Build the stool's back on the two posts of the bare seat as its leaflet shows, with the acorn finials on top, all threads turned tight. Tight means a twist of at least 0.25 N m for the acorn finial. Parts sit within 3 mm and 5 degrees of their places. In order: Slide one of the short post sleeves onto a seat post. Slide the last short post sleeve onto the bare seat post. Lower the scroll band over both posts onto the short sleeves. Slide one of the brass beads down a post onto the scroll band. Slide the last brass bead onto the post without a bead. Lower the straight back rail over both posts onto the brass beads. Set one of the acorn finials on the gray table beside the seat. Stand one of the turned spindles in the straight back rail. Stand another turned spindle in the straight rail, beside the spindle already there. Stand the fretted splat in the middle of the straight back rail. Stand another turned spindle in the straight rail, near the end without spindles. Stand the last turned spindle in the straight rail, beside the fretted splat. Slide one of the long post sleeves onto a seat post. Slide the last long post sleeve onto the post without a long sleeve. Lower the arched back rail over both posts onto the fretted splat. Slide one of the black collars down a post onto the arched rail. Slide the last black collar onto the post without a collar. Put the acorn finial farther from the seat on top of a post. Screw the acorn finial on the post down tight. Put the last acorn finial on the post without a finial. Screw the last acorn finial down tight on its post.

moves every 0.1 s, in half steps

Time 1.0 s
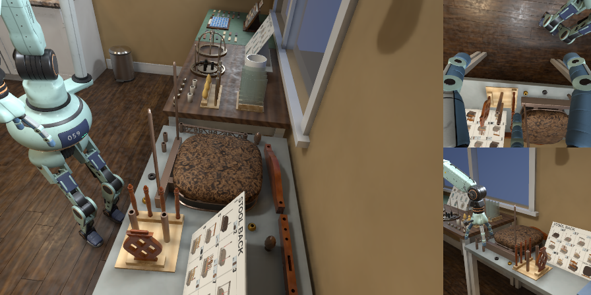C541 R367631395500600501548500588142t500418647i571541647m429541647e347532470

hold
E490498
E465493
E436487
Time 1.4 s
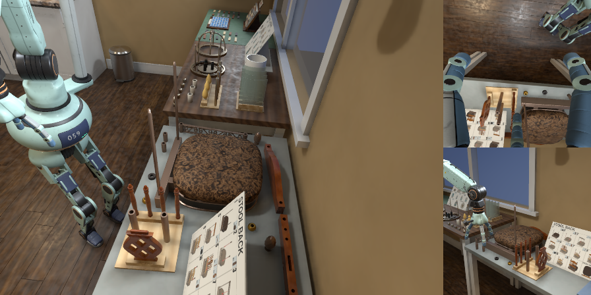C541 R367631395500600501548500588142t500418647i571541647m429541647e347532470

E415483
E414483
E435488
hold
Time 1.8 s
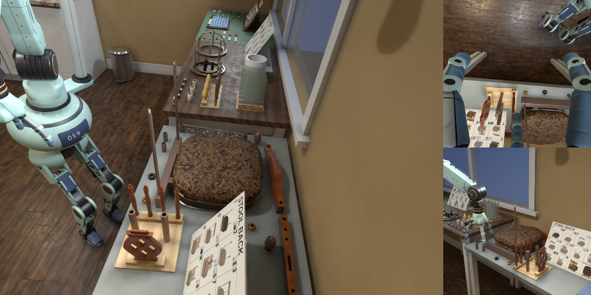C541 R367631395500600501548500588142t500418647i571541647m429541647e347532470

hold
hold
hold
hold
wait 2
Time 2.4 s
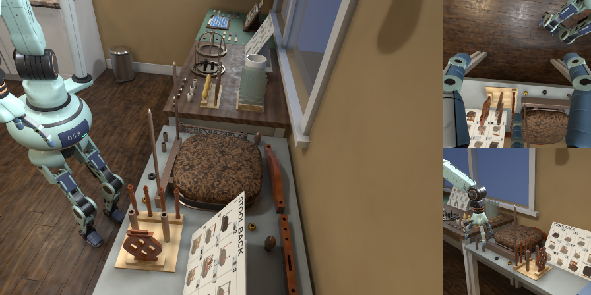C541 R367631395500600501548500588142t500418647i571541647m429541647e347532470

R500492500
R503478499e498478499
R504464498498500499500e499458495
R505460496e499448495
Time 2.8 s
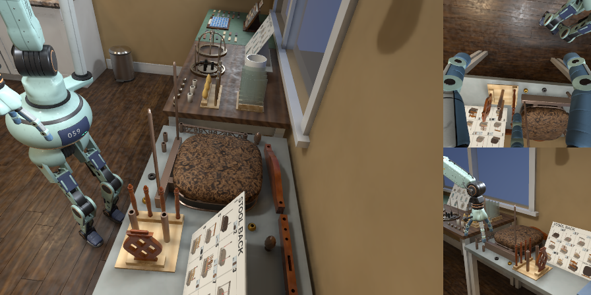C541 R367624394500600500548500588142t500418647i571541647m429541647e346527471

R503478499502500501500e500462493
R496492502e499482495
R492502505
R493502503
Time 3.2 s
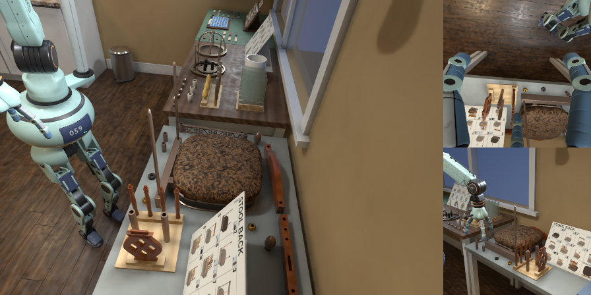C541 R367623395500600501548499588142t500418647i571541647m429541647e346522469

hold
hold
R514506508500496500500t500504500i496498500m504498500
R525516524500492500500t500512500i490494500m510494500
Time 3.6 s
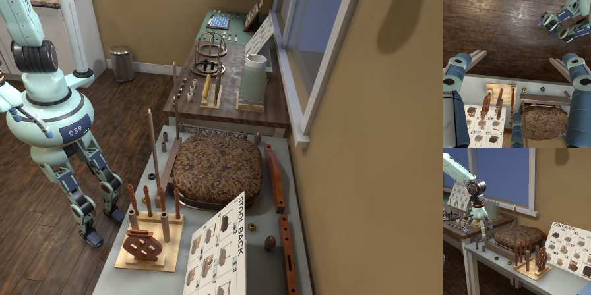C541 R369624396500600501546500589141t500421647i568539647m432539647e346522470

R543530542500484500500t500512500i490494500m510494500
R560544559501478498500t500509499i491495499m509495499
R573552572502474497500t500506500i491495500m509495500
R576554579502472497500t500505500i490495500m510495500
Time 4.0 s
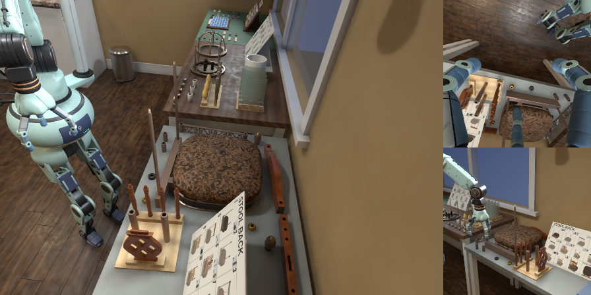C541 R382634409500600501530499595113t500434647i555532647m445532647e349522473

R579558582502470497500t500506500i490494500m510494500
R580558581502470497500t500507500i490494500m510494500
R582558582502470497500t500508500i490494500m510494500
R581556583502470497500t500508500i490494500m510494500
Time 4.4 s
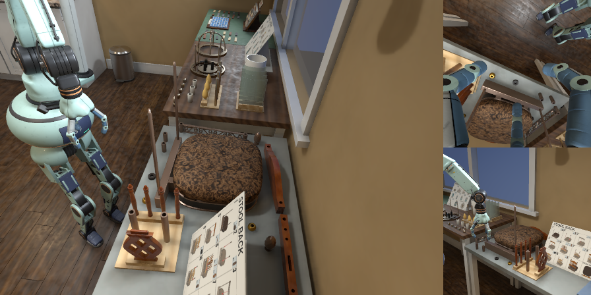C541 R399646427501600502508498600088t500443647i543525647m457525647e355523473

R580558585503470495500t500508500i490494500m510494500
R578558584503470495500t500508500i490494500m510494500
R577558586503470495500t500508500i489494500m511494500
R576556587501470494500t500511500i490494500m510494500
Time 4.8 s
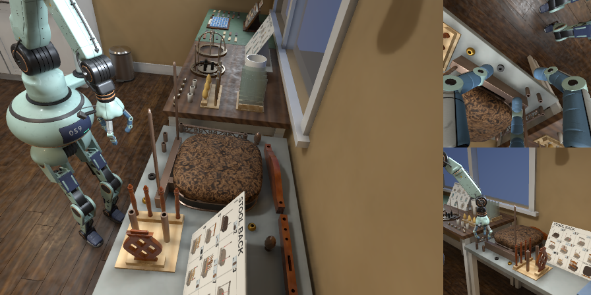C541 R416659446502600504485496599062t500453647i531518647m469518647e367527472

R575556589501470494500t500512500i495497500m505497500
R575558589501472494500t500512500i496498500m504498500
R577558586501472494500t500509500i499499500m501499500
R579558582501472494500t500506498i489494496m511494496
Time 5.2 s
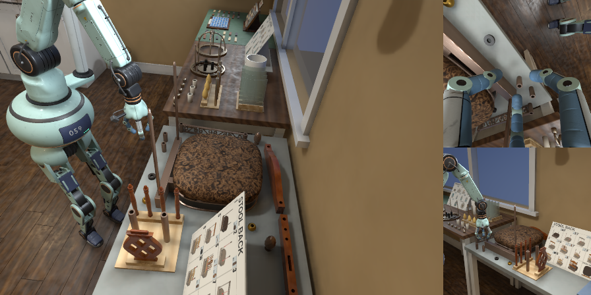C541 R432671465505600505464497593046t500467647i526515647m474515647e382535475

R580560576501474494500t500504500i499499500m501499500
R578562568501478494500t500506499i493496498m507496498
R562560551501484494500t500512497i488493495m512493495
R547558535501488494500t500500501i504502501m496502501
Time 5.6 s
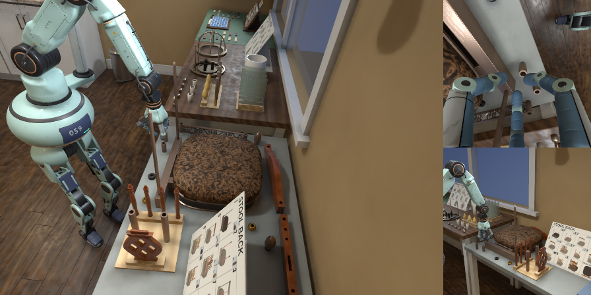C541 R447685478507600506450498587023t500477644i515509643m485509643e398546480

R526548518
R510532506
R502516501t500498500
hold
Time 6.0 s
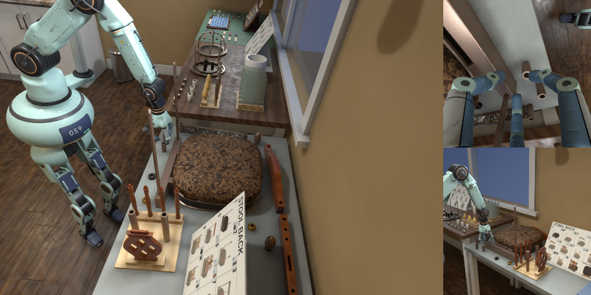C541 R449691480508599506449499586041t500471647i525514646m475514646e403551480

R501500498500500500500
R501500498
hold
R499502502
R497508505
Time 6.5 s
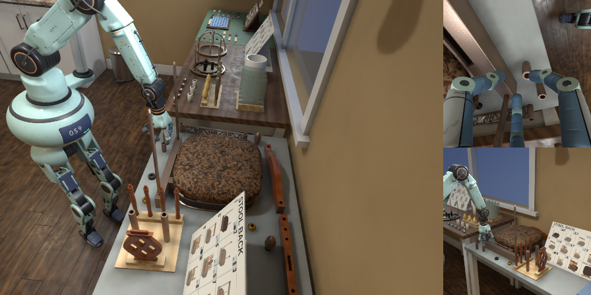C541 R449691480508599506449499586042t500471646i525514647m475514647e404552480

R494516510
R491530515
R490544520
R491548518
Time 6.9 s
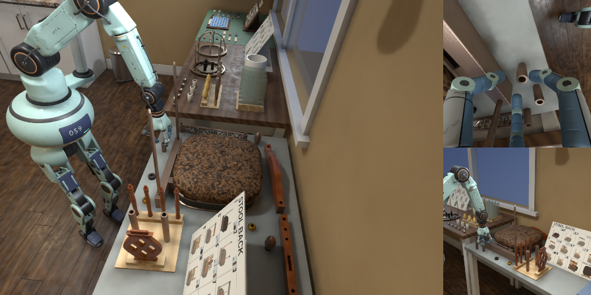C541 R447697483508600506449498586042t500471646i525514647m475514647e407556481

R494542510
R498528503
R500516500
R500508500
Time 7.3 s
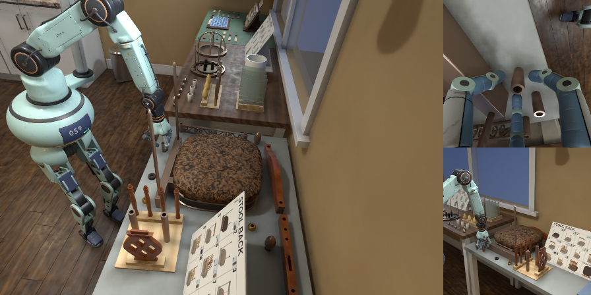C541 R447704484508599506449498586042t500471646i525514647m475514647e410560482

hold
hold
Rt500505500i496498500m504498500
hold
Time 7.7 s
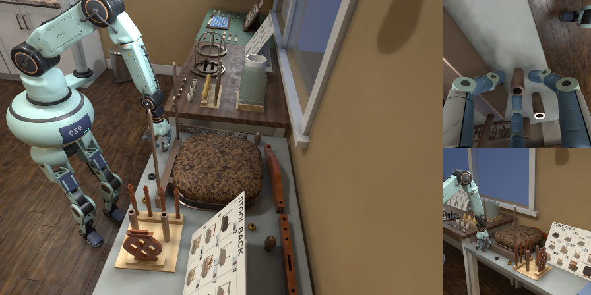C541 R447704484508599506449499586040t500472646i525514647m475514647e411561482

Rt500505500i496498500m504498500
Rt500505500i496498500m504498500
Rt500504500i496498500m504498500
Rt500505500i496498500m504498500
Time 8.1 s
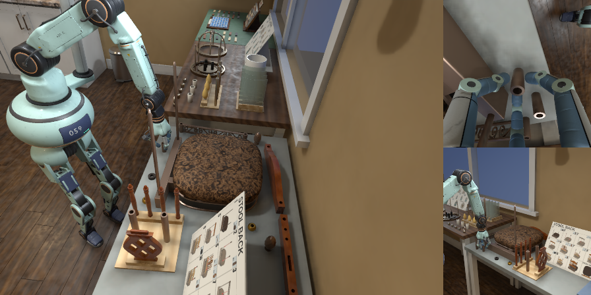C541 R447704484508599506449499586027t500479646i519511647m481511647e411561482

Rt500505500i496497500m504498500
Rt500505500i496497500m504497500
Rt500505500i495497500m504497500
Rt500505500i495498500m501500500
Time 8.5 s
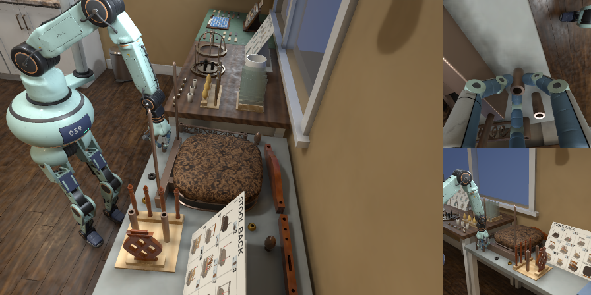C541 R447704484508599506449499586019t500484647i515509647m484509647e411561482

Rt500502499i497498498m504498498
Rt500504497i493496495m509495495
Rt500505497i492495495
Ri492496496
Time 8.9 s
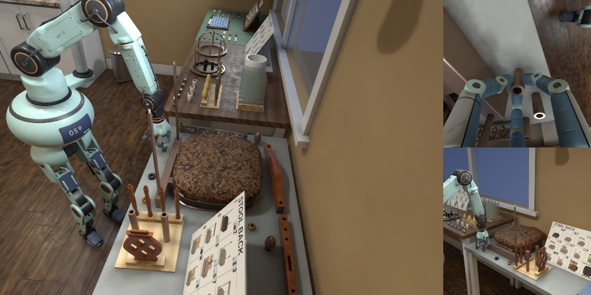C541 R447704484508599506449498586017t500485646i515508646m485508646e411561482

hold
Rm507496497
hold
R500498500
R500490500
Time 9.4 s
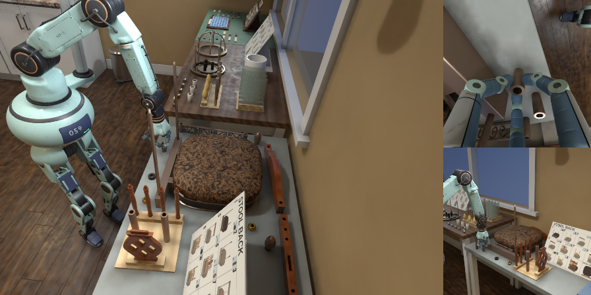C541 R447704484508599506449498586017t500485646i515508646m485508646e411561482

R498478499
R494454499500504500500
R490430497503506499500
R481404493503510499500t500506497i491496496m509496496
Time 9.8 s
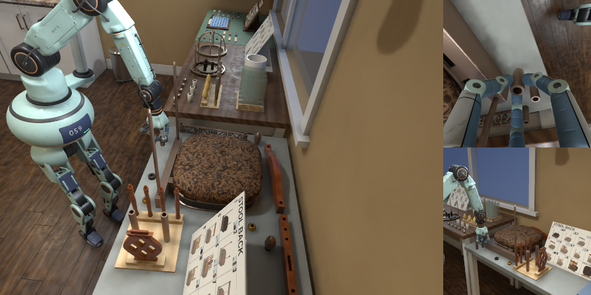C541 R445692484509599507451498587017t500485646i515508646m485508646e405553482

R477388488503516499500t500507496i490495495m510495495
R476378486503518499500t500508496i489494495m511494495
R480374483503520499500
R481374481503520499500m510494495
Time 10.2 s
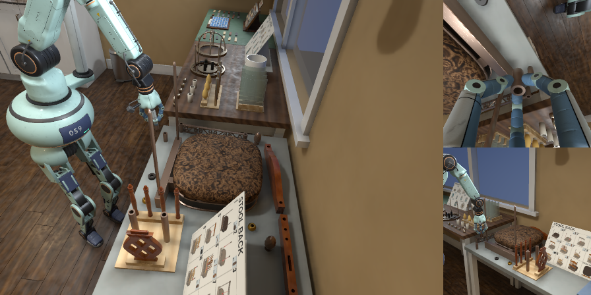C541 R441669481511599507463497593016t500485646i515508646m486508646e385535483

R481372481503520499500i489494494
R484372481503520499500
R484372481503520499500
R481380481502520501500
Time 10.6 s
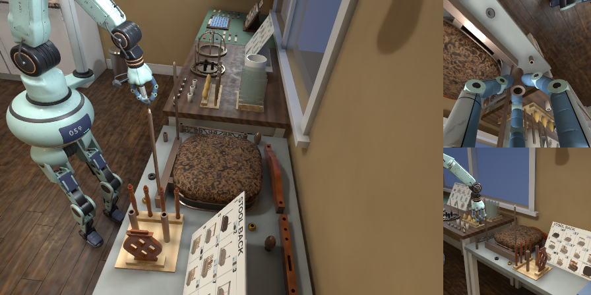C541 R437641477514599507477496597016t500485646i515508646m485508646e363523485

R481394484502518501500
R486420489500514500500
R490448494500508500500
R498476496
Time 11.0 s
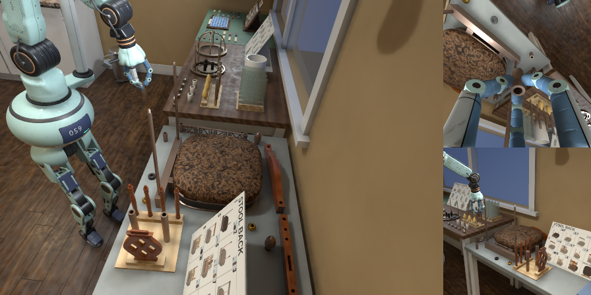C541 R433623474515599506487496599016t500485646i515508646m485508646e350520488

R501492498
hold
hold
B500500501
B502498508
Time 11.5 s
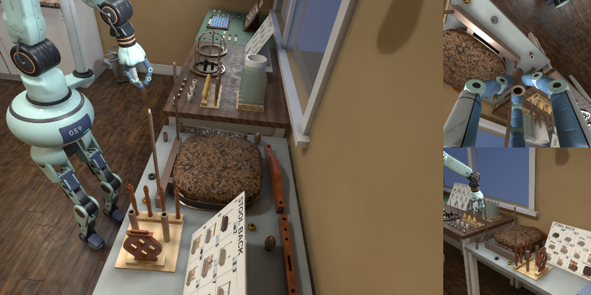C541 R433622474515599506487496599016t500485646i515508646m485508646e349520488

B506494522
B511490539
B516487553
B519485562
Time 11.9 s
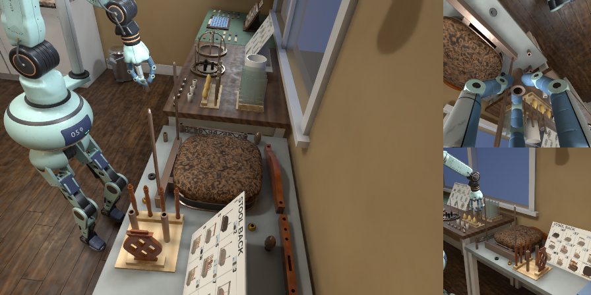C541 R436622478514599507479496598016t500485646i515508646m485508646e352520484

B520484567
B520484568
B519484566
B517486560
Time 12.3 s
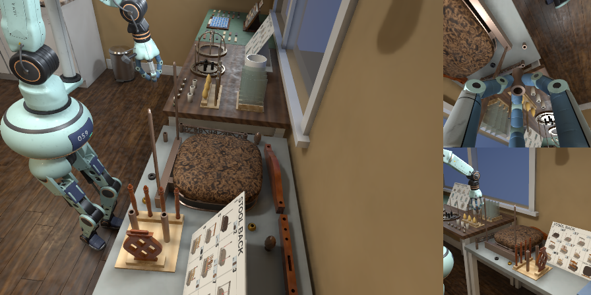C541 R442622490512599510458496590016t500485646i515508646m485508646e358520478

B514488550
B510491536
B506495520
hold
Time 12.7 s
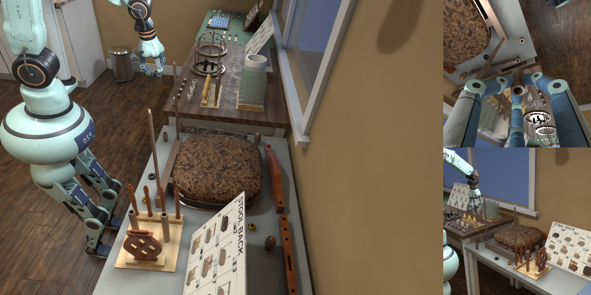C541 R444622496511599512447496585016t500485646i515508646m485508646e362520475

hold
hold
hold
hold
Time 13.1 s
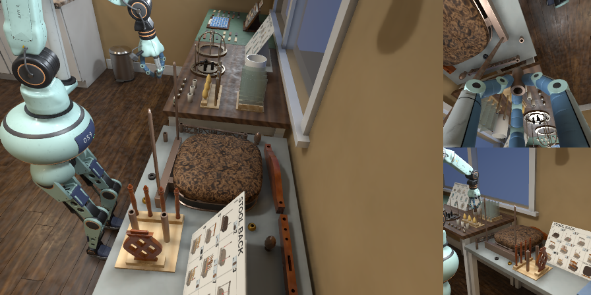C541 R444622497511599512447496585016t500485646i515508646m485508646e362520475

hold
hold
R503480501499504498500
R506458498501508497500
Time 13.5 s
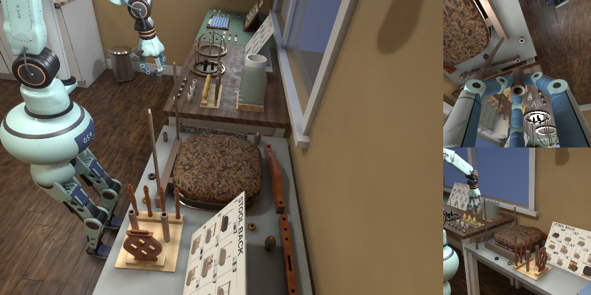C541 R444621496511599511448496586016t500485646i515508646m485508646e361520474

R515426497501512497500
R525400497499516498500
R541386496496520501500
R555394491495524503500
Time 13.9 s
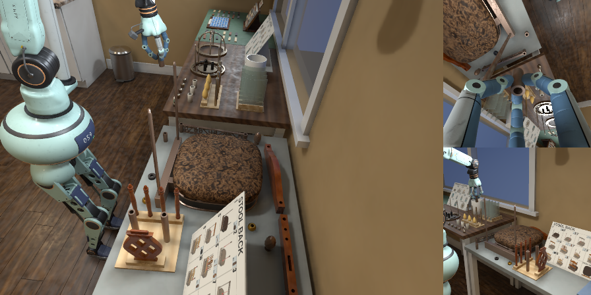C541 R450601496514599509459498591016t500485646i515508646m485508646e358519474

R566422486495522506500
R565456485496520508500t500507497i488494494m510496495
R547486487496514505500
R529504492497506502500
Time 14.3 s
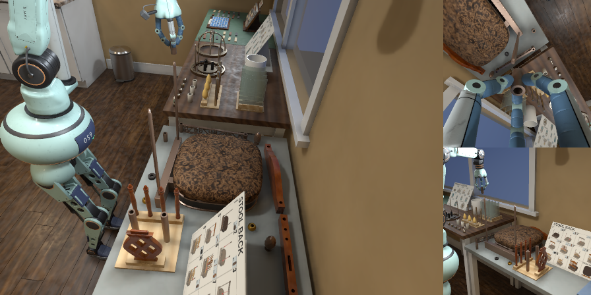C541 R462589493510599503472499596016t500485646i515508646m486509646e370522476

R512508496498502501500
hold
hold
hold
R498502497501500502500
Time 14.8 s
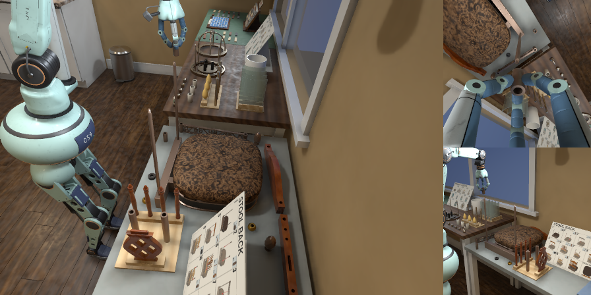C541 R464590492510600503473500596016t500485646i515508646m486509646e372522476

R496504491
R495512486504500502500
R494516487505500504500
R496520491
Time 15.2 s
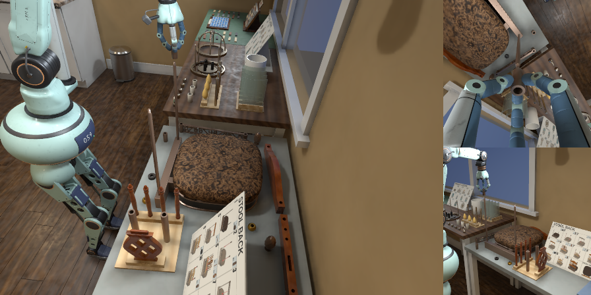C541 R463593490508600505473497596016t500485646i515508646m486509646e372522475

R498524494
R499526498
R500526500
R500528500
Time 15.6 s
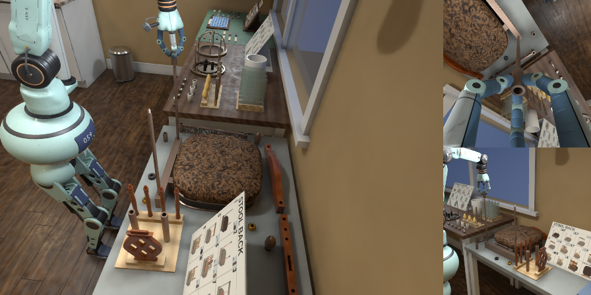C541 R463598489507600505473497596016t500485646i515508646m486509646e373523475

R500532500
R498536501499500498500
R498540501497500492500
R498540501493500483500
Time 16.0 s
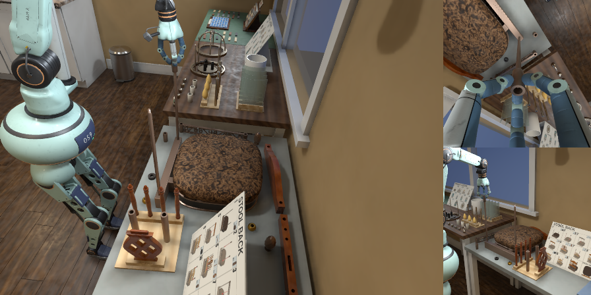C541 R463605489508600505473498596016t500485646i515508646m486509646e373523475

R496538501489502476500
R494536502486502469500
R494538502484502463500m510494495
R496544501486502466500
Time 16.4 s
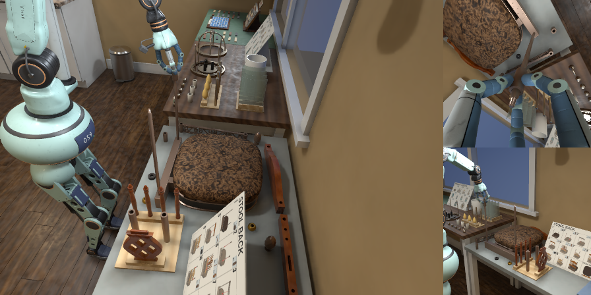C541 R462615489531595494476514596016t500485646i514508646m485509646e365520476

R497554502488502472500
R498574501491500480500
R501590502495500489500i490496496m512493494
R504604499
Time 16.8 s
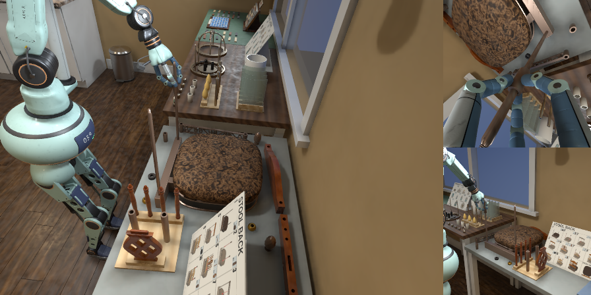C541 R462630490545589488479523595017t500485646i514508645m484509647e368521477

R504608499
R503608498
R502610499
R502610499
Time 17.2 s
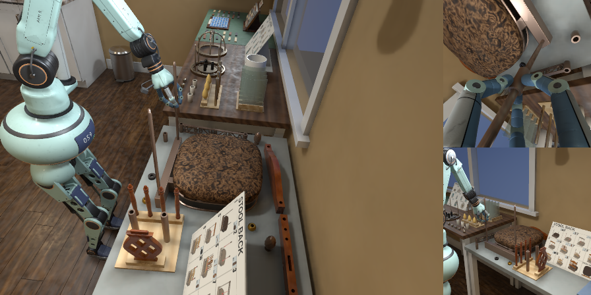C541 R462654489545589488479524595017t500485646i514508646m484509647e386528482

R502608499
R503610501
R503602501501500497500
R503586501
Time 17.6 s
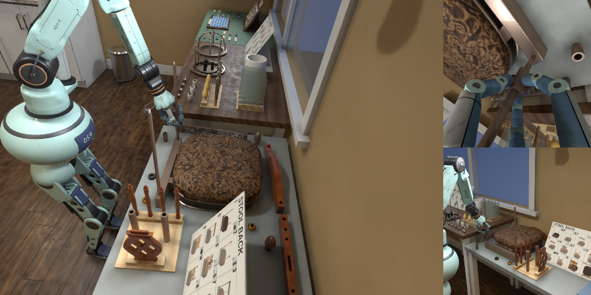C541 R462678489545589488479524595017t500485646i514508646m484509647e405541487

R503570501
R502544499m512492493
R503524501
R503510501
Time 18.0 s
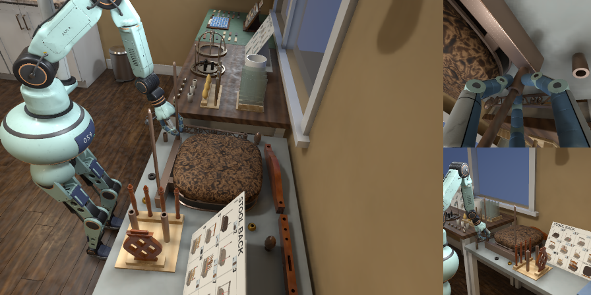C541 R462689490545588488479523595017t500485646i515507646m484509647e413549489

hold
hold
Rt500506497i492498497m509494495
Rt500502499i497499499m503498498
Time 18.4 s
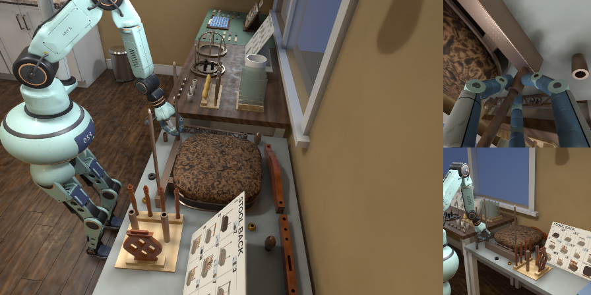C541 R461689490545589488479523595017t500484646i514507645m484509647e413550489

Rt500499500i501500500m499501500
Rt500497500i503501500m498502500
Rt500495500i505503500m496502500
Rt500490500i509506501m493504500
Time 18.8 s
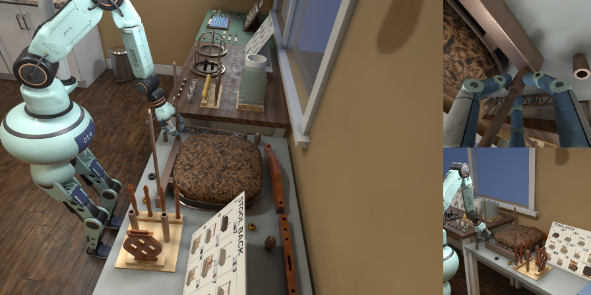C541 R462689490545588488479523595022t500482647i517508645m482510647e413550489

Rt500492500i509507501m495503499
Ri504503501
hold
hold
R500498500
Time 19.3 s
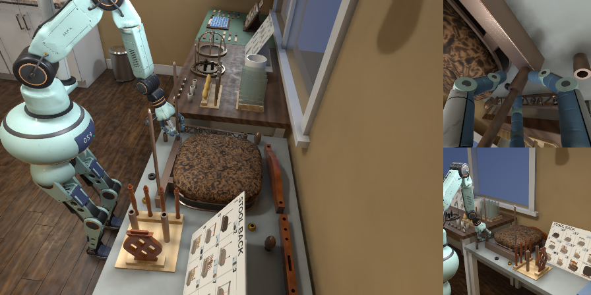C541 R462689490546588488479524595038t500473647i524514647m477513646e413550489

R496492501
R489480502
R482464505
R474454508501502502500t500498500i501501500m498501500
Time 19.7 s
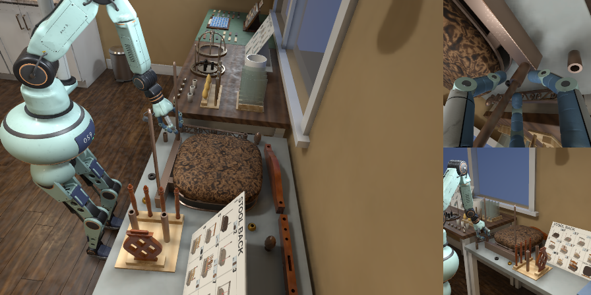C541 R460685490546588488479524595038t500473647i524514647m477513646e409546489

R467456513504510502500
R461464514508522504500
R462482519513538505500
R463498521519550506500
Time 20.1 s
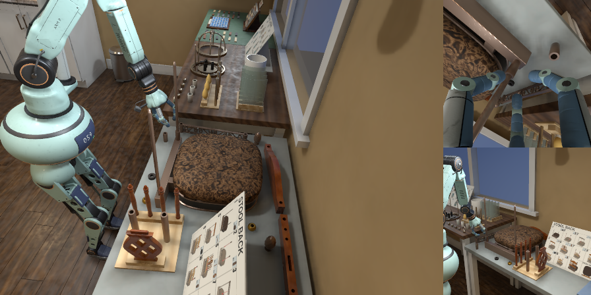C541 R452677493542590486495517598042t500471647i525514647m475514646e401539490

R466512521520558508500
R468520520521564510500
R472522519522566511500
R475522517521568510500
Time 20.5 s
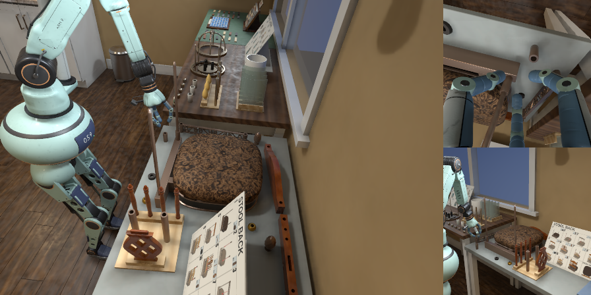C541 R444681498527595484546502589042t500471647i525514647m475514646e401540493

R480522516520566508500
R486522515520566508500
R494520512521566505500
R498520511518566505500
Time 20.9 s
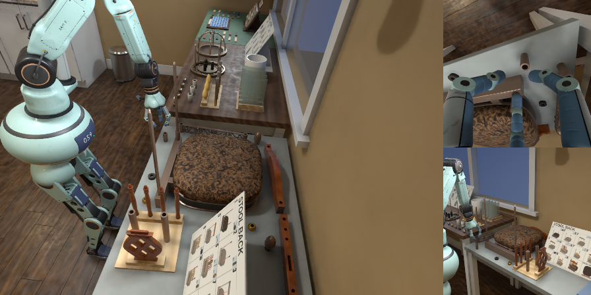C541 R441686501515598488584494555042t500471647i525514647m475514646e404543494

R503518508518568505500
R506518505516568506500
R511518502516568506500
R514516500513566505500
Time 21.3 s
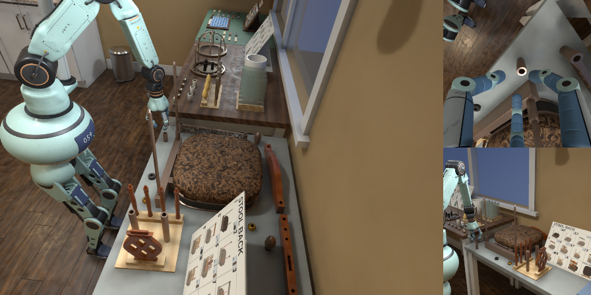C541 R443690503506600494600494505042t500471647i525514647m475514646e408546493

R514514500512562506500
R514514503512552506500
R512512499509538506500
R506508498505524504500
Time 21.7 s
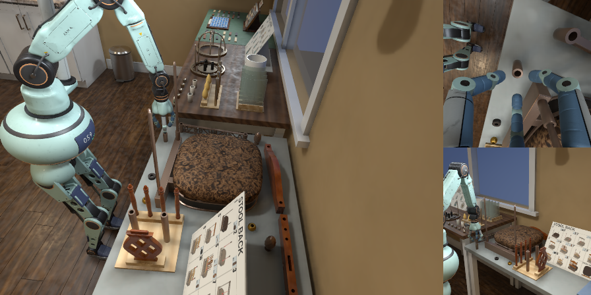C541 R445693503500600499596500471042t500471647i525514647m475514646e412550491

R503502501
hold
R500500500500500500500
hold
R500502500
R500512500
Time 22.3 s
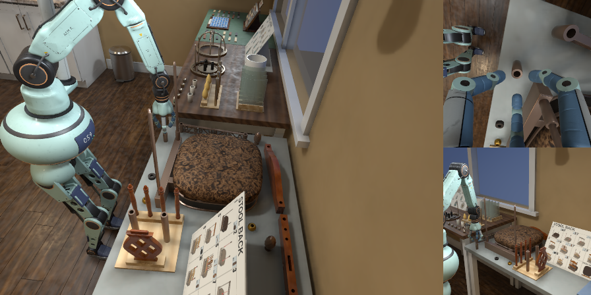C541 R445693503500600500595500468042t500471647i525514647m475514646e413550491

R498526501
R498542501
R498548501
R498540501
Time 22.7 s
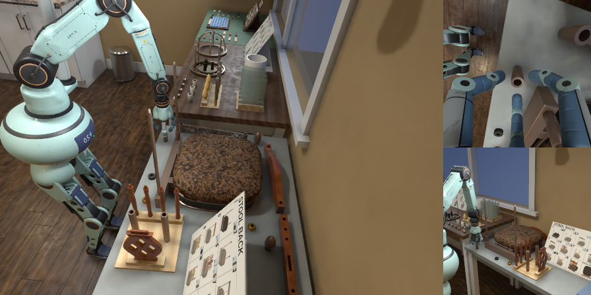C541 R445700503500600500595500468042t500471647i525514647m475514646e418556492

R500524500
R500510500
hold
hold
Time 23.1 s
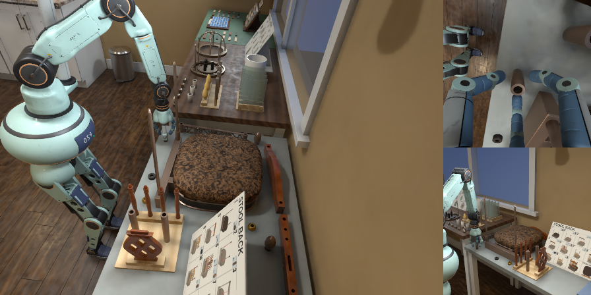C541 R445704503500600500595500468042t500471647i525514647m475514646e419559493

Rt500505500i495497500m504498500
hold
Rt500505500m504498500
Rt500505500i495497500m504498500
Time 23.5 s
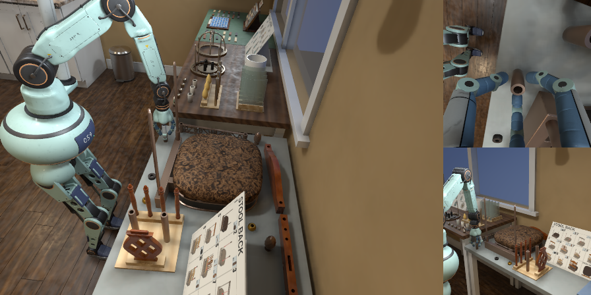C541 R445704503500600500595500468033t500476647i521512647m478513646e419559493

Rt500505500i495497500m504498500
Rt500505500i495497500m504498500
Rt500505500i495497500m504498500
Rt500505500i495497500m504498500
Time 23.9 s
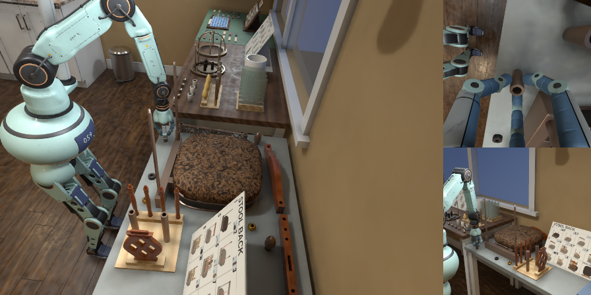C541 R445704503500600500595500468020t500483647i515509647m483510647e419559493

Rt500505500i495497499m504497500
Rt500501500i497499499m501499500
Rt500504498i493496496m505497497
Rt500507496i489494494m510494495
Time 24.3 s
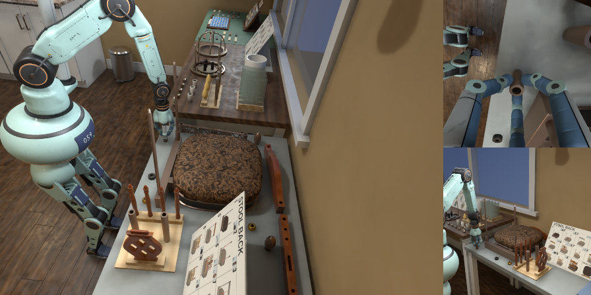C541 R445704503500600500595500468017t500484647i513508647m484509647e419559493

Rt500509495i488493493m511494494
Rt500507496i491494495m510495495
R500500500t500505498i493496496m508496496
hold
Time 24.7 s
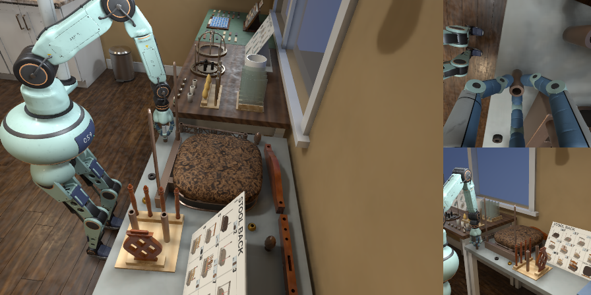C541 R445704503500600500595500468016t500485646i513507646m484509646e419559493

Rt500505498
R500498500
R500492500
R499480498
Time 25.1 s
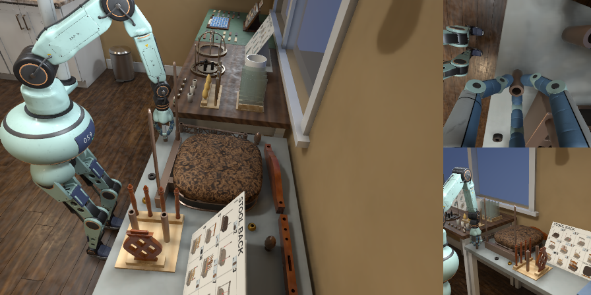C541 R445704503500600500595500468016t500485646i513507646m484509646e419558493

R496460491500504500500
R490440478500508500500
R484420460499512498500
R481410445499516498500t500507497i491496496m510495496
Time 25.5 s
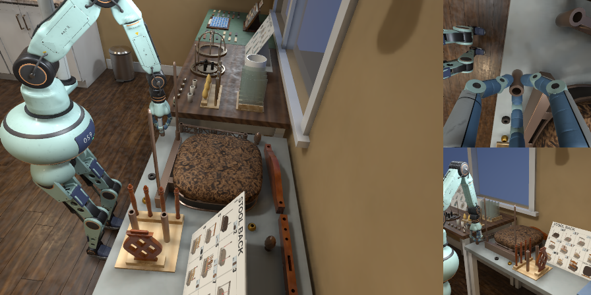C541 R442688497501600500592499461016t500485646i513507646m484509646e411548488

R482404432499520498500i490495495m511495494
R487404424497522499500t500508496m511494494
R493404420496524501500
R500406420497526502500
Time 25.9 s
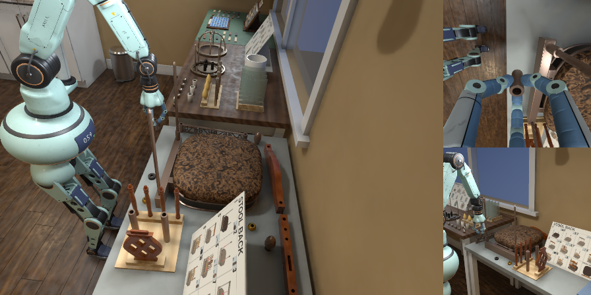C541 R440667480502600498584497446016t500485646i513507646m484509646e395533477

R506404418497526502500
R509404418496526501500
R512402419496526501500
R513402420497524502500
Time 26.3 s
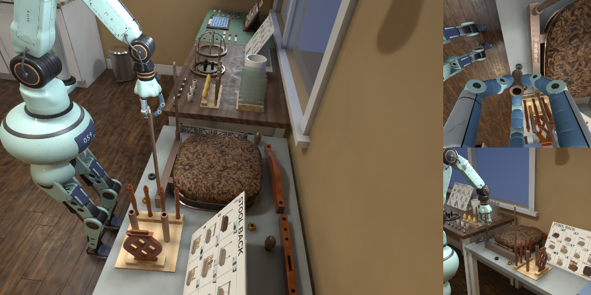C541 R442646463501600496572497431016t500485646i513507646m484509646e380525471

R513400420496524501500
R512398422496524501500
R508398424497522499500
R510398423497522499500
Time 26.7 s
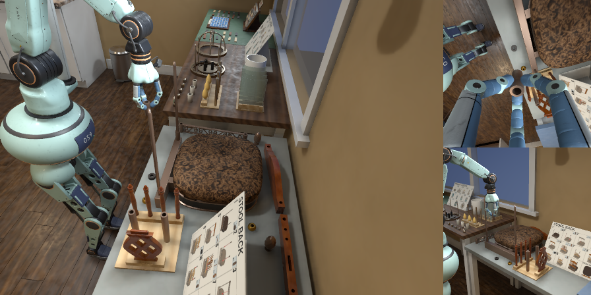C541 R444624446501600495559495420016t500485646i513507646m484509646e370522469

R511398424497522499500
R513400423499522498500
R516402421500522500500
R520406416499522503500
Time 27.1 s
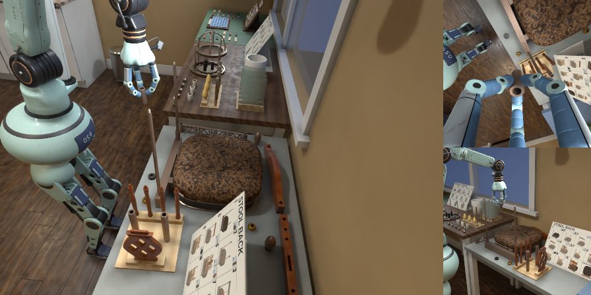C541 R447602429501600495545495411016t500485646i513507646m484509646e368521466

R526418411501522504500
R530430409501522504500
R529454415501520504500
R522478429503516505500
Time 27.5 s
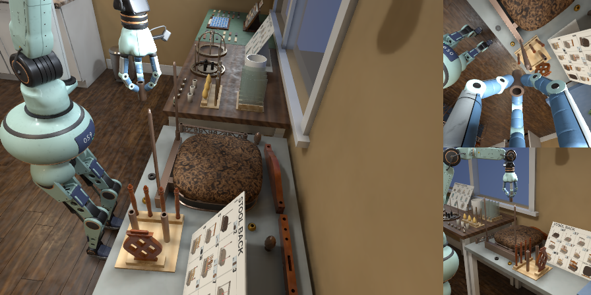C541 R453589411497600497531498405016t500485646i513507646m484509646e378526458

R516498453502512503500
R509508474499506503500
R503506491
hold
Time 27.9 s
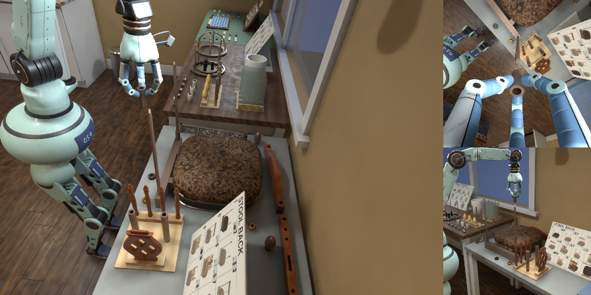C541 R454590406495600498527499404016t500485646i513507646m484509646e384529453

hold
R503502505
R508506509502500499500
R511512512
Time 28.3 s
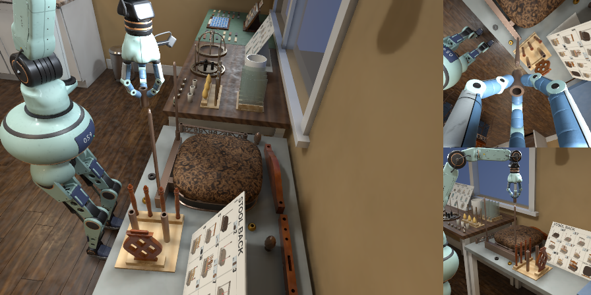C541 R456591407496600498527499404016t500485646i513507646m484509646e384529453

R511516512502500499500
R508520509
R505522504
R501524502
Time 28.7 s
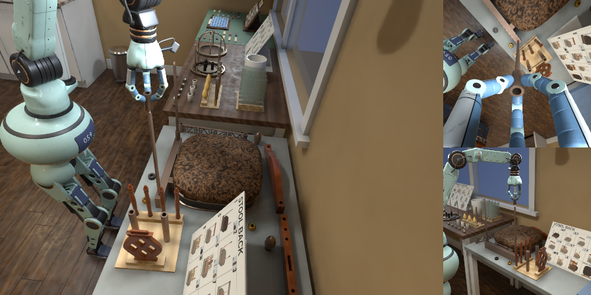C541 R457596408496600499527500404016t500485646i513507646m484509646e385530453

R500524500
R500526500
R500528500
R500532500499500498500
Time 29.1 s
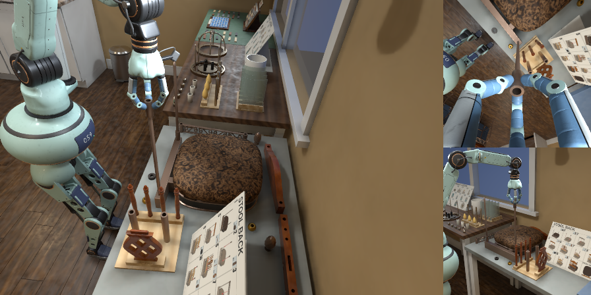C541 R457602408496600499527500404016t500485646i513507646m484509646e385530453

R500536500496500498500
R498538501491500497500
R499536503483500493500
R499534506473500489500i489496495m512495494
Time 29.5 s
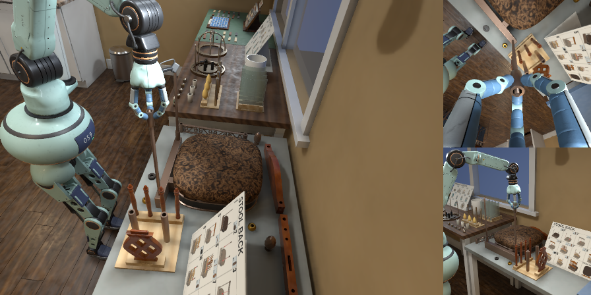C541 R457610408500599489527489404016t500486646i513507646m484509646e383529455

R499532506465500488500
R499532506462500487500
R498534504464500486500
R499548503468498488500
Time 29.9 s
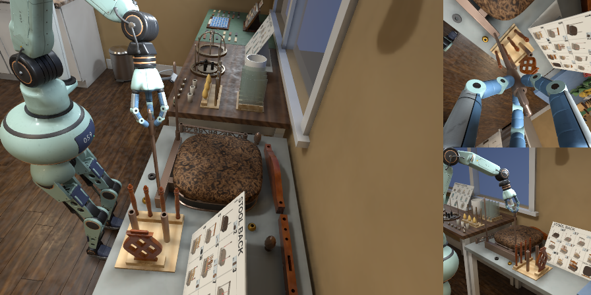C541 R457617409508594466525465410015t500487645i513508647m484510646e378525462

R499562503474498491500t499505498
R500580500487500495500
R502596499493500497500
R501602497
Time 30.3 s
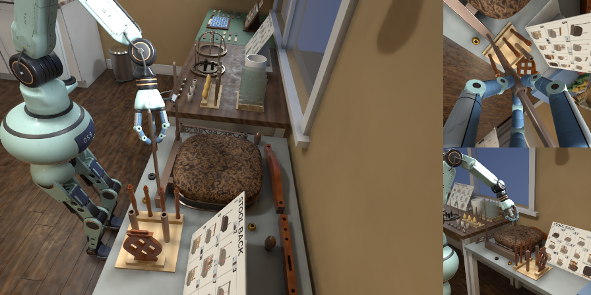C541 R457634409512588455524453415016t500487645i512508647m483511647e383527462

R501604497
R501606497
R501606497t499504499m514493493
R501608497
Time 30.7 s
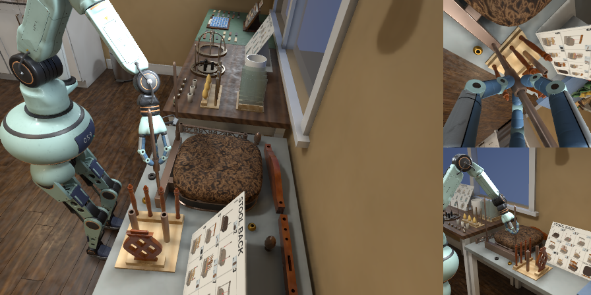C541 R457659409513588455524453415016t500487645i512508647m483510647e396535457

R501606497
R501604497
R501600497
R501586497
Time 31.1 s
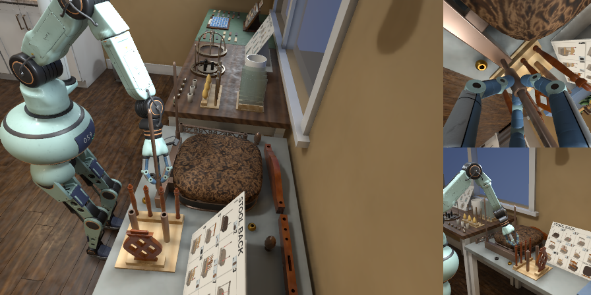C541 R457682409512588455524453415016t500486645i512508647m483510647e410548452

R501566497
R501540497
R501520497
Rt499504499i490497495m515493492
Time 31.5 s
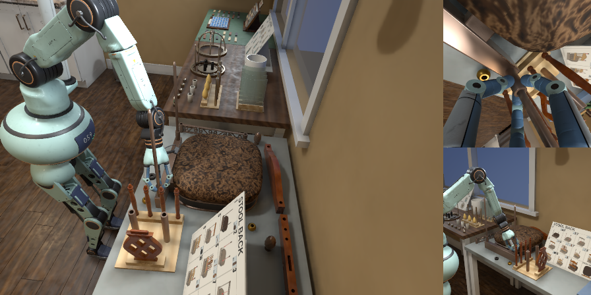C541 R457690409513588455524453415016t500487645i512508647m483511647e415555450

R502502496
hold
hold
Rt499502499i492497496m511494494
Rt500501500i497499499m504498499
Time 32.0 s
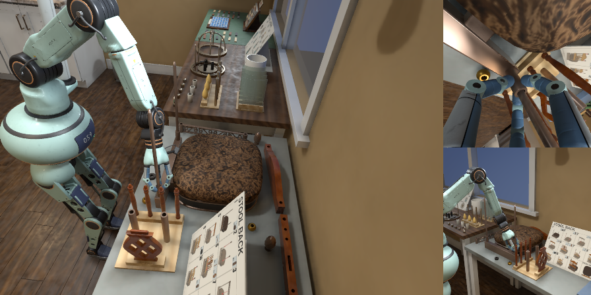C541 R457690409513588455524453415016t500486645i512508647m483511647e415555450

Rt500499500i501501500m499501500
Rt500497500i503502500m498502500
Rt500495500i504502500m496502500
Rt500488501i510505500m492504499
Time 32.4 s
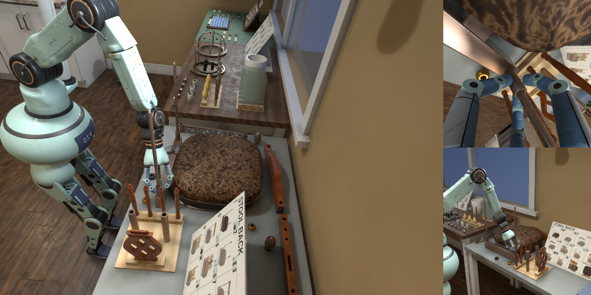C541 R457690409513588455524453415025t500482645i515510647m479513647e416555450

Rt500488501m495502499
Rt500493501m498500500
Ri503501500m501499500
hold
R498498501
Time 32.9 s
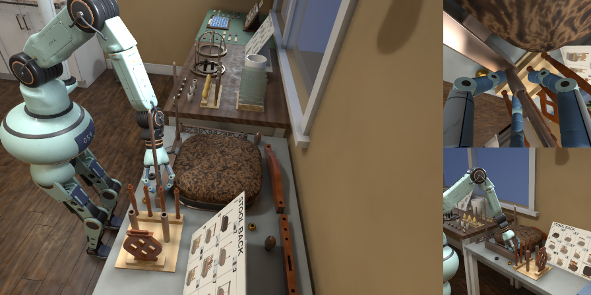C541 R457690409513588454524453415039t500473647i523514647m476514647e416555450

R499490506
R498478511
R496460522501500502500
R493448532501496502500
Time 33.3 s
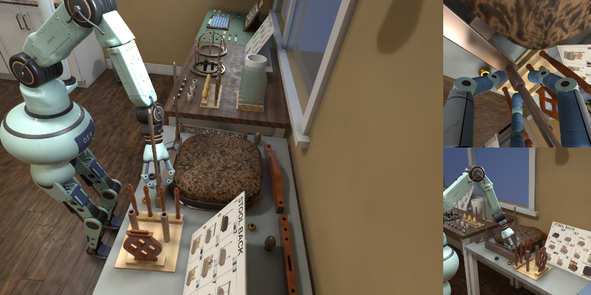C541 R456685412513588455524453415039t500473647i523514647m476514647e413551453

R494444548502486506500
R500446560501472512500
R515454567498456518500
R532458571495442525500
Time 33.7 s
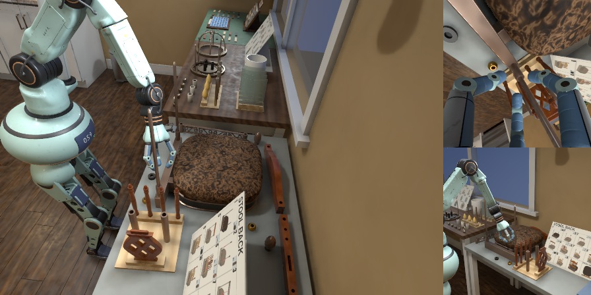C541 R456674422514589457540455420039t500473647i523514647m476514647e406542461

R554460565492434527500
R572460555490432528500
R584462554489432530500
R590466557489432530500
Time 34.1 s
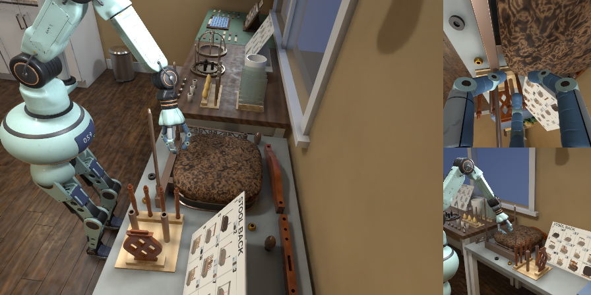C541 R472664437517590459584465459039t500473647i523514647m476514647e406541468

R590474567492432530500
R586482579494432531500
R578492592499432530500
R570502602502430530500
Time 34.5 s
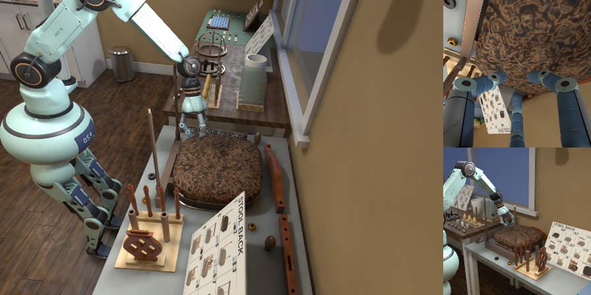C541 R490660454516592463599486508038t500473647i523514647m476514647e413548475

R557514611505430528500
R546524616508430526500
R536532616510430525500
R529540619511430524500
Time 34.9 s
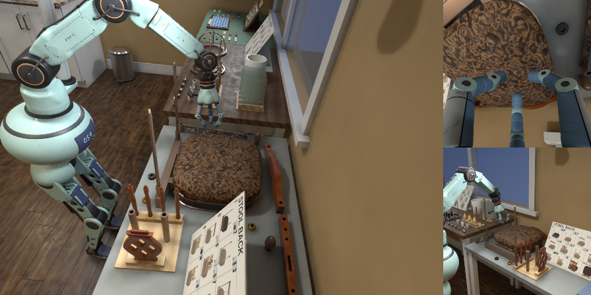C541 R501665480512596475583504556038t500473647i523514647m476514647e421558483

R521548619514432520500
R515554616515432519500
R506560608517434517500
R502568598517438515500
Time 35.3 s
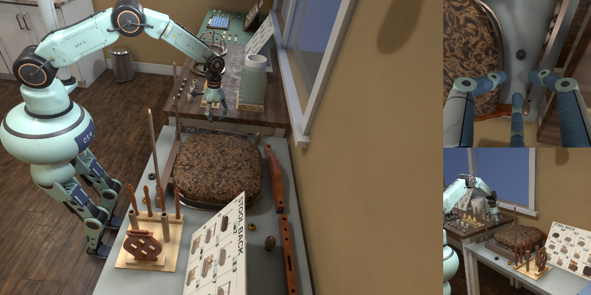C541 R504677506505599490544507590038t500473647i523514647m476514647e427572492

R499570576515452511500
R498570553512466506500
R498554528507480503500
R498534508503492501500
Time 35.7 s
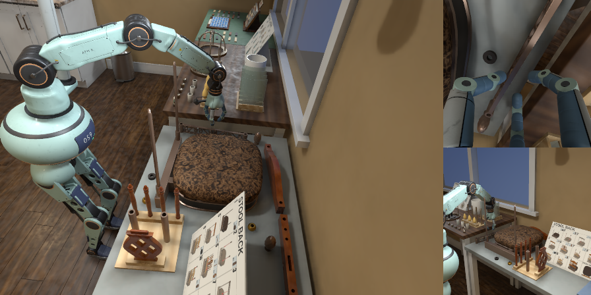C541 R503690519500600499517501599038t500473647i523514647m476514647e431584497

R500518500
hold
hold
hold
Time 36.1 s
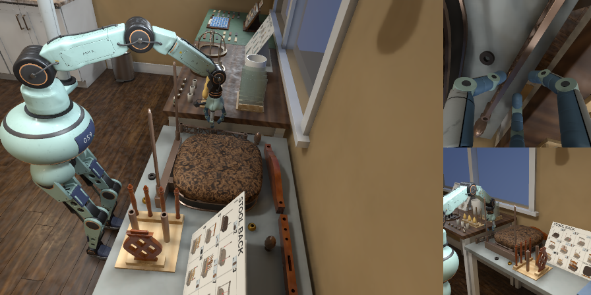C541 R503693519500600500516500599038t500473647i523514647m476514647e432586497

R499508498
R500518500
R500532500
R500542500
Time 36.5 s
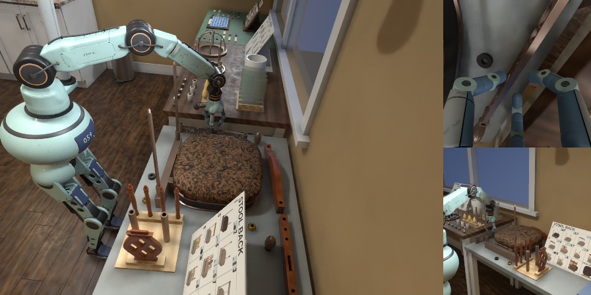C541 R503698519500600500516500599038t500473647i523514647m476514647e432588497

R500542500
R500538500
R501526502
R500516500
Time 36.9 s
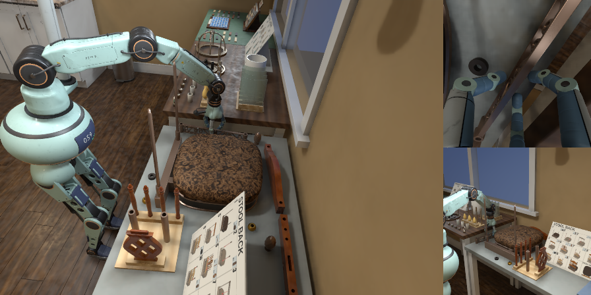C541 R503705519500600500516500599038t500473647i523514647m476514647e434594498

hold
hold
Rt500505500i495497500m504497500
hold
Rt500505500m504498500
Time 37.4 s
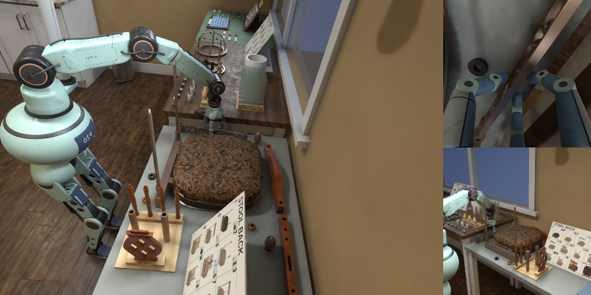C541 R503705519500600500516500599032t500476647i520512647m479512647e434595498

Rt500505500i495497500m505498500
Rt500505500i495497500m505498500
Rt500505500i495497500m504497500
Rt500505500i495497500m504497500
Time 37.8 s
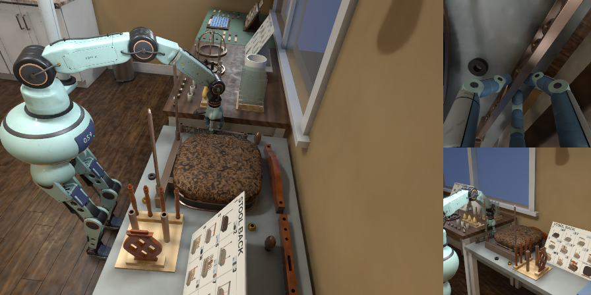C541 R503705519500600500516500599021t500482647i516509647m484510647e434595498

Rt500505500i495497500m504497500
Rt500505500i495497500m505497500
Rt500505500m505497500
Rt500502499i497498498m503499498
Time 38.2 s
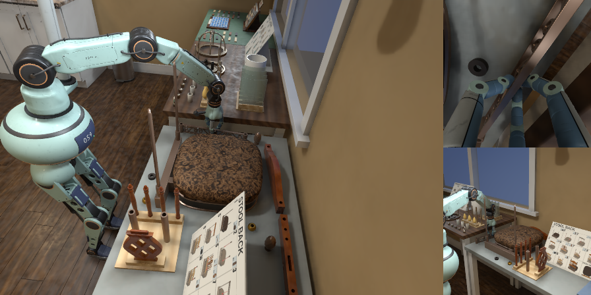C541 R503705519500600500516500599008t500487647i510506647m489506647e434595498

Rt500506496i493495495m507496495
Rt500505496i494496495m505497496
Rt500507496i492495495m507496496
Rt500511494i488493492m511493493
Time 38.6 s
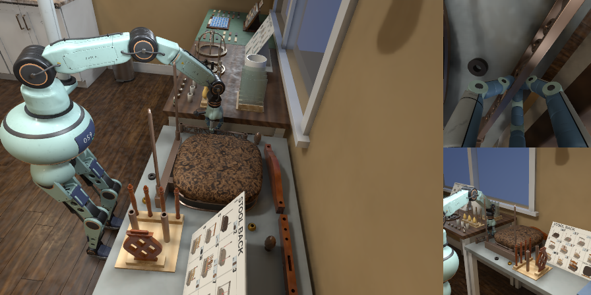C541 R503705519500600500516500599002t500488646i506504644m493505644e434595498

Rt500513493i487492490m513492491
Rt500513493i486491490m513492491
hold
Rt500508496i492495495m507495495
hold
R498496501
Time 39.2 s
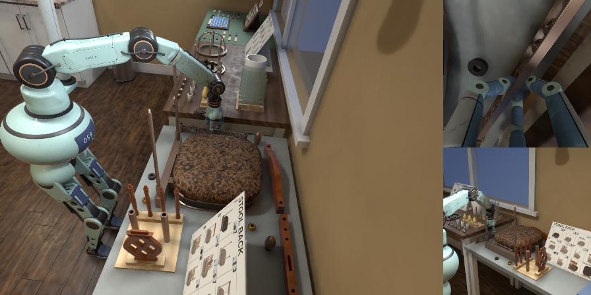C541 R503705519500600500516500599000t500489645i505504644m494504644e434595498

hold
hold
hold
R499488498
R499478498
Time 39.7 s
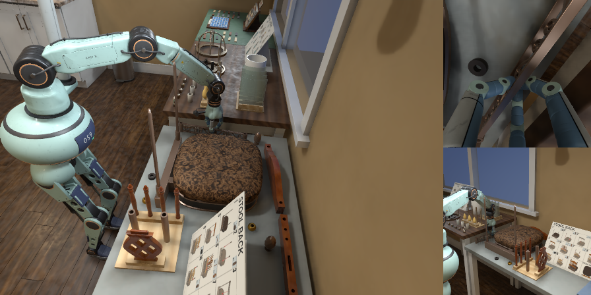C541 R503704519500600500516500599001t500489645i505504644m494504644e433594498

R493458497501500502500t500509495i491494494m509495495
R485440496501498502500t500511495i489493493m510494494
R475414488499500503500t500512494i487492492m512493492
R466398479499504506500t500512493i487491491m513492491
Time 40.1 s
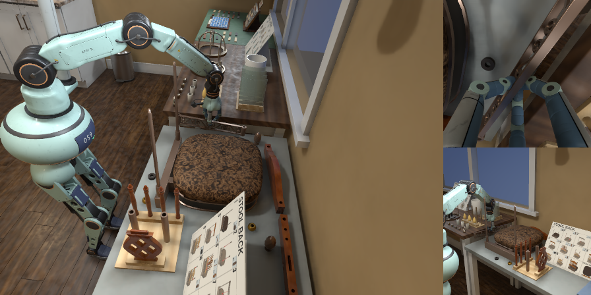C541 R499690517499600500517500599000t500490645i505504644m494504644e431582496

R467392469499512506500t500512493
R470388460498524504500
R480390453498534504500m512492492
R489388445498542504500i487492491
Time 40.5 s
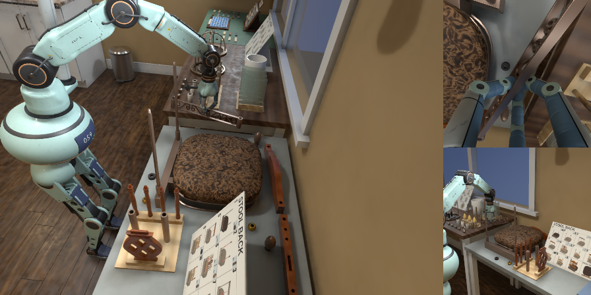C541 R493666508497600500536502593000t500490645i505504644m494504644e423563491

R498388441499550503500t500511494
R501390438498554501500
R502392436498554501500
R501390434498554501500
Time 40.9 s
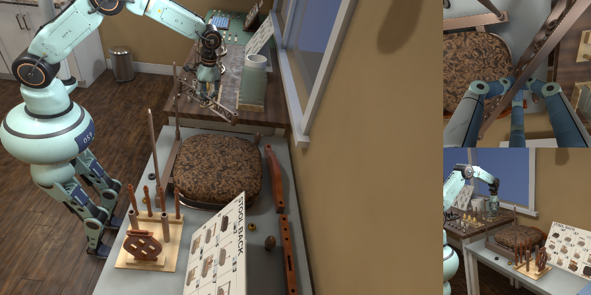C541 R494643495496600500569502572000t500490645i505504644m494504644e416552483

R496392437497552499500i488492491m512493492
R488392437497550499500
R483392436499548498500
R476396437499544498500
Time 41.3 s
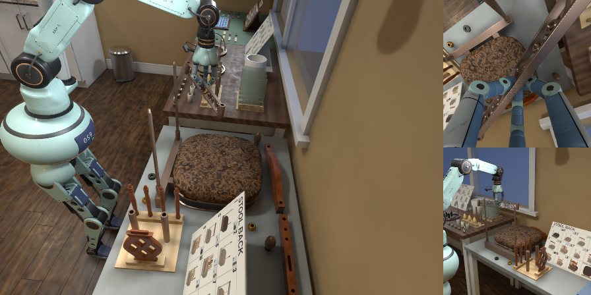C541 R491620481498600501591501542000t500490645i505504644m494504644e408543476

R467398435499542498500
R458404436500538500500
R449408433500534500500
R444416429499532498500
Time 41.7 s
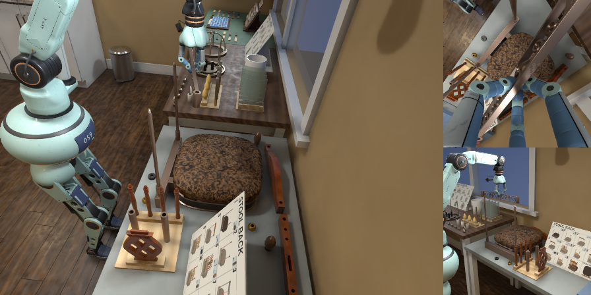C541 R482600466500600501599500515000t500490645i505504644m494504644e397534471

R436426428498530497500
R432442430498526497500
R438464438498520497500
R449484450499514498500
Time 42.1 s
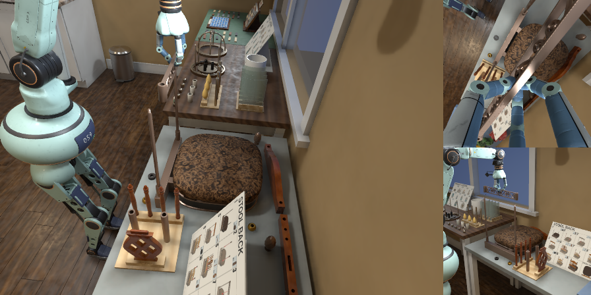C541 R469590453503600500600497498000t500490645i505504644m494504644e382526468

R467498469498508501500
R483504485498504501500
R494504495
hold
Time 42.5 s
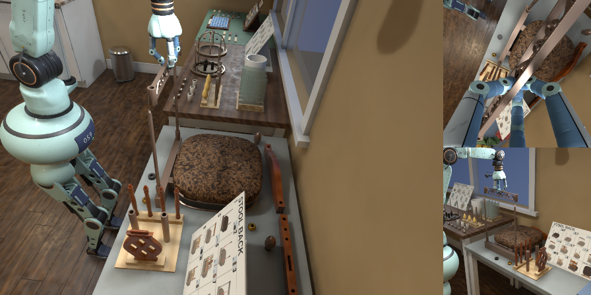C541 R464591449503600499600497494000t500490645i505504644m494504644e378524467

hold
hold
hold
hold
R498500501
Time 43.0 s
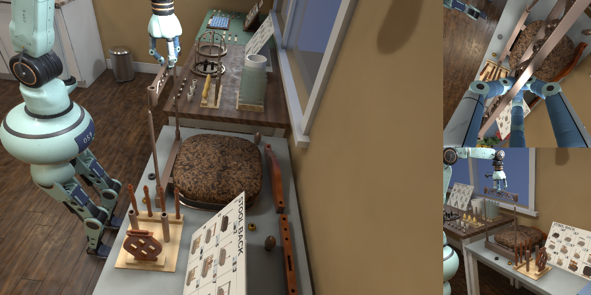C541 R465591449503600499600497494000t500490645i505504644m494504644e378524467

hold
hold
R500496500
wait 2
R496498501499500498500
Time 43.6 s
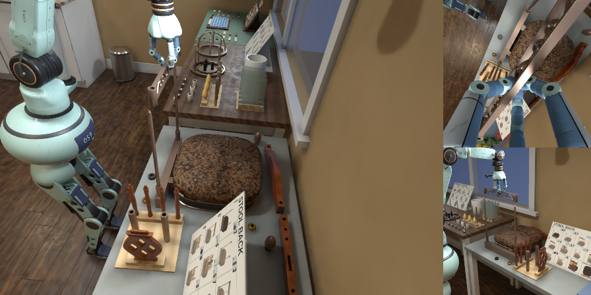C541 R465591449503600499600497494000t500490645i505504644m494504644e378524467

R491498501498500497500
R484500501498500497500
R481504504497498495500
R484506501497498495500
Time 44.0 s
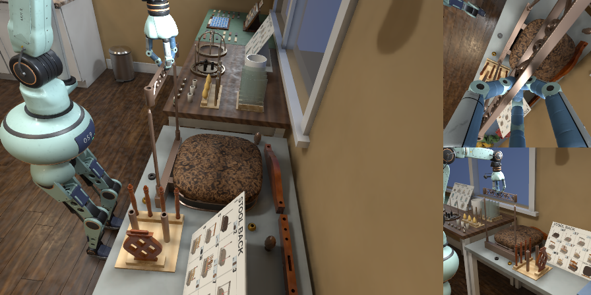C541 R462592449506600497600494495000t500490645i505504644m494504644e373523468

R489510502
R496514501499500498500
R498518501
R500518500
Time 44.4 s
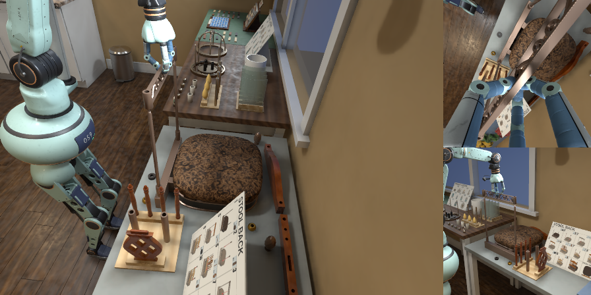C541 R460595449508600496600492495000t500490645i505504644m494504644e371522469

R500516500
R500510500
R500506500
hold
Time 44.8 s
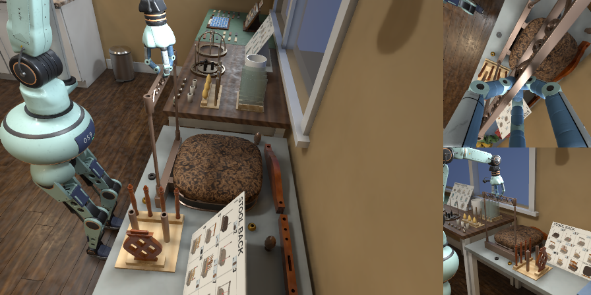C541 R461599449508600496600492495000t500490645i505504644m494504644e372522469

R497498499
hold
hold
R500500500
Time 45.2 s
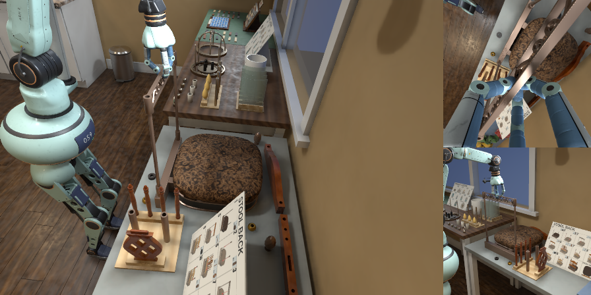C541 R460599449508600496600492495000t500490645i505504644m494504644e371522469

R500504500
R500512500
R500518500
R500524500
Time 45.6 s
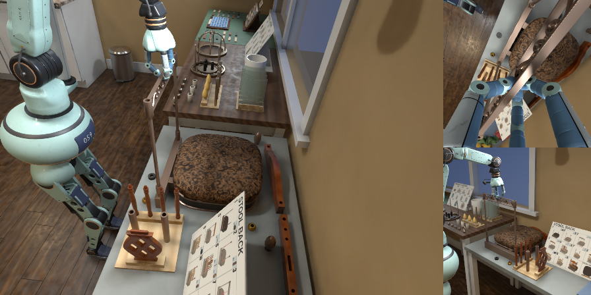C541 R460601449507600496600492495000t500490645i505504644m494504644e372522469

R501530502
R503532501
R503532501
R503532501
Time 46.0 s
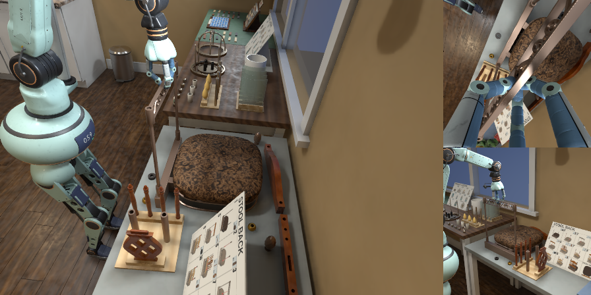C541 R461609449507600496600493495000t500490645i505504644m494504644e374523468

R503530501
R503522501m512493492
R503514501
Ri487492491
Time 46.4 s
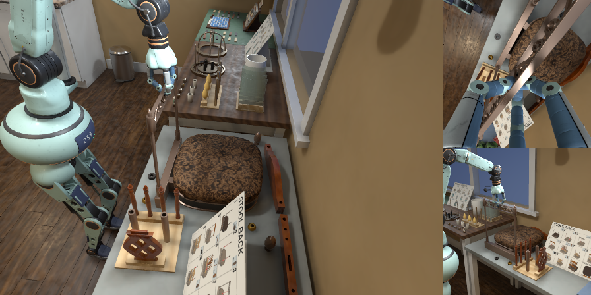C541 R461614449507600496600493495000t500490645i505503644m494504644e376524468

hold
hold
R503504501
R503514501
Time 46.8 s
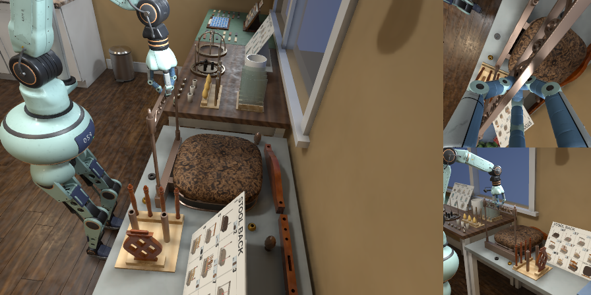C541 R461616449507600496600492495000t500490645i505503644m494503644e376524468

R503528501
R503540501
R503550501
R503554501t500512493
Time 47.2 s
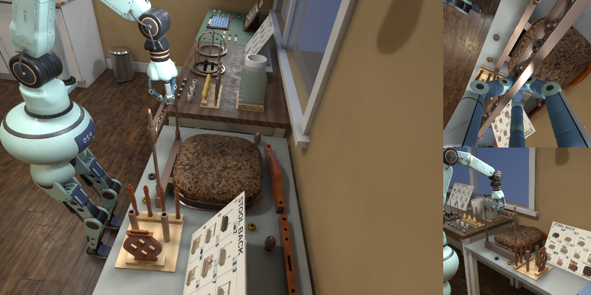C541 R461624449507600496600493495000t500490645i505503644m494503644e379525467

R503552501
R503546501
R503534501m513493491
R503522501
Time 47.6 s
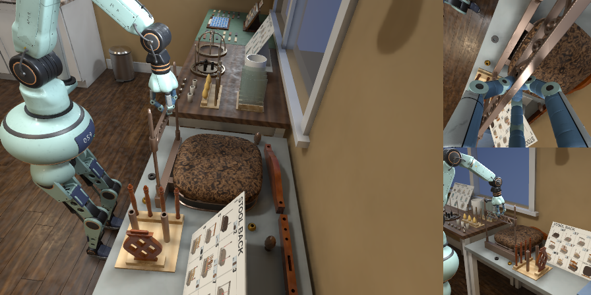C541 R461634449507600496600493495000t500489645i505503644m494503644e384527466

R503510501
hold
Rt500513493
hold
R503498501
R503504501
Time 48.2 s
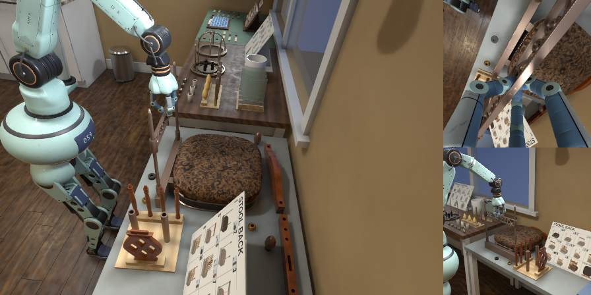C541 R461636449507600496600492495000t500489645i505503644m494503644e384527466

R503514501
R503528501
R504540499
R506548501
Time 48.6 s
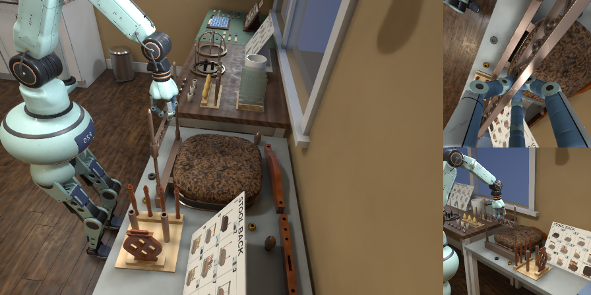C541 R461642449507600496600493495000t500489645i505503644m494503643e387529466

R506554501
R504554499
R503548501
R503534501
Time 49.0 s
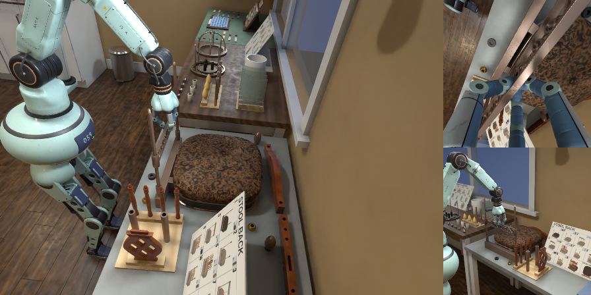C541 R461652449507600496600493495000t500489645i505502644m494503643e394533464

R504522499
hold
R503502501
hold
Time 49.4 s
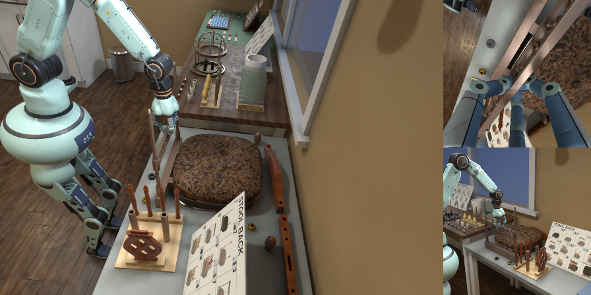C541 R461657449507600496600493495000t500489645i505502644m494503643e395534464

hold
R503506501
R503516501
R503534501
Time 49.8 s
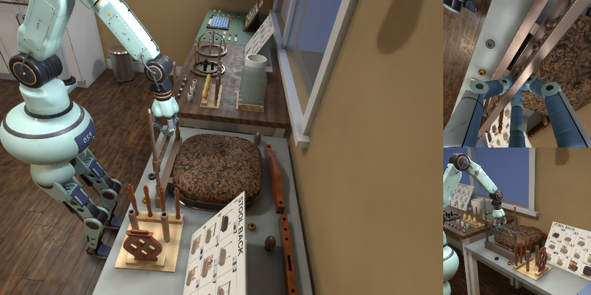C541 R461659449507600496600492495000t500489645i505503644m494503643e397535464

R503548501
R503556501
R503558501
R503550501
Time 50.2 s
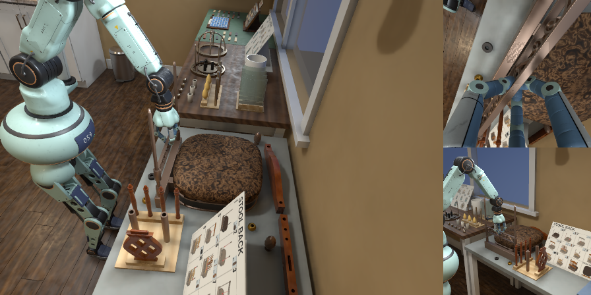C541 R461671449507600496600493495000t500489645i505502644m494503643e404540462

R500542500
R498526501
R498512501
R498504501
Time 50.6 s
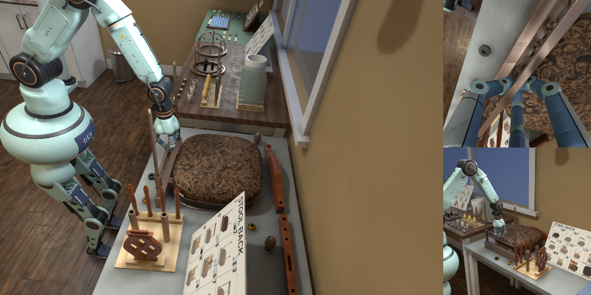C541 R461677449507600496600492495000t500490645i505503644m494503643e407543462

hold
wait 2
R500498500t500510494i489494492m510495493
Rt500500498i500500498m500500498
Rt500489501i512507502m489507502
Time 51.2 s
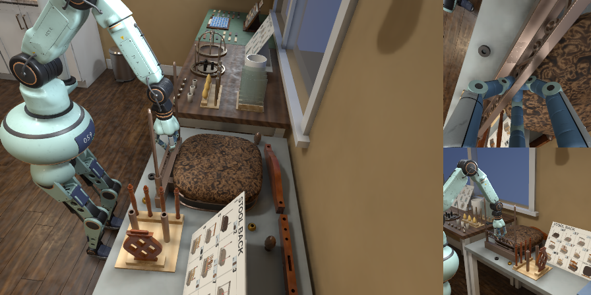C541 R461678449508600496600492495002t500488645i506504643m493504643e408544461

Rt500486502i516509503m485509503
Rt500487502i515508503
Rt500494501
Ri503502501
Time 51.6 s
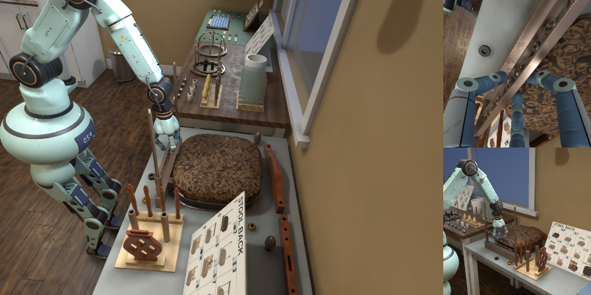C541 R461677449508600496600492495034t500474647i522513647m479512646e407543462

Ri501500500
R500494500t500501500
R500484500
R492468496t500494500i506504500m494503500
R482452488499500498500
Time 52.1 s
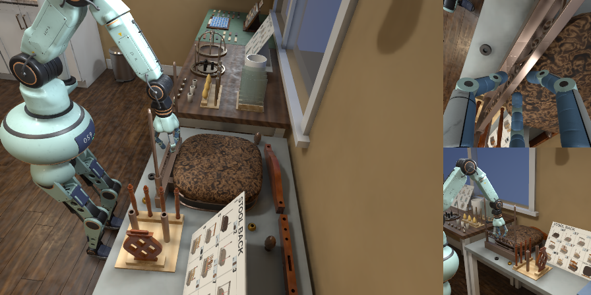C541 R460674449508600496600492495037t500474647i523513647m477513646e405541462

R463452475499496496500i505503500m495503500
R440464456499494496500
R428488438499492498500
R426520425497492502500
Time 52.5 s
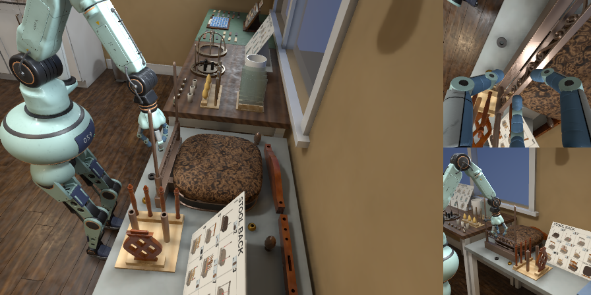C541 R449667440511599496599489499047t500469647i528516647m473516646e394534459

R438548417496490505500
R453568414496488505500
R474580413499486506500
R496586417500484507500
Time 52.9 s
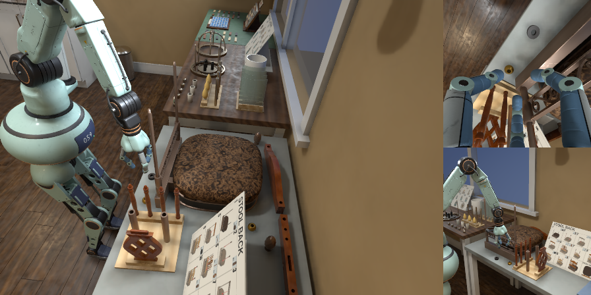C541 R438680421508600496599492508048t500468647i528516647m472516646e399541446

R510586430501484504500
R518580449501486504500
R517564469499490503500
R510544486500496500500
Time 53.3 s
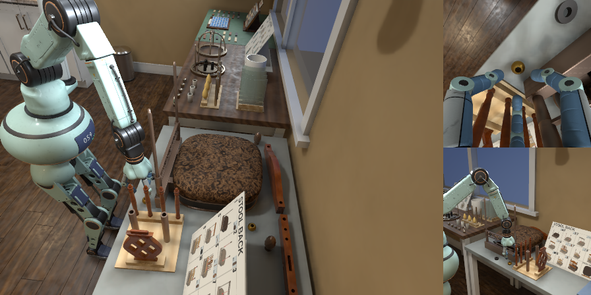C541 R441697410505600498598496519048t500468647i528516647m472516646e408556434

R505526497
hold
hold
hold
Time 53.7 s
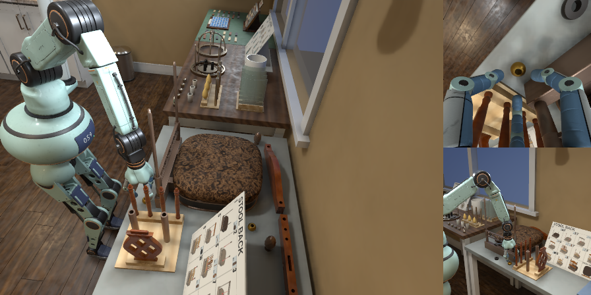C541 R442700409505600498598495519048t500468647i528516647m472516646e410558433

hold
R499512503
R499526506
R499540506
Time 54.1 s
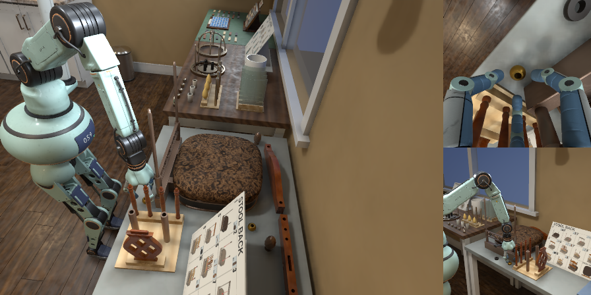C541 R442704410505600498598495519048t500468647i528516647m472516646e411560432

R499548506
R499538503
R500522500
R500510500
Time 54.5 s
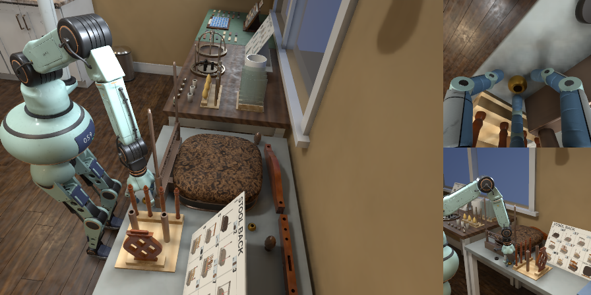C541 R441711411505600498598495519048t500468647i528516647m472516646e414566430

hold
Rt500499500
Rt500506500i495497500m505497500
Rt500512500i490494500m510494500
Rt500509500i492496500m508496500
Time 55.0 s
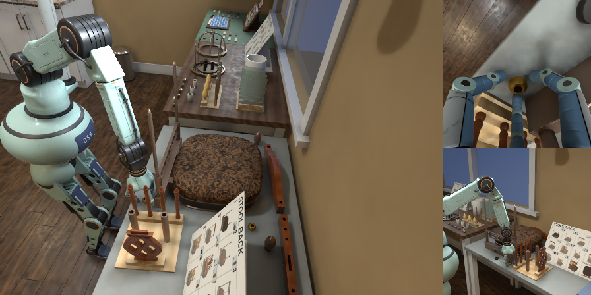C541 R441711411505600498598496519042t500471647i525515647m475515647e414567430

Rt500504498i494497498m505497498
Rt500506497i491495496m509495496
Rt500508497i489494495m511494495
hold
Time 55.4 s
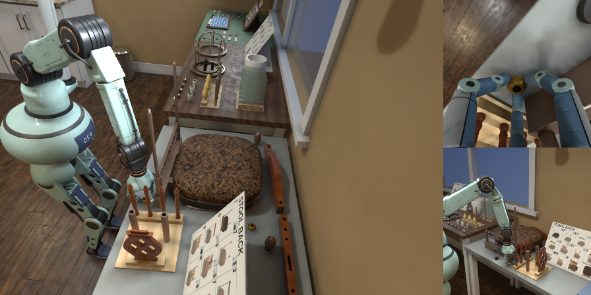C541 R441711411505600498598495519026t500479645i518511646m481511645e415567430

Ri491495496m509495496
hold
hold
R500490500
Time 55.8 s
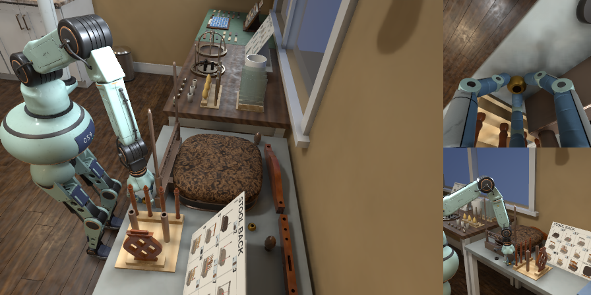C541 R441711411505600498598495519026t500479646i518510645m482511645e415567430

R498478501
R491458508500502500500
R484438519501506502500
R479416536501512502500
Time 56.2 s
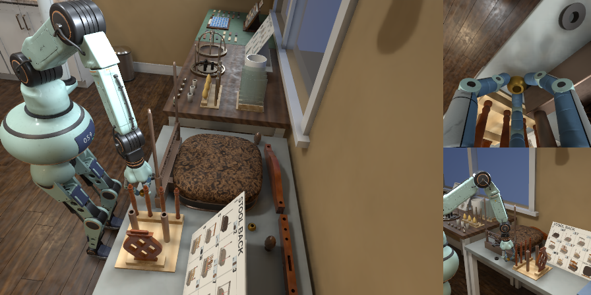C541 R439700414505600498599496516026t500479646i518510645m482511645e411559433

R478402552504514502500
R490396563504512502500
R505396567504510502500
R519394567506510501500
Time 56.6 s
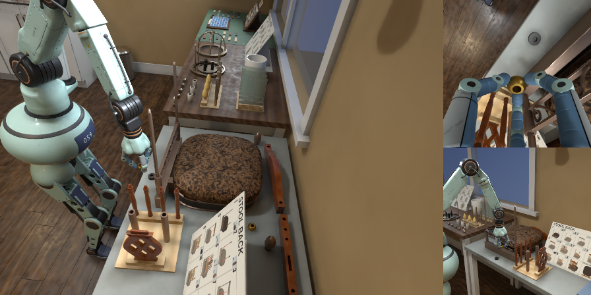C541 R438677427504600500600496506026t500479646i518510645m482511645e400541447

R529392567506508501500
R537392564
R542392564502502499500
R540392562502504496500
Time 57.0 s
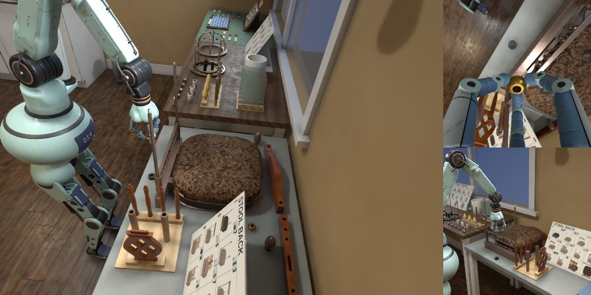C541 R446654441505600501600495503026t500480646i518510645m482511645e387530460

R539388560502504496500
R536386555499504496500
R533384558498504494500
R529384560500504493500
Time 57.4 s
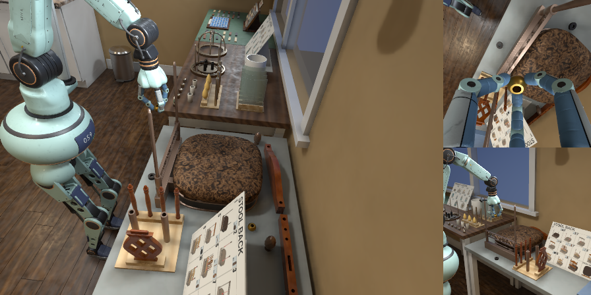C541 R453629453509600499600491499026t500480646i518510645m482511645e375523468

R528386561500504493500
R525388565499506496500
R524396571501506497500
R525406582499504503500
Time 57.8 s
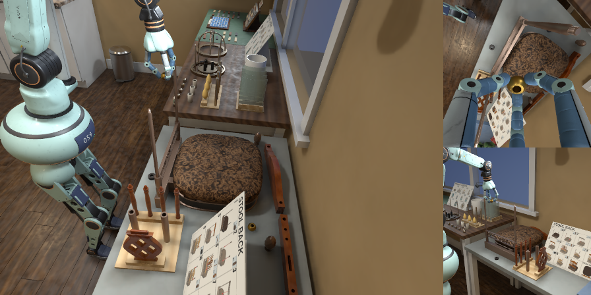C541 R458605468513599498599487495026t500480646i518510645m482511645e367521472

R527420588500504507500
R526448587500504510500
R521478573498502511500
R515498550498500508500
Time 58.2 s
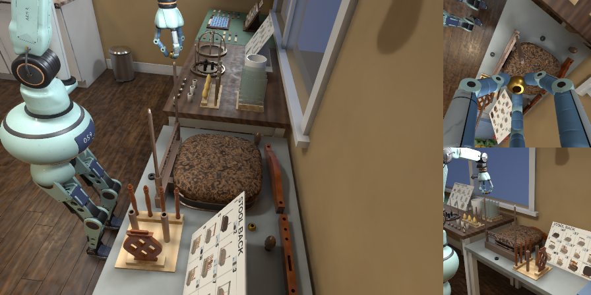C541 R463596485505600495600495493026t500480646i518510645m482511645e373523475

R508508529499500506500
R502508511
hold
R500500500
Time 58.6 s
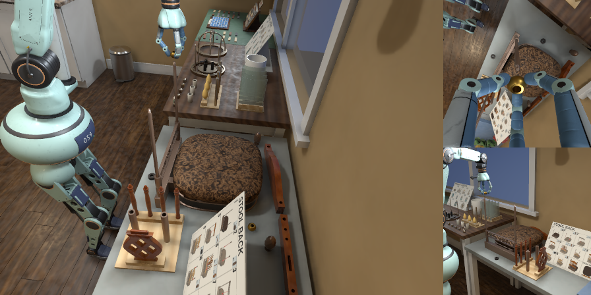C541 R464597488504600495600496493026t500480646i518510645m482511645e376524477

hold
hold
R498504504
R497508509
R496512512
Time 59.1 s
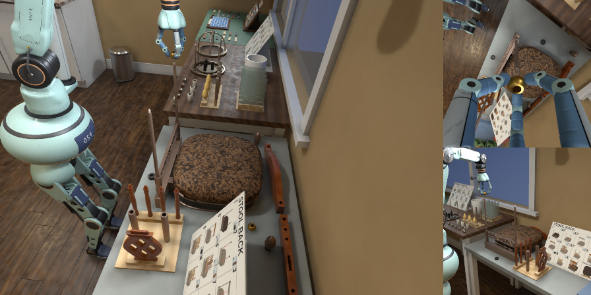C541 R463598489504600495600496493026t500480646i518510645m482511645e376524477

R496518512
R498522508
R499524503
R500524500
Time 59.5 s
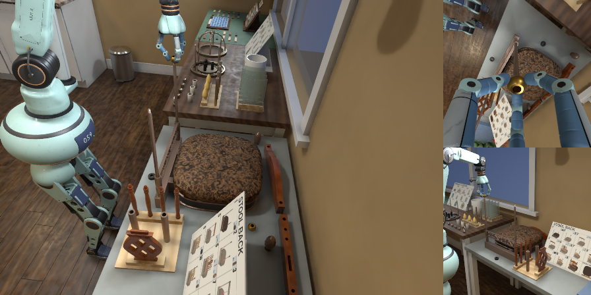C541 R463603490504600495600496493026t500480646i518510645m482511645e376524477

R500524500
R500528500498500501500
R500530500497500502500
R501532502491500508500
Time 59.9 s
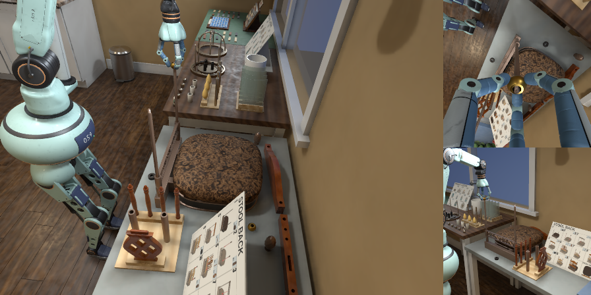C541 R463608490503600494600497493026t500480646i518510645m482511645e378525478

R502532503483502514500
R503530505478502520500
R505528507473502524500
R505530507471500525500t500507496i493495497
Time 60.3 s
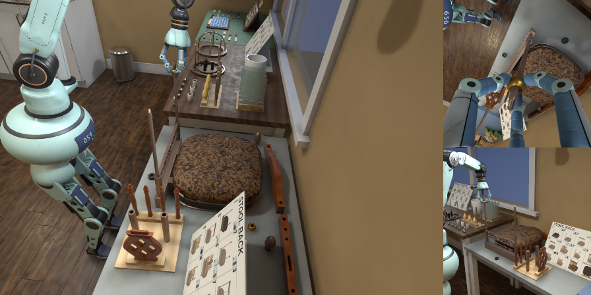C541 R463615490488597478599510492025t500479646i517510645m481511646e389530483

R503536505471500525500
R502552503478502520500
R502570503485502513500
R499590503i494497498m509494496
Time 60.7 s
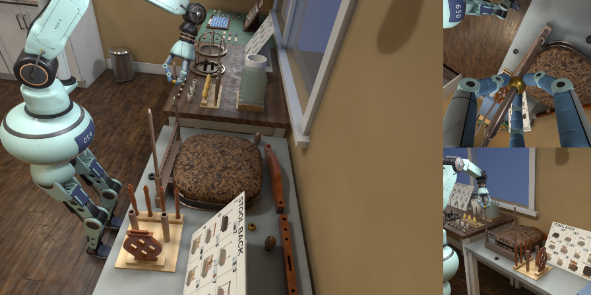C541 R463628491474589462597523488025t500480645i517509645m481511646e402539489

R499602503497500502500
R500606500
R500606500
R500604500
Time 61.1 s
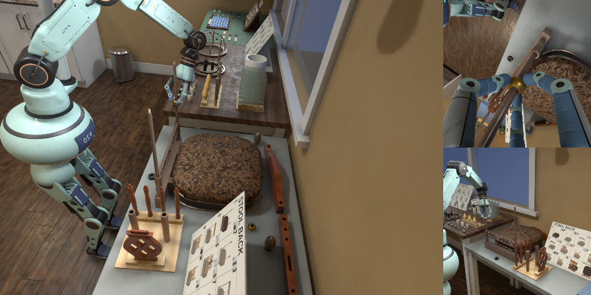C541 R463651491473588461596524488025t500480645i517509645m480511646e410547492

R501600502t500506498i494499498m511494495
R500586500
R500566500
R500544500
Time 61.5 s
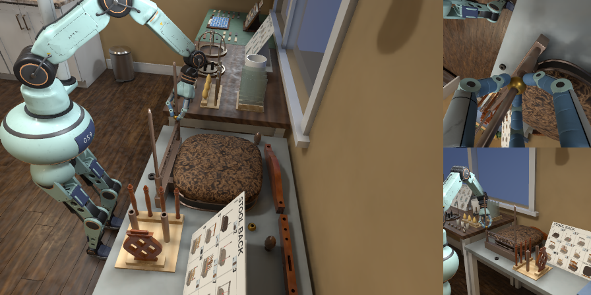C541 R463669491473588461596524488025t500480645i517509645m481511646e417556494

R500522500
R500508500
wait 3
Rt500503499i497499499m506497498
Rt500501500i499500500m501500500
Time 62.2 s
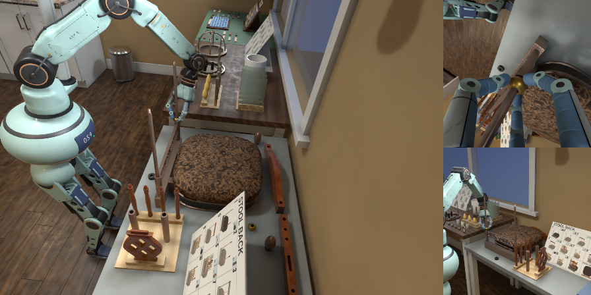C541 R463670491474588461596523488025t500480645i517509645m480511646e418557494

Rt500498500i502501500m498501500
Rt500496500i503502500m496502500
Rt500492500i507504500m495503499
Rt500493501i507504501m496503500
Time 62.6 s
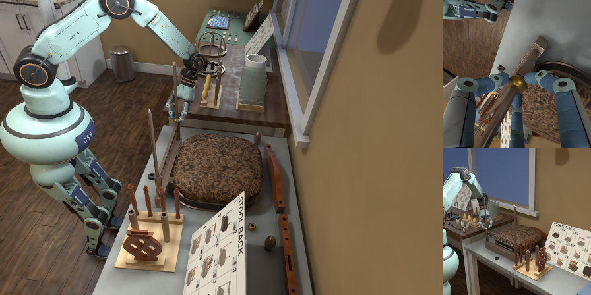C541 R463670491474588461596523488033t500476645i521511646m477513646e418557494

Rt500495501
hold
R502496503
R505488507i501501500m499500500
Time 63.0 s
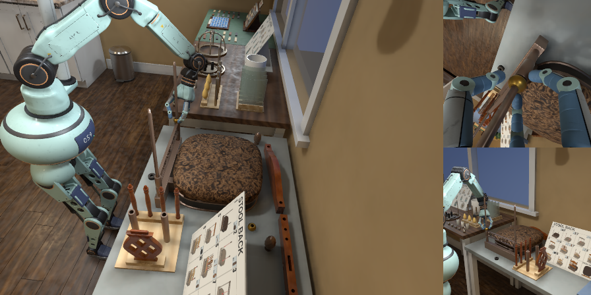C541 R463670491474588461596523488042t500471646i525514646m475515646e418557494

R509474513t500499500
R516460520
R528456522503500498500t500497500i502501500m498501500
R542460522508502497500
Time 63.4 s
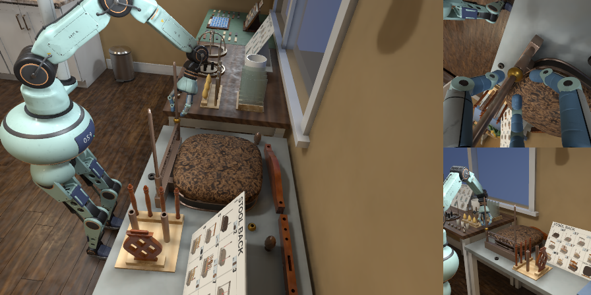C541 R467663495474589462597523488045t500470646i526515646m474515646e417556495

R560474510511504495500
R575494485515506494500
R576508452520506494500
R564516420520506494500
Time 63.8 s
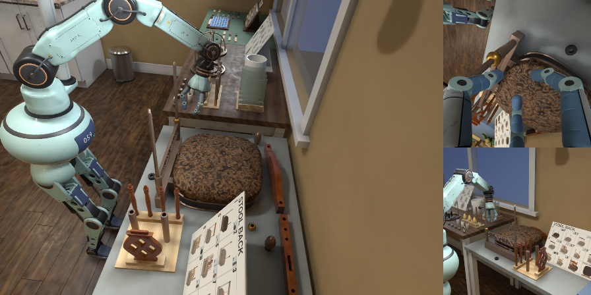C541 R480660494476593471597521487048t500468646i528516646m472516646e422561490

R541520404519504496500
R517520405518500497500
R502516421515498497500
R493510444509498499500
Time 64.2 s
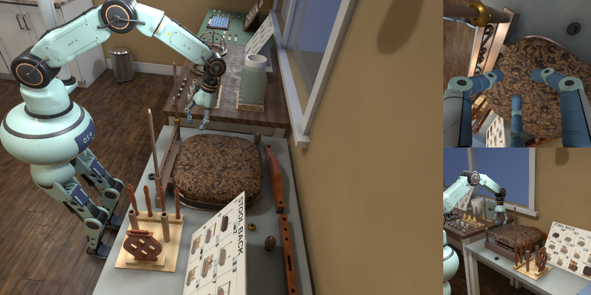C541 R487664473478596486597521488048t500468646i528516646m472516646e424563477

R491506470504498499500
R495504489
hold
hold
hold
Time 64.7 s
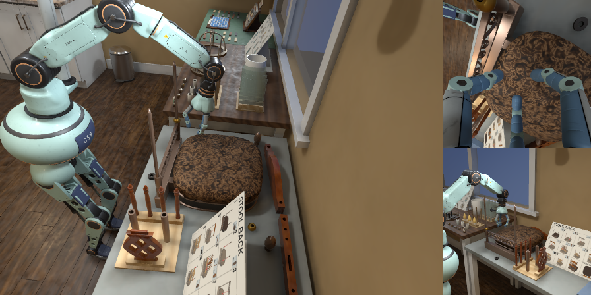C541 R486665469478597488597521490048t500468646i528516646m472516646e424562475

B501498501
B502495504
B503492507
B505489509
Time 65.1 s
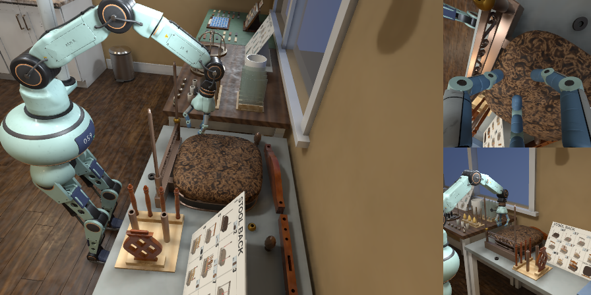C541 R486665469478597488597521491048t500468646i528516646m472516646e424562473

B506485511
B508482514
B509479517
B510477519
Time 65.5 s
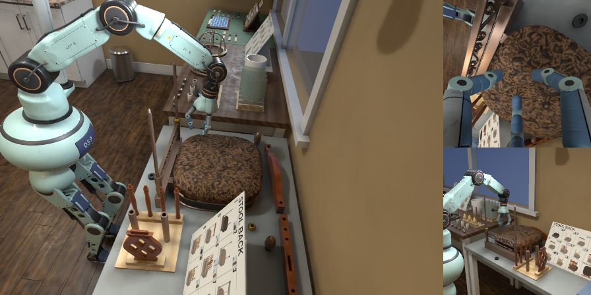C541 R489665467479597487598521495048t500468646i528516646m472516646e427562469

B511474521
B513471523
B514469525
B515468526
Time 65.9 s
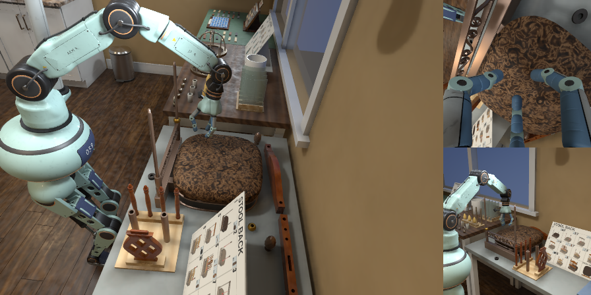C541 R493665465480597485598521500048t500468646i528516646m472516646e432562462

B515466527
B516464529
B516463530
B517462530
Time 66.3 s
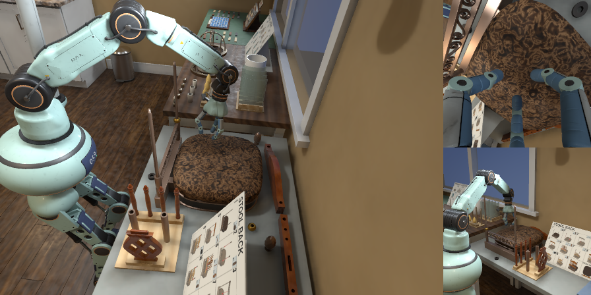C541 R500665461481597484597521510048t500468646i528516646m472516646e438562453

B517462530
B517462531
B518462532
B517462531
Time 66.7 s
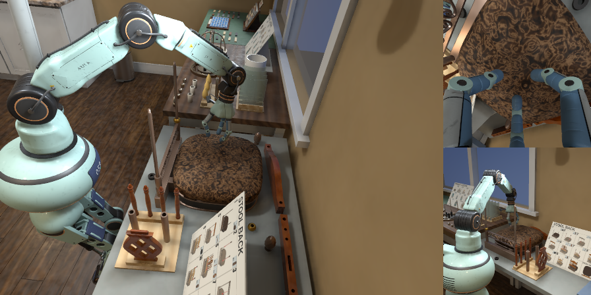C541 R507665458483597482596521519048t500468646i528516646m472516646e446562445

B517462530
B517463529
B516465529
B515466528
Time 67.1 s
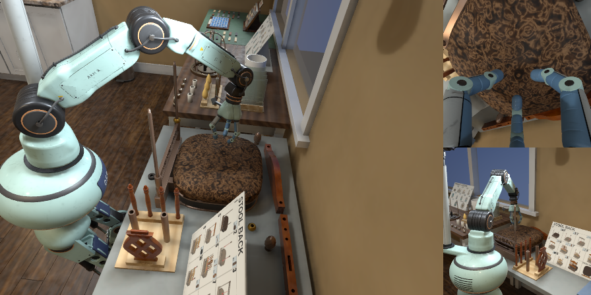C541 R514665456484597480594521528048t500468646i528516646m472516646e455562437

B514467526
B514469524
B513472523
B512474521
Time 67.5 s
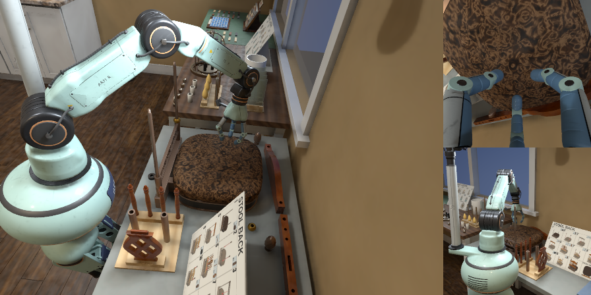C541 R520665455486597479591521535048t500468646i528516646m472516646e462562432

B510476519
B508480516
B507482514
B507485512
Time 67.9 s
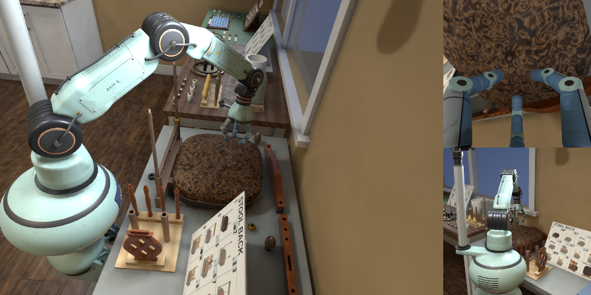C541 R524665454487597479590521539048t500468646i528516646m472516646e468562428

B505489510
B503492507
B502495504
hold
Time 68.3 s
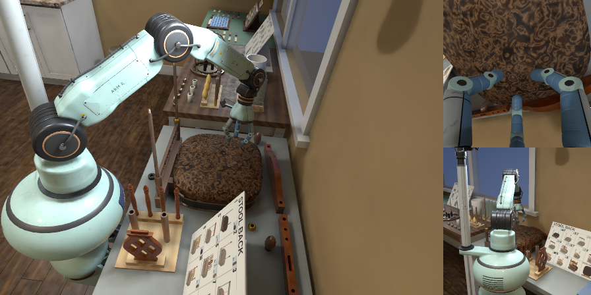C541 R526665455487597478589521541048t500468646i528516646m472516646e470562427

hold
hold
hold
hold
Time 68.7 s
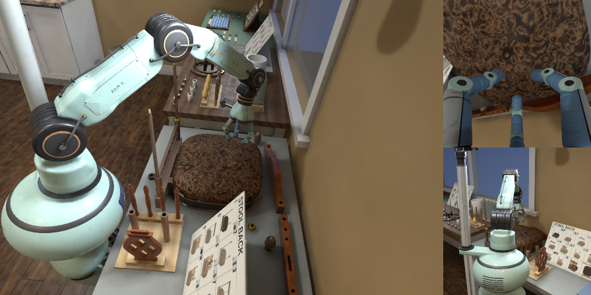C541 R526665455487597478589521541048t500468646i528516646m472516646e470562427

hold
hold
R507502488
R518506469502500502500
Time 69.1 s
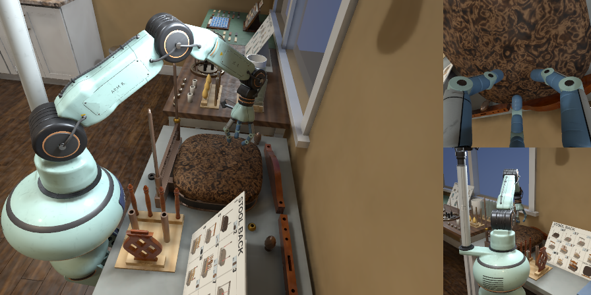C541 R527666453487597478589521541048t500468646i528516646m472516646e470562426

R531508444506500502500
R539510421508500502500
R542510401510500501500
R545510387512500499500
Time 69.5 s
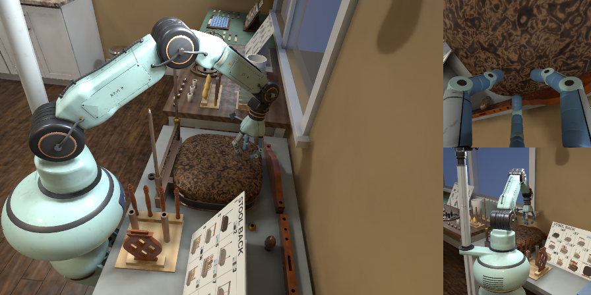C541 R535668435486598485588519543048t500468646i528516646m472516646e475562417

R541510385512500497500
R535514382510500495500
R531522382510498493500
R525530384510498493500
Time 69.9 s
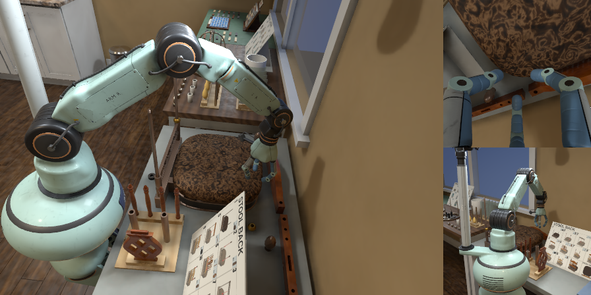C541 R543672410489599494588512545048t500468646i528516646m472516646e479560402

R519542389510498491500
R512556395507496490500
R499570410505494490500
R488580429503492490500
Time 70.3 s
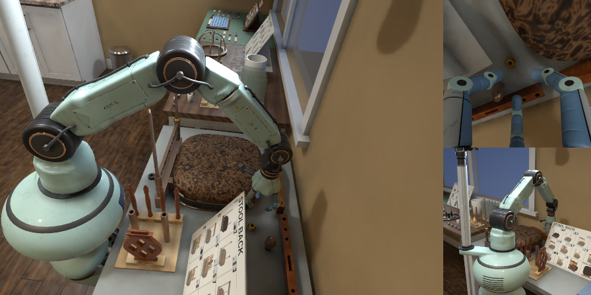C541 R545683390495600499588505548048t500468646i528516646m472516646e483563390

R483580453502492492500
R482572471500494494500
R489554485500498496500
R494534496
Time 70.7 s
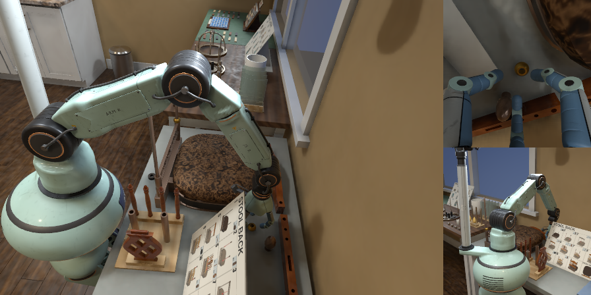C541 R542699383499600500586500551048t500468646i528516646m472516646e486569385

R498514500
hold
R500500500
hold
R500502502
R502512506
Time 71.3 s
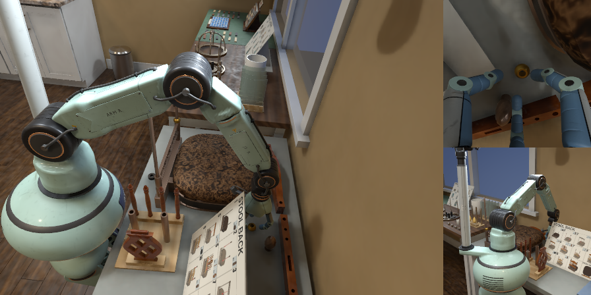C541 R542701383500600500586500551048t500468646i528516646m472516646e487570386

R502526508
R503540510
R503548512
R502538508
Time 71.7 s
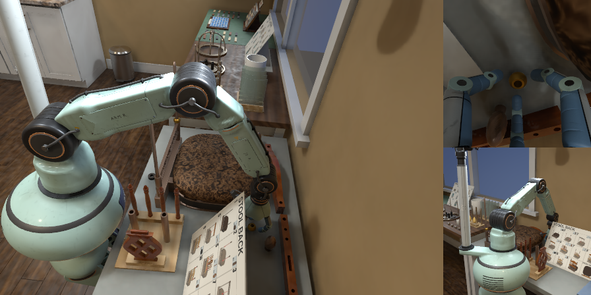C541 R542708385499600500586500551048t500468646i528516646m472516646e490576387

R500524502
R500510500
hold
hold
Rt500505500i495498500m505498500
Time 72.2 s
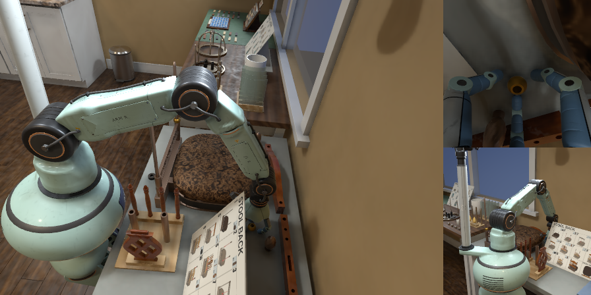C541 R542711385500600500586500551048t500468646i528516646m472516646e491579387

Rt500511500i490495500m510495500
Rt500511500i490494500m510494500
Rt500502499i497498499m503498499
Rt500505498i492495497m508495497
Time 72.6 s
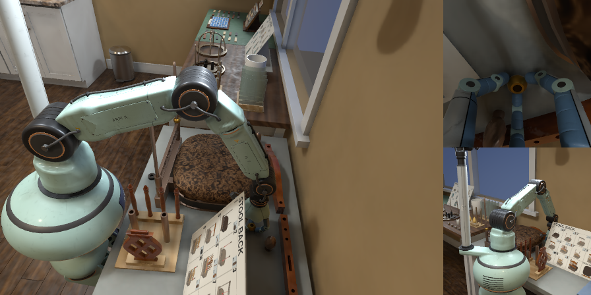C541 R542711385500600500586500551029t500477646i520511647m480511647e491579387

Rt500507498i490495496m510494496
Rt500508498
hold
Ri491495496
Rm509495496
hold
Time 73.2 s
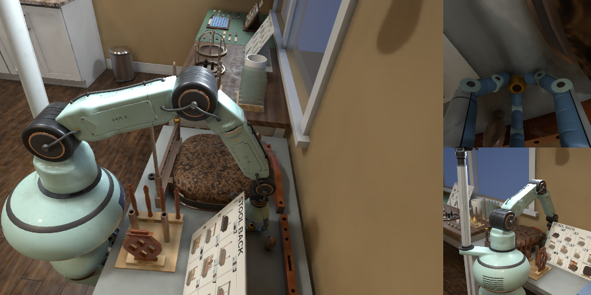C541 R542711385500600500586500551026t500479646i518510646m482510646e491579387

Rt500507497m510495495
R500492500i490494495
R502478500
R506454500500504498500
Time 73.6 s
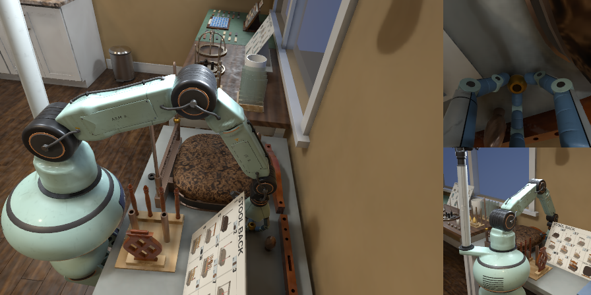C541 R542709385500600500586500551026t500479646i518510646m482510646e490577387

R510430501500508496500
R514404503500514496500
R514386505502518496500
R505374510502524496500
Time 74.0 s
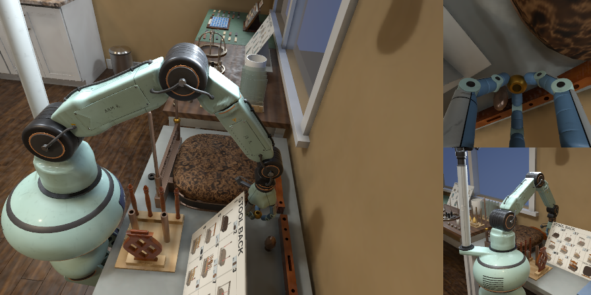C541 R545689386503600500590497543026t500479646i518510646m483510646e483564387

R491376513502530498500
R471380518502534500500
R449386521502538504500
R427398524502540506500
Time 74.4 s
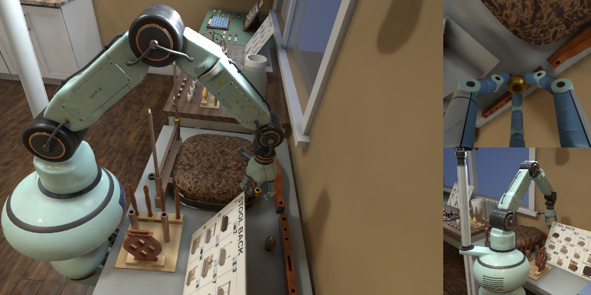C541 R539663389504600500598496519025t500479646i518510646m483510646e469546389

R413412527502542508500
R402418528503544510500
R399422526501544510500
R403418526500542508500
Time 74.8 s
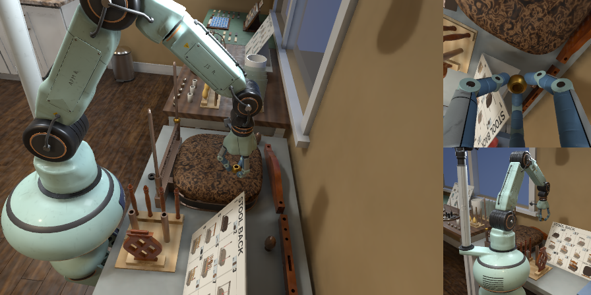C541 R519645395500600501599500486025t500479646i518510646m483510646e449530391

R407414524500540506500
R413406519500538506500
R417400517500536504500
R419400517500534502500
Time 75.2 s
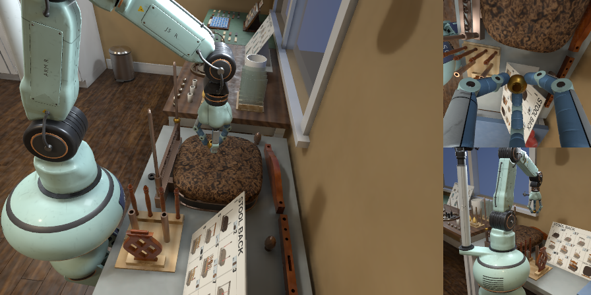C541 R500624399498600501591502458025t500479646i518510646m483510646e424521390

R417400517500534502500t500508497i490495496m509496497
R411402513500534500500
R405408514500532500500
R397422514502532500500
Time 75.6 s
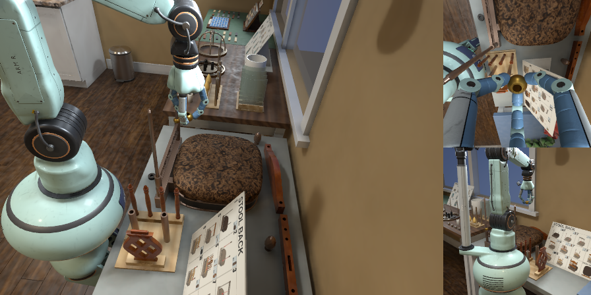C541 R481604402500600501578500437026t500479646i518510646m482511646e398518386

R391438513502534502500i490494495m509494495
R400466510502530502500
R416490507500524502500
R446508505500516504500
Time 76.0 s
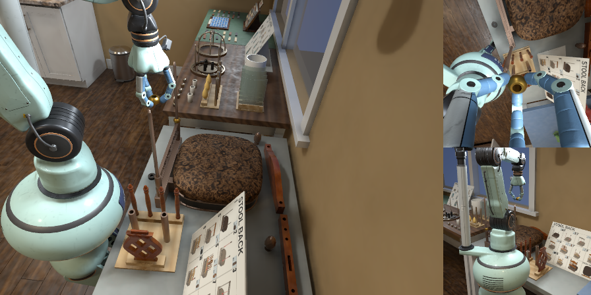C541 R461595404502600502564500423025t500479646i518510646m482510646e376522378

R472514504502510504500
R490510503
hold
hold
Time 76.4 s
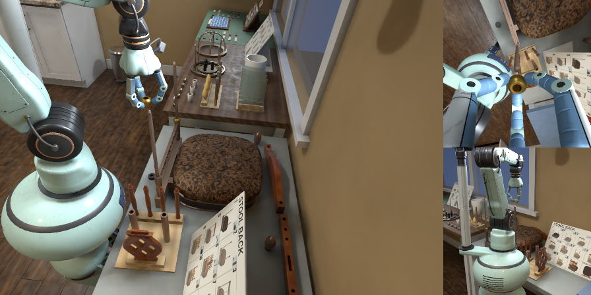C541 R455597405500600502559502419025t500479646i518510646m482510646e373523377

hold
R502502504
R502508508502500500500
R505514510504500500500m509496496
R504518508504500502500
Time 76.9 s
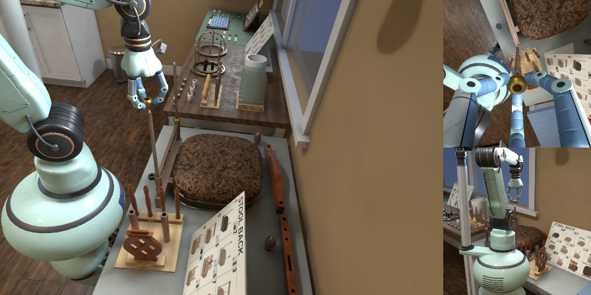C541 R456599406500600504559503419025t500479646i518510646m482510646e374523377

R502520506
R500522504
R500524500
R500526500
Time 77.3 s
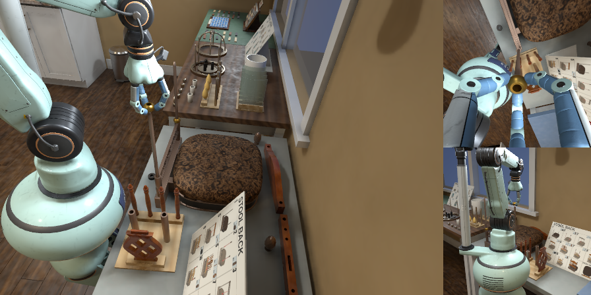C541 R456603407499600505559504419025t500479646i518510646m483510646e376522377

R500528500
R500530500500500504500
R502530500497500514500
R506530502495498524500
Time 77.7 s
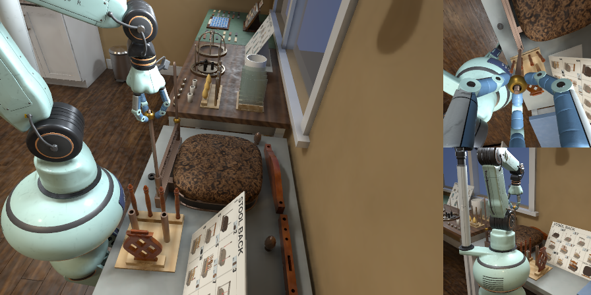C541 R456610407496600504558506419025t500479646i518510646m483510646e381521379

R508528502494498532500
R508526502492500537500
R508528502492500537500i491496496
R508534502492498537500
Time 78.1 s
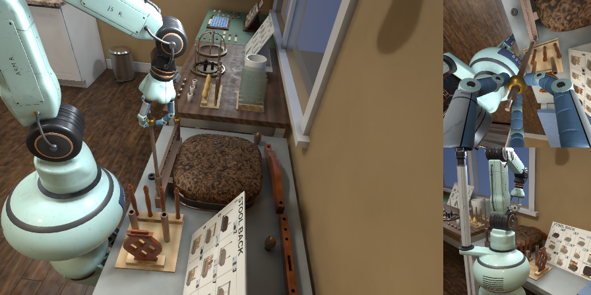C541 R456615407472596499556516419025t500479646i517510645m482510646e401518386

R506550502494498530500
R506570502497500520500t500508496i493495497
R504588500499500510500
R502600500t500509496i495495498m509494496
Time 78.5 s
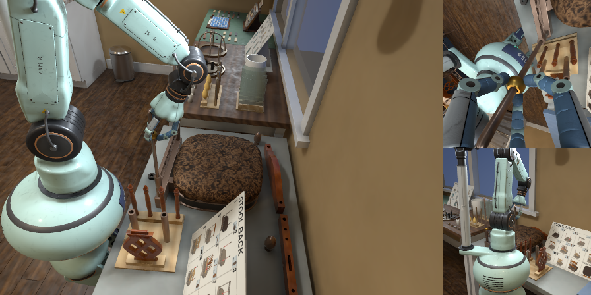C541 R457631407453588495553524419025t500478646i515510644m483511646e421520392

R500604500
R500606500
R502606500
R502604500i496494498
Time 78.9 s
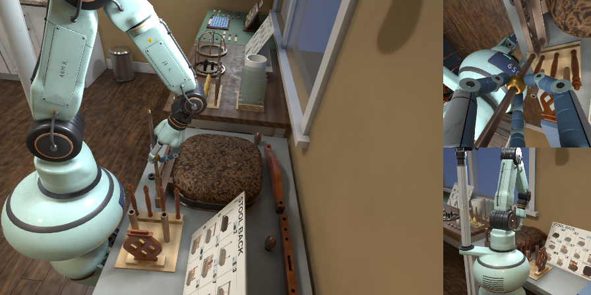C541 R457654407453588495553524419025t500478646i516511645m483511646e440527397

R500586500
R500568500
R502544500m507493496
R502524500
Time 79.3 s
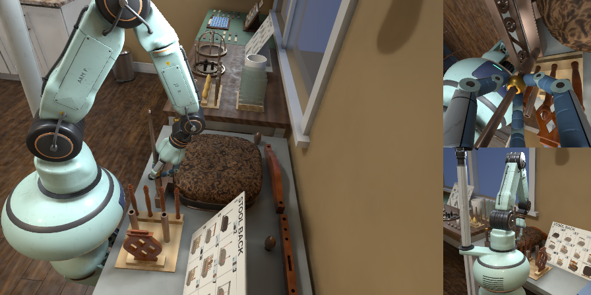C541 R457669407453588495553524419025t500478646i516510645m483511646e453534401

hold
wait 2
Rt500507497i497496499m505495497
Rt500502499i499498499m502498499
Rt500499500i501500500m499500500
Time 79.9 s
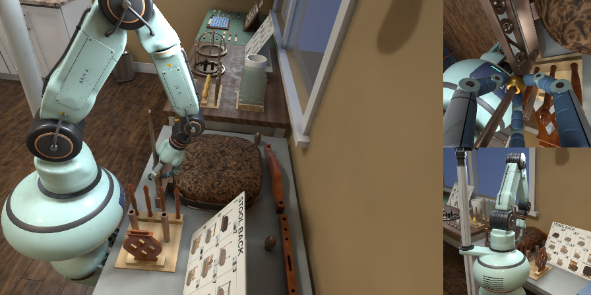C541 R457671407454588495553524419025t500478646i516510645m482510646e454535401

Rt500497500i503502500m497502500
Rt500495500i504503500m496502500
Rt500493500i508504500m493504500
Rt500496500i507503501
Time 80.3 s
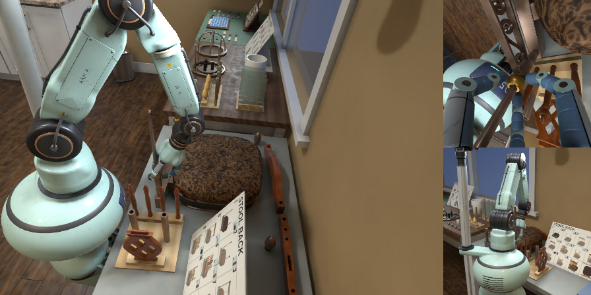C541 R457671407454588495553524419036t500472646i520513645m478513646e454535401

hold
hold
R504492500
R512480501
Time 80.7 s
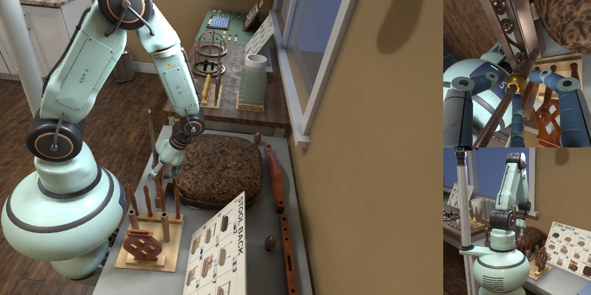C541 R457670407454588495553524419043t500470646i525515646m474515646e453535401

R522466503i501500500
R532456502t500496500i505502500m496502500
R550460501504496496500
R568472500508490492500
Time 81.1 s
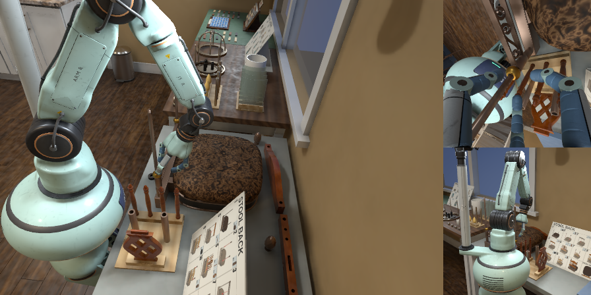C541 R465662408455589496555524420049t500467646i528516646m472516646e449532399

R588494497511484487500
R604512494513480485500
R614522491513476485500
R618526489513474485500
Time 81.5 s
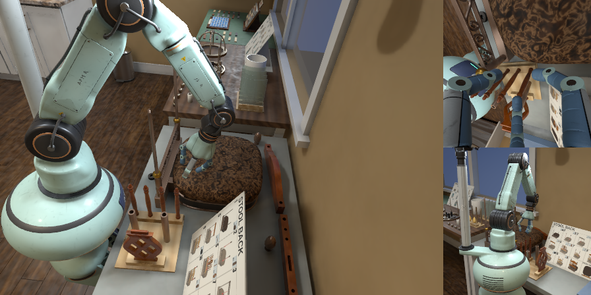C541 R483662407463593499566525429052t500466646i530517646m470517646e456536398

R619528485513474485500
R619528479511474485500
R616530471509474485500
R614530463509474485500
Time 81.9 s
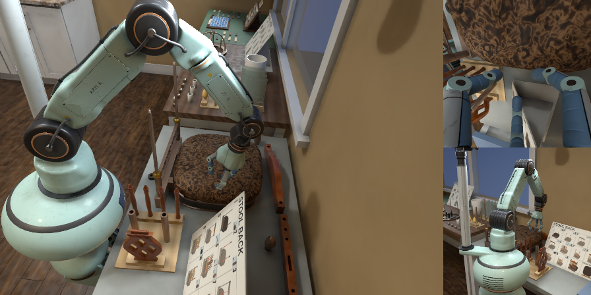C541 R513669402473596501582524448052t500466646i530517646m470517646e469546395

R611530451509476487500
R603530442507478488500
R596532430505480486500
R592530422503480486500
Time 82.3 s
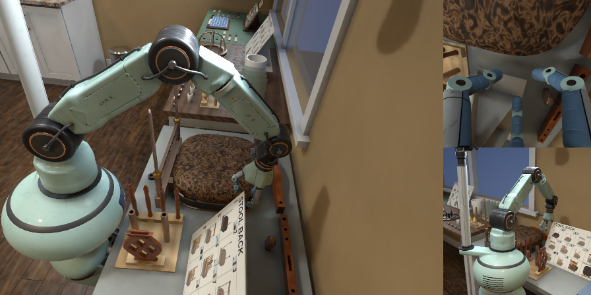C541 R533675392479598503590520462052t500466646i530517646m470517646e480559388

R589528415501482486500
R585528411501482486500
R579528409501482486500
R577530409499482486500
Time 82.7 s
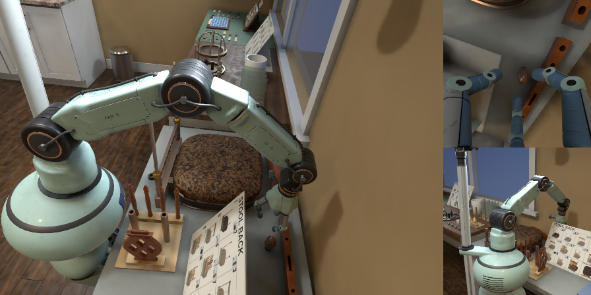C541 R555681371489599503597511477052t500466646i530517646m470517646e488573378

R573532411497480486500
R569536418497480486500
R554540437497486488500
R535544456497490490500
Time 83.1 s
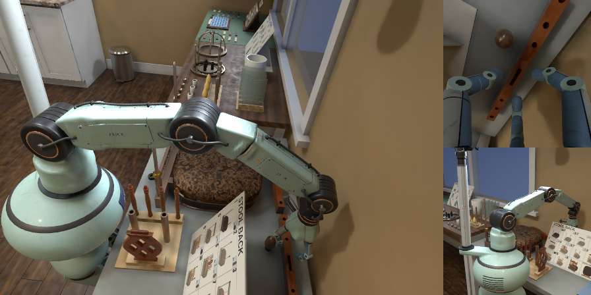C541 R568688356496600501599504489052t500466646i530517646m470517646e493591369

R521538475
R508528492498498496500
R502516500
hold
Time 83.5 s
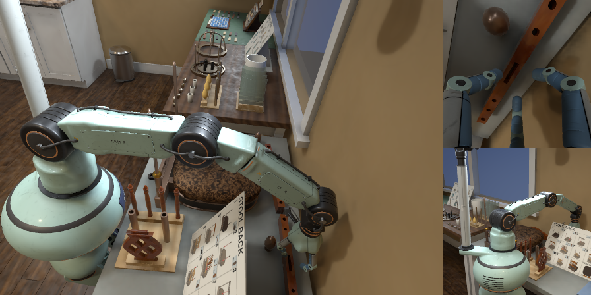C541 R572695351500600500600500493052t500466646i530517646m470517646e494598368

hold
hold
R500508498
R498518496
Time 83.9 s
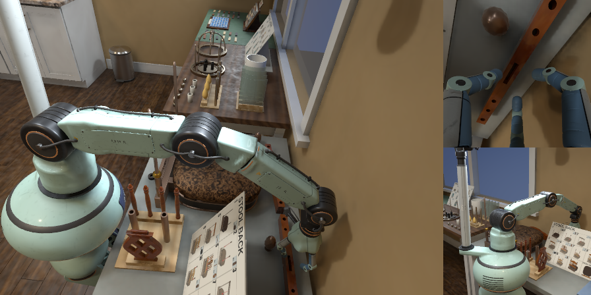C541 R572695351500600500600500493052t500466646i530517646m470517646e494598368

R496532494
R496540494
R496544496
R498538498
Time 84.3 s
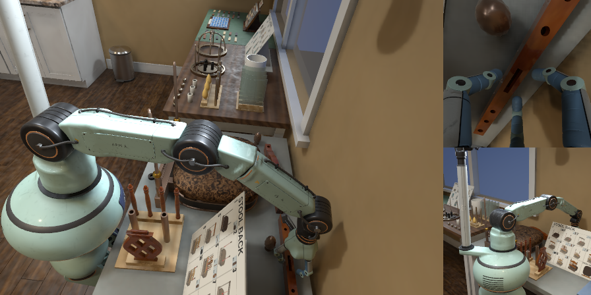C541 R571704350500600500600500493052t500466646i530517646m470517646e494604367

R498526498
R500514500
R500506500
hold
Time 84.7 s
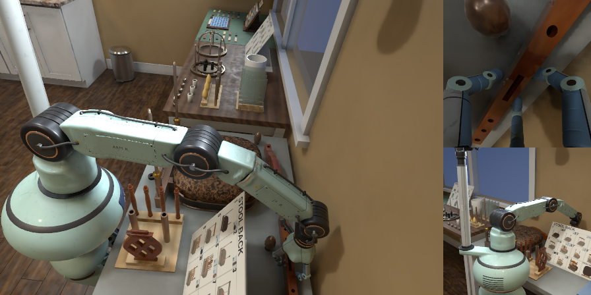C541 R571707350500600500600500493052t500466646i530517646m470517646e495606367

hold
Rt500504500i496498500m503498500
hold
Rt500504500m503498500
Rt500504500i496498500m503498500
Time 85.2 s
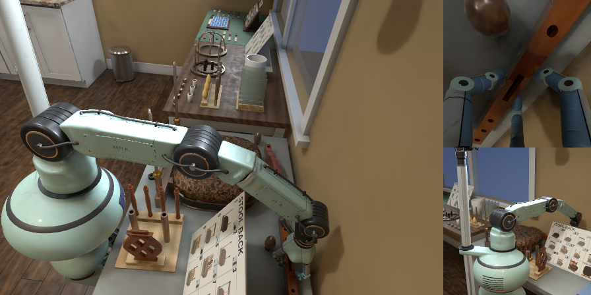C541 R571708350500600500600500493045t500470646i526515646m473515646e495606366

Rt500504500m503498500
Ri497499500m503498500
hold
Rt500507498i492495497m508495497
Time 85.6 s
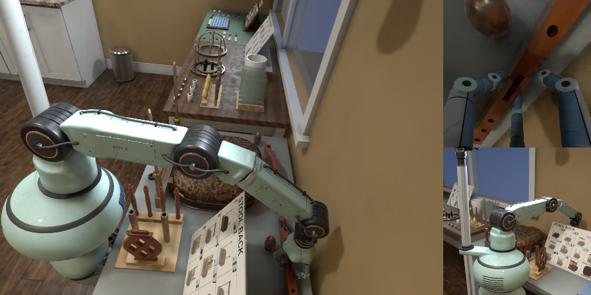C541 R571708350500600500600500493038t500473647i523514646m476514646e495606366

Rt500512496i486491494m514492494
Rt500511495i488492494
Rt500514494i490492495m510492495
R500500500t500515494i494492496m505492497
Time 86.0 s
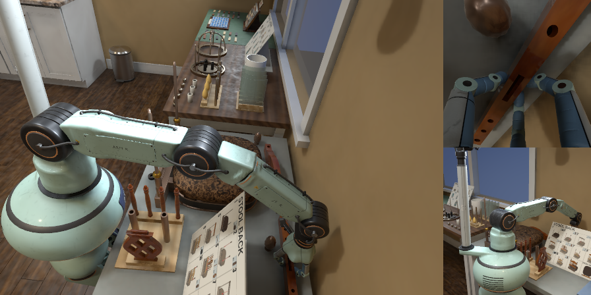C541 R571708350500600500600500493025t500475646i514512643m486512643e495606366

Rt500517493i493490496m506490497
Rt500518493i494489496m505489497
Rt500517493
Rt500516494i495488496m504488496
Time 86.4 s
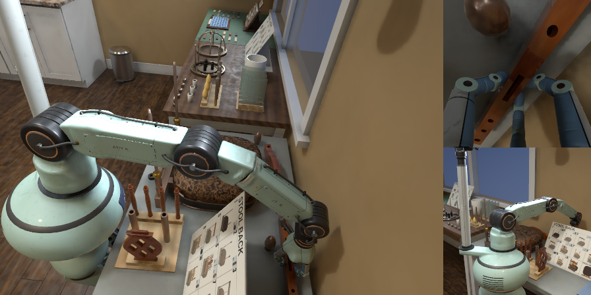C541 R571708350500600500600500493025t500475646i514511644m486512644e495606367

hold
R500496500
R500488500t500517493i496488496m503488496
R502470504
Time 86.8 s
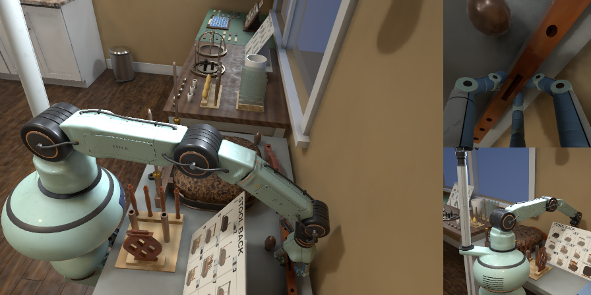C541 R571706350500600500600500493024t500474647i513510644m486510644e495606367

R505446510t500518492i498488496m502488496
R507422520500502498500
R504404532500504498500
R497394544500504500500i499488497m501489497
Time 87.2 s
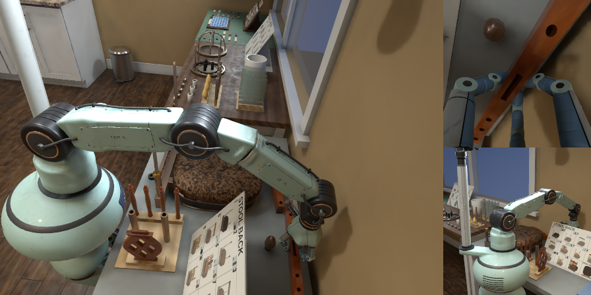C541 R572688355501600500600499491025t500473647i514510643m485510644e493593369

R485392553500502504500
R472398562500502506500
R462400566500502508500t500519492i500488497m500488497
R452404567501500512500
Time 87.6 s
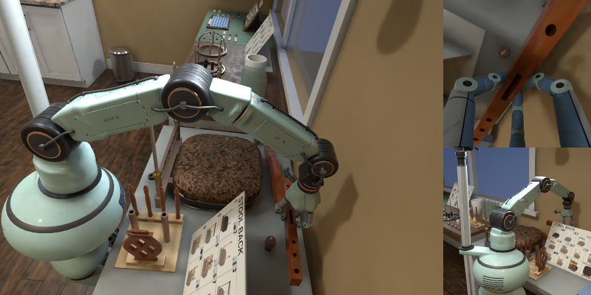C541 R565667368497600500599502489025t500473647i514510644m485509644e488573377

R446408567501498512500
R440414570501498512500
R432416570501498514500
R428420568501498514500
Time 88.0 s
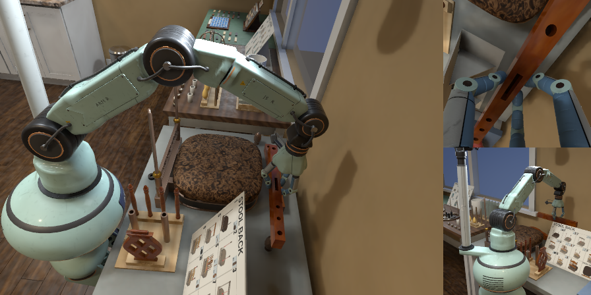C541 R551648383489599500599511491025t500473647i514510644m485509644e478556385

R426422569499496512500
R424424567499496510500
R420428567498498508500
R418430567498498506500
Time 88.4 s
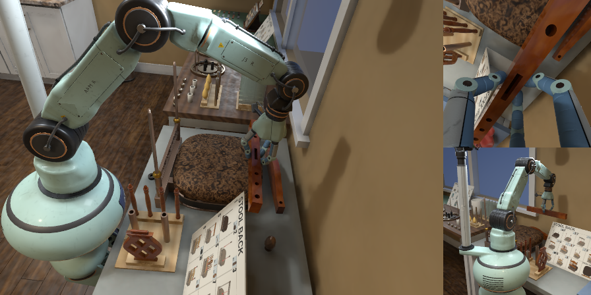C541 R534632398484599498599516493025t500473647i514510644m485509644e465542392

R416432569498498504500
R414434569t500520491
R412438567498498500500
R412440569498498498500
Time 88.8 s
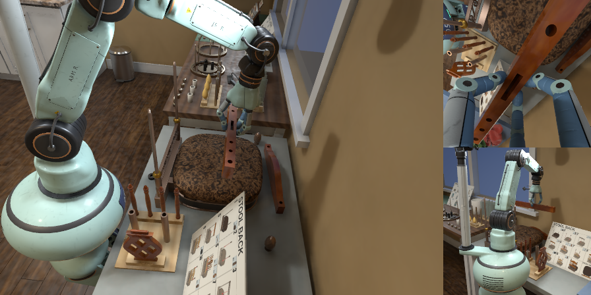C541 R515618412485599496599515494025t500473647i514510644m485509644e447530396

R410440572500500496500
R410444572500500496500
R410446572500500494500
R412448571502502494500
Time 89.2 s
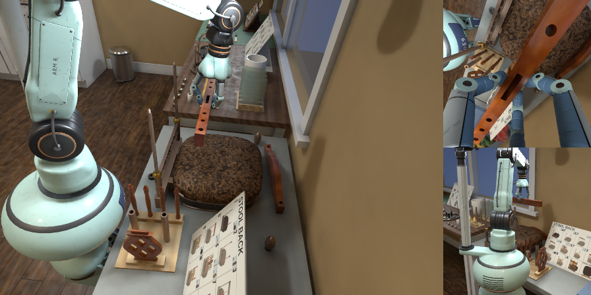C541 R498608426489599495599510494025t500473647i514510644m485509644e428522396

R408446572504502494500
R408448568504502496500
R408448566504502496500
R415454557506500498500
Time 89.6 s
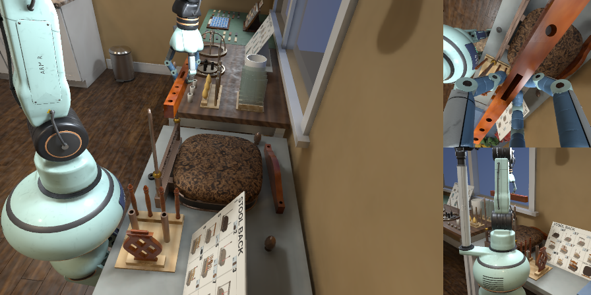C541 R476596442496600497600504493025t500473647i514510644m485509644e413519391

R429470544504500500500
R448486531504502500500
R471498520
R489502509
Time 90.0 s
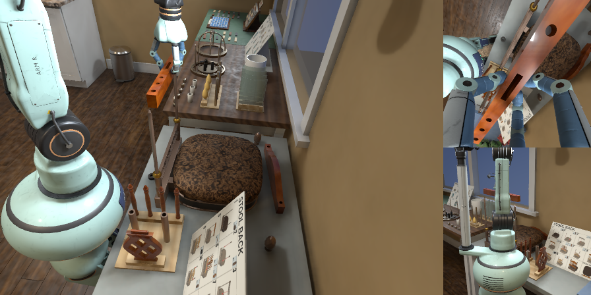C541 R466593448497600499600503492025t500473647i514510644m485509644e408518387

R496502502
hold
R500498500
hold
R496498500m500489498
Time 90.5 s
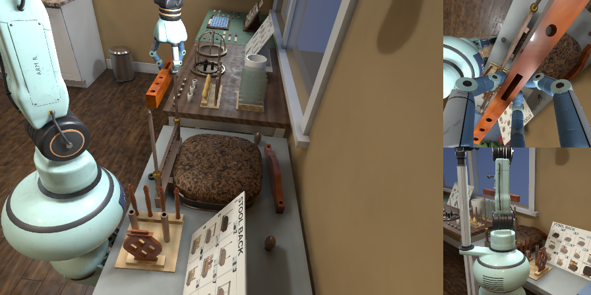C541 R466594448496600499600504492025t500473647i514510644m485509644e408518387

R490500501
R484502501
R480506503500498500500
R482512503
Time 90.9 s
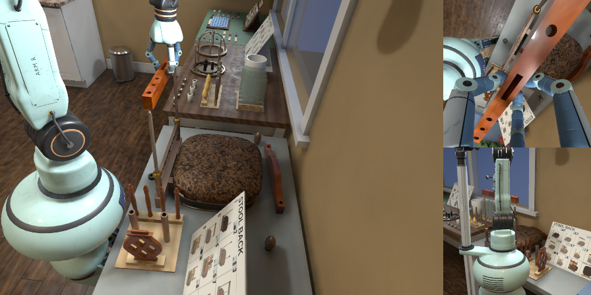C541 R463595448496600499600504493025t500473647i514510644m485510644e407518386

R490518501
R498520500
R500522500
R500518500
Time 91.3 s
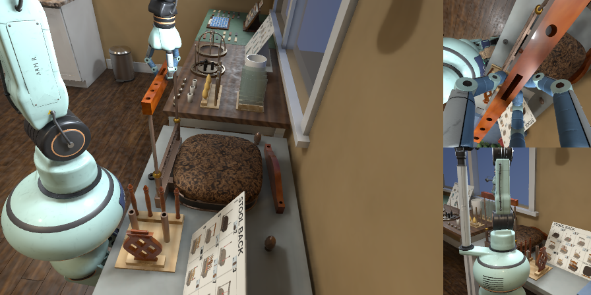C541 R462599448496600499600504493025t500473647i514510644m485510644e407518386

R500512500
R500506500
R500502500
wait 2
R500500500
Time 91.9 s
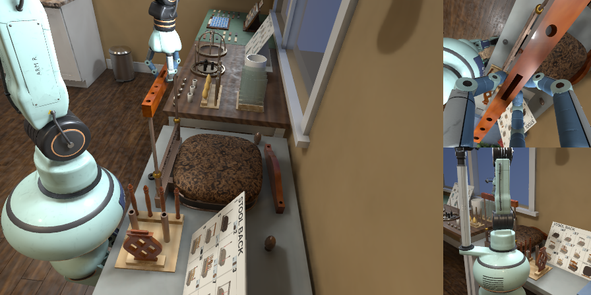C541 R462601449496600499600504493025t500473647i514510644m485510644e408518386

R500504500
R500510500
R500516500
R500522500
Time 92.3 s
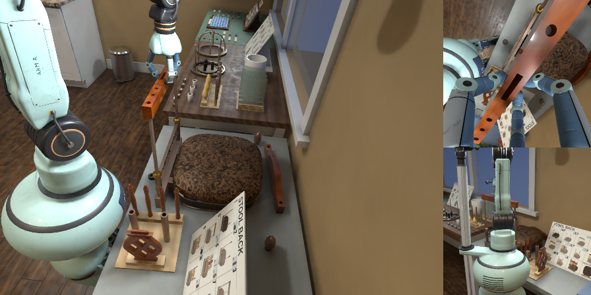C541 R462603449496600499600504493025t500473647i514510644m485510644e408518387

R500526500
R502528500
R504530500
R504530500
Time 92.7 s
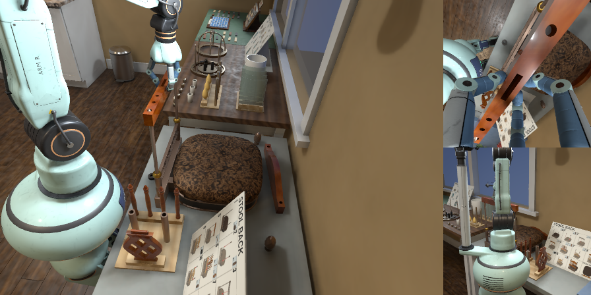C541 R462610448496600499600504493025t500473647i514509644m485509644e409518388

R506526500
R506520500
R504512500
R504506500i501490498m500490497
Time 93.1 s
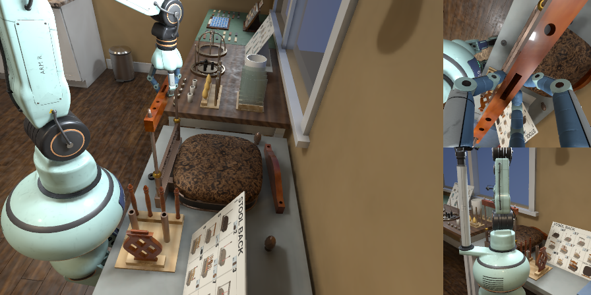C541 R462614448496600499600504493025t500472647i514508644m485508644e411519390

hold
hold
hold
R504508500
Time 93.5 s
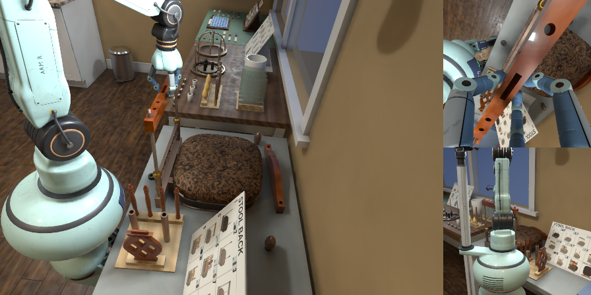C541 R462615448496600499600504493025t500472647i514508644m485508644e411519390

R504518500
R504534500
R504548502
R504558502
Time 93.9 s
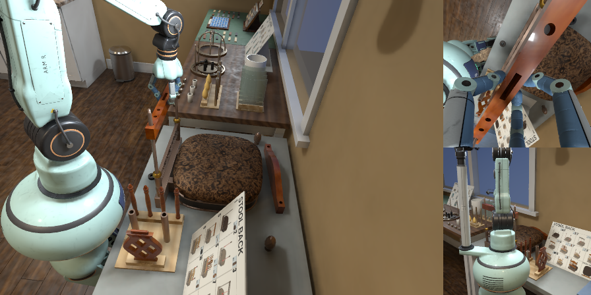C541 R462623448496600499600504493025t500472647i514508644m485508644e413519392

R504562500
R504560500
R504554500
R504540500
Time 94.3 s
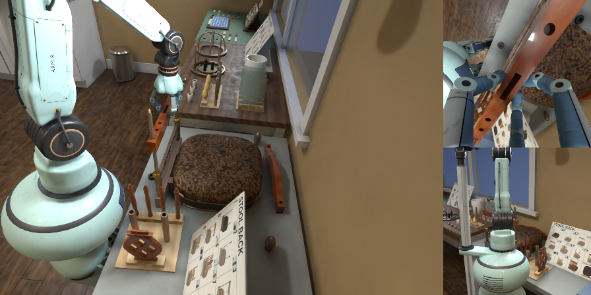C541 R462636448496600499600504493025t500472647i514508644m485508644e418520397

R502528500
hold
R504504502
hold
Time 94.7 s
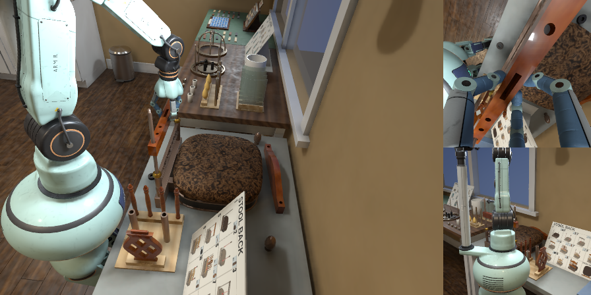C541 R462639448496600499600504493025t500472647i514508644m485508644e420521399

hold
R504506500
R504514500
R504530502
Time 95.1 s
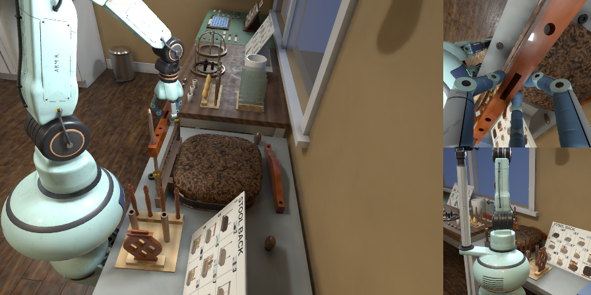C541 R462641448496600499600504493025t500472647i514508644m485508644e421521400

R504542502
R504552502
R504556502
R504556502
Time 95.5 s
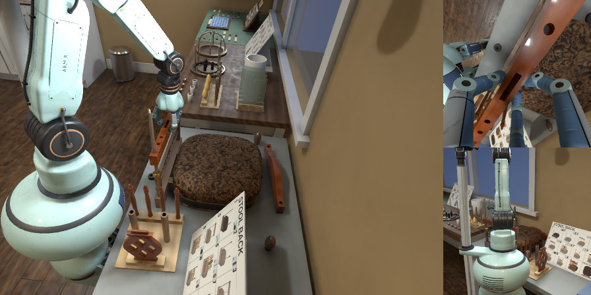C541 R462652448496600499600504493025t500472647i514508644m485508644e426524406

R504554502
R502546502
R502536502
R500524502
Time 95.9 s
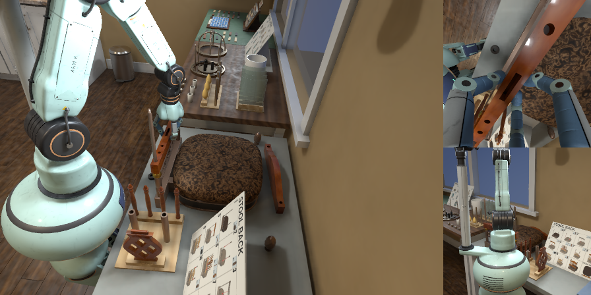C541 R462661448496600499600504493025t500472647i514508644m485508644e432527411

R500514502
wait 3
R500500500t500511496i499496499m501496499
Rt500499500i500499500m500499500
Rt500498500i502501500m498501500
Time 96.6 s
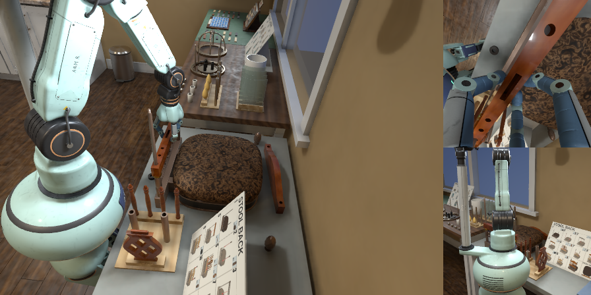C541 R462662448496600500600504493026t500472647i514509644m485509644e433527412

Rt500496500i504502500m496502500
Rt500494499i511506501m490505501
Ri513506502m489506502
Rt500500499i510505502
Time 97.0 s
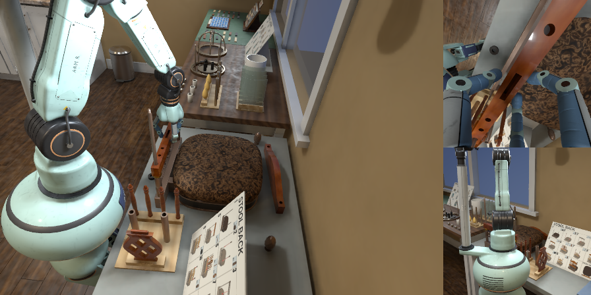C541 R462662448496600500600504493040t500465647i521513644m479512645e433527412

Rt500502500
R500494500m498502501
R500484500
R506470502i501501500m498501500
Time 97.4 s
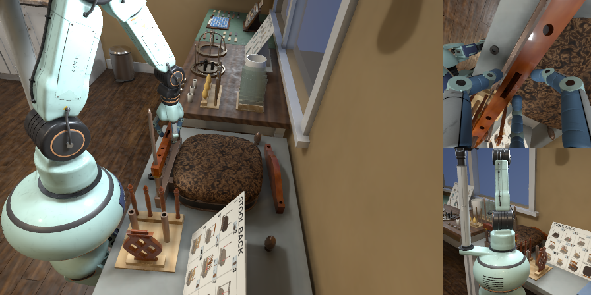C541 R462661448496600500600504493049t500466646i528516646m472516646e432527411

R518454503498502500500i501501501m498501500
R540452506498504500500
R571462512498506500500
R595486514498506500500
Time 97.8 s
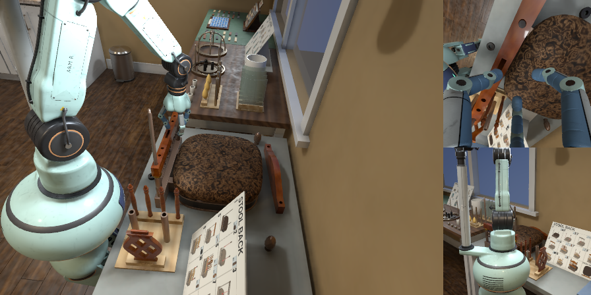C541 R471651450496600499599504490051t500467647i529517647m471517646e431526409

R613510517498508500500
R611528517498508500500
R605538516498508500500
R587534511
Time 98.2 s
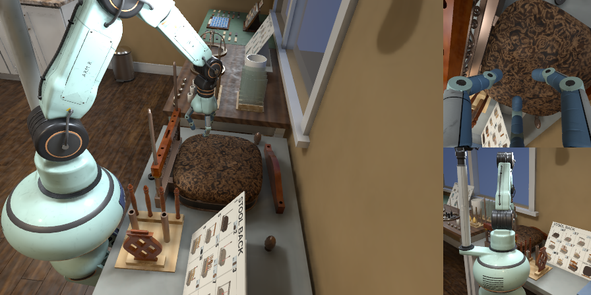C541 R492655453495600498599505485051t500467647i529517647m471517646e447535416

R558526507500504498500
R532514504
R512506503
hold
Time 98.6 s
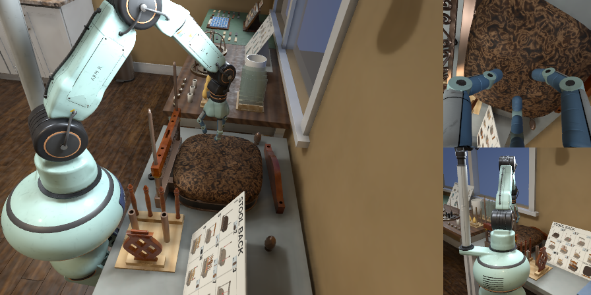C541 R503659455495600497598505483051t500467647i529517647m471517646e453540418

hold
hold
B501502500
B503506500
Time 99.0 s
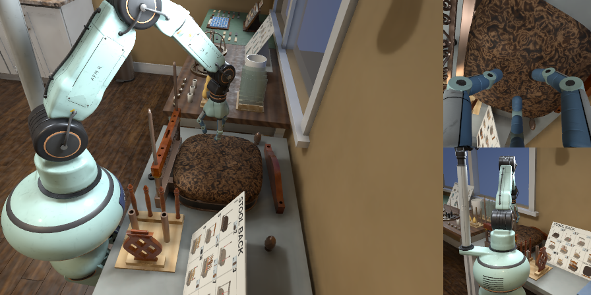C541 R503659455495600498598504483051t500467647i529517647m471517646e453540418

B506511499
B510517499
B513523499
B516527498
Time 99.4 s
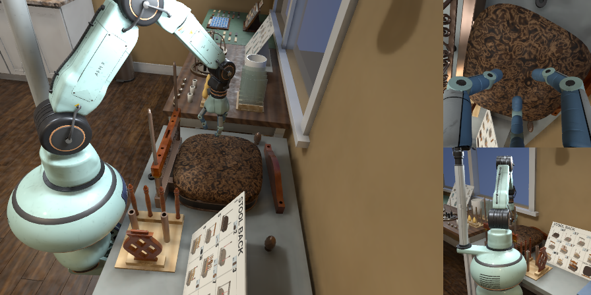C541 R503659463495600498598504483051t500467647i529517647m471517646e453540426

B518531498
B519533498
B519534498
B519535498
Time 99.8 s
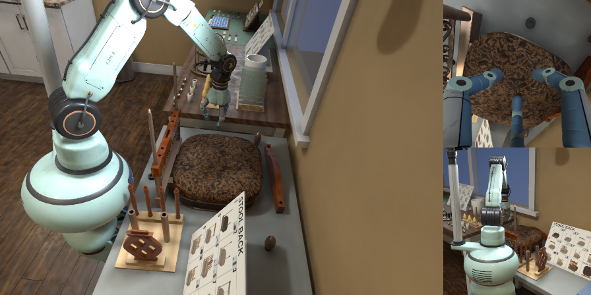C541 R505660479495600498598504482051t500467647i529517647m471517646e454540442

R500500498 B519535498
B519533498
B517529498
B515525498
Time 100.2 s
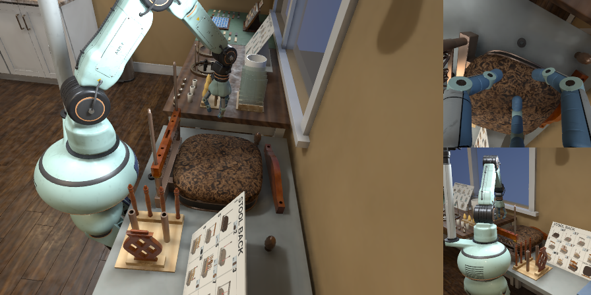C541 R506660495495600497598504481051t500467647i529517647m471517646e455540458

B512521499
B509516499
B505510499
hold
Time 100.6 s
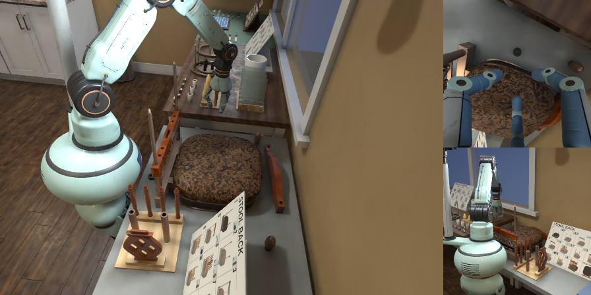C541 R507660503495600497598504481051t500467647i529517647m471517646e456540467

hold
hold
hold
hold
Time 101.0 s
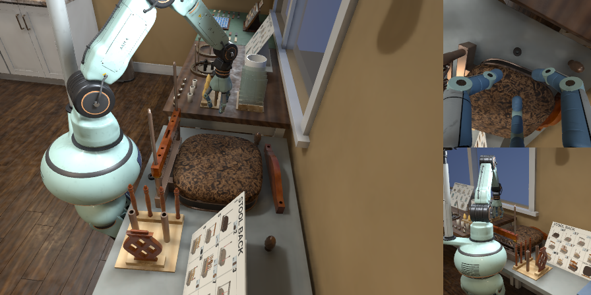C541 R507659502495600498598504481051t500467647i529517647m471517646e456540466

R514506503
R532512503500502500500
R557522508500504500500
R577528512500506498500
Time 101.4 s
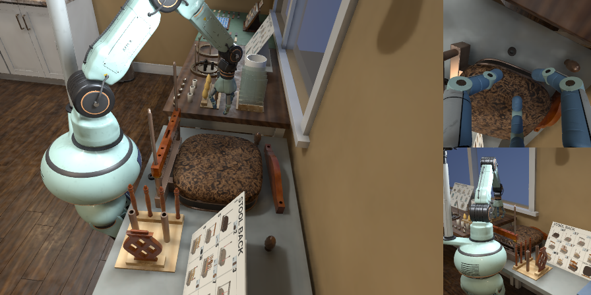C541 R514662503495600498598504480051t500467647i529517647m471517646e461544468

R595536513500508498500
R605542512502508498500
R611546513502508496500
R611546513502510494500
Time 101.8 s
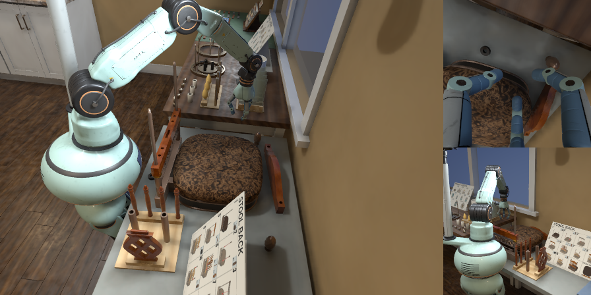C541 R536671506496600498596504474051t500467647i529517647m471517646e475561472

R603548512502508494500
R591548509502508494500
R571550506504506494500
R548550504
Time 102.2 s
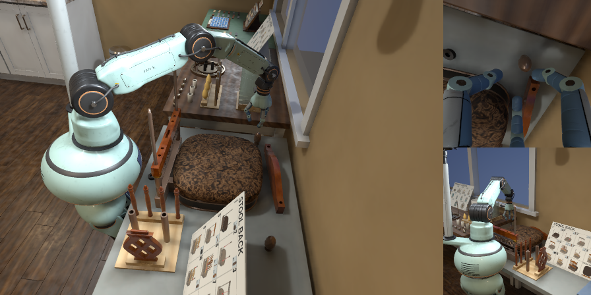C541 R554680508498600499595501468051t500467647i529517647m471517646e486583473

R524540502502502496500
R508528501
R502514500
R500504500
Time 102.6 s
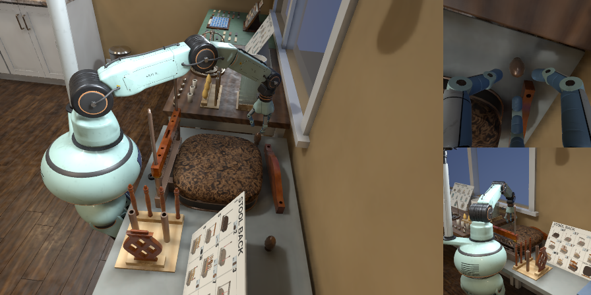C541 R559688509500600500594500467051t500467647i529517647m471517646e488590474

hold
hold
R500510502
R498524502
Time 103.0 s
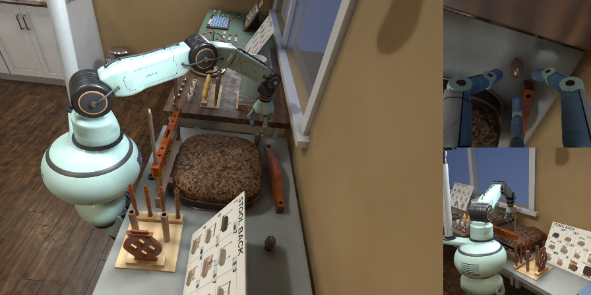C541 R559688509500600500594500467051t500467647i529517647m471517646e488590474

R498540502
R498552500
R500554500
R500548500
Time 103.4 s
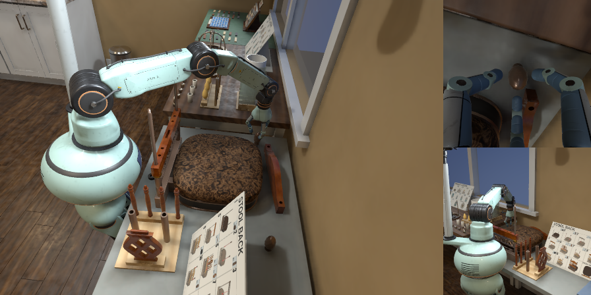C541 R559699509500600500594500467051t500467647i529517647m471517646e489597475

R500532500
R500520500
hold
hold
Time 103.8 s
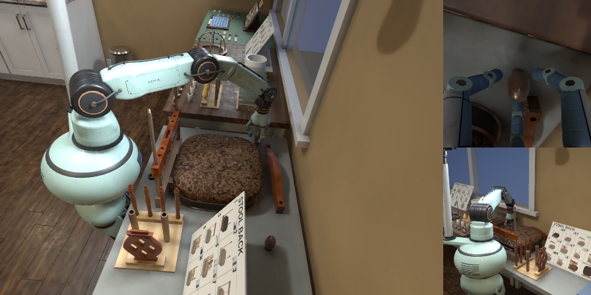C541 R559704509500600500594500467051t500467647i529517647m471517646e490601475

Rt500505500i495497500m504498500
R500500500
Rt500505500i495497500m504498500
Rt500505500i495497500m504498500
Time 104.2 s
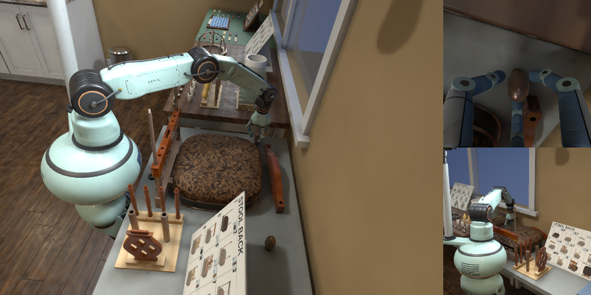C541 R559704509500600500595500467043t500471647i525515647m474515646e490601475

Rt500505500i495497500m504498500
Rt500505500i495497500m504498500
Rt500505500i495497499m504498500
Rt500505500i497498499m499500500
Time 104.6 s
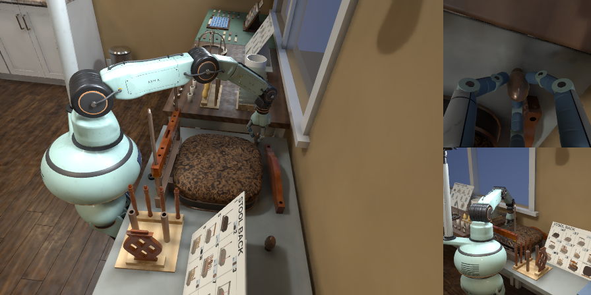C541 R559704509500600500594500467032t500478647i520512647m477513647e490601475

Rt500505500i499500499m499500500
Rt500502499i495497498m505497498
Rt500505497i490494496m511494496
Rt500506496i489493495m513493495
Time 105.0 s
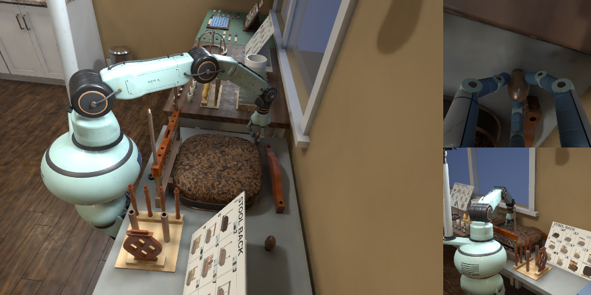C541 R559704509500600500595500467030t500480646i519511647m477513646e490601475

Rm511494496
Ri489495496
hold
Rt500507497i489495495
Rm512494495
Ri488495495
R500492500t500508497
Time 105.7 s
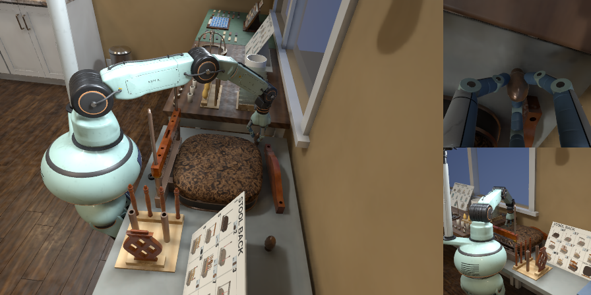C541 R559704509500600500595500467028t500480646i519510646m478512646e490601475

R498482500
R486470499500498500500
R466466499498496500500m513494495
R438466497498492500500t500508497i487494494m514493494
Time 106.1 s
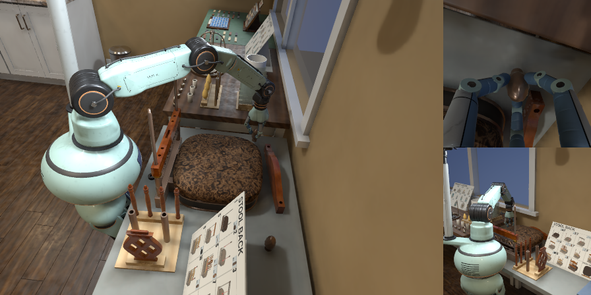C541 R555698509500600500595499469028t500480646i518510647m478512646e488592475

R411474497498488500500t500509496i485493493m515493493
R392484501498484500500
R378490504498482500500
R370492506498480500500i485494493
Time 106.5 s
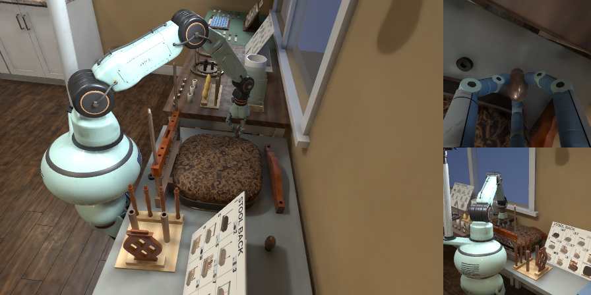C541 R529694509502600499598498481028t500480646i518510647m478513646e479571477

R368494506498480500500
R368496506500480502500
R372496504502480502500
R374500504500478502500
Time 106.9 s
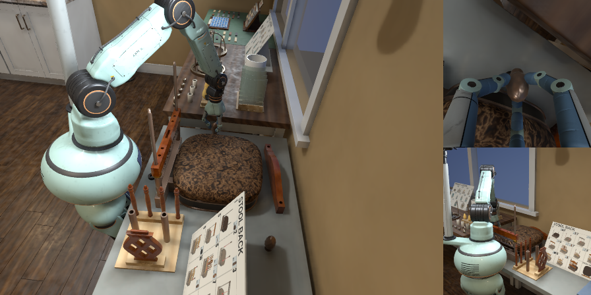C541 R504694510502600500600498495028t500480646i518511646m478513646e467558480

R378508504500478502500
R402520502500482504500
R428528500500488504500
R458528499500492502500
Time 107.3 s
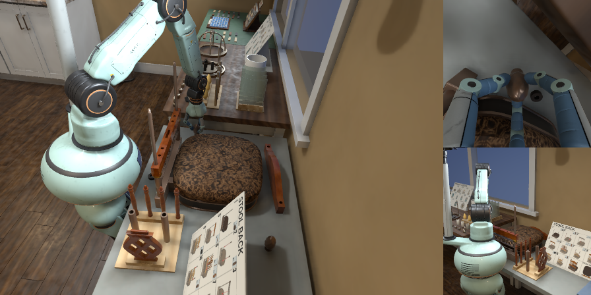C541 R481698510501600500600499509028t500480646i518511646m478513646e460554485

R482524499500496502500
R494514500
hold
hold
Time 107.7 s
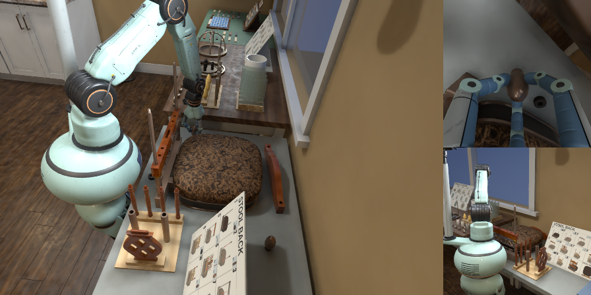C541 R480701510501600500599499510028t500480646i518511646m478513646e460556487

hold
R500506500
R500510500
R500512498500500498500
R500512498502500498500
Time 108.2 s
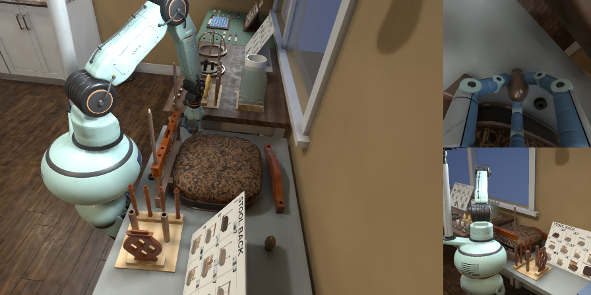C541 R480702510501600500599499510028t500480646i518511647m478513646e461558487

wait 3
Rt500507497i489496495m512495495
R500502500t500502500i496498499m504498499
Rt500499500i501500500m499500500
Rt500497500i503502500m497501500
Rt500495500i504503500m496502500
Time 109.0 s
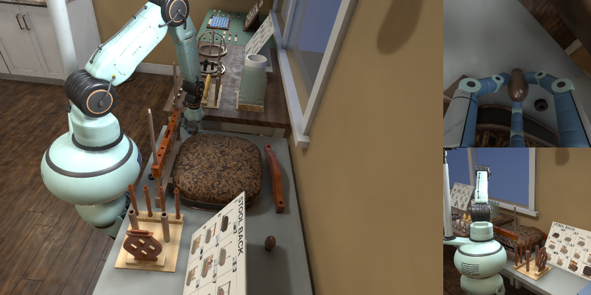C541 R480703510501600501599499510032t500478646i520511647m476513646e461558488

Rt500490500i509505500m493504500
Ri507504500m496503500
Ri504502500m499501500
R502498500
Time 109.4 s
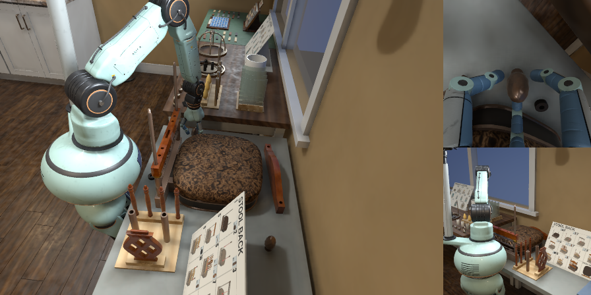C541 R480704510501600501599499510047t500469646i527516647m471516646e461559488

R502488500
R500476500
R500458500m501500500
R504440498t500504501i495497500m504498500
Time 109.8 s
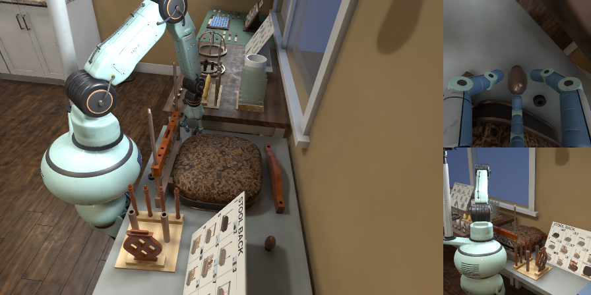C541 R480698510501600501599498510047t500468646i527516647m472516646e459554485

R513428489498506500500
R526424476496512502500t500504500i495497500m504498500
R541424455494518504500t500504500m504498500
R545430434494522504500t500504499i496498499m503498499
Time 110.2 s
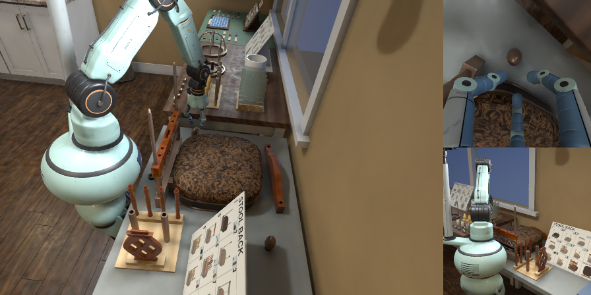C541 R486682504500600499600500502037t500473647i522513647m477514646e455543475

R539440411494524504500t500502500i499500500m502499500
R530450393494526506500t500503499i495497498m504497499
R515462384494528506500t500500501i501500500m500499500
R502472379494528506500
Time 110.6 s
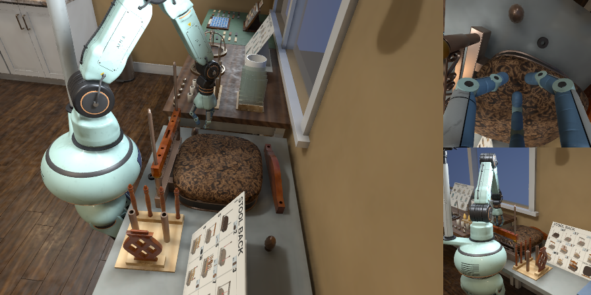C541 R492672486496600497599503485030t500476646i519511646m480512646e453536461

R494476374496528504500t500499500m499501501
R488478373498528502500
R484478373498530502500
R480476375498532502500
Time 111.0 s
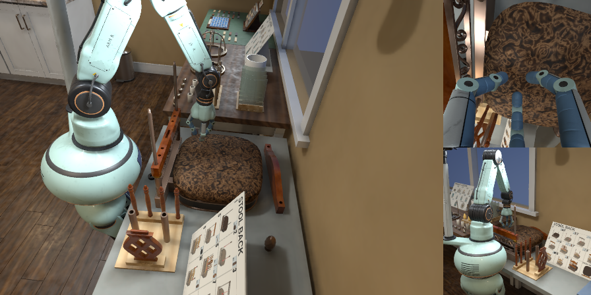C541 R490665455492600498592506462033t500476646i521512646m479512647e449530446

R480474377498534500500
R482470377498534498500
R482468377498534498500
R480468377498534496500
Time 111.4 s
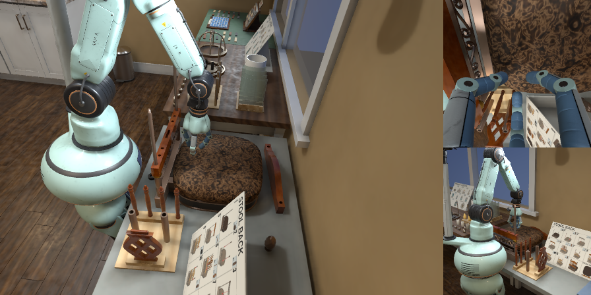C541 R486660432493600500581506442033t500476646i521512646m479512647e441525435

R476470377498534494500
R472472380498534494500
R469478384496532496500
R467486390496528496500
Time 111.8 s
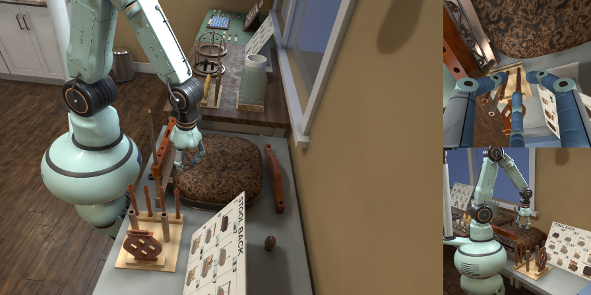C541 R480653403497600502562503421033t500476646i521512646m479512647e433523428

R471504414496522496500
R477520440496516496500
R487528467496508498500
R495526486
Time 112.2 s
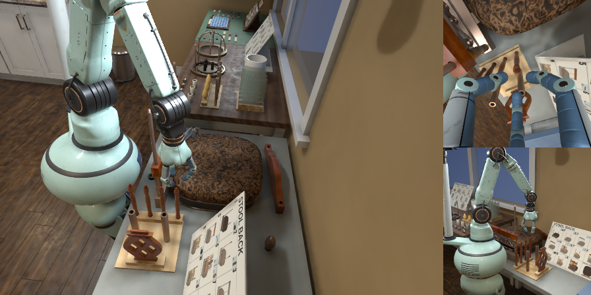C541 R475656389500600501552501414033t500476646i521512646m479512647e435524422

R498514498
R498506500
hold
hold
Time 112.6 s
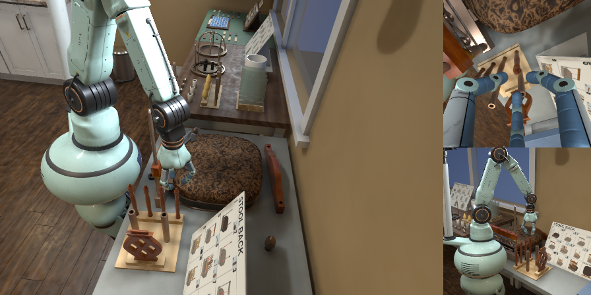C541 R475658389500600500552500414033t500476646i521512646m479512647e436524422

hold
hold
R502500500
hold
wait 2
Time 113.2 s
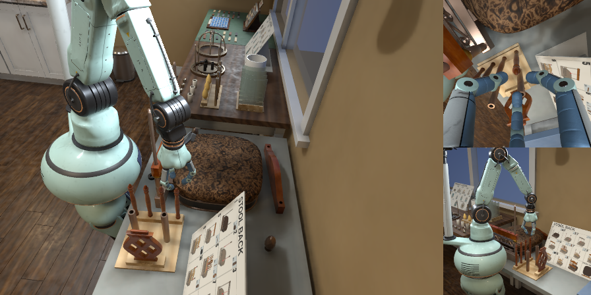C541 R475658389500600500552500414033t500476646i521512646m479512647e436524421

R500508500
R500520502
R500534504
R500546504
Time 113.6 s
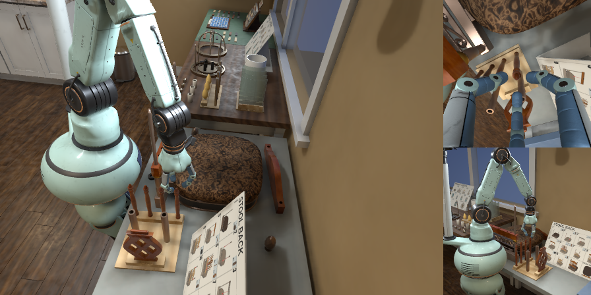C541 R475663390500600500552500414033t500476646i521512646m479512647e439526420

R500548504
R498542502
R498528500
R498516500
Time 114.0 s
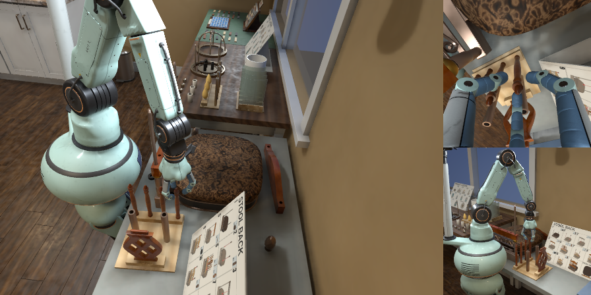C541 R475671390500600500552500414033t500476646i521512646m479512647e446530415

R500506500
hold
hold
Rt500504500i496498500m505497500
hold
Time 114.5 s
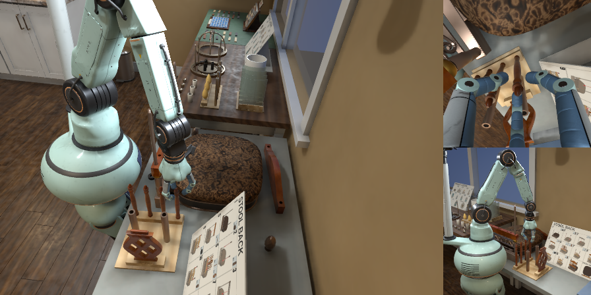C541 R475671390500600500552500414029t500478646i520511646m481511647e447530415

Rt500504500i496498500m505497500
Rt500504500i496498500m505497500
Rt500504500i496498500m505497500
Rt500504500i496498500m505497499
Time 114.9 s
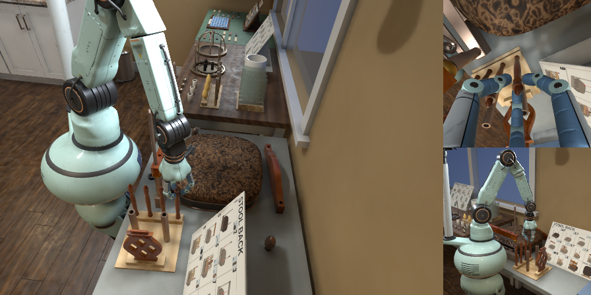C541 R475671390500600500552500414017t500483646i515509646m487508647e447530415

Rt500504500i496498500m505497499
Rt500504500i496498500m505497500
Rt500501500i499499500m501499500
Rt500502498i496497497m504498497
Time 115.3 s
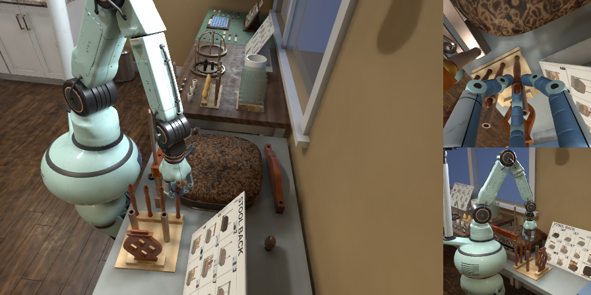C541 R475671390500600500552500414012t500485647i513507647m490506647e447530415

Rt500506497i492495495m508496495
Rt500508496i490494494m510495494
Rt500507497i491495495m508495495
hold
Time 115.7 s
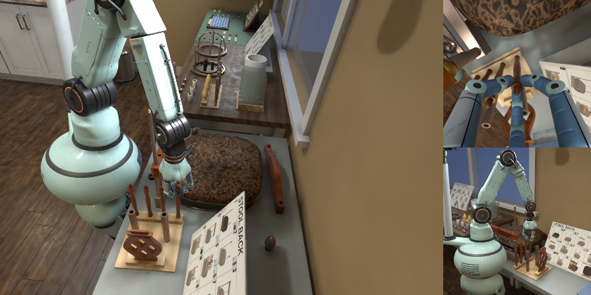C541 R475671390500600500552500414009t500486646i512506646m491505645e447530415

hold
R500492500
R500482500
R502464504500498500500
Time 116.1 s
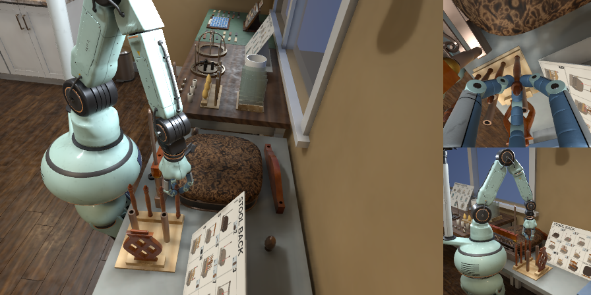C541 R475669390500600500552500414009t500486646i512506646m491505645e445529416

R505446508502494500500
R508426519504484502500
R511412533504472504500
R514404553504458504500
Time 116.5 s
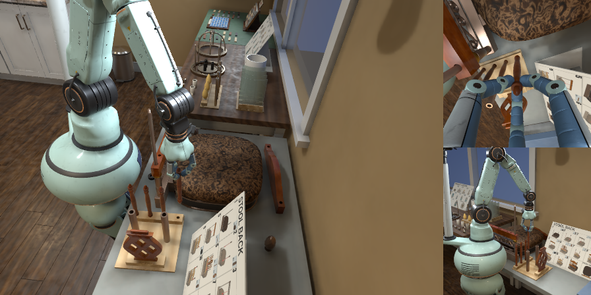C541 R477652395499600502565502424009t500486646i512506646m491505645e434523425

R517402569506448504500
R515410583506442506500
R513418593506436506500
R508428602506432506500
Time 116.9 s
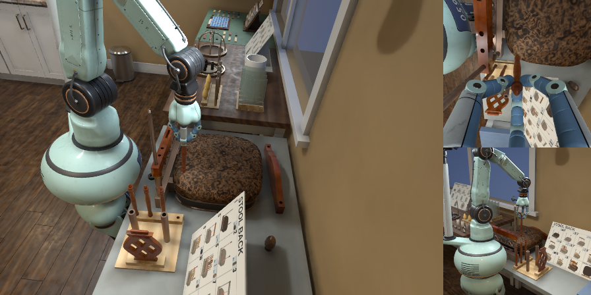C541 R480635411495600504588506454009t500486646i512506646m491505645e419519435

R502436606504430506500
R495442611504428506500
R485448610504428506500
R474450606504428504500
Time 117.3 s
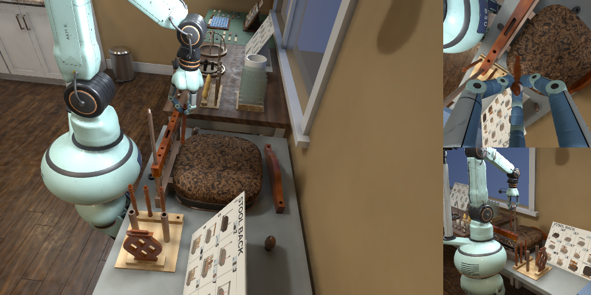C541 R478620437490599500599510511009t500486646i512506645m491505645e408518438

R466454601504428504500
R462456599504426502500
R462460597506426500500
R461464595506426498500
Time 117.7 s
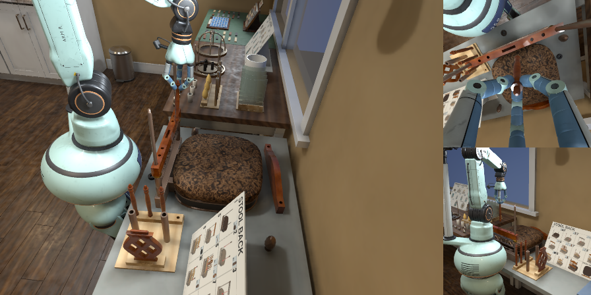C541 R469611458491600496578509562009t500486646i512506645m491505645e399518434

R461472593506428496500
R467484589508434493500
R472498580508444493500
R481516562508458493500
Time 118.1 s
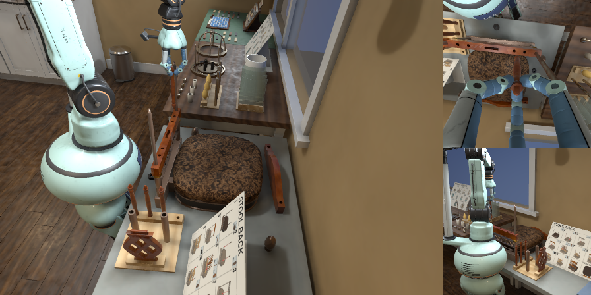C541 R463608473497600496547504588009t500486646i512506645m491505645e398519427

R487532543508472495500
R494534523
R498528506502496500500
R500516500
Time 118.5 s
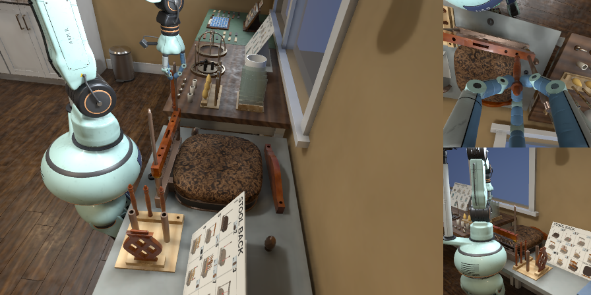C541 R462614479500600499536501593009t500486646i512506645m491505645e401518428

R500506500
hold
hold
R500504500
R500510498
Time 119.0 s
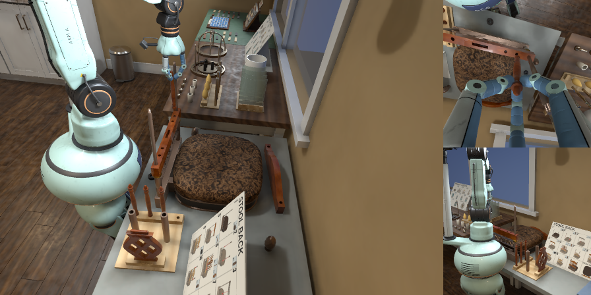C541 R462615479500600499535501594009t500486646i512506645m491505645e401518428

R500516498
R500520498500500502500
R500522500
R500522500t500507496m506495496
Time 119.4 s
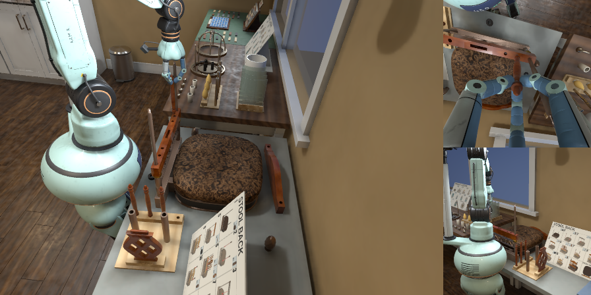C541 R462620479499600499535501594009t500486646i512506645m491505645e402518430

R500520500
R500518500
R502514500
R500510500
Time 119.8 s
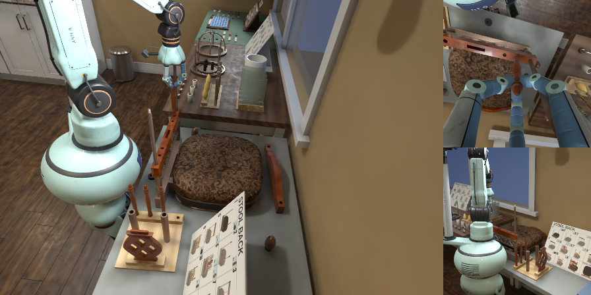C541 R462624479499600499535501594008t500486645i511507645m491505645e404518431

R500506500
hold
hold
hold
Rt500503498i496497498m504498498
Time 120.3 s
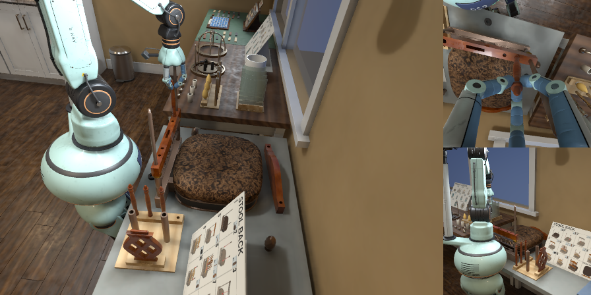C541 R462624479499600499535501594009t500486645i511507645m491505645e405518431

Rt500501500i499500500m501500500
Rt500498500i502501500m498501500
Rt500496500i504502500m496502500
Rt500496500i504502500
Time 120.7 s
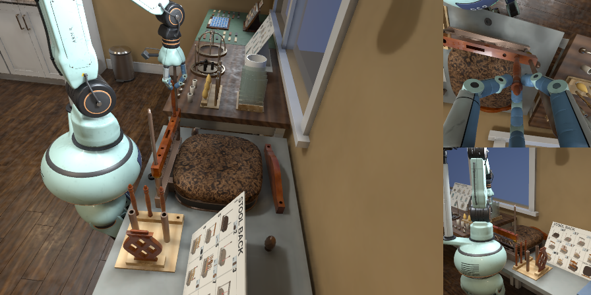C541 R462624479499600499535501594015t500483645i514508646m488506645e405518431

Rt500497500
Rm495503500
Rt500499501i502501501m495503501
R500494500t500498501m496503501
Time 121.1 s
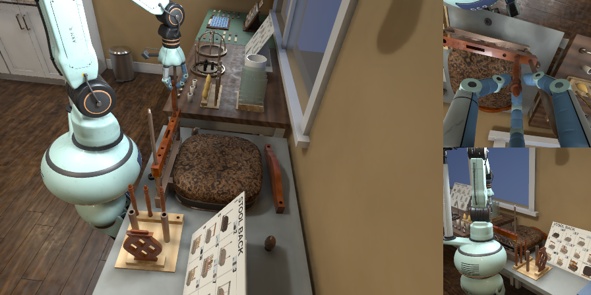C541 R462624479499600499535501594022t500480646i517509646m483509646e405518431

R500482500
R500464500i501501500
R500446500
R502432498498502500500
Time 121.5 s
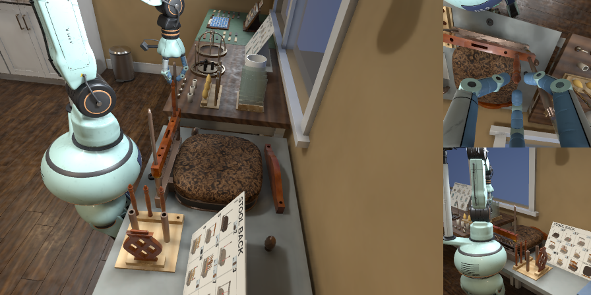C541 R462617479499600499535501594025t500479646i518510647m482510646e401518429

R504422496498504500500
R513428481498512502500t500496500i503502500m496502500
R527446460496526504500
R547474440493542509500
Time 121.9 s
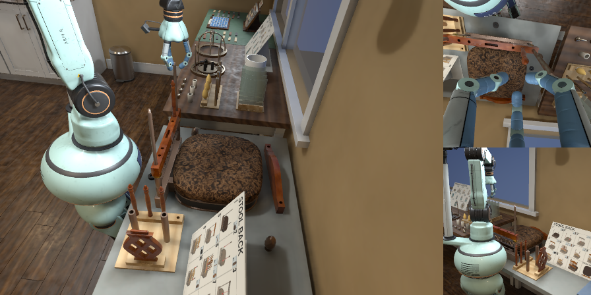C541 R465602474498600498545503589031t500476646i520512647m480511646e397519427

R566502425491556509500
R578530416491564507500
R581552413492564505500
R579566413494560502500
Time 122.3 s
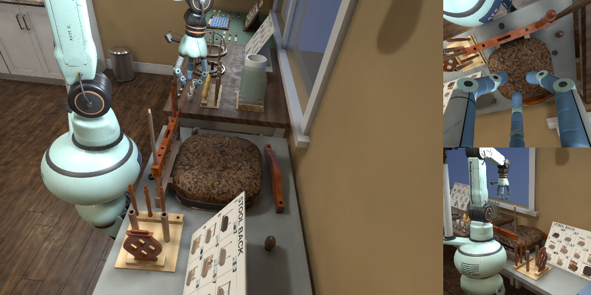C541 R480607457490599496579511560033t500475646i521512647m479512646e407518436

R576574416494554500500
R572580416494550498500
R569584414496548496500
R565582413496548494500
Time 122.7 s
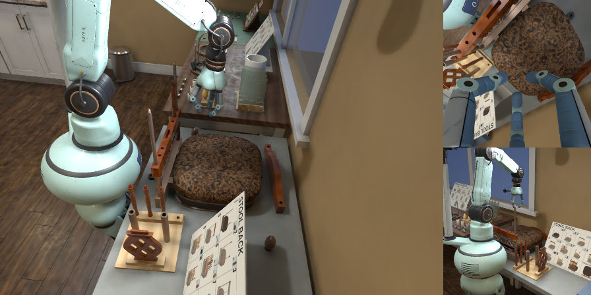C541 R496623439487599498596513526033t500475646i521512647m479512646e427521438

R563578413495546492500
R561572413495544492500
R559562415495542492500
R550546428495534492500
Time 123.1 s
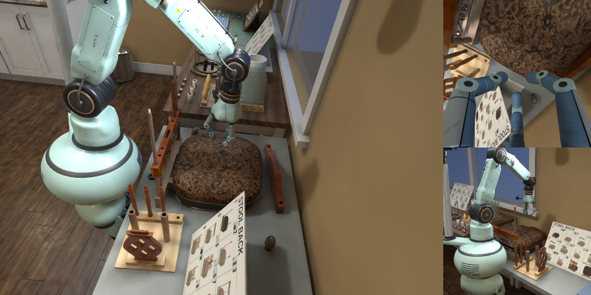C541 R511639418491600499599509489033t500475646i521512647m479512646e444527433

R536530449496522494500
R520516470498512496500
hold
hold
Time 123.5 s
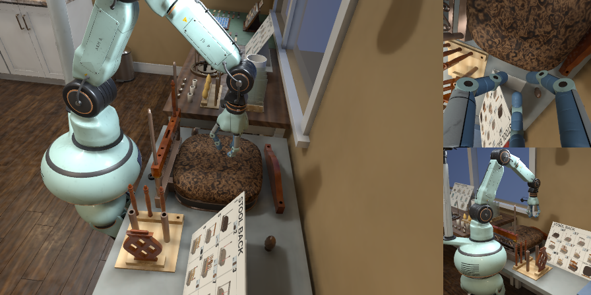C541 R515642413493600499598507482033t500475646i521512647m479512646e450529430

hold
hold
B499500499
B491503490
B478508474
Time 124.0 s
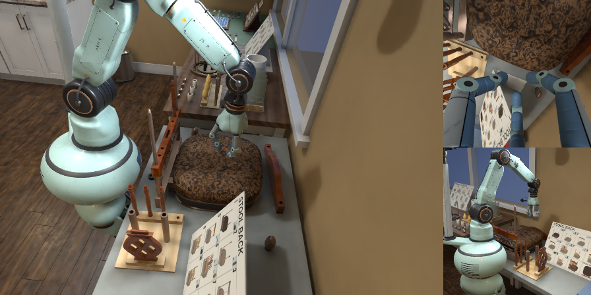C541 R514642412493600498598507481033t500475646i521512647m479512646e448529429

B464515458
R490496499 B455519446
B451521442
B453520443
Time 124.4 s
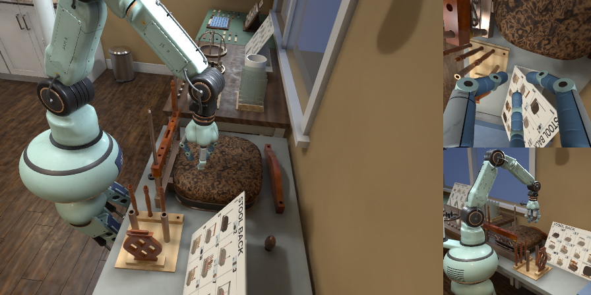C541 R488642395493600500594506466033t500475646i521512647m479512646e427529423

B461516454
B474511468
B489505485
hold
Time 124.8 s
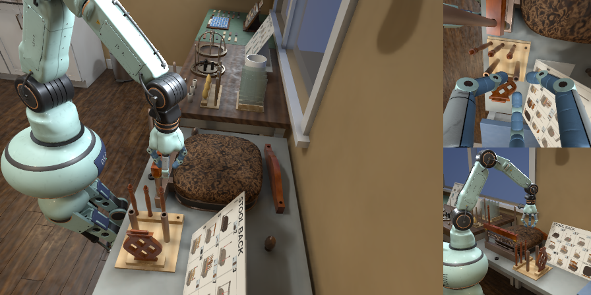C541 R470642387494600500590506457033t500475646i521512647m479512646e412529420

hold
hold
hold
hold
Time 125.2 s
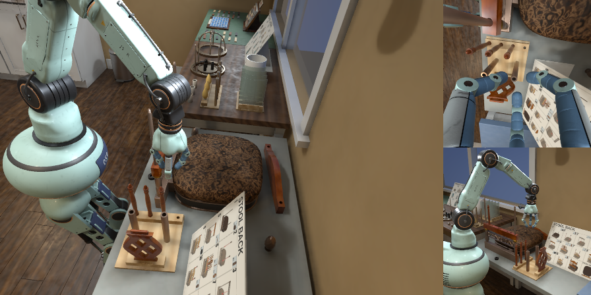C541 R472642387493600500590506457033t500475646i521512647m479512646e413529420

hold
hold
R488514502499510496500
R472530506500522494500
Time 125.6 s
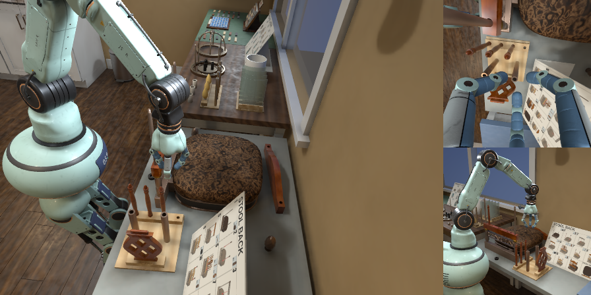C541 R471643387493600500590506456033t500475646i521512647m479512646e413529421

R462550507499528492500
R462562507499530492500
R475554507500520494500
R489538504499508498500
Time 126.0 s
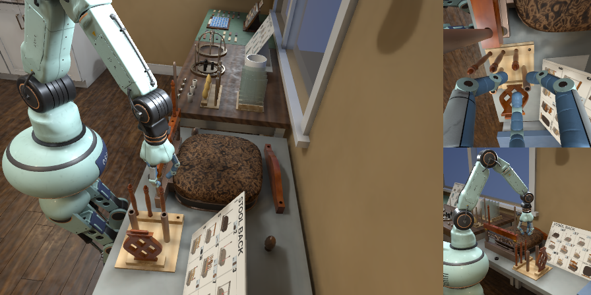C541 R463655389500600501579501438033t500475646i521512647m479512646e412529419

R496520501
R498506501500502500500
hold
hold
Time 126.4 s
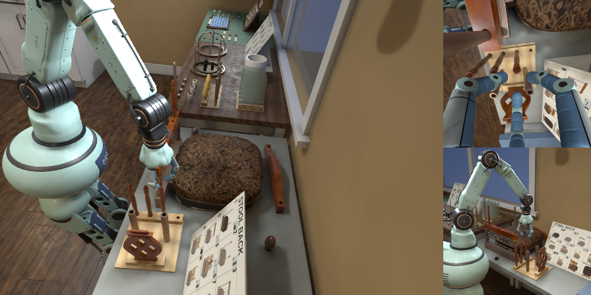C541 R463658389500600500577500437033t500475646i521512647m479512646e413530419

R501510502
R499520504
R499534504
R499544504
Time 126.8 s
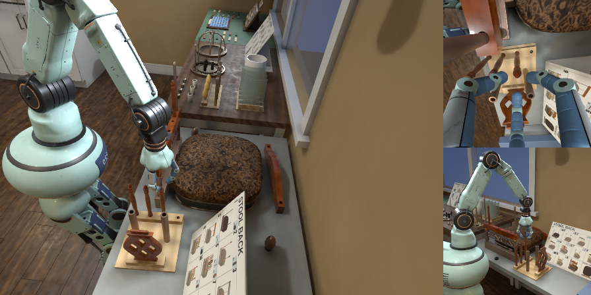C541 R463662390500600500577501437033t500475646i521512647m479512646e416531418

R499548503
R501542502
R501530502
R500516500
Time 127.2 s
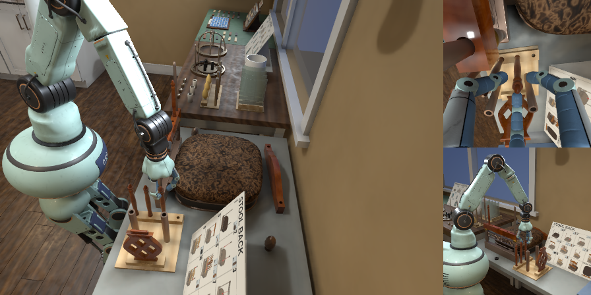C541 R463671390499600500577501437033t500475646i521512647m479512646e422536415

hold
hold
hold
Rt500505500i496497500m504498500
hold
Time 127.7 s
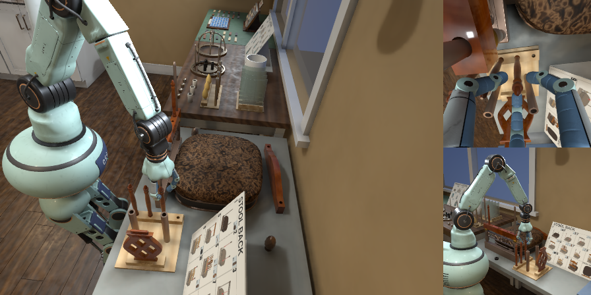C541 R463671390500600500577501437031t500476647i520512647m479512646e422536415

Rt500505500i496497500m504498500
Rt500505500i495497500m504498500
Rt500505500i495498500m504498500
Rt500505500i495497500m504498500
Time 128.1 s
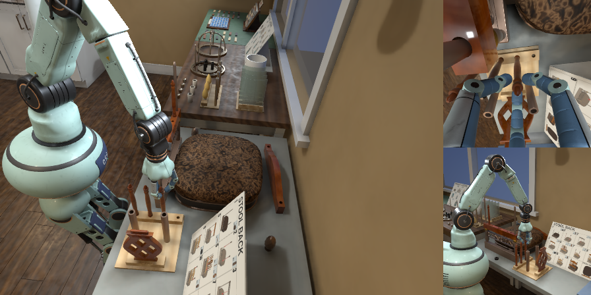C541 R463671390500600500577501437018t500483647i515508647m484509646e422536415

Rt500505500i495497500m504498500
Rt500505500i495497500m504498500
Rt500501499i497499498m502499499
Rt500503498i494497496m505497497
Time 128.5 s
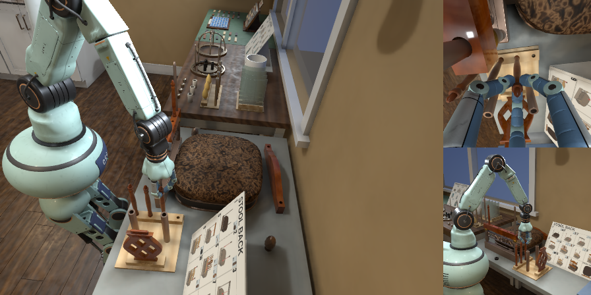C541 R463671390500600500577501437011t500487647i511506647m487508647e422536415

Rt500506496i491495494m509495494
Rt500508496i490494494m510494494
hold
Ri491495495
Rt500506497
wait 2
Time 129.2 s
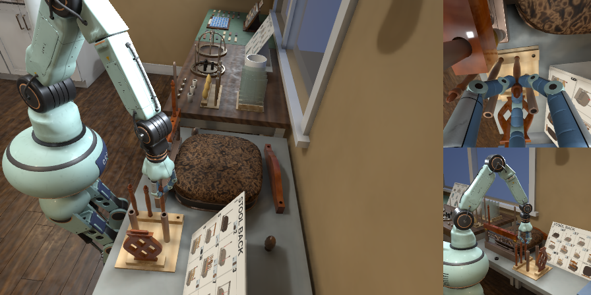C541 R463671390500600500577501437009t500488646i510505646m488507645e422536415

R500492500
R500482500500498500500
R508466499500494500500
R519450500501488502500
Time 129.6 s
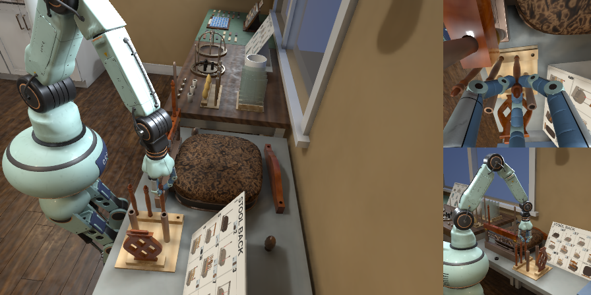C541 R463667390500600500579500438009t500488646i510505646m488507645e420534416

R537438504503476503500
R553426513503462503500
R559420534504448505500
R559416558504438505500
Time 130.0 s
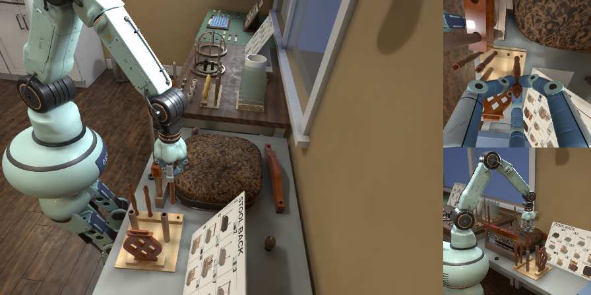C541 R473652394497600502592504462009t500488646i510505646m488507645e417531421

R545420578503434503500
R527424594504434501500
R509430603504436499500
R498434609502436499500
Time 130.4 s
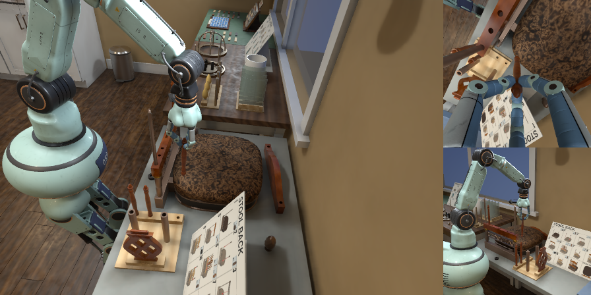C541 R480635413495600502599505511009t500488646i510505646m488507645e411527430

R486438611503436501500
R478442610503432501500
R469444609503430501500
R463442611504428499500
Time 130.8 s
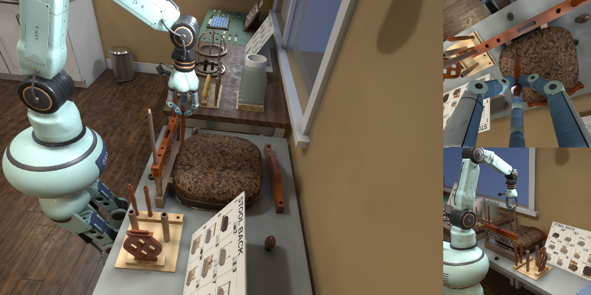C541 R475621437494600499581505559009t500488646i510505646m488507645e400523438

R457446607504428499500
R454450603503430497500
R453460595502436495500
R454476584502442495500
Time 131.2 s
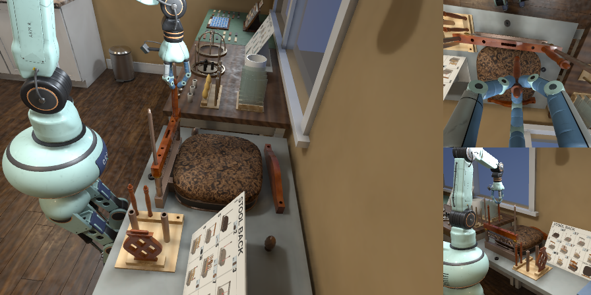C541 R466611459498600498541502591009t500488646i510505646m488507645e387520440

R463500564503456497500
R476522540504474499500
R490532519504488499500
R498530505
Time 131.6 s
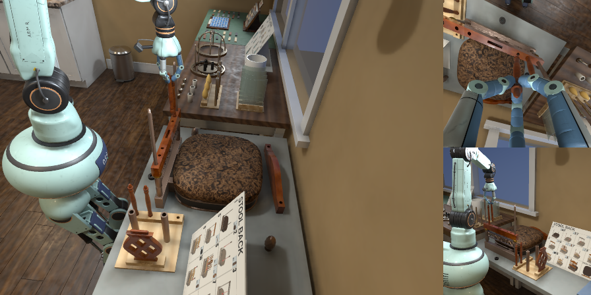C541 R460613469501600499519501598009t500488646i510505646m488507645e384519440

R498516501
hold
R500500500
hold
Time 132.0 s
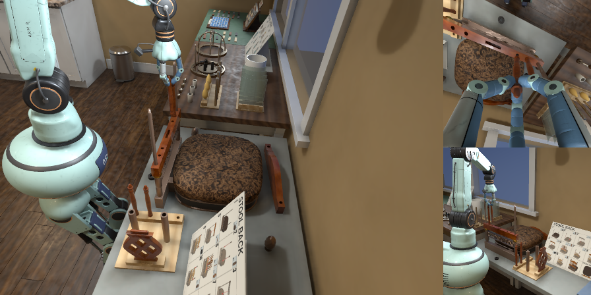C541 R460616469501600500519500598009t500488646i510505646m488507645e385519440

hold
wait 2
R503500501
hold
hold
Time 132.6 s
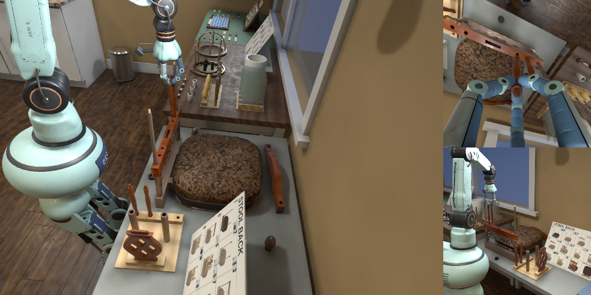C541 R460616469501600500519500598009t500488646i510505646m488507645e385519440

hold
R498504501
R498510501
R498516501499500503500t500507497i492495496
R500520500
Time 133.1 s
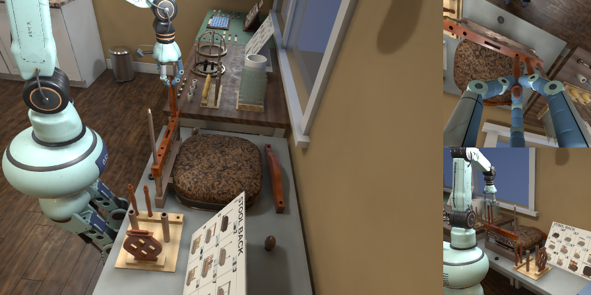C541 R460618469500600500519500598008t500488646i510505646m488507645e386519440

R500522500
R500522500
R500520500
R500518500
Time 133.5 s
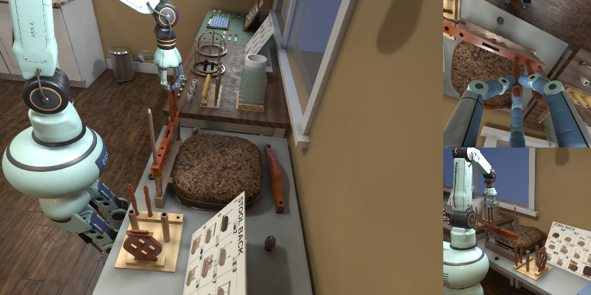C541 R460622469500600499519501598008t500488646i510505646m488507645e388520441

R500514500
R500510500
hold
hold
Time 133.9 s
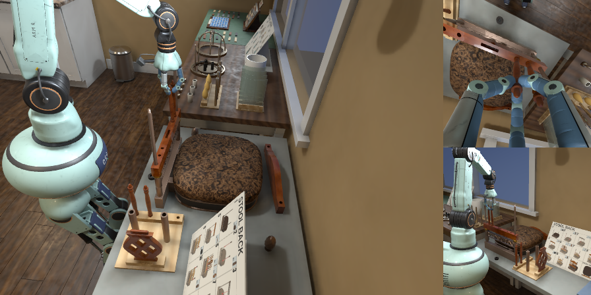C541 R460624469500600499519501598009t500488646i510505646m488507646e389520441

hold
Rt500504498i496498498m504497498
Rt500501500i499500500m501500500
Rt500498500i502501500m498501500
Rt500496500i504502500m497502500
R500502500t500493500i507504500m494503500
Rt500493500
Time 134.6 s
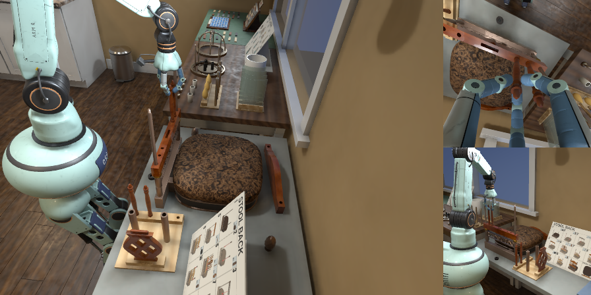C541 R460625469500600499519501598020t500482646i515508646m483510646e389520441

Rm497501500
hold
R500494500i501501500m500500501
R500484500t500500501
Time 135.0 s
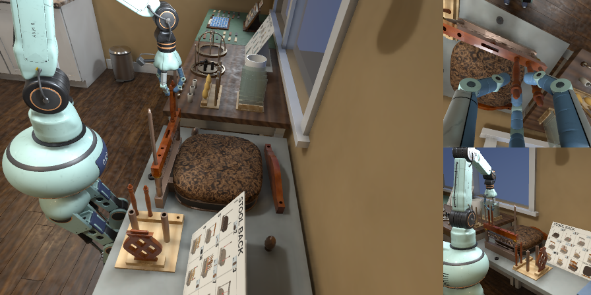C541 R460624469500600499519501598026t500479646i518510646m481510646e389520441

R499468498
R501450496500502500500
R503438484499512503500t500494500i505503500m495503500
R505436466499528504500
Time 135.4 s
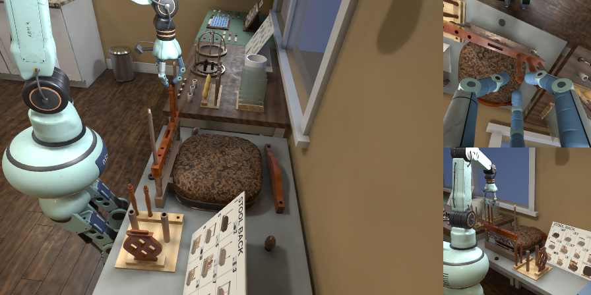C541 R460612467499600499525501597031t500476647i520512646m479512647e385519440

R512442445498544505500
R519452423496558508500
R526464412498568505500
R532474404497572503500
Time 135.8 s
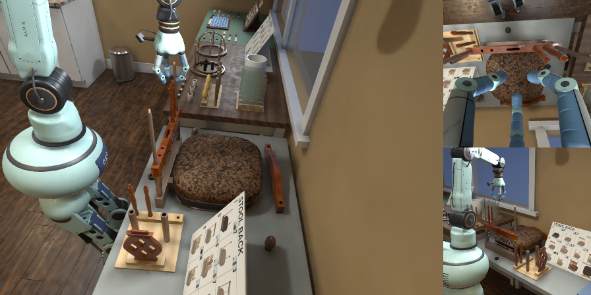C541 R465602450495600500565504575038t500473647i523513647m477513647e384519438

R536484398497572503500
R540494390496574501500
R538504387496572499500
R533512384496572499500
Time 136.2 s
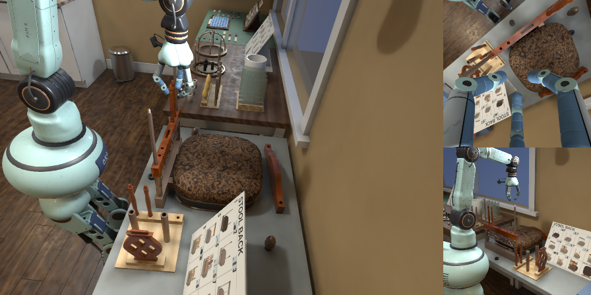C541 R473602426494600501595506530038t500473647i523513647m476513647e391520436

R525522381496572499500
R518532379496572499500
R510544378496574499500
R498552382496572501500
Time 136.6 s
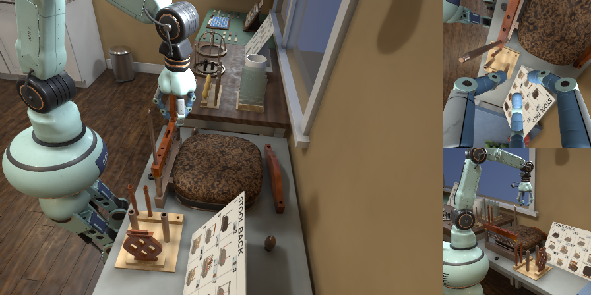C541 R476609400494600503597506476038t500473647i523513647m476513647e401523430

R488560388497570503500
R478570391497572503500
R472576397497572503500
R466580404497570503500
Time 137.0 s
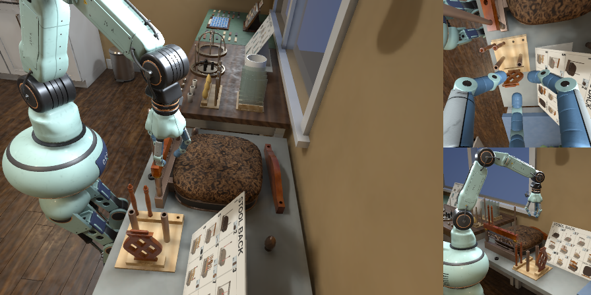C541 R471624377493600506570509429038t500473647i523513647m476513647e408527420

R459582408494570502500
R454584412494570500500
R453584415493568498500
R451582417492568496500
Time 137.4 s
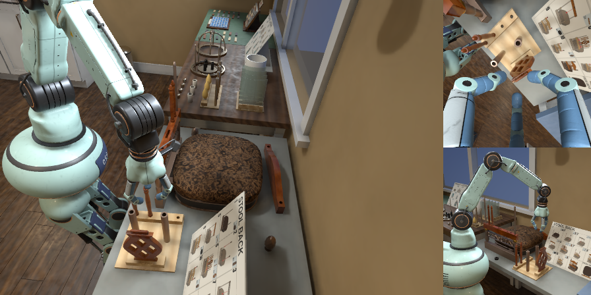C541 R461641358496600505525506403038t500473647i523513647m476513647e411532408

R458578430490560495500
R467572448490544495500
R478558468492526496500
R490542484495512498500
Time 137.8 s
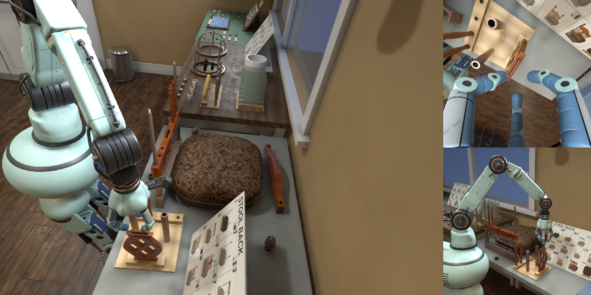C541 R455655348500600501497501400038t500473647i523513647m476513647e413536399

R499524496497504499500
R500512500
hold
hold
hold
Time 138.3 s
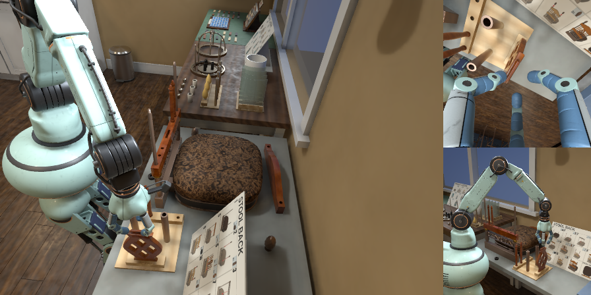C541 R455658348500600500496500400038t500473647i523513647m476513647e414537398

R499508503
R499520504
R499534504
R499546504500498500500
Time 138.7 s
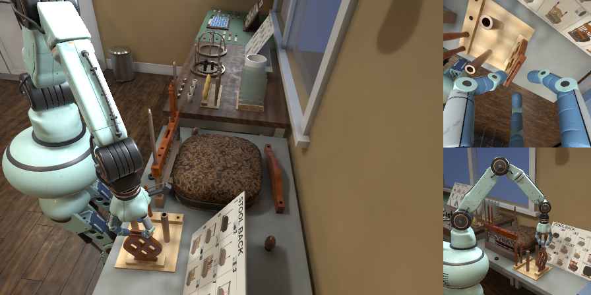C541 R455662349500600500496500400038t500473647i523513647m476513647e415539397

R499548504
R501540502
R500528500
R500518500
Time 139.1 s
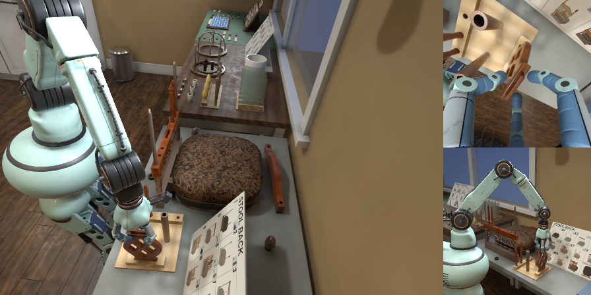C541 R455670349500600500497500400038t500473647i523513647m476513647e418543394

hold
hold
Rt500506500i495497500m506497500
Rt500512500i490494500m511494500
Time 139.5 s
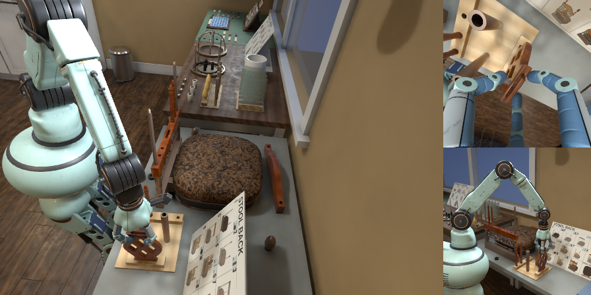C541 R455671349500600500497500400035t500474647i522513647m477513647e419543393

Rt500513500i490494500m511494500
Rt500502499i497499499m503498499
Rt500505497i494496496m506496496
Rt500509495i491493494m510493493
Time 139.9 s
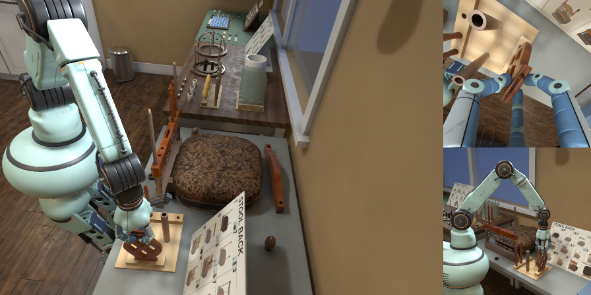C541 R455671349500600500497500400019t500482647i514509646m486509646e419543393

Rt500512494i490492494m511492493
R500500500i493493496m507493496
Rt500512494i496493497m503493497
Rt500511495m502492498
Ri498492498
R500498500
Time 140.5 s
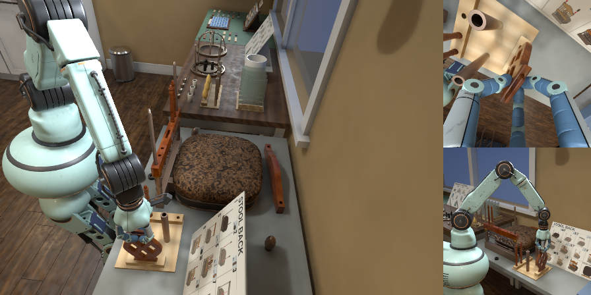C541 R455671349500600500497500400011t500483646i509508644m491508644e419543393

R500490500m501491498
R500480500
R504462499500498500500t500512494i499491497
R508444499500496500500
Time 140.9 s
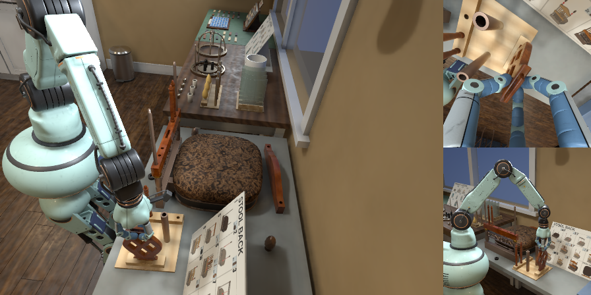C541 R455668349500600500497500400011t500482646i509507644m491507644e417541395

R520422501499490498500t500513494m500491498
R531408508497484497500t500512495i493495496m507494495
R542398521497478497500
R547394536499472498500
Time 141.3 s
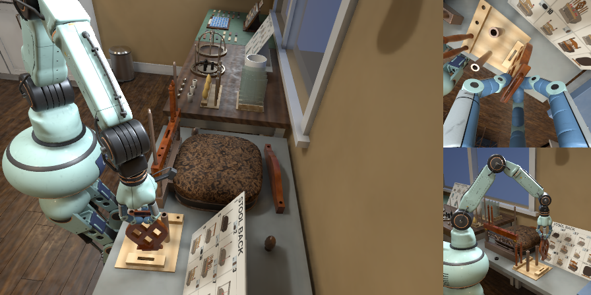C541 R462648351502600498509498400010t500482647i508507643m493507643e412534404

R547402555500466500500
R547414572503462501500
R542428589503462503500
R537440604504460505500
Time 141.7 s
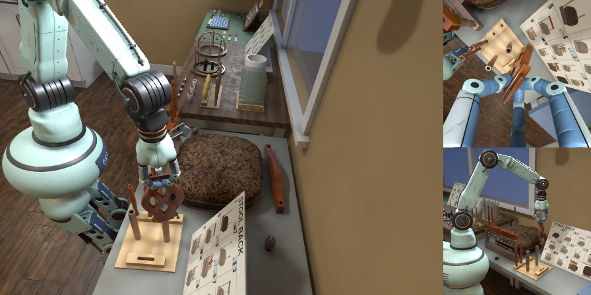C541 R471629366502600499535499406009t500482647i507507643m493507643e408528415

R532452614504456505500
R525462618506456504500
R516468622506454506500
R510472624504454505500
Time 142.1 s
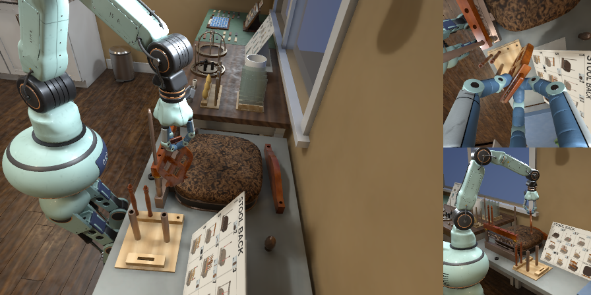C541 R476620388499600501560502420009t500482647i507507643m493507643e405525426

R503476626503454503500
R493478628503452503500
R481482626503452503500
R470484623503452503500
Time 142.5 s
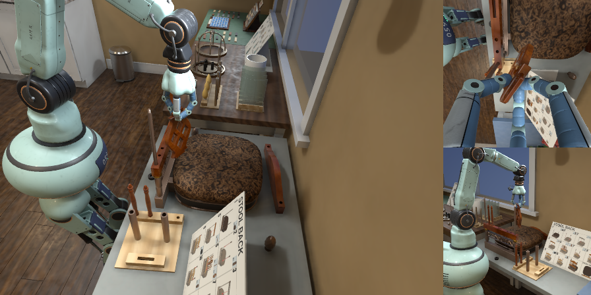C541 R476615415495600501585504447009t500482647i507507643m493507643e398522434

R458486619505452502500
R451490613505454502500
R451500594503460503500
R455508571503468503500
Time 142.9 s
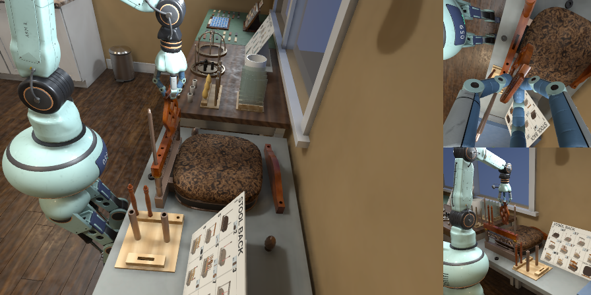C541 R465612442493600500598506482009t500482647i507507643m493507643e388520438

R469514543503480501500
R482514521503490501500
R492510507
R499504503
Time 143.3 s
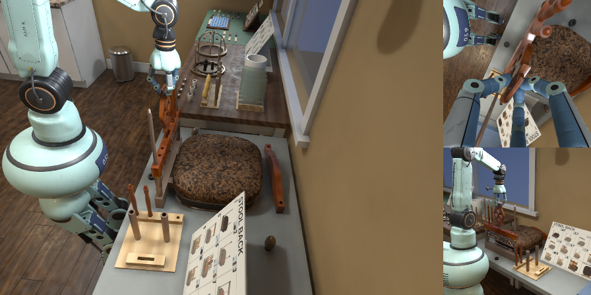C541 R460614448493600500599507492009t500482647i507507643m493507643e385519438

hold
hold
R500504500
R503508501502500499500
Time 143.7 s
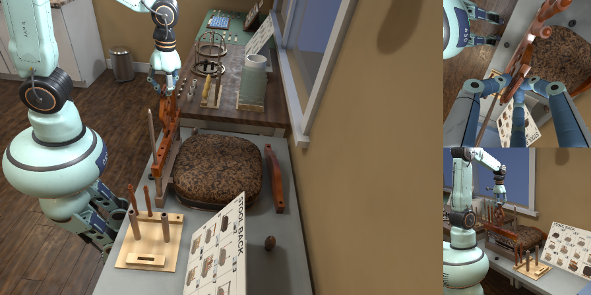C541 R460615449493600501599507492009t500482647i507507643m493507643e385519438

R503512501
R501518502
R501520502
R500520500
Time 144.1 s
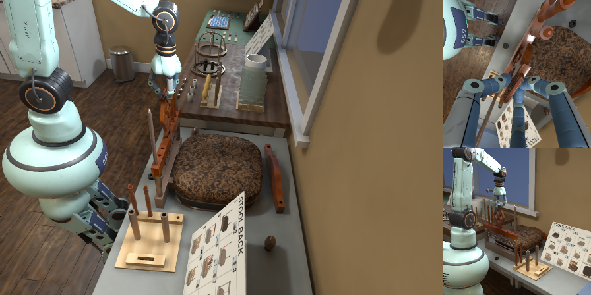C541 R461619449493600501599507492009t500482647i507507643m493507643e387519439

R500520500
R500520500
R500514500
R500508500
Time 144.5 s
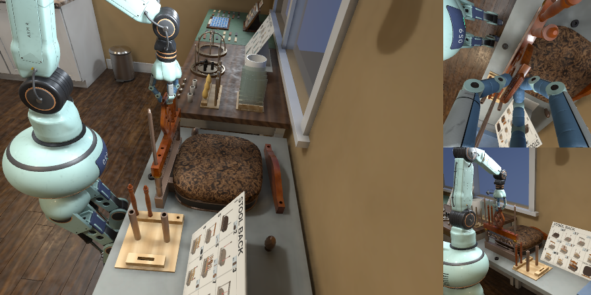C541 R461623449493600501599507492009t500482647i507507643m493507643e389520439

R500504500
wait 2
Rt500509496i497495497m503495497
Rt500503499i499498499m501498499
Rt500499500i501501500m499501500
Rt500497500i503502500m497502500
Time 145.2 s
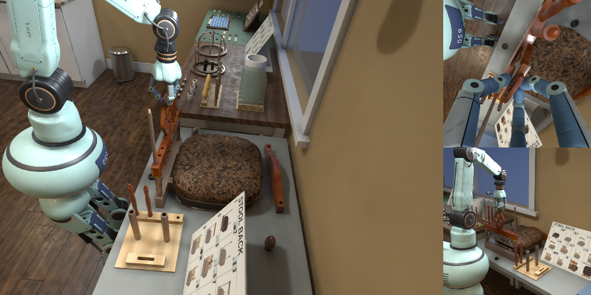C541 R461623449493600501599507492011t500481647i508508643m493508643e389520439

Rt500495499i505502500m495502500
Rt500494499i510504502m490504502
Rt500497500i510503503m490503503
hold
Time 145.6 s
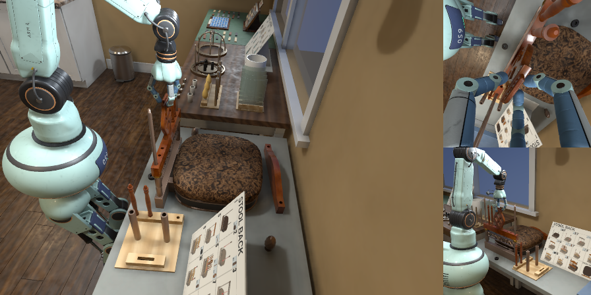C541 R461623449493600501599507492024t500475646i514511644m486511644e389520439

R500498500i504501502m495501502
R500490500i503500501
R502480499
R506464492500496500500i501500500m499500500
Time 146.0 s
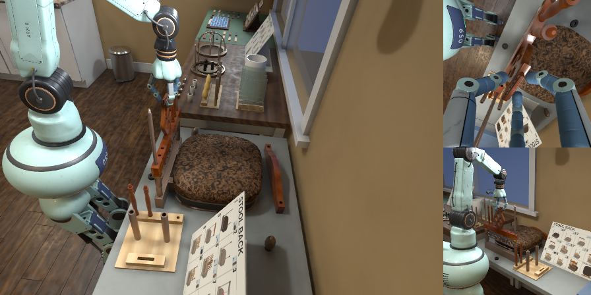C541 R461621449493600501599507492032t500475647i521512647m480512647e388520439

R510450480502490499500
R521444458504484499500
R534448439503478497500
R544458416500472494500
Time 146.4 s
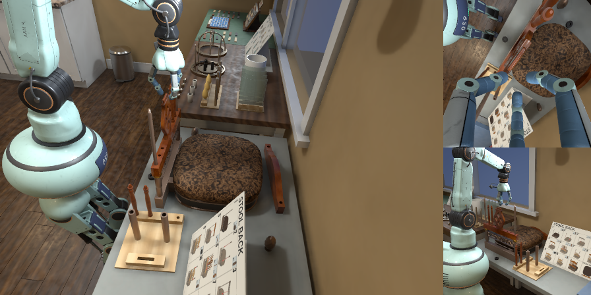C541 R465610440494600503600506504032t500476647i521512646m479512646e387519438

R548472402499468492500
R545490393499468492500
R536504385497468492500
R520522384496470495500
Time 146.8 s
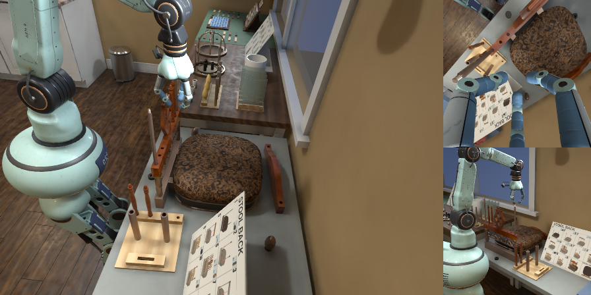C541 R474606421499600503597501525032t500476647i521512647m479512647e394521434

R505538390497472497500
R488554394497474497500
R473566401496474499500
R457576415496474501500
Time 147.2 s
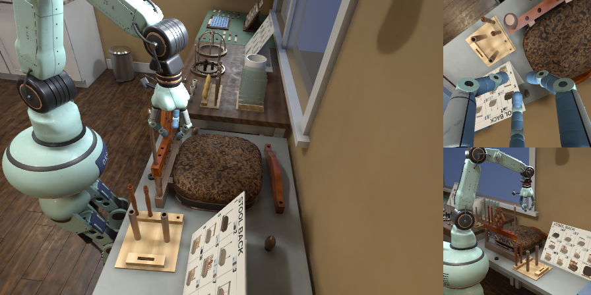C541 R473617395500600502588499547032t500475647i521512647m479512647e400523428

R444582431499474503500
R436586453499472503500
R433594473498470501500
R436594499497470499500
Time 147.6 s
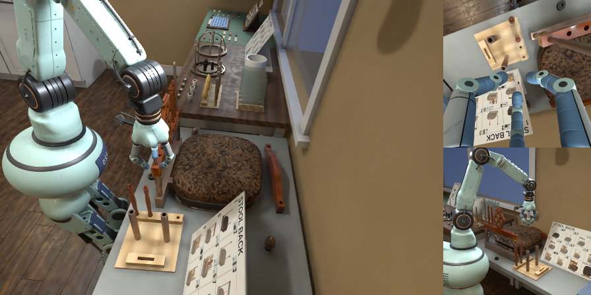C541 R462633384499600503578500562032t500475647i521512646m479512647e402524423

R445588519496472499500
R461578529496478499500
R474568528497484499500
R487550517497490499500
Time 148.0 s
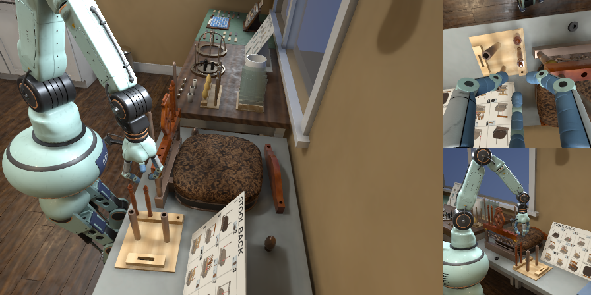C541 R451653389499600501564500577032t500476647i521512647m479512646e405525422

R496530506
R499514503
hold
hold
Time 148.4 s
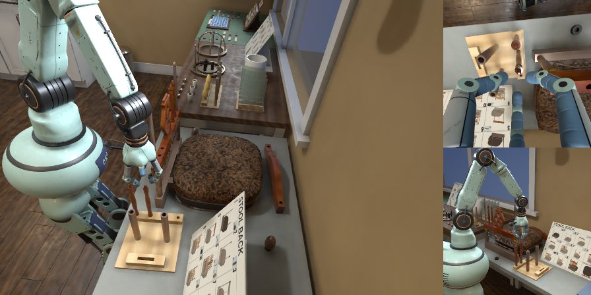C541 R450657390500600500563500578032t500476647i521512647m479512646e407526421

R500500500
R500502500
R498510501
R497520503
R497534503
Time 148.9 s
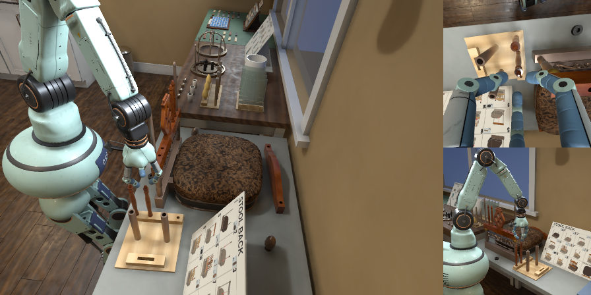C541 R450659390500600500563500578032t500476647i521512647m479512646e408527420

R499544503
R501546502
R499542503
R498528501
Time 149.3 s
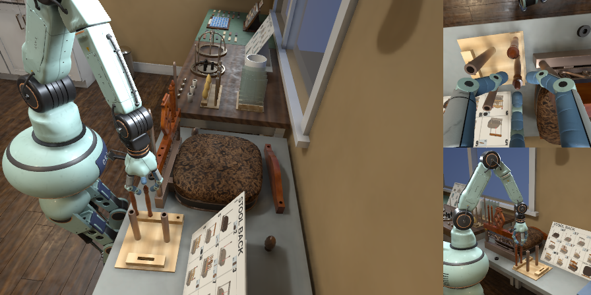C541 R450668390499600500563501578032t500476647i521512647m479512646e415531416

R500518500
hold
hold
Rt500505500i496498500m504498500
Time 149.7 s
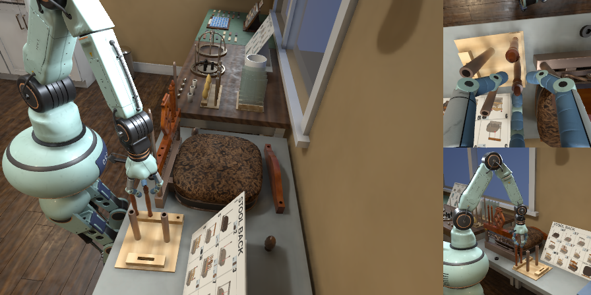C541 R450671390500600500563500578032t500476647i521512647m479512646e416532415

hold
Rt500505500i496498500m504497500
Rt500505500i496497500m504497500
Rt500505500i496497500m504497500
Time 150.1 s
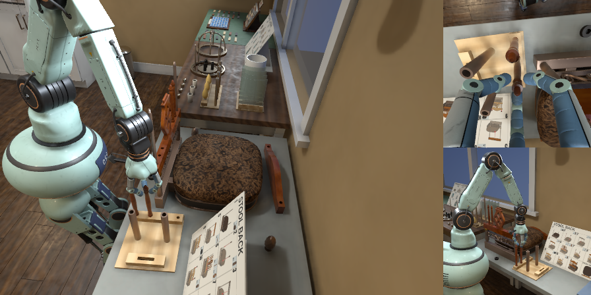C541 R450671390500600500563500578021t500482647i517510647m484509647e416532415

Rt500505500i496497500m504498500
Rt500505500i495498500m505498500
Rt500505500i495498500m505498500
Rt500502499i498499499m502499499
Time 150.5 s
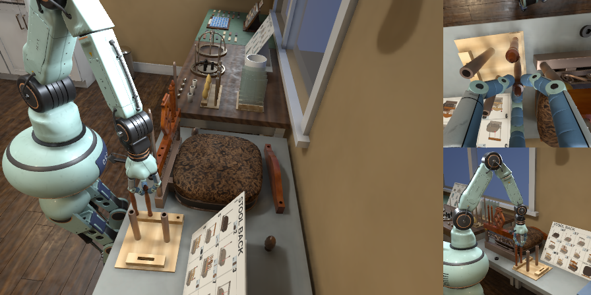C541 R450671390500600500563500578012t500487647i513507647m487508647e416532415

Rt500504497i495497496m505497496
Rt500507496i491494494m509494494
Rt500508496i490494494m510494494
hold
hold
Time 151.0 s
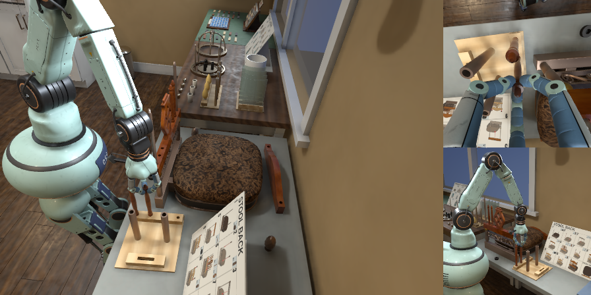C541 R450671390500600500563500578009t500489646i511506646m489507646e416532415

R500492500
R500480500
R503462497
R509446490503500501500
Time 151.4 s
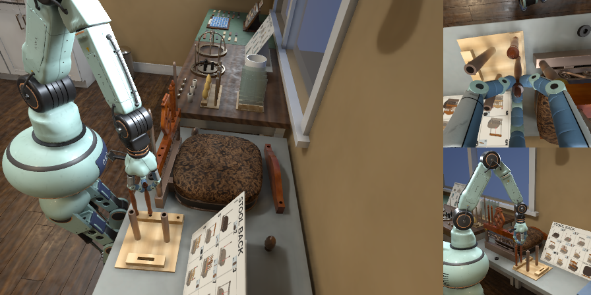C541 R450667390500600500563500578009t500489646i511506646m489507646e413530417

R519428483505502502500
R532412476503504503500
R545398478503510503500
R555394487503514503500
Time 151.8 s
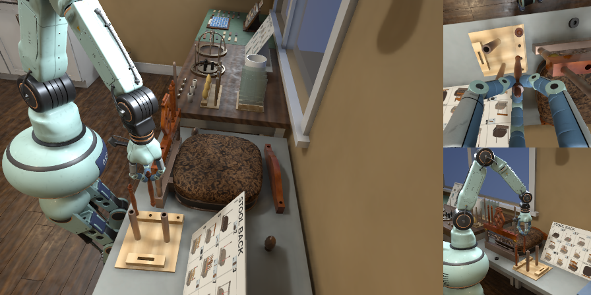C541 R455651386498600502565500576009t500489646i511506646m489507646e406526421

R559392504503520501500
R559394523501524502500
R555398546501526502500
R548404564501528504500
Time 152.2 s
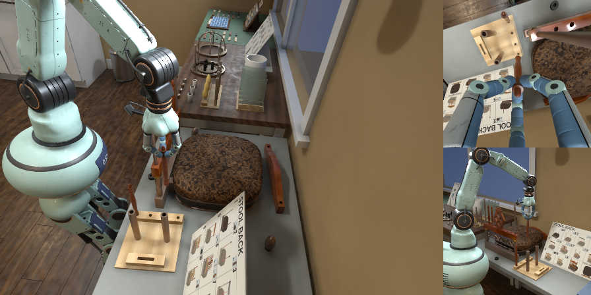C541 R469625390497600503578500563009t500489646i511506646m489507646e402524426

R533412580499528504500
R518422593499528503500
R490436597499530503500
R465452591498530501500
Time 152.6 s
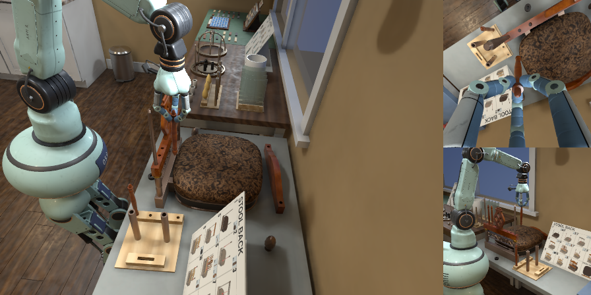C541 R472608409495600502589503545009t500489646i511506646m489507646e395521433

R443478567497528497500
R431506539496526495500
R438532518497520497500
R456546503499512496500
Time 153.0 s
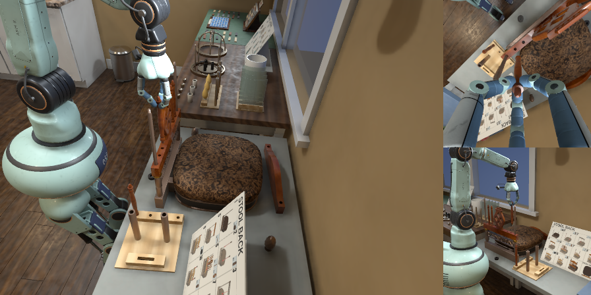C541 R459608419499600499596502527009t500489646i511506646m489507646e380518438

R480544497499506498500
R493532498
R500518500
R500504500
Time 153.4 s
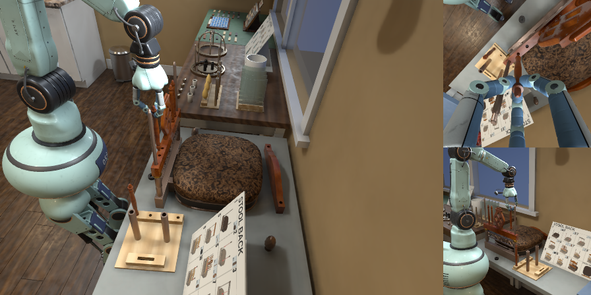C541 R456615418499600498597501525009t500489646i511506646m489507646e379518438

hold
hold
R501504502
R499510503
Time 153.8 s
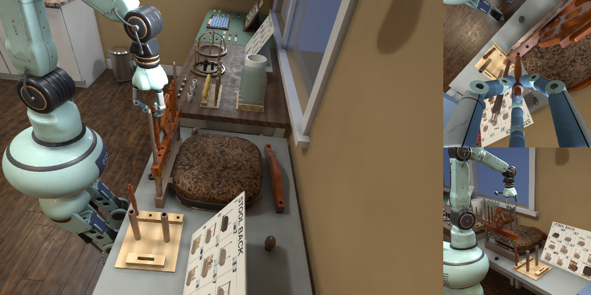C541 R456616419499600498597501525009t500489646i511506646m489507646e379518438

R499516503501500502500
R501520502
R501522502
R500522500
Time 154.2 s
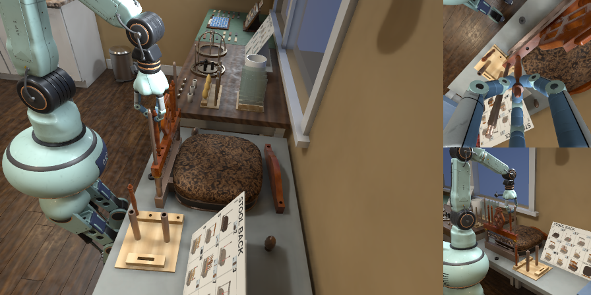C541 R456620419498600499597502525009t500489646i511506646m489507646e381519437

R500520500
R500518500
R500514500
R500510500i490496495
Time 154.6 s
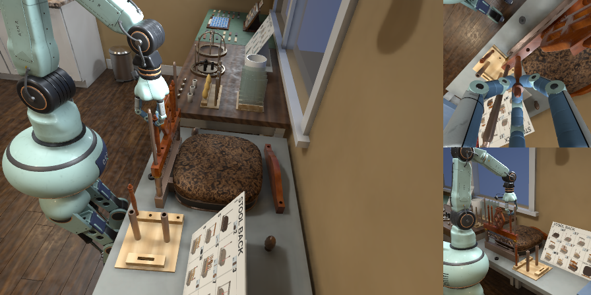C541 R456624419499600499597502525009t500489646i511506646m489507646e383519437

hold
hold
hold
Rt500504498i495498498m505497498
Rt500499500i500499500m501500500
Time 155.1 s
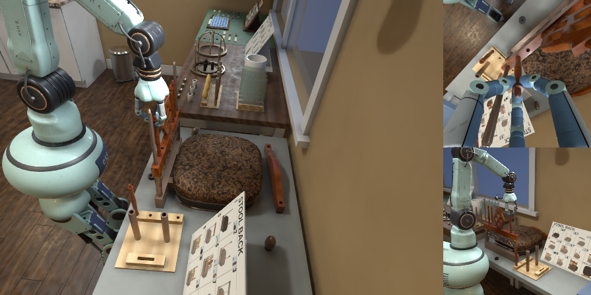C541 R456624419499600499597502525009t500489646i511507646m489507646e383519437

Rt500498500i502501500m498501500
Rt500496500i503502500m496502500
Rt500493500i506504500m494503500
Rt500493500m494503500
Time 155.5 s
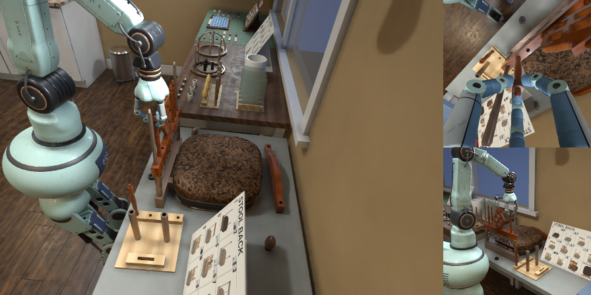C541 R456624419499600499597502525015t500485646i514508646m486508646e383519437

Rm497502500
hold
R500496500
R500486500
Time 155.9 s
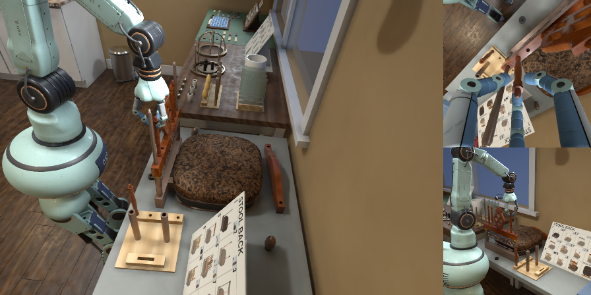C541 R456624419499600499597502525026t500479646i518511646m482510646e383519437

R500470500
R500452500
R500438500
R499430498
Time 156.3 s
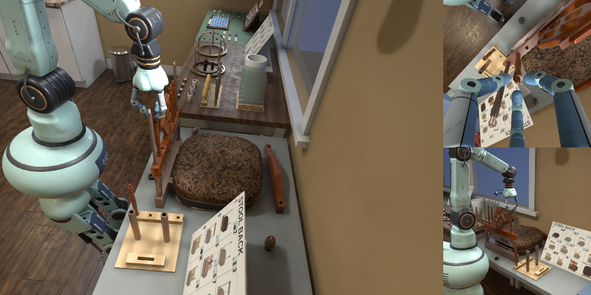C541 R456614419499600499597501525026t500479646i518511646m482510646e379518438

R501424491500506500500t500496500i503502500m497502500
R501422478500514500500
R502432457502524499500
R501450432501538497500
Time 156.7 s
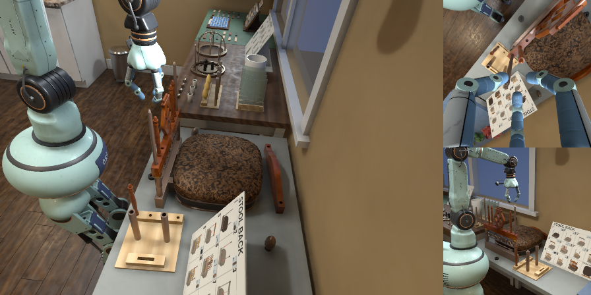C541 R457599416499600499598501518032t500476646i521512646m480512646e375518439

R497480414501546496500
R487516405498546494500
R479548410498544494500
R472576427499540496500
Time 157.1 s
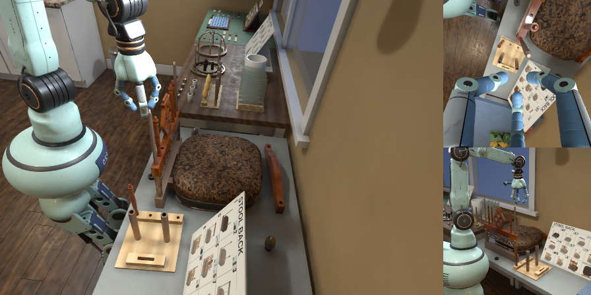C541 R455598397503600499599497485033t500475646i521513646m479512646e379518438

R465596451497534499500
R461608474498528501500
R459614491501526502500
R461614503503526503500
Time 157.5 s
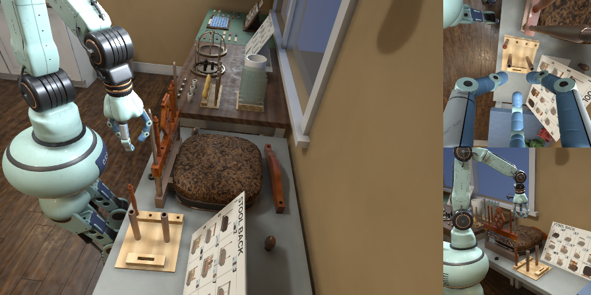C541 R447619388503600499592497462033t500475646i521513646m479512646e383519435

R463616509501526504500
R470612511501526502500
R476604509501524502500
R483590506501520502500
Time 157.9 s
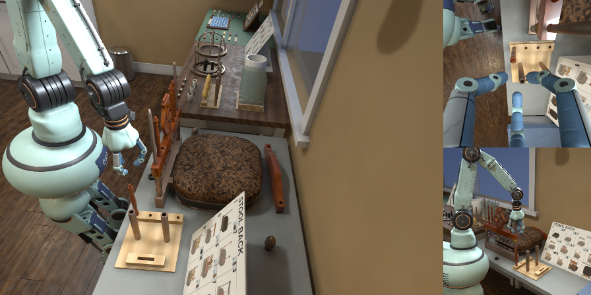C541 R440644390501600500583500444033t500475646i521513646m479512646e393521428

R489570504500514500500
R494544502
R498522501498502501500
R498510501
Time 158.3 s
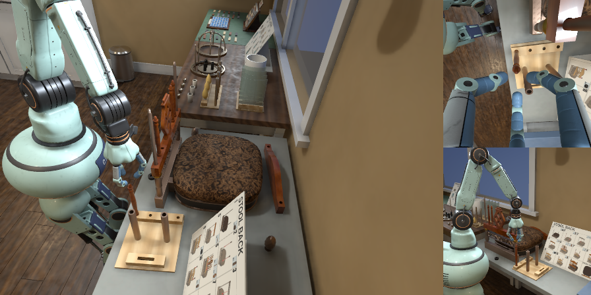C541 R438657390500600500578500437033t500475646i521513646m479512646e400524423

hold
hold
R501508502
R499520504
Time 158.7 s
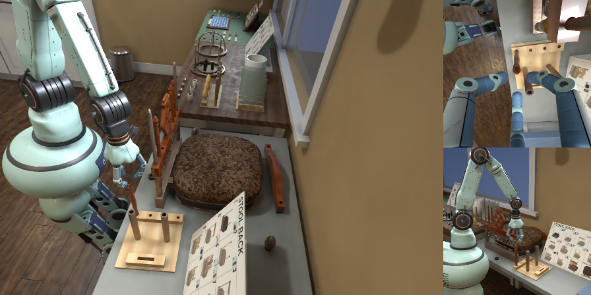C541 R438658391500600500578500437033t500475646i521513646m479512646e401524422

R499534504
R499544504
R501548502
R501542502
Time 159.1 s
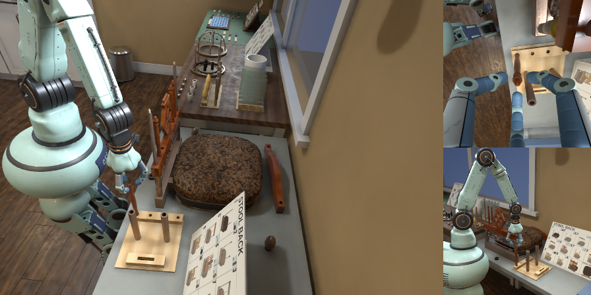C541 R438667391500600500578500437033t500475646i521513646m479512646e408527418

R501528502
R498516501
R500506500
R500502500
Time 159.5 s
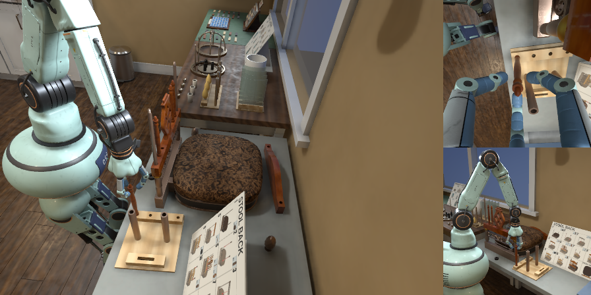C541 R438671392500600500578500437033t500475646i521513646m479512646e411529415

hold
Rt500504500i496498500m503498500
hold
Rt500504500i496498500m503498500
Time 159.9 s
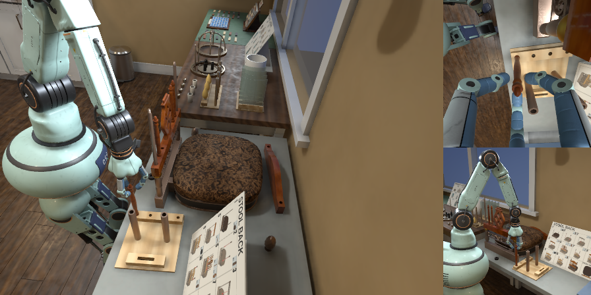C541 R438671392500600500578500437028t500478646i519511646m481511646e411529415

Rt500504500i496497500m503498500
Rt500504500m503498500
Rt500504500i496497500m503498500
Rt500504500i496498500m503498500
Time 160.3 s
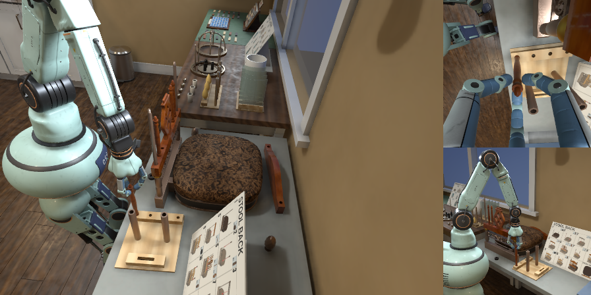C541 R438671392500600500578500437019t500483646i515508646m484509646e411529415

Rt500504500i496498500m503498500
Rt500504500i496498500m504498500
Rt500504500i496497500m504498500
Rt500502499i496498498m503498498
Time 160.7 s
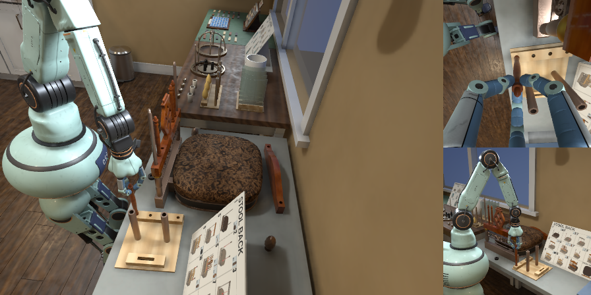C541 R438671392500600500578500437011t500487647i511506647m487507647e411529415

Rt500504497i493496495m506496496
Rt500507496i490494493m510494494
Rm509495495
Rt500506497i492496495
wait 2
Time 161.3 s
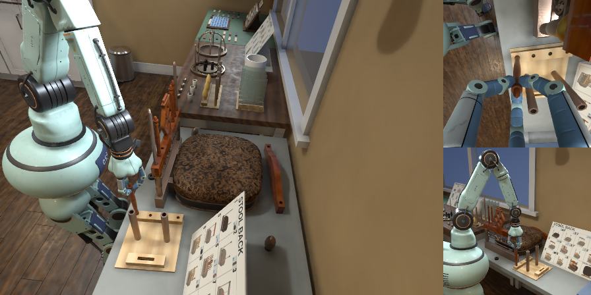C541 R438671392500600500578500437009t500488645i510506645m488506645e411529415

R500492500
R500480500
R498462505502494499500
R494444513503486501500
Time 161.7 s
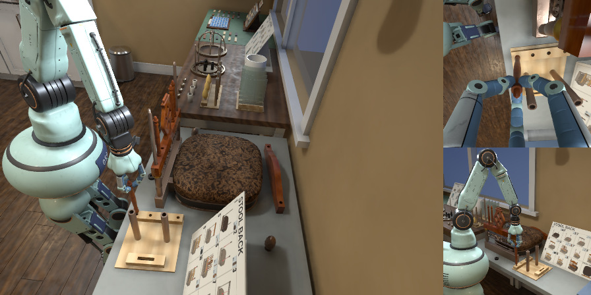C541 R438667392500600500579500438009t500488645i510506645m488506645e407527418

R487428530503470501500
R485418548503454503500
R486412569505440502500
R488410581505430502500
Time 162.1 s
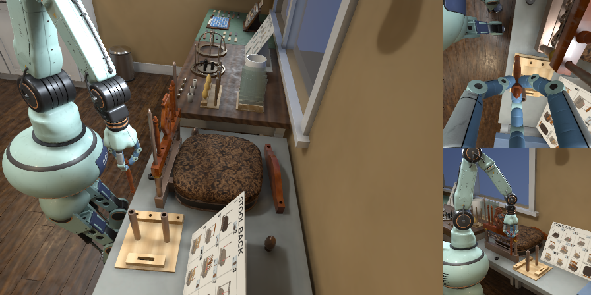C541 R435652400499600502592502461009t500488645i510506645m488506645e390520432

R496406584506428504500
R505402581506426504500
R515396573506426506500
R523396560506428506500
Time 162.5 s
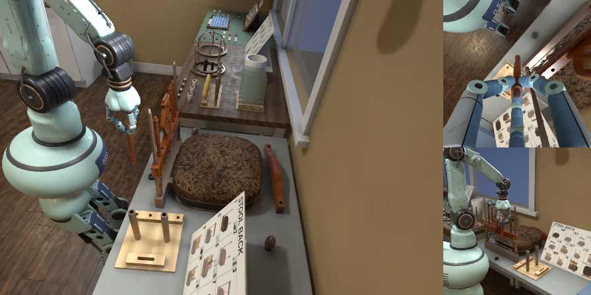C541 R435628419494600503598505521009t500488645i510506645m488506645e370518441

R538398548505428502500
R556406537504428499500
R569436526500436494500
R577470519498444488500
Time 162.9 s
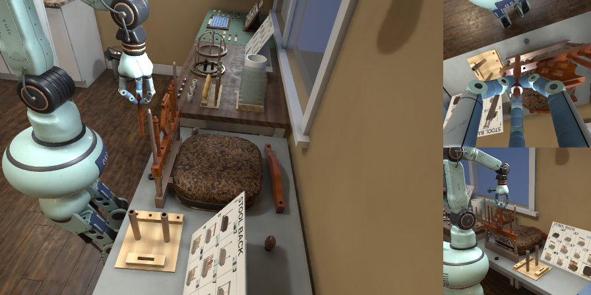C541 R446609427495600500575504567009t500488645i510506645m488506645e368518439

R565506511498460488500
R546530505499474490500
R524536502500488494500
R509530501
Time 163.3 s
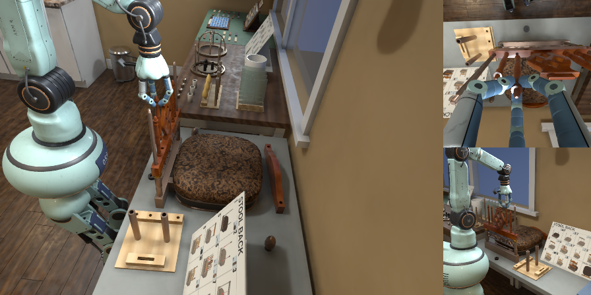C541 R457613429501600499559500581009t500488645i510506645m488506645e376518438

R500518500
Ri493496496
hold
hold
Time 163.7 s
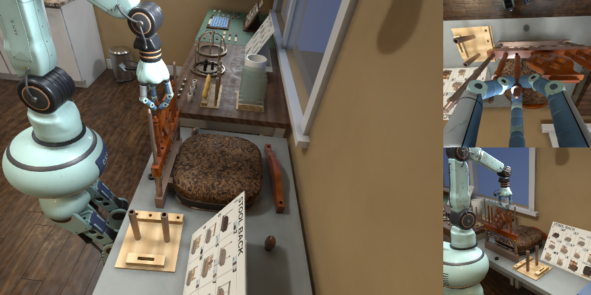C541 R457615429502600499559500581009t500488645i510506645m488506645e376518438

R500504500
R499510498
R499516498497500499500
R499518498
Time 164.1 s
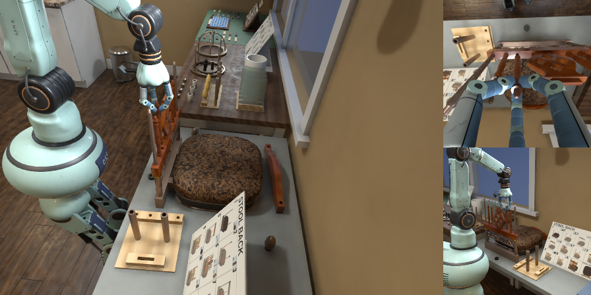C541 R457618428502600498559500581009t500488645i510506645m488506645e377518438

R500520500
R502522499
R502522499
R500518500
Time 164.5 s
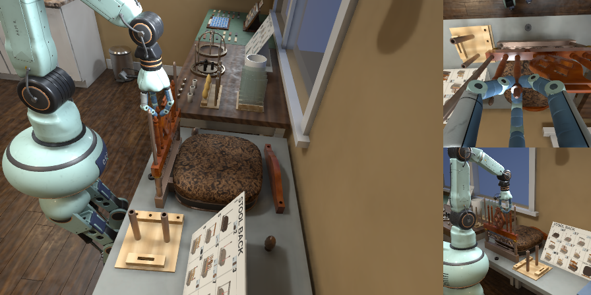C541 R457622428502600498559501581009t500488645i510506645m488506645e379518438

R500514500
R500510500
R500504500
hold
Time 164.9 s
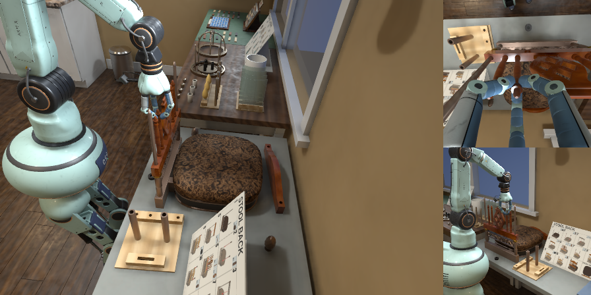C541 R457624428502600498559500581009t500488645i510506645m488506645e380519438

hold
Rt500503499i496498499m505498498
Rt500499500i499500500m501500500
Rt500498500i502501500m498501500
Rt500496500i503502500m496502500
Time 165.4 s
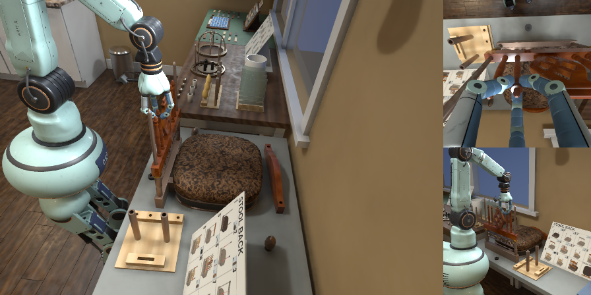C541 R457624428502600498559500581011t500486646i511506646m487507646e380519438

Rt500494500i506503500m495503500
Ri506503500m495503500
Rt500496501i504503501m498502501
hold
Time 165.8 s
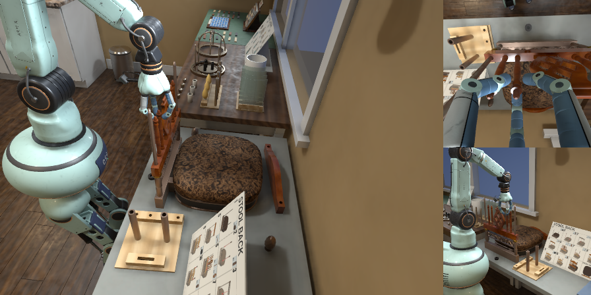C541 R457624428502600498559500581024t500481646i517509646m482510646e380519438

R500494500
R500486500
R502470499i501500500
R504454501
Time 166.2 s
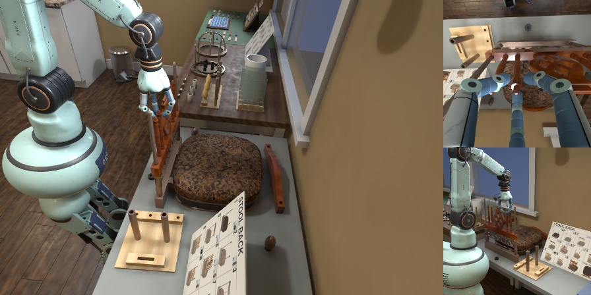C541 R457621428502600498559500581025t500479647i518510647m482511647e379518438

R516444497502502499500t500494500i506503500m494503500
R535440492503506501500
R555448476503512501500t500495500
R569470454503520501500
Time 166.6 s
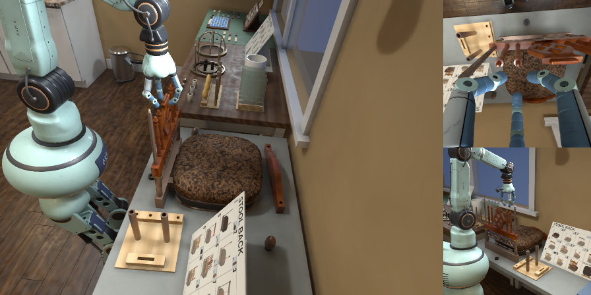C541 R462610427502600499561499579035t500474647i522513647m478513647e381519437

R562496431503528503500
R542520411502532506500
R517538398503534508500
R491552397503534508500
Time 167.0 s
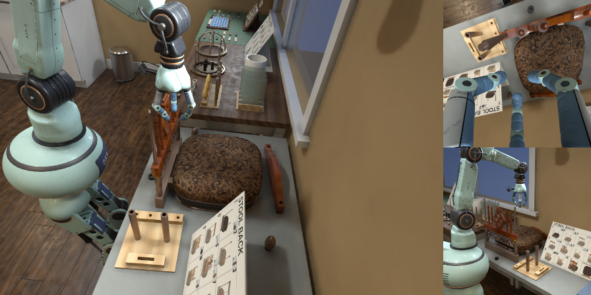C541 R474611408498600502579501562038t500473647i524513647m476514647e396522432

R467562401503534508500
R450568407503534509500
R441574417503534508500
R437580429502532506500
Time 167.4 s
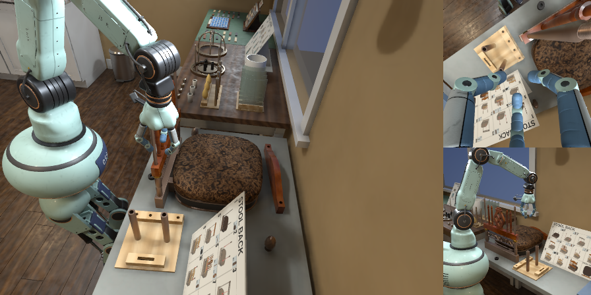C541 R464626388493599507591504540038t500473647i524513647m476514647e402524424

R436586440501532504500
R436592446498534501500
R440594451492532496500
R447596457487528494500
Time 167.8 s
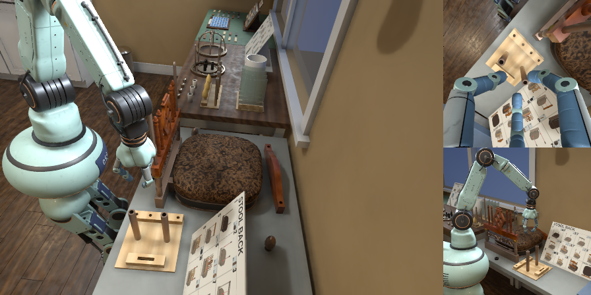C541 R452643377494599509598505519038t500473647i524513647m476514647e405527416

R456592467487524494500
R468582475489518493500
R479564484490512495500
R489542493
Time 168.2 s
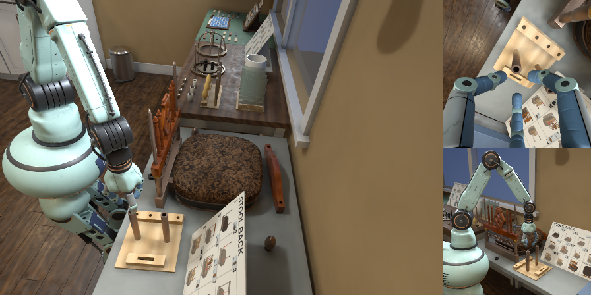C541 R444663370499600501600501502038t500473647i524513647m476514647e409531408

R496522499
R500508500
hold
hold
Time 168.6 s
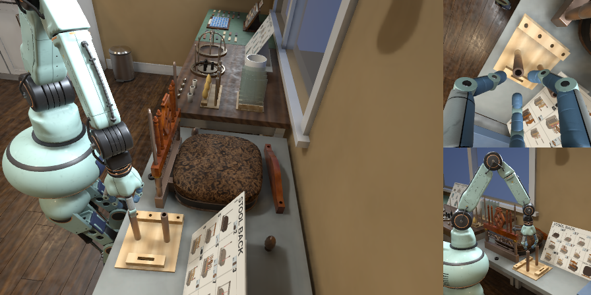C541 R443666370500600500600500502038t500473647i524513647m476514647e411532407

R499512504
R499526504
R499540504
R499546504
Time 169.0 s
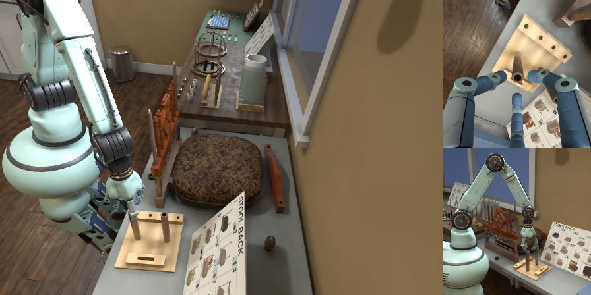C541 R443671371499600500600501502038t500473647i524513647m476514647e413534405

R499538504
R501524502
R500510500
hold
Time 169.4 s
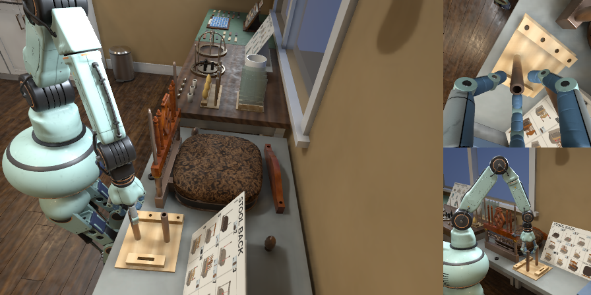C541 R443677371499600500600501502038t500473647i524513647m476514647e417537402

hold
Rt500505500i495498500m505497500
hold
Rt500505500i495497500m505497500
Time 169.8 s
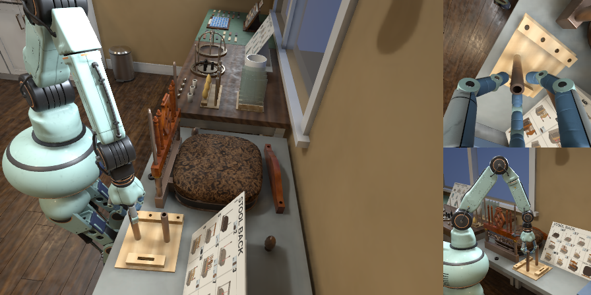C541 R443677371499600500600501502031t500477647i520512647m480512647e417537402

Rt500505500i495497500m505497500
Rt500505500i495497500m505497500
Rt500505500i495497500m505497500
Rt500505500i495497500m505497500
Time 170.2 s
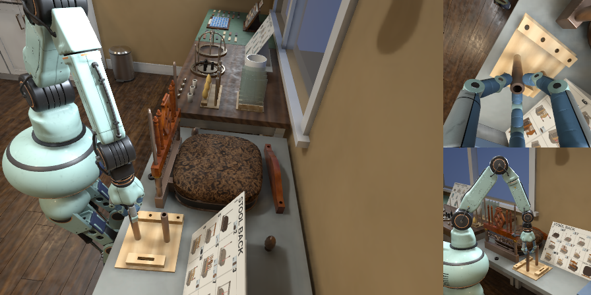C541 R443677371500600500600500502019t500482647i515509647m485509647e417537402

Rt500501499i499499499m502499499
Rt500504498i495497497m506497497
Rt500507496i491495494m510494494
Rt500509496i488493494m512493494
Rm512493494
hold
Ri489494494m511494494
hold
R500498500
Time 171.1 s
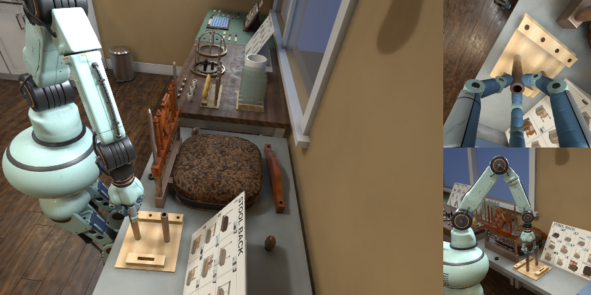C541 R443677371500600500600500502016t500484646i514508646m486508647e417537402

R500490500
R500480500
R500464500
R501448502
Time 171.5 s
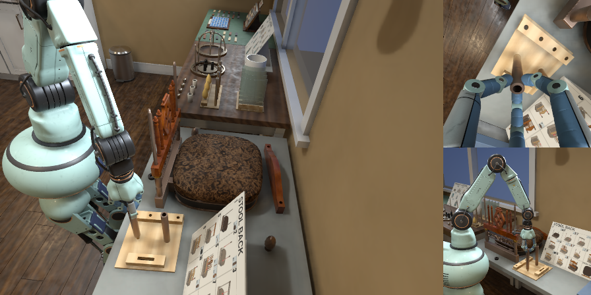C541 R443673371500600500600500502016t500484646i514508646m486508647e414535404

R506432506502498499500
R515418512502494499500
R525406523502488499500
R535398532503484501500
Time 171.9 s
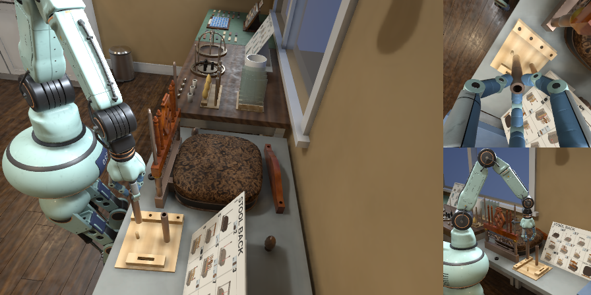C541 R447653375500600501600500508016t500484646i514508646m486508647e406527414

R544390540504484501500
R550388546504486501500
R554392549503486503500
R555394553503488503500
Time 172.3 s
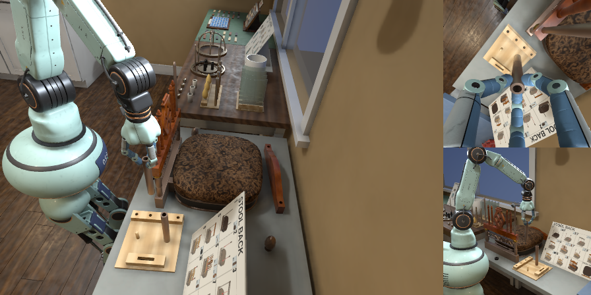C541 R458629385498600502598501519016t500484646i514508646m486508647e398523425

R554396562503490503500
R551398567503492501500
R548402574501494502500
R542408583501494504500
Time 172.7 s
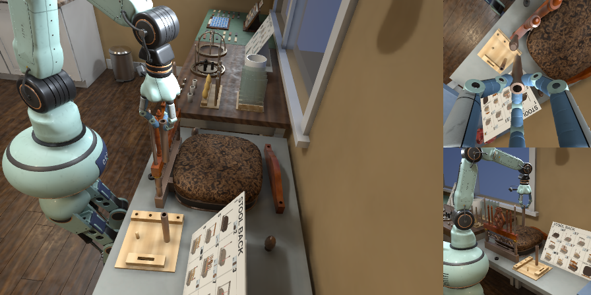C541 R467610398497600502597502524016t500484646i514508646m486508647e394521431

R535414592501494504500
R529420600501494502500
R519428606501492502500
R511432613501490504500
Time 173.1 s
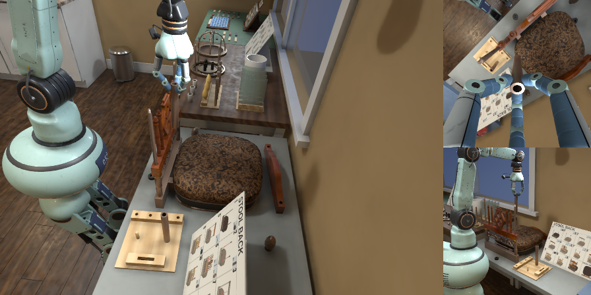C541 R473590422494600501595505530016t500484646i514508646m486508647e392520435

R502440618499490504500
R494446619499490503500
R486448622500490500500
R482450623500488500500
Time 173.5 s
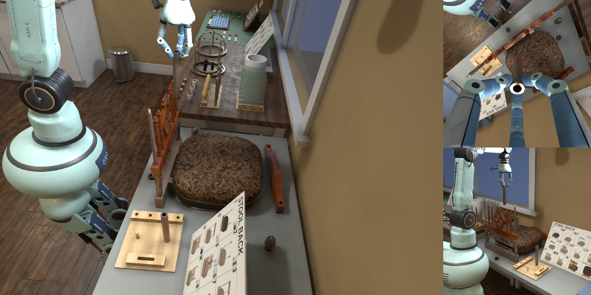C541 R471578447493600498593507537016t500484646i514508646m486508647e389520438

R482454621500488500500
R481454619501488497500
R479452620502488495500
R480452616504488494500
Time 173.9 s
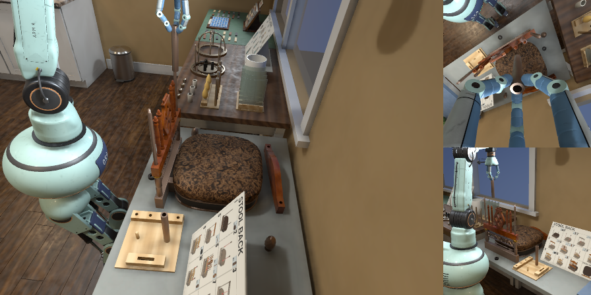C541 R467567473497600497589504545016t500484646i514508646m486508647e389520442

R483462602504492494500
R486478581504494494500
R491494552
R495504527504498499500
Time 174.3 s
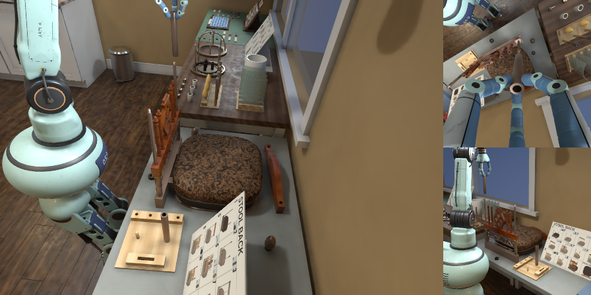C541 R464564488500600498588500548016t500484646i514508646m486508647e391521445

R500504511502498499500
hold
hold
hold
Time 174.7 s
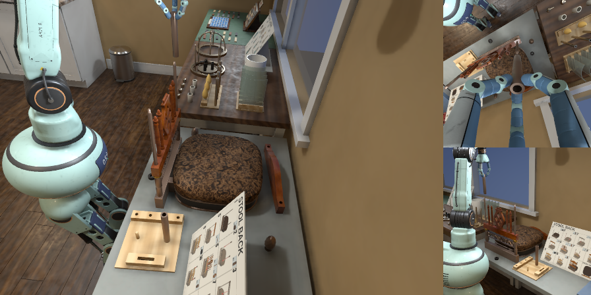C541 R464564489501600499587500549016t500484646i514508646m486508647e391521445

R496502501
R493504505498500501500
R491510505497500499500
R491516505497500499500
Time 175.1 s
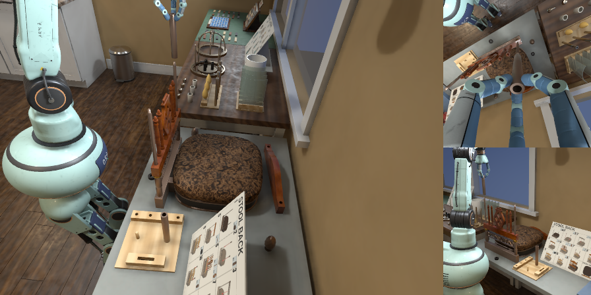C541 R463566490501600498587500549016t500484646i514508646m486508647e391521445

R494518502
R498520501
R500522500
R500522500
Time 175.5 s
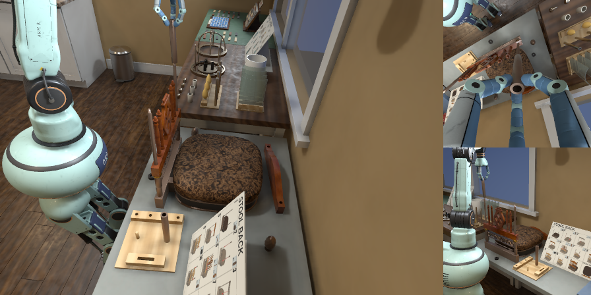C541 R462571490501600497587501549016t500484646i514508646m486508647e390520444

R500526500
R500532500
R500542500
R500556500
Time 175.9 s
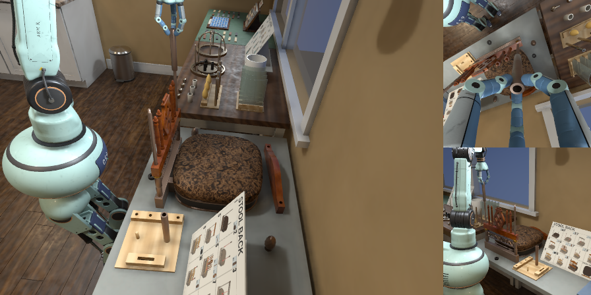C541 R462580490501600497587501549016t500484646i514508646m486508647e389520444

R500572500
R500586500
R500596500
R500600500
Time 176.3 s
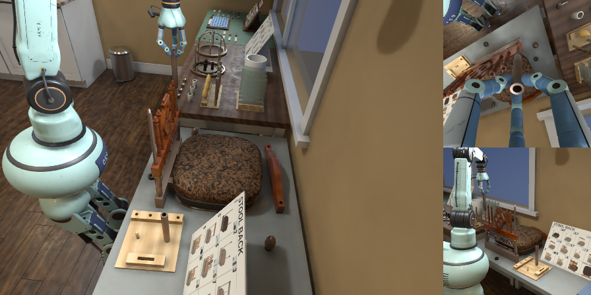C541 R462597490501600497587501549016t500484646i514508646m486508647e390520445

R498600501
R498594501
R498584501
R499566503
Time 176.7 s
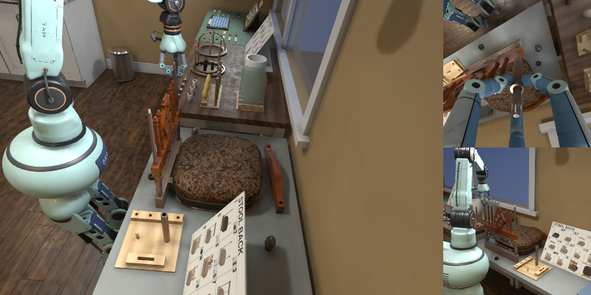C541 R462619490501600497587501549016t500484646i513508646m485508647e394522447

R498540501i490494495m513495494
R498520501
hold
R501500502
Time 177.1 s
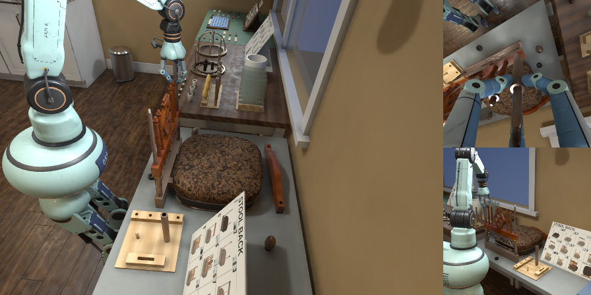C541 R462624490501600497587501549016t500484646i513508646m486508647e396522449

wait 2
Rt500506497i493495496m510496495
Rt500502499i497498499m503499499
Rt500499500i501501500m499501500
Rt500497500i503502500m497502500
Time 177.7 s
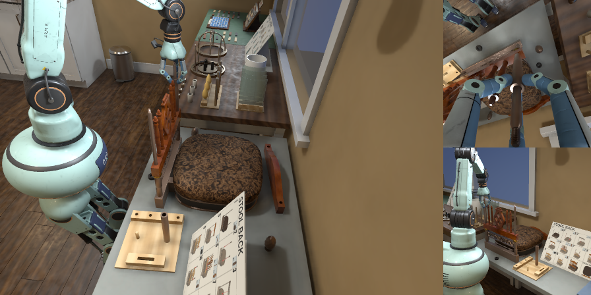C541 R462624490501600497587501549019t500483646i515509647m484509647e396522449

Rt500495500i504503500m496502500
Rt500494500i505503500m495503499
Rt500496500i504502500m497502499
hold
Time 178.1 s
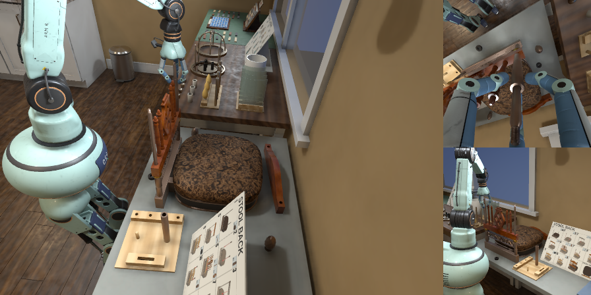C541 R462623490501600497587500549030t500477646i519512646m480511646e396522449

hold
R500490500
R500478500
R500460500
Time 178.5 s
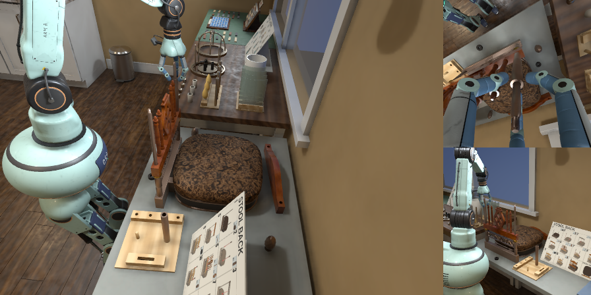C541 R462620490501600497587500549031t500477646i520512646m479512646e396522448

R500444500
R500430500
R503424497500502500500t500496500i503501500m497502500
R515430482500508500500
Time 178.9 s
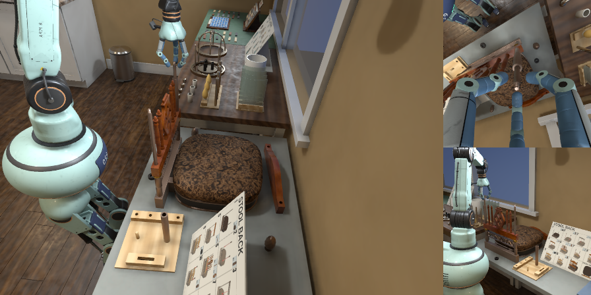C541 R463605489501600498588500548034t500475646i521512646m478513646e392521445

R528442465500514500500i503501500
R543466442501520502500
R555490421501526502500
R554516407501530502500
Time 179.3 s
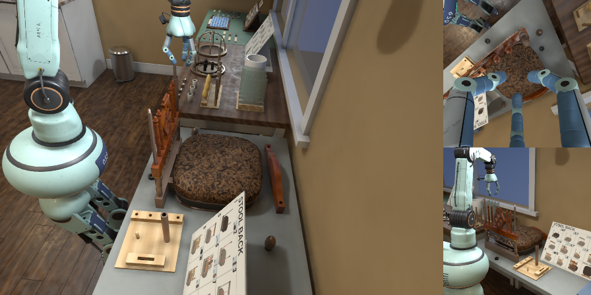C541 R471599478500600498594501535038t500473646i523513647m477514646e393521444

R547534398499530503500
R540548390499530503500
R533554391498530505500
R525558391498530505500
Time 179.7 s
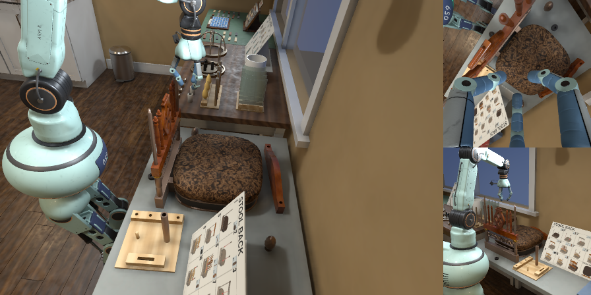C541 R481609452496600499599505510038t500473646i523513647m477514646e400523441

R519560391499530503500
R510560392499528503500
R505562390499528503500
R503564389499528503500
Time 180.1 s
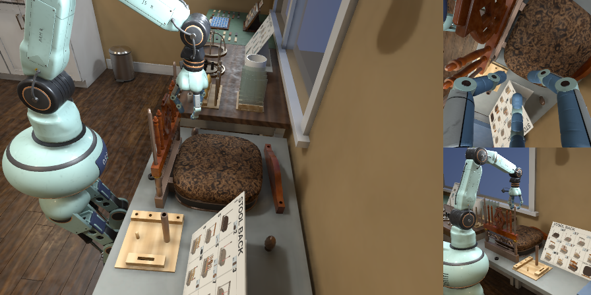C541 R483622428493600501599507488038t500473646i523513647m477514646e407525436

R499564390499530503500
R495564389498528501500
R490564389497528499500
R483562393499528498500
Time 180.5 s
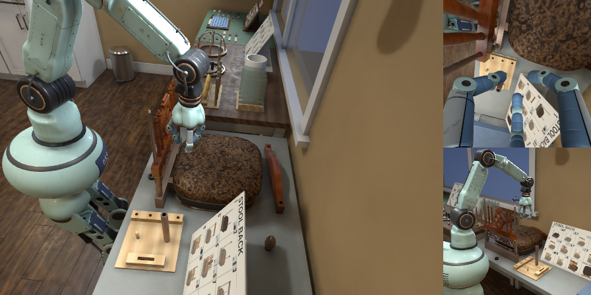C541 R482636404493600503594508467038t500473646i523513647m477514646e414529427

R479564395499528496500
R474564397496528495500
R466564398494528496500
R462564405494526496500
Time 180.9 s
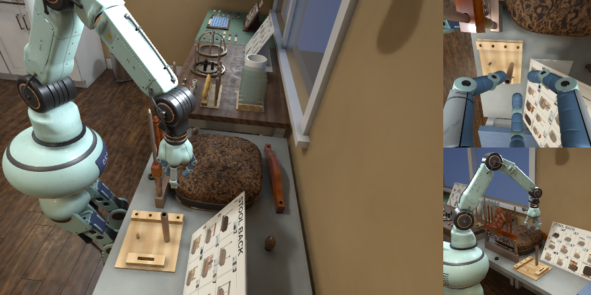C541 R475650382496600503585505448038t500473646i523513647m477514646e418533417

R460566417494524494500
R463564437494520494500
R471558455496514495500
R484546478497506499500
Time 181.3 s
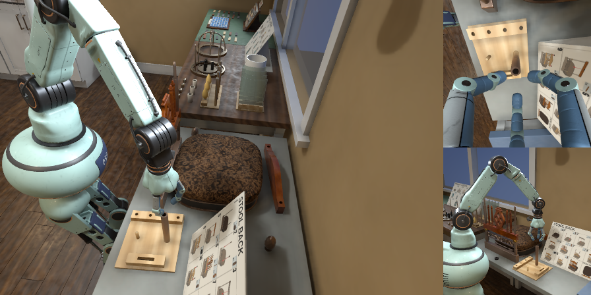C541 R469663369500600501578501437038t500473646i523513647m477514646e421537407

R494532494498502501500
R499516498
R500506500
hold
hold
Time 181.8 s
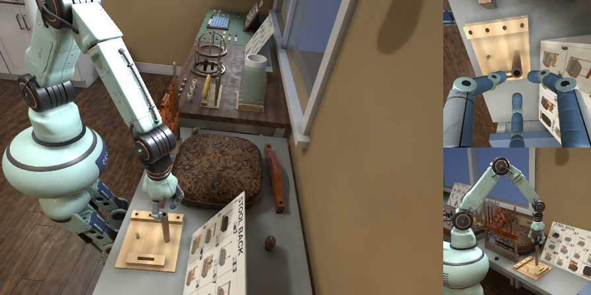C541 R468666369500600500578500437038t500473646i523513647m477514646e422539406

R499512503
R499526504
R499540504
R499546504
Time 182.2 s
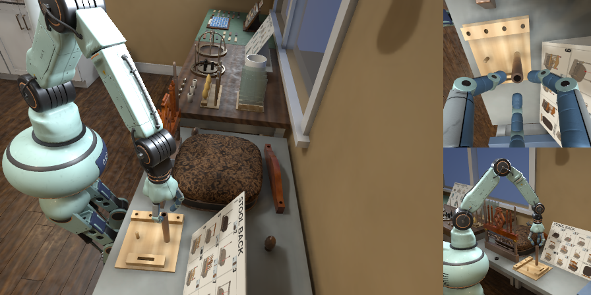C541 R468671370500600500578500437038t500473646i523513647m477514646e425542404

R499538504
R501522502
R500510500
hold
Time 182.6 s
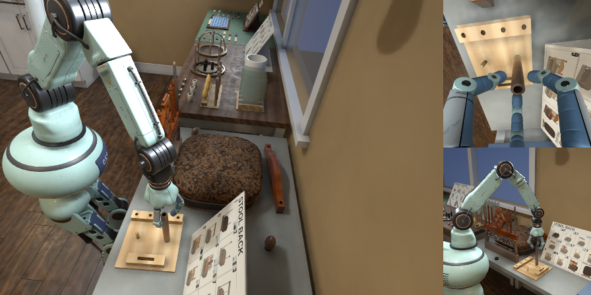C541 R468677370500600500578501437038t500473646i523513647m477514646e427545403

hold
Rt500505500i496498500m504498500
hold
Rt500505500i496498500m504498500
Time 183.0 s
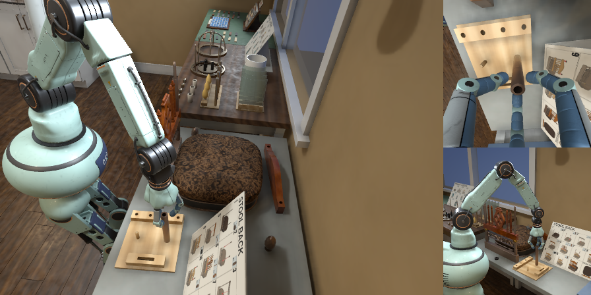C541 R468677370500600500578500437031t500477646i520512647m480512646e427545403

Rt500505500i496498500m504498500
Rt500504500i496498500m504498500
Rt500504500i496498500m504498500
Rt500504500i496498500m504497500
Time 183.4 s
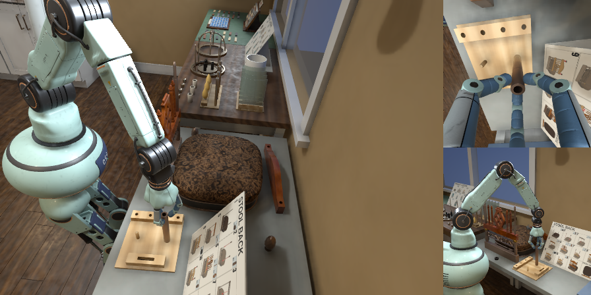C541 R468677370500600500578500437021t500482646i516509647m484510646e427545403

Rt500504500i496497500m504497500
Rt500505500i495497500m500499500
Rt500502499i496498498m503498498
Rt500505497i492496495m508496496
Rm509495495
Rm508496496
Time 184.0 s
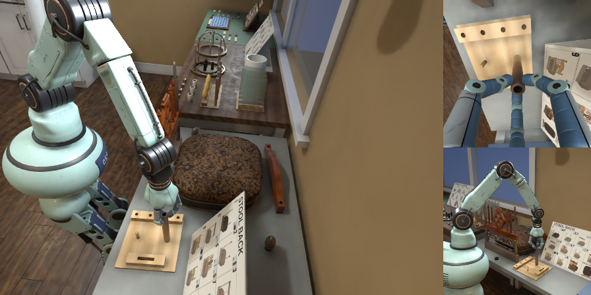C541 R468677370500600500578500437017t500485646i514508646m485509646e427545403

hold
hold
R500490500
R502480499
R502464499
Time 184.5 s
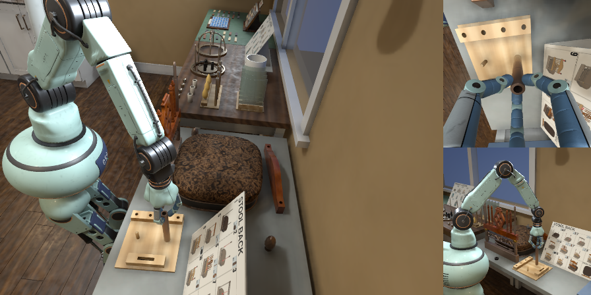C541 R468675370500600500578500437017t500485646i514508646m485508646e427544403

R500448500
R499430504t500506497i491494495m509496496
R499418509500498500500t500507497i490494495m510495496
R497400516i489494494m511495495
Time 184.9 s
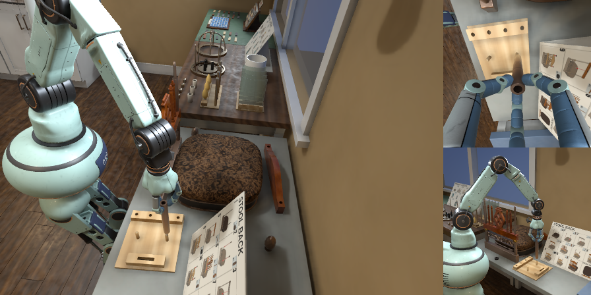C541 R468661371500600500578500438016t500485646i515508646m485508646e420536408

R495390523502496499500
R494382530503496501500
R492378537503496503500
R488378538503494503500
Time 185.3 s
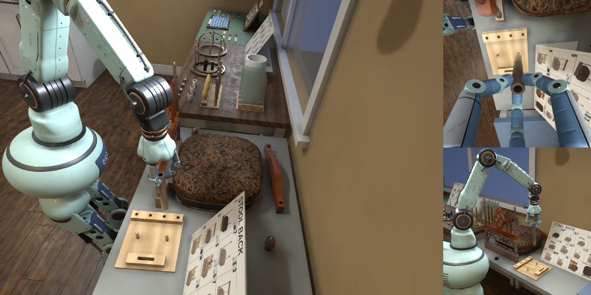C541 R467639376500600501579500439016t500485646i514508646m486508646e407527419

R487376536
R489376534500496500500
R491376533500494500500
R490374531500494500500
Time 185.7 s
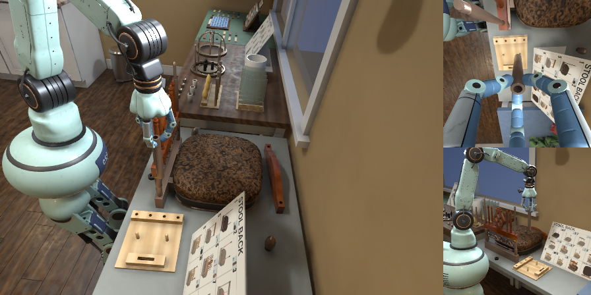C541 R464609385500600501582500443016t500485646i514508646m486508646e394521429

R490374527497496499500
R489376529497496497500
R487376534499496496500
R482384545500496500500
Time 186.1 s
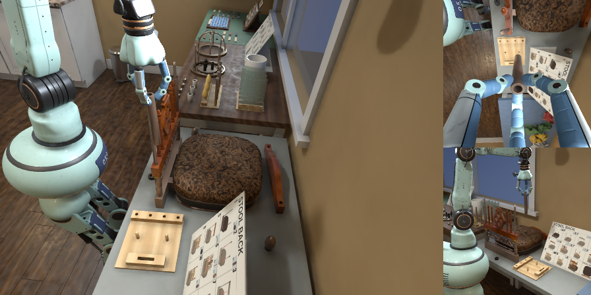C541 R462582391503600499584497446016t500485646i514508646m486508646e384519435

R479396554501494502500
R479420554501494504500
R480448550501496504500
R487480534501498504500
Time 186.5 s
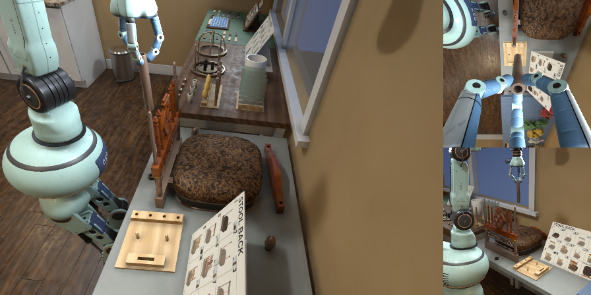C541 R458565401501600498586498448016t500485646i514508646m486508646e378518438

R492498520
hold
hold
hold
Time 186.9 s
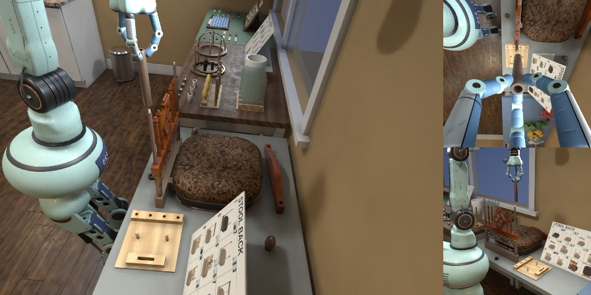C541 R456564405500600499586499449016t500485646i514508646m486508646e377518439

R500500506501500502500
R500504511
R499508515
R499512515
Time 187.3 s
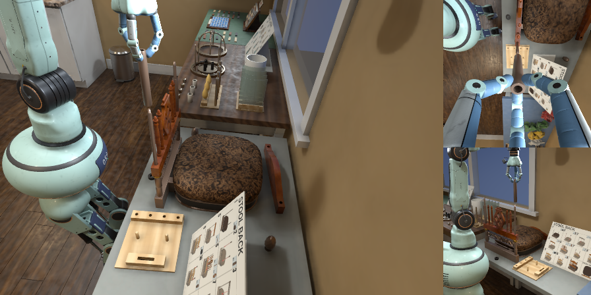C541 R456565407499600499586500449016t500485646i514508646m486508646e377518439

R500516511
R499520504
R500520500
R500520500
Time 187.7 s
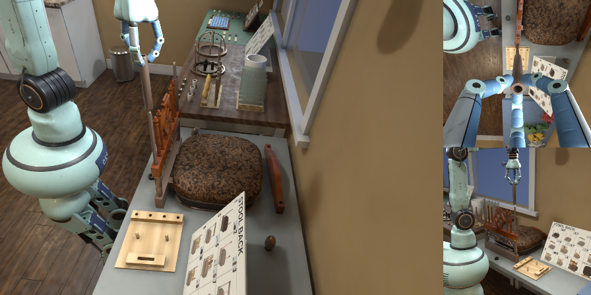C541 R456569408499600499586500449016t500485646i514508646m486508646e376518439

R500522500
R500522500
R500528500
R500536500
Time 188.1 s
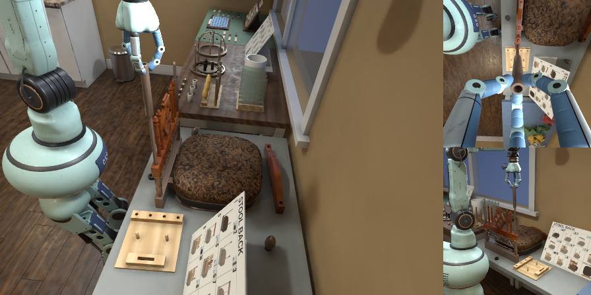C541 R456574408499600499586500449016t500485646i514508646m486508646e375518439

R500550500
R500564500
R500578500
R500586500
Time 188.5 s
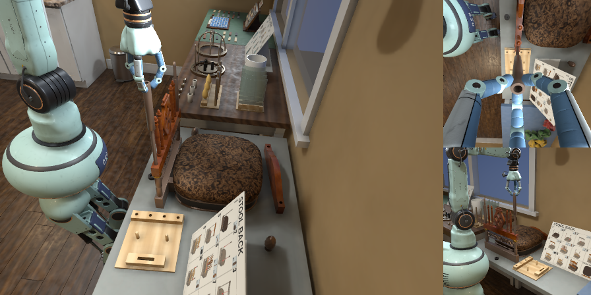C541 R456587408499600499586500449016t500485646i514508646m486508646e376518439

R500592500
R500592500
R501590502
R501588502
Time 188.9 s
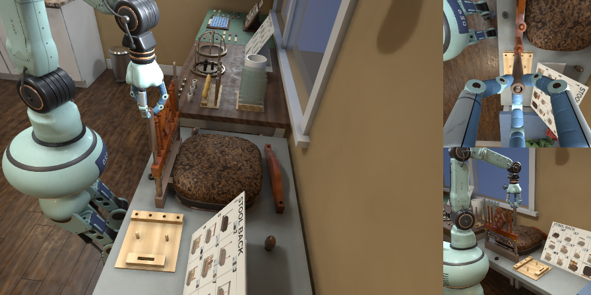C541 R456608408499600499586501449016t500485646i514508646m486508646e380519438

R501574502
R501556502
R501534502
R501516502
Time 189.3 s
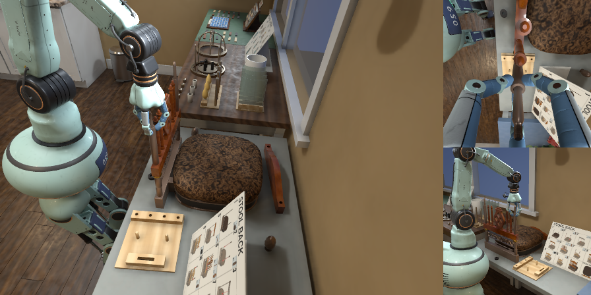C541 R456623408499600499586501449016t500485646i514508646m485508646e385519436

R501506502t500507496i490494495m511496494
R501500502
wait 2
Rt500505498i493496497m509497497
Rt500502499i497498499m503499499
Rt500499500i501500500m499500500
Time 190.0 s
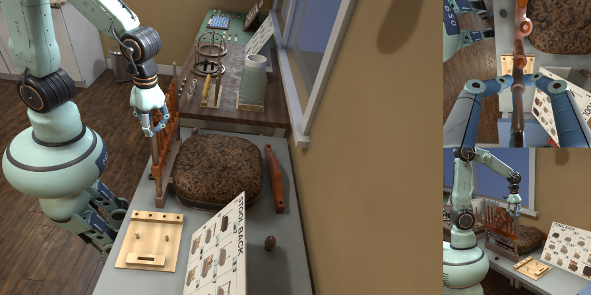C541 R456624408499600499586500449017t500485646i514509647m484509646e385519436

Rt500497500i503501500m497501500
Rt500495500i504502500m496502500
R500500500
Rt500497500i503502500m499501500
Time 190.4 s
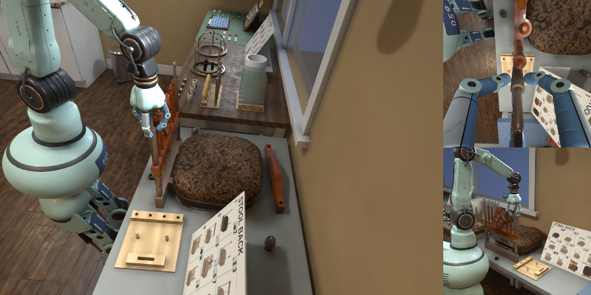C541 R456624408499600499586500449027t500479646i518511647m480511647e385519436

Rt500498500
R500498500t500498501m500501500
R500488500t500498501i501501500m499501500
R500474500
R500454500t500499500
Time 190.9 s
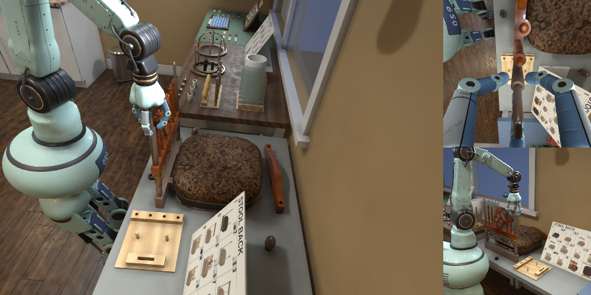C541 R456621408499600499586500449030t500477647i520512646m480512647e384519436

R502436499
R504422501
R510420503t500494500i505503500m495503500
R529430509501498504500t500489500i509505500m491505500
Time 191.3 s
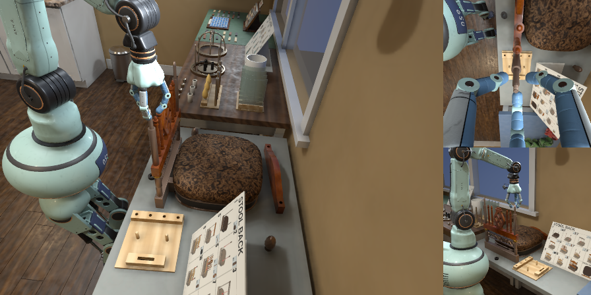C541 R457605409500600499586500449033t500475647i521513646m479513647e379518438

R552450515502496506500t500491500
R578492517504494505500
R596530513505494507500
R595560504502494506500
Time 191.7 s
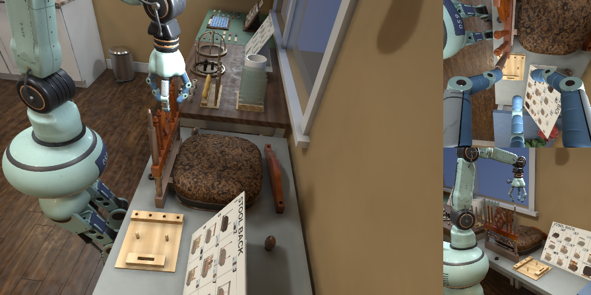C541 R469601412496600501587504452051t500466647i528517647m471517647e394521434

R582572496501492504500i501500500
R557562494
R536542494501496497500
R516522497
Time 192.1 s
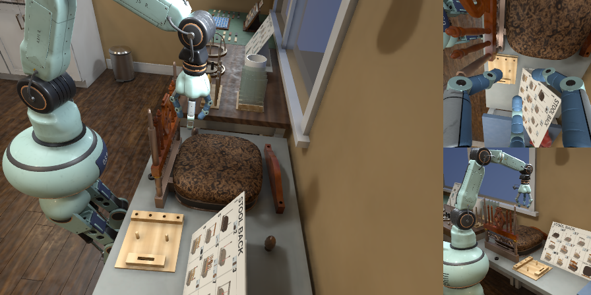C541 R485614411492600501589507455051t500466647i529517647m471517647e409526430

hold
R500500500
hold
B501500501
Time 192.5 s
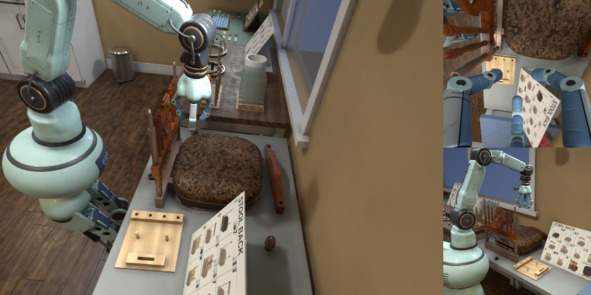C541 R486615411494600502590506456051t500466647i529517647m471517647e410527430

B509499510
B523498525
B539498541
B550498552
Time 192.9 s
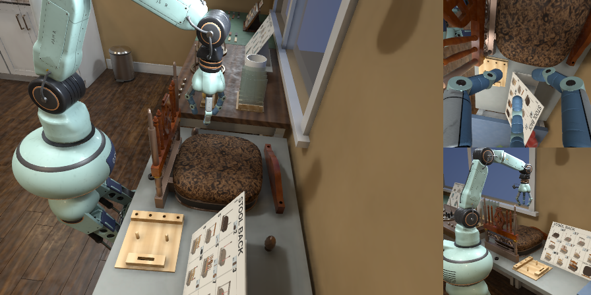C541 R495615419494600501592506462052t500466647i529517647m471517647e419526433

B555498558
B552498556
B545498548
B533498536
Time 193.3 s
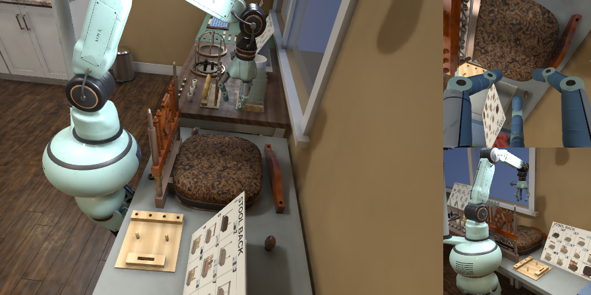C541 R522615446493600500598507480052t500466647i529517647m471517647e441526445

B517499519
hold
hold
hold
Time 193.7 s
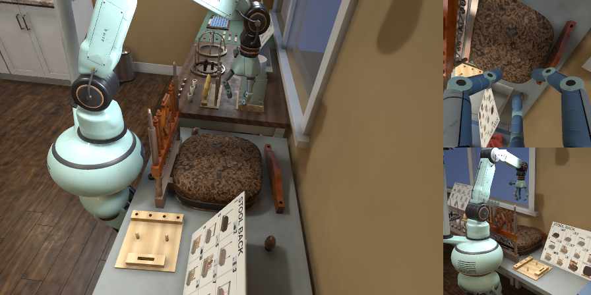C541 R523615449494600500598506481052t500466647i529517647m471517647e445527448

hold
hold
hold
hold
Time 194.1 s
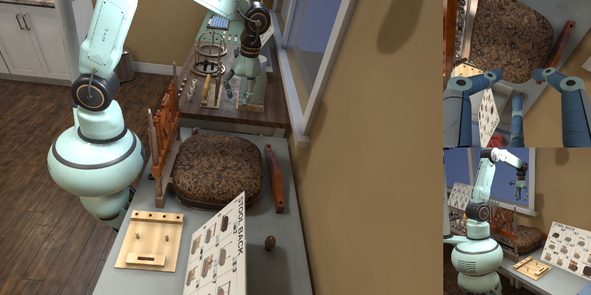C541 R524615449493600500598506481052t500466647i529517647m471517647e445526448

hold
hold
R502502500
R512512501
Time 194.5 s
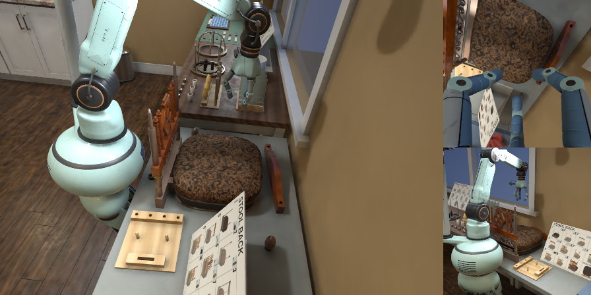C541 R524616449493600500598506481052t500466647i529517647m471517647e445527448

R526528502500498500500
R546552503500494500500
R562572503500492500500
R574586502500492498500
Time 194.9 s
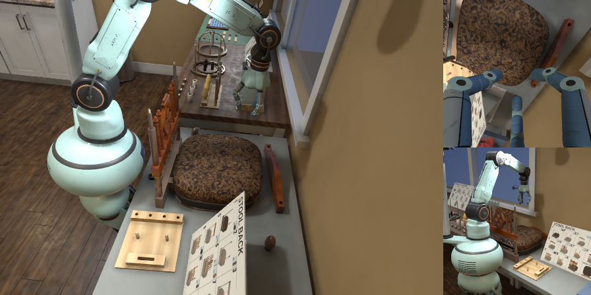C541 R533626450493600500599507485052t500466647i529517647m471517647e456532448

R583596504502490496500
R583602504502490496500
R583602504500490494500
R583602504500490494500
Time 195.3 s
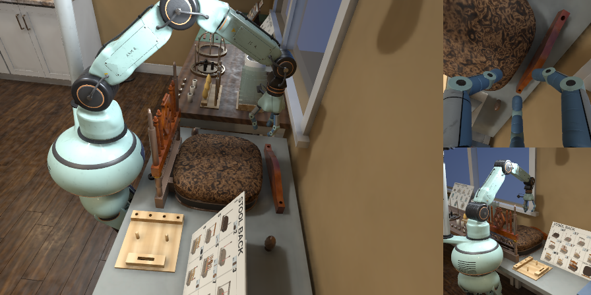C541 R551647450495600500600505492052t500466647i529517647m471517647e475548448

R583602504502490494500
R581602504502490494500
R572602503501492492500
R556594504499494492500
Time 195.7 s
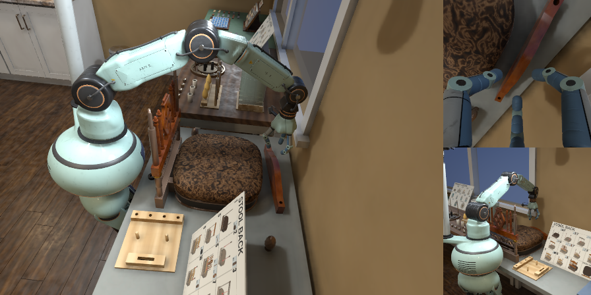C541 R569672451498600500600502499052t500466647i529517647m471517647e490570448

R540580503500494494500
R522560502
R510538499
R502518500
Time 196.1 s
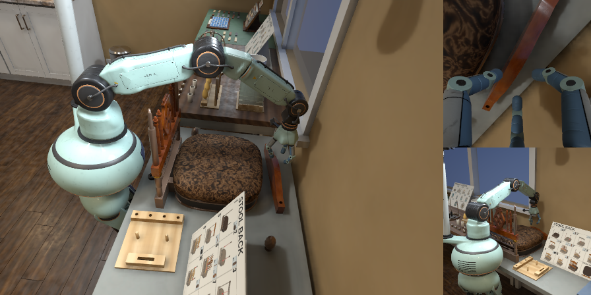C541 R573682452499600500600501502052t500466647i529517647m471517647e495582449

hold
hold
hold
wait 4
R498500498
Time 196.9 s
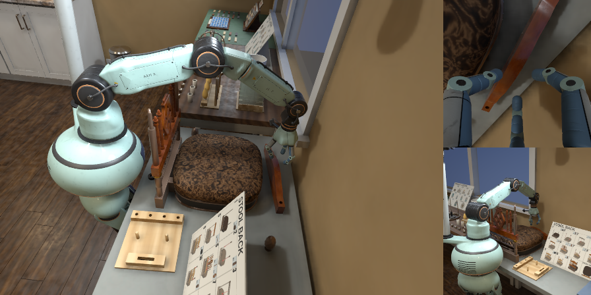C541 R573683452500600500600500502052t500466647i529517647m471517647e495582449

hold
hold
hold
R500508498
R500518496
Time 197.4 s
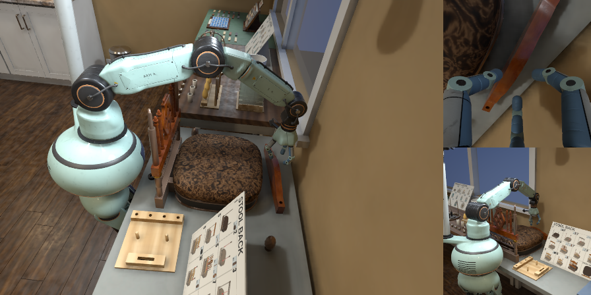C541 R573684451500600500600500502052t500466647i529517647m471517647e495582448

R497532492
R497544492
R498546494
R500540498
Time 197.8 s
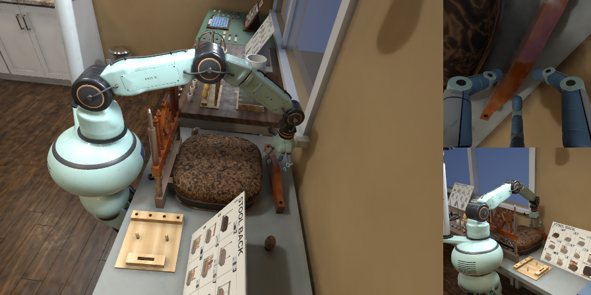C541 R573692450500600500600500502052t500466647i529517647m471517647e497587448

R500528500
R500518500
hold
hold
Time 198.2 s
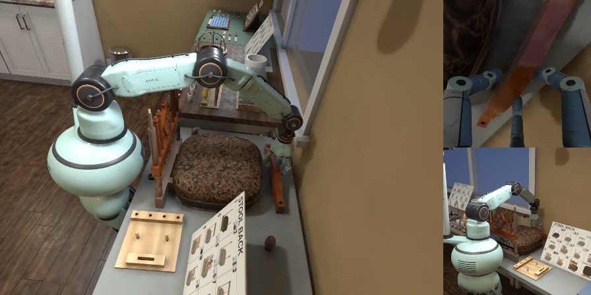C541 R573697450500600500600500502052t500466647i529517647m471517647e498590448

Rt500506500i495497500m505497500
Rt500512500i490494500m510494500
Rt500512500i490494500m510494500
Rt500510500i490494500m510494500
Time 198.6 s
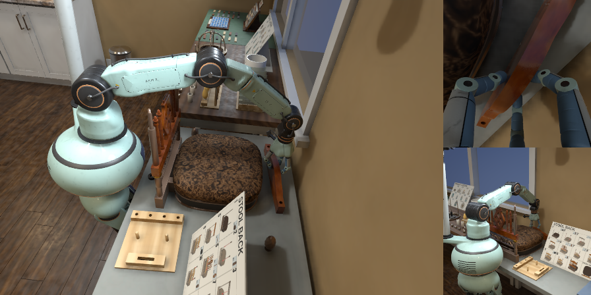C541 R573697450500600500600500502035t500474647i522513647m478513647e498590448

Rt500508496i491494495m509494495
Rt500518490i481487487m519487487
Rt500524486i477483482m523483482
Rt500526486i483484487m517484487
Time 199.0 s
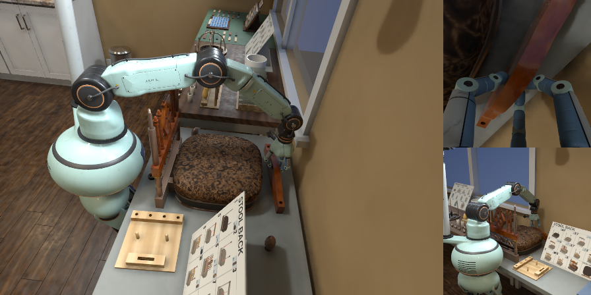C541 R573697450500600500600500502022t500475646i512511643m489512643e498590448

Rt500530484i489483491m511483491
Rt500528486i493482493m507482493
Ri493481493m507481493
hold
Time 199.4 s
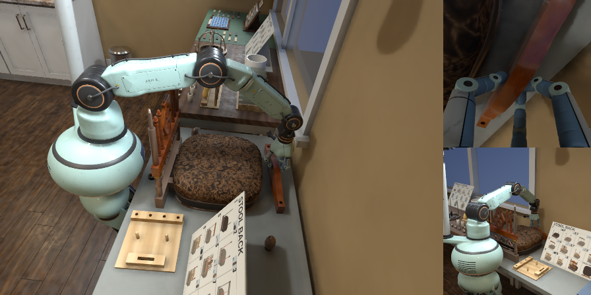C541 R573697450500600500600500502017t500475646i507511641m493511641e498590448

R498492500t500529485i494480492m505480492
R498480500
R498454502i496480492m504480492
R494430504500502498500
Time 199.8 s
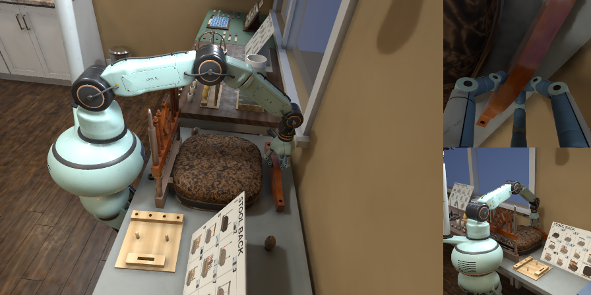C541 R572692450500600500600500502017t500474647i507510642m493510642e497586448

R484402507500504498500t500530484i498480493m502480493
R471388510500504500500
R455386511500504502500i499479493m501479493
R443390510500504502500i500479494m500479494
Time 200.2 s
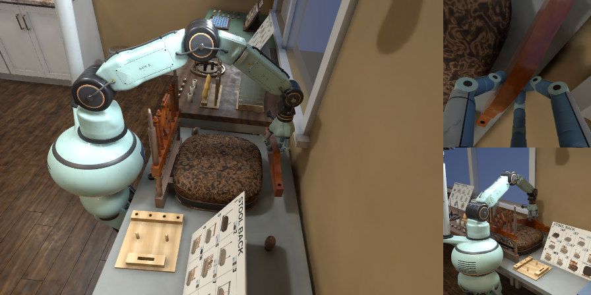C541 R566670452501600500600499499017t500474647i507509642m493509642e489567449

R430394509500504504500
R423398510500504506500
R423410510498502506500t500532483i501479494m499479494
R428424509498502506500
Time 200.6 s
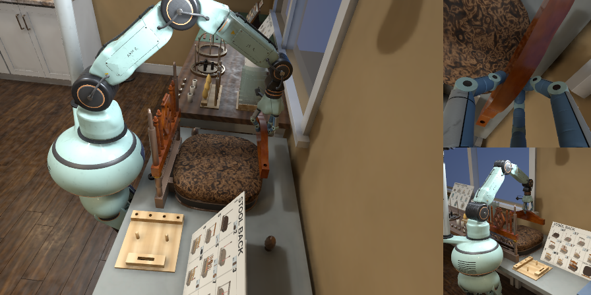C541 R551649454500600500600500496017t500473647i508509642m493509642e474547450

R446444506
R466464503500500504500
R482482501500500504500
hold
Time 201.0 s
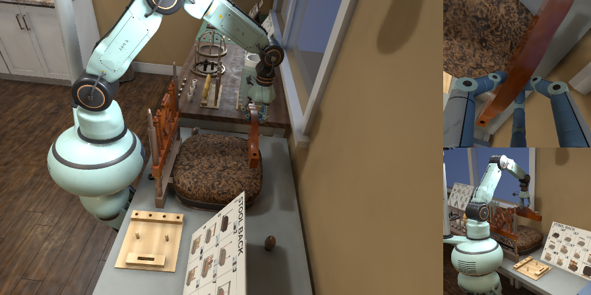C541 R542641455498600500600502496017t500473647i508509642m493509642e466539450

hold
hold
B499500500
Rt500532482i501480494m499480494 B490497499
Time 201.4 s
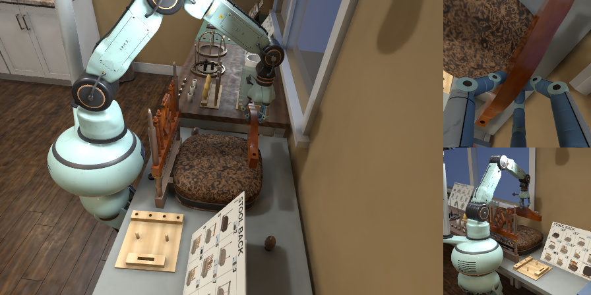C541 R542641455497600500600503496017t500473647i508509642m493509642e466540450

B477494498
B467491498
B466490498
B475493499
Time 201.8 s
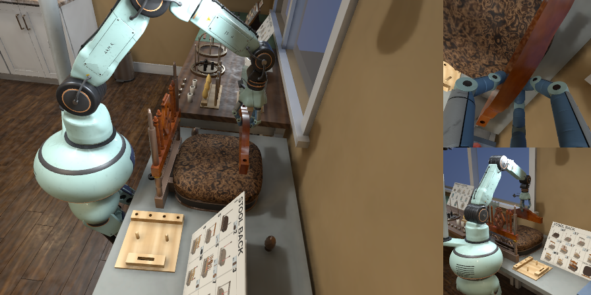C541 R532641445497600500600503495017t500473647i508509642m493509642e457540441

hold
hold
hold
hold
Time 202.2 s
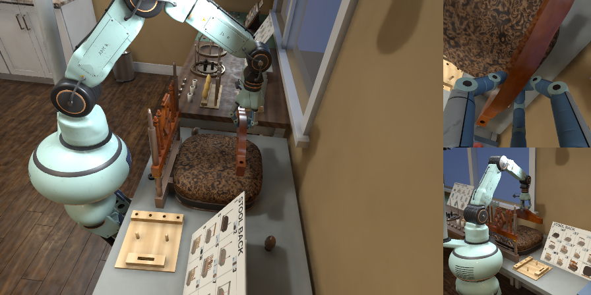C541 R531641445497600499600503495017t500473647i508509642m493509642e455540440

hold
hold
hold
hold
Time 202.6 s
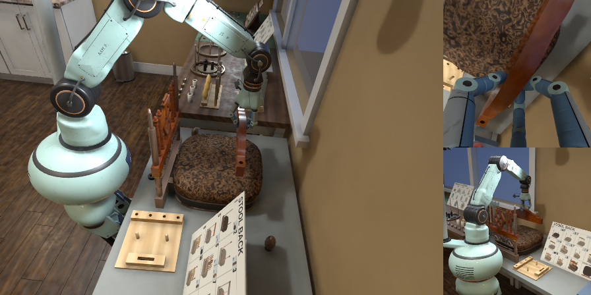C541 R531641444497600500600503495017t500473647i508509642m493509642e455540440

hold
hold
R488486501
R476472502
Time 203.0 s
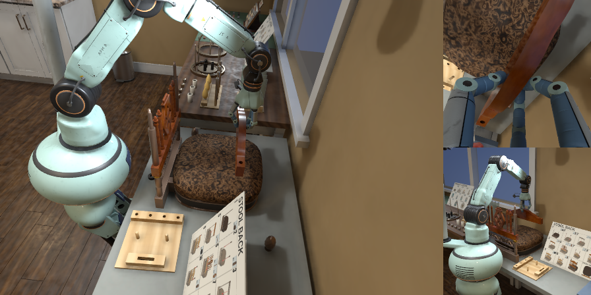C541 R530640444497600500600503495017t500473647i508509642m493509642e454539440

R458452503500500502500
R440434505
R426420506500502502500
R416414507
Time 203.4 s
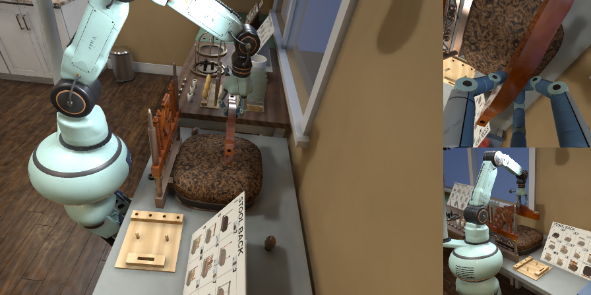C541 R518627445496600500600504495017t500473647i508509642m493509642e440530440

R412412507
R412410507
R414412507
R412412507500502502500
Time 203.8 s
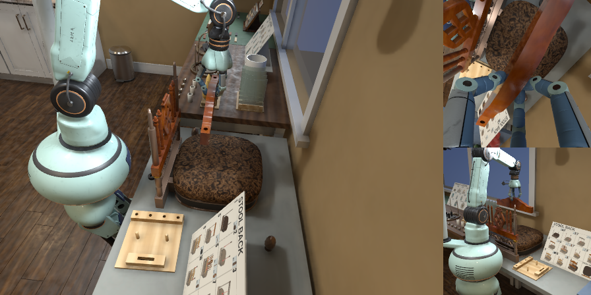C541 R501611446497600500600503494017t500473647i508509642m493509642e418521439

R412412507
R412412507500500500500
R410414505
R412424505500502500500
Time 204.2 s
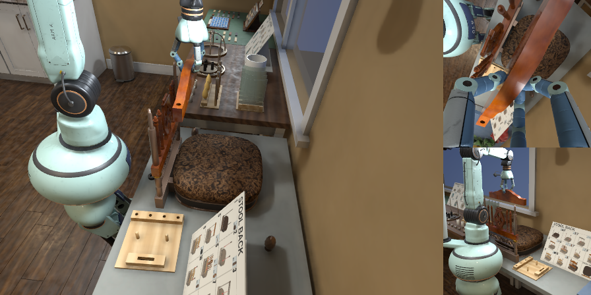C541 R480590448498600500600502494017t500473647i508509642m493509642e395518436

R426442504
R442464503
R464484501
R482498501
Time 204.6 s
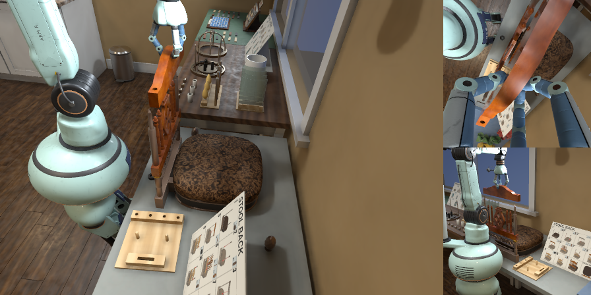C541 R467582448498600500600502493017t500473647i508509642m493509642e382519434

R492500501
hold
R500498500
hold
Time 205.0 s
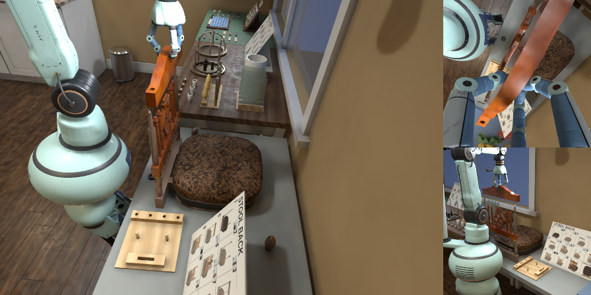C541 R466582448498600500600502493017t500473647i508509642m493509642e382519434

hold
hold
R494498500
R486500499500500498500
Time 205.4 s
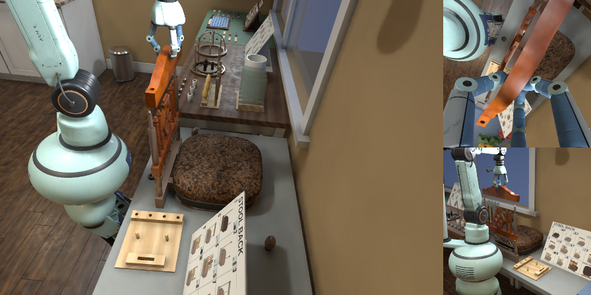C541 R465582449498600500600502493017t500473647i508509642m493509642e381519433

R482504499
R480510502
R488516501
R496518500
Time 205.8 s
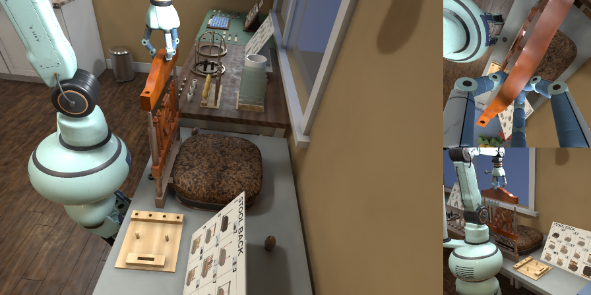C541 R462585449499600500600501493017t500473647i508509642m493509642e377520432

R498520500
R500518500
R500514500
R500508500
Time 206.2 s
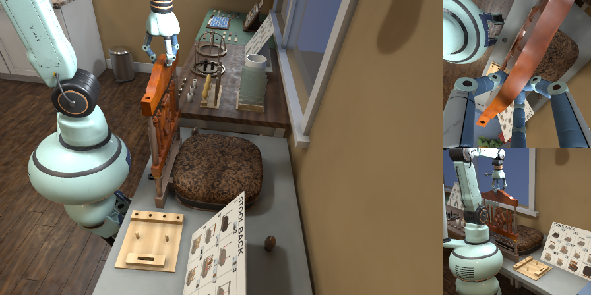C541 R462589449498600500600501493017t500473647i508509642m493509642e378520432

hold
hold
R500498500
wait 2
R500500500
R500504500
R500512500
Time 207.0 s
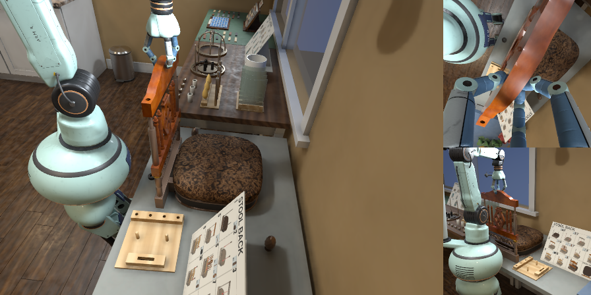C541 R462591449499600500600501493017t500473647i508509642m493509642e378520432

R498518500
R500524500
R500528500
R500528500
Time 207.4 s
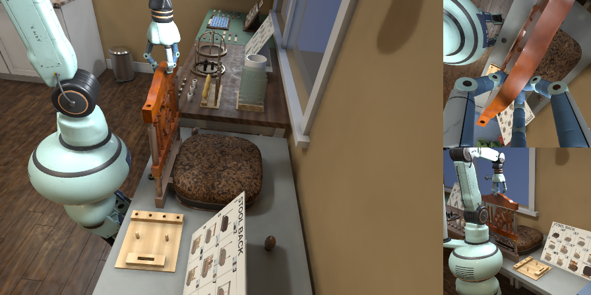C541 R462596449499600500600501493017t500473647i508509642m493509642e378520432

R498526500
R500520500
R500516500
R500514500
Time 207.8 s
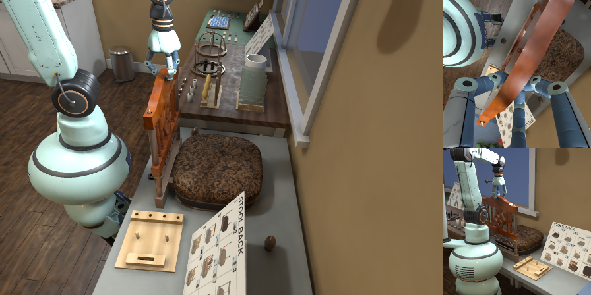C541 R462601449498600500600501493017t500473647i508509642m493509642e380519433

R500512500
R500508500
R500504500
hold
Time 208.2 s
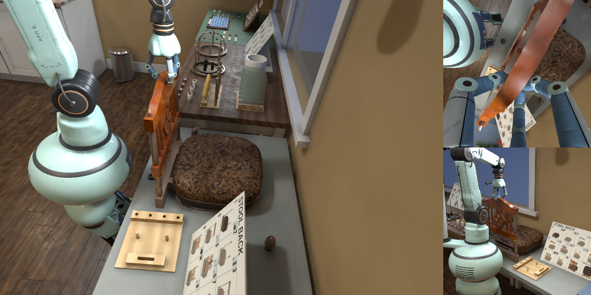C541 R462604449499600500600501493017t500473647i508509642m493509642e380519433

hold
R500500500t500526487i499487496m501487496
Rt500509497i500496499m500496499
Rt500499500i501500500m499500500
Rt500497500i503501500m497501500
Rt500495499i505502500m495502500
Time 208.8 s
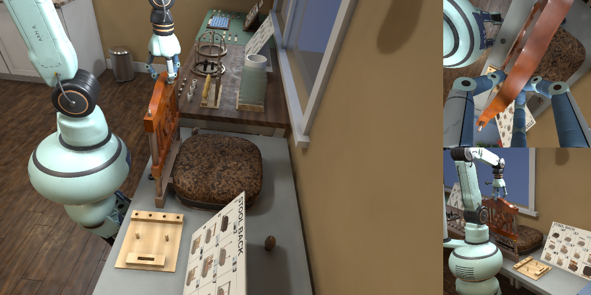C541 R462604449499600500600501493021t500470647i508510642m492510642e380519433

Rt500492499i517507503m482507503
Ri518507504m481507504
Rt500500501i514504503m486504503
R500498500t500503500
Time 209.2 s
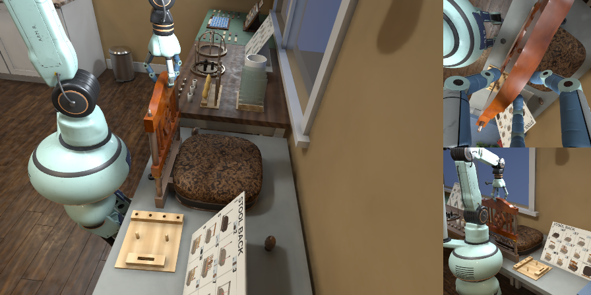C541 R462604449498600500600502493049t500464647i525516646m474516646e380519433

R500490500i503500501m498500501
R502478500
R510464503
R521454508498496502500
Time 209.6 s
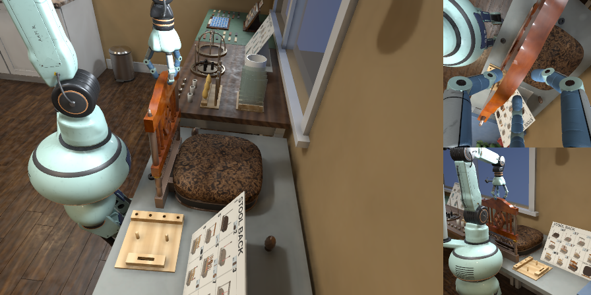C541 R463599449499600500600501493050t500467646i528516646m472516647e380519433

R544458519498492504500t500504499i495497499m505497499
R567472529499490508500t500508498i491495497m509494497
R583504539497486510500i491495497m509495497
R586540547497484512500t500498501i503502501m496502501
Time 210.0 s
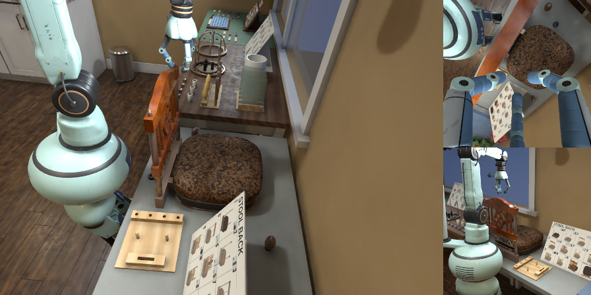C541 R475594455493600497600507501034t500473645i521512644m479512644e396518436

R574570550497484510500
R560590549499486508500
R542602549500486506500
R532612548500486504500t500499500
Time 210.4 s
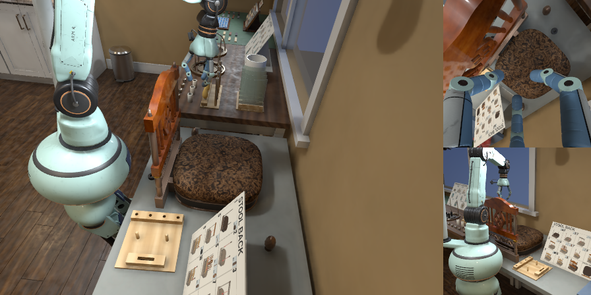C541 R489612465486599494598515512046t500469646i527516646m473516646e420522443

R524612548500486502500
R520614553502484500500i501500500
R517612557502484498500
R517606559504484496500
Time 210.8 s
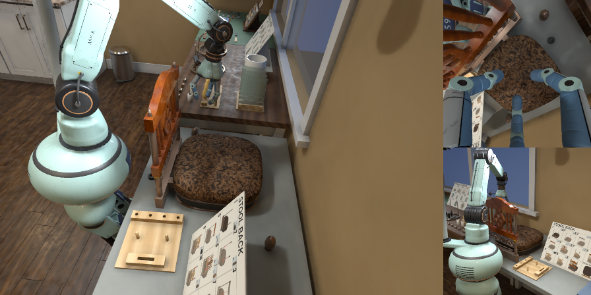C541 R493636477485599492596516523047t500468646i528516646m472516646e435529451

R517604563505484494500
R519604565505484492500
R521604566507484491500
R521602564507484489500
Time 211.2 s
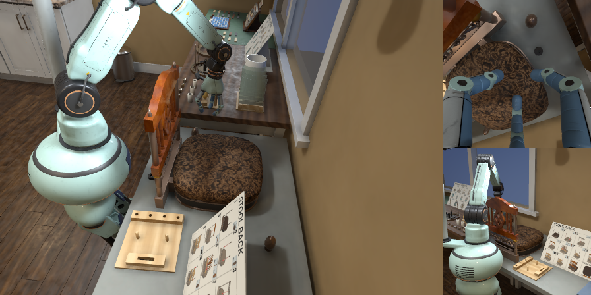C541 R497656489489599493594512533048t500468646i528516646m472516646e447539462

R521604557507484489500
R520610549509482489500
R519612533507484491500
R515610517505486492500
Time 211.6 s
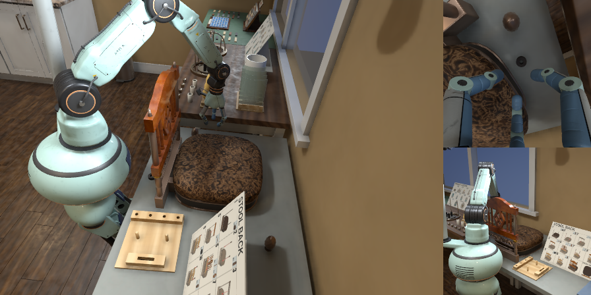C541 R502682501496600497589504546048t500468646i528516646m472516646e457553472

R510602505505490494500
R506586498504494496500
R502560496502496496500
R500536498
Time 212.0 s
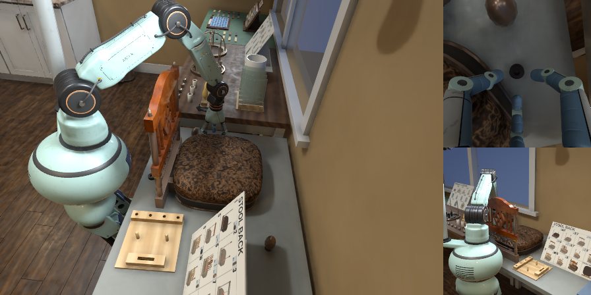C541 R504700501499600499586501551048t500468646i528516646m472516646e464565476

R498516498
hold
R500500500
hold
hold
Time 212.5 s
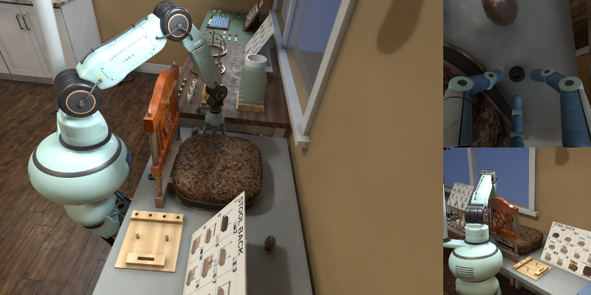C541 R504702501500600500586500551048t500468646i528516646m472516646e465566476

hold
R500510498
R502524498
R504536498
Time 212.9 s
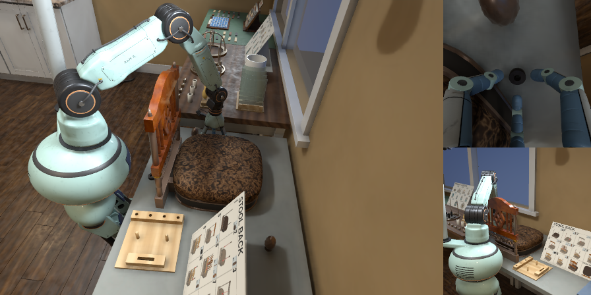C541 R504706501500600500586500551048t500468646i528516646m472516646e466568477

R502540496
R500532496
R500520498
hold
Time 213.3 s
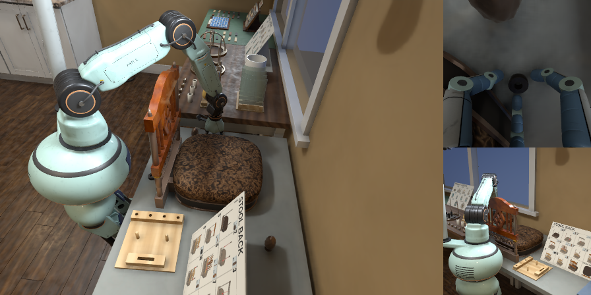C541 R504711501500600500586500551048t500468646i528516646m472516646e468573478

R500502500
Rt500511500i490495500m510495500
hold
Rt500511500i490495500m510495500
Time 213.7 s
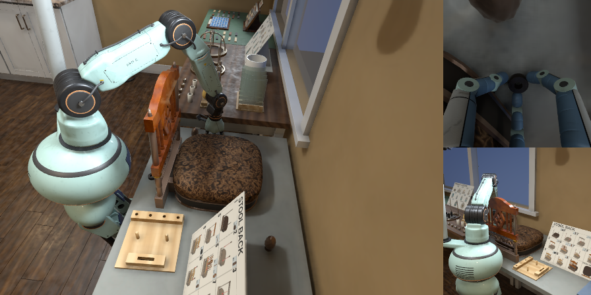C541 R504711501500600500586500551030t500477646i520512647m480512647e468573478

Rt500503499i496498498m505497498
Rt500505498i493496497m508496497
Rt500507497i490494495m511494495
Rm510495495
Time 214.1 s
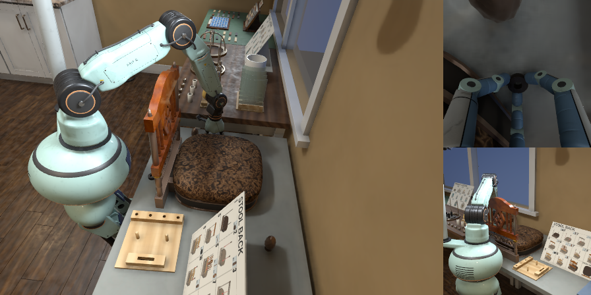C541 R504711500500600500586500551026t500480646i519510646m482510646e468573478

Rt500506497m509495496
hold
hold
hold
R500492500
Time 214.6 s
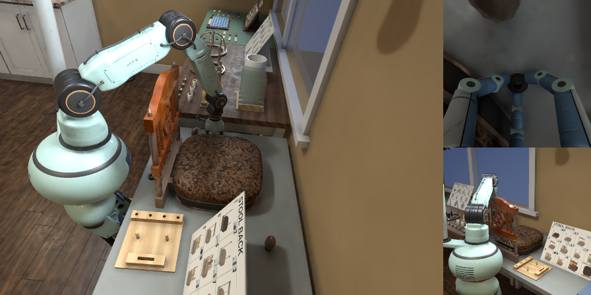C541 R504712501500600500586500551026t500480645i519510646m482510646e468573478

R500480502
R498456506
R495430510500502502500
R487406515
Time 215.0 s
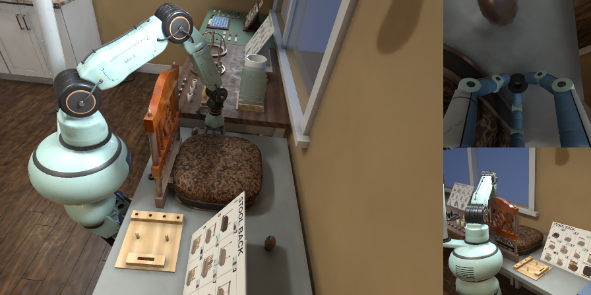C541 R504705501500600500586500551026t500480645i519510646m482510646e465566476

R481390514498504502500
R474380506496504504500
R472378498495502506500
R469374490495502506500
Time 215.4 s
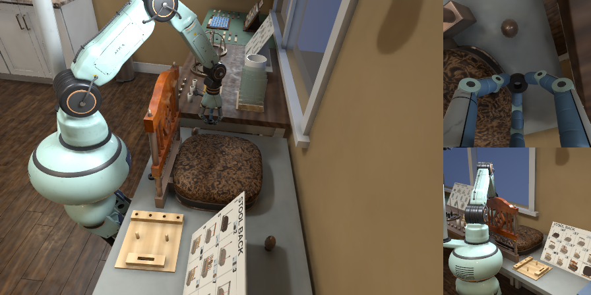C541 R500680503498600498587502549026t500480645i519510646m482510646e453549472

R468376482495502506500
R470376478496502506500
R472376476496502504500
R476374476
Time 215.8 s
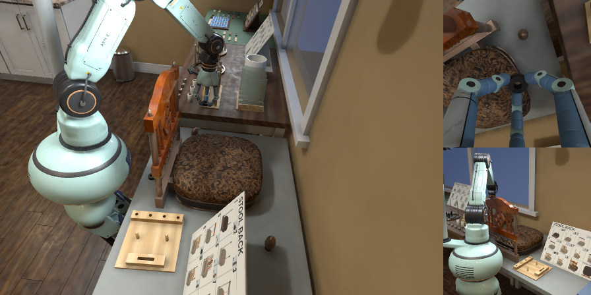C541 R492650499495600495588507548026t500480645i519510646m482510646e439534462

R478372480498502502500i490496496
R480372482500504500500
R478372482500502498500
R468376482502502496500
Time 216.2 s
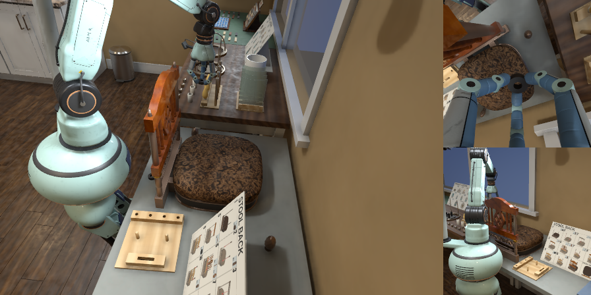C541 R487622494496600496589505546026t500480645i519510646m482510646e424525452

R459380483502502496500
R440390483502502496500
R426410484504502496500
R424440484504502498500
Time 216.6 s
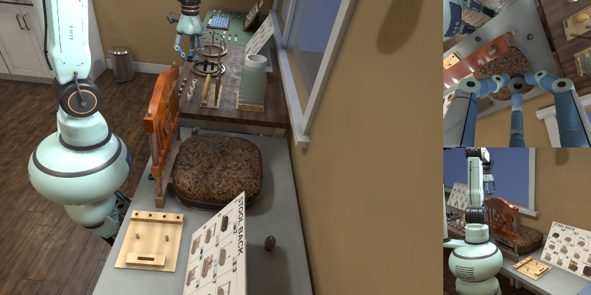C541 R475599491501600498589500545026t500480645i519510646m482510646e407519440

R431472486502502500500
R455498490500502500500
R476510496
R490508499t500504499i492497497m507497497
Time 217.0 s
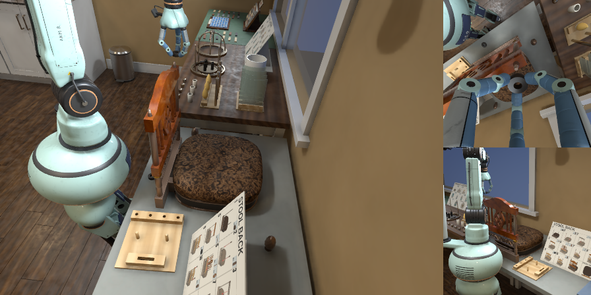C541 R465596488502600499590499544026t500480645i519510646m482510646e398518434

Rt500503499i493497498m506498498
R500500500
hold
Ri493497497
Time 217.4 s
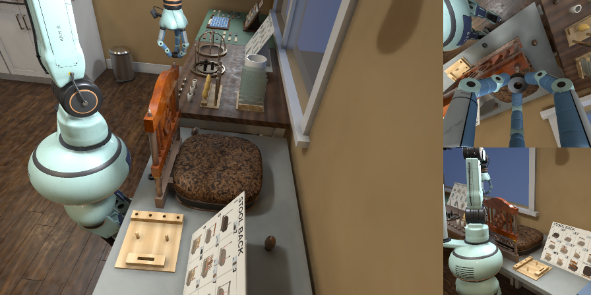C541 R464597488501600499590499544026t500479646i519511646m482510646e398518434

hold
hold
R500500502
hold
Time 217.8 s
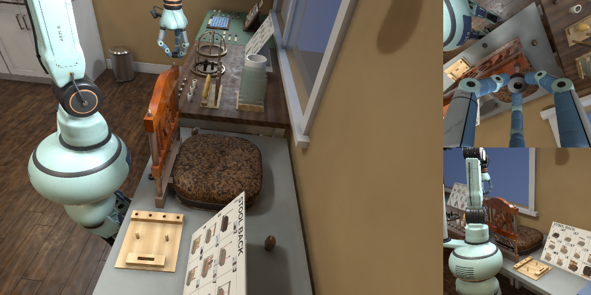C541 R464597488501600499590499544026t500479646i519510646m482510646e398518434

hold
hold
R498504500
R494508502500500498500
R490512505
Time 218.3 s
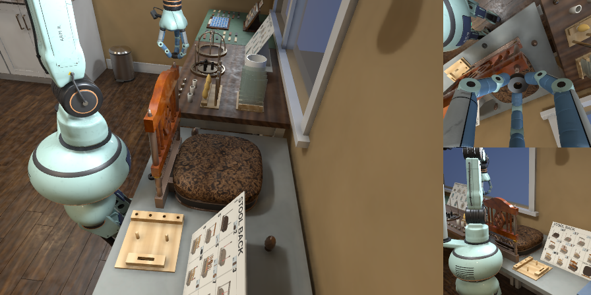C541 R464598489502600499590499544026t500479646i519510646m482510646e398518433

R490518505500500498500
R494520502500500498500
R498520500
R500520500
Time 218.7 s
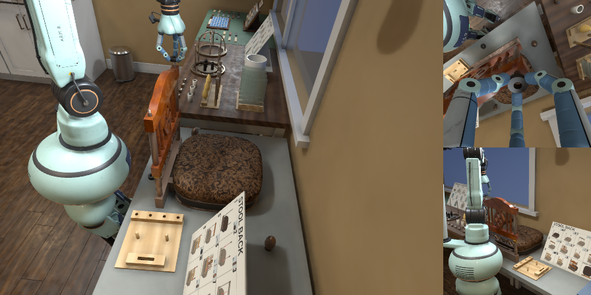C541 R462601489503600499590498544026t500479646i519510646m482510646e398518433

R500520500
R500520500
R500518500
R500512500
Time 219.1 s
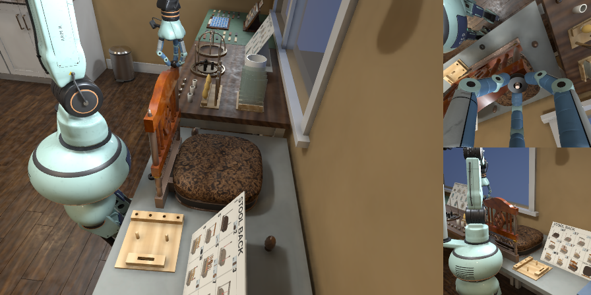C541 R462606489503600499590498544026t500479646i519510646m482510646e399518434

R500508500
R500504500
hold
hold
Rt500502500i497498499m503499499
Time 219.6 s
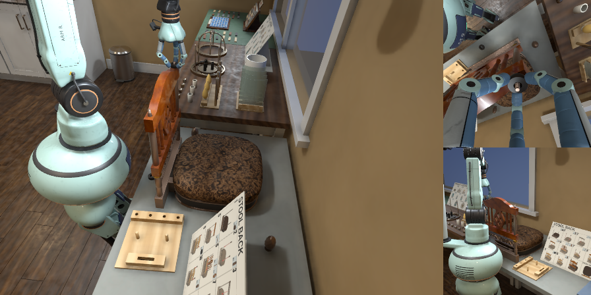C541 R462607489503600499590498544026t500479646i519510646m482510646e399518434

Rt500501500i499500500m501500500
Rt500498500i502501500m498501500
Rt500496500i503502500m496502500
Rt500493500i505503500m494503500
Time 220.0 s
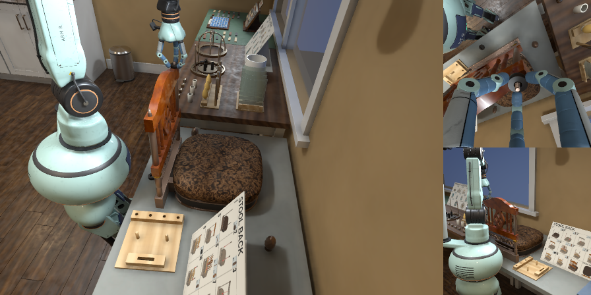C541 R462607489503600499590498544031t500477646i521512646m480511646e399518434

Rm495503500
hold
Ri501501500
R500494500
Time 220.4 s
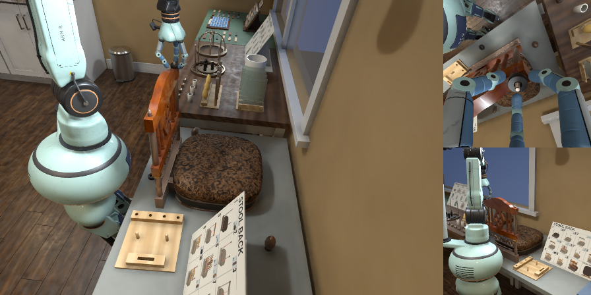C541 R462607489503600499590498544041t500471646i525514647m475514646e399518434

R500482500
R500464502502502500500t500497500i503502500m498502500
R498446504502506500500
R496442506504510500500
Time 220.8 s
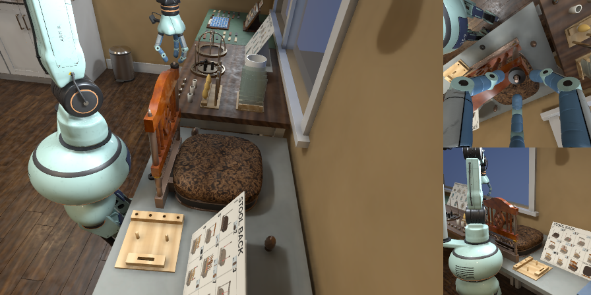C541 R462600490503600500591497542046t500469646i527515647m474515647e397518433

R497454510504510500500
R499472508502508500500m499500500
R500488504
R500498500
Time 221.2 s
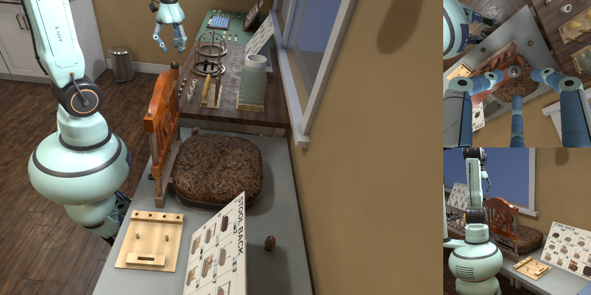C541 R462593491504600502593496537048t500469646i528516647m472516647e396518432

hold
hold
B499499502
B495495507
B489490515
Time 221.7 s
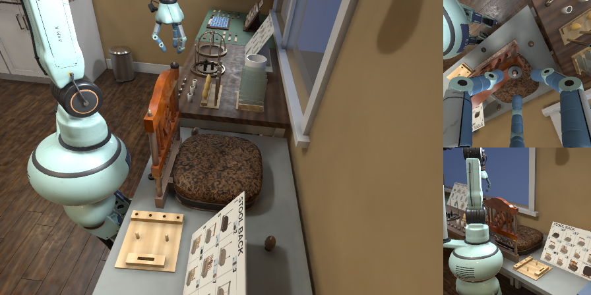C541 R461593491503600501592496538048t500469646i528516647m472516647e396518431

B482484523
R496498494502500500500 B477479530
B473474536
B468470542
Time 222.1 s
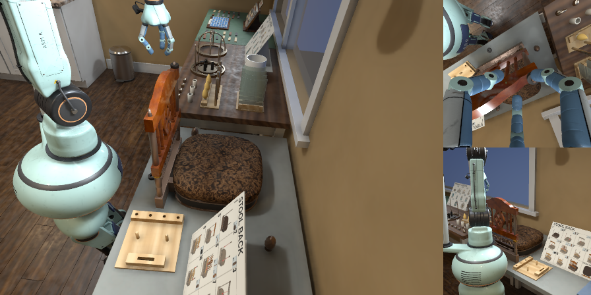C541 R449593483503600502588496547048t500469646i528516647m472516647e392518418

B465467545
B463464549
B462463552
B461462553
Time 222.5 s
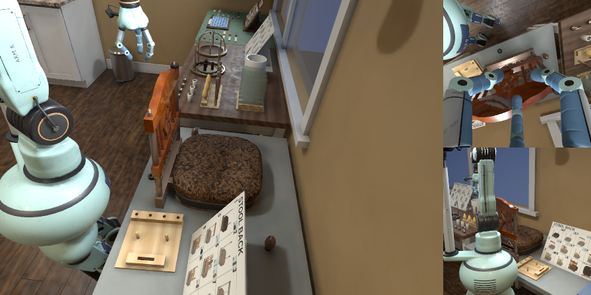C541 R434593468503600503580496560048t500469646i528516647m472516647e387518397

B461462553
B462463552
B464466548
B466467546
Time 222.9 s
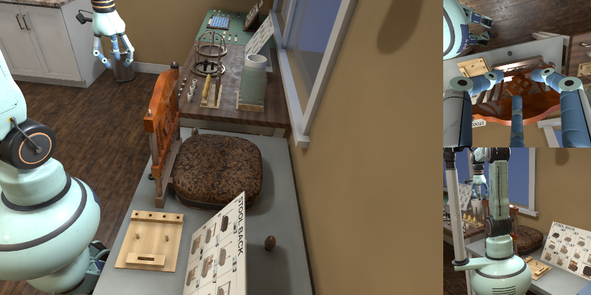C541 R421593452502600503570496571048t500469646i528516647m472516647e386518374

B470471541
B474475535
B478480529
B483485522
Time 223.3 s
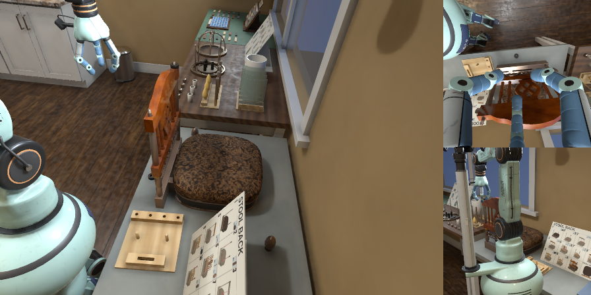C541 R415593441502600504563496577048t500469646i528516647m472516647e387518357

B489490515
B495495506
hold
hold
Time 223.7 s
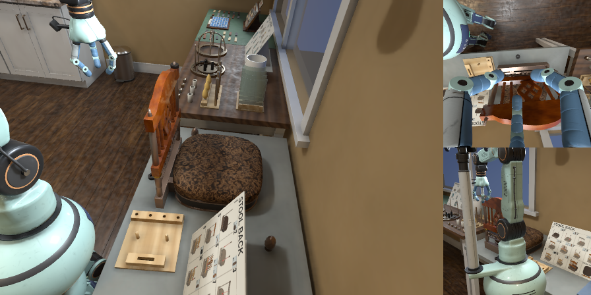C541 R413593438502600504561496579048t500469646i528516647m472516647e388518353

hold
hold
hold
hold
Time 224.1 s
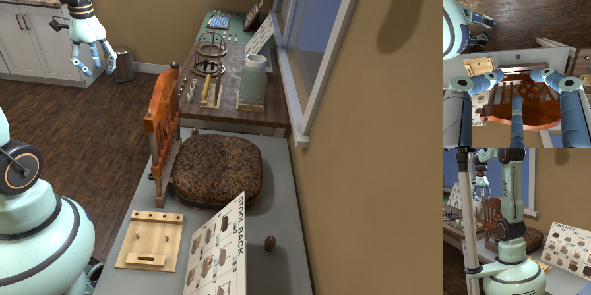C541 R413593438502600504561496579048t500469646i528516647m472516647e388518353

hold
R504516502500504500500
R509538504499510502500
R516566508497516501500
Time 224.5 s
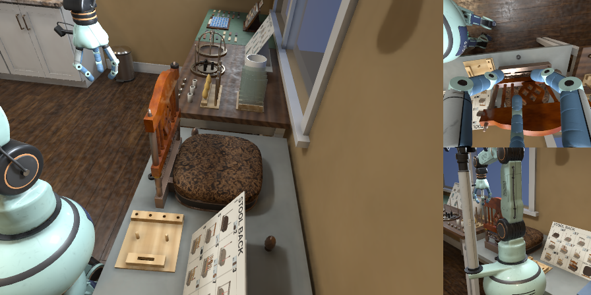C541 R415599439501600503565497576048t500469646i528516647m472516647e388518355

R522592509497522501500
R529610510499528502500
R531620509499532502500
R532624507497532501500
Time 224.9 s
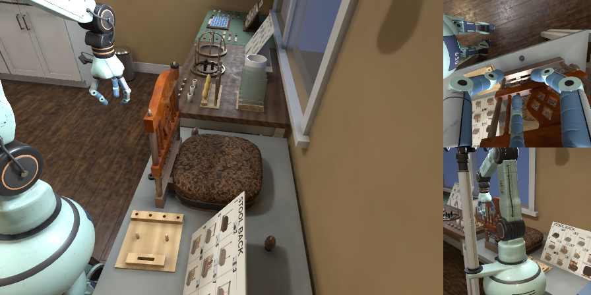C541 R421623440500600500580500560048t500468646i528516647m472516647e392519367

R532624507498532499500
R530622508500532500500
R528626507500532500500
R528624507500530500500
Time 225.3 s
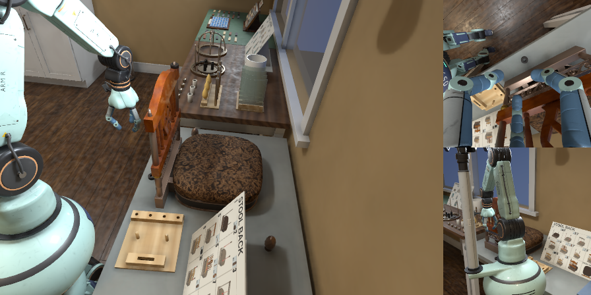C541 R427651442499600498592501539048t500468646i528516647m472516647e401525385

R528626507500532500500
R529624505503532499500
R530626503503530499500
R534620503501528498500
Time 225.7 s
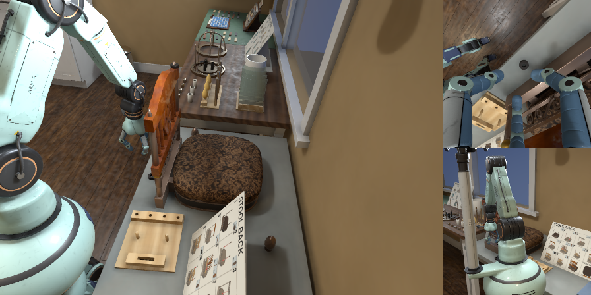C541 R433678443498600498598502517048t500468646i528516647m472516647e413537404

R538616503502528496500
R535604502504522497500
R528588498504516497500
R515560496
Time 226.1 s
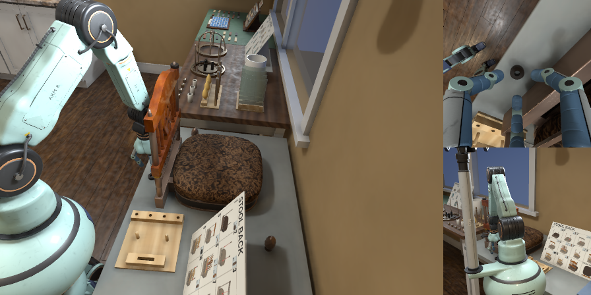C541 R439697443499600499600501503048t500468646i528516647m472516647e424553417

R507538499
R502518501
hold
R500500500500500500500
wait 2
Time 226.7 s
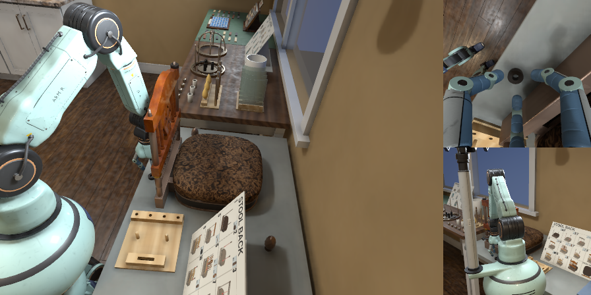C541 R440702443500600500600500502048t500468646i528516647m472516647e426557419

R499510497
R499522493
R500534491
R502538492
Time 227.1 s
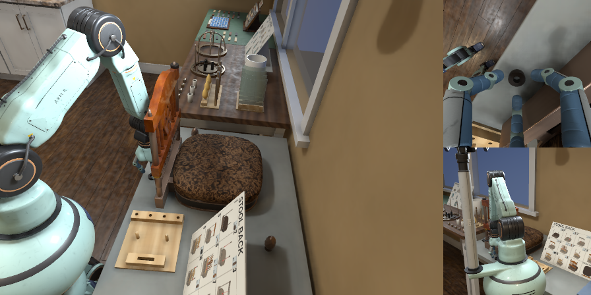C541 R440707442500600500600500502048t500468646i528516647m472516647e428560421

R501532494
R501520498
hold
R500502500
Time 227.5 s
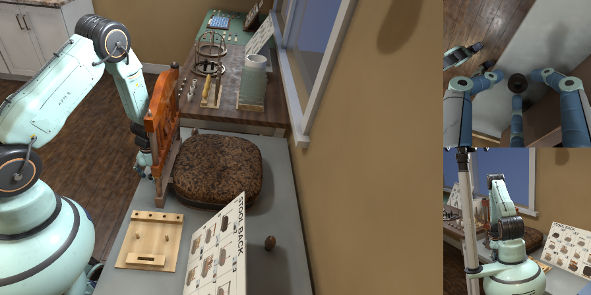C541 R440711441500600500600500502048t500468646i528516646m472516646e429564422

Rt500511500i490494500m510495500
hold
Rt500510500i490494500m510494500
Rt500502499i495498498m504498498
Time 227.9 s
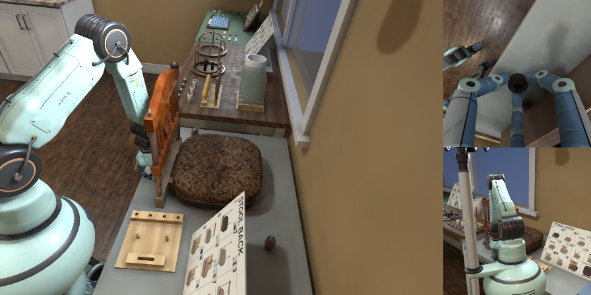C541 R440711441500600500600500502030t500478646i521511647m479512646e429564422

Rt500505498i492496497m507496497
Rt500508496i489494494m510494495
Rt500508497i490494495
Rm509496496
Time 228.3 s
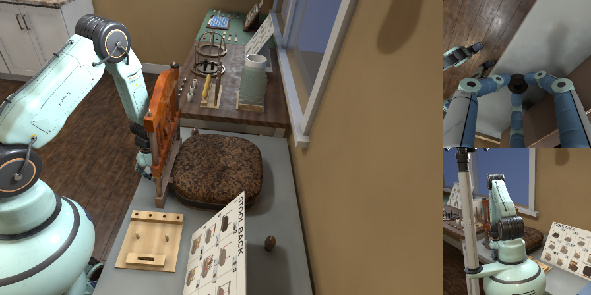C541 R440711441500600500600500502026t500480646i518511646m481510646e429564423

Ri491494496
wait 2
R500492500
R500482500
R494460499501504498500
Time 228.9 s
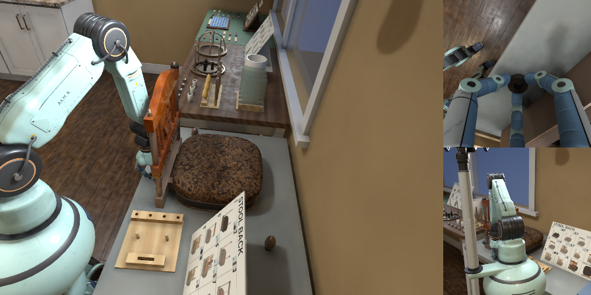C541 R440710441500600500600500502026t500480646i519510646m482510646e429563422

R489440495503506499500
R483418489503508499500
R478400485502510501500
R477388478502510501500
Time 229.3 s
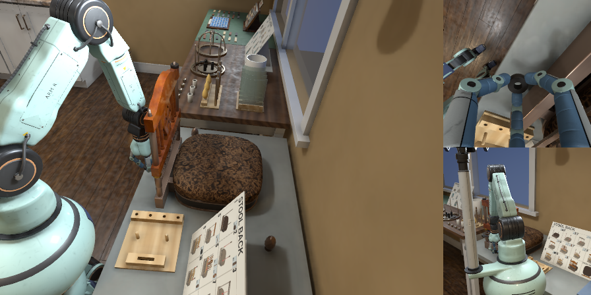C541 R437695439501600502600499497026t500480646i519510646m482510646e422548413

R480386472500512500500
R484384470499512502500
R489384468499510502500
R494384468497510501500
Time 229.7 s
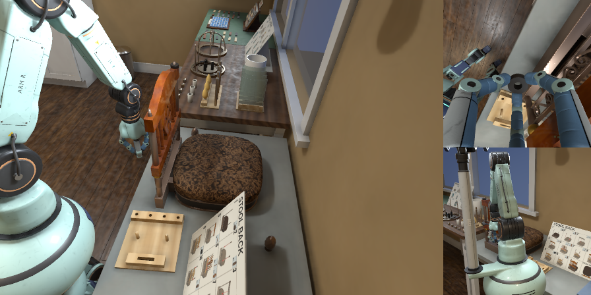C541 R433670433501600503599499489026t500480646i519510646m482510646e410530392

R494384466496512503500
R497384465496512503500
R499382466497512501500
R502380468497514501500
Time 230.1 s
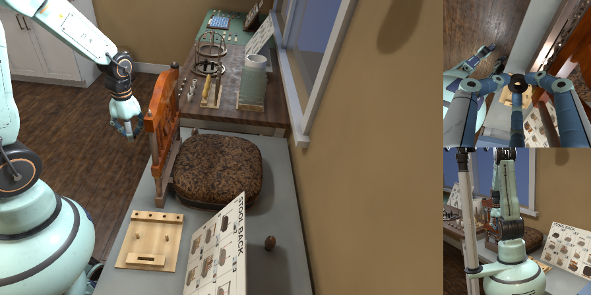C541 R432642425501600502598500479026t500480646i519510646m482510646e396520370

R505384467499516502500
R512384466499516502500
R519382467498518499500
R528386465498520499500
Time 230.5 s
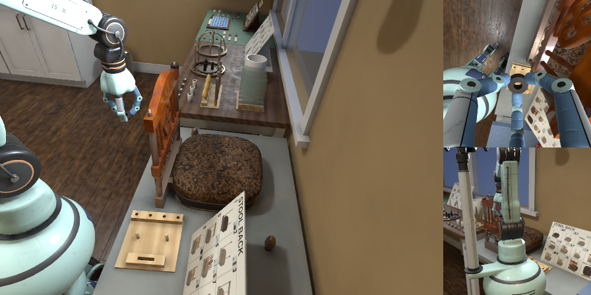C541 R435616418501600502594500467026t500480646i519510646m482510646e384518354

R541396462497522501500
R557412461496524503500
R572430462495524502500
R573462465495520502500
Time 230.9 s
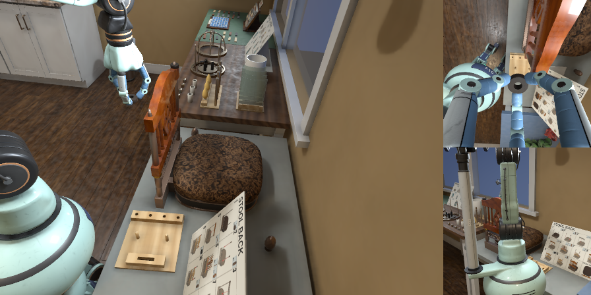C541 R444598410500600502589500453026t500480646i519510646m482510646e381518353

R566488470495516502500
R545504480496512500500
R525510490
R511508496
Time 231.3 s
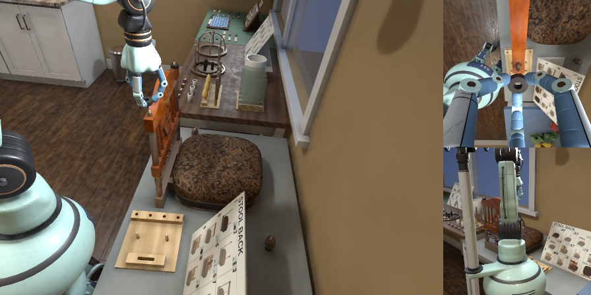C541 R456597405499600499583500444026t500480646i519510646m482510646e385518358

hold
Ri491493495
hold
R499500502
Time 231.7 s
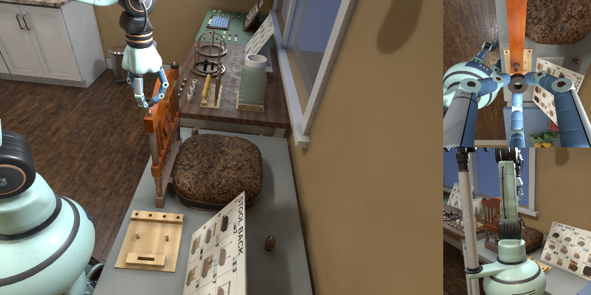C541 R456597405500600498583500444026t500480646i519510646m482510645e385518358

R497504505
R498508508501500498500
R498514513
R496518512502500496500
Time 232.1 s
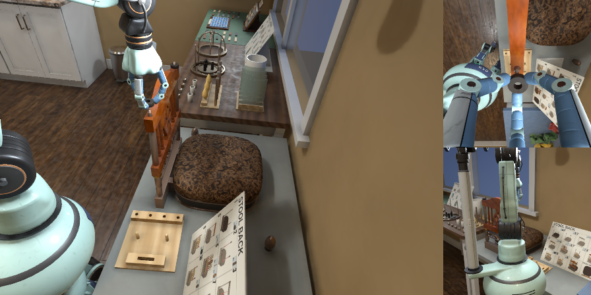C541 R456599406500600499583499444026t500480646i519510646m482510645e386518358

R498522508
R499520502
R500520500
R500520500
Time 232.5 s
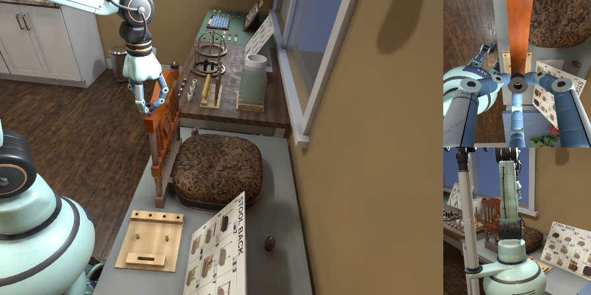C541 R456603407502600499583498444026t500480646i519510646m482510645e386518359

R500520500
R500518500
R500514500
R500508500
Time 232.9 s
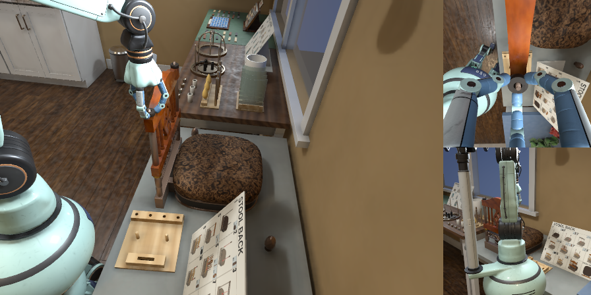C541 R456607407502600499583498444026t500480646i519510646m482510645e387518359

R500504500
hold
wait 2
Rt500504498i495497498m504498498
Rt500499500i499500500m501500500
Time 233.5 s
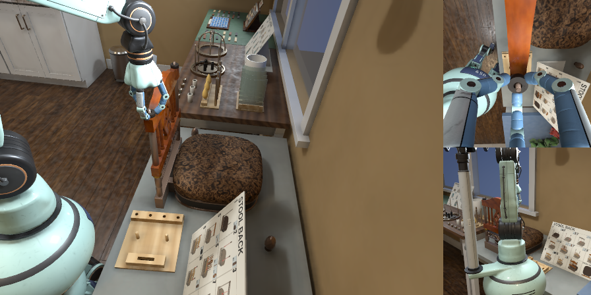C541 R456608407502600499583498444026t500479646i519510646m482510646e387518359

Rt500498500i502501500m498501500
Rt500496500i503502500m496502500
Rt500494500i505503500m495503500
hold
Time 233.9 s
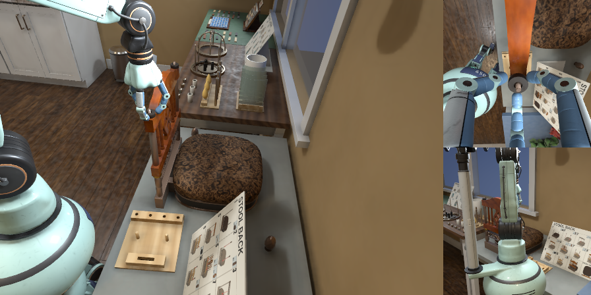C541 R456608407502600499583498444036t500474646i523513646m477513646e387518359

Rt500496501m497502501
hold
R500494500
R500484500i500501500
R508468502500502500500t500495500i504503500m495503500
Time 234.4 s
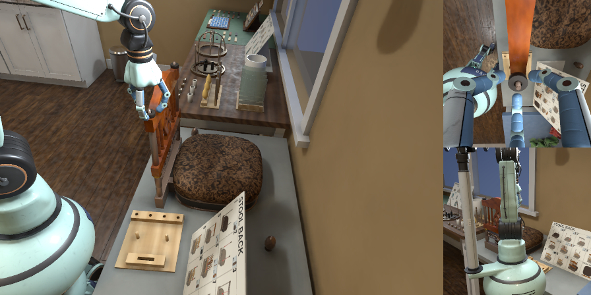C541 R456606407502600499583498444041t500471647i525514646m475514647e387518359

R520452505499504502500
R545452509498506504500
R573466509498508504500
R598492506498512504500
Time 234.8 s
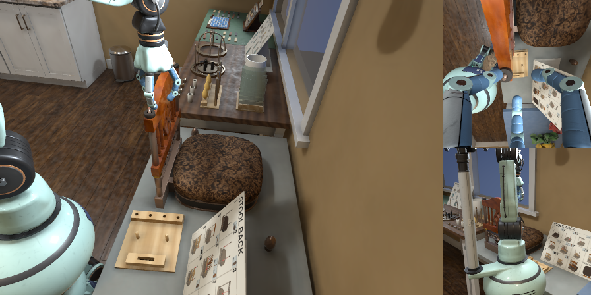C541 R465597409500600499580499441051t500466647i529516646m471517647e393519363

R613520497499514502500
R618544487500514500500
R616558477501514498500
R611564470499512497500
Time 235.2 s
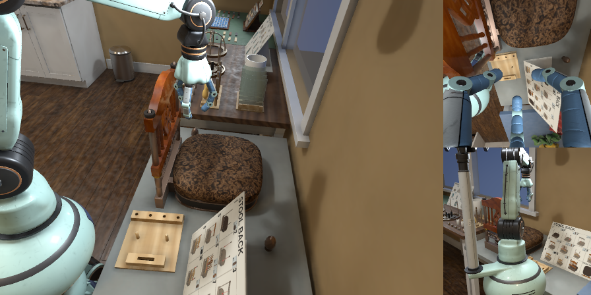C541 R490604407498600499574501432051t500466647i529517646m471517647e413524372

R607570464499510497500
R604572462500510496500
R603574459500510496500
R601576458501510494500
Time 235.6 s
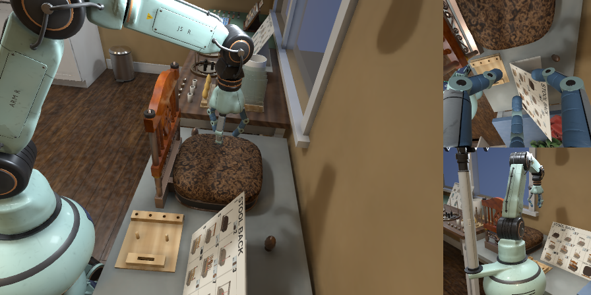C541 R512619399498600499568500427051t500466647i529517646m471517647e433534374

R599578457501508494500
R595580457501508494500
R595584457501508494500
R590586457502506496500
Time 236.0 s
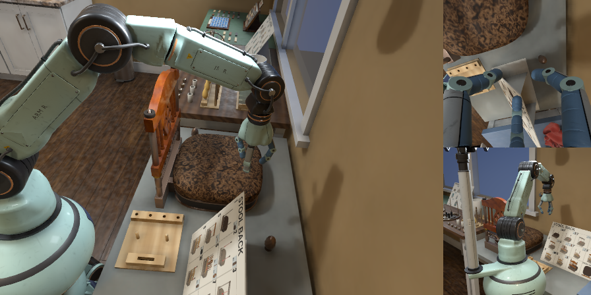C541 R533637390501600499563499423051t500466647i529517646m471517647e452548373

R584592457502506496500
R575600452500508496500
R563604449499510497500
R549608446501510498500
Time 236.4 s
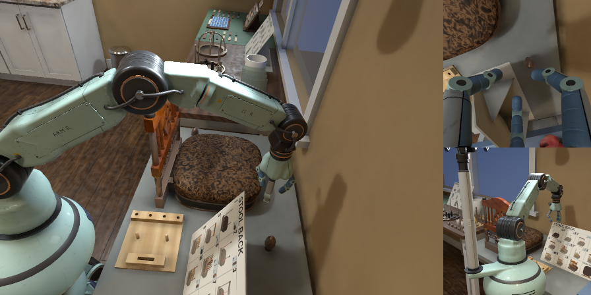C541 R550658380501600500559499419051t500466647i529517646m471517647e467567369

R536612444502510501500
R524606452500510500500
R515598461500508500500
R505578476500506500500
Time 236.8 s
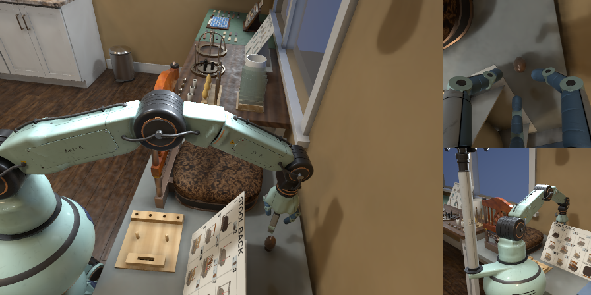C541 R555680369500600500553500415051t500466647i529517646m471517647e475585364

R502552487
R500528496
hold
hold
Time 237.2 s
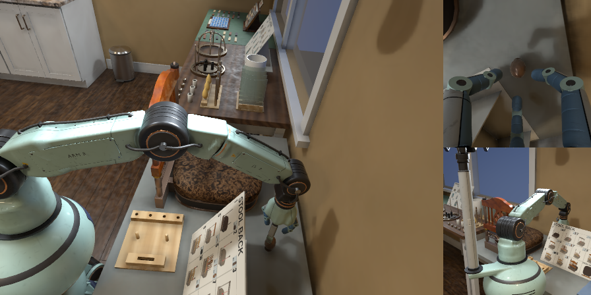C541 R556688367500600500551500414051t500466647i529517646m471517647e476589363

hold
R500512500
R500524500
R502540501
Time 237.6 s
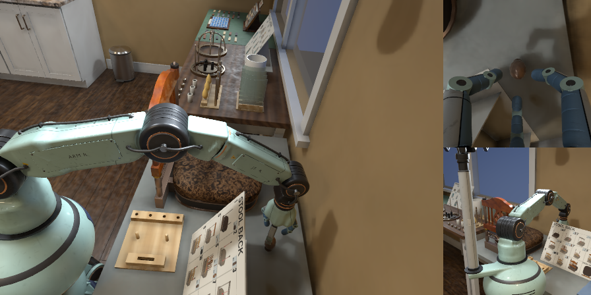C541 R556690367500600500552500414051t500466647i529517646m471517647e477591363

R503552499
R501554498
R500548500
R500534500
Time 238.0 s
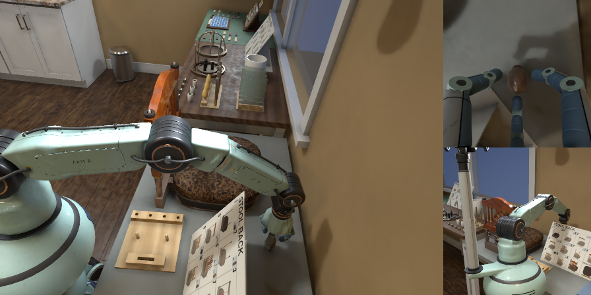C541 R556701367500600500552500414051t500466647i529517646m471517647e478599363

R500520500
hold
R500502500
Rt500505500i496498500m504498500
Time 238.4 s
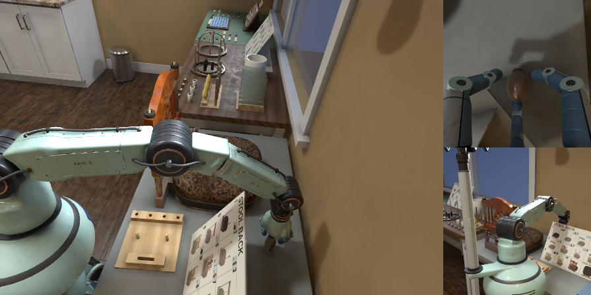C541 R556704367500600500552500414051t500466647i529517646m471517647e479601363

hold
Rt500505500i496498500m504498500
Rt500505500i496498500m504498500
Rt500505500i496498500m504498500
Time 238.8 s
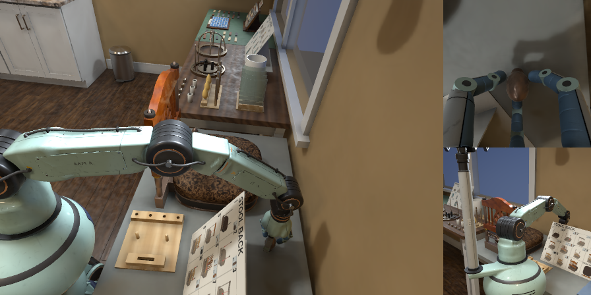C541 R556704367500600500552500414041t500473647i525514646m475515647e479601363

Rt500505500i496498500m504497500
Rt500505500i496498500m504497500
Rt500505500i496498500m500499500
Rt500503500i496498500m499500500
Rt500503499i498499499m504498499
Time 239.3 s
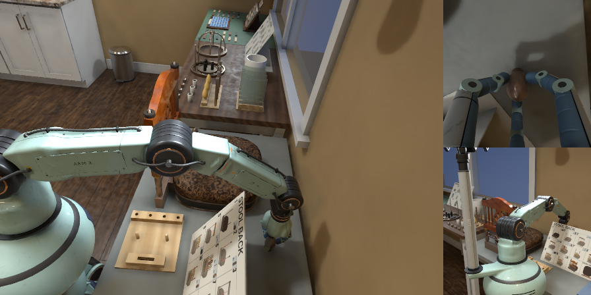C541 R556704367500600500552500414031t500478647i520512647m477513647e478601363

Rt500506497i494496497m510495496
Rt500508496i491494495m513493495
hold
Ri491495496m510494496
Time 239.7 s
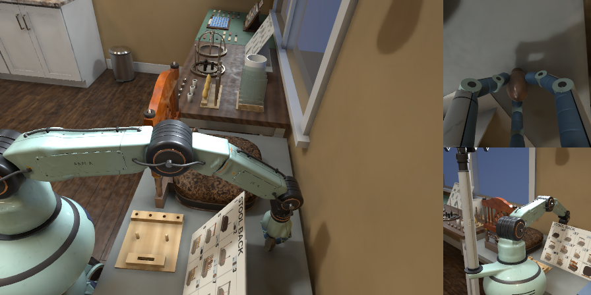C541 R556704367500600500552500414029t500479646i520511646m479512646e479601363

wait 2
R500490500
R499478502500498500500
R496458509499488502500
R488442519500474504500
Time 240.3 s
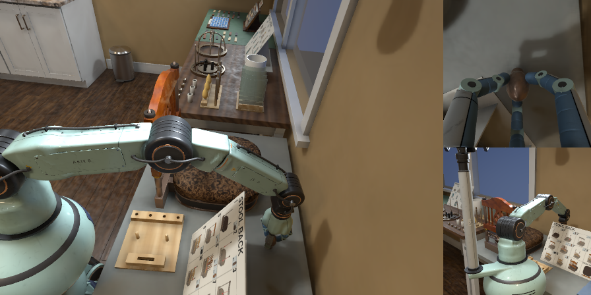C541 R556701368500600500553500415029t500479646i519511646m479512646e478597363

R478426531500458504500t500509496i490495495m511493495
R471416541499442506500t500510496i488494495m513492494
R465414545501432507500t500511496i487493494m514491494
R460416545503428508500
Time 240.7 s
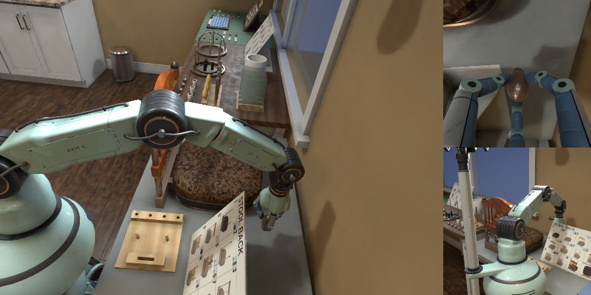C541 R549682376496600500583503445028t500480646i519511646m479512646e474582368

R456418543503426508500
R456422541502426505500
R454422540504424506500
R451422536504424506500
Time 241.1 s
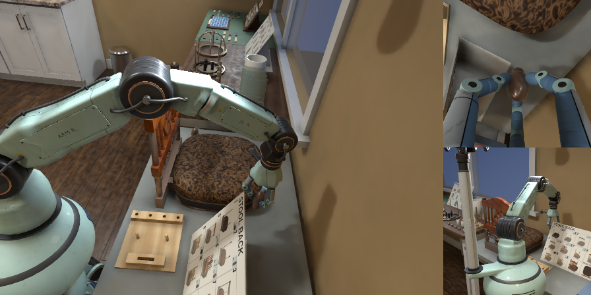C541 R540665385493600499600507498028t500480647i519511646m479512647e466567372

R451426532505426504500
R451426532505426504500
R450428529505426504500
R448428528505424504500
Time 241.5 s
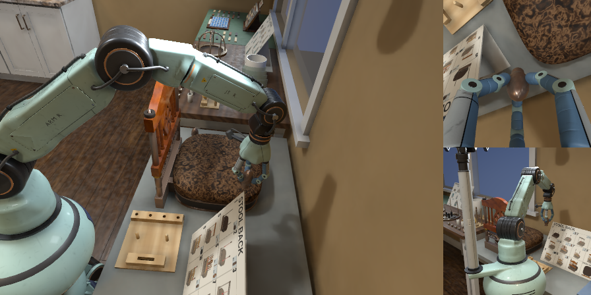C541 R529649392491600498585509551028t500480647i519512646m479512647e456554375

R445426526506424505500
R444426524507426504500
R443426521505426503500
R441424520505426503500
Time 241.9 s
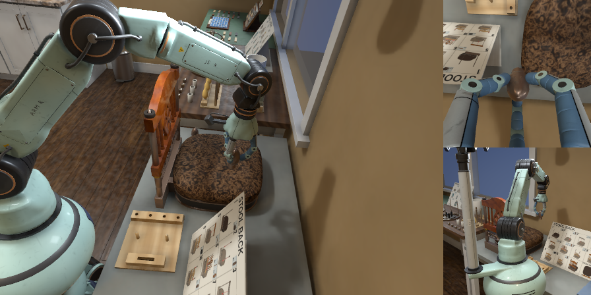C541 R518635396491600497550507586028t500480647i519512646m479512647e444541376

R441426520505426503500
R438426517505426503500
R435424515505426503500
R433426514505426503500
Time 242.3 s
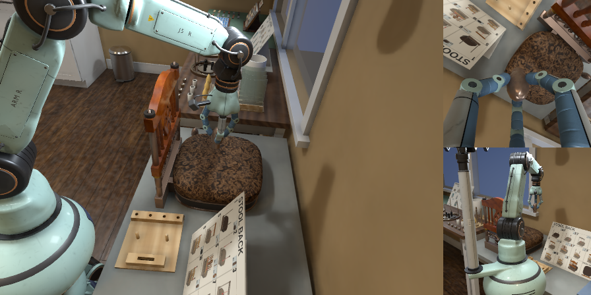C541 R503617400492600497489502599028t500480647i519512646m479512647e429531375

R430428515506424501500
R430432515504426500500
R429436514504426500500
R428442511504426500500
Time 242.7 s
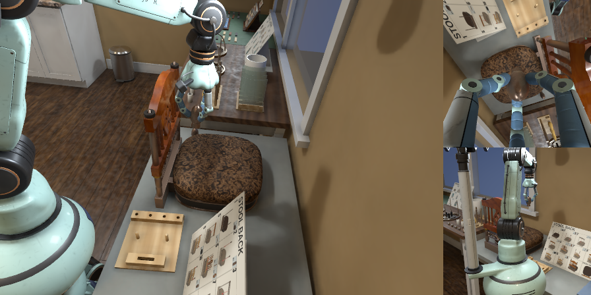C541 R488602403494600497437499578028t500480647i519512646m479512647e413524371

R428446511504426502500
R428450511504424500500
R429458512504426500500
R429464512504426500500
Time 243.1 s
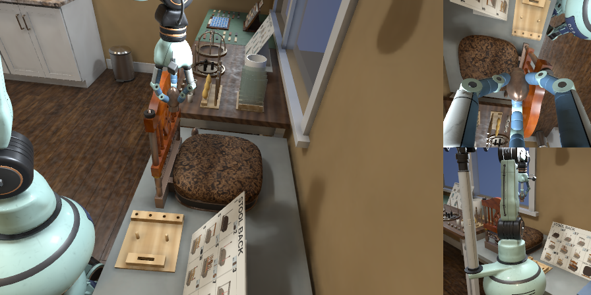C541 R472591406496600497405498532028t500480647i519512646m479512647e399520366

R431472513505428498500
R434478512505428498500
R444490510504438497500
R455502509503450499500
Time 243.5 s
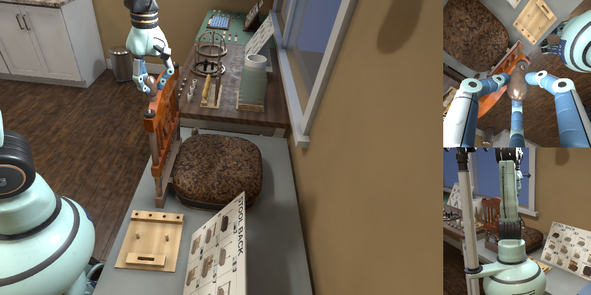C541 R458587408500600499402499480028t500480647i519512646m479512647e387518359

R472510506503468499500
R487512503502484501500
R495508502500494500500
hold
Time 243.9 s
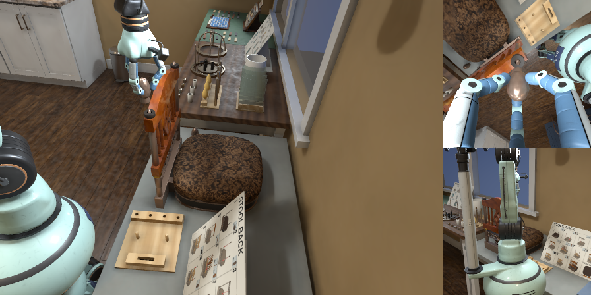C541 R454589409500600500407500464028t500480647i519512646m479512647e385518357

hold
hold
R504502495
R508506493
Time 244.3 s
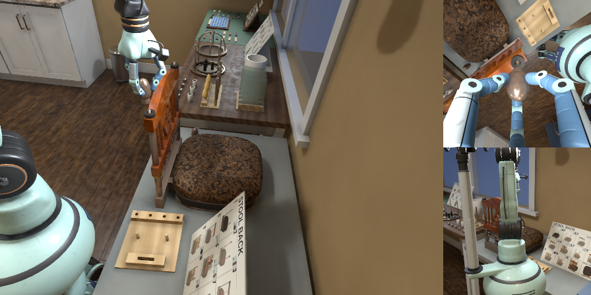C541 R455590409500600500407500464028t500480647i519512646m479512647e385518357

R512510490
R512514490499500502500
R508516493
R504514497
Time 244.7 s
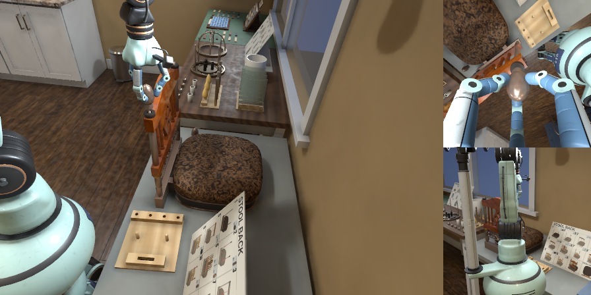C541 R457593407499600500407499465028t500480647i519512646m479512647e386518358

R500512500i487494494m515492492
R500512500
R500510500
R500508500
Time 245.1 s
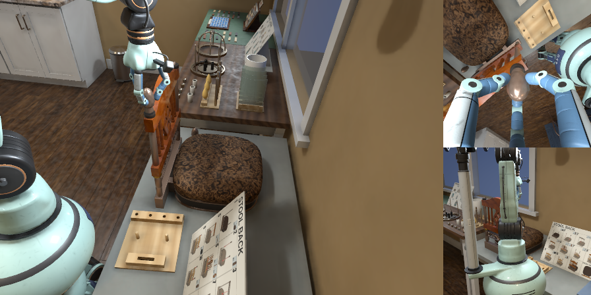C541 R457596407499600500407499464028t500480647i519512646m479512646e386518359

hold
Rm514491493
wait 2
R500502500500550500500
R500502500500600500500
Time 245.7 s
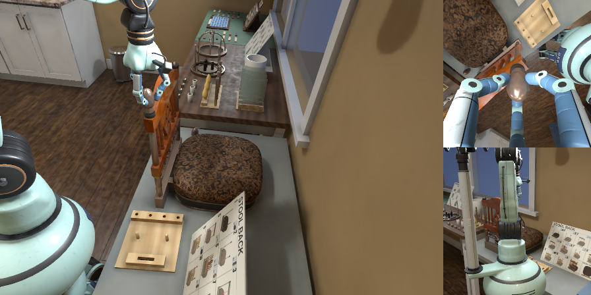C541 R457596407499600500405499469028t500480647i519512646m479512646e386518359

R500500500500618500500
R500500500500620500500
R502502501500618500500
R501502503502620501500
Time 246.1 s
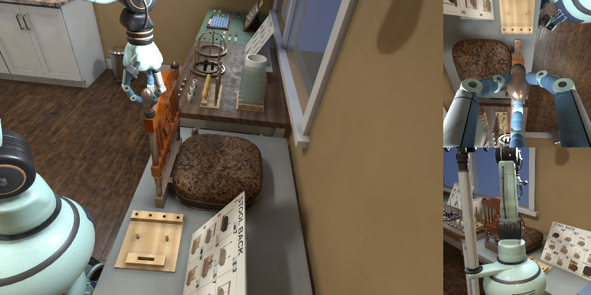C541 R457596407500600500421500562028t500480646i520511646m480513646e386518359

R501500503502620501500
R503500504499618502500
R503500504499618502500i485496494m512490494
R504500502500618500500
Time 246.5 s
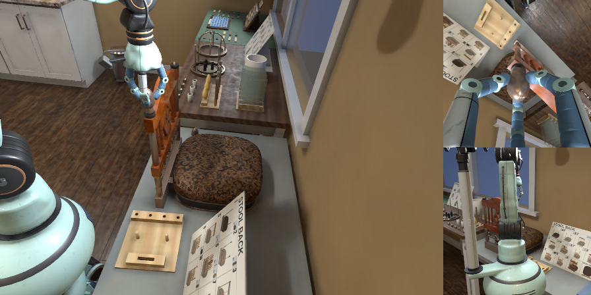C541 R456596407499600499500501600028t500480647i521510646m481512646e386518359

R504500502501618498500
R505500503500620500500
R505500503502618501500
R506500501503620499500
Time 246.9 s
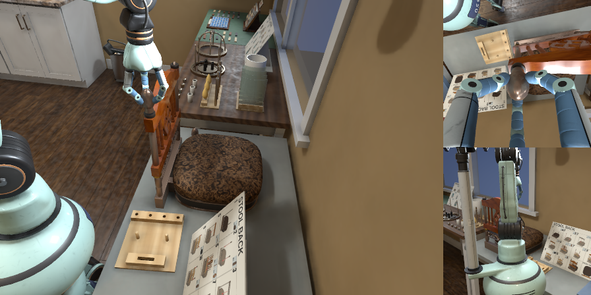C541 R456596407499600499570501571028t500479647i521510646m481512646e386518359

R506500501500620500500t500512495i484497494m511492495
R506500501500618500500
R506502501500618500500
R505502498500618500500
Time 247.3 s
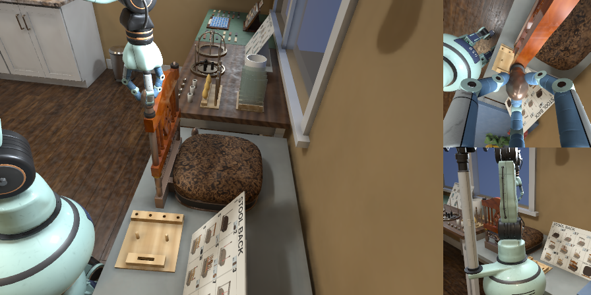C541 R456596407499600500598501478028t500478647i519511646m480510646e386518359

R505500498500618500500i487496495
R505500498498620499500
R504500497498620499500
R504500497500618500500
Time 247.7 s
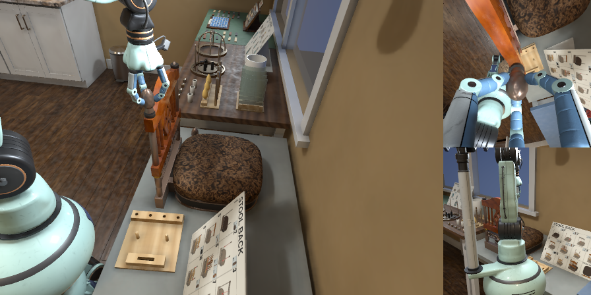C541 R456596407499600500553500415028t500478647i518511646m479510646e386518359

R504500497500618500500
R504500497500620500500
R504500497500620500500
R501500498500612500500t500512494i489494495m514493494
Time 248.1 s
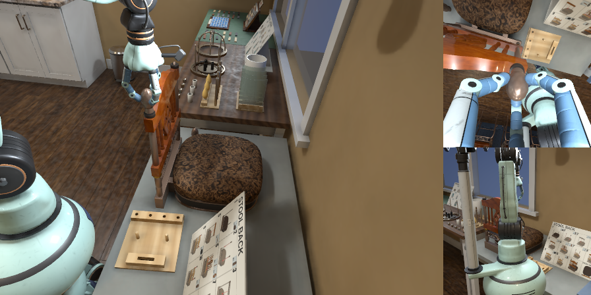C541 R457596407499600500457500410028t500479647i518512646m478511647e386518359

R501500498500570500500
hold
hold
hold
R501502498t500506498i494497498m507496497
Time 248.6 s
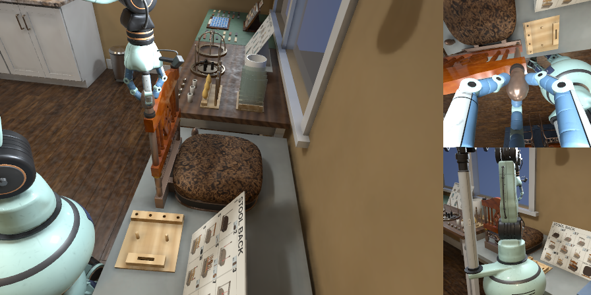C541 R457596407500600500432500427029t500479647i519512646m478512647e386518359

Rt500500501i499500500m501500500
Rt500498500i502501500m498501500
Rt500496500i504502500m497502500
Rt500491499i508504500m494504500
Rt500491499m494505499
Rt500494500m497502500
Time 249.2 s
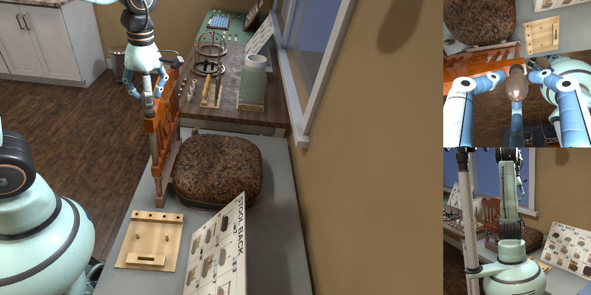C541 R457596407500600500432500427044t500470646i525515646m473515647e386518359

hold
R499500502500474500500m501499500
R497500501500426500500
R497500501500394500500m501500500
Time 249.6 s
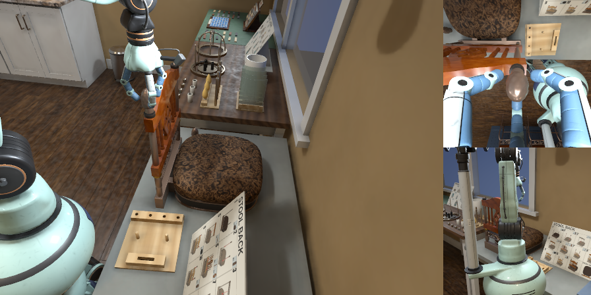C541 R457596407500600500444500417048t500468647i527516646m472516647e386518359

R498500499500384500500
R500500500500380500500
R500500500501382498500
R500500500501382498500
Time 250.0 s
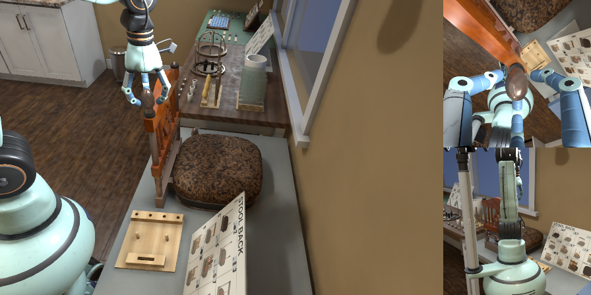C541 R456596407499600500528500404047t500468647i527516646m473516647e386518359

R500500500500382500500
R500500500500382500500
R500500500500384500500
R500500500501380498500
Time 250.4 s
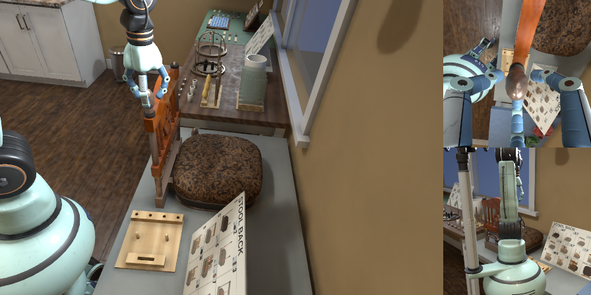C541 R456596407499600500596501472047t500468647i527516646m473516647e386518359

R500500500501380498500
R500500500500382500500
R500500500500380500500
R500500500500382500500
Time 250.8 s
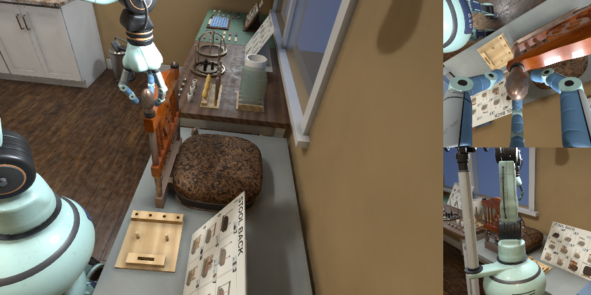C541 R456596407499600500588500548047t500468647i527516646m473516647e386518358

R500500500500382500500
R500500500500382500500
R500500500501380498500
R500500500501382498500
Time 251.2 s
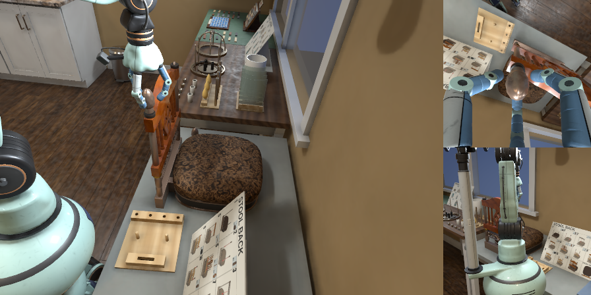C541 R456596407499600500506500600047t500468647i527516646m473516647e386518359

R500500500499382497500
R500500500498382499500
R500500500500380500500
R500500500500382500500
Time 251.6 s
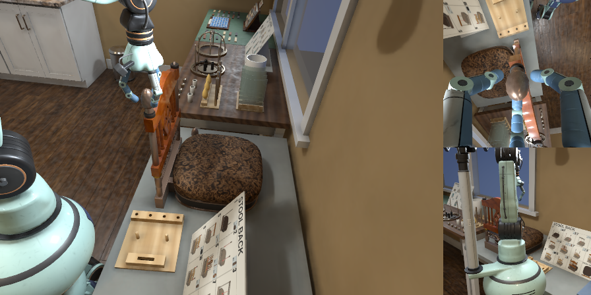C541 R456596407499600500426499567047t500468647i527516646m473516647e386518359

R500500500501382498500
R500500500501382498500t500512500i490494500m510494500
R500500500500382500500
R500500500500408500500t500506500i496497500m505497500
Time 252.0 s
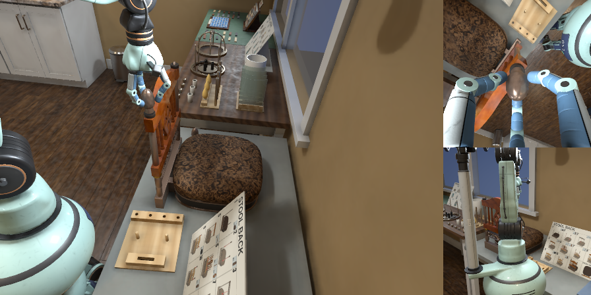C541 R456596407499600500401499484032t500477647i521512647m479512647e386518359

R500500500500460500500t500503498i496497498m505497497
R500500500500518500500t500507496i491494495m511495495
R500500500500576500500t500510495i487491493m515493493
R500500500500608500500i487493494
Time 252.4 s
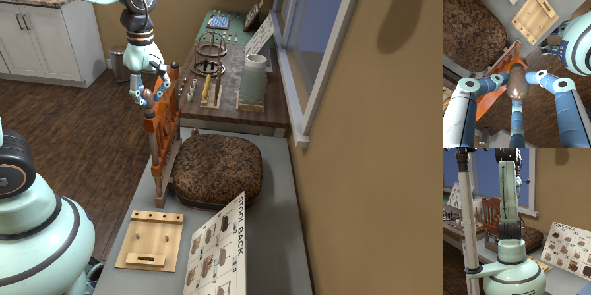C541 R456596407499600500402499482029t500478646i520511646m480512646e386518359

R500500500500616500500m512492494
R501498498500618500500t500509497i486494494
R500498500499618502500
R500500500499618502500
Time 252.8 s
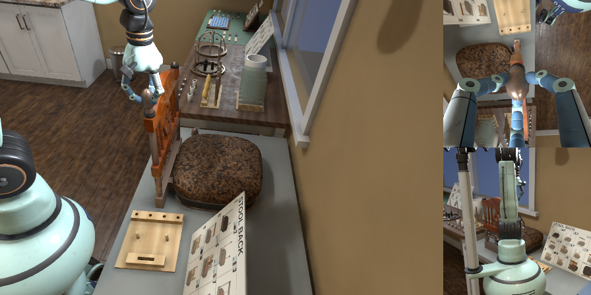C541 R456596407499600500431500572029t500478646i520511646m481511646e386518359

R500500500500618500500
R500500500500618500500
R500500500500618500500
R500500500499620502500
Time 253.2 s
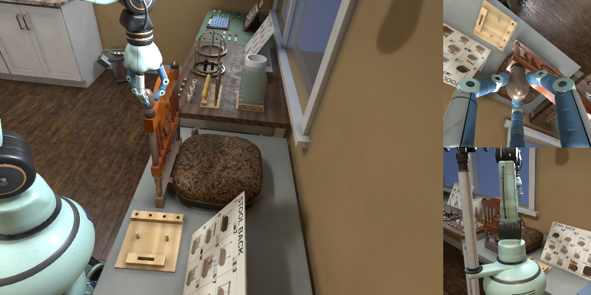C541 R456596407500600500501500600029t500478646i520511646m481511646e386518358

R500498500502618501500
R502500501502618501500
R502500501500620500500
R502500501499618502500
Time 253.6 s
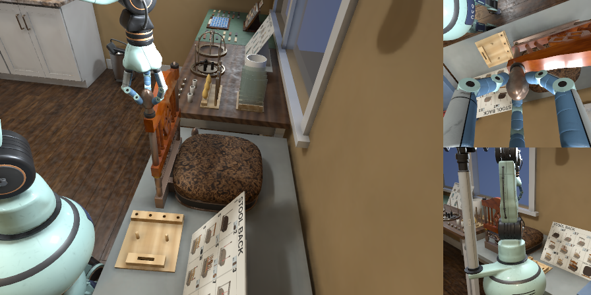C541 R456596407499600500585501552029t500478646i520511646m481511646e386518359

R502500501500618500500i486495494
R502500501500618500500
R500500500500618500500
R502500501500618500500
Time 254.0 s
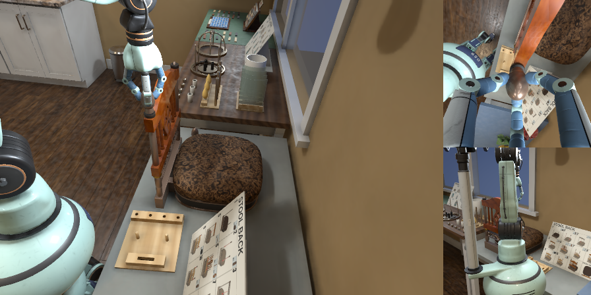C541 R456596407499600500594501467029t500478646i520511646m481511646e386518359

R502500501500618500500
R502500501500618500500
R503500499500618500500
R503500499500618500500
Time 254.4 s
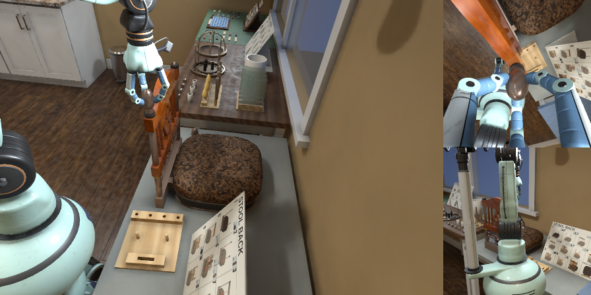C541 R456596407499600500533500406029t500478646i519511646m480510646e386518359

R500500500500618500500
R500500500500620500500
R501500498500620500500
R501498498499590502500t500505498i494497497m506497497
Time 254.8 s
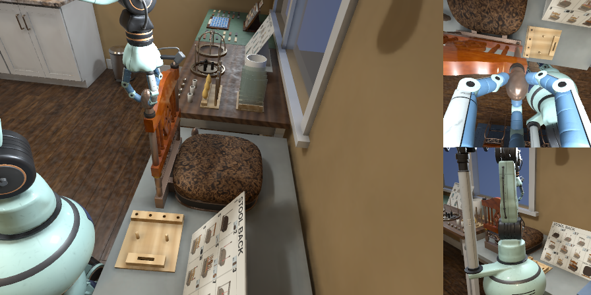C541 R456596407500600500447500415028t500478646i519511646m480511646e386518358

R500498500499542502500t500501500i500500501m501500500
R500500500500508500500t500498500i502501500m498501500
Rt500496500i503502500m497502500
Rt500492500i506504500m494503500
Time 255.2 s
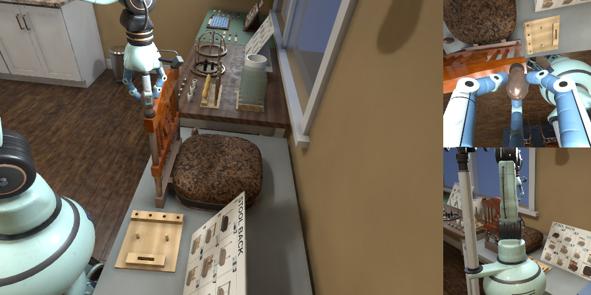C541 R456596407499600500433500426033t500476646i521512646m478512646e386518358

Rt500493500m494503500
Rm496503500
R500500500500496500500i502501500
R500500500500460500500
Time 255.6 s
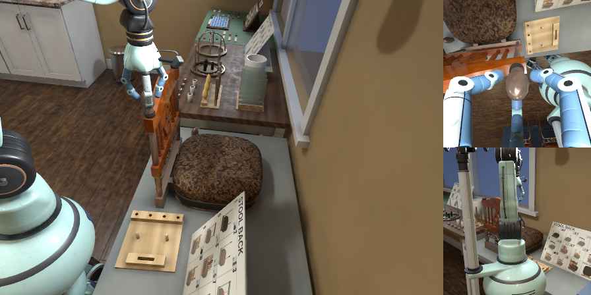C541 R456596407499600500434500425046t500469646i527516647m473516646e386518358

R500500500500414500500
R500500500500388500500
R500500500501382498500
R500500500501382498500
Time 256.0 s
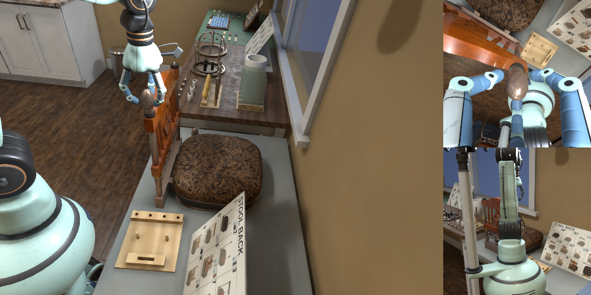C541 R456596407499600500503500400047t500469646i527516647m473516646e386518358

R500500500500382500500
R500500500500384500500
R502500501501382498500
R500500500501382498500
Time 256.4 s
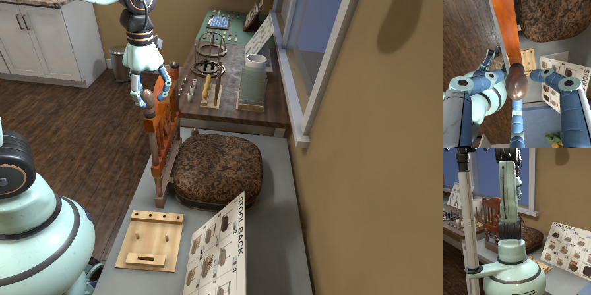C541 R456596407499600500572500431047t500469646i527516647m473516646e386518358

R500500500500382500500
R500500500500382500500
R500500500500384500500
R500500500500380500500
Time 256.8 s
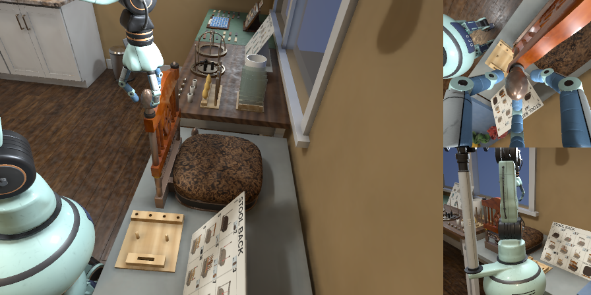C541 R456596407499600500597501524047t500469646i527516647m473516646e386518358

R500500500500380500500
R500500500501382498500
R500500500501384498500
R500500500498382499500
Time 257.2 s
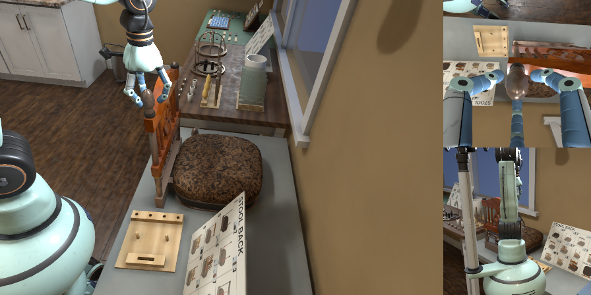C541 R456596407499600501542500591047t500469646i527516647m473516646e386518358

R500500500498382499500
R500500500500384500500
R500500500500384500500
R500500500501382498500
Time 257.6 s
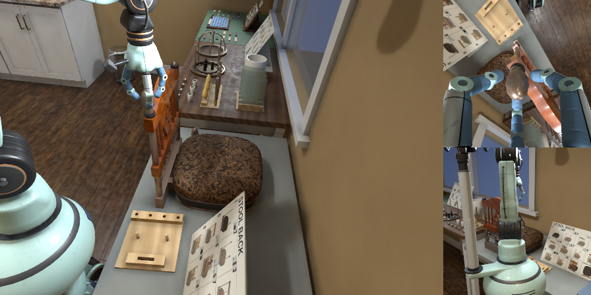C541 R456596407499600500466500594047t500469646i527516647m473516646e386518359

R500500500501382498500
R500500500500382500500
R500500500500384500500t500503500i497498500m502498500
R500500500501384498500t500512500i490494500m510494500
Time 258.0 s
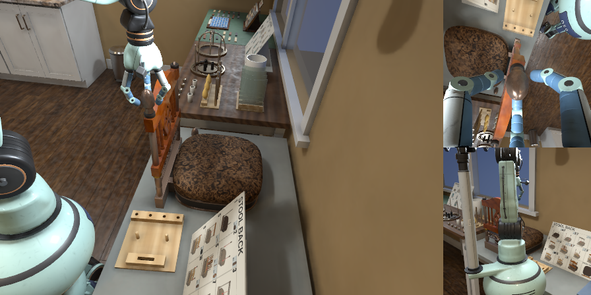C541 R456596407499600500402499522046t500469646i527515646m473516646e386518359

R500500500501386498500i490494500
R500500500500422500500t500501500i498499500m502499500
R500500500500474500500t500503498i494496497m505497498
R500500500500536500500t500508496i489493494m511495495
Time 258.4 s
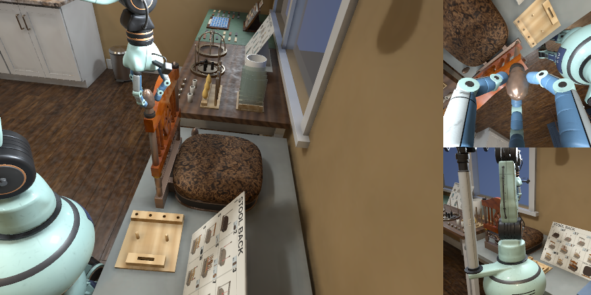C541 R456596407499600500406499467032t500476646i520512647m479512646e386518359

R500500500500588500500t500511496i486491493m514493494
R500500500500614500500i486493494
R500500500499618502500
R500500500499618502500m511492494
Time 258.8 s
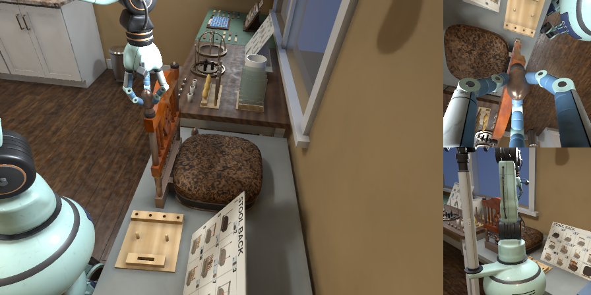C541 R456596407499600500409499541028t500478646i520511646m481512646e386518359

R500500500500620500500
R500500500500618500500i486494493
R500500500499618502500
R500500500499618502500
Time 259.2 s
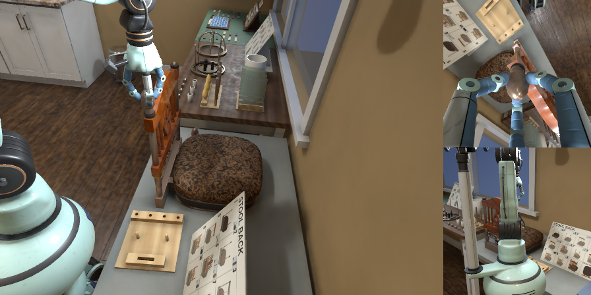C541 R456596407499600500474500597028t500478646i520511646m481511646e386518359

R502500501500620500500
R502500501500618500500
R502500501502618501500i485495494m510492495
R502500501502620501500
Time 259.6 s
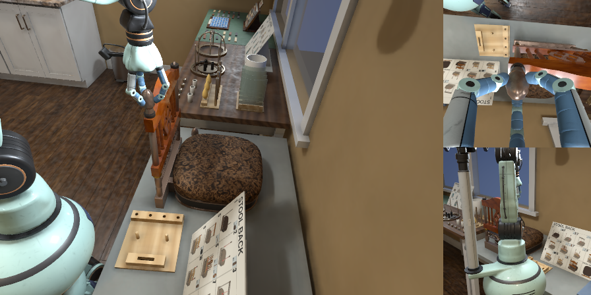C541 R456596407499600500559501581028t500478646i520511646m481511646e386518359

R502500501500620500500
R502500501500616500500
R503500499500618500500
R503500499500618500500
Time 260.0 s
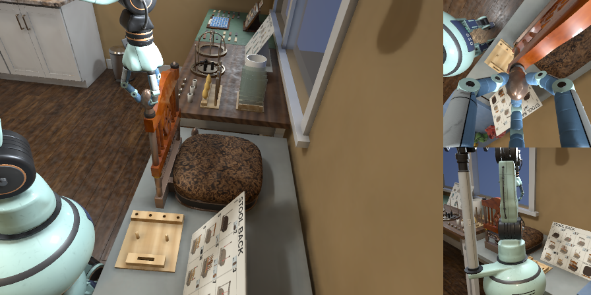C541 R456596407499600500600501504028t500478646i519511646m480510646e386518359

R501500498500618500500
R501500498500618500500
R501500498500620500500
R501500498500618500500
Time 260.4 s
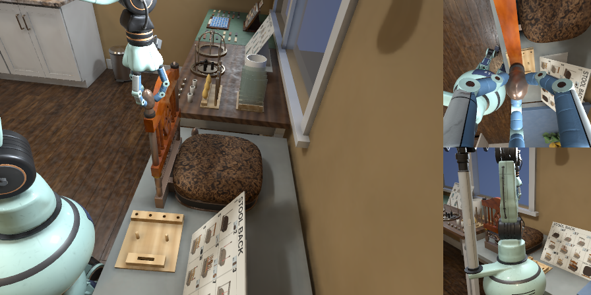C541 R456596407499600500566500425028t500478646i519511646m480510646e386518359

R501500498500620500500
R500500500500618500500
R500500500500618500500i488495495
R500500500500618500500m512494495
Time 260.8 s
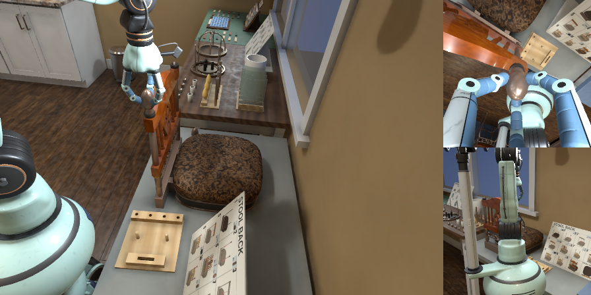C541 R456597407500600500483500401028t500478646i518512646m480510646e386518358

R500500500500616500500t500508496i490495495m511495495
R500500500500578500500t500503498i496498498m504498498
Rt500499500i500501500m499500500
Rt500497500i502501500m497501500
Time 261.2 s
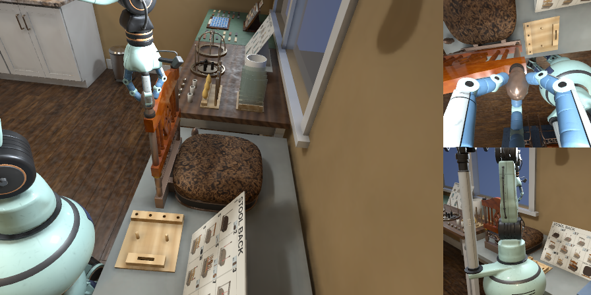C541 R456597407500600500433500426030t500477646i520512646m479511646e386518358

Rt500495500i503502500m496502500
Rt500492500i507504500m494504500
hold
Ri504502500m497502500
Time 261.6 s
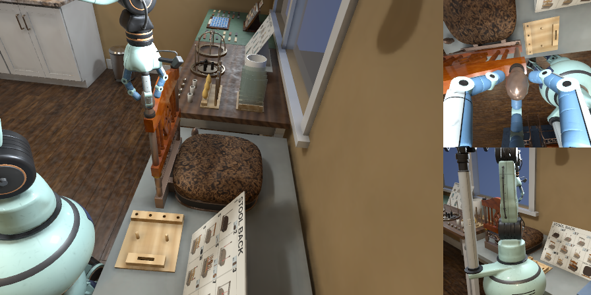C541 R456597407500600500433500425044t500469646i525515646m473514646e386518358

R500500500500492500500m499501500
R500500500500450500500i501500500
R500500500500406500500
R500500500500386500500
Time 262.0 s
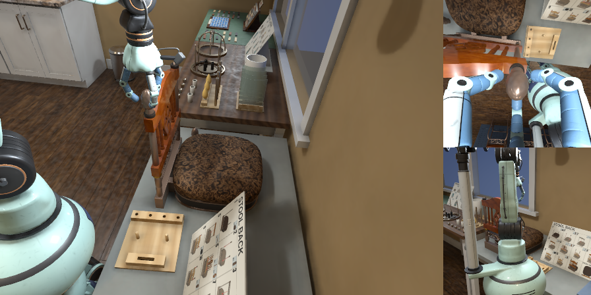C541 R456597407500600500454500411047t500468646i527516646m473515646e386518358

R500500500500382500500
R500500500500382500500
R500500500500382500500
R500500500500382500500
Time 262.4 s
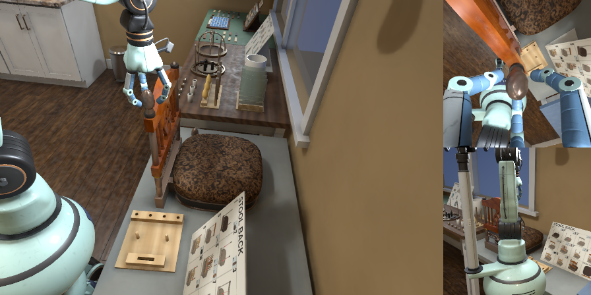C541 R456597407499600500540500409047t500468646i527516646m473515646e386518359

R500500500500382500500
R501500498501382498500
R501500498501382498500
R500500500500382500500
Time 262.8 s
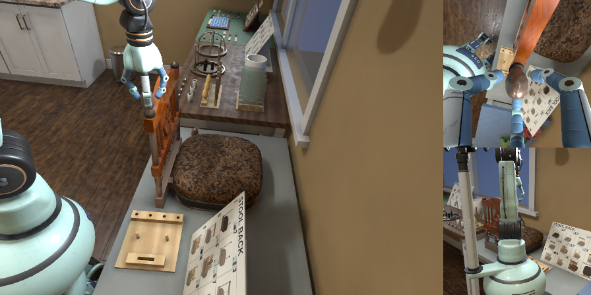C541 R456597407500600500599500485047t500468646i527516646m473515646e386518358

R499500502500382500500
R502500501500384500500
R500500500500384500500
R500500500500382500500
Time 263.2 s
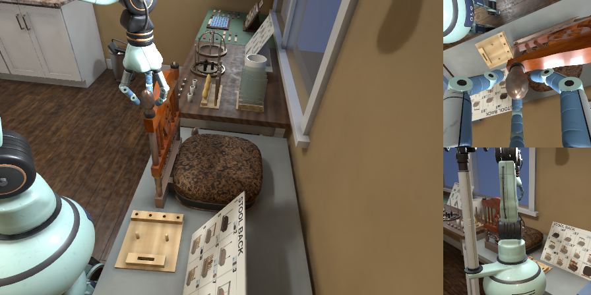C541 R456596407499600500581500558047t500468646i527516646m473515646e386518359

R500500500500382500500
R500500500500380500500
R500500500501382498500
R500500500501382498500
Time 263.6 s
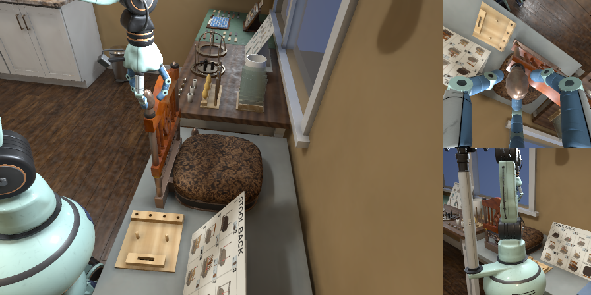C541 R456596407499600500494500600047t500468646i527516646m473515646e386518359

R500500500499384497500
R500500500498382499500
R500500500500382500500
R500500500500380500500
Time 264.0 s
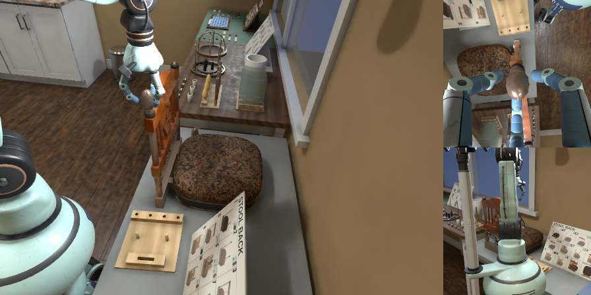C541 R456596407499600500419499559047t500468646i527516646m473515646e386518359

R500500500501382498500t500504500i496497500m505498500
R500500500501382498500t500511500i490494500m510495500
R500500500500390500500m510495500
R500500500500432500500t500501500i498499499m502499499
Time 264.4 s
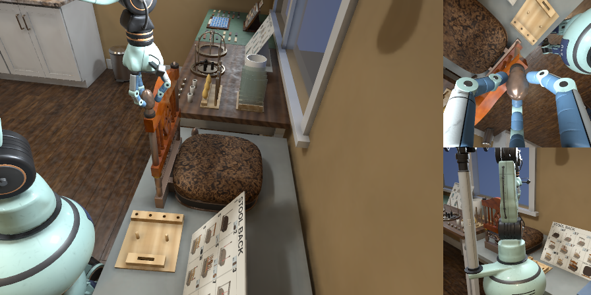C541 R456596407499600500403499475031t500477646i520512647m479512647e386518359

R500500500500488500500t500502499i495497497m506497497
R500500500500548500500t500507497i490493495m511494495
R500500500500594500500t500509496i487492494m513492494
R500500500500614500500i488494495
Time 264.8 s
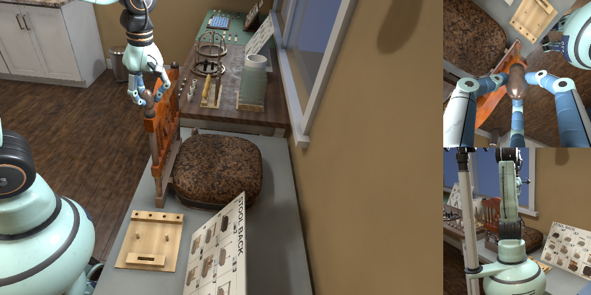C541 R456596407499600500400499503029t500478645i520510645m481512646e386518359

R503500499500618500500
R503500499499620502500i488495495
R500500500499620502500
R502500501500618500500
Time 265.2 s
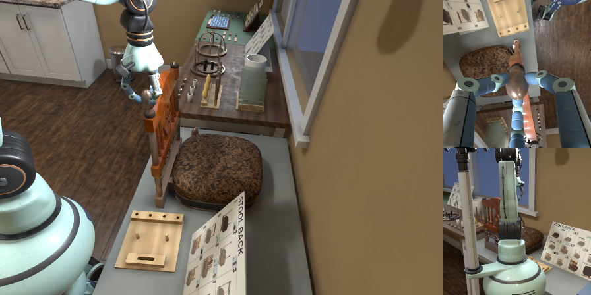C541 R456597407499600500439500580028t500478645i520511645m481512646e386518359

R500500500500618500500
R500500500500616500500
R503500499499616502500
R501500498499618502500
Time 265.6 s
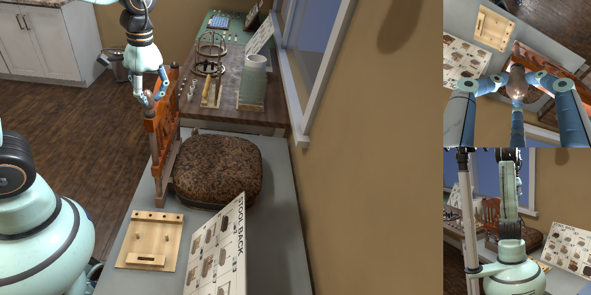C541 R456597407499600500524500597028t500478645i520510645m481512646e386518359

R500500500500618500500i487496495m510491495
R500500500500618500500
R501500498500618500500
R501500498500618500500
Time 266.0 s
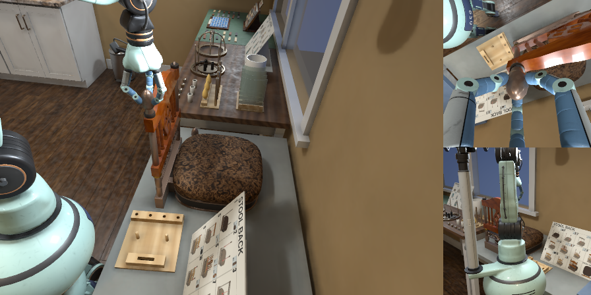C541 R456597407500600500590501543028t500477645i519511645m481511646e386518359

R501500498502618501500
R501500498502618501500
R500500500499618502500
R500500500499618502500
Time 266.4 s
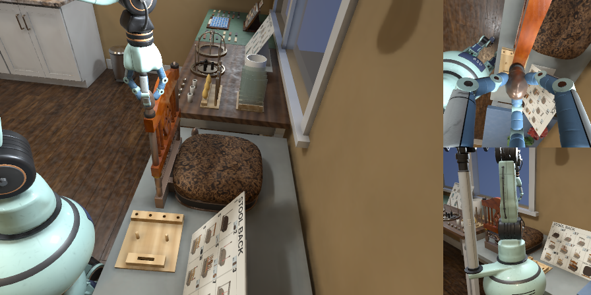C541 R456597407499600500590501456028t500477645i519511645m481511646e386518359

R500500500500618500500
R500500500500620500500
R500500500500618500500
R500500500500618500500
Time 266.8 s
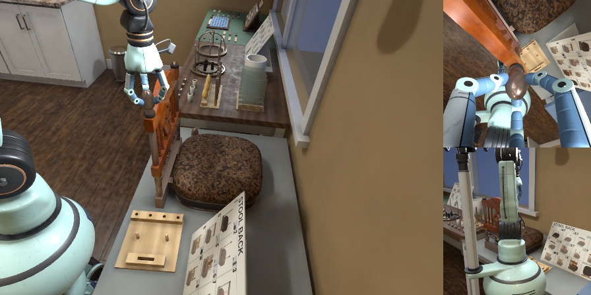C541 R456597407499600500533500406028t500477645i518511645m480510646e386518359

R500500500500618500500
R500500500500618500500
R502500501500610500500t500506498i492496497m509494496
R502500501500568500500t500502499i497499499m503498499
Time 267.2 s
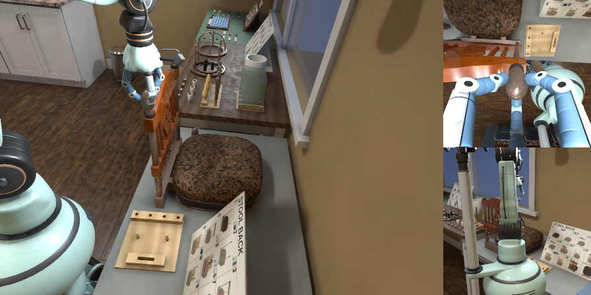C541 R456597407500600500448500414028t500477645i518511645m480510646e386518359

Rt500499500i501500500m499500500
Rt500497500i503501500m497501500
R502500501500498500500t500495500i504502500m496502500
Rt500493501i507504501m494504500
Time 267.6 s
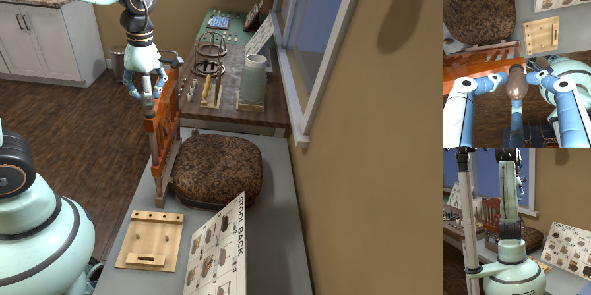C541 R456597407500600500433500426035t500474645i521512646m477512646e386518359

Rt500495501
R498500499500492500500m497502500
R498500499500452500500i502501500
R499500502500408500500
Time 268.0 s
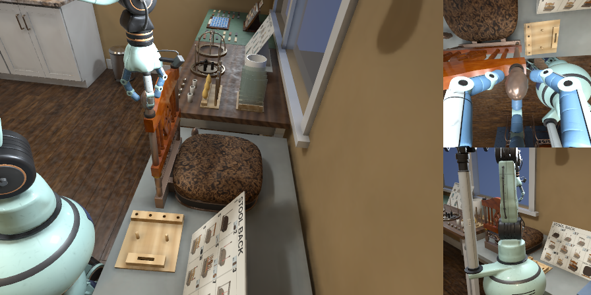C541 R456597407500600500445500416046t500469646i526516647m473515646e386518359

R500500500500388500500t500499500
R500500500500388500500
R500500500500388500500
R500500500500386500500
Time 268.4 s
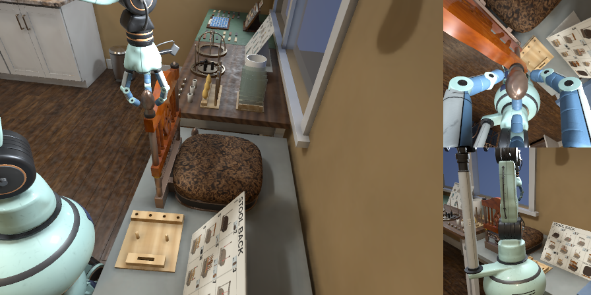C541 R456597407499600500516500401047t500468646i527516646m473515646e386518359

R500500500500386500500
R500500500503386499500
R500500500502384501500
R500500500500384500500
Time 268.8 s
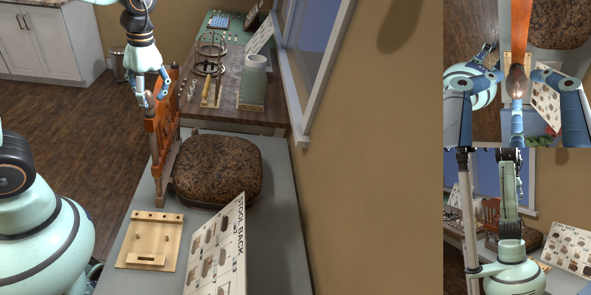C541 R456597407499600500586501448047t500468646i527516646m473515646e386518359

R502500501501386498500
R500500500501384498500
R498500499498386499500
R500500500498384499500
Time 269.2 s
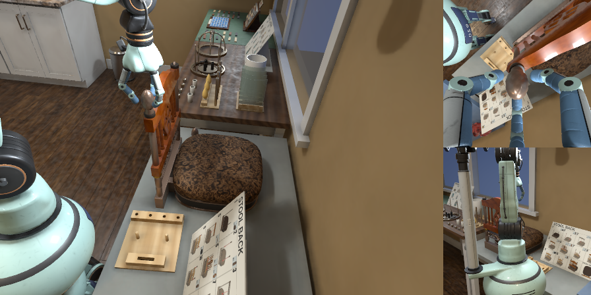C541 R456597407500600500595500532047t500468646i527516646m473515646e386518358

R502500501500384500500
R500500500500386500500
R500500500500386500500
R500500500500388500500t500505500i495497500m505498500
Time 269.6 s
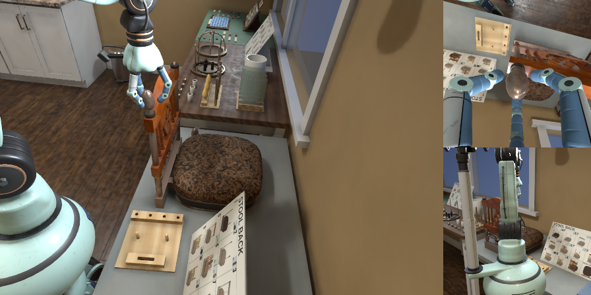C541 R456597407499600500527500596047t500468646i527516646m473515646e386518359

R500500500500384500500t500511500i490494500m510495500
R500500500500394500500t500511500m510495500
R500500500501434498500t500502499i497498499m503498499
R500500500501486498500t500504498i493496496m506497497
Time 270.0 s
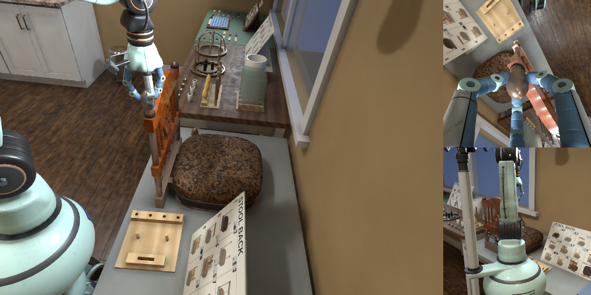C541 R456597407499600500458500591031t500477647i520513647m480511647e386518359

R500500500500544500500t500507496i489492494m510495495
R500500500499586502500t500506498i492494496m507497497
R500500500499604502500t500505498m506496497
R500500500500606500500t500506498i490495496m507495497
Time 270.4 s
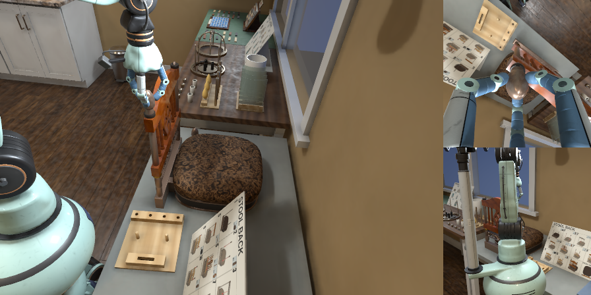C541 R456597407499600500508500600029t500477646i520511646m482512646e386518359

R500500500500606500500t500507497i489495495m508494496
R500500500500606500500t500508496i487494494m509493495
R500500500500606500500
R500500500500608500500t500508497
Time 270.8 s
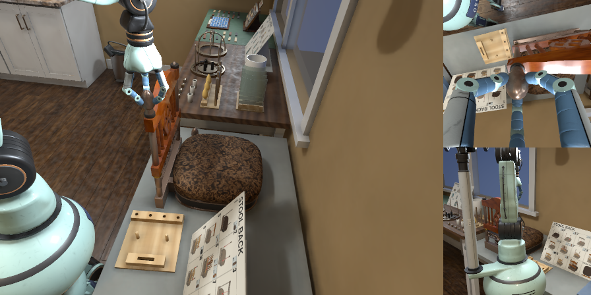C541 R456597407500600500570500571028t500477645i520511646m482511645e386518359

R500500500502606501500
R500498500502606501500
R500498500499606502500
R500500500499606502500
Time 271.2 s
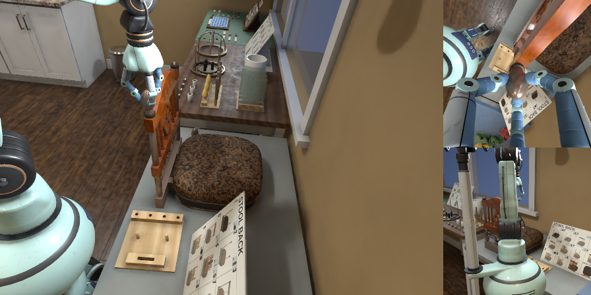C541 R456597407499600500599501489028t500477645i520510646m481511645e386518359

R500500500500606500500
R500500500500606500500
R500500500500606500500t500507498i490497496m507495497
R502500501500608500500t500505498i492498497m505496498
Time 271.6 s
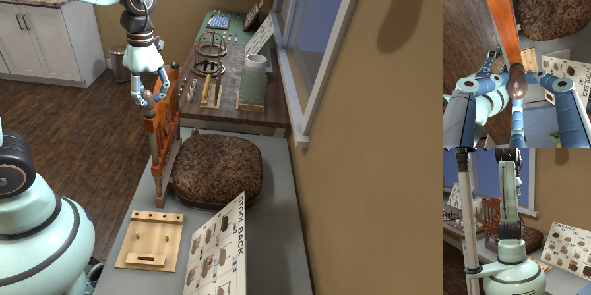C541 R456597407499600500569501428028t500477645i520510645m481511645e386518359

R502500501500606500500m505495498
R500500500500602500500m505493497
R500500500500588500500i493499498m504491497
R499502502500572500500
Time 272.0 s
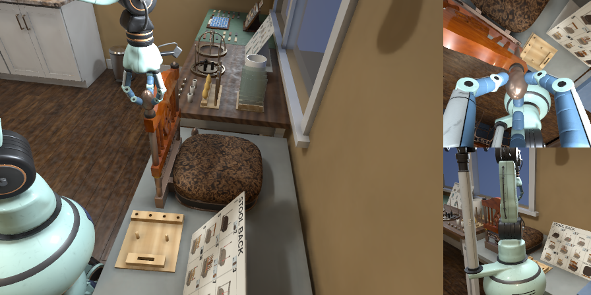C541 R456597407500600500499500400028t500477645i519510645m482513646e386518358

R499502502499566502500t500506497i492499497m505490496
R500502500499564502500t500507497i490498496m508490495
R500502500500566500500t500508497i488498495m509490494
R500502500500560500500i489499496
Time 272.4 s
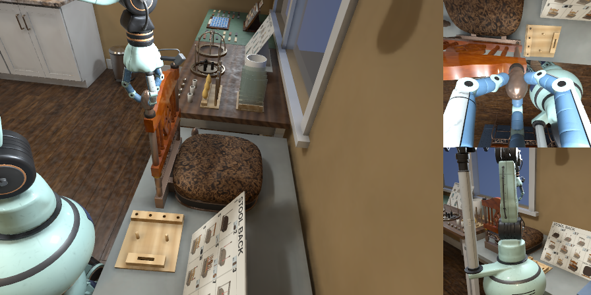C541 R456597407499600500445500416028t500478645i519509645m481512646e386518359

R500500500500538500500
Ri488500496m509489495
hold
hold
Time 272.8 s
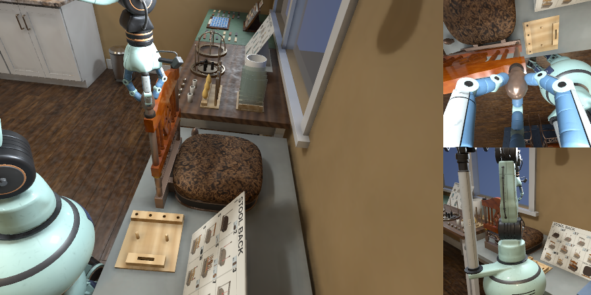C541 R456597407499600500433500426028t500478645i518511645m481512645e386518358

Rt500504499i495498499m504494498
R502502501t500501500i500499500m500500499
R502502501500502500500t500498500i502500500m498501500
Rt500496500i504501500m496502500
Rt500496500i503501500
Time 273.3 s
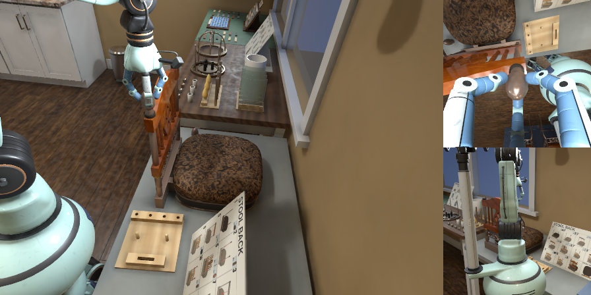C541 R456597407500600500432500427033t500475645i520511645m479514646e386518359

Rt500498500
Rt500498500i503502500m498501500
Rt500498501i504502501m498501501
R499500502500476500500t500497501i503502501m497501501
R499500502500436500500i502502501
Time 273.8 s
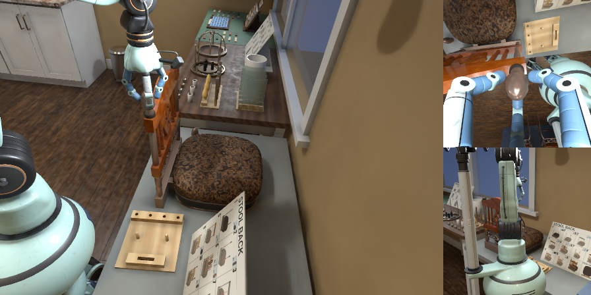C541 R456597407499600500437500422041t500471646i525514646m475515646e386518359

R497500501500408500500
R497500501500400500500t500499500i501501500
R500500500500422500500t500505500i496498500m504497500
R500500500500462500500t500505500
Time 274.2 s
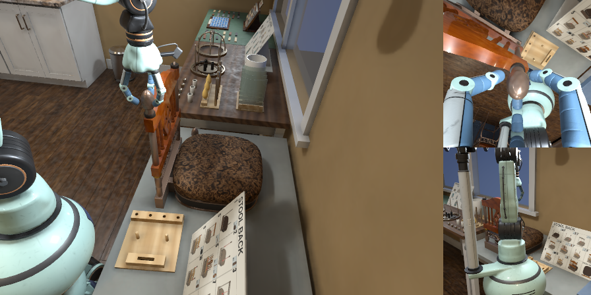C541 R456597407499600500498500400042t500471646i525515646m475515647e386518359

R500500500500490500500t500505500m504497500
Rt500505500i496497500m504497500
Rt500505500i496497500m504498500
Rt500505500i500499500m504498500
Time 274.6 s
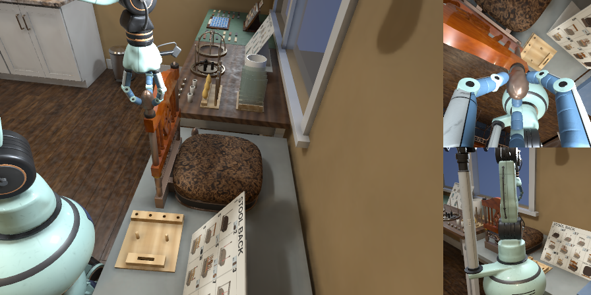C541 R456597407499600500503500400031t500478647i521512647m479512647e386518359

Rt500504499i495497498m505497498
Rt500511495i484491492m515491492
Rt500515492i479488489m519489489
Rt500514493
R500500500500508500500i481490490
R500500500500518500500
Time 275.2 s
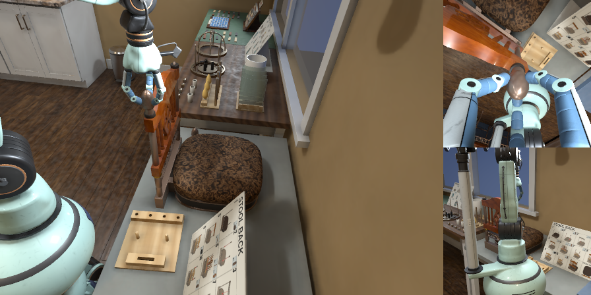C541 R456597407499600500498500400028t500479646i520511646m481511646e386518359

R500500500500526500500t500515493i480490489m519488489
R500500500500528500500t500517492i477489487m521486488
R501500498500530500500t500519491i474488485m522484486
R503500499500530500500t500519490i472489484m523483485
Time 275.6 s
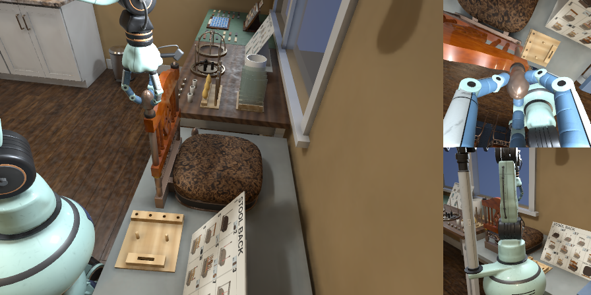C541 R456597407499600500480500402027t500479646i521509646m483513646e386518359

R503500499500530500500i471490484m522482485
R503500499500530500500m521482485
R501500498500530500500
R501500498500530500500
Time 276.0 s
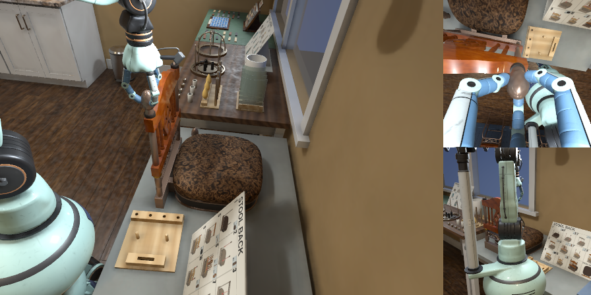C541 R456597407500600500460500409027t500480646i521509646m483513646e386518358

R501500498500530500500i470491484m521481485
R501500498500530500500
R501500498500530500500i470492483m520480485
R501500498500532500500
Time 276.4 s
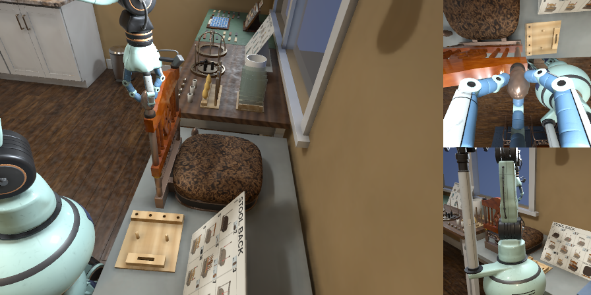C541 R456597407500600500439500421027t500480646i521508646m483513646e386518358

R501500498500524500500i469494483
R500500500499512502500
Ri469496485m519478485
R500500500500502500500
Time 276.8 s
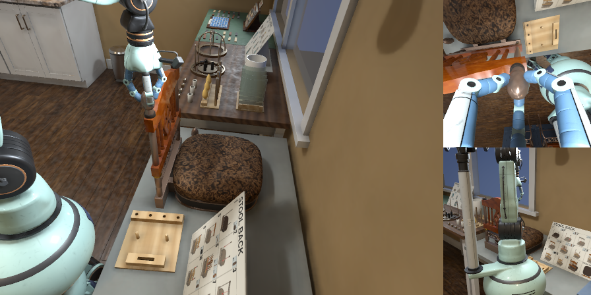C541 R456597407499600500433499426026t500480646i521508646m483514646e386518359

Rt501519490i469496484m519476484
R498500499
Rt500510496i484496494m511490494
Rt500501500i500500501m501500500
Rt500498500i502501500m498501500
Rt500496500i503503500m496502500
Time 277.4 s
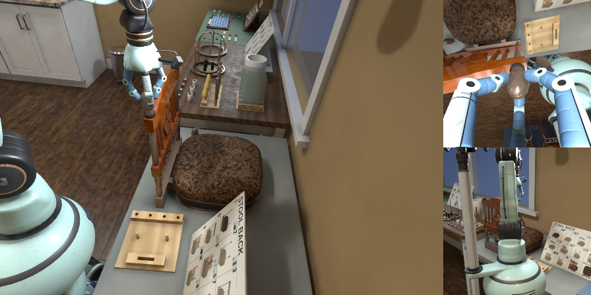C541 R456597407500600500433500426030t500478646i523508647m482515646e386518358

Rt500492500i505506500m492503500
Rt500491500i505507500m492502500
Rt500494500i503505500m494500500
hold
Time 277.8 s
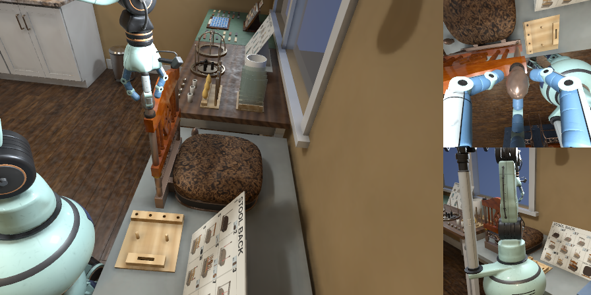C541 R456597407499600500432500426046t500469646i527514646m474517646e386518358

hold
hold
R500500500500474500500t500501500i497499500m502498500
R500500500500446500500t500505499i493496498m506496498
R500500500500436500500t500502500i497499500m502499500
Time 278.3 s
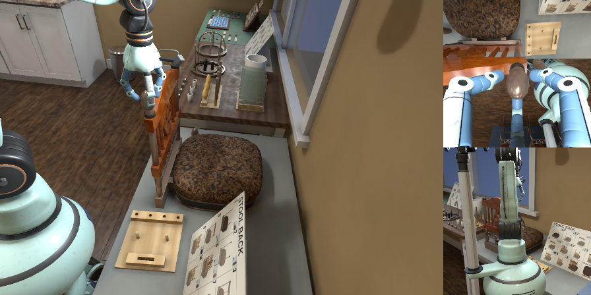C541 R456597407499600500448500414042t500470646i525514646m475514646e386518359

R500500500500440500500t500499501i501501501m498501501
R500500500500462500500t500498501
hold
hold
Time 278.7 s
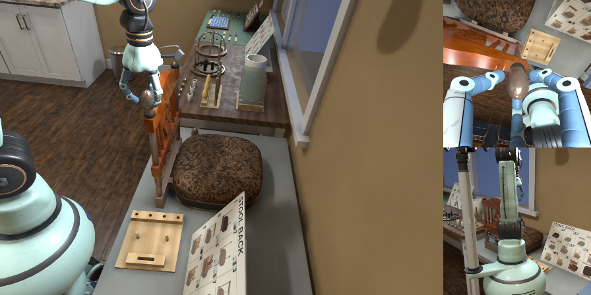C541 R456597407499600500475500403044t500470647i525514647m474515646e386518359

Rt500505500i495497500m504497500
hold
Rt500505500i495497500m504497500
Rt500505500i495497500m504498500
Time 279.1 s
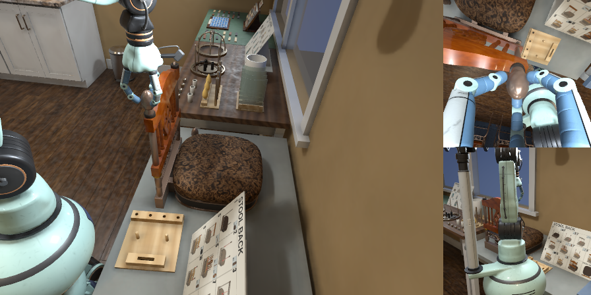C541 R456597407499600500474500403036t500474647i522512647m477513647e386518359

Rt500505500i499500500m504498500
Rt500505500m504498500
Rt500501500i497498499m501500500
Rt500509496i486492494m511494495
Rt500515493i478487489m518489490
Rt500516492i478487488m519489489
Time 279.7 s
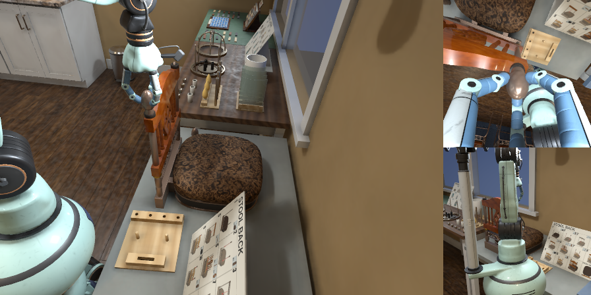C541 R456597407499600500474500403028t500479647i520511647m481511646e386518359

R500500500500502500500
R500500500500510500500m519489489
R500500500500520500500t500516492i478487487m520489489
R500500500500526500500t500517492i476487486m521487488
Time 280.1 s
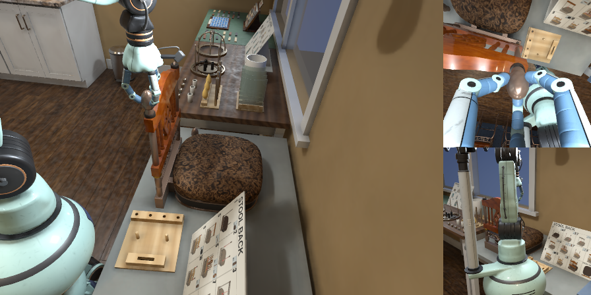C541 R456597407499600500465500406027t500479646i520510647m482512646e386518359

R500500500500526500500t500519490i473487484m522485486
R500500500500526500500t500520489i471487482m523483484
R500500500500526500500i470488482
R501500498500526500500t500520490i469489482m521480485
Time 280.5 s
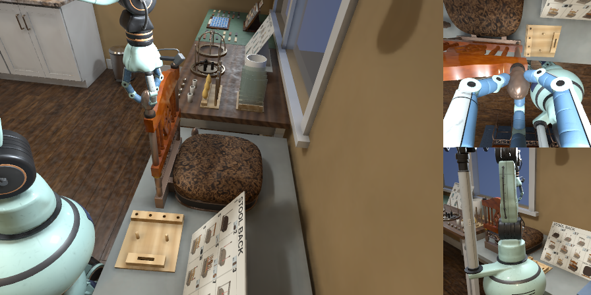C541 R456597408500600500448500415027t500480646i521507647m484515646e386518359

R501500498500528500500i469491483
R501500498500528500500i468492482m520478484
R501500498500526500500i467493482m519476485
R498500499499516502500i467495483m518474485
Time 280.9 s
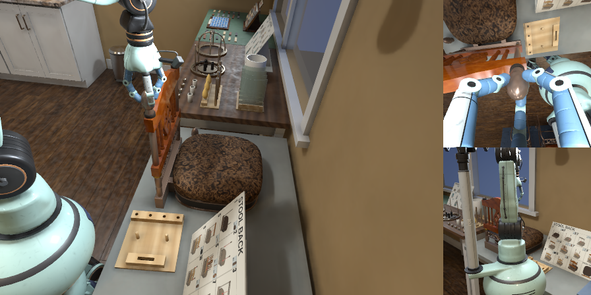C541 R456597407500600500433500426026t500480646i521505646m485517646e386518358

hold
R497500501500502500500i467498483m517472484
hold
Ri466499483m517470484
Rt501515493i474496487m516478487
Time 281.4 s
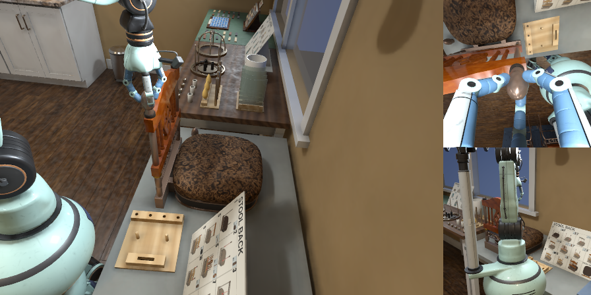C541 R456597407500600500433500426026t500480646i520506646m484516646e386518358

Rt500505498i491499497m505493497
Rt500499500i501500500m499501500
Rt500497500i503501500m497502500
Rt500496500i504502500m495502500
Rt500491500i507508500m490501500
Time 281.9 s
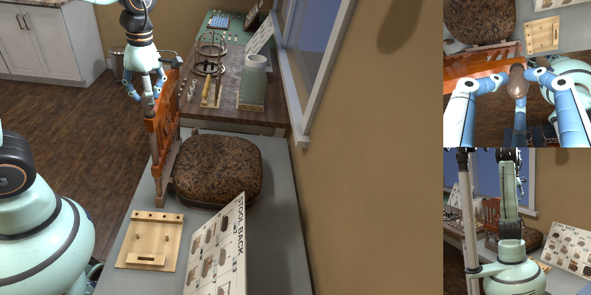C541 R456597407500600500432500426032t500477646i524506647m483518646e386518358

Ri507509500m492499501
Ri503507500
Ri500503500m497498500
Ri498501500
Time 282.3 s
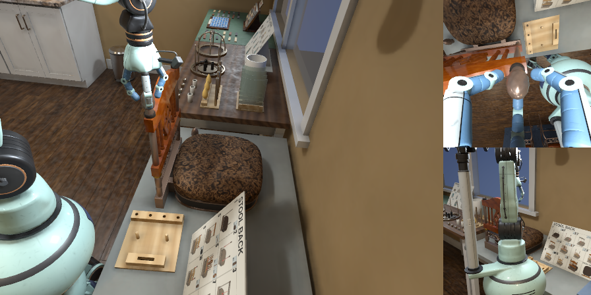C541 R456597407500600500432500427047t500468646i529515647m474517647e386518358

Rm499499500
hold
hold
R500490500
R500476500
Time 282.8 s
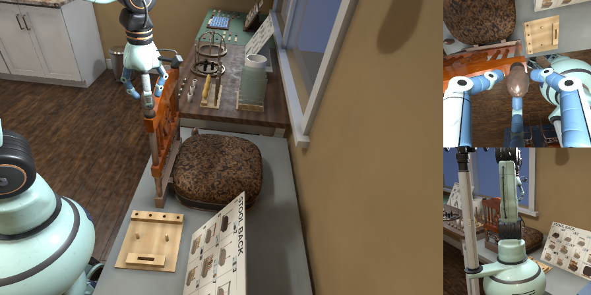C541 R456596407500600500432500426047t500468646i527515647m473516647e386518358

R502458501
R505442503502496501500t500498500i502502500m498501500
R513438509502490501500
R522444515502486501500i502501500
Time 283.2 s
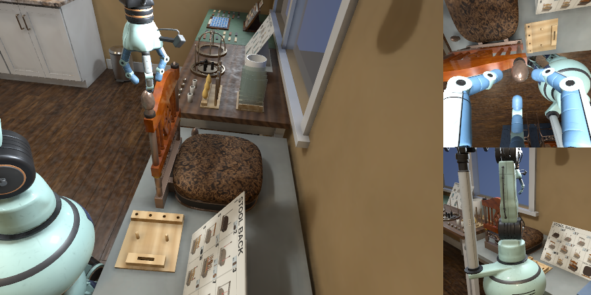C541 R457585408500600501435500424050t500467646i529517647m472517647e386518359

R525462517502486501500
R522478513501486498500
R512492508
R503498504
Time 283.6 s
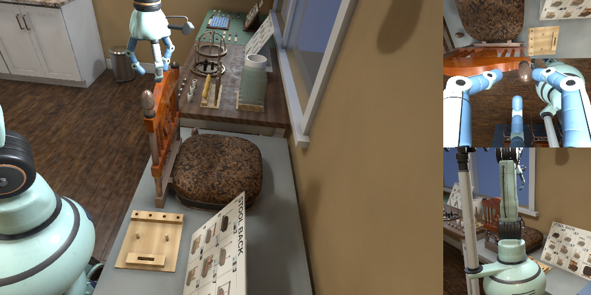C541 R462579411500600502442501419051t500466646i530517647m471517647e390518361

R500500500
hold
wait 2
B502501500
B509504500
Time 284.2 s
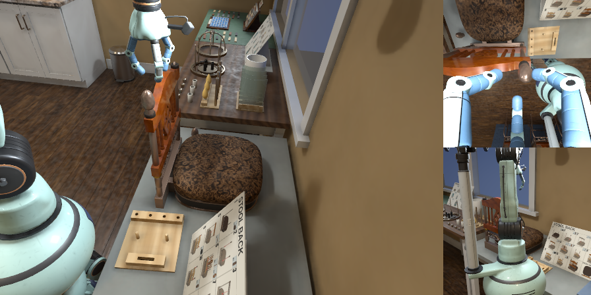C541 R462579411500600502442502419051t500466646i530517647m471517647e390518361

B518509500
B527514500
B536519499
B543522499
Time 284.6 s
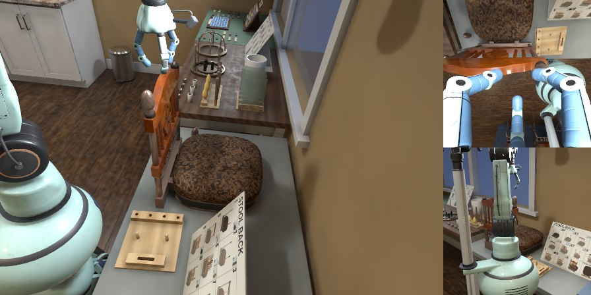C541 R463579423500600502442502419051t500466646i530517647m471517647e391518373

B550525499
B554527500
B557529500
B559530499
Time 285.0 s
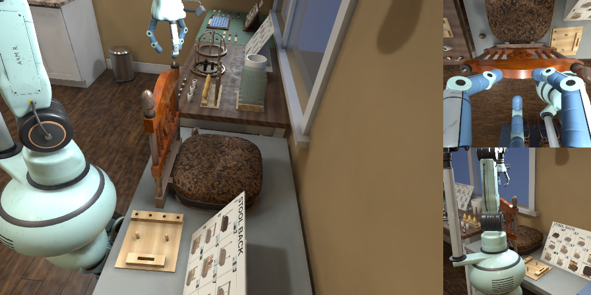C541 R467579453500600502442501419051t500466646i530517647m471517647e395518399

B561531499
B559530500
B556528500
B552526499
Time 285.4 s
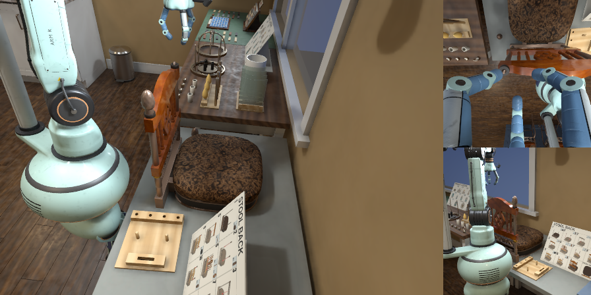C541 R470579478500600502442501419051t500466646i530517647m471517647e398518428

B546523499
B539520500
B531517500
B523512500
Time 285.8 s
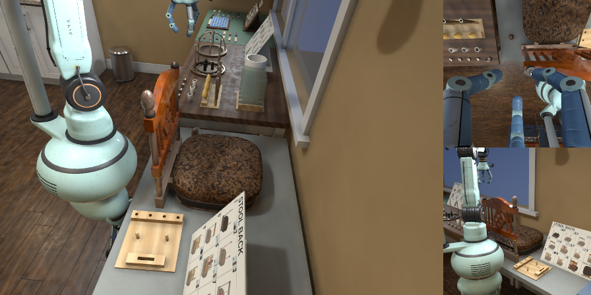C541 R473579500500600501441501419051t500466646i530517647m471517647e401518448

B515507500
hold
hold
hold
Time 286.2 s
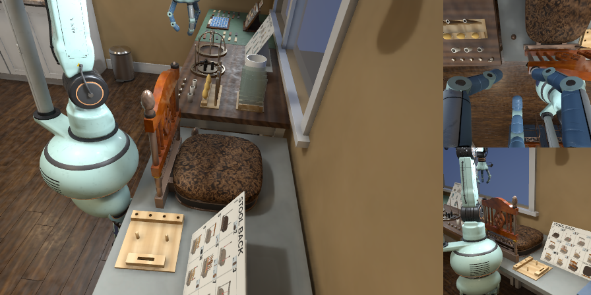C541 R473579501500600502441501419051t500466646i530517647m471517647e401518452

hold
hold
hold
hold
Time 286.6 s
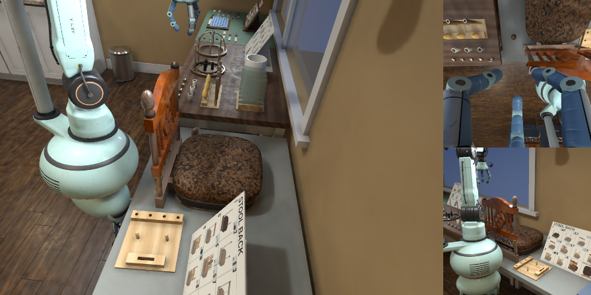C541 R473579502500600502441501419051t500466646i530517647m471517647e401518452

hold
R500500500
hold
R502504501500498500500
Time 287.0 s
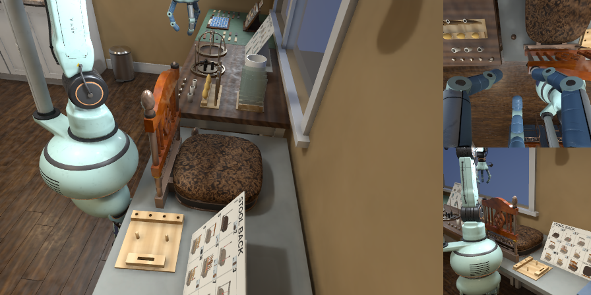C541 R473579502500600502442501419051t500466646i530517647m471517647e401518452

R505518504500494500500
R508536511499486502500
R515564519499476502500
R521590526499466502500
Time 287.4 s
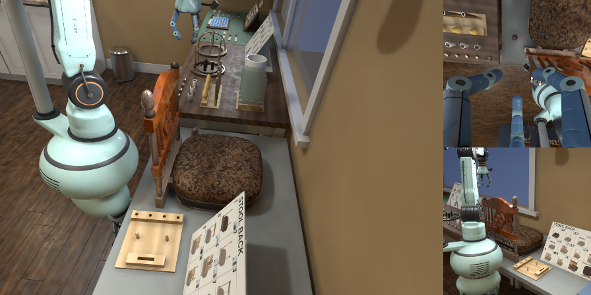C541 R476590505499600501453500412051t500466646i530517647m471517647e404519454

R520608527499460502500
R519618529499456502500
R518622527501454503500
R517624524501452503500
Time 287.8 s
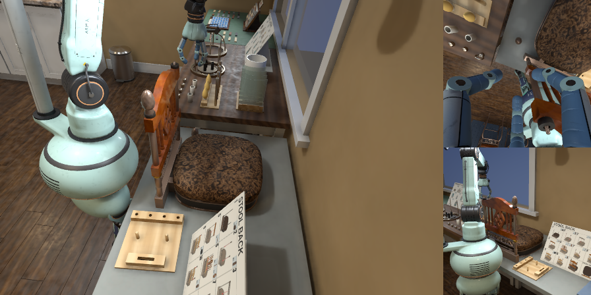C541 R480615510496600499485499401051t500466646i530517647m471517647e415521462

R516626517502450501500
R514628511503450499500
R513626504503452499500
R513626500504450497500
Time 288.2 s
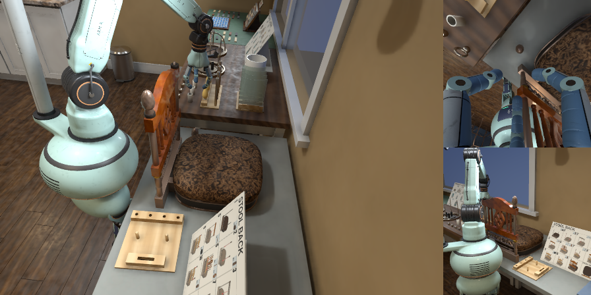C541 R483643512495600498522500403051t500466646i530517647m471517647e428527471

R511628496504450497500
R503626493502454496500
R495622491503456495500
R487620489503458493500
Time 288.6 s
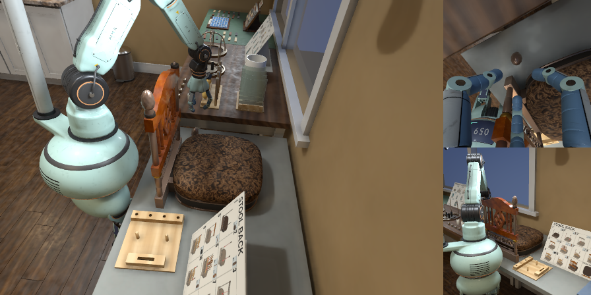C541 R483670511498600499554500416051t500466646i530517647m471517647e440537480

R485606490503468495500
R486586493502480496500
R491560496501490498500
R496534498501496498500
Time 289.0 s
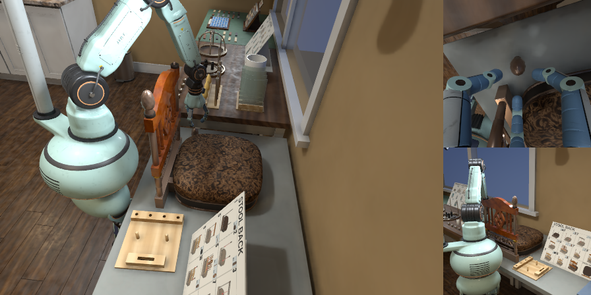C541 R480686510499600499565500424051t500466646i530517647m471517647e448546487

R500514500
hold
hold
R500502500
R500510500
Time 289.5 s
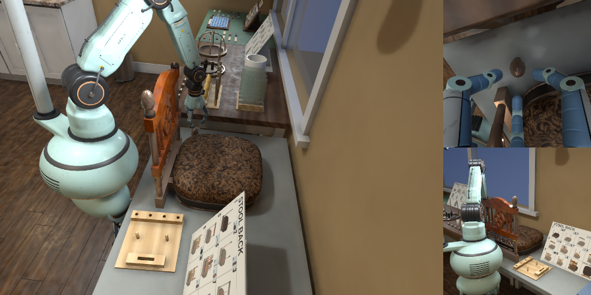C541 R480688510500600500565500424051t500466646i530517647m471517647e449547488

R500522500
R502540501
R501552503
R499554502
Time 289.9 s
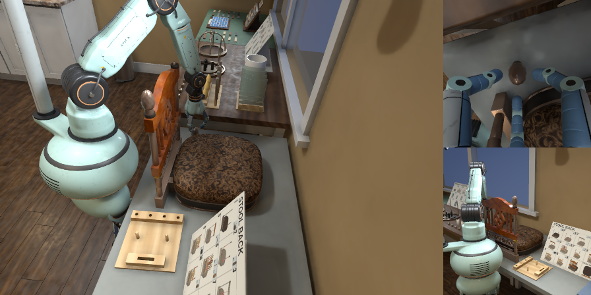C541 R480696510500600499565500424051t500466646i530517647m471517647e453553491

R500548500
R500534500
R500518500
R500508500
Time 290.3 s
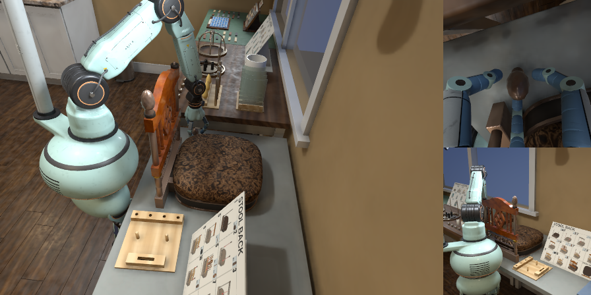C541 R480703510500600500565500424051t500466646i530517647m471517647e457558494

hold
hold
Rt500504501i496498500m504497500
hold
Rt500504500i496498500m504497500
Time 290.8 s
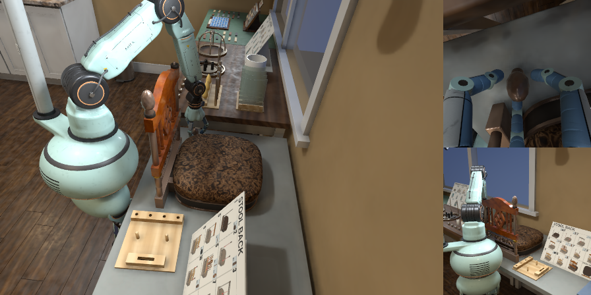C541 R480704510500600500565500424046t500469647i527515647m474515647e457559494

Rt500506500i496498500m505497500
Rt500506500i496498500
Rt500505500i496498500m505498500
Rt500506500i496498500m501500500
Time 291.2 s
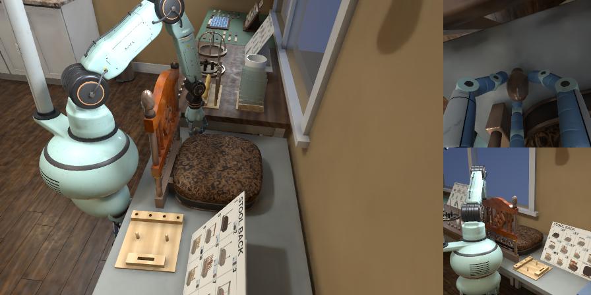C541 R480704510500600500565500424035t500476647i523513647m478513647e457559494

Rt500506500i496497500
Rt500503500i496497500
Rt500503498i496498498m506496498
Rt500507496i491495495m512493495
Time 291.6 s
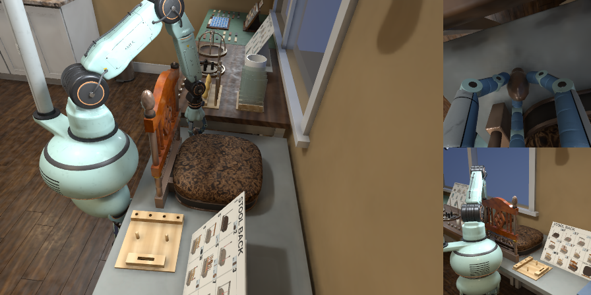C541 R480703510500600500565500424031t500479647i521512647m478513647e457559494

Rt500508496i490495495m512493495
hold
hold
R500490500
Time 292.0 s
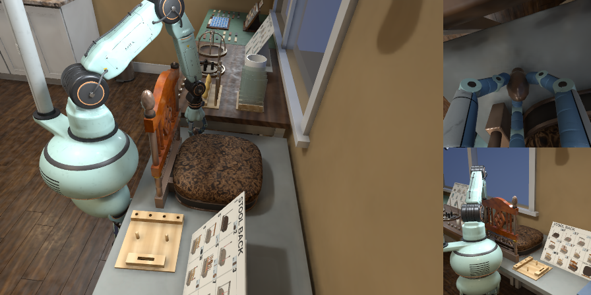C541 R480704510500600500565500424029t500479646i520512646m479512646e457559494

R500480500500496500500
R501466503499486502500
R501452507500476504500
R504438515499458506500t500508497i489494496m512493495
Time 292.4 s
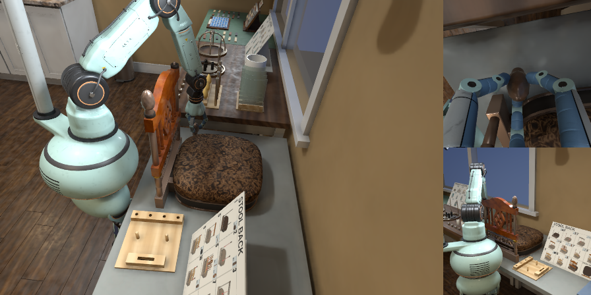C541 R481697511499600500573501431029t500479646i520512646m479512646e454554492

R503434517499442506500t500509496i488494494m513492494
R501432516499432506500t500510496i487493494m515492493
R502430514501428507500
R501426512503426508500
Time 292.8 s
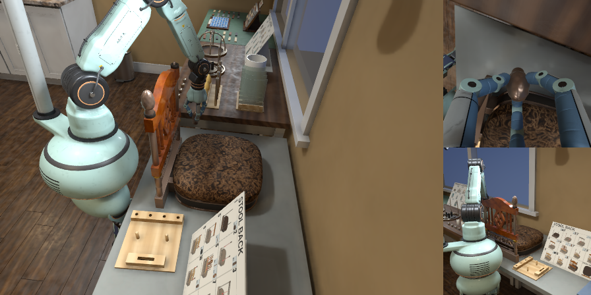C541 R481680514494600498598506481029t500480646i520512646m479512646e447545488

R498424508503424508500
R497426505504426506500
R496424505505426504500
R495422502505424504500
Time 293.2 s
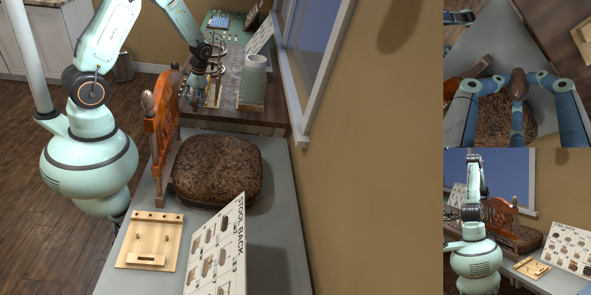C541 R480663516491600497593509536029t500480646i520512646m479512646e440537482

R494422499505424504500
R495424497507426503500
R494422495507426503500
R493422492505426503500
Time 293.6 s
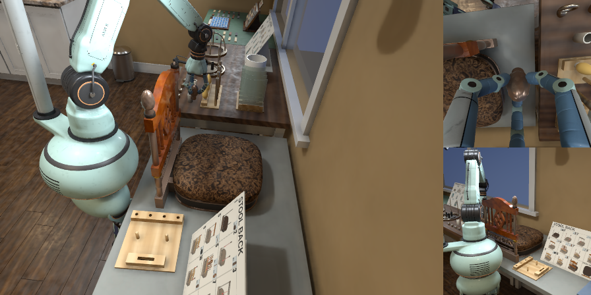C541 R479646515491600497558508581029t500480646i520512646m479512646e432530476

R491422491506426501500
R490422493506426501500
R488422492506426501500
R489420490507424499500
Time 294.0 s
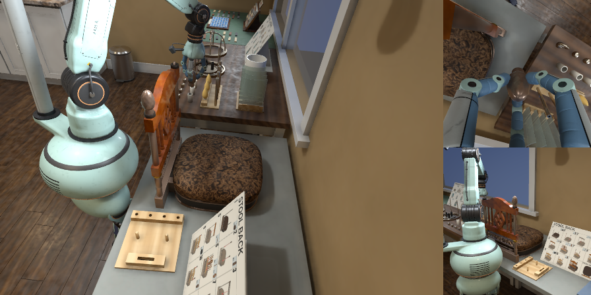C541 R477631513492600498513503599029t500480646i520512646m479512646e423525469

R488420488507424499500
R486422487506426501500
R486422484504426500500
R483424481505426498500
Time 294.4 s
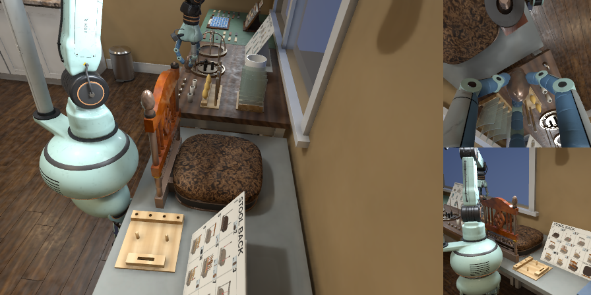C541 R474614510493600499457498590029t500480646i520512646m479512646e413521461

R480428477505426498500
R479432474505426498500
R478434472504424497500
R475438468504424497500
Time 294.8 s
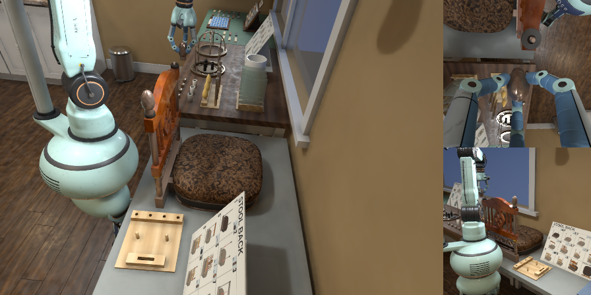C541 R470599505496600500415496553029t500480646i520512646m479512646e404519454

R473446465504426497500
R472454462502426496500
R471464459502426496500
R474480463501438498500
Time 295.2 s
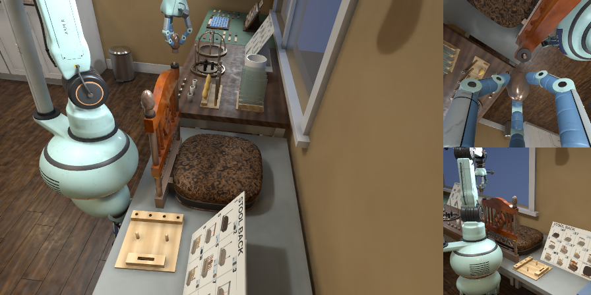C541 R464589496498600501400498500029t500480646i520512646m479512646e394518447

R479494470501450498500
R487506480499468497500i486494494
R494510490498482499500
R497508496
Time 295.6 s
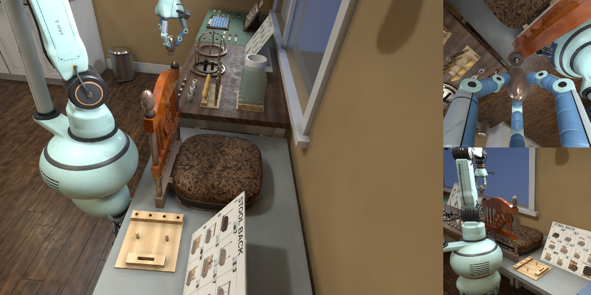C541 R460589492499600501404499472029t500480646i520512646m479512646e389518444

hold
hold
hold
R504502495
R510506494
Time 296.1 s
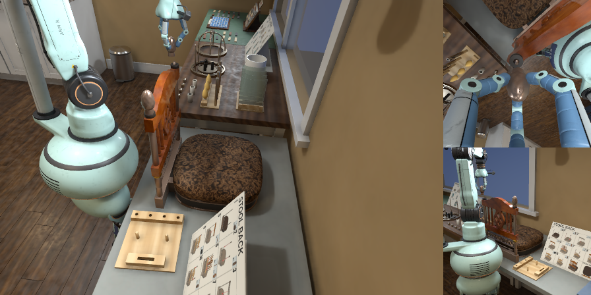C541 R461590491499600500404499473029t500480646i520512646m479512646e389518444

R513512491
R513516491499500497500
R510516494
R505514498
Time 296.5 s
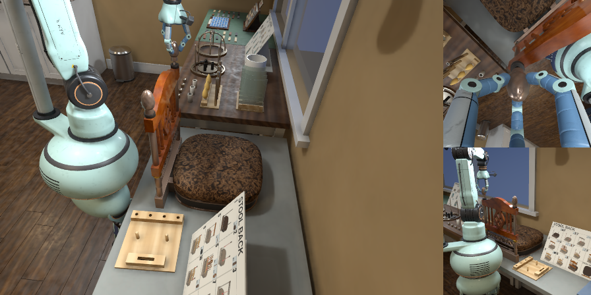C541 R463593489500600500404500473029t500480646i520512646m479512646e390518445

R503514499
R500512500
R500510500
R500508500
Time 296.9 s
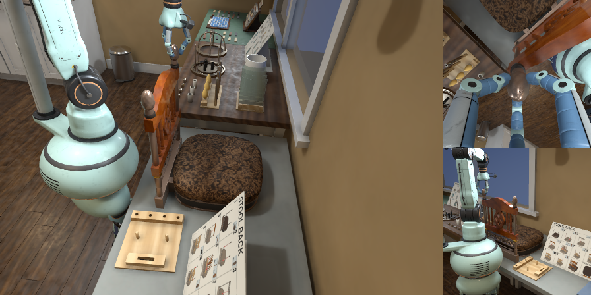C541 R463596489500600500404500473029t500480646i519512646m479512646e390518445

hold
hold
R500502500500550500500
R500502500500600500500
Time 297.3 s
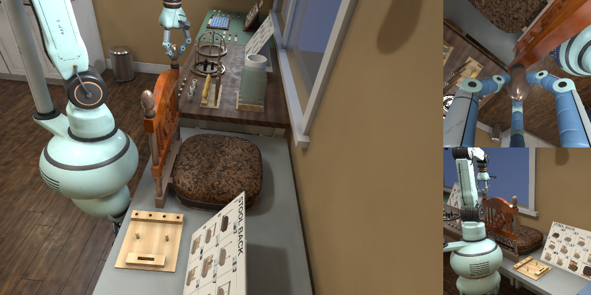C541 R463596489500600500400500497028t500480646i520512646m480513646e390518445

R500502500499618502500
R502502501501618503500
R502502501502618501500
R501502503500618500500
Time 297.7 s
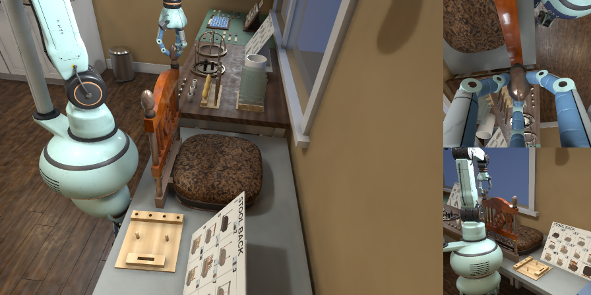C541 R463596489500600500435499576029t500480646i521511646m481513646e390518445

R501502503499620502500
R503502504499620502500
R503502504500620500500
R503502504500618500500
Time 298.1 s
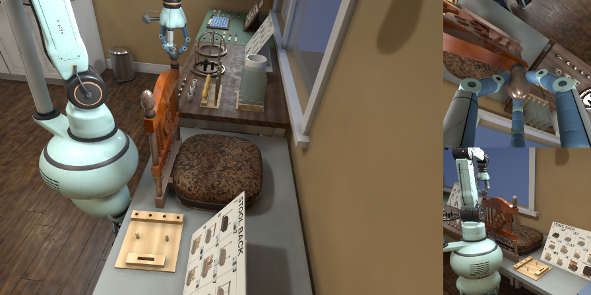C541 R463596489499600500518500598029t500479646i521510646m481512646e390518445

R504502502500620500500i484497494m512491494
R505502503500620500500
R505502503500618500500
R505502503501618498500
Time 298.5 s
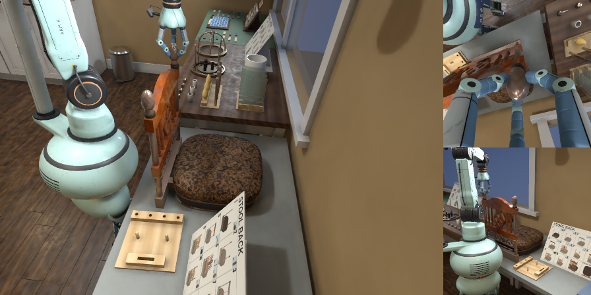C541 R463596489499600499588501548029t500479647i521510646m481511646e390518445

R506502501501620498500
R506502501502620501500
R506502501502620501500
R506502501500618500500
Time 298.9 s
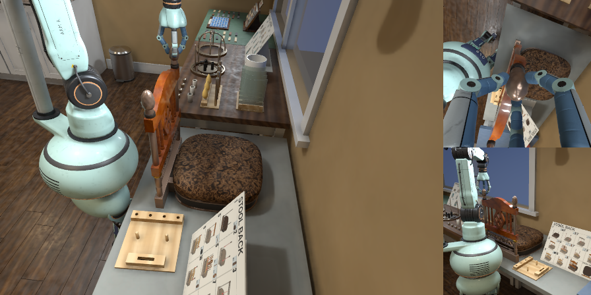C541 R463596489499600500592501462029t500478647i520510646m480510646e390518445

R504502500498618499500
R505502498498620499500
R505500498500618500500
R505500498500620500500
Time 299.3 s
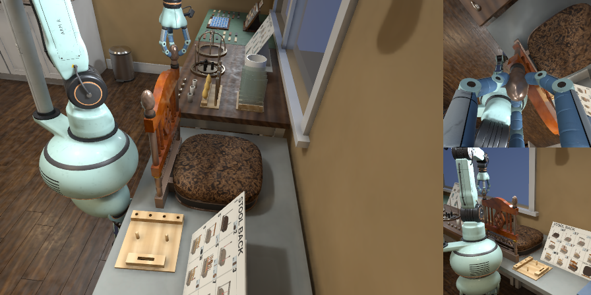C541 R463596490499600500528500404029t500478647i519511646m479510646e390518445

R504502497500618500500
R504502497500620500500
R503500499500620500500
R503500499498610499500i488495494m516494493
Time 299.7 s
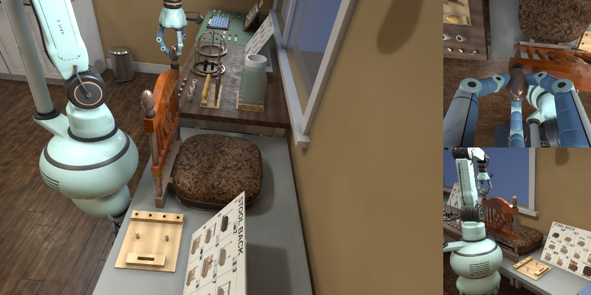C541 R463596490499600501443500418028t500480646i518512646m478511647e390518445

R501500498498568499500
R501500498500526500500
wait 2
R501502498t500507497i491495496m512495495
Rt500503499i497498499m504498499
Rt500499500i501501500m499500500
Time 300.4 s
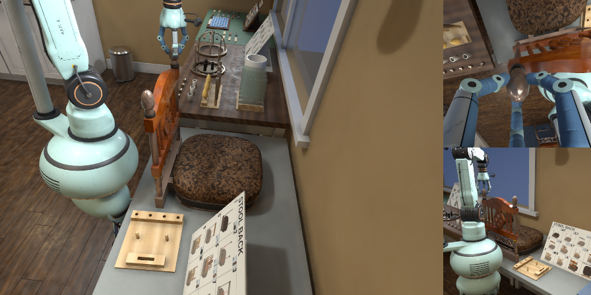C541 R463596489500600500427500432030t500479647i519512646m478512647e390518445

Rt500497500i503502500m497502500
Rt500495500i504503500m496503500
Rt500489500i508504501m494505500
Rt500492500i505502501m496503500
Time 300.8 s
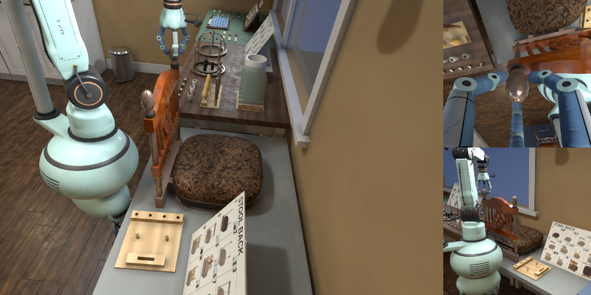C541 R464596489500600500427500431044t500471647i525516647m473516647e390518445

Ri504501500m499501500
R500500500500492500500
R497500501500450500500
R496500500500406500500
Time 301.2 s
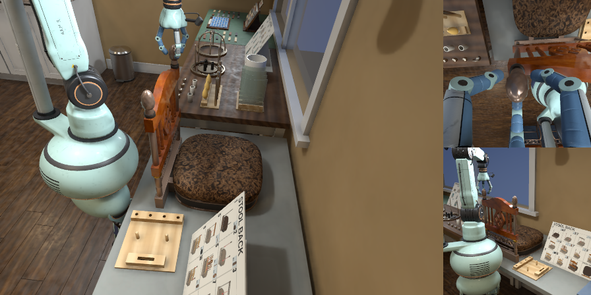C541 R463596489499600500447500415047t500468647i527516646m472516647e390518445

R497500501500384500500
R500500500500382500500
R500500500501380498500
R500500500501382498500
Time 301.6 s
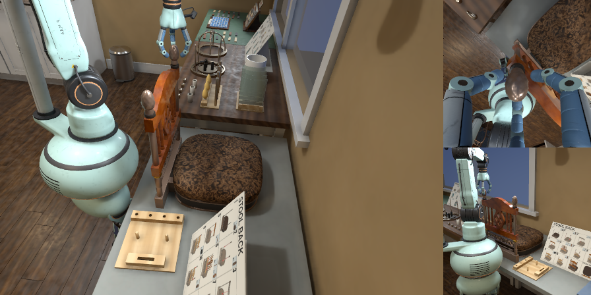C541 R463596489500600500533500406047t500468647i527516646m472516647e390518445

R500500500500382500500
R500500500500382500500
R500500500500382500500
R500500500501384498500
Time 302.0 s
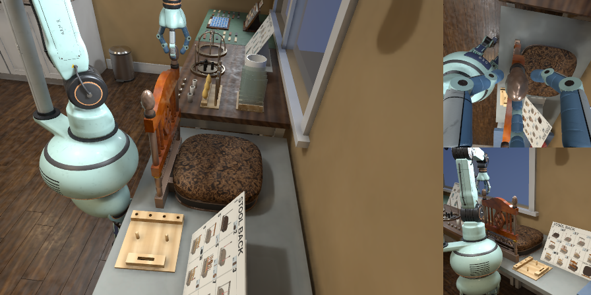C541 R463596489499600500594501466047t500468647i527516646m472516647e390518445

R500500500501382498500
R500500500500380500500
R500500500498382499500
R500500500500382500500
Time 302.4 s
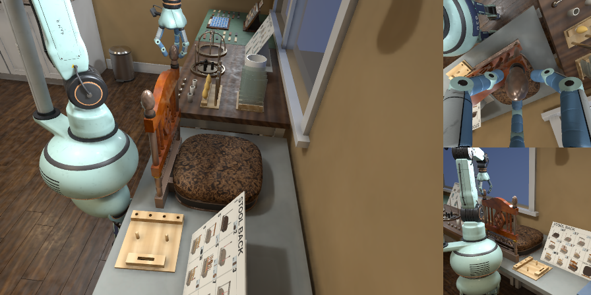C541 R463596489500600500585500552047t500468647i527516646m472516647e390518445

R500500500500380500500
R500500500501382498500
R500500500501384498500
R500500500498382499500
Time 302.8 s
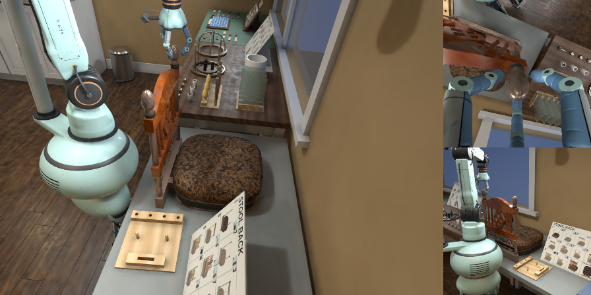C541 R463596489500600501524499597047t500468647i527516646m472516647e390518445

R500500500498380499500
R500500500500382500500
R500500500500382500500
R500500500501382498500
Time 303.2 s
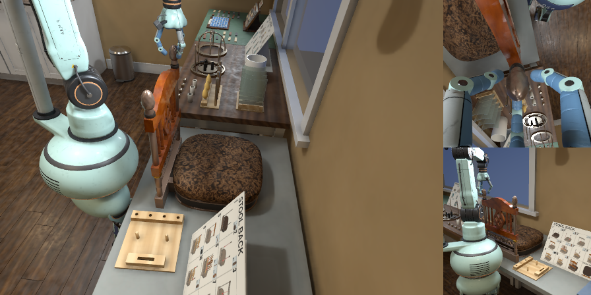C541 R463596489499600500439499579047t500468647i527516646m472516647e390518445

R500500500501382498500
R500500500500382500500t500506500i496497500m506497500
R500500500498380499500t500512500i490494500m511494500
R500500500501390498500t500511500i490494500
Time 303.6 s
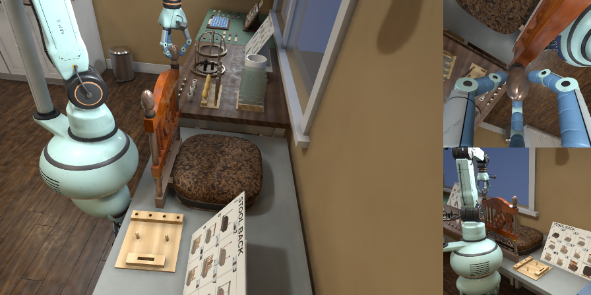C541 R463596489499600500400499501037t500474647i524514647m477513647e390518445

R500500500501434498500t500502499i497498499m504497498
R501500498500488500500t500504498i494496497m508496496
R500500500500548500500t500509495i490493494m513494493
R500500500500594500500t500507497i492495496m510496495
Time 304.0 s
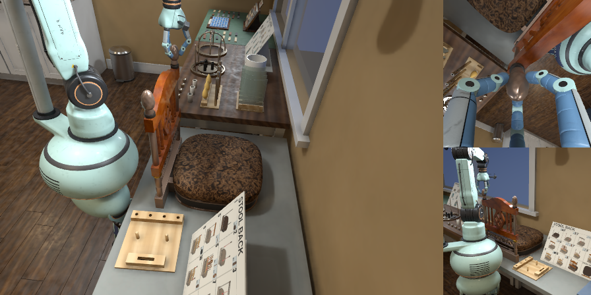C541 R463597489500600500400500498029t500478646i521511646m481512646e390518445

R501500498499614502500i491496496m509494495
R500498500499620502500t500507497i489496495m510493495
R500500500500620500500t500508497i488495495m512492495
R500500500500618500500t500509496m512491494
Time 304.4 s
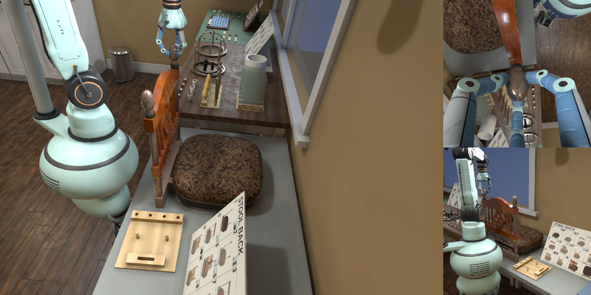C541 R463597489500600500436500577029t500478646i521511646m481512646e390518445

R500498500502618501500i487495495
R500500500502618501500
R500500500499618502500
R500498500499616502500
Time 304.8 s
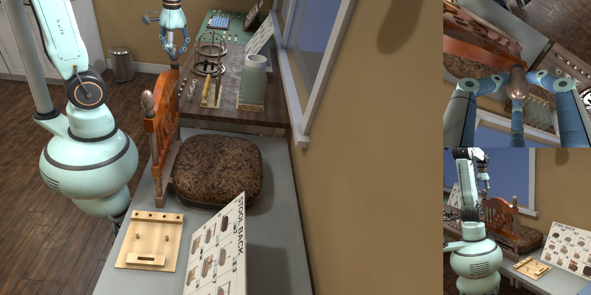C541 R463597489499600500519500598029t500478646i521511646m481512646e390518445

R500500500500618500500
R500500500500618500500
R502498501502620501500
R502500501502618501500
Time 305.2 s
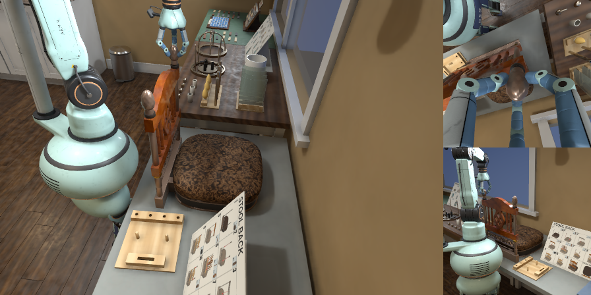C541 R463597489500600500589500546029t500477646i520510646m481511646e390518445

R500500500499616502500
R502500501499616502500
R502500501500618500500
R500498500500620500500
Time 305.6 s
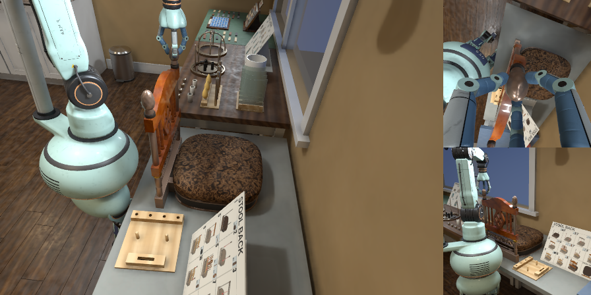C541 R463597489499600500592500461029t500477646i520510646m481511646e390518445

R500498500500618500500
R502500501500620500500
R500500500500616500500
R500498500500618500500
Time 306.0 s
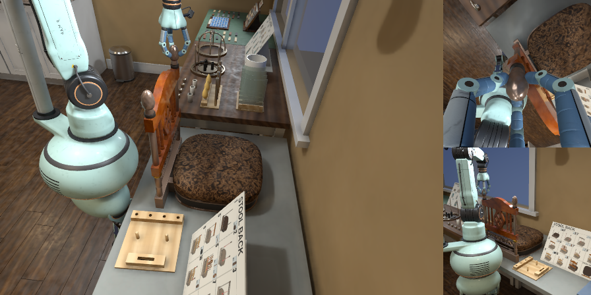C541 R463597489499600500528500404029t500477646i520511646m480511646e390518445

R502500501500618500500
R500500500500618500500
R501498498500620500500
R501498498500612500500t500507497i491497496m509494496
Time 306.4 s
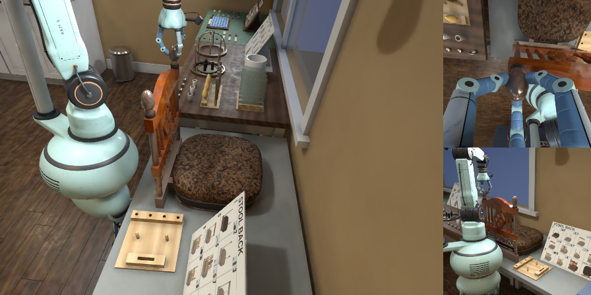C541 R463597489499600500443500418029t500478646i520511646m480511646e390518445

R500500500500566500500t500502499i497499499m503498499
Rt500499500i501501500m499501500
Rt500497500i503502500m497501500
Rt500495500i504503500m496502500
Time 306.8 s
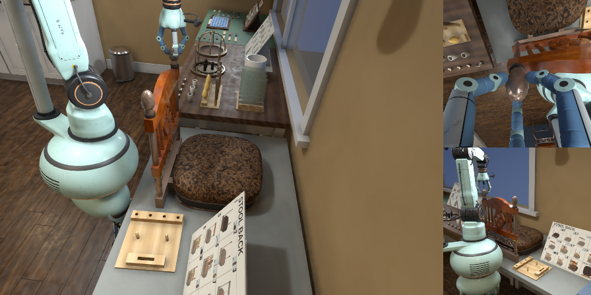C541 R463597489500600500428500430034t500475646i522512646m478512646e390518445

R500500500t500493500i506504500m494504500
hold
R500500500500492500500t500497501m497502500
R500500500500450500500
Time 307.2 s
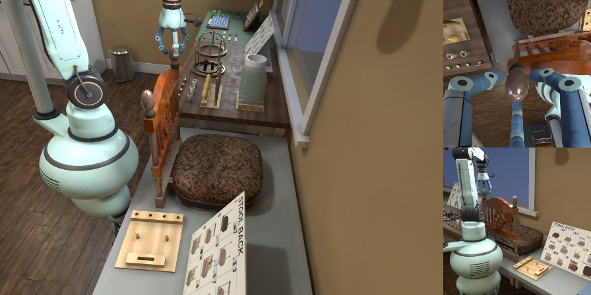C541 R463597489500600500434500425046t500469646i527515646m473516646e390518445

R500500500500406500500
R500500500500386500500
R500500500500384500500
R500500500500382500500
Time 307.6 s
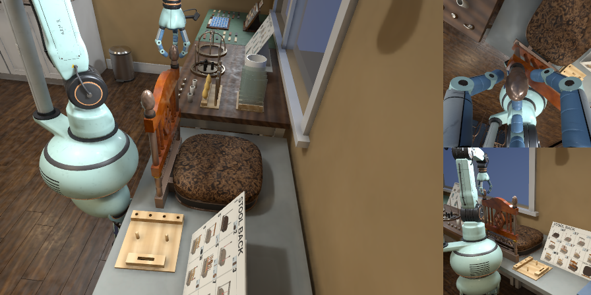C541 R463597489499600500512500401047t500469647i527516646m473516646e390518445

R500500500500380500500
R500500500500382500500
R500500500501382498500
R500500500503382499500
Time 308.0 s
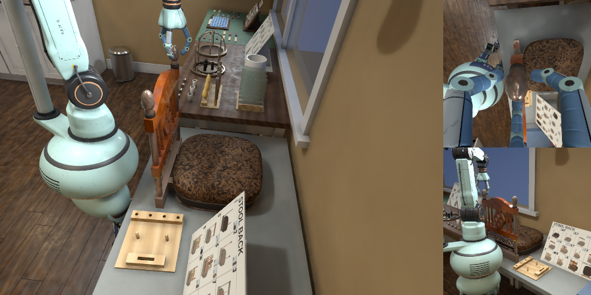C541 R463597489500600500585500447047t500469647i527516646m473516646e390518445

R500500500500380500500
R500500500500380500500
R500500500500384500500
R501500498500382500500
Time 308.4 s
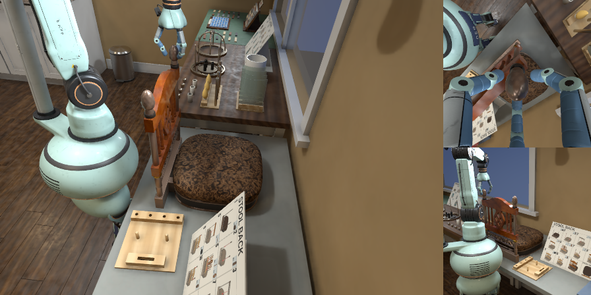C541 R463597489499600500594501533047t500469647i527516646m473516646e390518445

R500500500498384499500
R500500500501382498500
R500500500500382500500
R500500500500382500500
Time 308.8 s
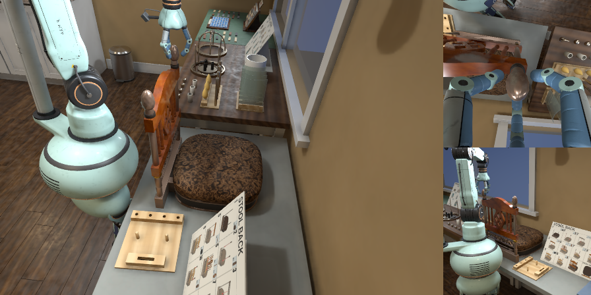C541 R463597489499600500543500590047t500469647i527516646m473516646e390518445

R502500501500382500500
R500500500501382498500
R500500500501382498500
R500500500499384497500
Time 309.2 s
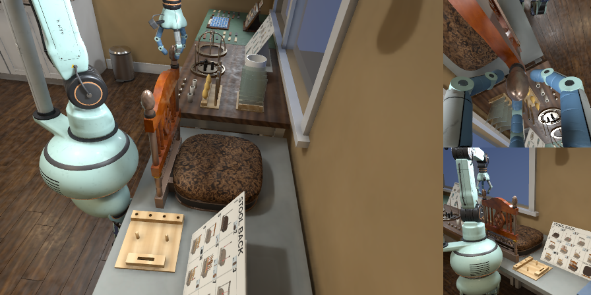C541 R463597489499600501457499590047t500469647i527516646m473516646e390518445

R500500500498382499500
R500500500500382500500
R500500500500384500500t500506500i496498500m505497500
R500500500501380498500t500512500i491495500m510494500
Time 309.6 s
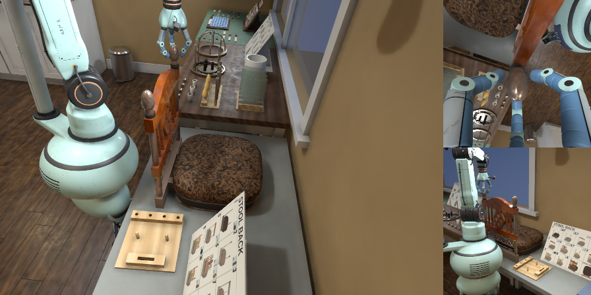C541 R463597489499600500401499513041t500472647i526515646m475514647e390518445

R500500500501392498500i491495501m510494500
R500500500500432500500t500505500i496498500m504498500
R500500500500486500500t500502499
R498500499500548500500t500506497i495496497m508497496
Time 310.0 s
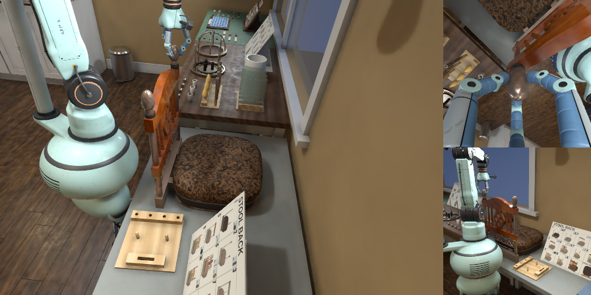C541 R463597489499600500402499480031t500478647i521512647m479512647e390518445

R498500499500596500500t500510496i489493495m513494494
R500500500500614500500t500512495i486493494m515491493
R500500500499618502500i486494494
R500500500499618502500m513490493
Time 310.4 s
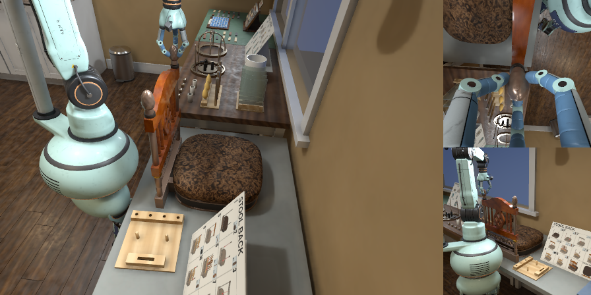C541 R463597489499600500420500560029t500479647i521511646m481512646e390518445

R500500500500620500500
R500500500500618500500
R500500500502618501500
R499500502502618501500
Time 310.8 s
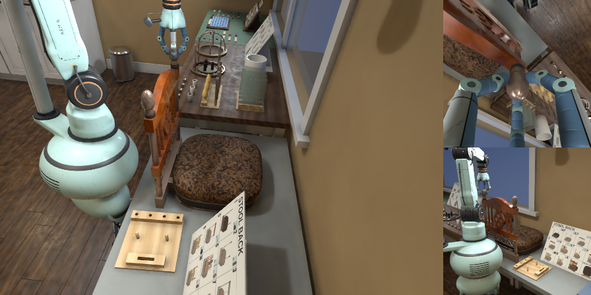C541 R463597489500600500497500600029t500479647i521511646m481512646e390518445

R499500502499618502500
R502500501499618502500
R502500501500618500500
R502500501500618500500i486495494m512490494
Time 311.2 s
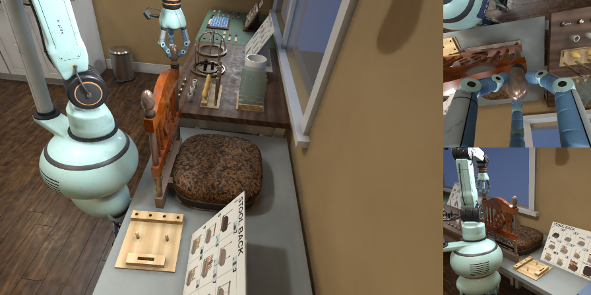C541 R463597489500600500568501574029t500478647i521511646m481511646e390518445

R502500501502618501500
R502500501502620501500
R502500501500618500500
R502500501500620500500
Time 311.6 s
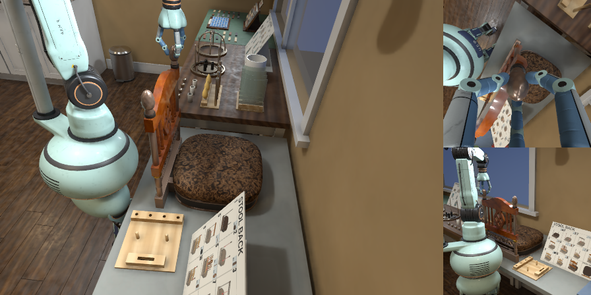C541 R463597489499600500598501482029t500478647i520511646m480511646e390518445

R503500499500618500500
R503500499500618500500
R503500499500618500500
R501500498500618500500
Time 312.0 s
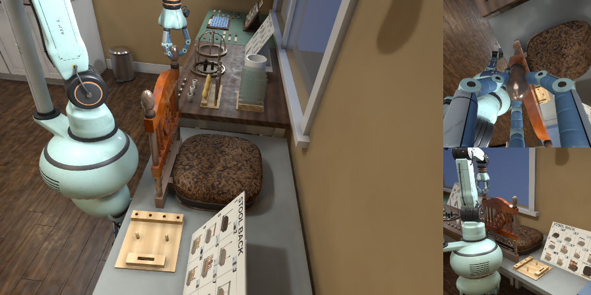C541 R463597489499600500549500413029t500478647i520511646m480511647e390518445

R501500498500618500500
R501500498500620500500
R501500498500616500500
R501500498499616502500
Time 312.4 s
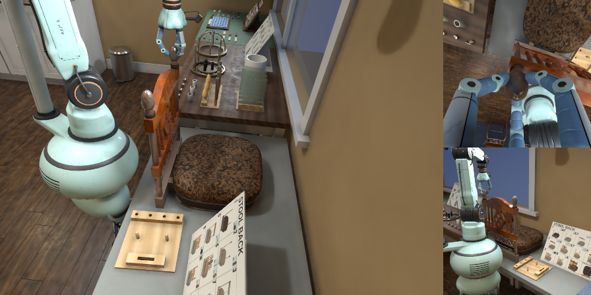C541 R463597489500600500472500404029t500478647i520511646m480511647e390518445

R501500498499608502500t500509497i490496496m510493496
R500500500500568500500t500503499i497499499m504497499
Rt500499500i501500500m499500500
Rt500497500i503501500m498501500
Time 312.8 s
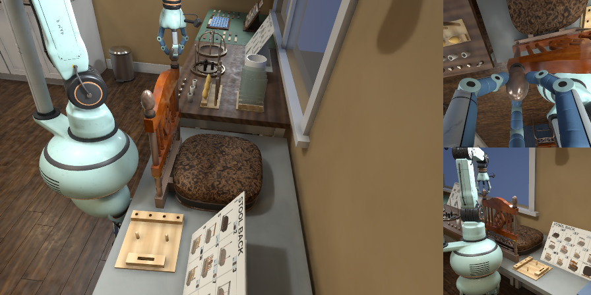C541 R463597489499600500428500430032t500477647i521512646m478511647e390518445

R500500500t500495500i504503500m496502500
Rt500491499i507505500m493505499
Rt500493499i505503500m495504499
Rt500496500
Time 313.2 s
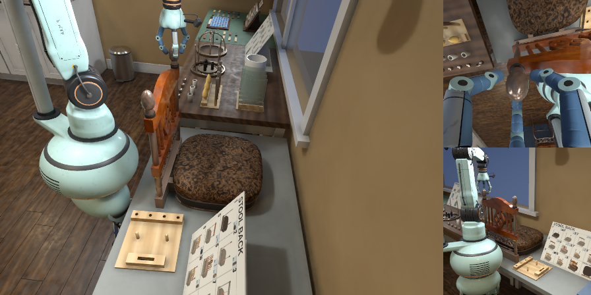C541 R463597489499600500429500430046t500469646i527515646m473515646e390518445

R500500500500484500500
R500500500500440500500
R500500500500402500500t500501500
R500500500500384500500
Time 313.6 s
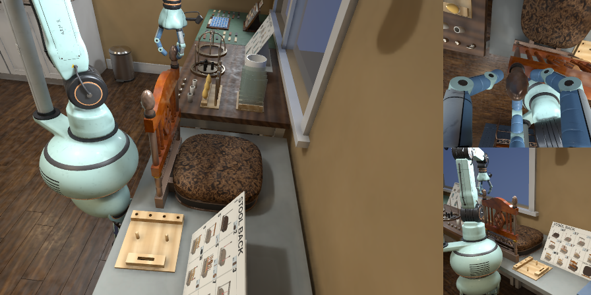C541 R463597489499600500473500404047t500468647i527516646m472516646e390518445

R500500500501384498500
R500500500501382498500
R500500500500382500500
R500500500500384500500
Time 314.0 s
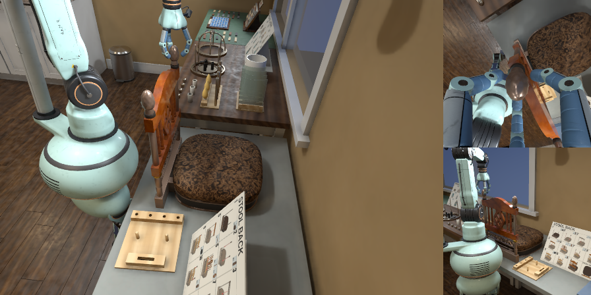C541 R463597489499600500558500418047t500469647i527515646m472516646e390518445

R500500500500380500500
R501500498500382500500
R500500500500382500500
R500500500501382498500
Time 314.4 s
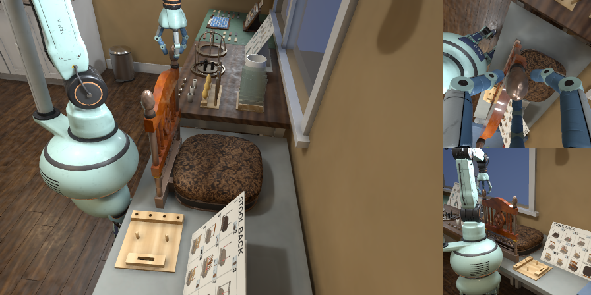C541 R463597489499600500599501483047t500469647i527515646m472516646e390518445

R500500500501382498500
R500500500500384500500
R500500500500382500500
R500500500500382500500
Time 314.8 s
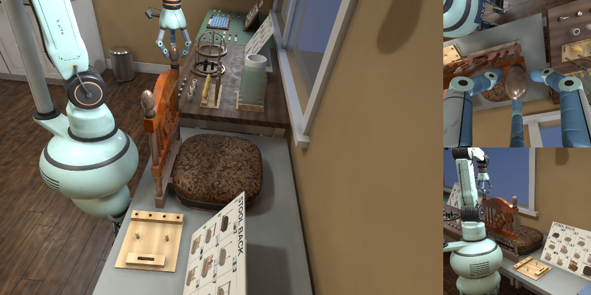C541 R463597489499600500567500574047t500469647i527515646m472516646e390518445

R500500500500382500500
R500500500499382497500
R500500500499382497500
R500500500500382500500
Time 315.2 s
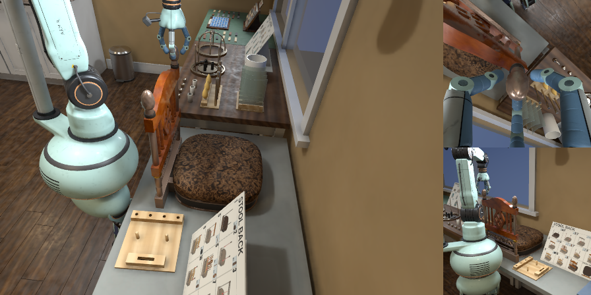C541 R463597489500600500484500599047t500469647i527515646m472516646e390518445

R500500500500384500500
R500500500500384500500
R500500500500380500500
R500500500501382498500
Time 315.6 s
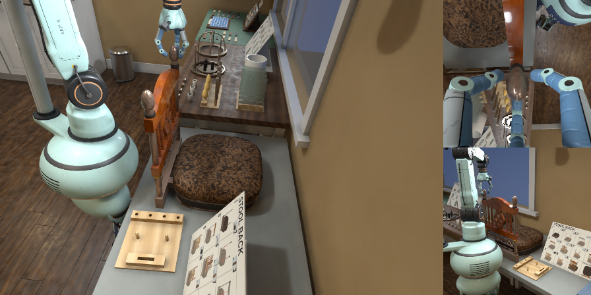C541 R463597489499600500414499550047t500469647i527515646m472516646e390518445

R500500500501382498500t500508500i493496500m506496500
R500500500501382498500t500512500i490494500m510494500
R500500500498396499500i490495500
R500500500498444499500i495498500m504498500
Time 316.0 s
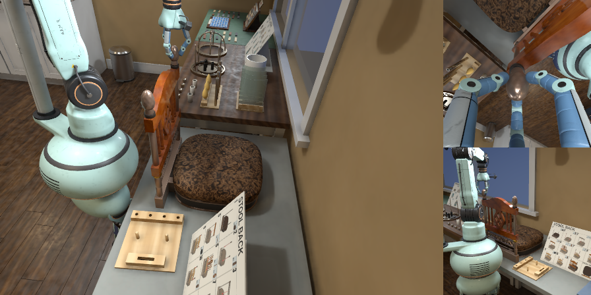C541 R463597489499600500402499480031t500477647i520512647m479512647e390518445

R500500500500498500500t500503499i497498499m503499499
R500502500502560501500t500507496i492494495m508496496
R500502500500602500500t500511495i487492493m513493494
R500500500500616500500t500512495i486493493m513491494
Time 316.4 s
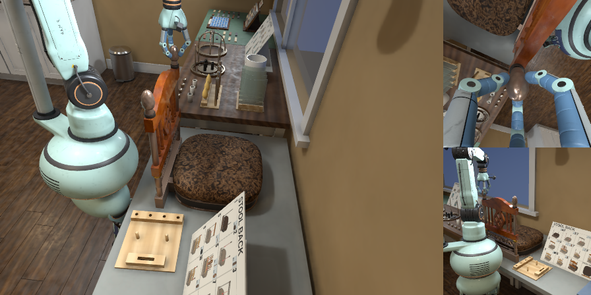C541 R463597489500600500403500524029t500479646i520510646m480512646e390518445

R500500500500618500500
R500500500500618500500t500511495
R499500502499618502500m512491494
R499500502501616503500
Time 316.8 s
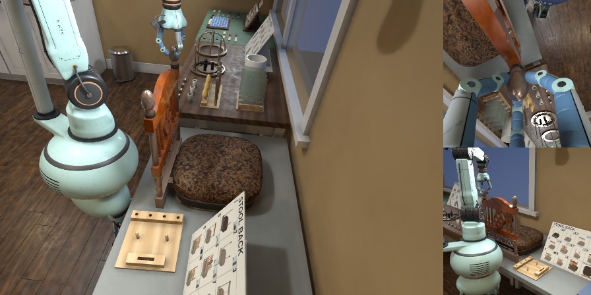C541 R463597489500600500448500586029t500479646i520510646m480512646e390518445

R502500501502618501500
R502500501500618500500
R502500501499618502500
R502500501499618502500
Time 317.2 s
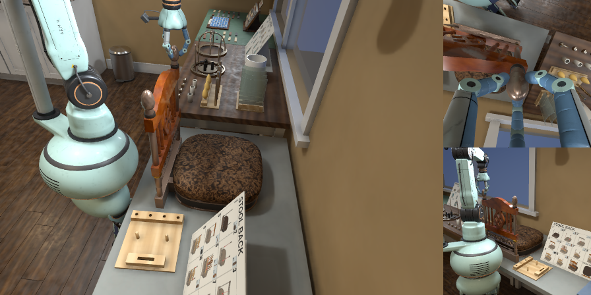C541 R463597489499600500544500590029t500479646i520510646m481512646e390518445

R502500501500620500500i485495493m511491494
R502500501500618500500
R502500501500618500500
R503500499500616500500
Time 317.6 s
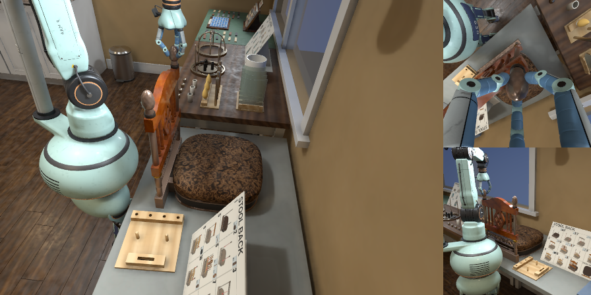C541 R463597489500600500597501523029t500478646i520510646m480511646e390518445

R503500499500620500500
R503500499502618501500
R503500499502620501500
R501500498500620500500
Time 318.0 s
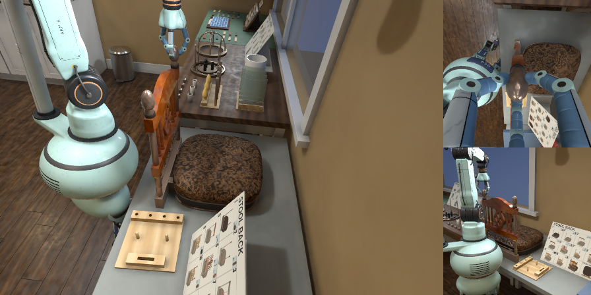C541 R463597490499600500579501438029t500478646i519511646m480511646e390518445

R501500498500616500500
R501500498500618500500
R501498498499620502500
R501498498499618502500
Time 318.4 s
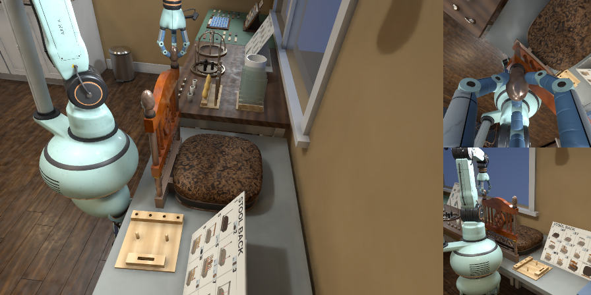C541 R463597489499600500501500400029t500478646i519511646m480511646e390518445

R501500498500618500500
R498500499500618500500
R498498499500602500500t500507497i491496496m508494496
R500498500500556500500t500502499i498499499m502499499
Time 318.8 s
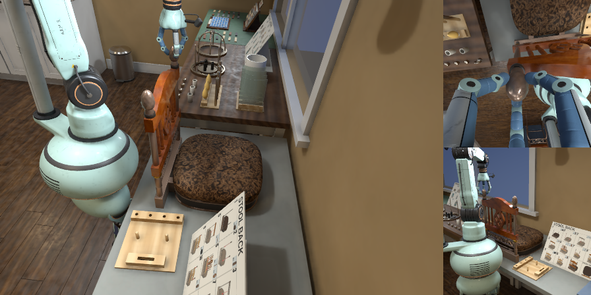C541 R463597489499600500430500429029t500478646i519511646m479511646e390518445

Rt500498500i501501500m499501500
Rt500496500i503502500m497502500
Rt500493500i505503500m494503500
Rt500492500i507504500m493504500
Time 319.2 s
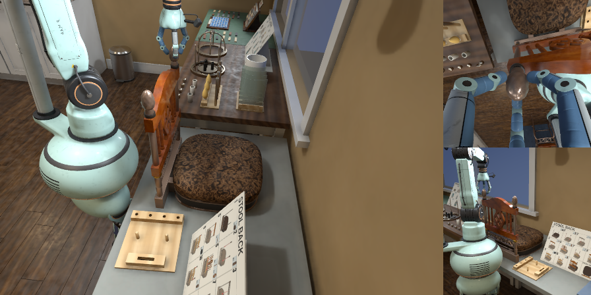C541 R463597489499600500429500430040t500472646i523513646m475514646e390518445

Rt500495500i505503500m496502500
Rm499501500
R500500500500472500500
R500500500500426500500
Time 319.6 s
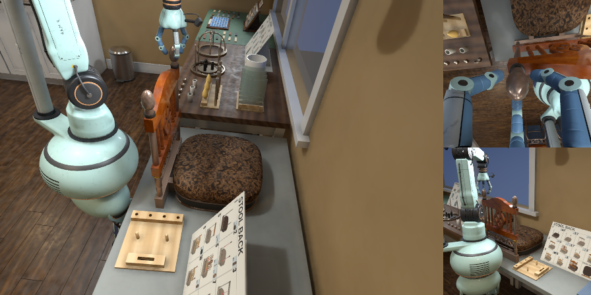C541 R463597489499600500441500420047t500469646i527516646m472516646e390518445

R500500500500396500500
R500502500500386500500
R500502500501386498500
R500500500501386498500
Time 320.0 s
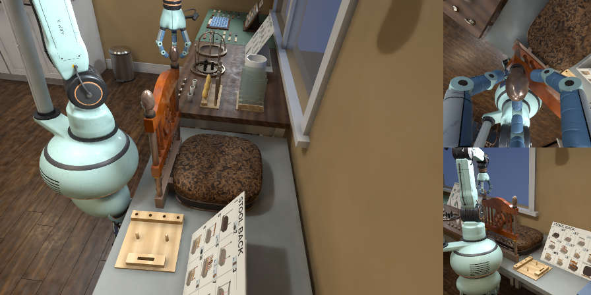C541 R463597489499600500522500402047t500469646i527516646m473516646e390518445

R498498499500384500500
R500500500500386500500
R500500500501386498500
R500500500501386498500
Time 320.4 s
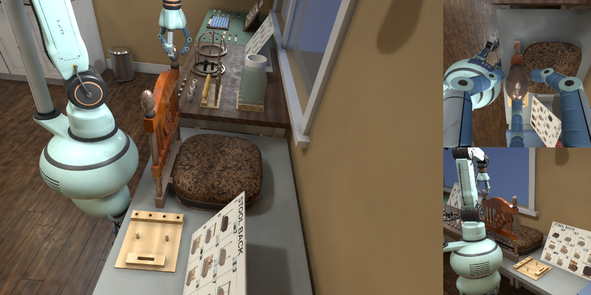C541 R463597489500600500589500454047t500469646i527516646m473516646e390518445

R500500500500384500500
R500500500500386500500
R500500500500384500500
R500500500500386500500
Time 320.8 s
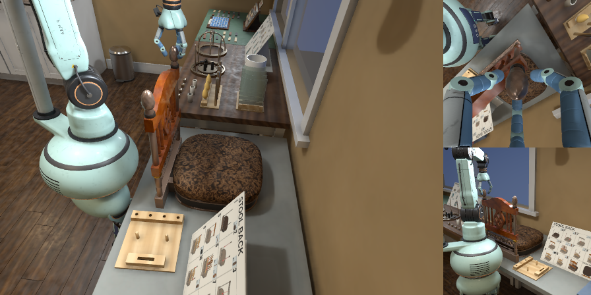C541 R463597489499600500596501528047t500469646i527516646m473516646e390518445

R500500500501386498500
R500500500501384498500
R500500500498386499500
R500500500498384499500
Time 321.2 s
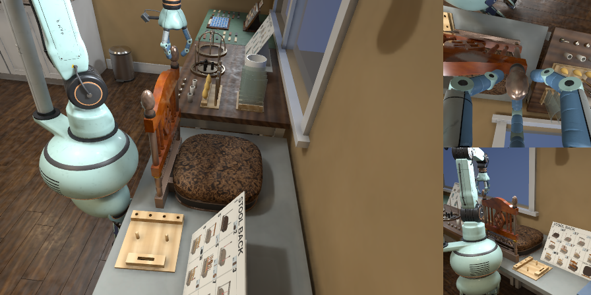C541 R463597489499600500531500595047t500469646i527516646m473516646e390518445

R500500500500384500500t500512500i490495500m510494500
R500500500500384500500
R500500500501410498500t500507500i493496500m507496500
Rt500502498i497498498m503498498
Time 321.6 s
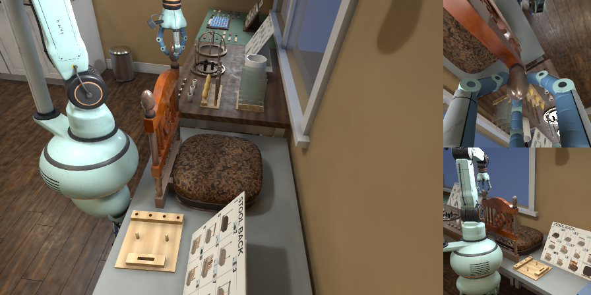C541 R463597489500600500461499592031t500477647i520513647m479511647e390518445

R500500500500516500500t500506497i493494496m508497496
R500500500499568502500t500510495i489492494m513494494
R500500500499596502500m511494495
R500500500500604500500
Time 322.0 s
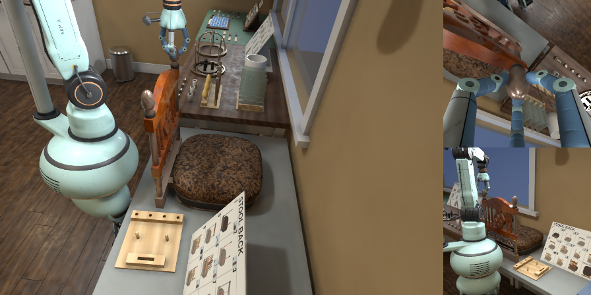C541 R463597489499600500502500600029t500478646i520511646m481511646e390518445

R500500500500608500500
R500500500500606500500
R500500500500608500500
R500500500500606500500
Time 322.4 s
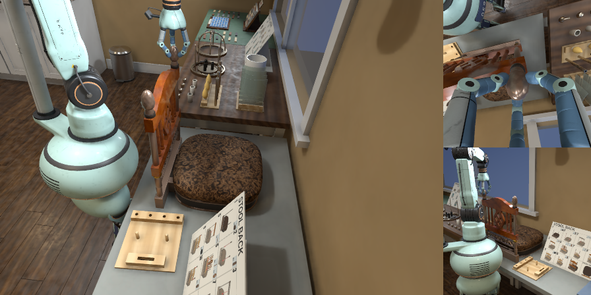C541 R463597489500600500580500560029t500478646i520511646m481511646e390518445

R500500500502606501500
R502500501502606501500
R502500501499606502500
R502500501499606502500i488495494m509493495
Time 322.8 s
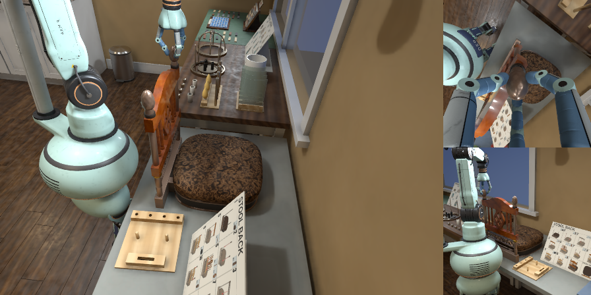C541 R463597489499600500599501484029t500478646i520511646m481511645e390518445

R502500501500608500500
R502500501500608500500
R500498500500606500500
R502498501500606500500
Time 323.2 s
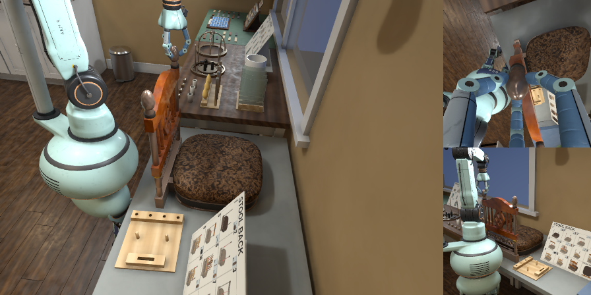C541 R463597489499600500557500418029t500477646i520511645m481510645e390518445

R502500501500606500500
R502500501500606500500
R500500500500596500500i490496496
R500500500500580500500
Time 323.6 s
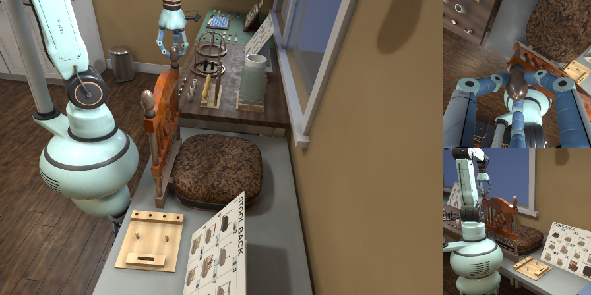C541 R463597489499600500486500401028t500478645i520509645m482513646e390518445

R500500500500568500500i489498496m509489495
R500500500500566500500
R500500500500566500500t500508497i487499496m507487495
R500500500500564500500
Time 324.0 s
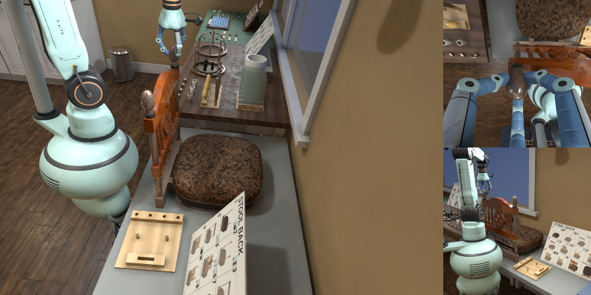C541 R463597489500600500440500420028t500478645i520509645m481511646e390518445

R500500500499550502500
R500502500499526502500i488500496
R500502500500508500500
Ri486501495m510493495
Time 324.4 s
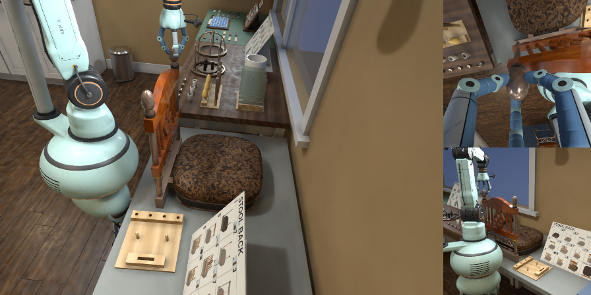C541 R463597489499600500428500431028t500479645i520509645m479509645e390518445

hold
Rt500504499i493500498m505496498
Rt500501500i500499500m500499500
Rt500498500i502500500m498501500
Rt500496500i503502500m496502500
Rt500494500i504504500m495504500
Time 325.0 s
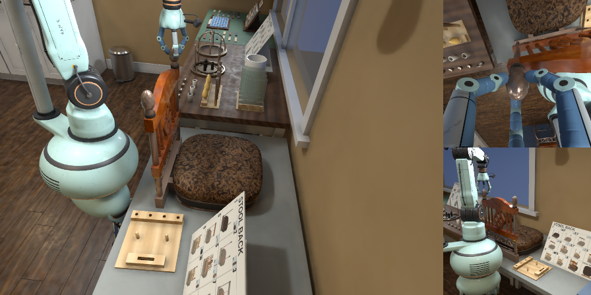C541 R463597489499600500428500431033t500476646i522510645m477510646e390518445

Rt500493501i504505501m496504501
Rt500496501
Rm499502501
R500500500500476500500t500499500
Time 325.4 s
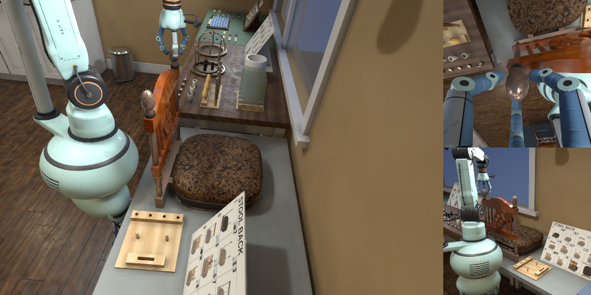C541 R463597489499600500428500431044t500470647i526514646m474514647e390518445

R500500500500436500500i500501500m500501500
R500500500500408500500
R500500500500400500500
R500500500501420498500t500505500i496498500m505498500
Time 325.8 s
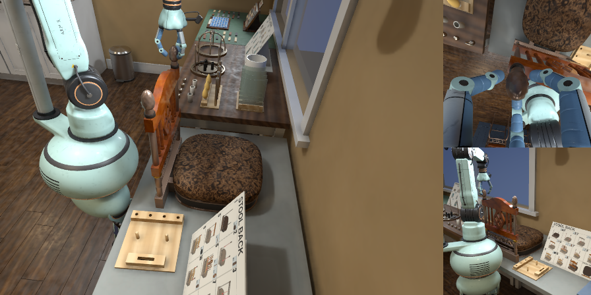C541 R463597489499600500470500405045t500469647i526515646m474515647e390518445

R500500500501462498500
Rt500505500i496498500
Rt500505500i496498500m504497500
Rt500505500i496498500m504497500
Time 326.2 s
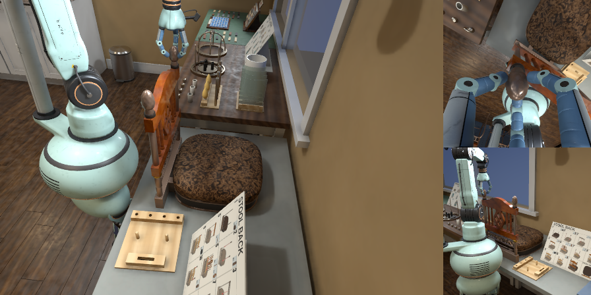C541 R463597489500600500496500400033t500476647i522513646m479513647e390518445

Rt500505500i496498500m504497500
Rt500501499i499499499m502499499
Rt500509496i489494495m512493494
Rt500517492i480488489m521488488
Rt500522489i474485484m527484483
R500500500500506500500
R500500500499518502500t500515493i482490490m519488489
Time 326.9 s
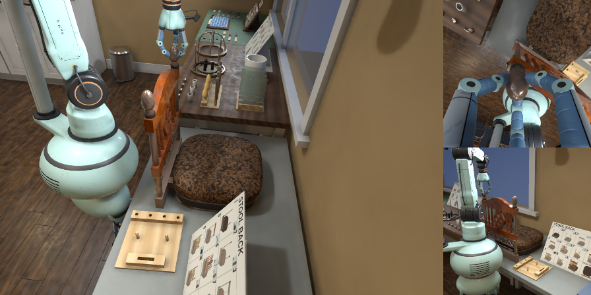C541 R463597489500600500495500400027t500479646i519511646m481511646e390518445

R500500500499526502500t500514494i483490491m518489490
R500500500500528500500t500516492i479490489m520486488
R500500500500530500500t500519491i476489487m521484486
R500500500500530500500t500521489i473489484m523481484
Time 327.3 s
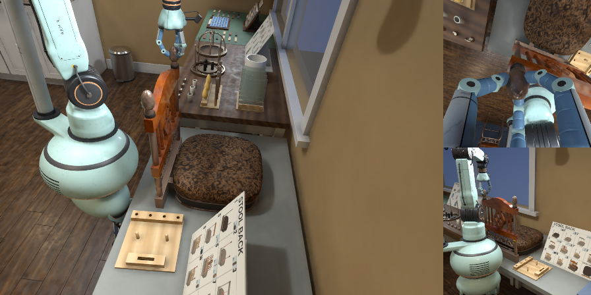C541 R463597489499600500474500403028t500479646i521509646m483513646e390518445

R502500501500530500500m522481484
R501500498500530500500t500520490m521480485
R501500498500530500500i472490484
R501500498500530500500
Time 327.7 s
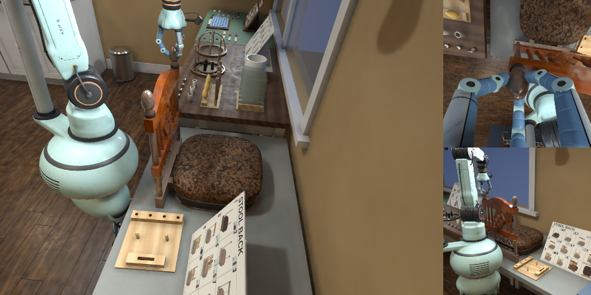C541 R463597490500600500454500411027t500479646i521509646m483513646e390518445

R501500498500530500500
R500500500500530500500i472491484m520479484
R501500498499530502500
R501500498499530502500
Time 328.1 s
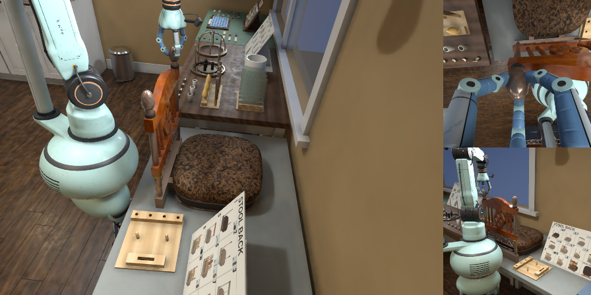C541 R463597490500600500438500422027t500479646i521509646m483513646e390518445

R501500498500524500500i471492484m520478484
hold
R501500498500506500500i470493484m519477484
hold
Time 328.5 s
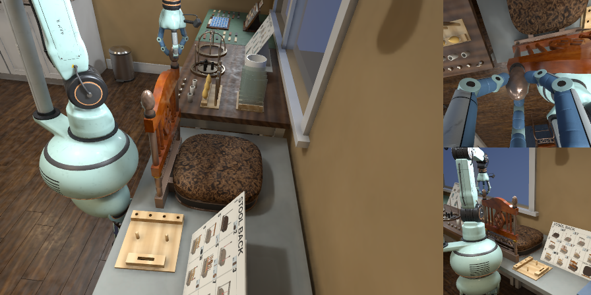C541 R463597490500600500428500430027t500479646i520509646m483513646e390518445

Rm519476484
Rt500511496i485495494m512490494
Rt500501500i500499500m501500500
Rt500498500i502501500m498501500
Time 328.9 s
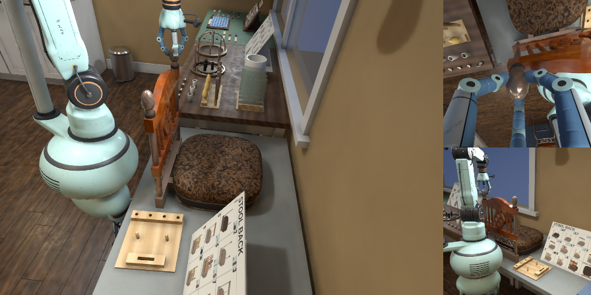C541 R463597489500600500428500431030t500477647i522509646m482515647e390518445

Rt500496500i503502500m496501500
R500500500t500492500i506505500m492503500
Rt500492500i505505501m491502500
Rt500495500i503504500m494501500
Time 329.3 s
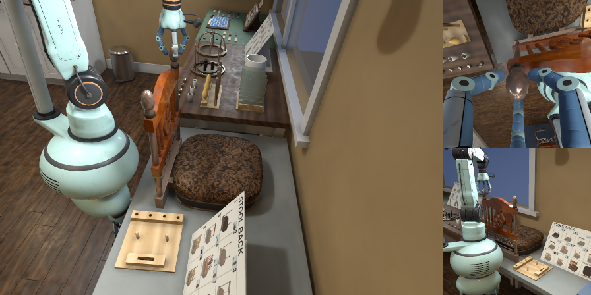C541 R463597489500600500428500431045t500469647i527514647m474517647e390518445

Rm497499500
Ri500502500
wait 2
R500490500
R500476500
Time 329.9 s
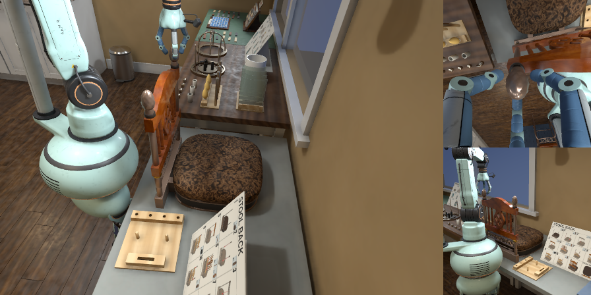C541 R463596489500600500428500431047t500468647i527516647m473516647e390518445

R500458500
R500442500
R500434500
R500438500
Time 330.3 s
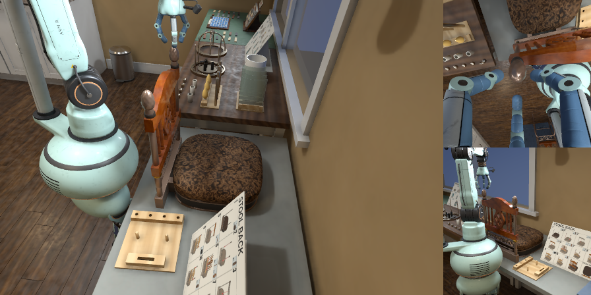C541 R463584489500600500427500431047t500468647i527516647m473516647e389518444

R500454500
R500470500
R500486500
R500496500
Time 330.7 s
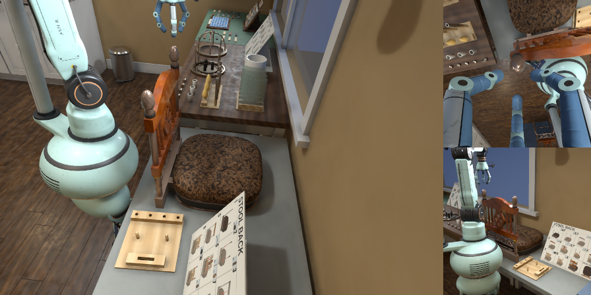C541 R463577489500600500427500431047t500468647i527516647m473516647e389518444

hold
hold
hold
hold
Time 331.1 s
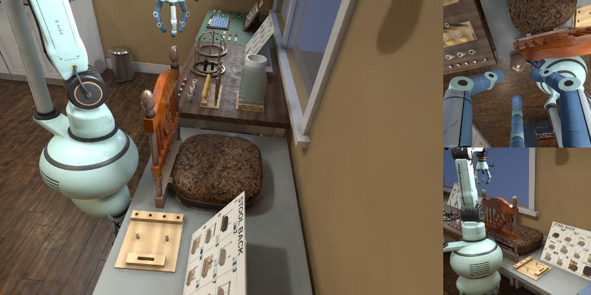C541 R463577489500600500427500431047t500468647i527516647m473516647e389518444

hold
hold
hold
hold
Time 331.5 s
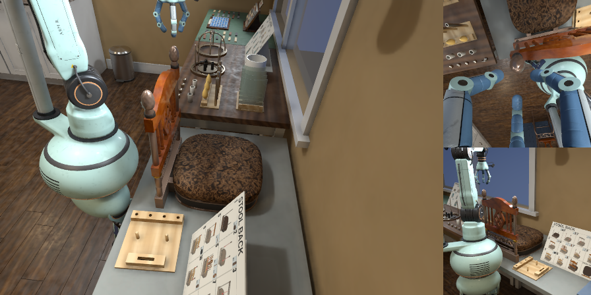C541 R463577489500600500427500431047t500468647i527516647m473516647e389518444

done
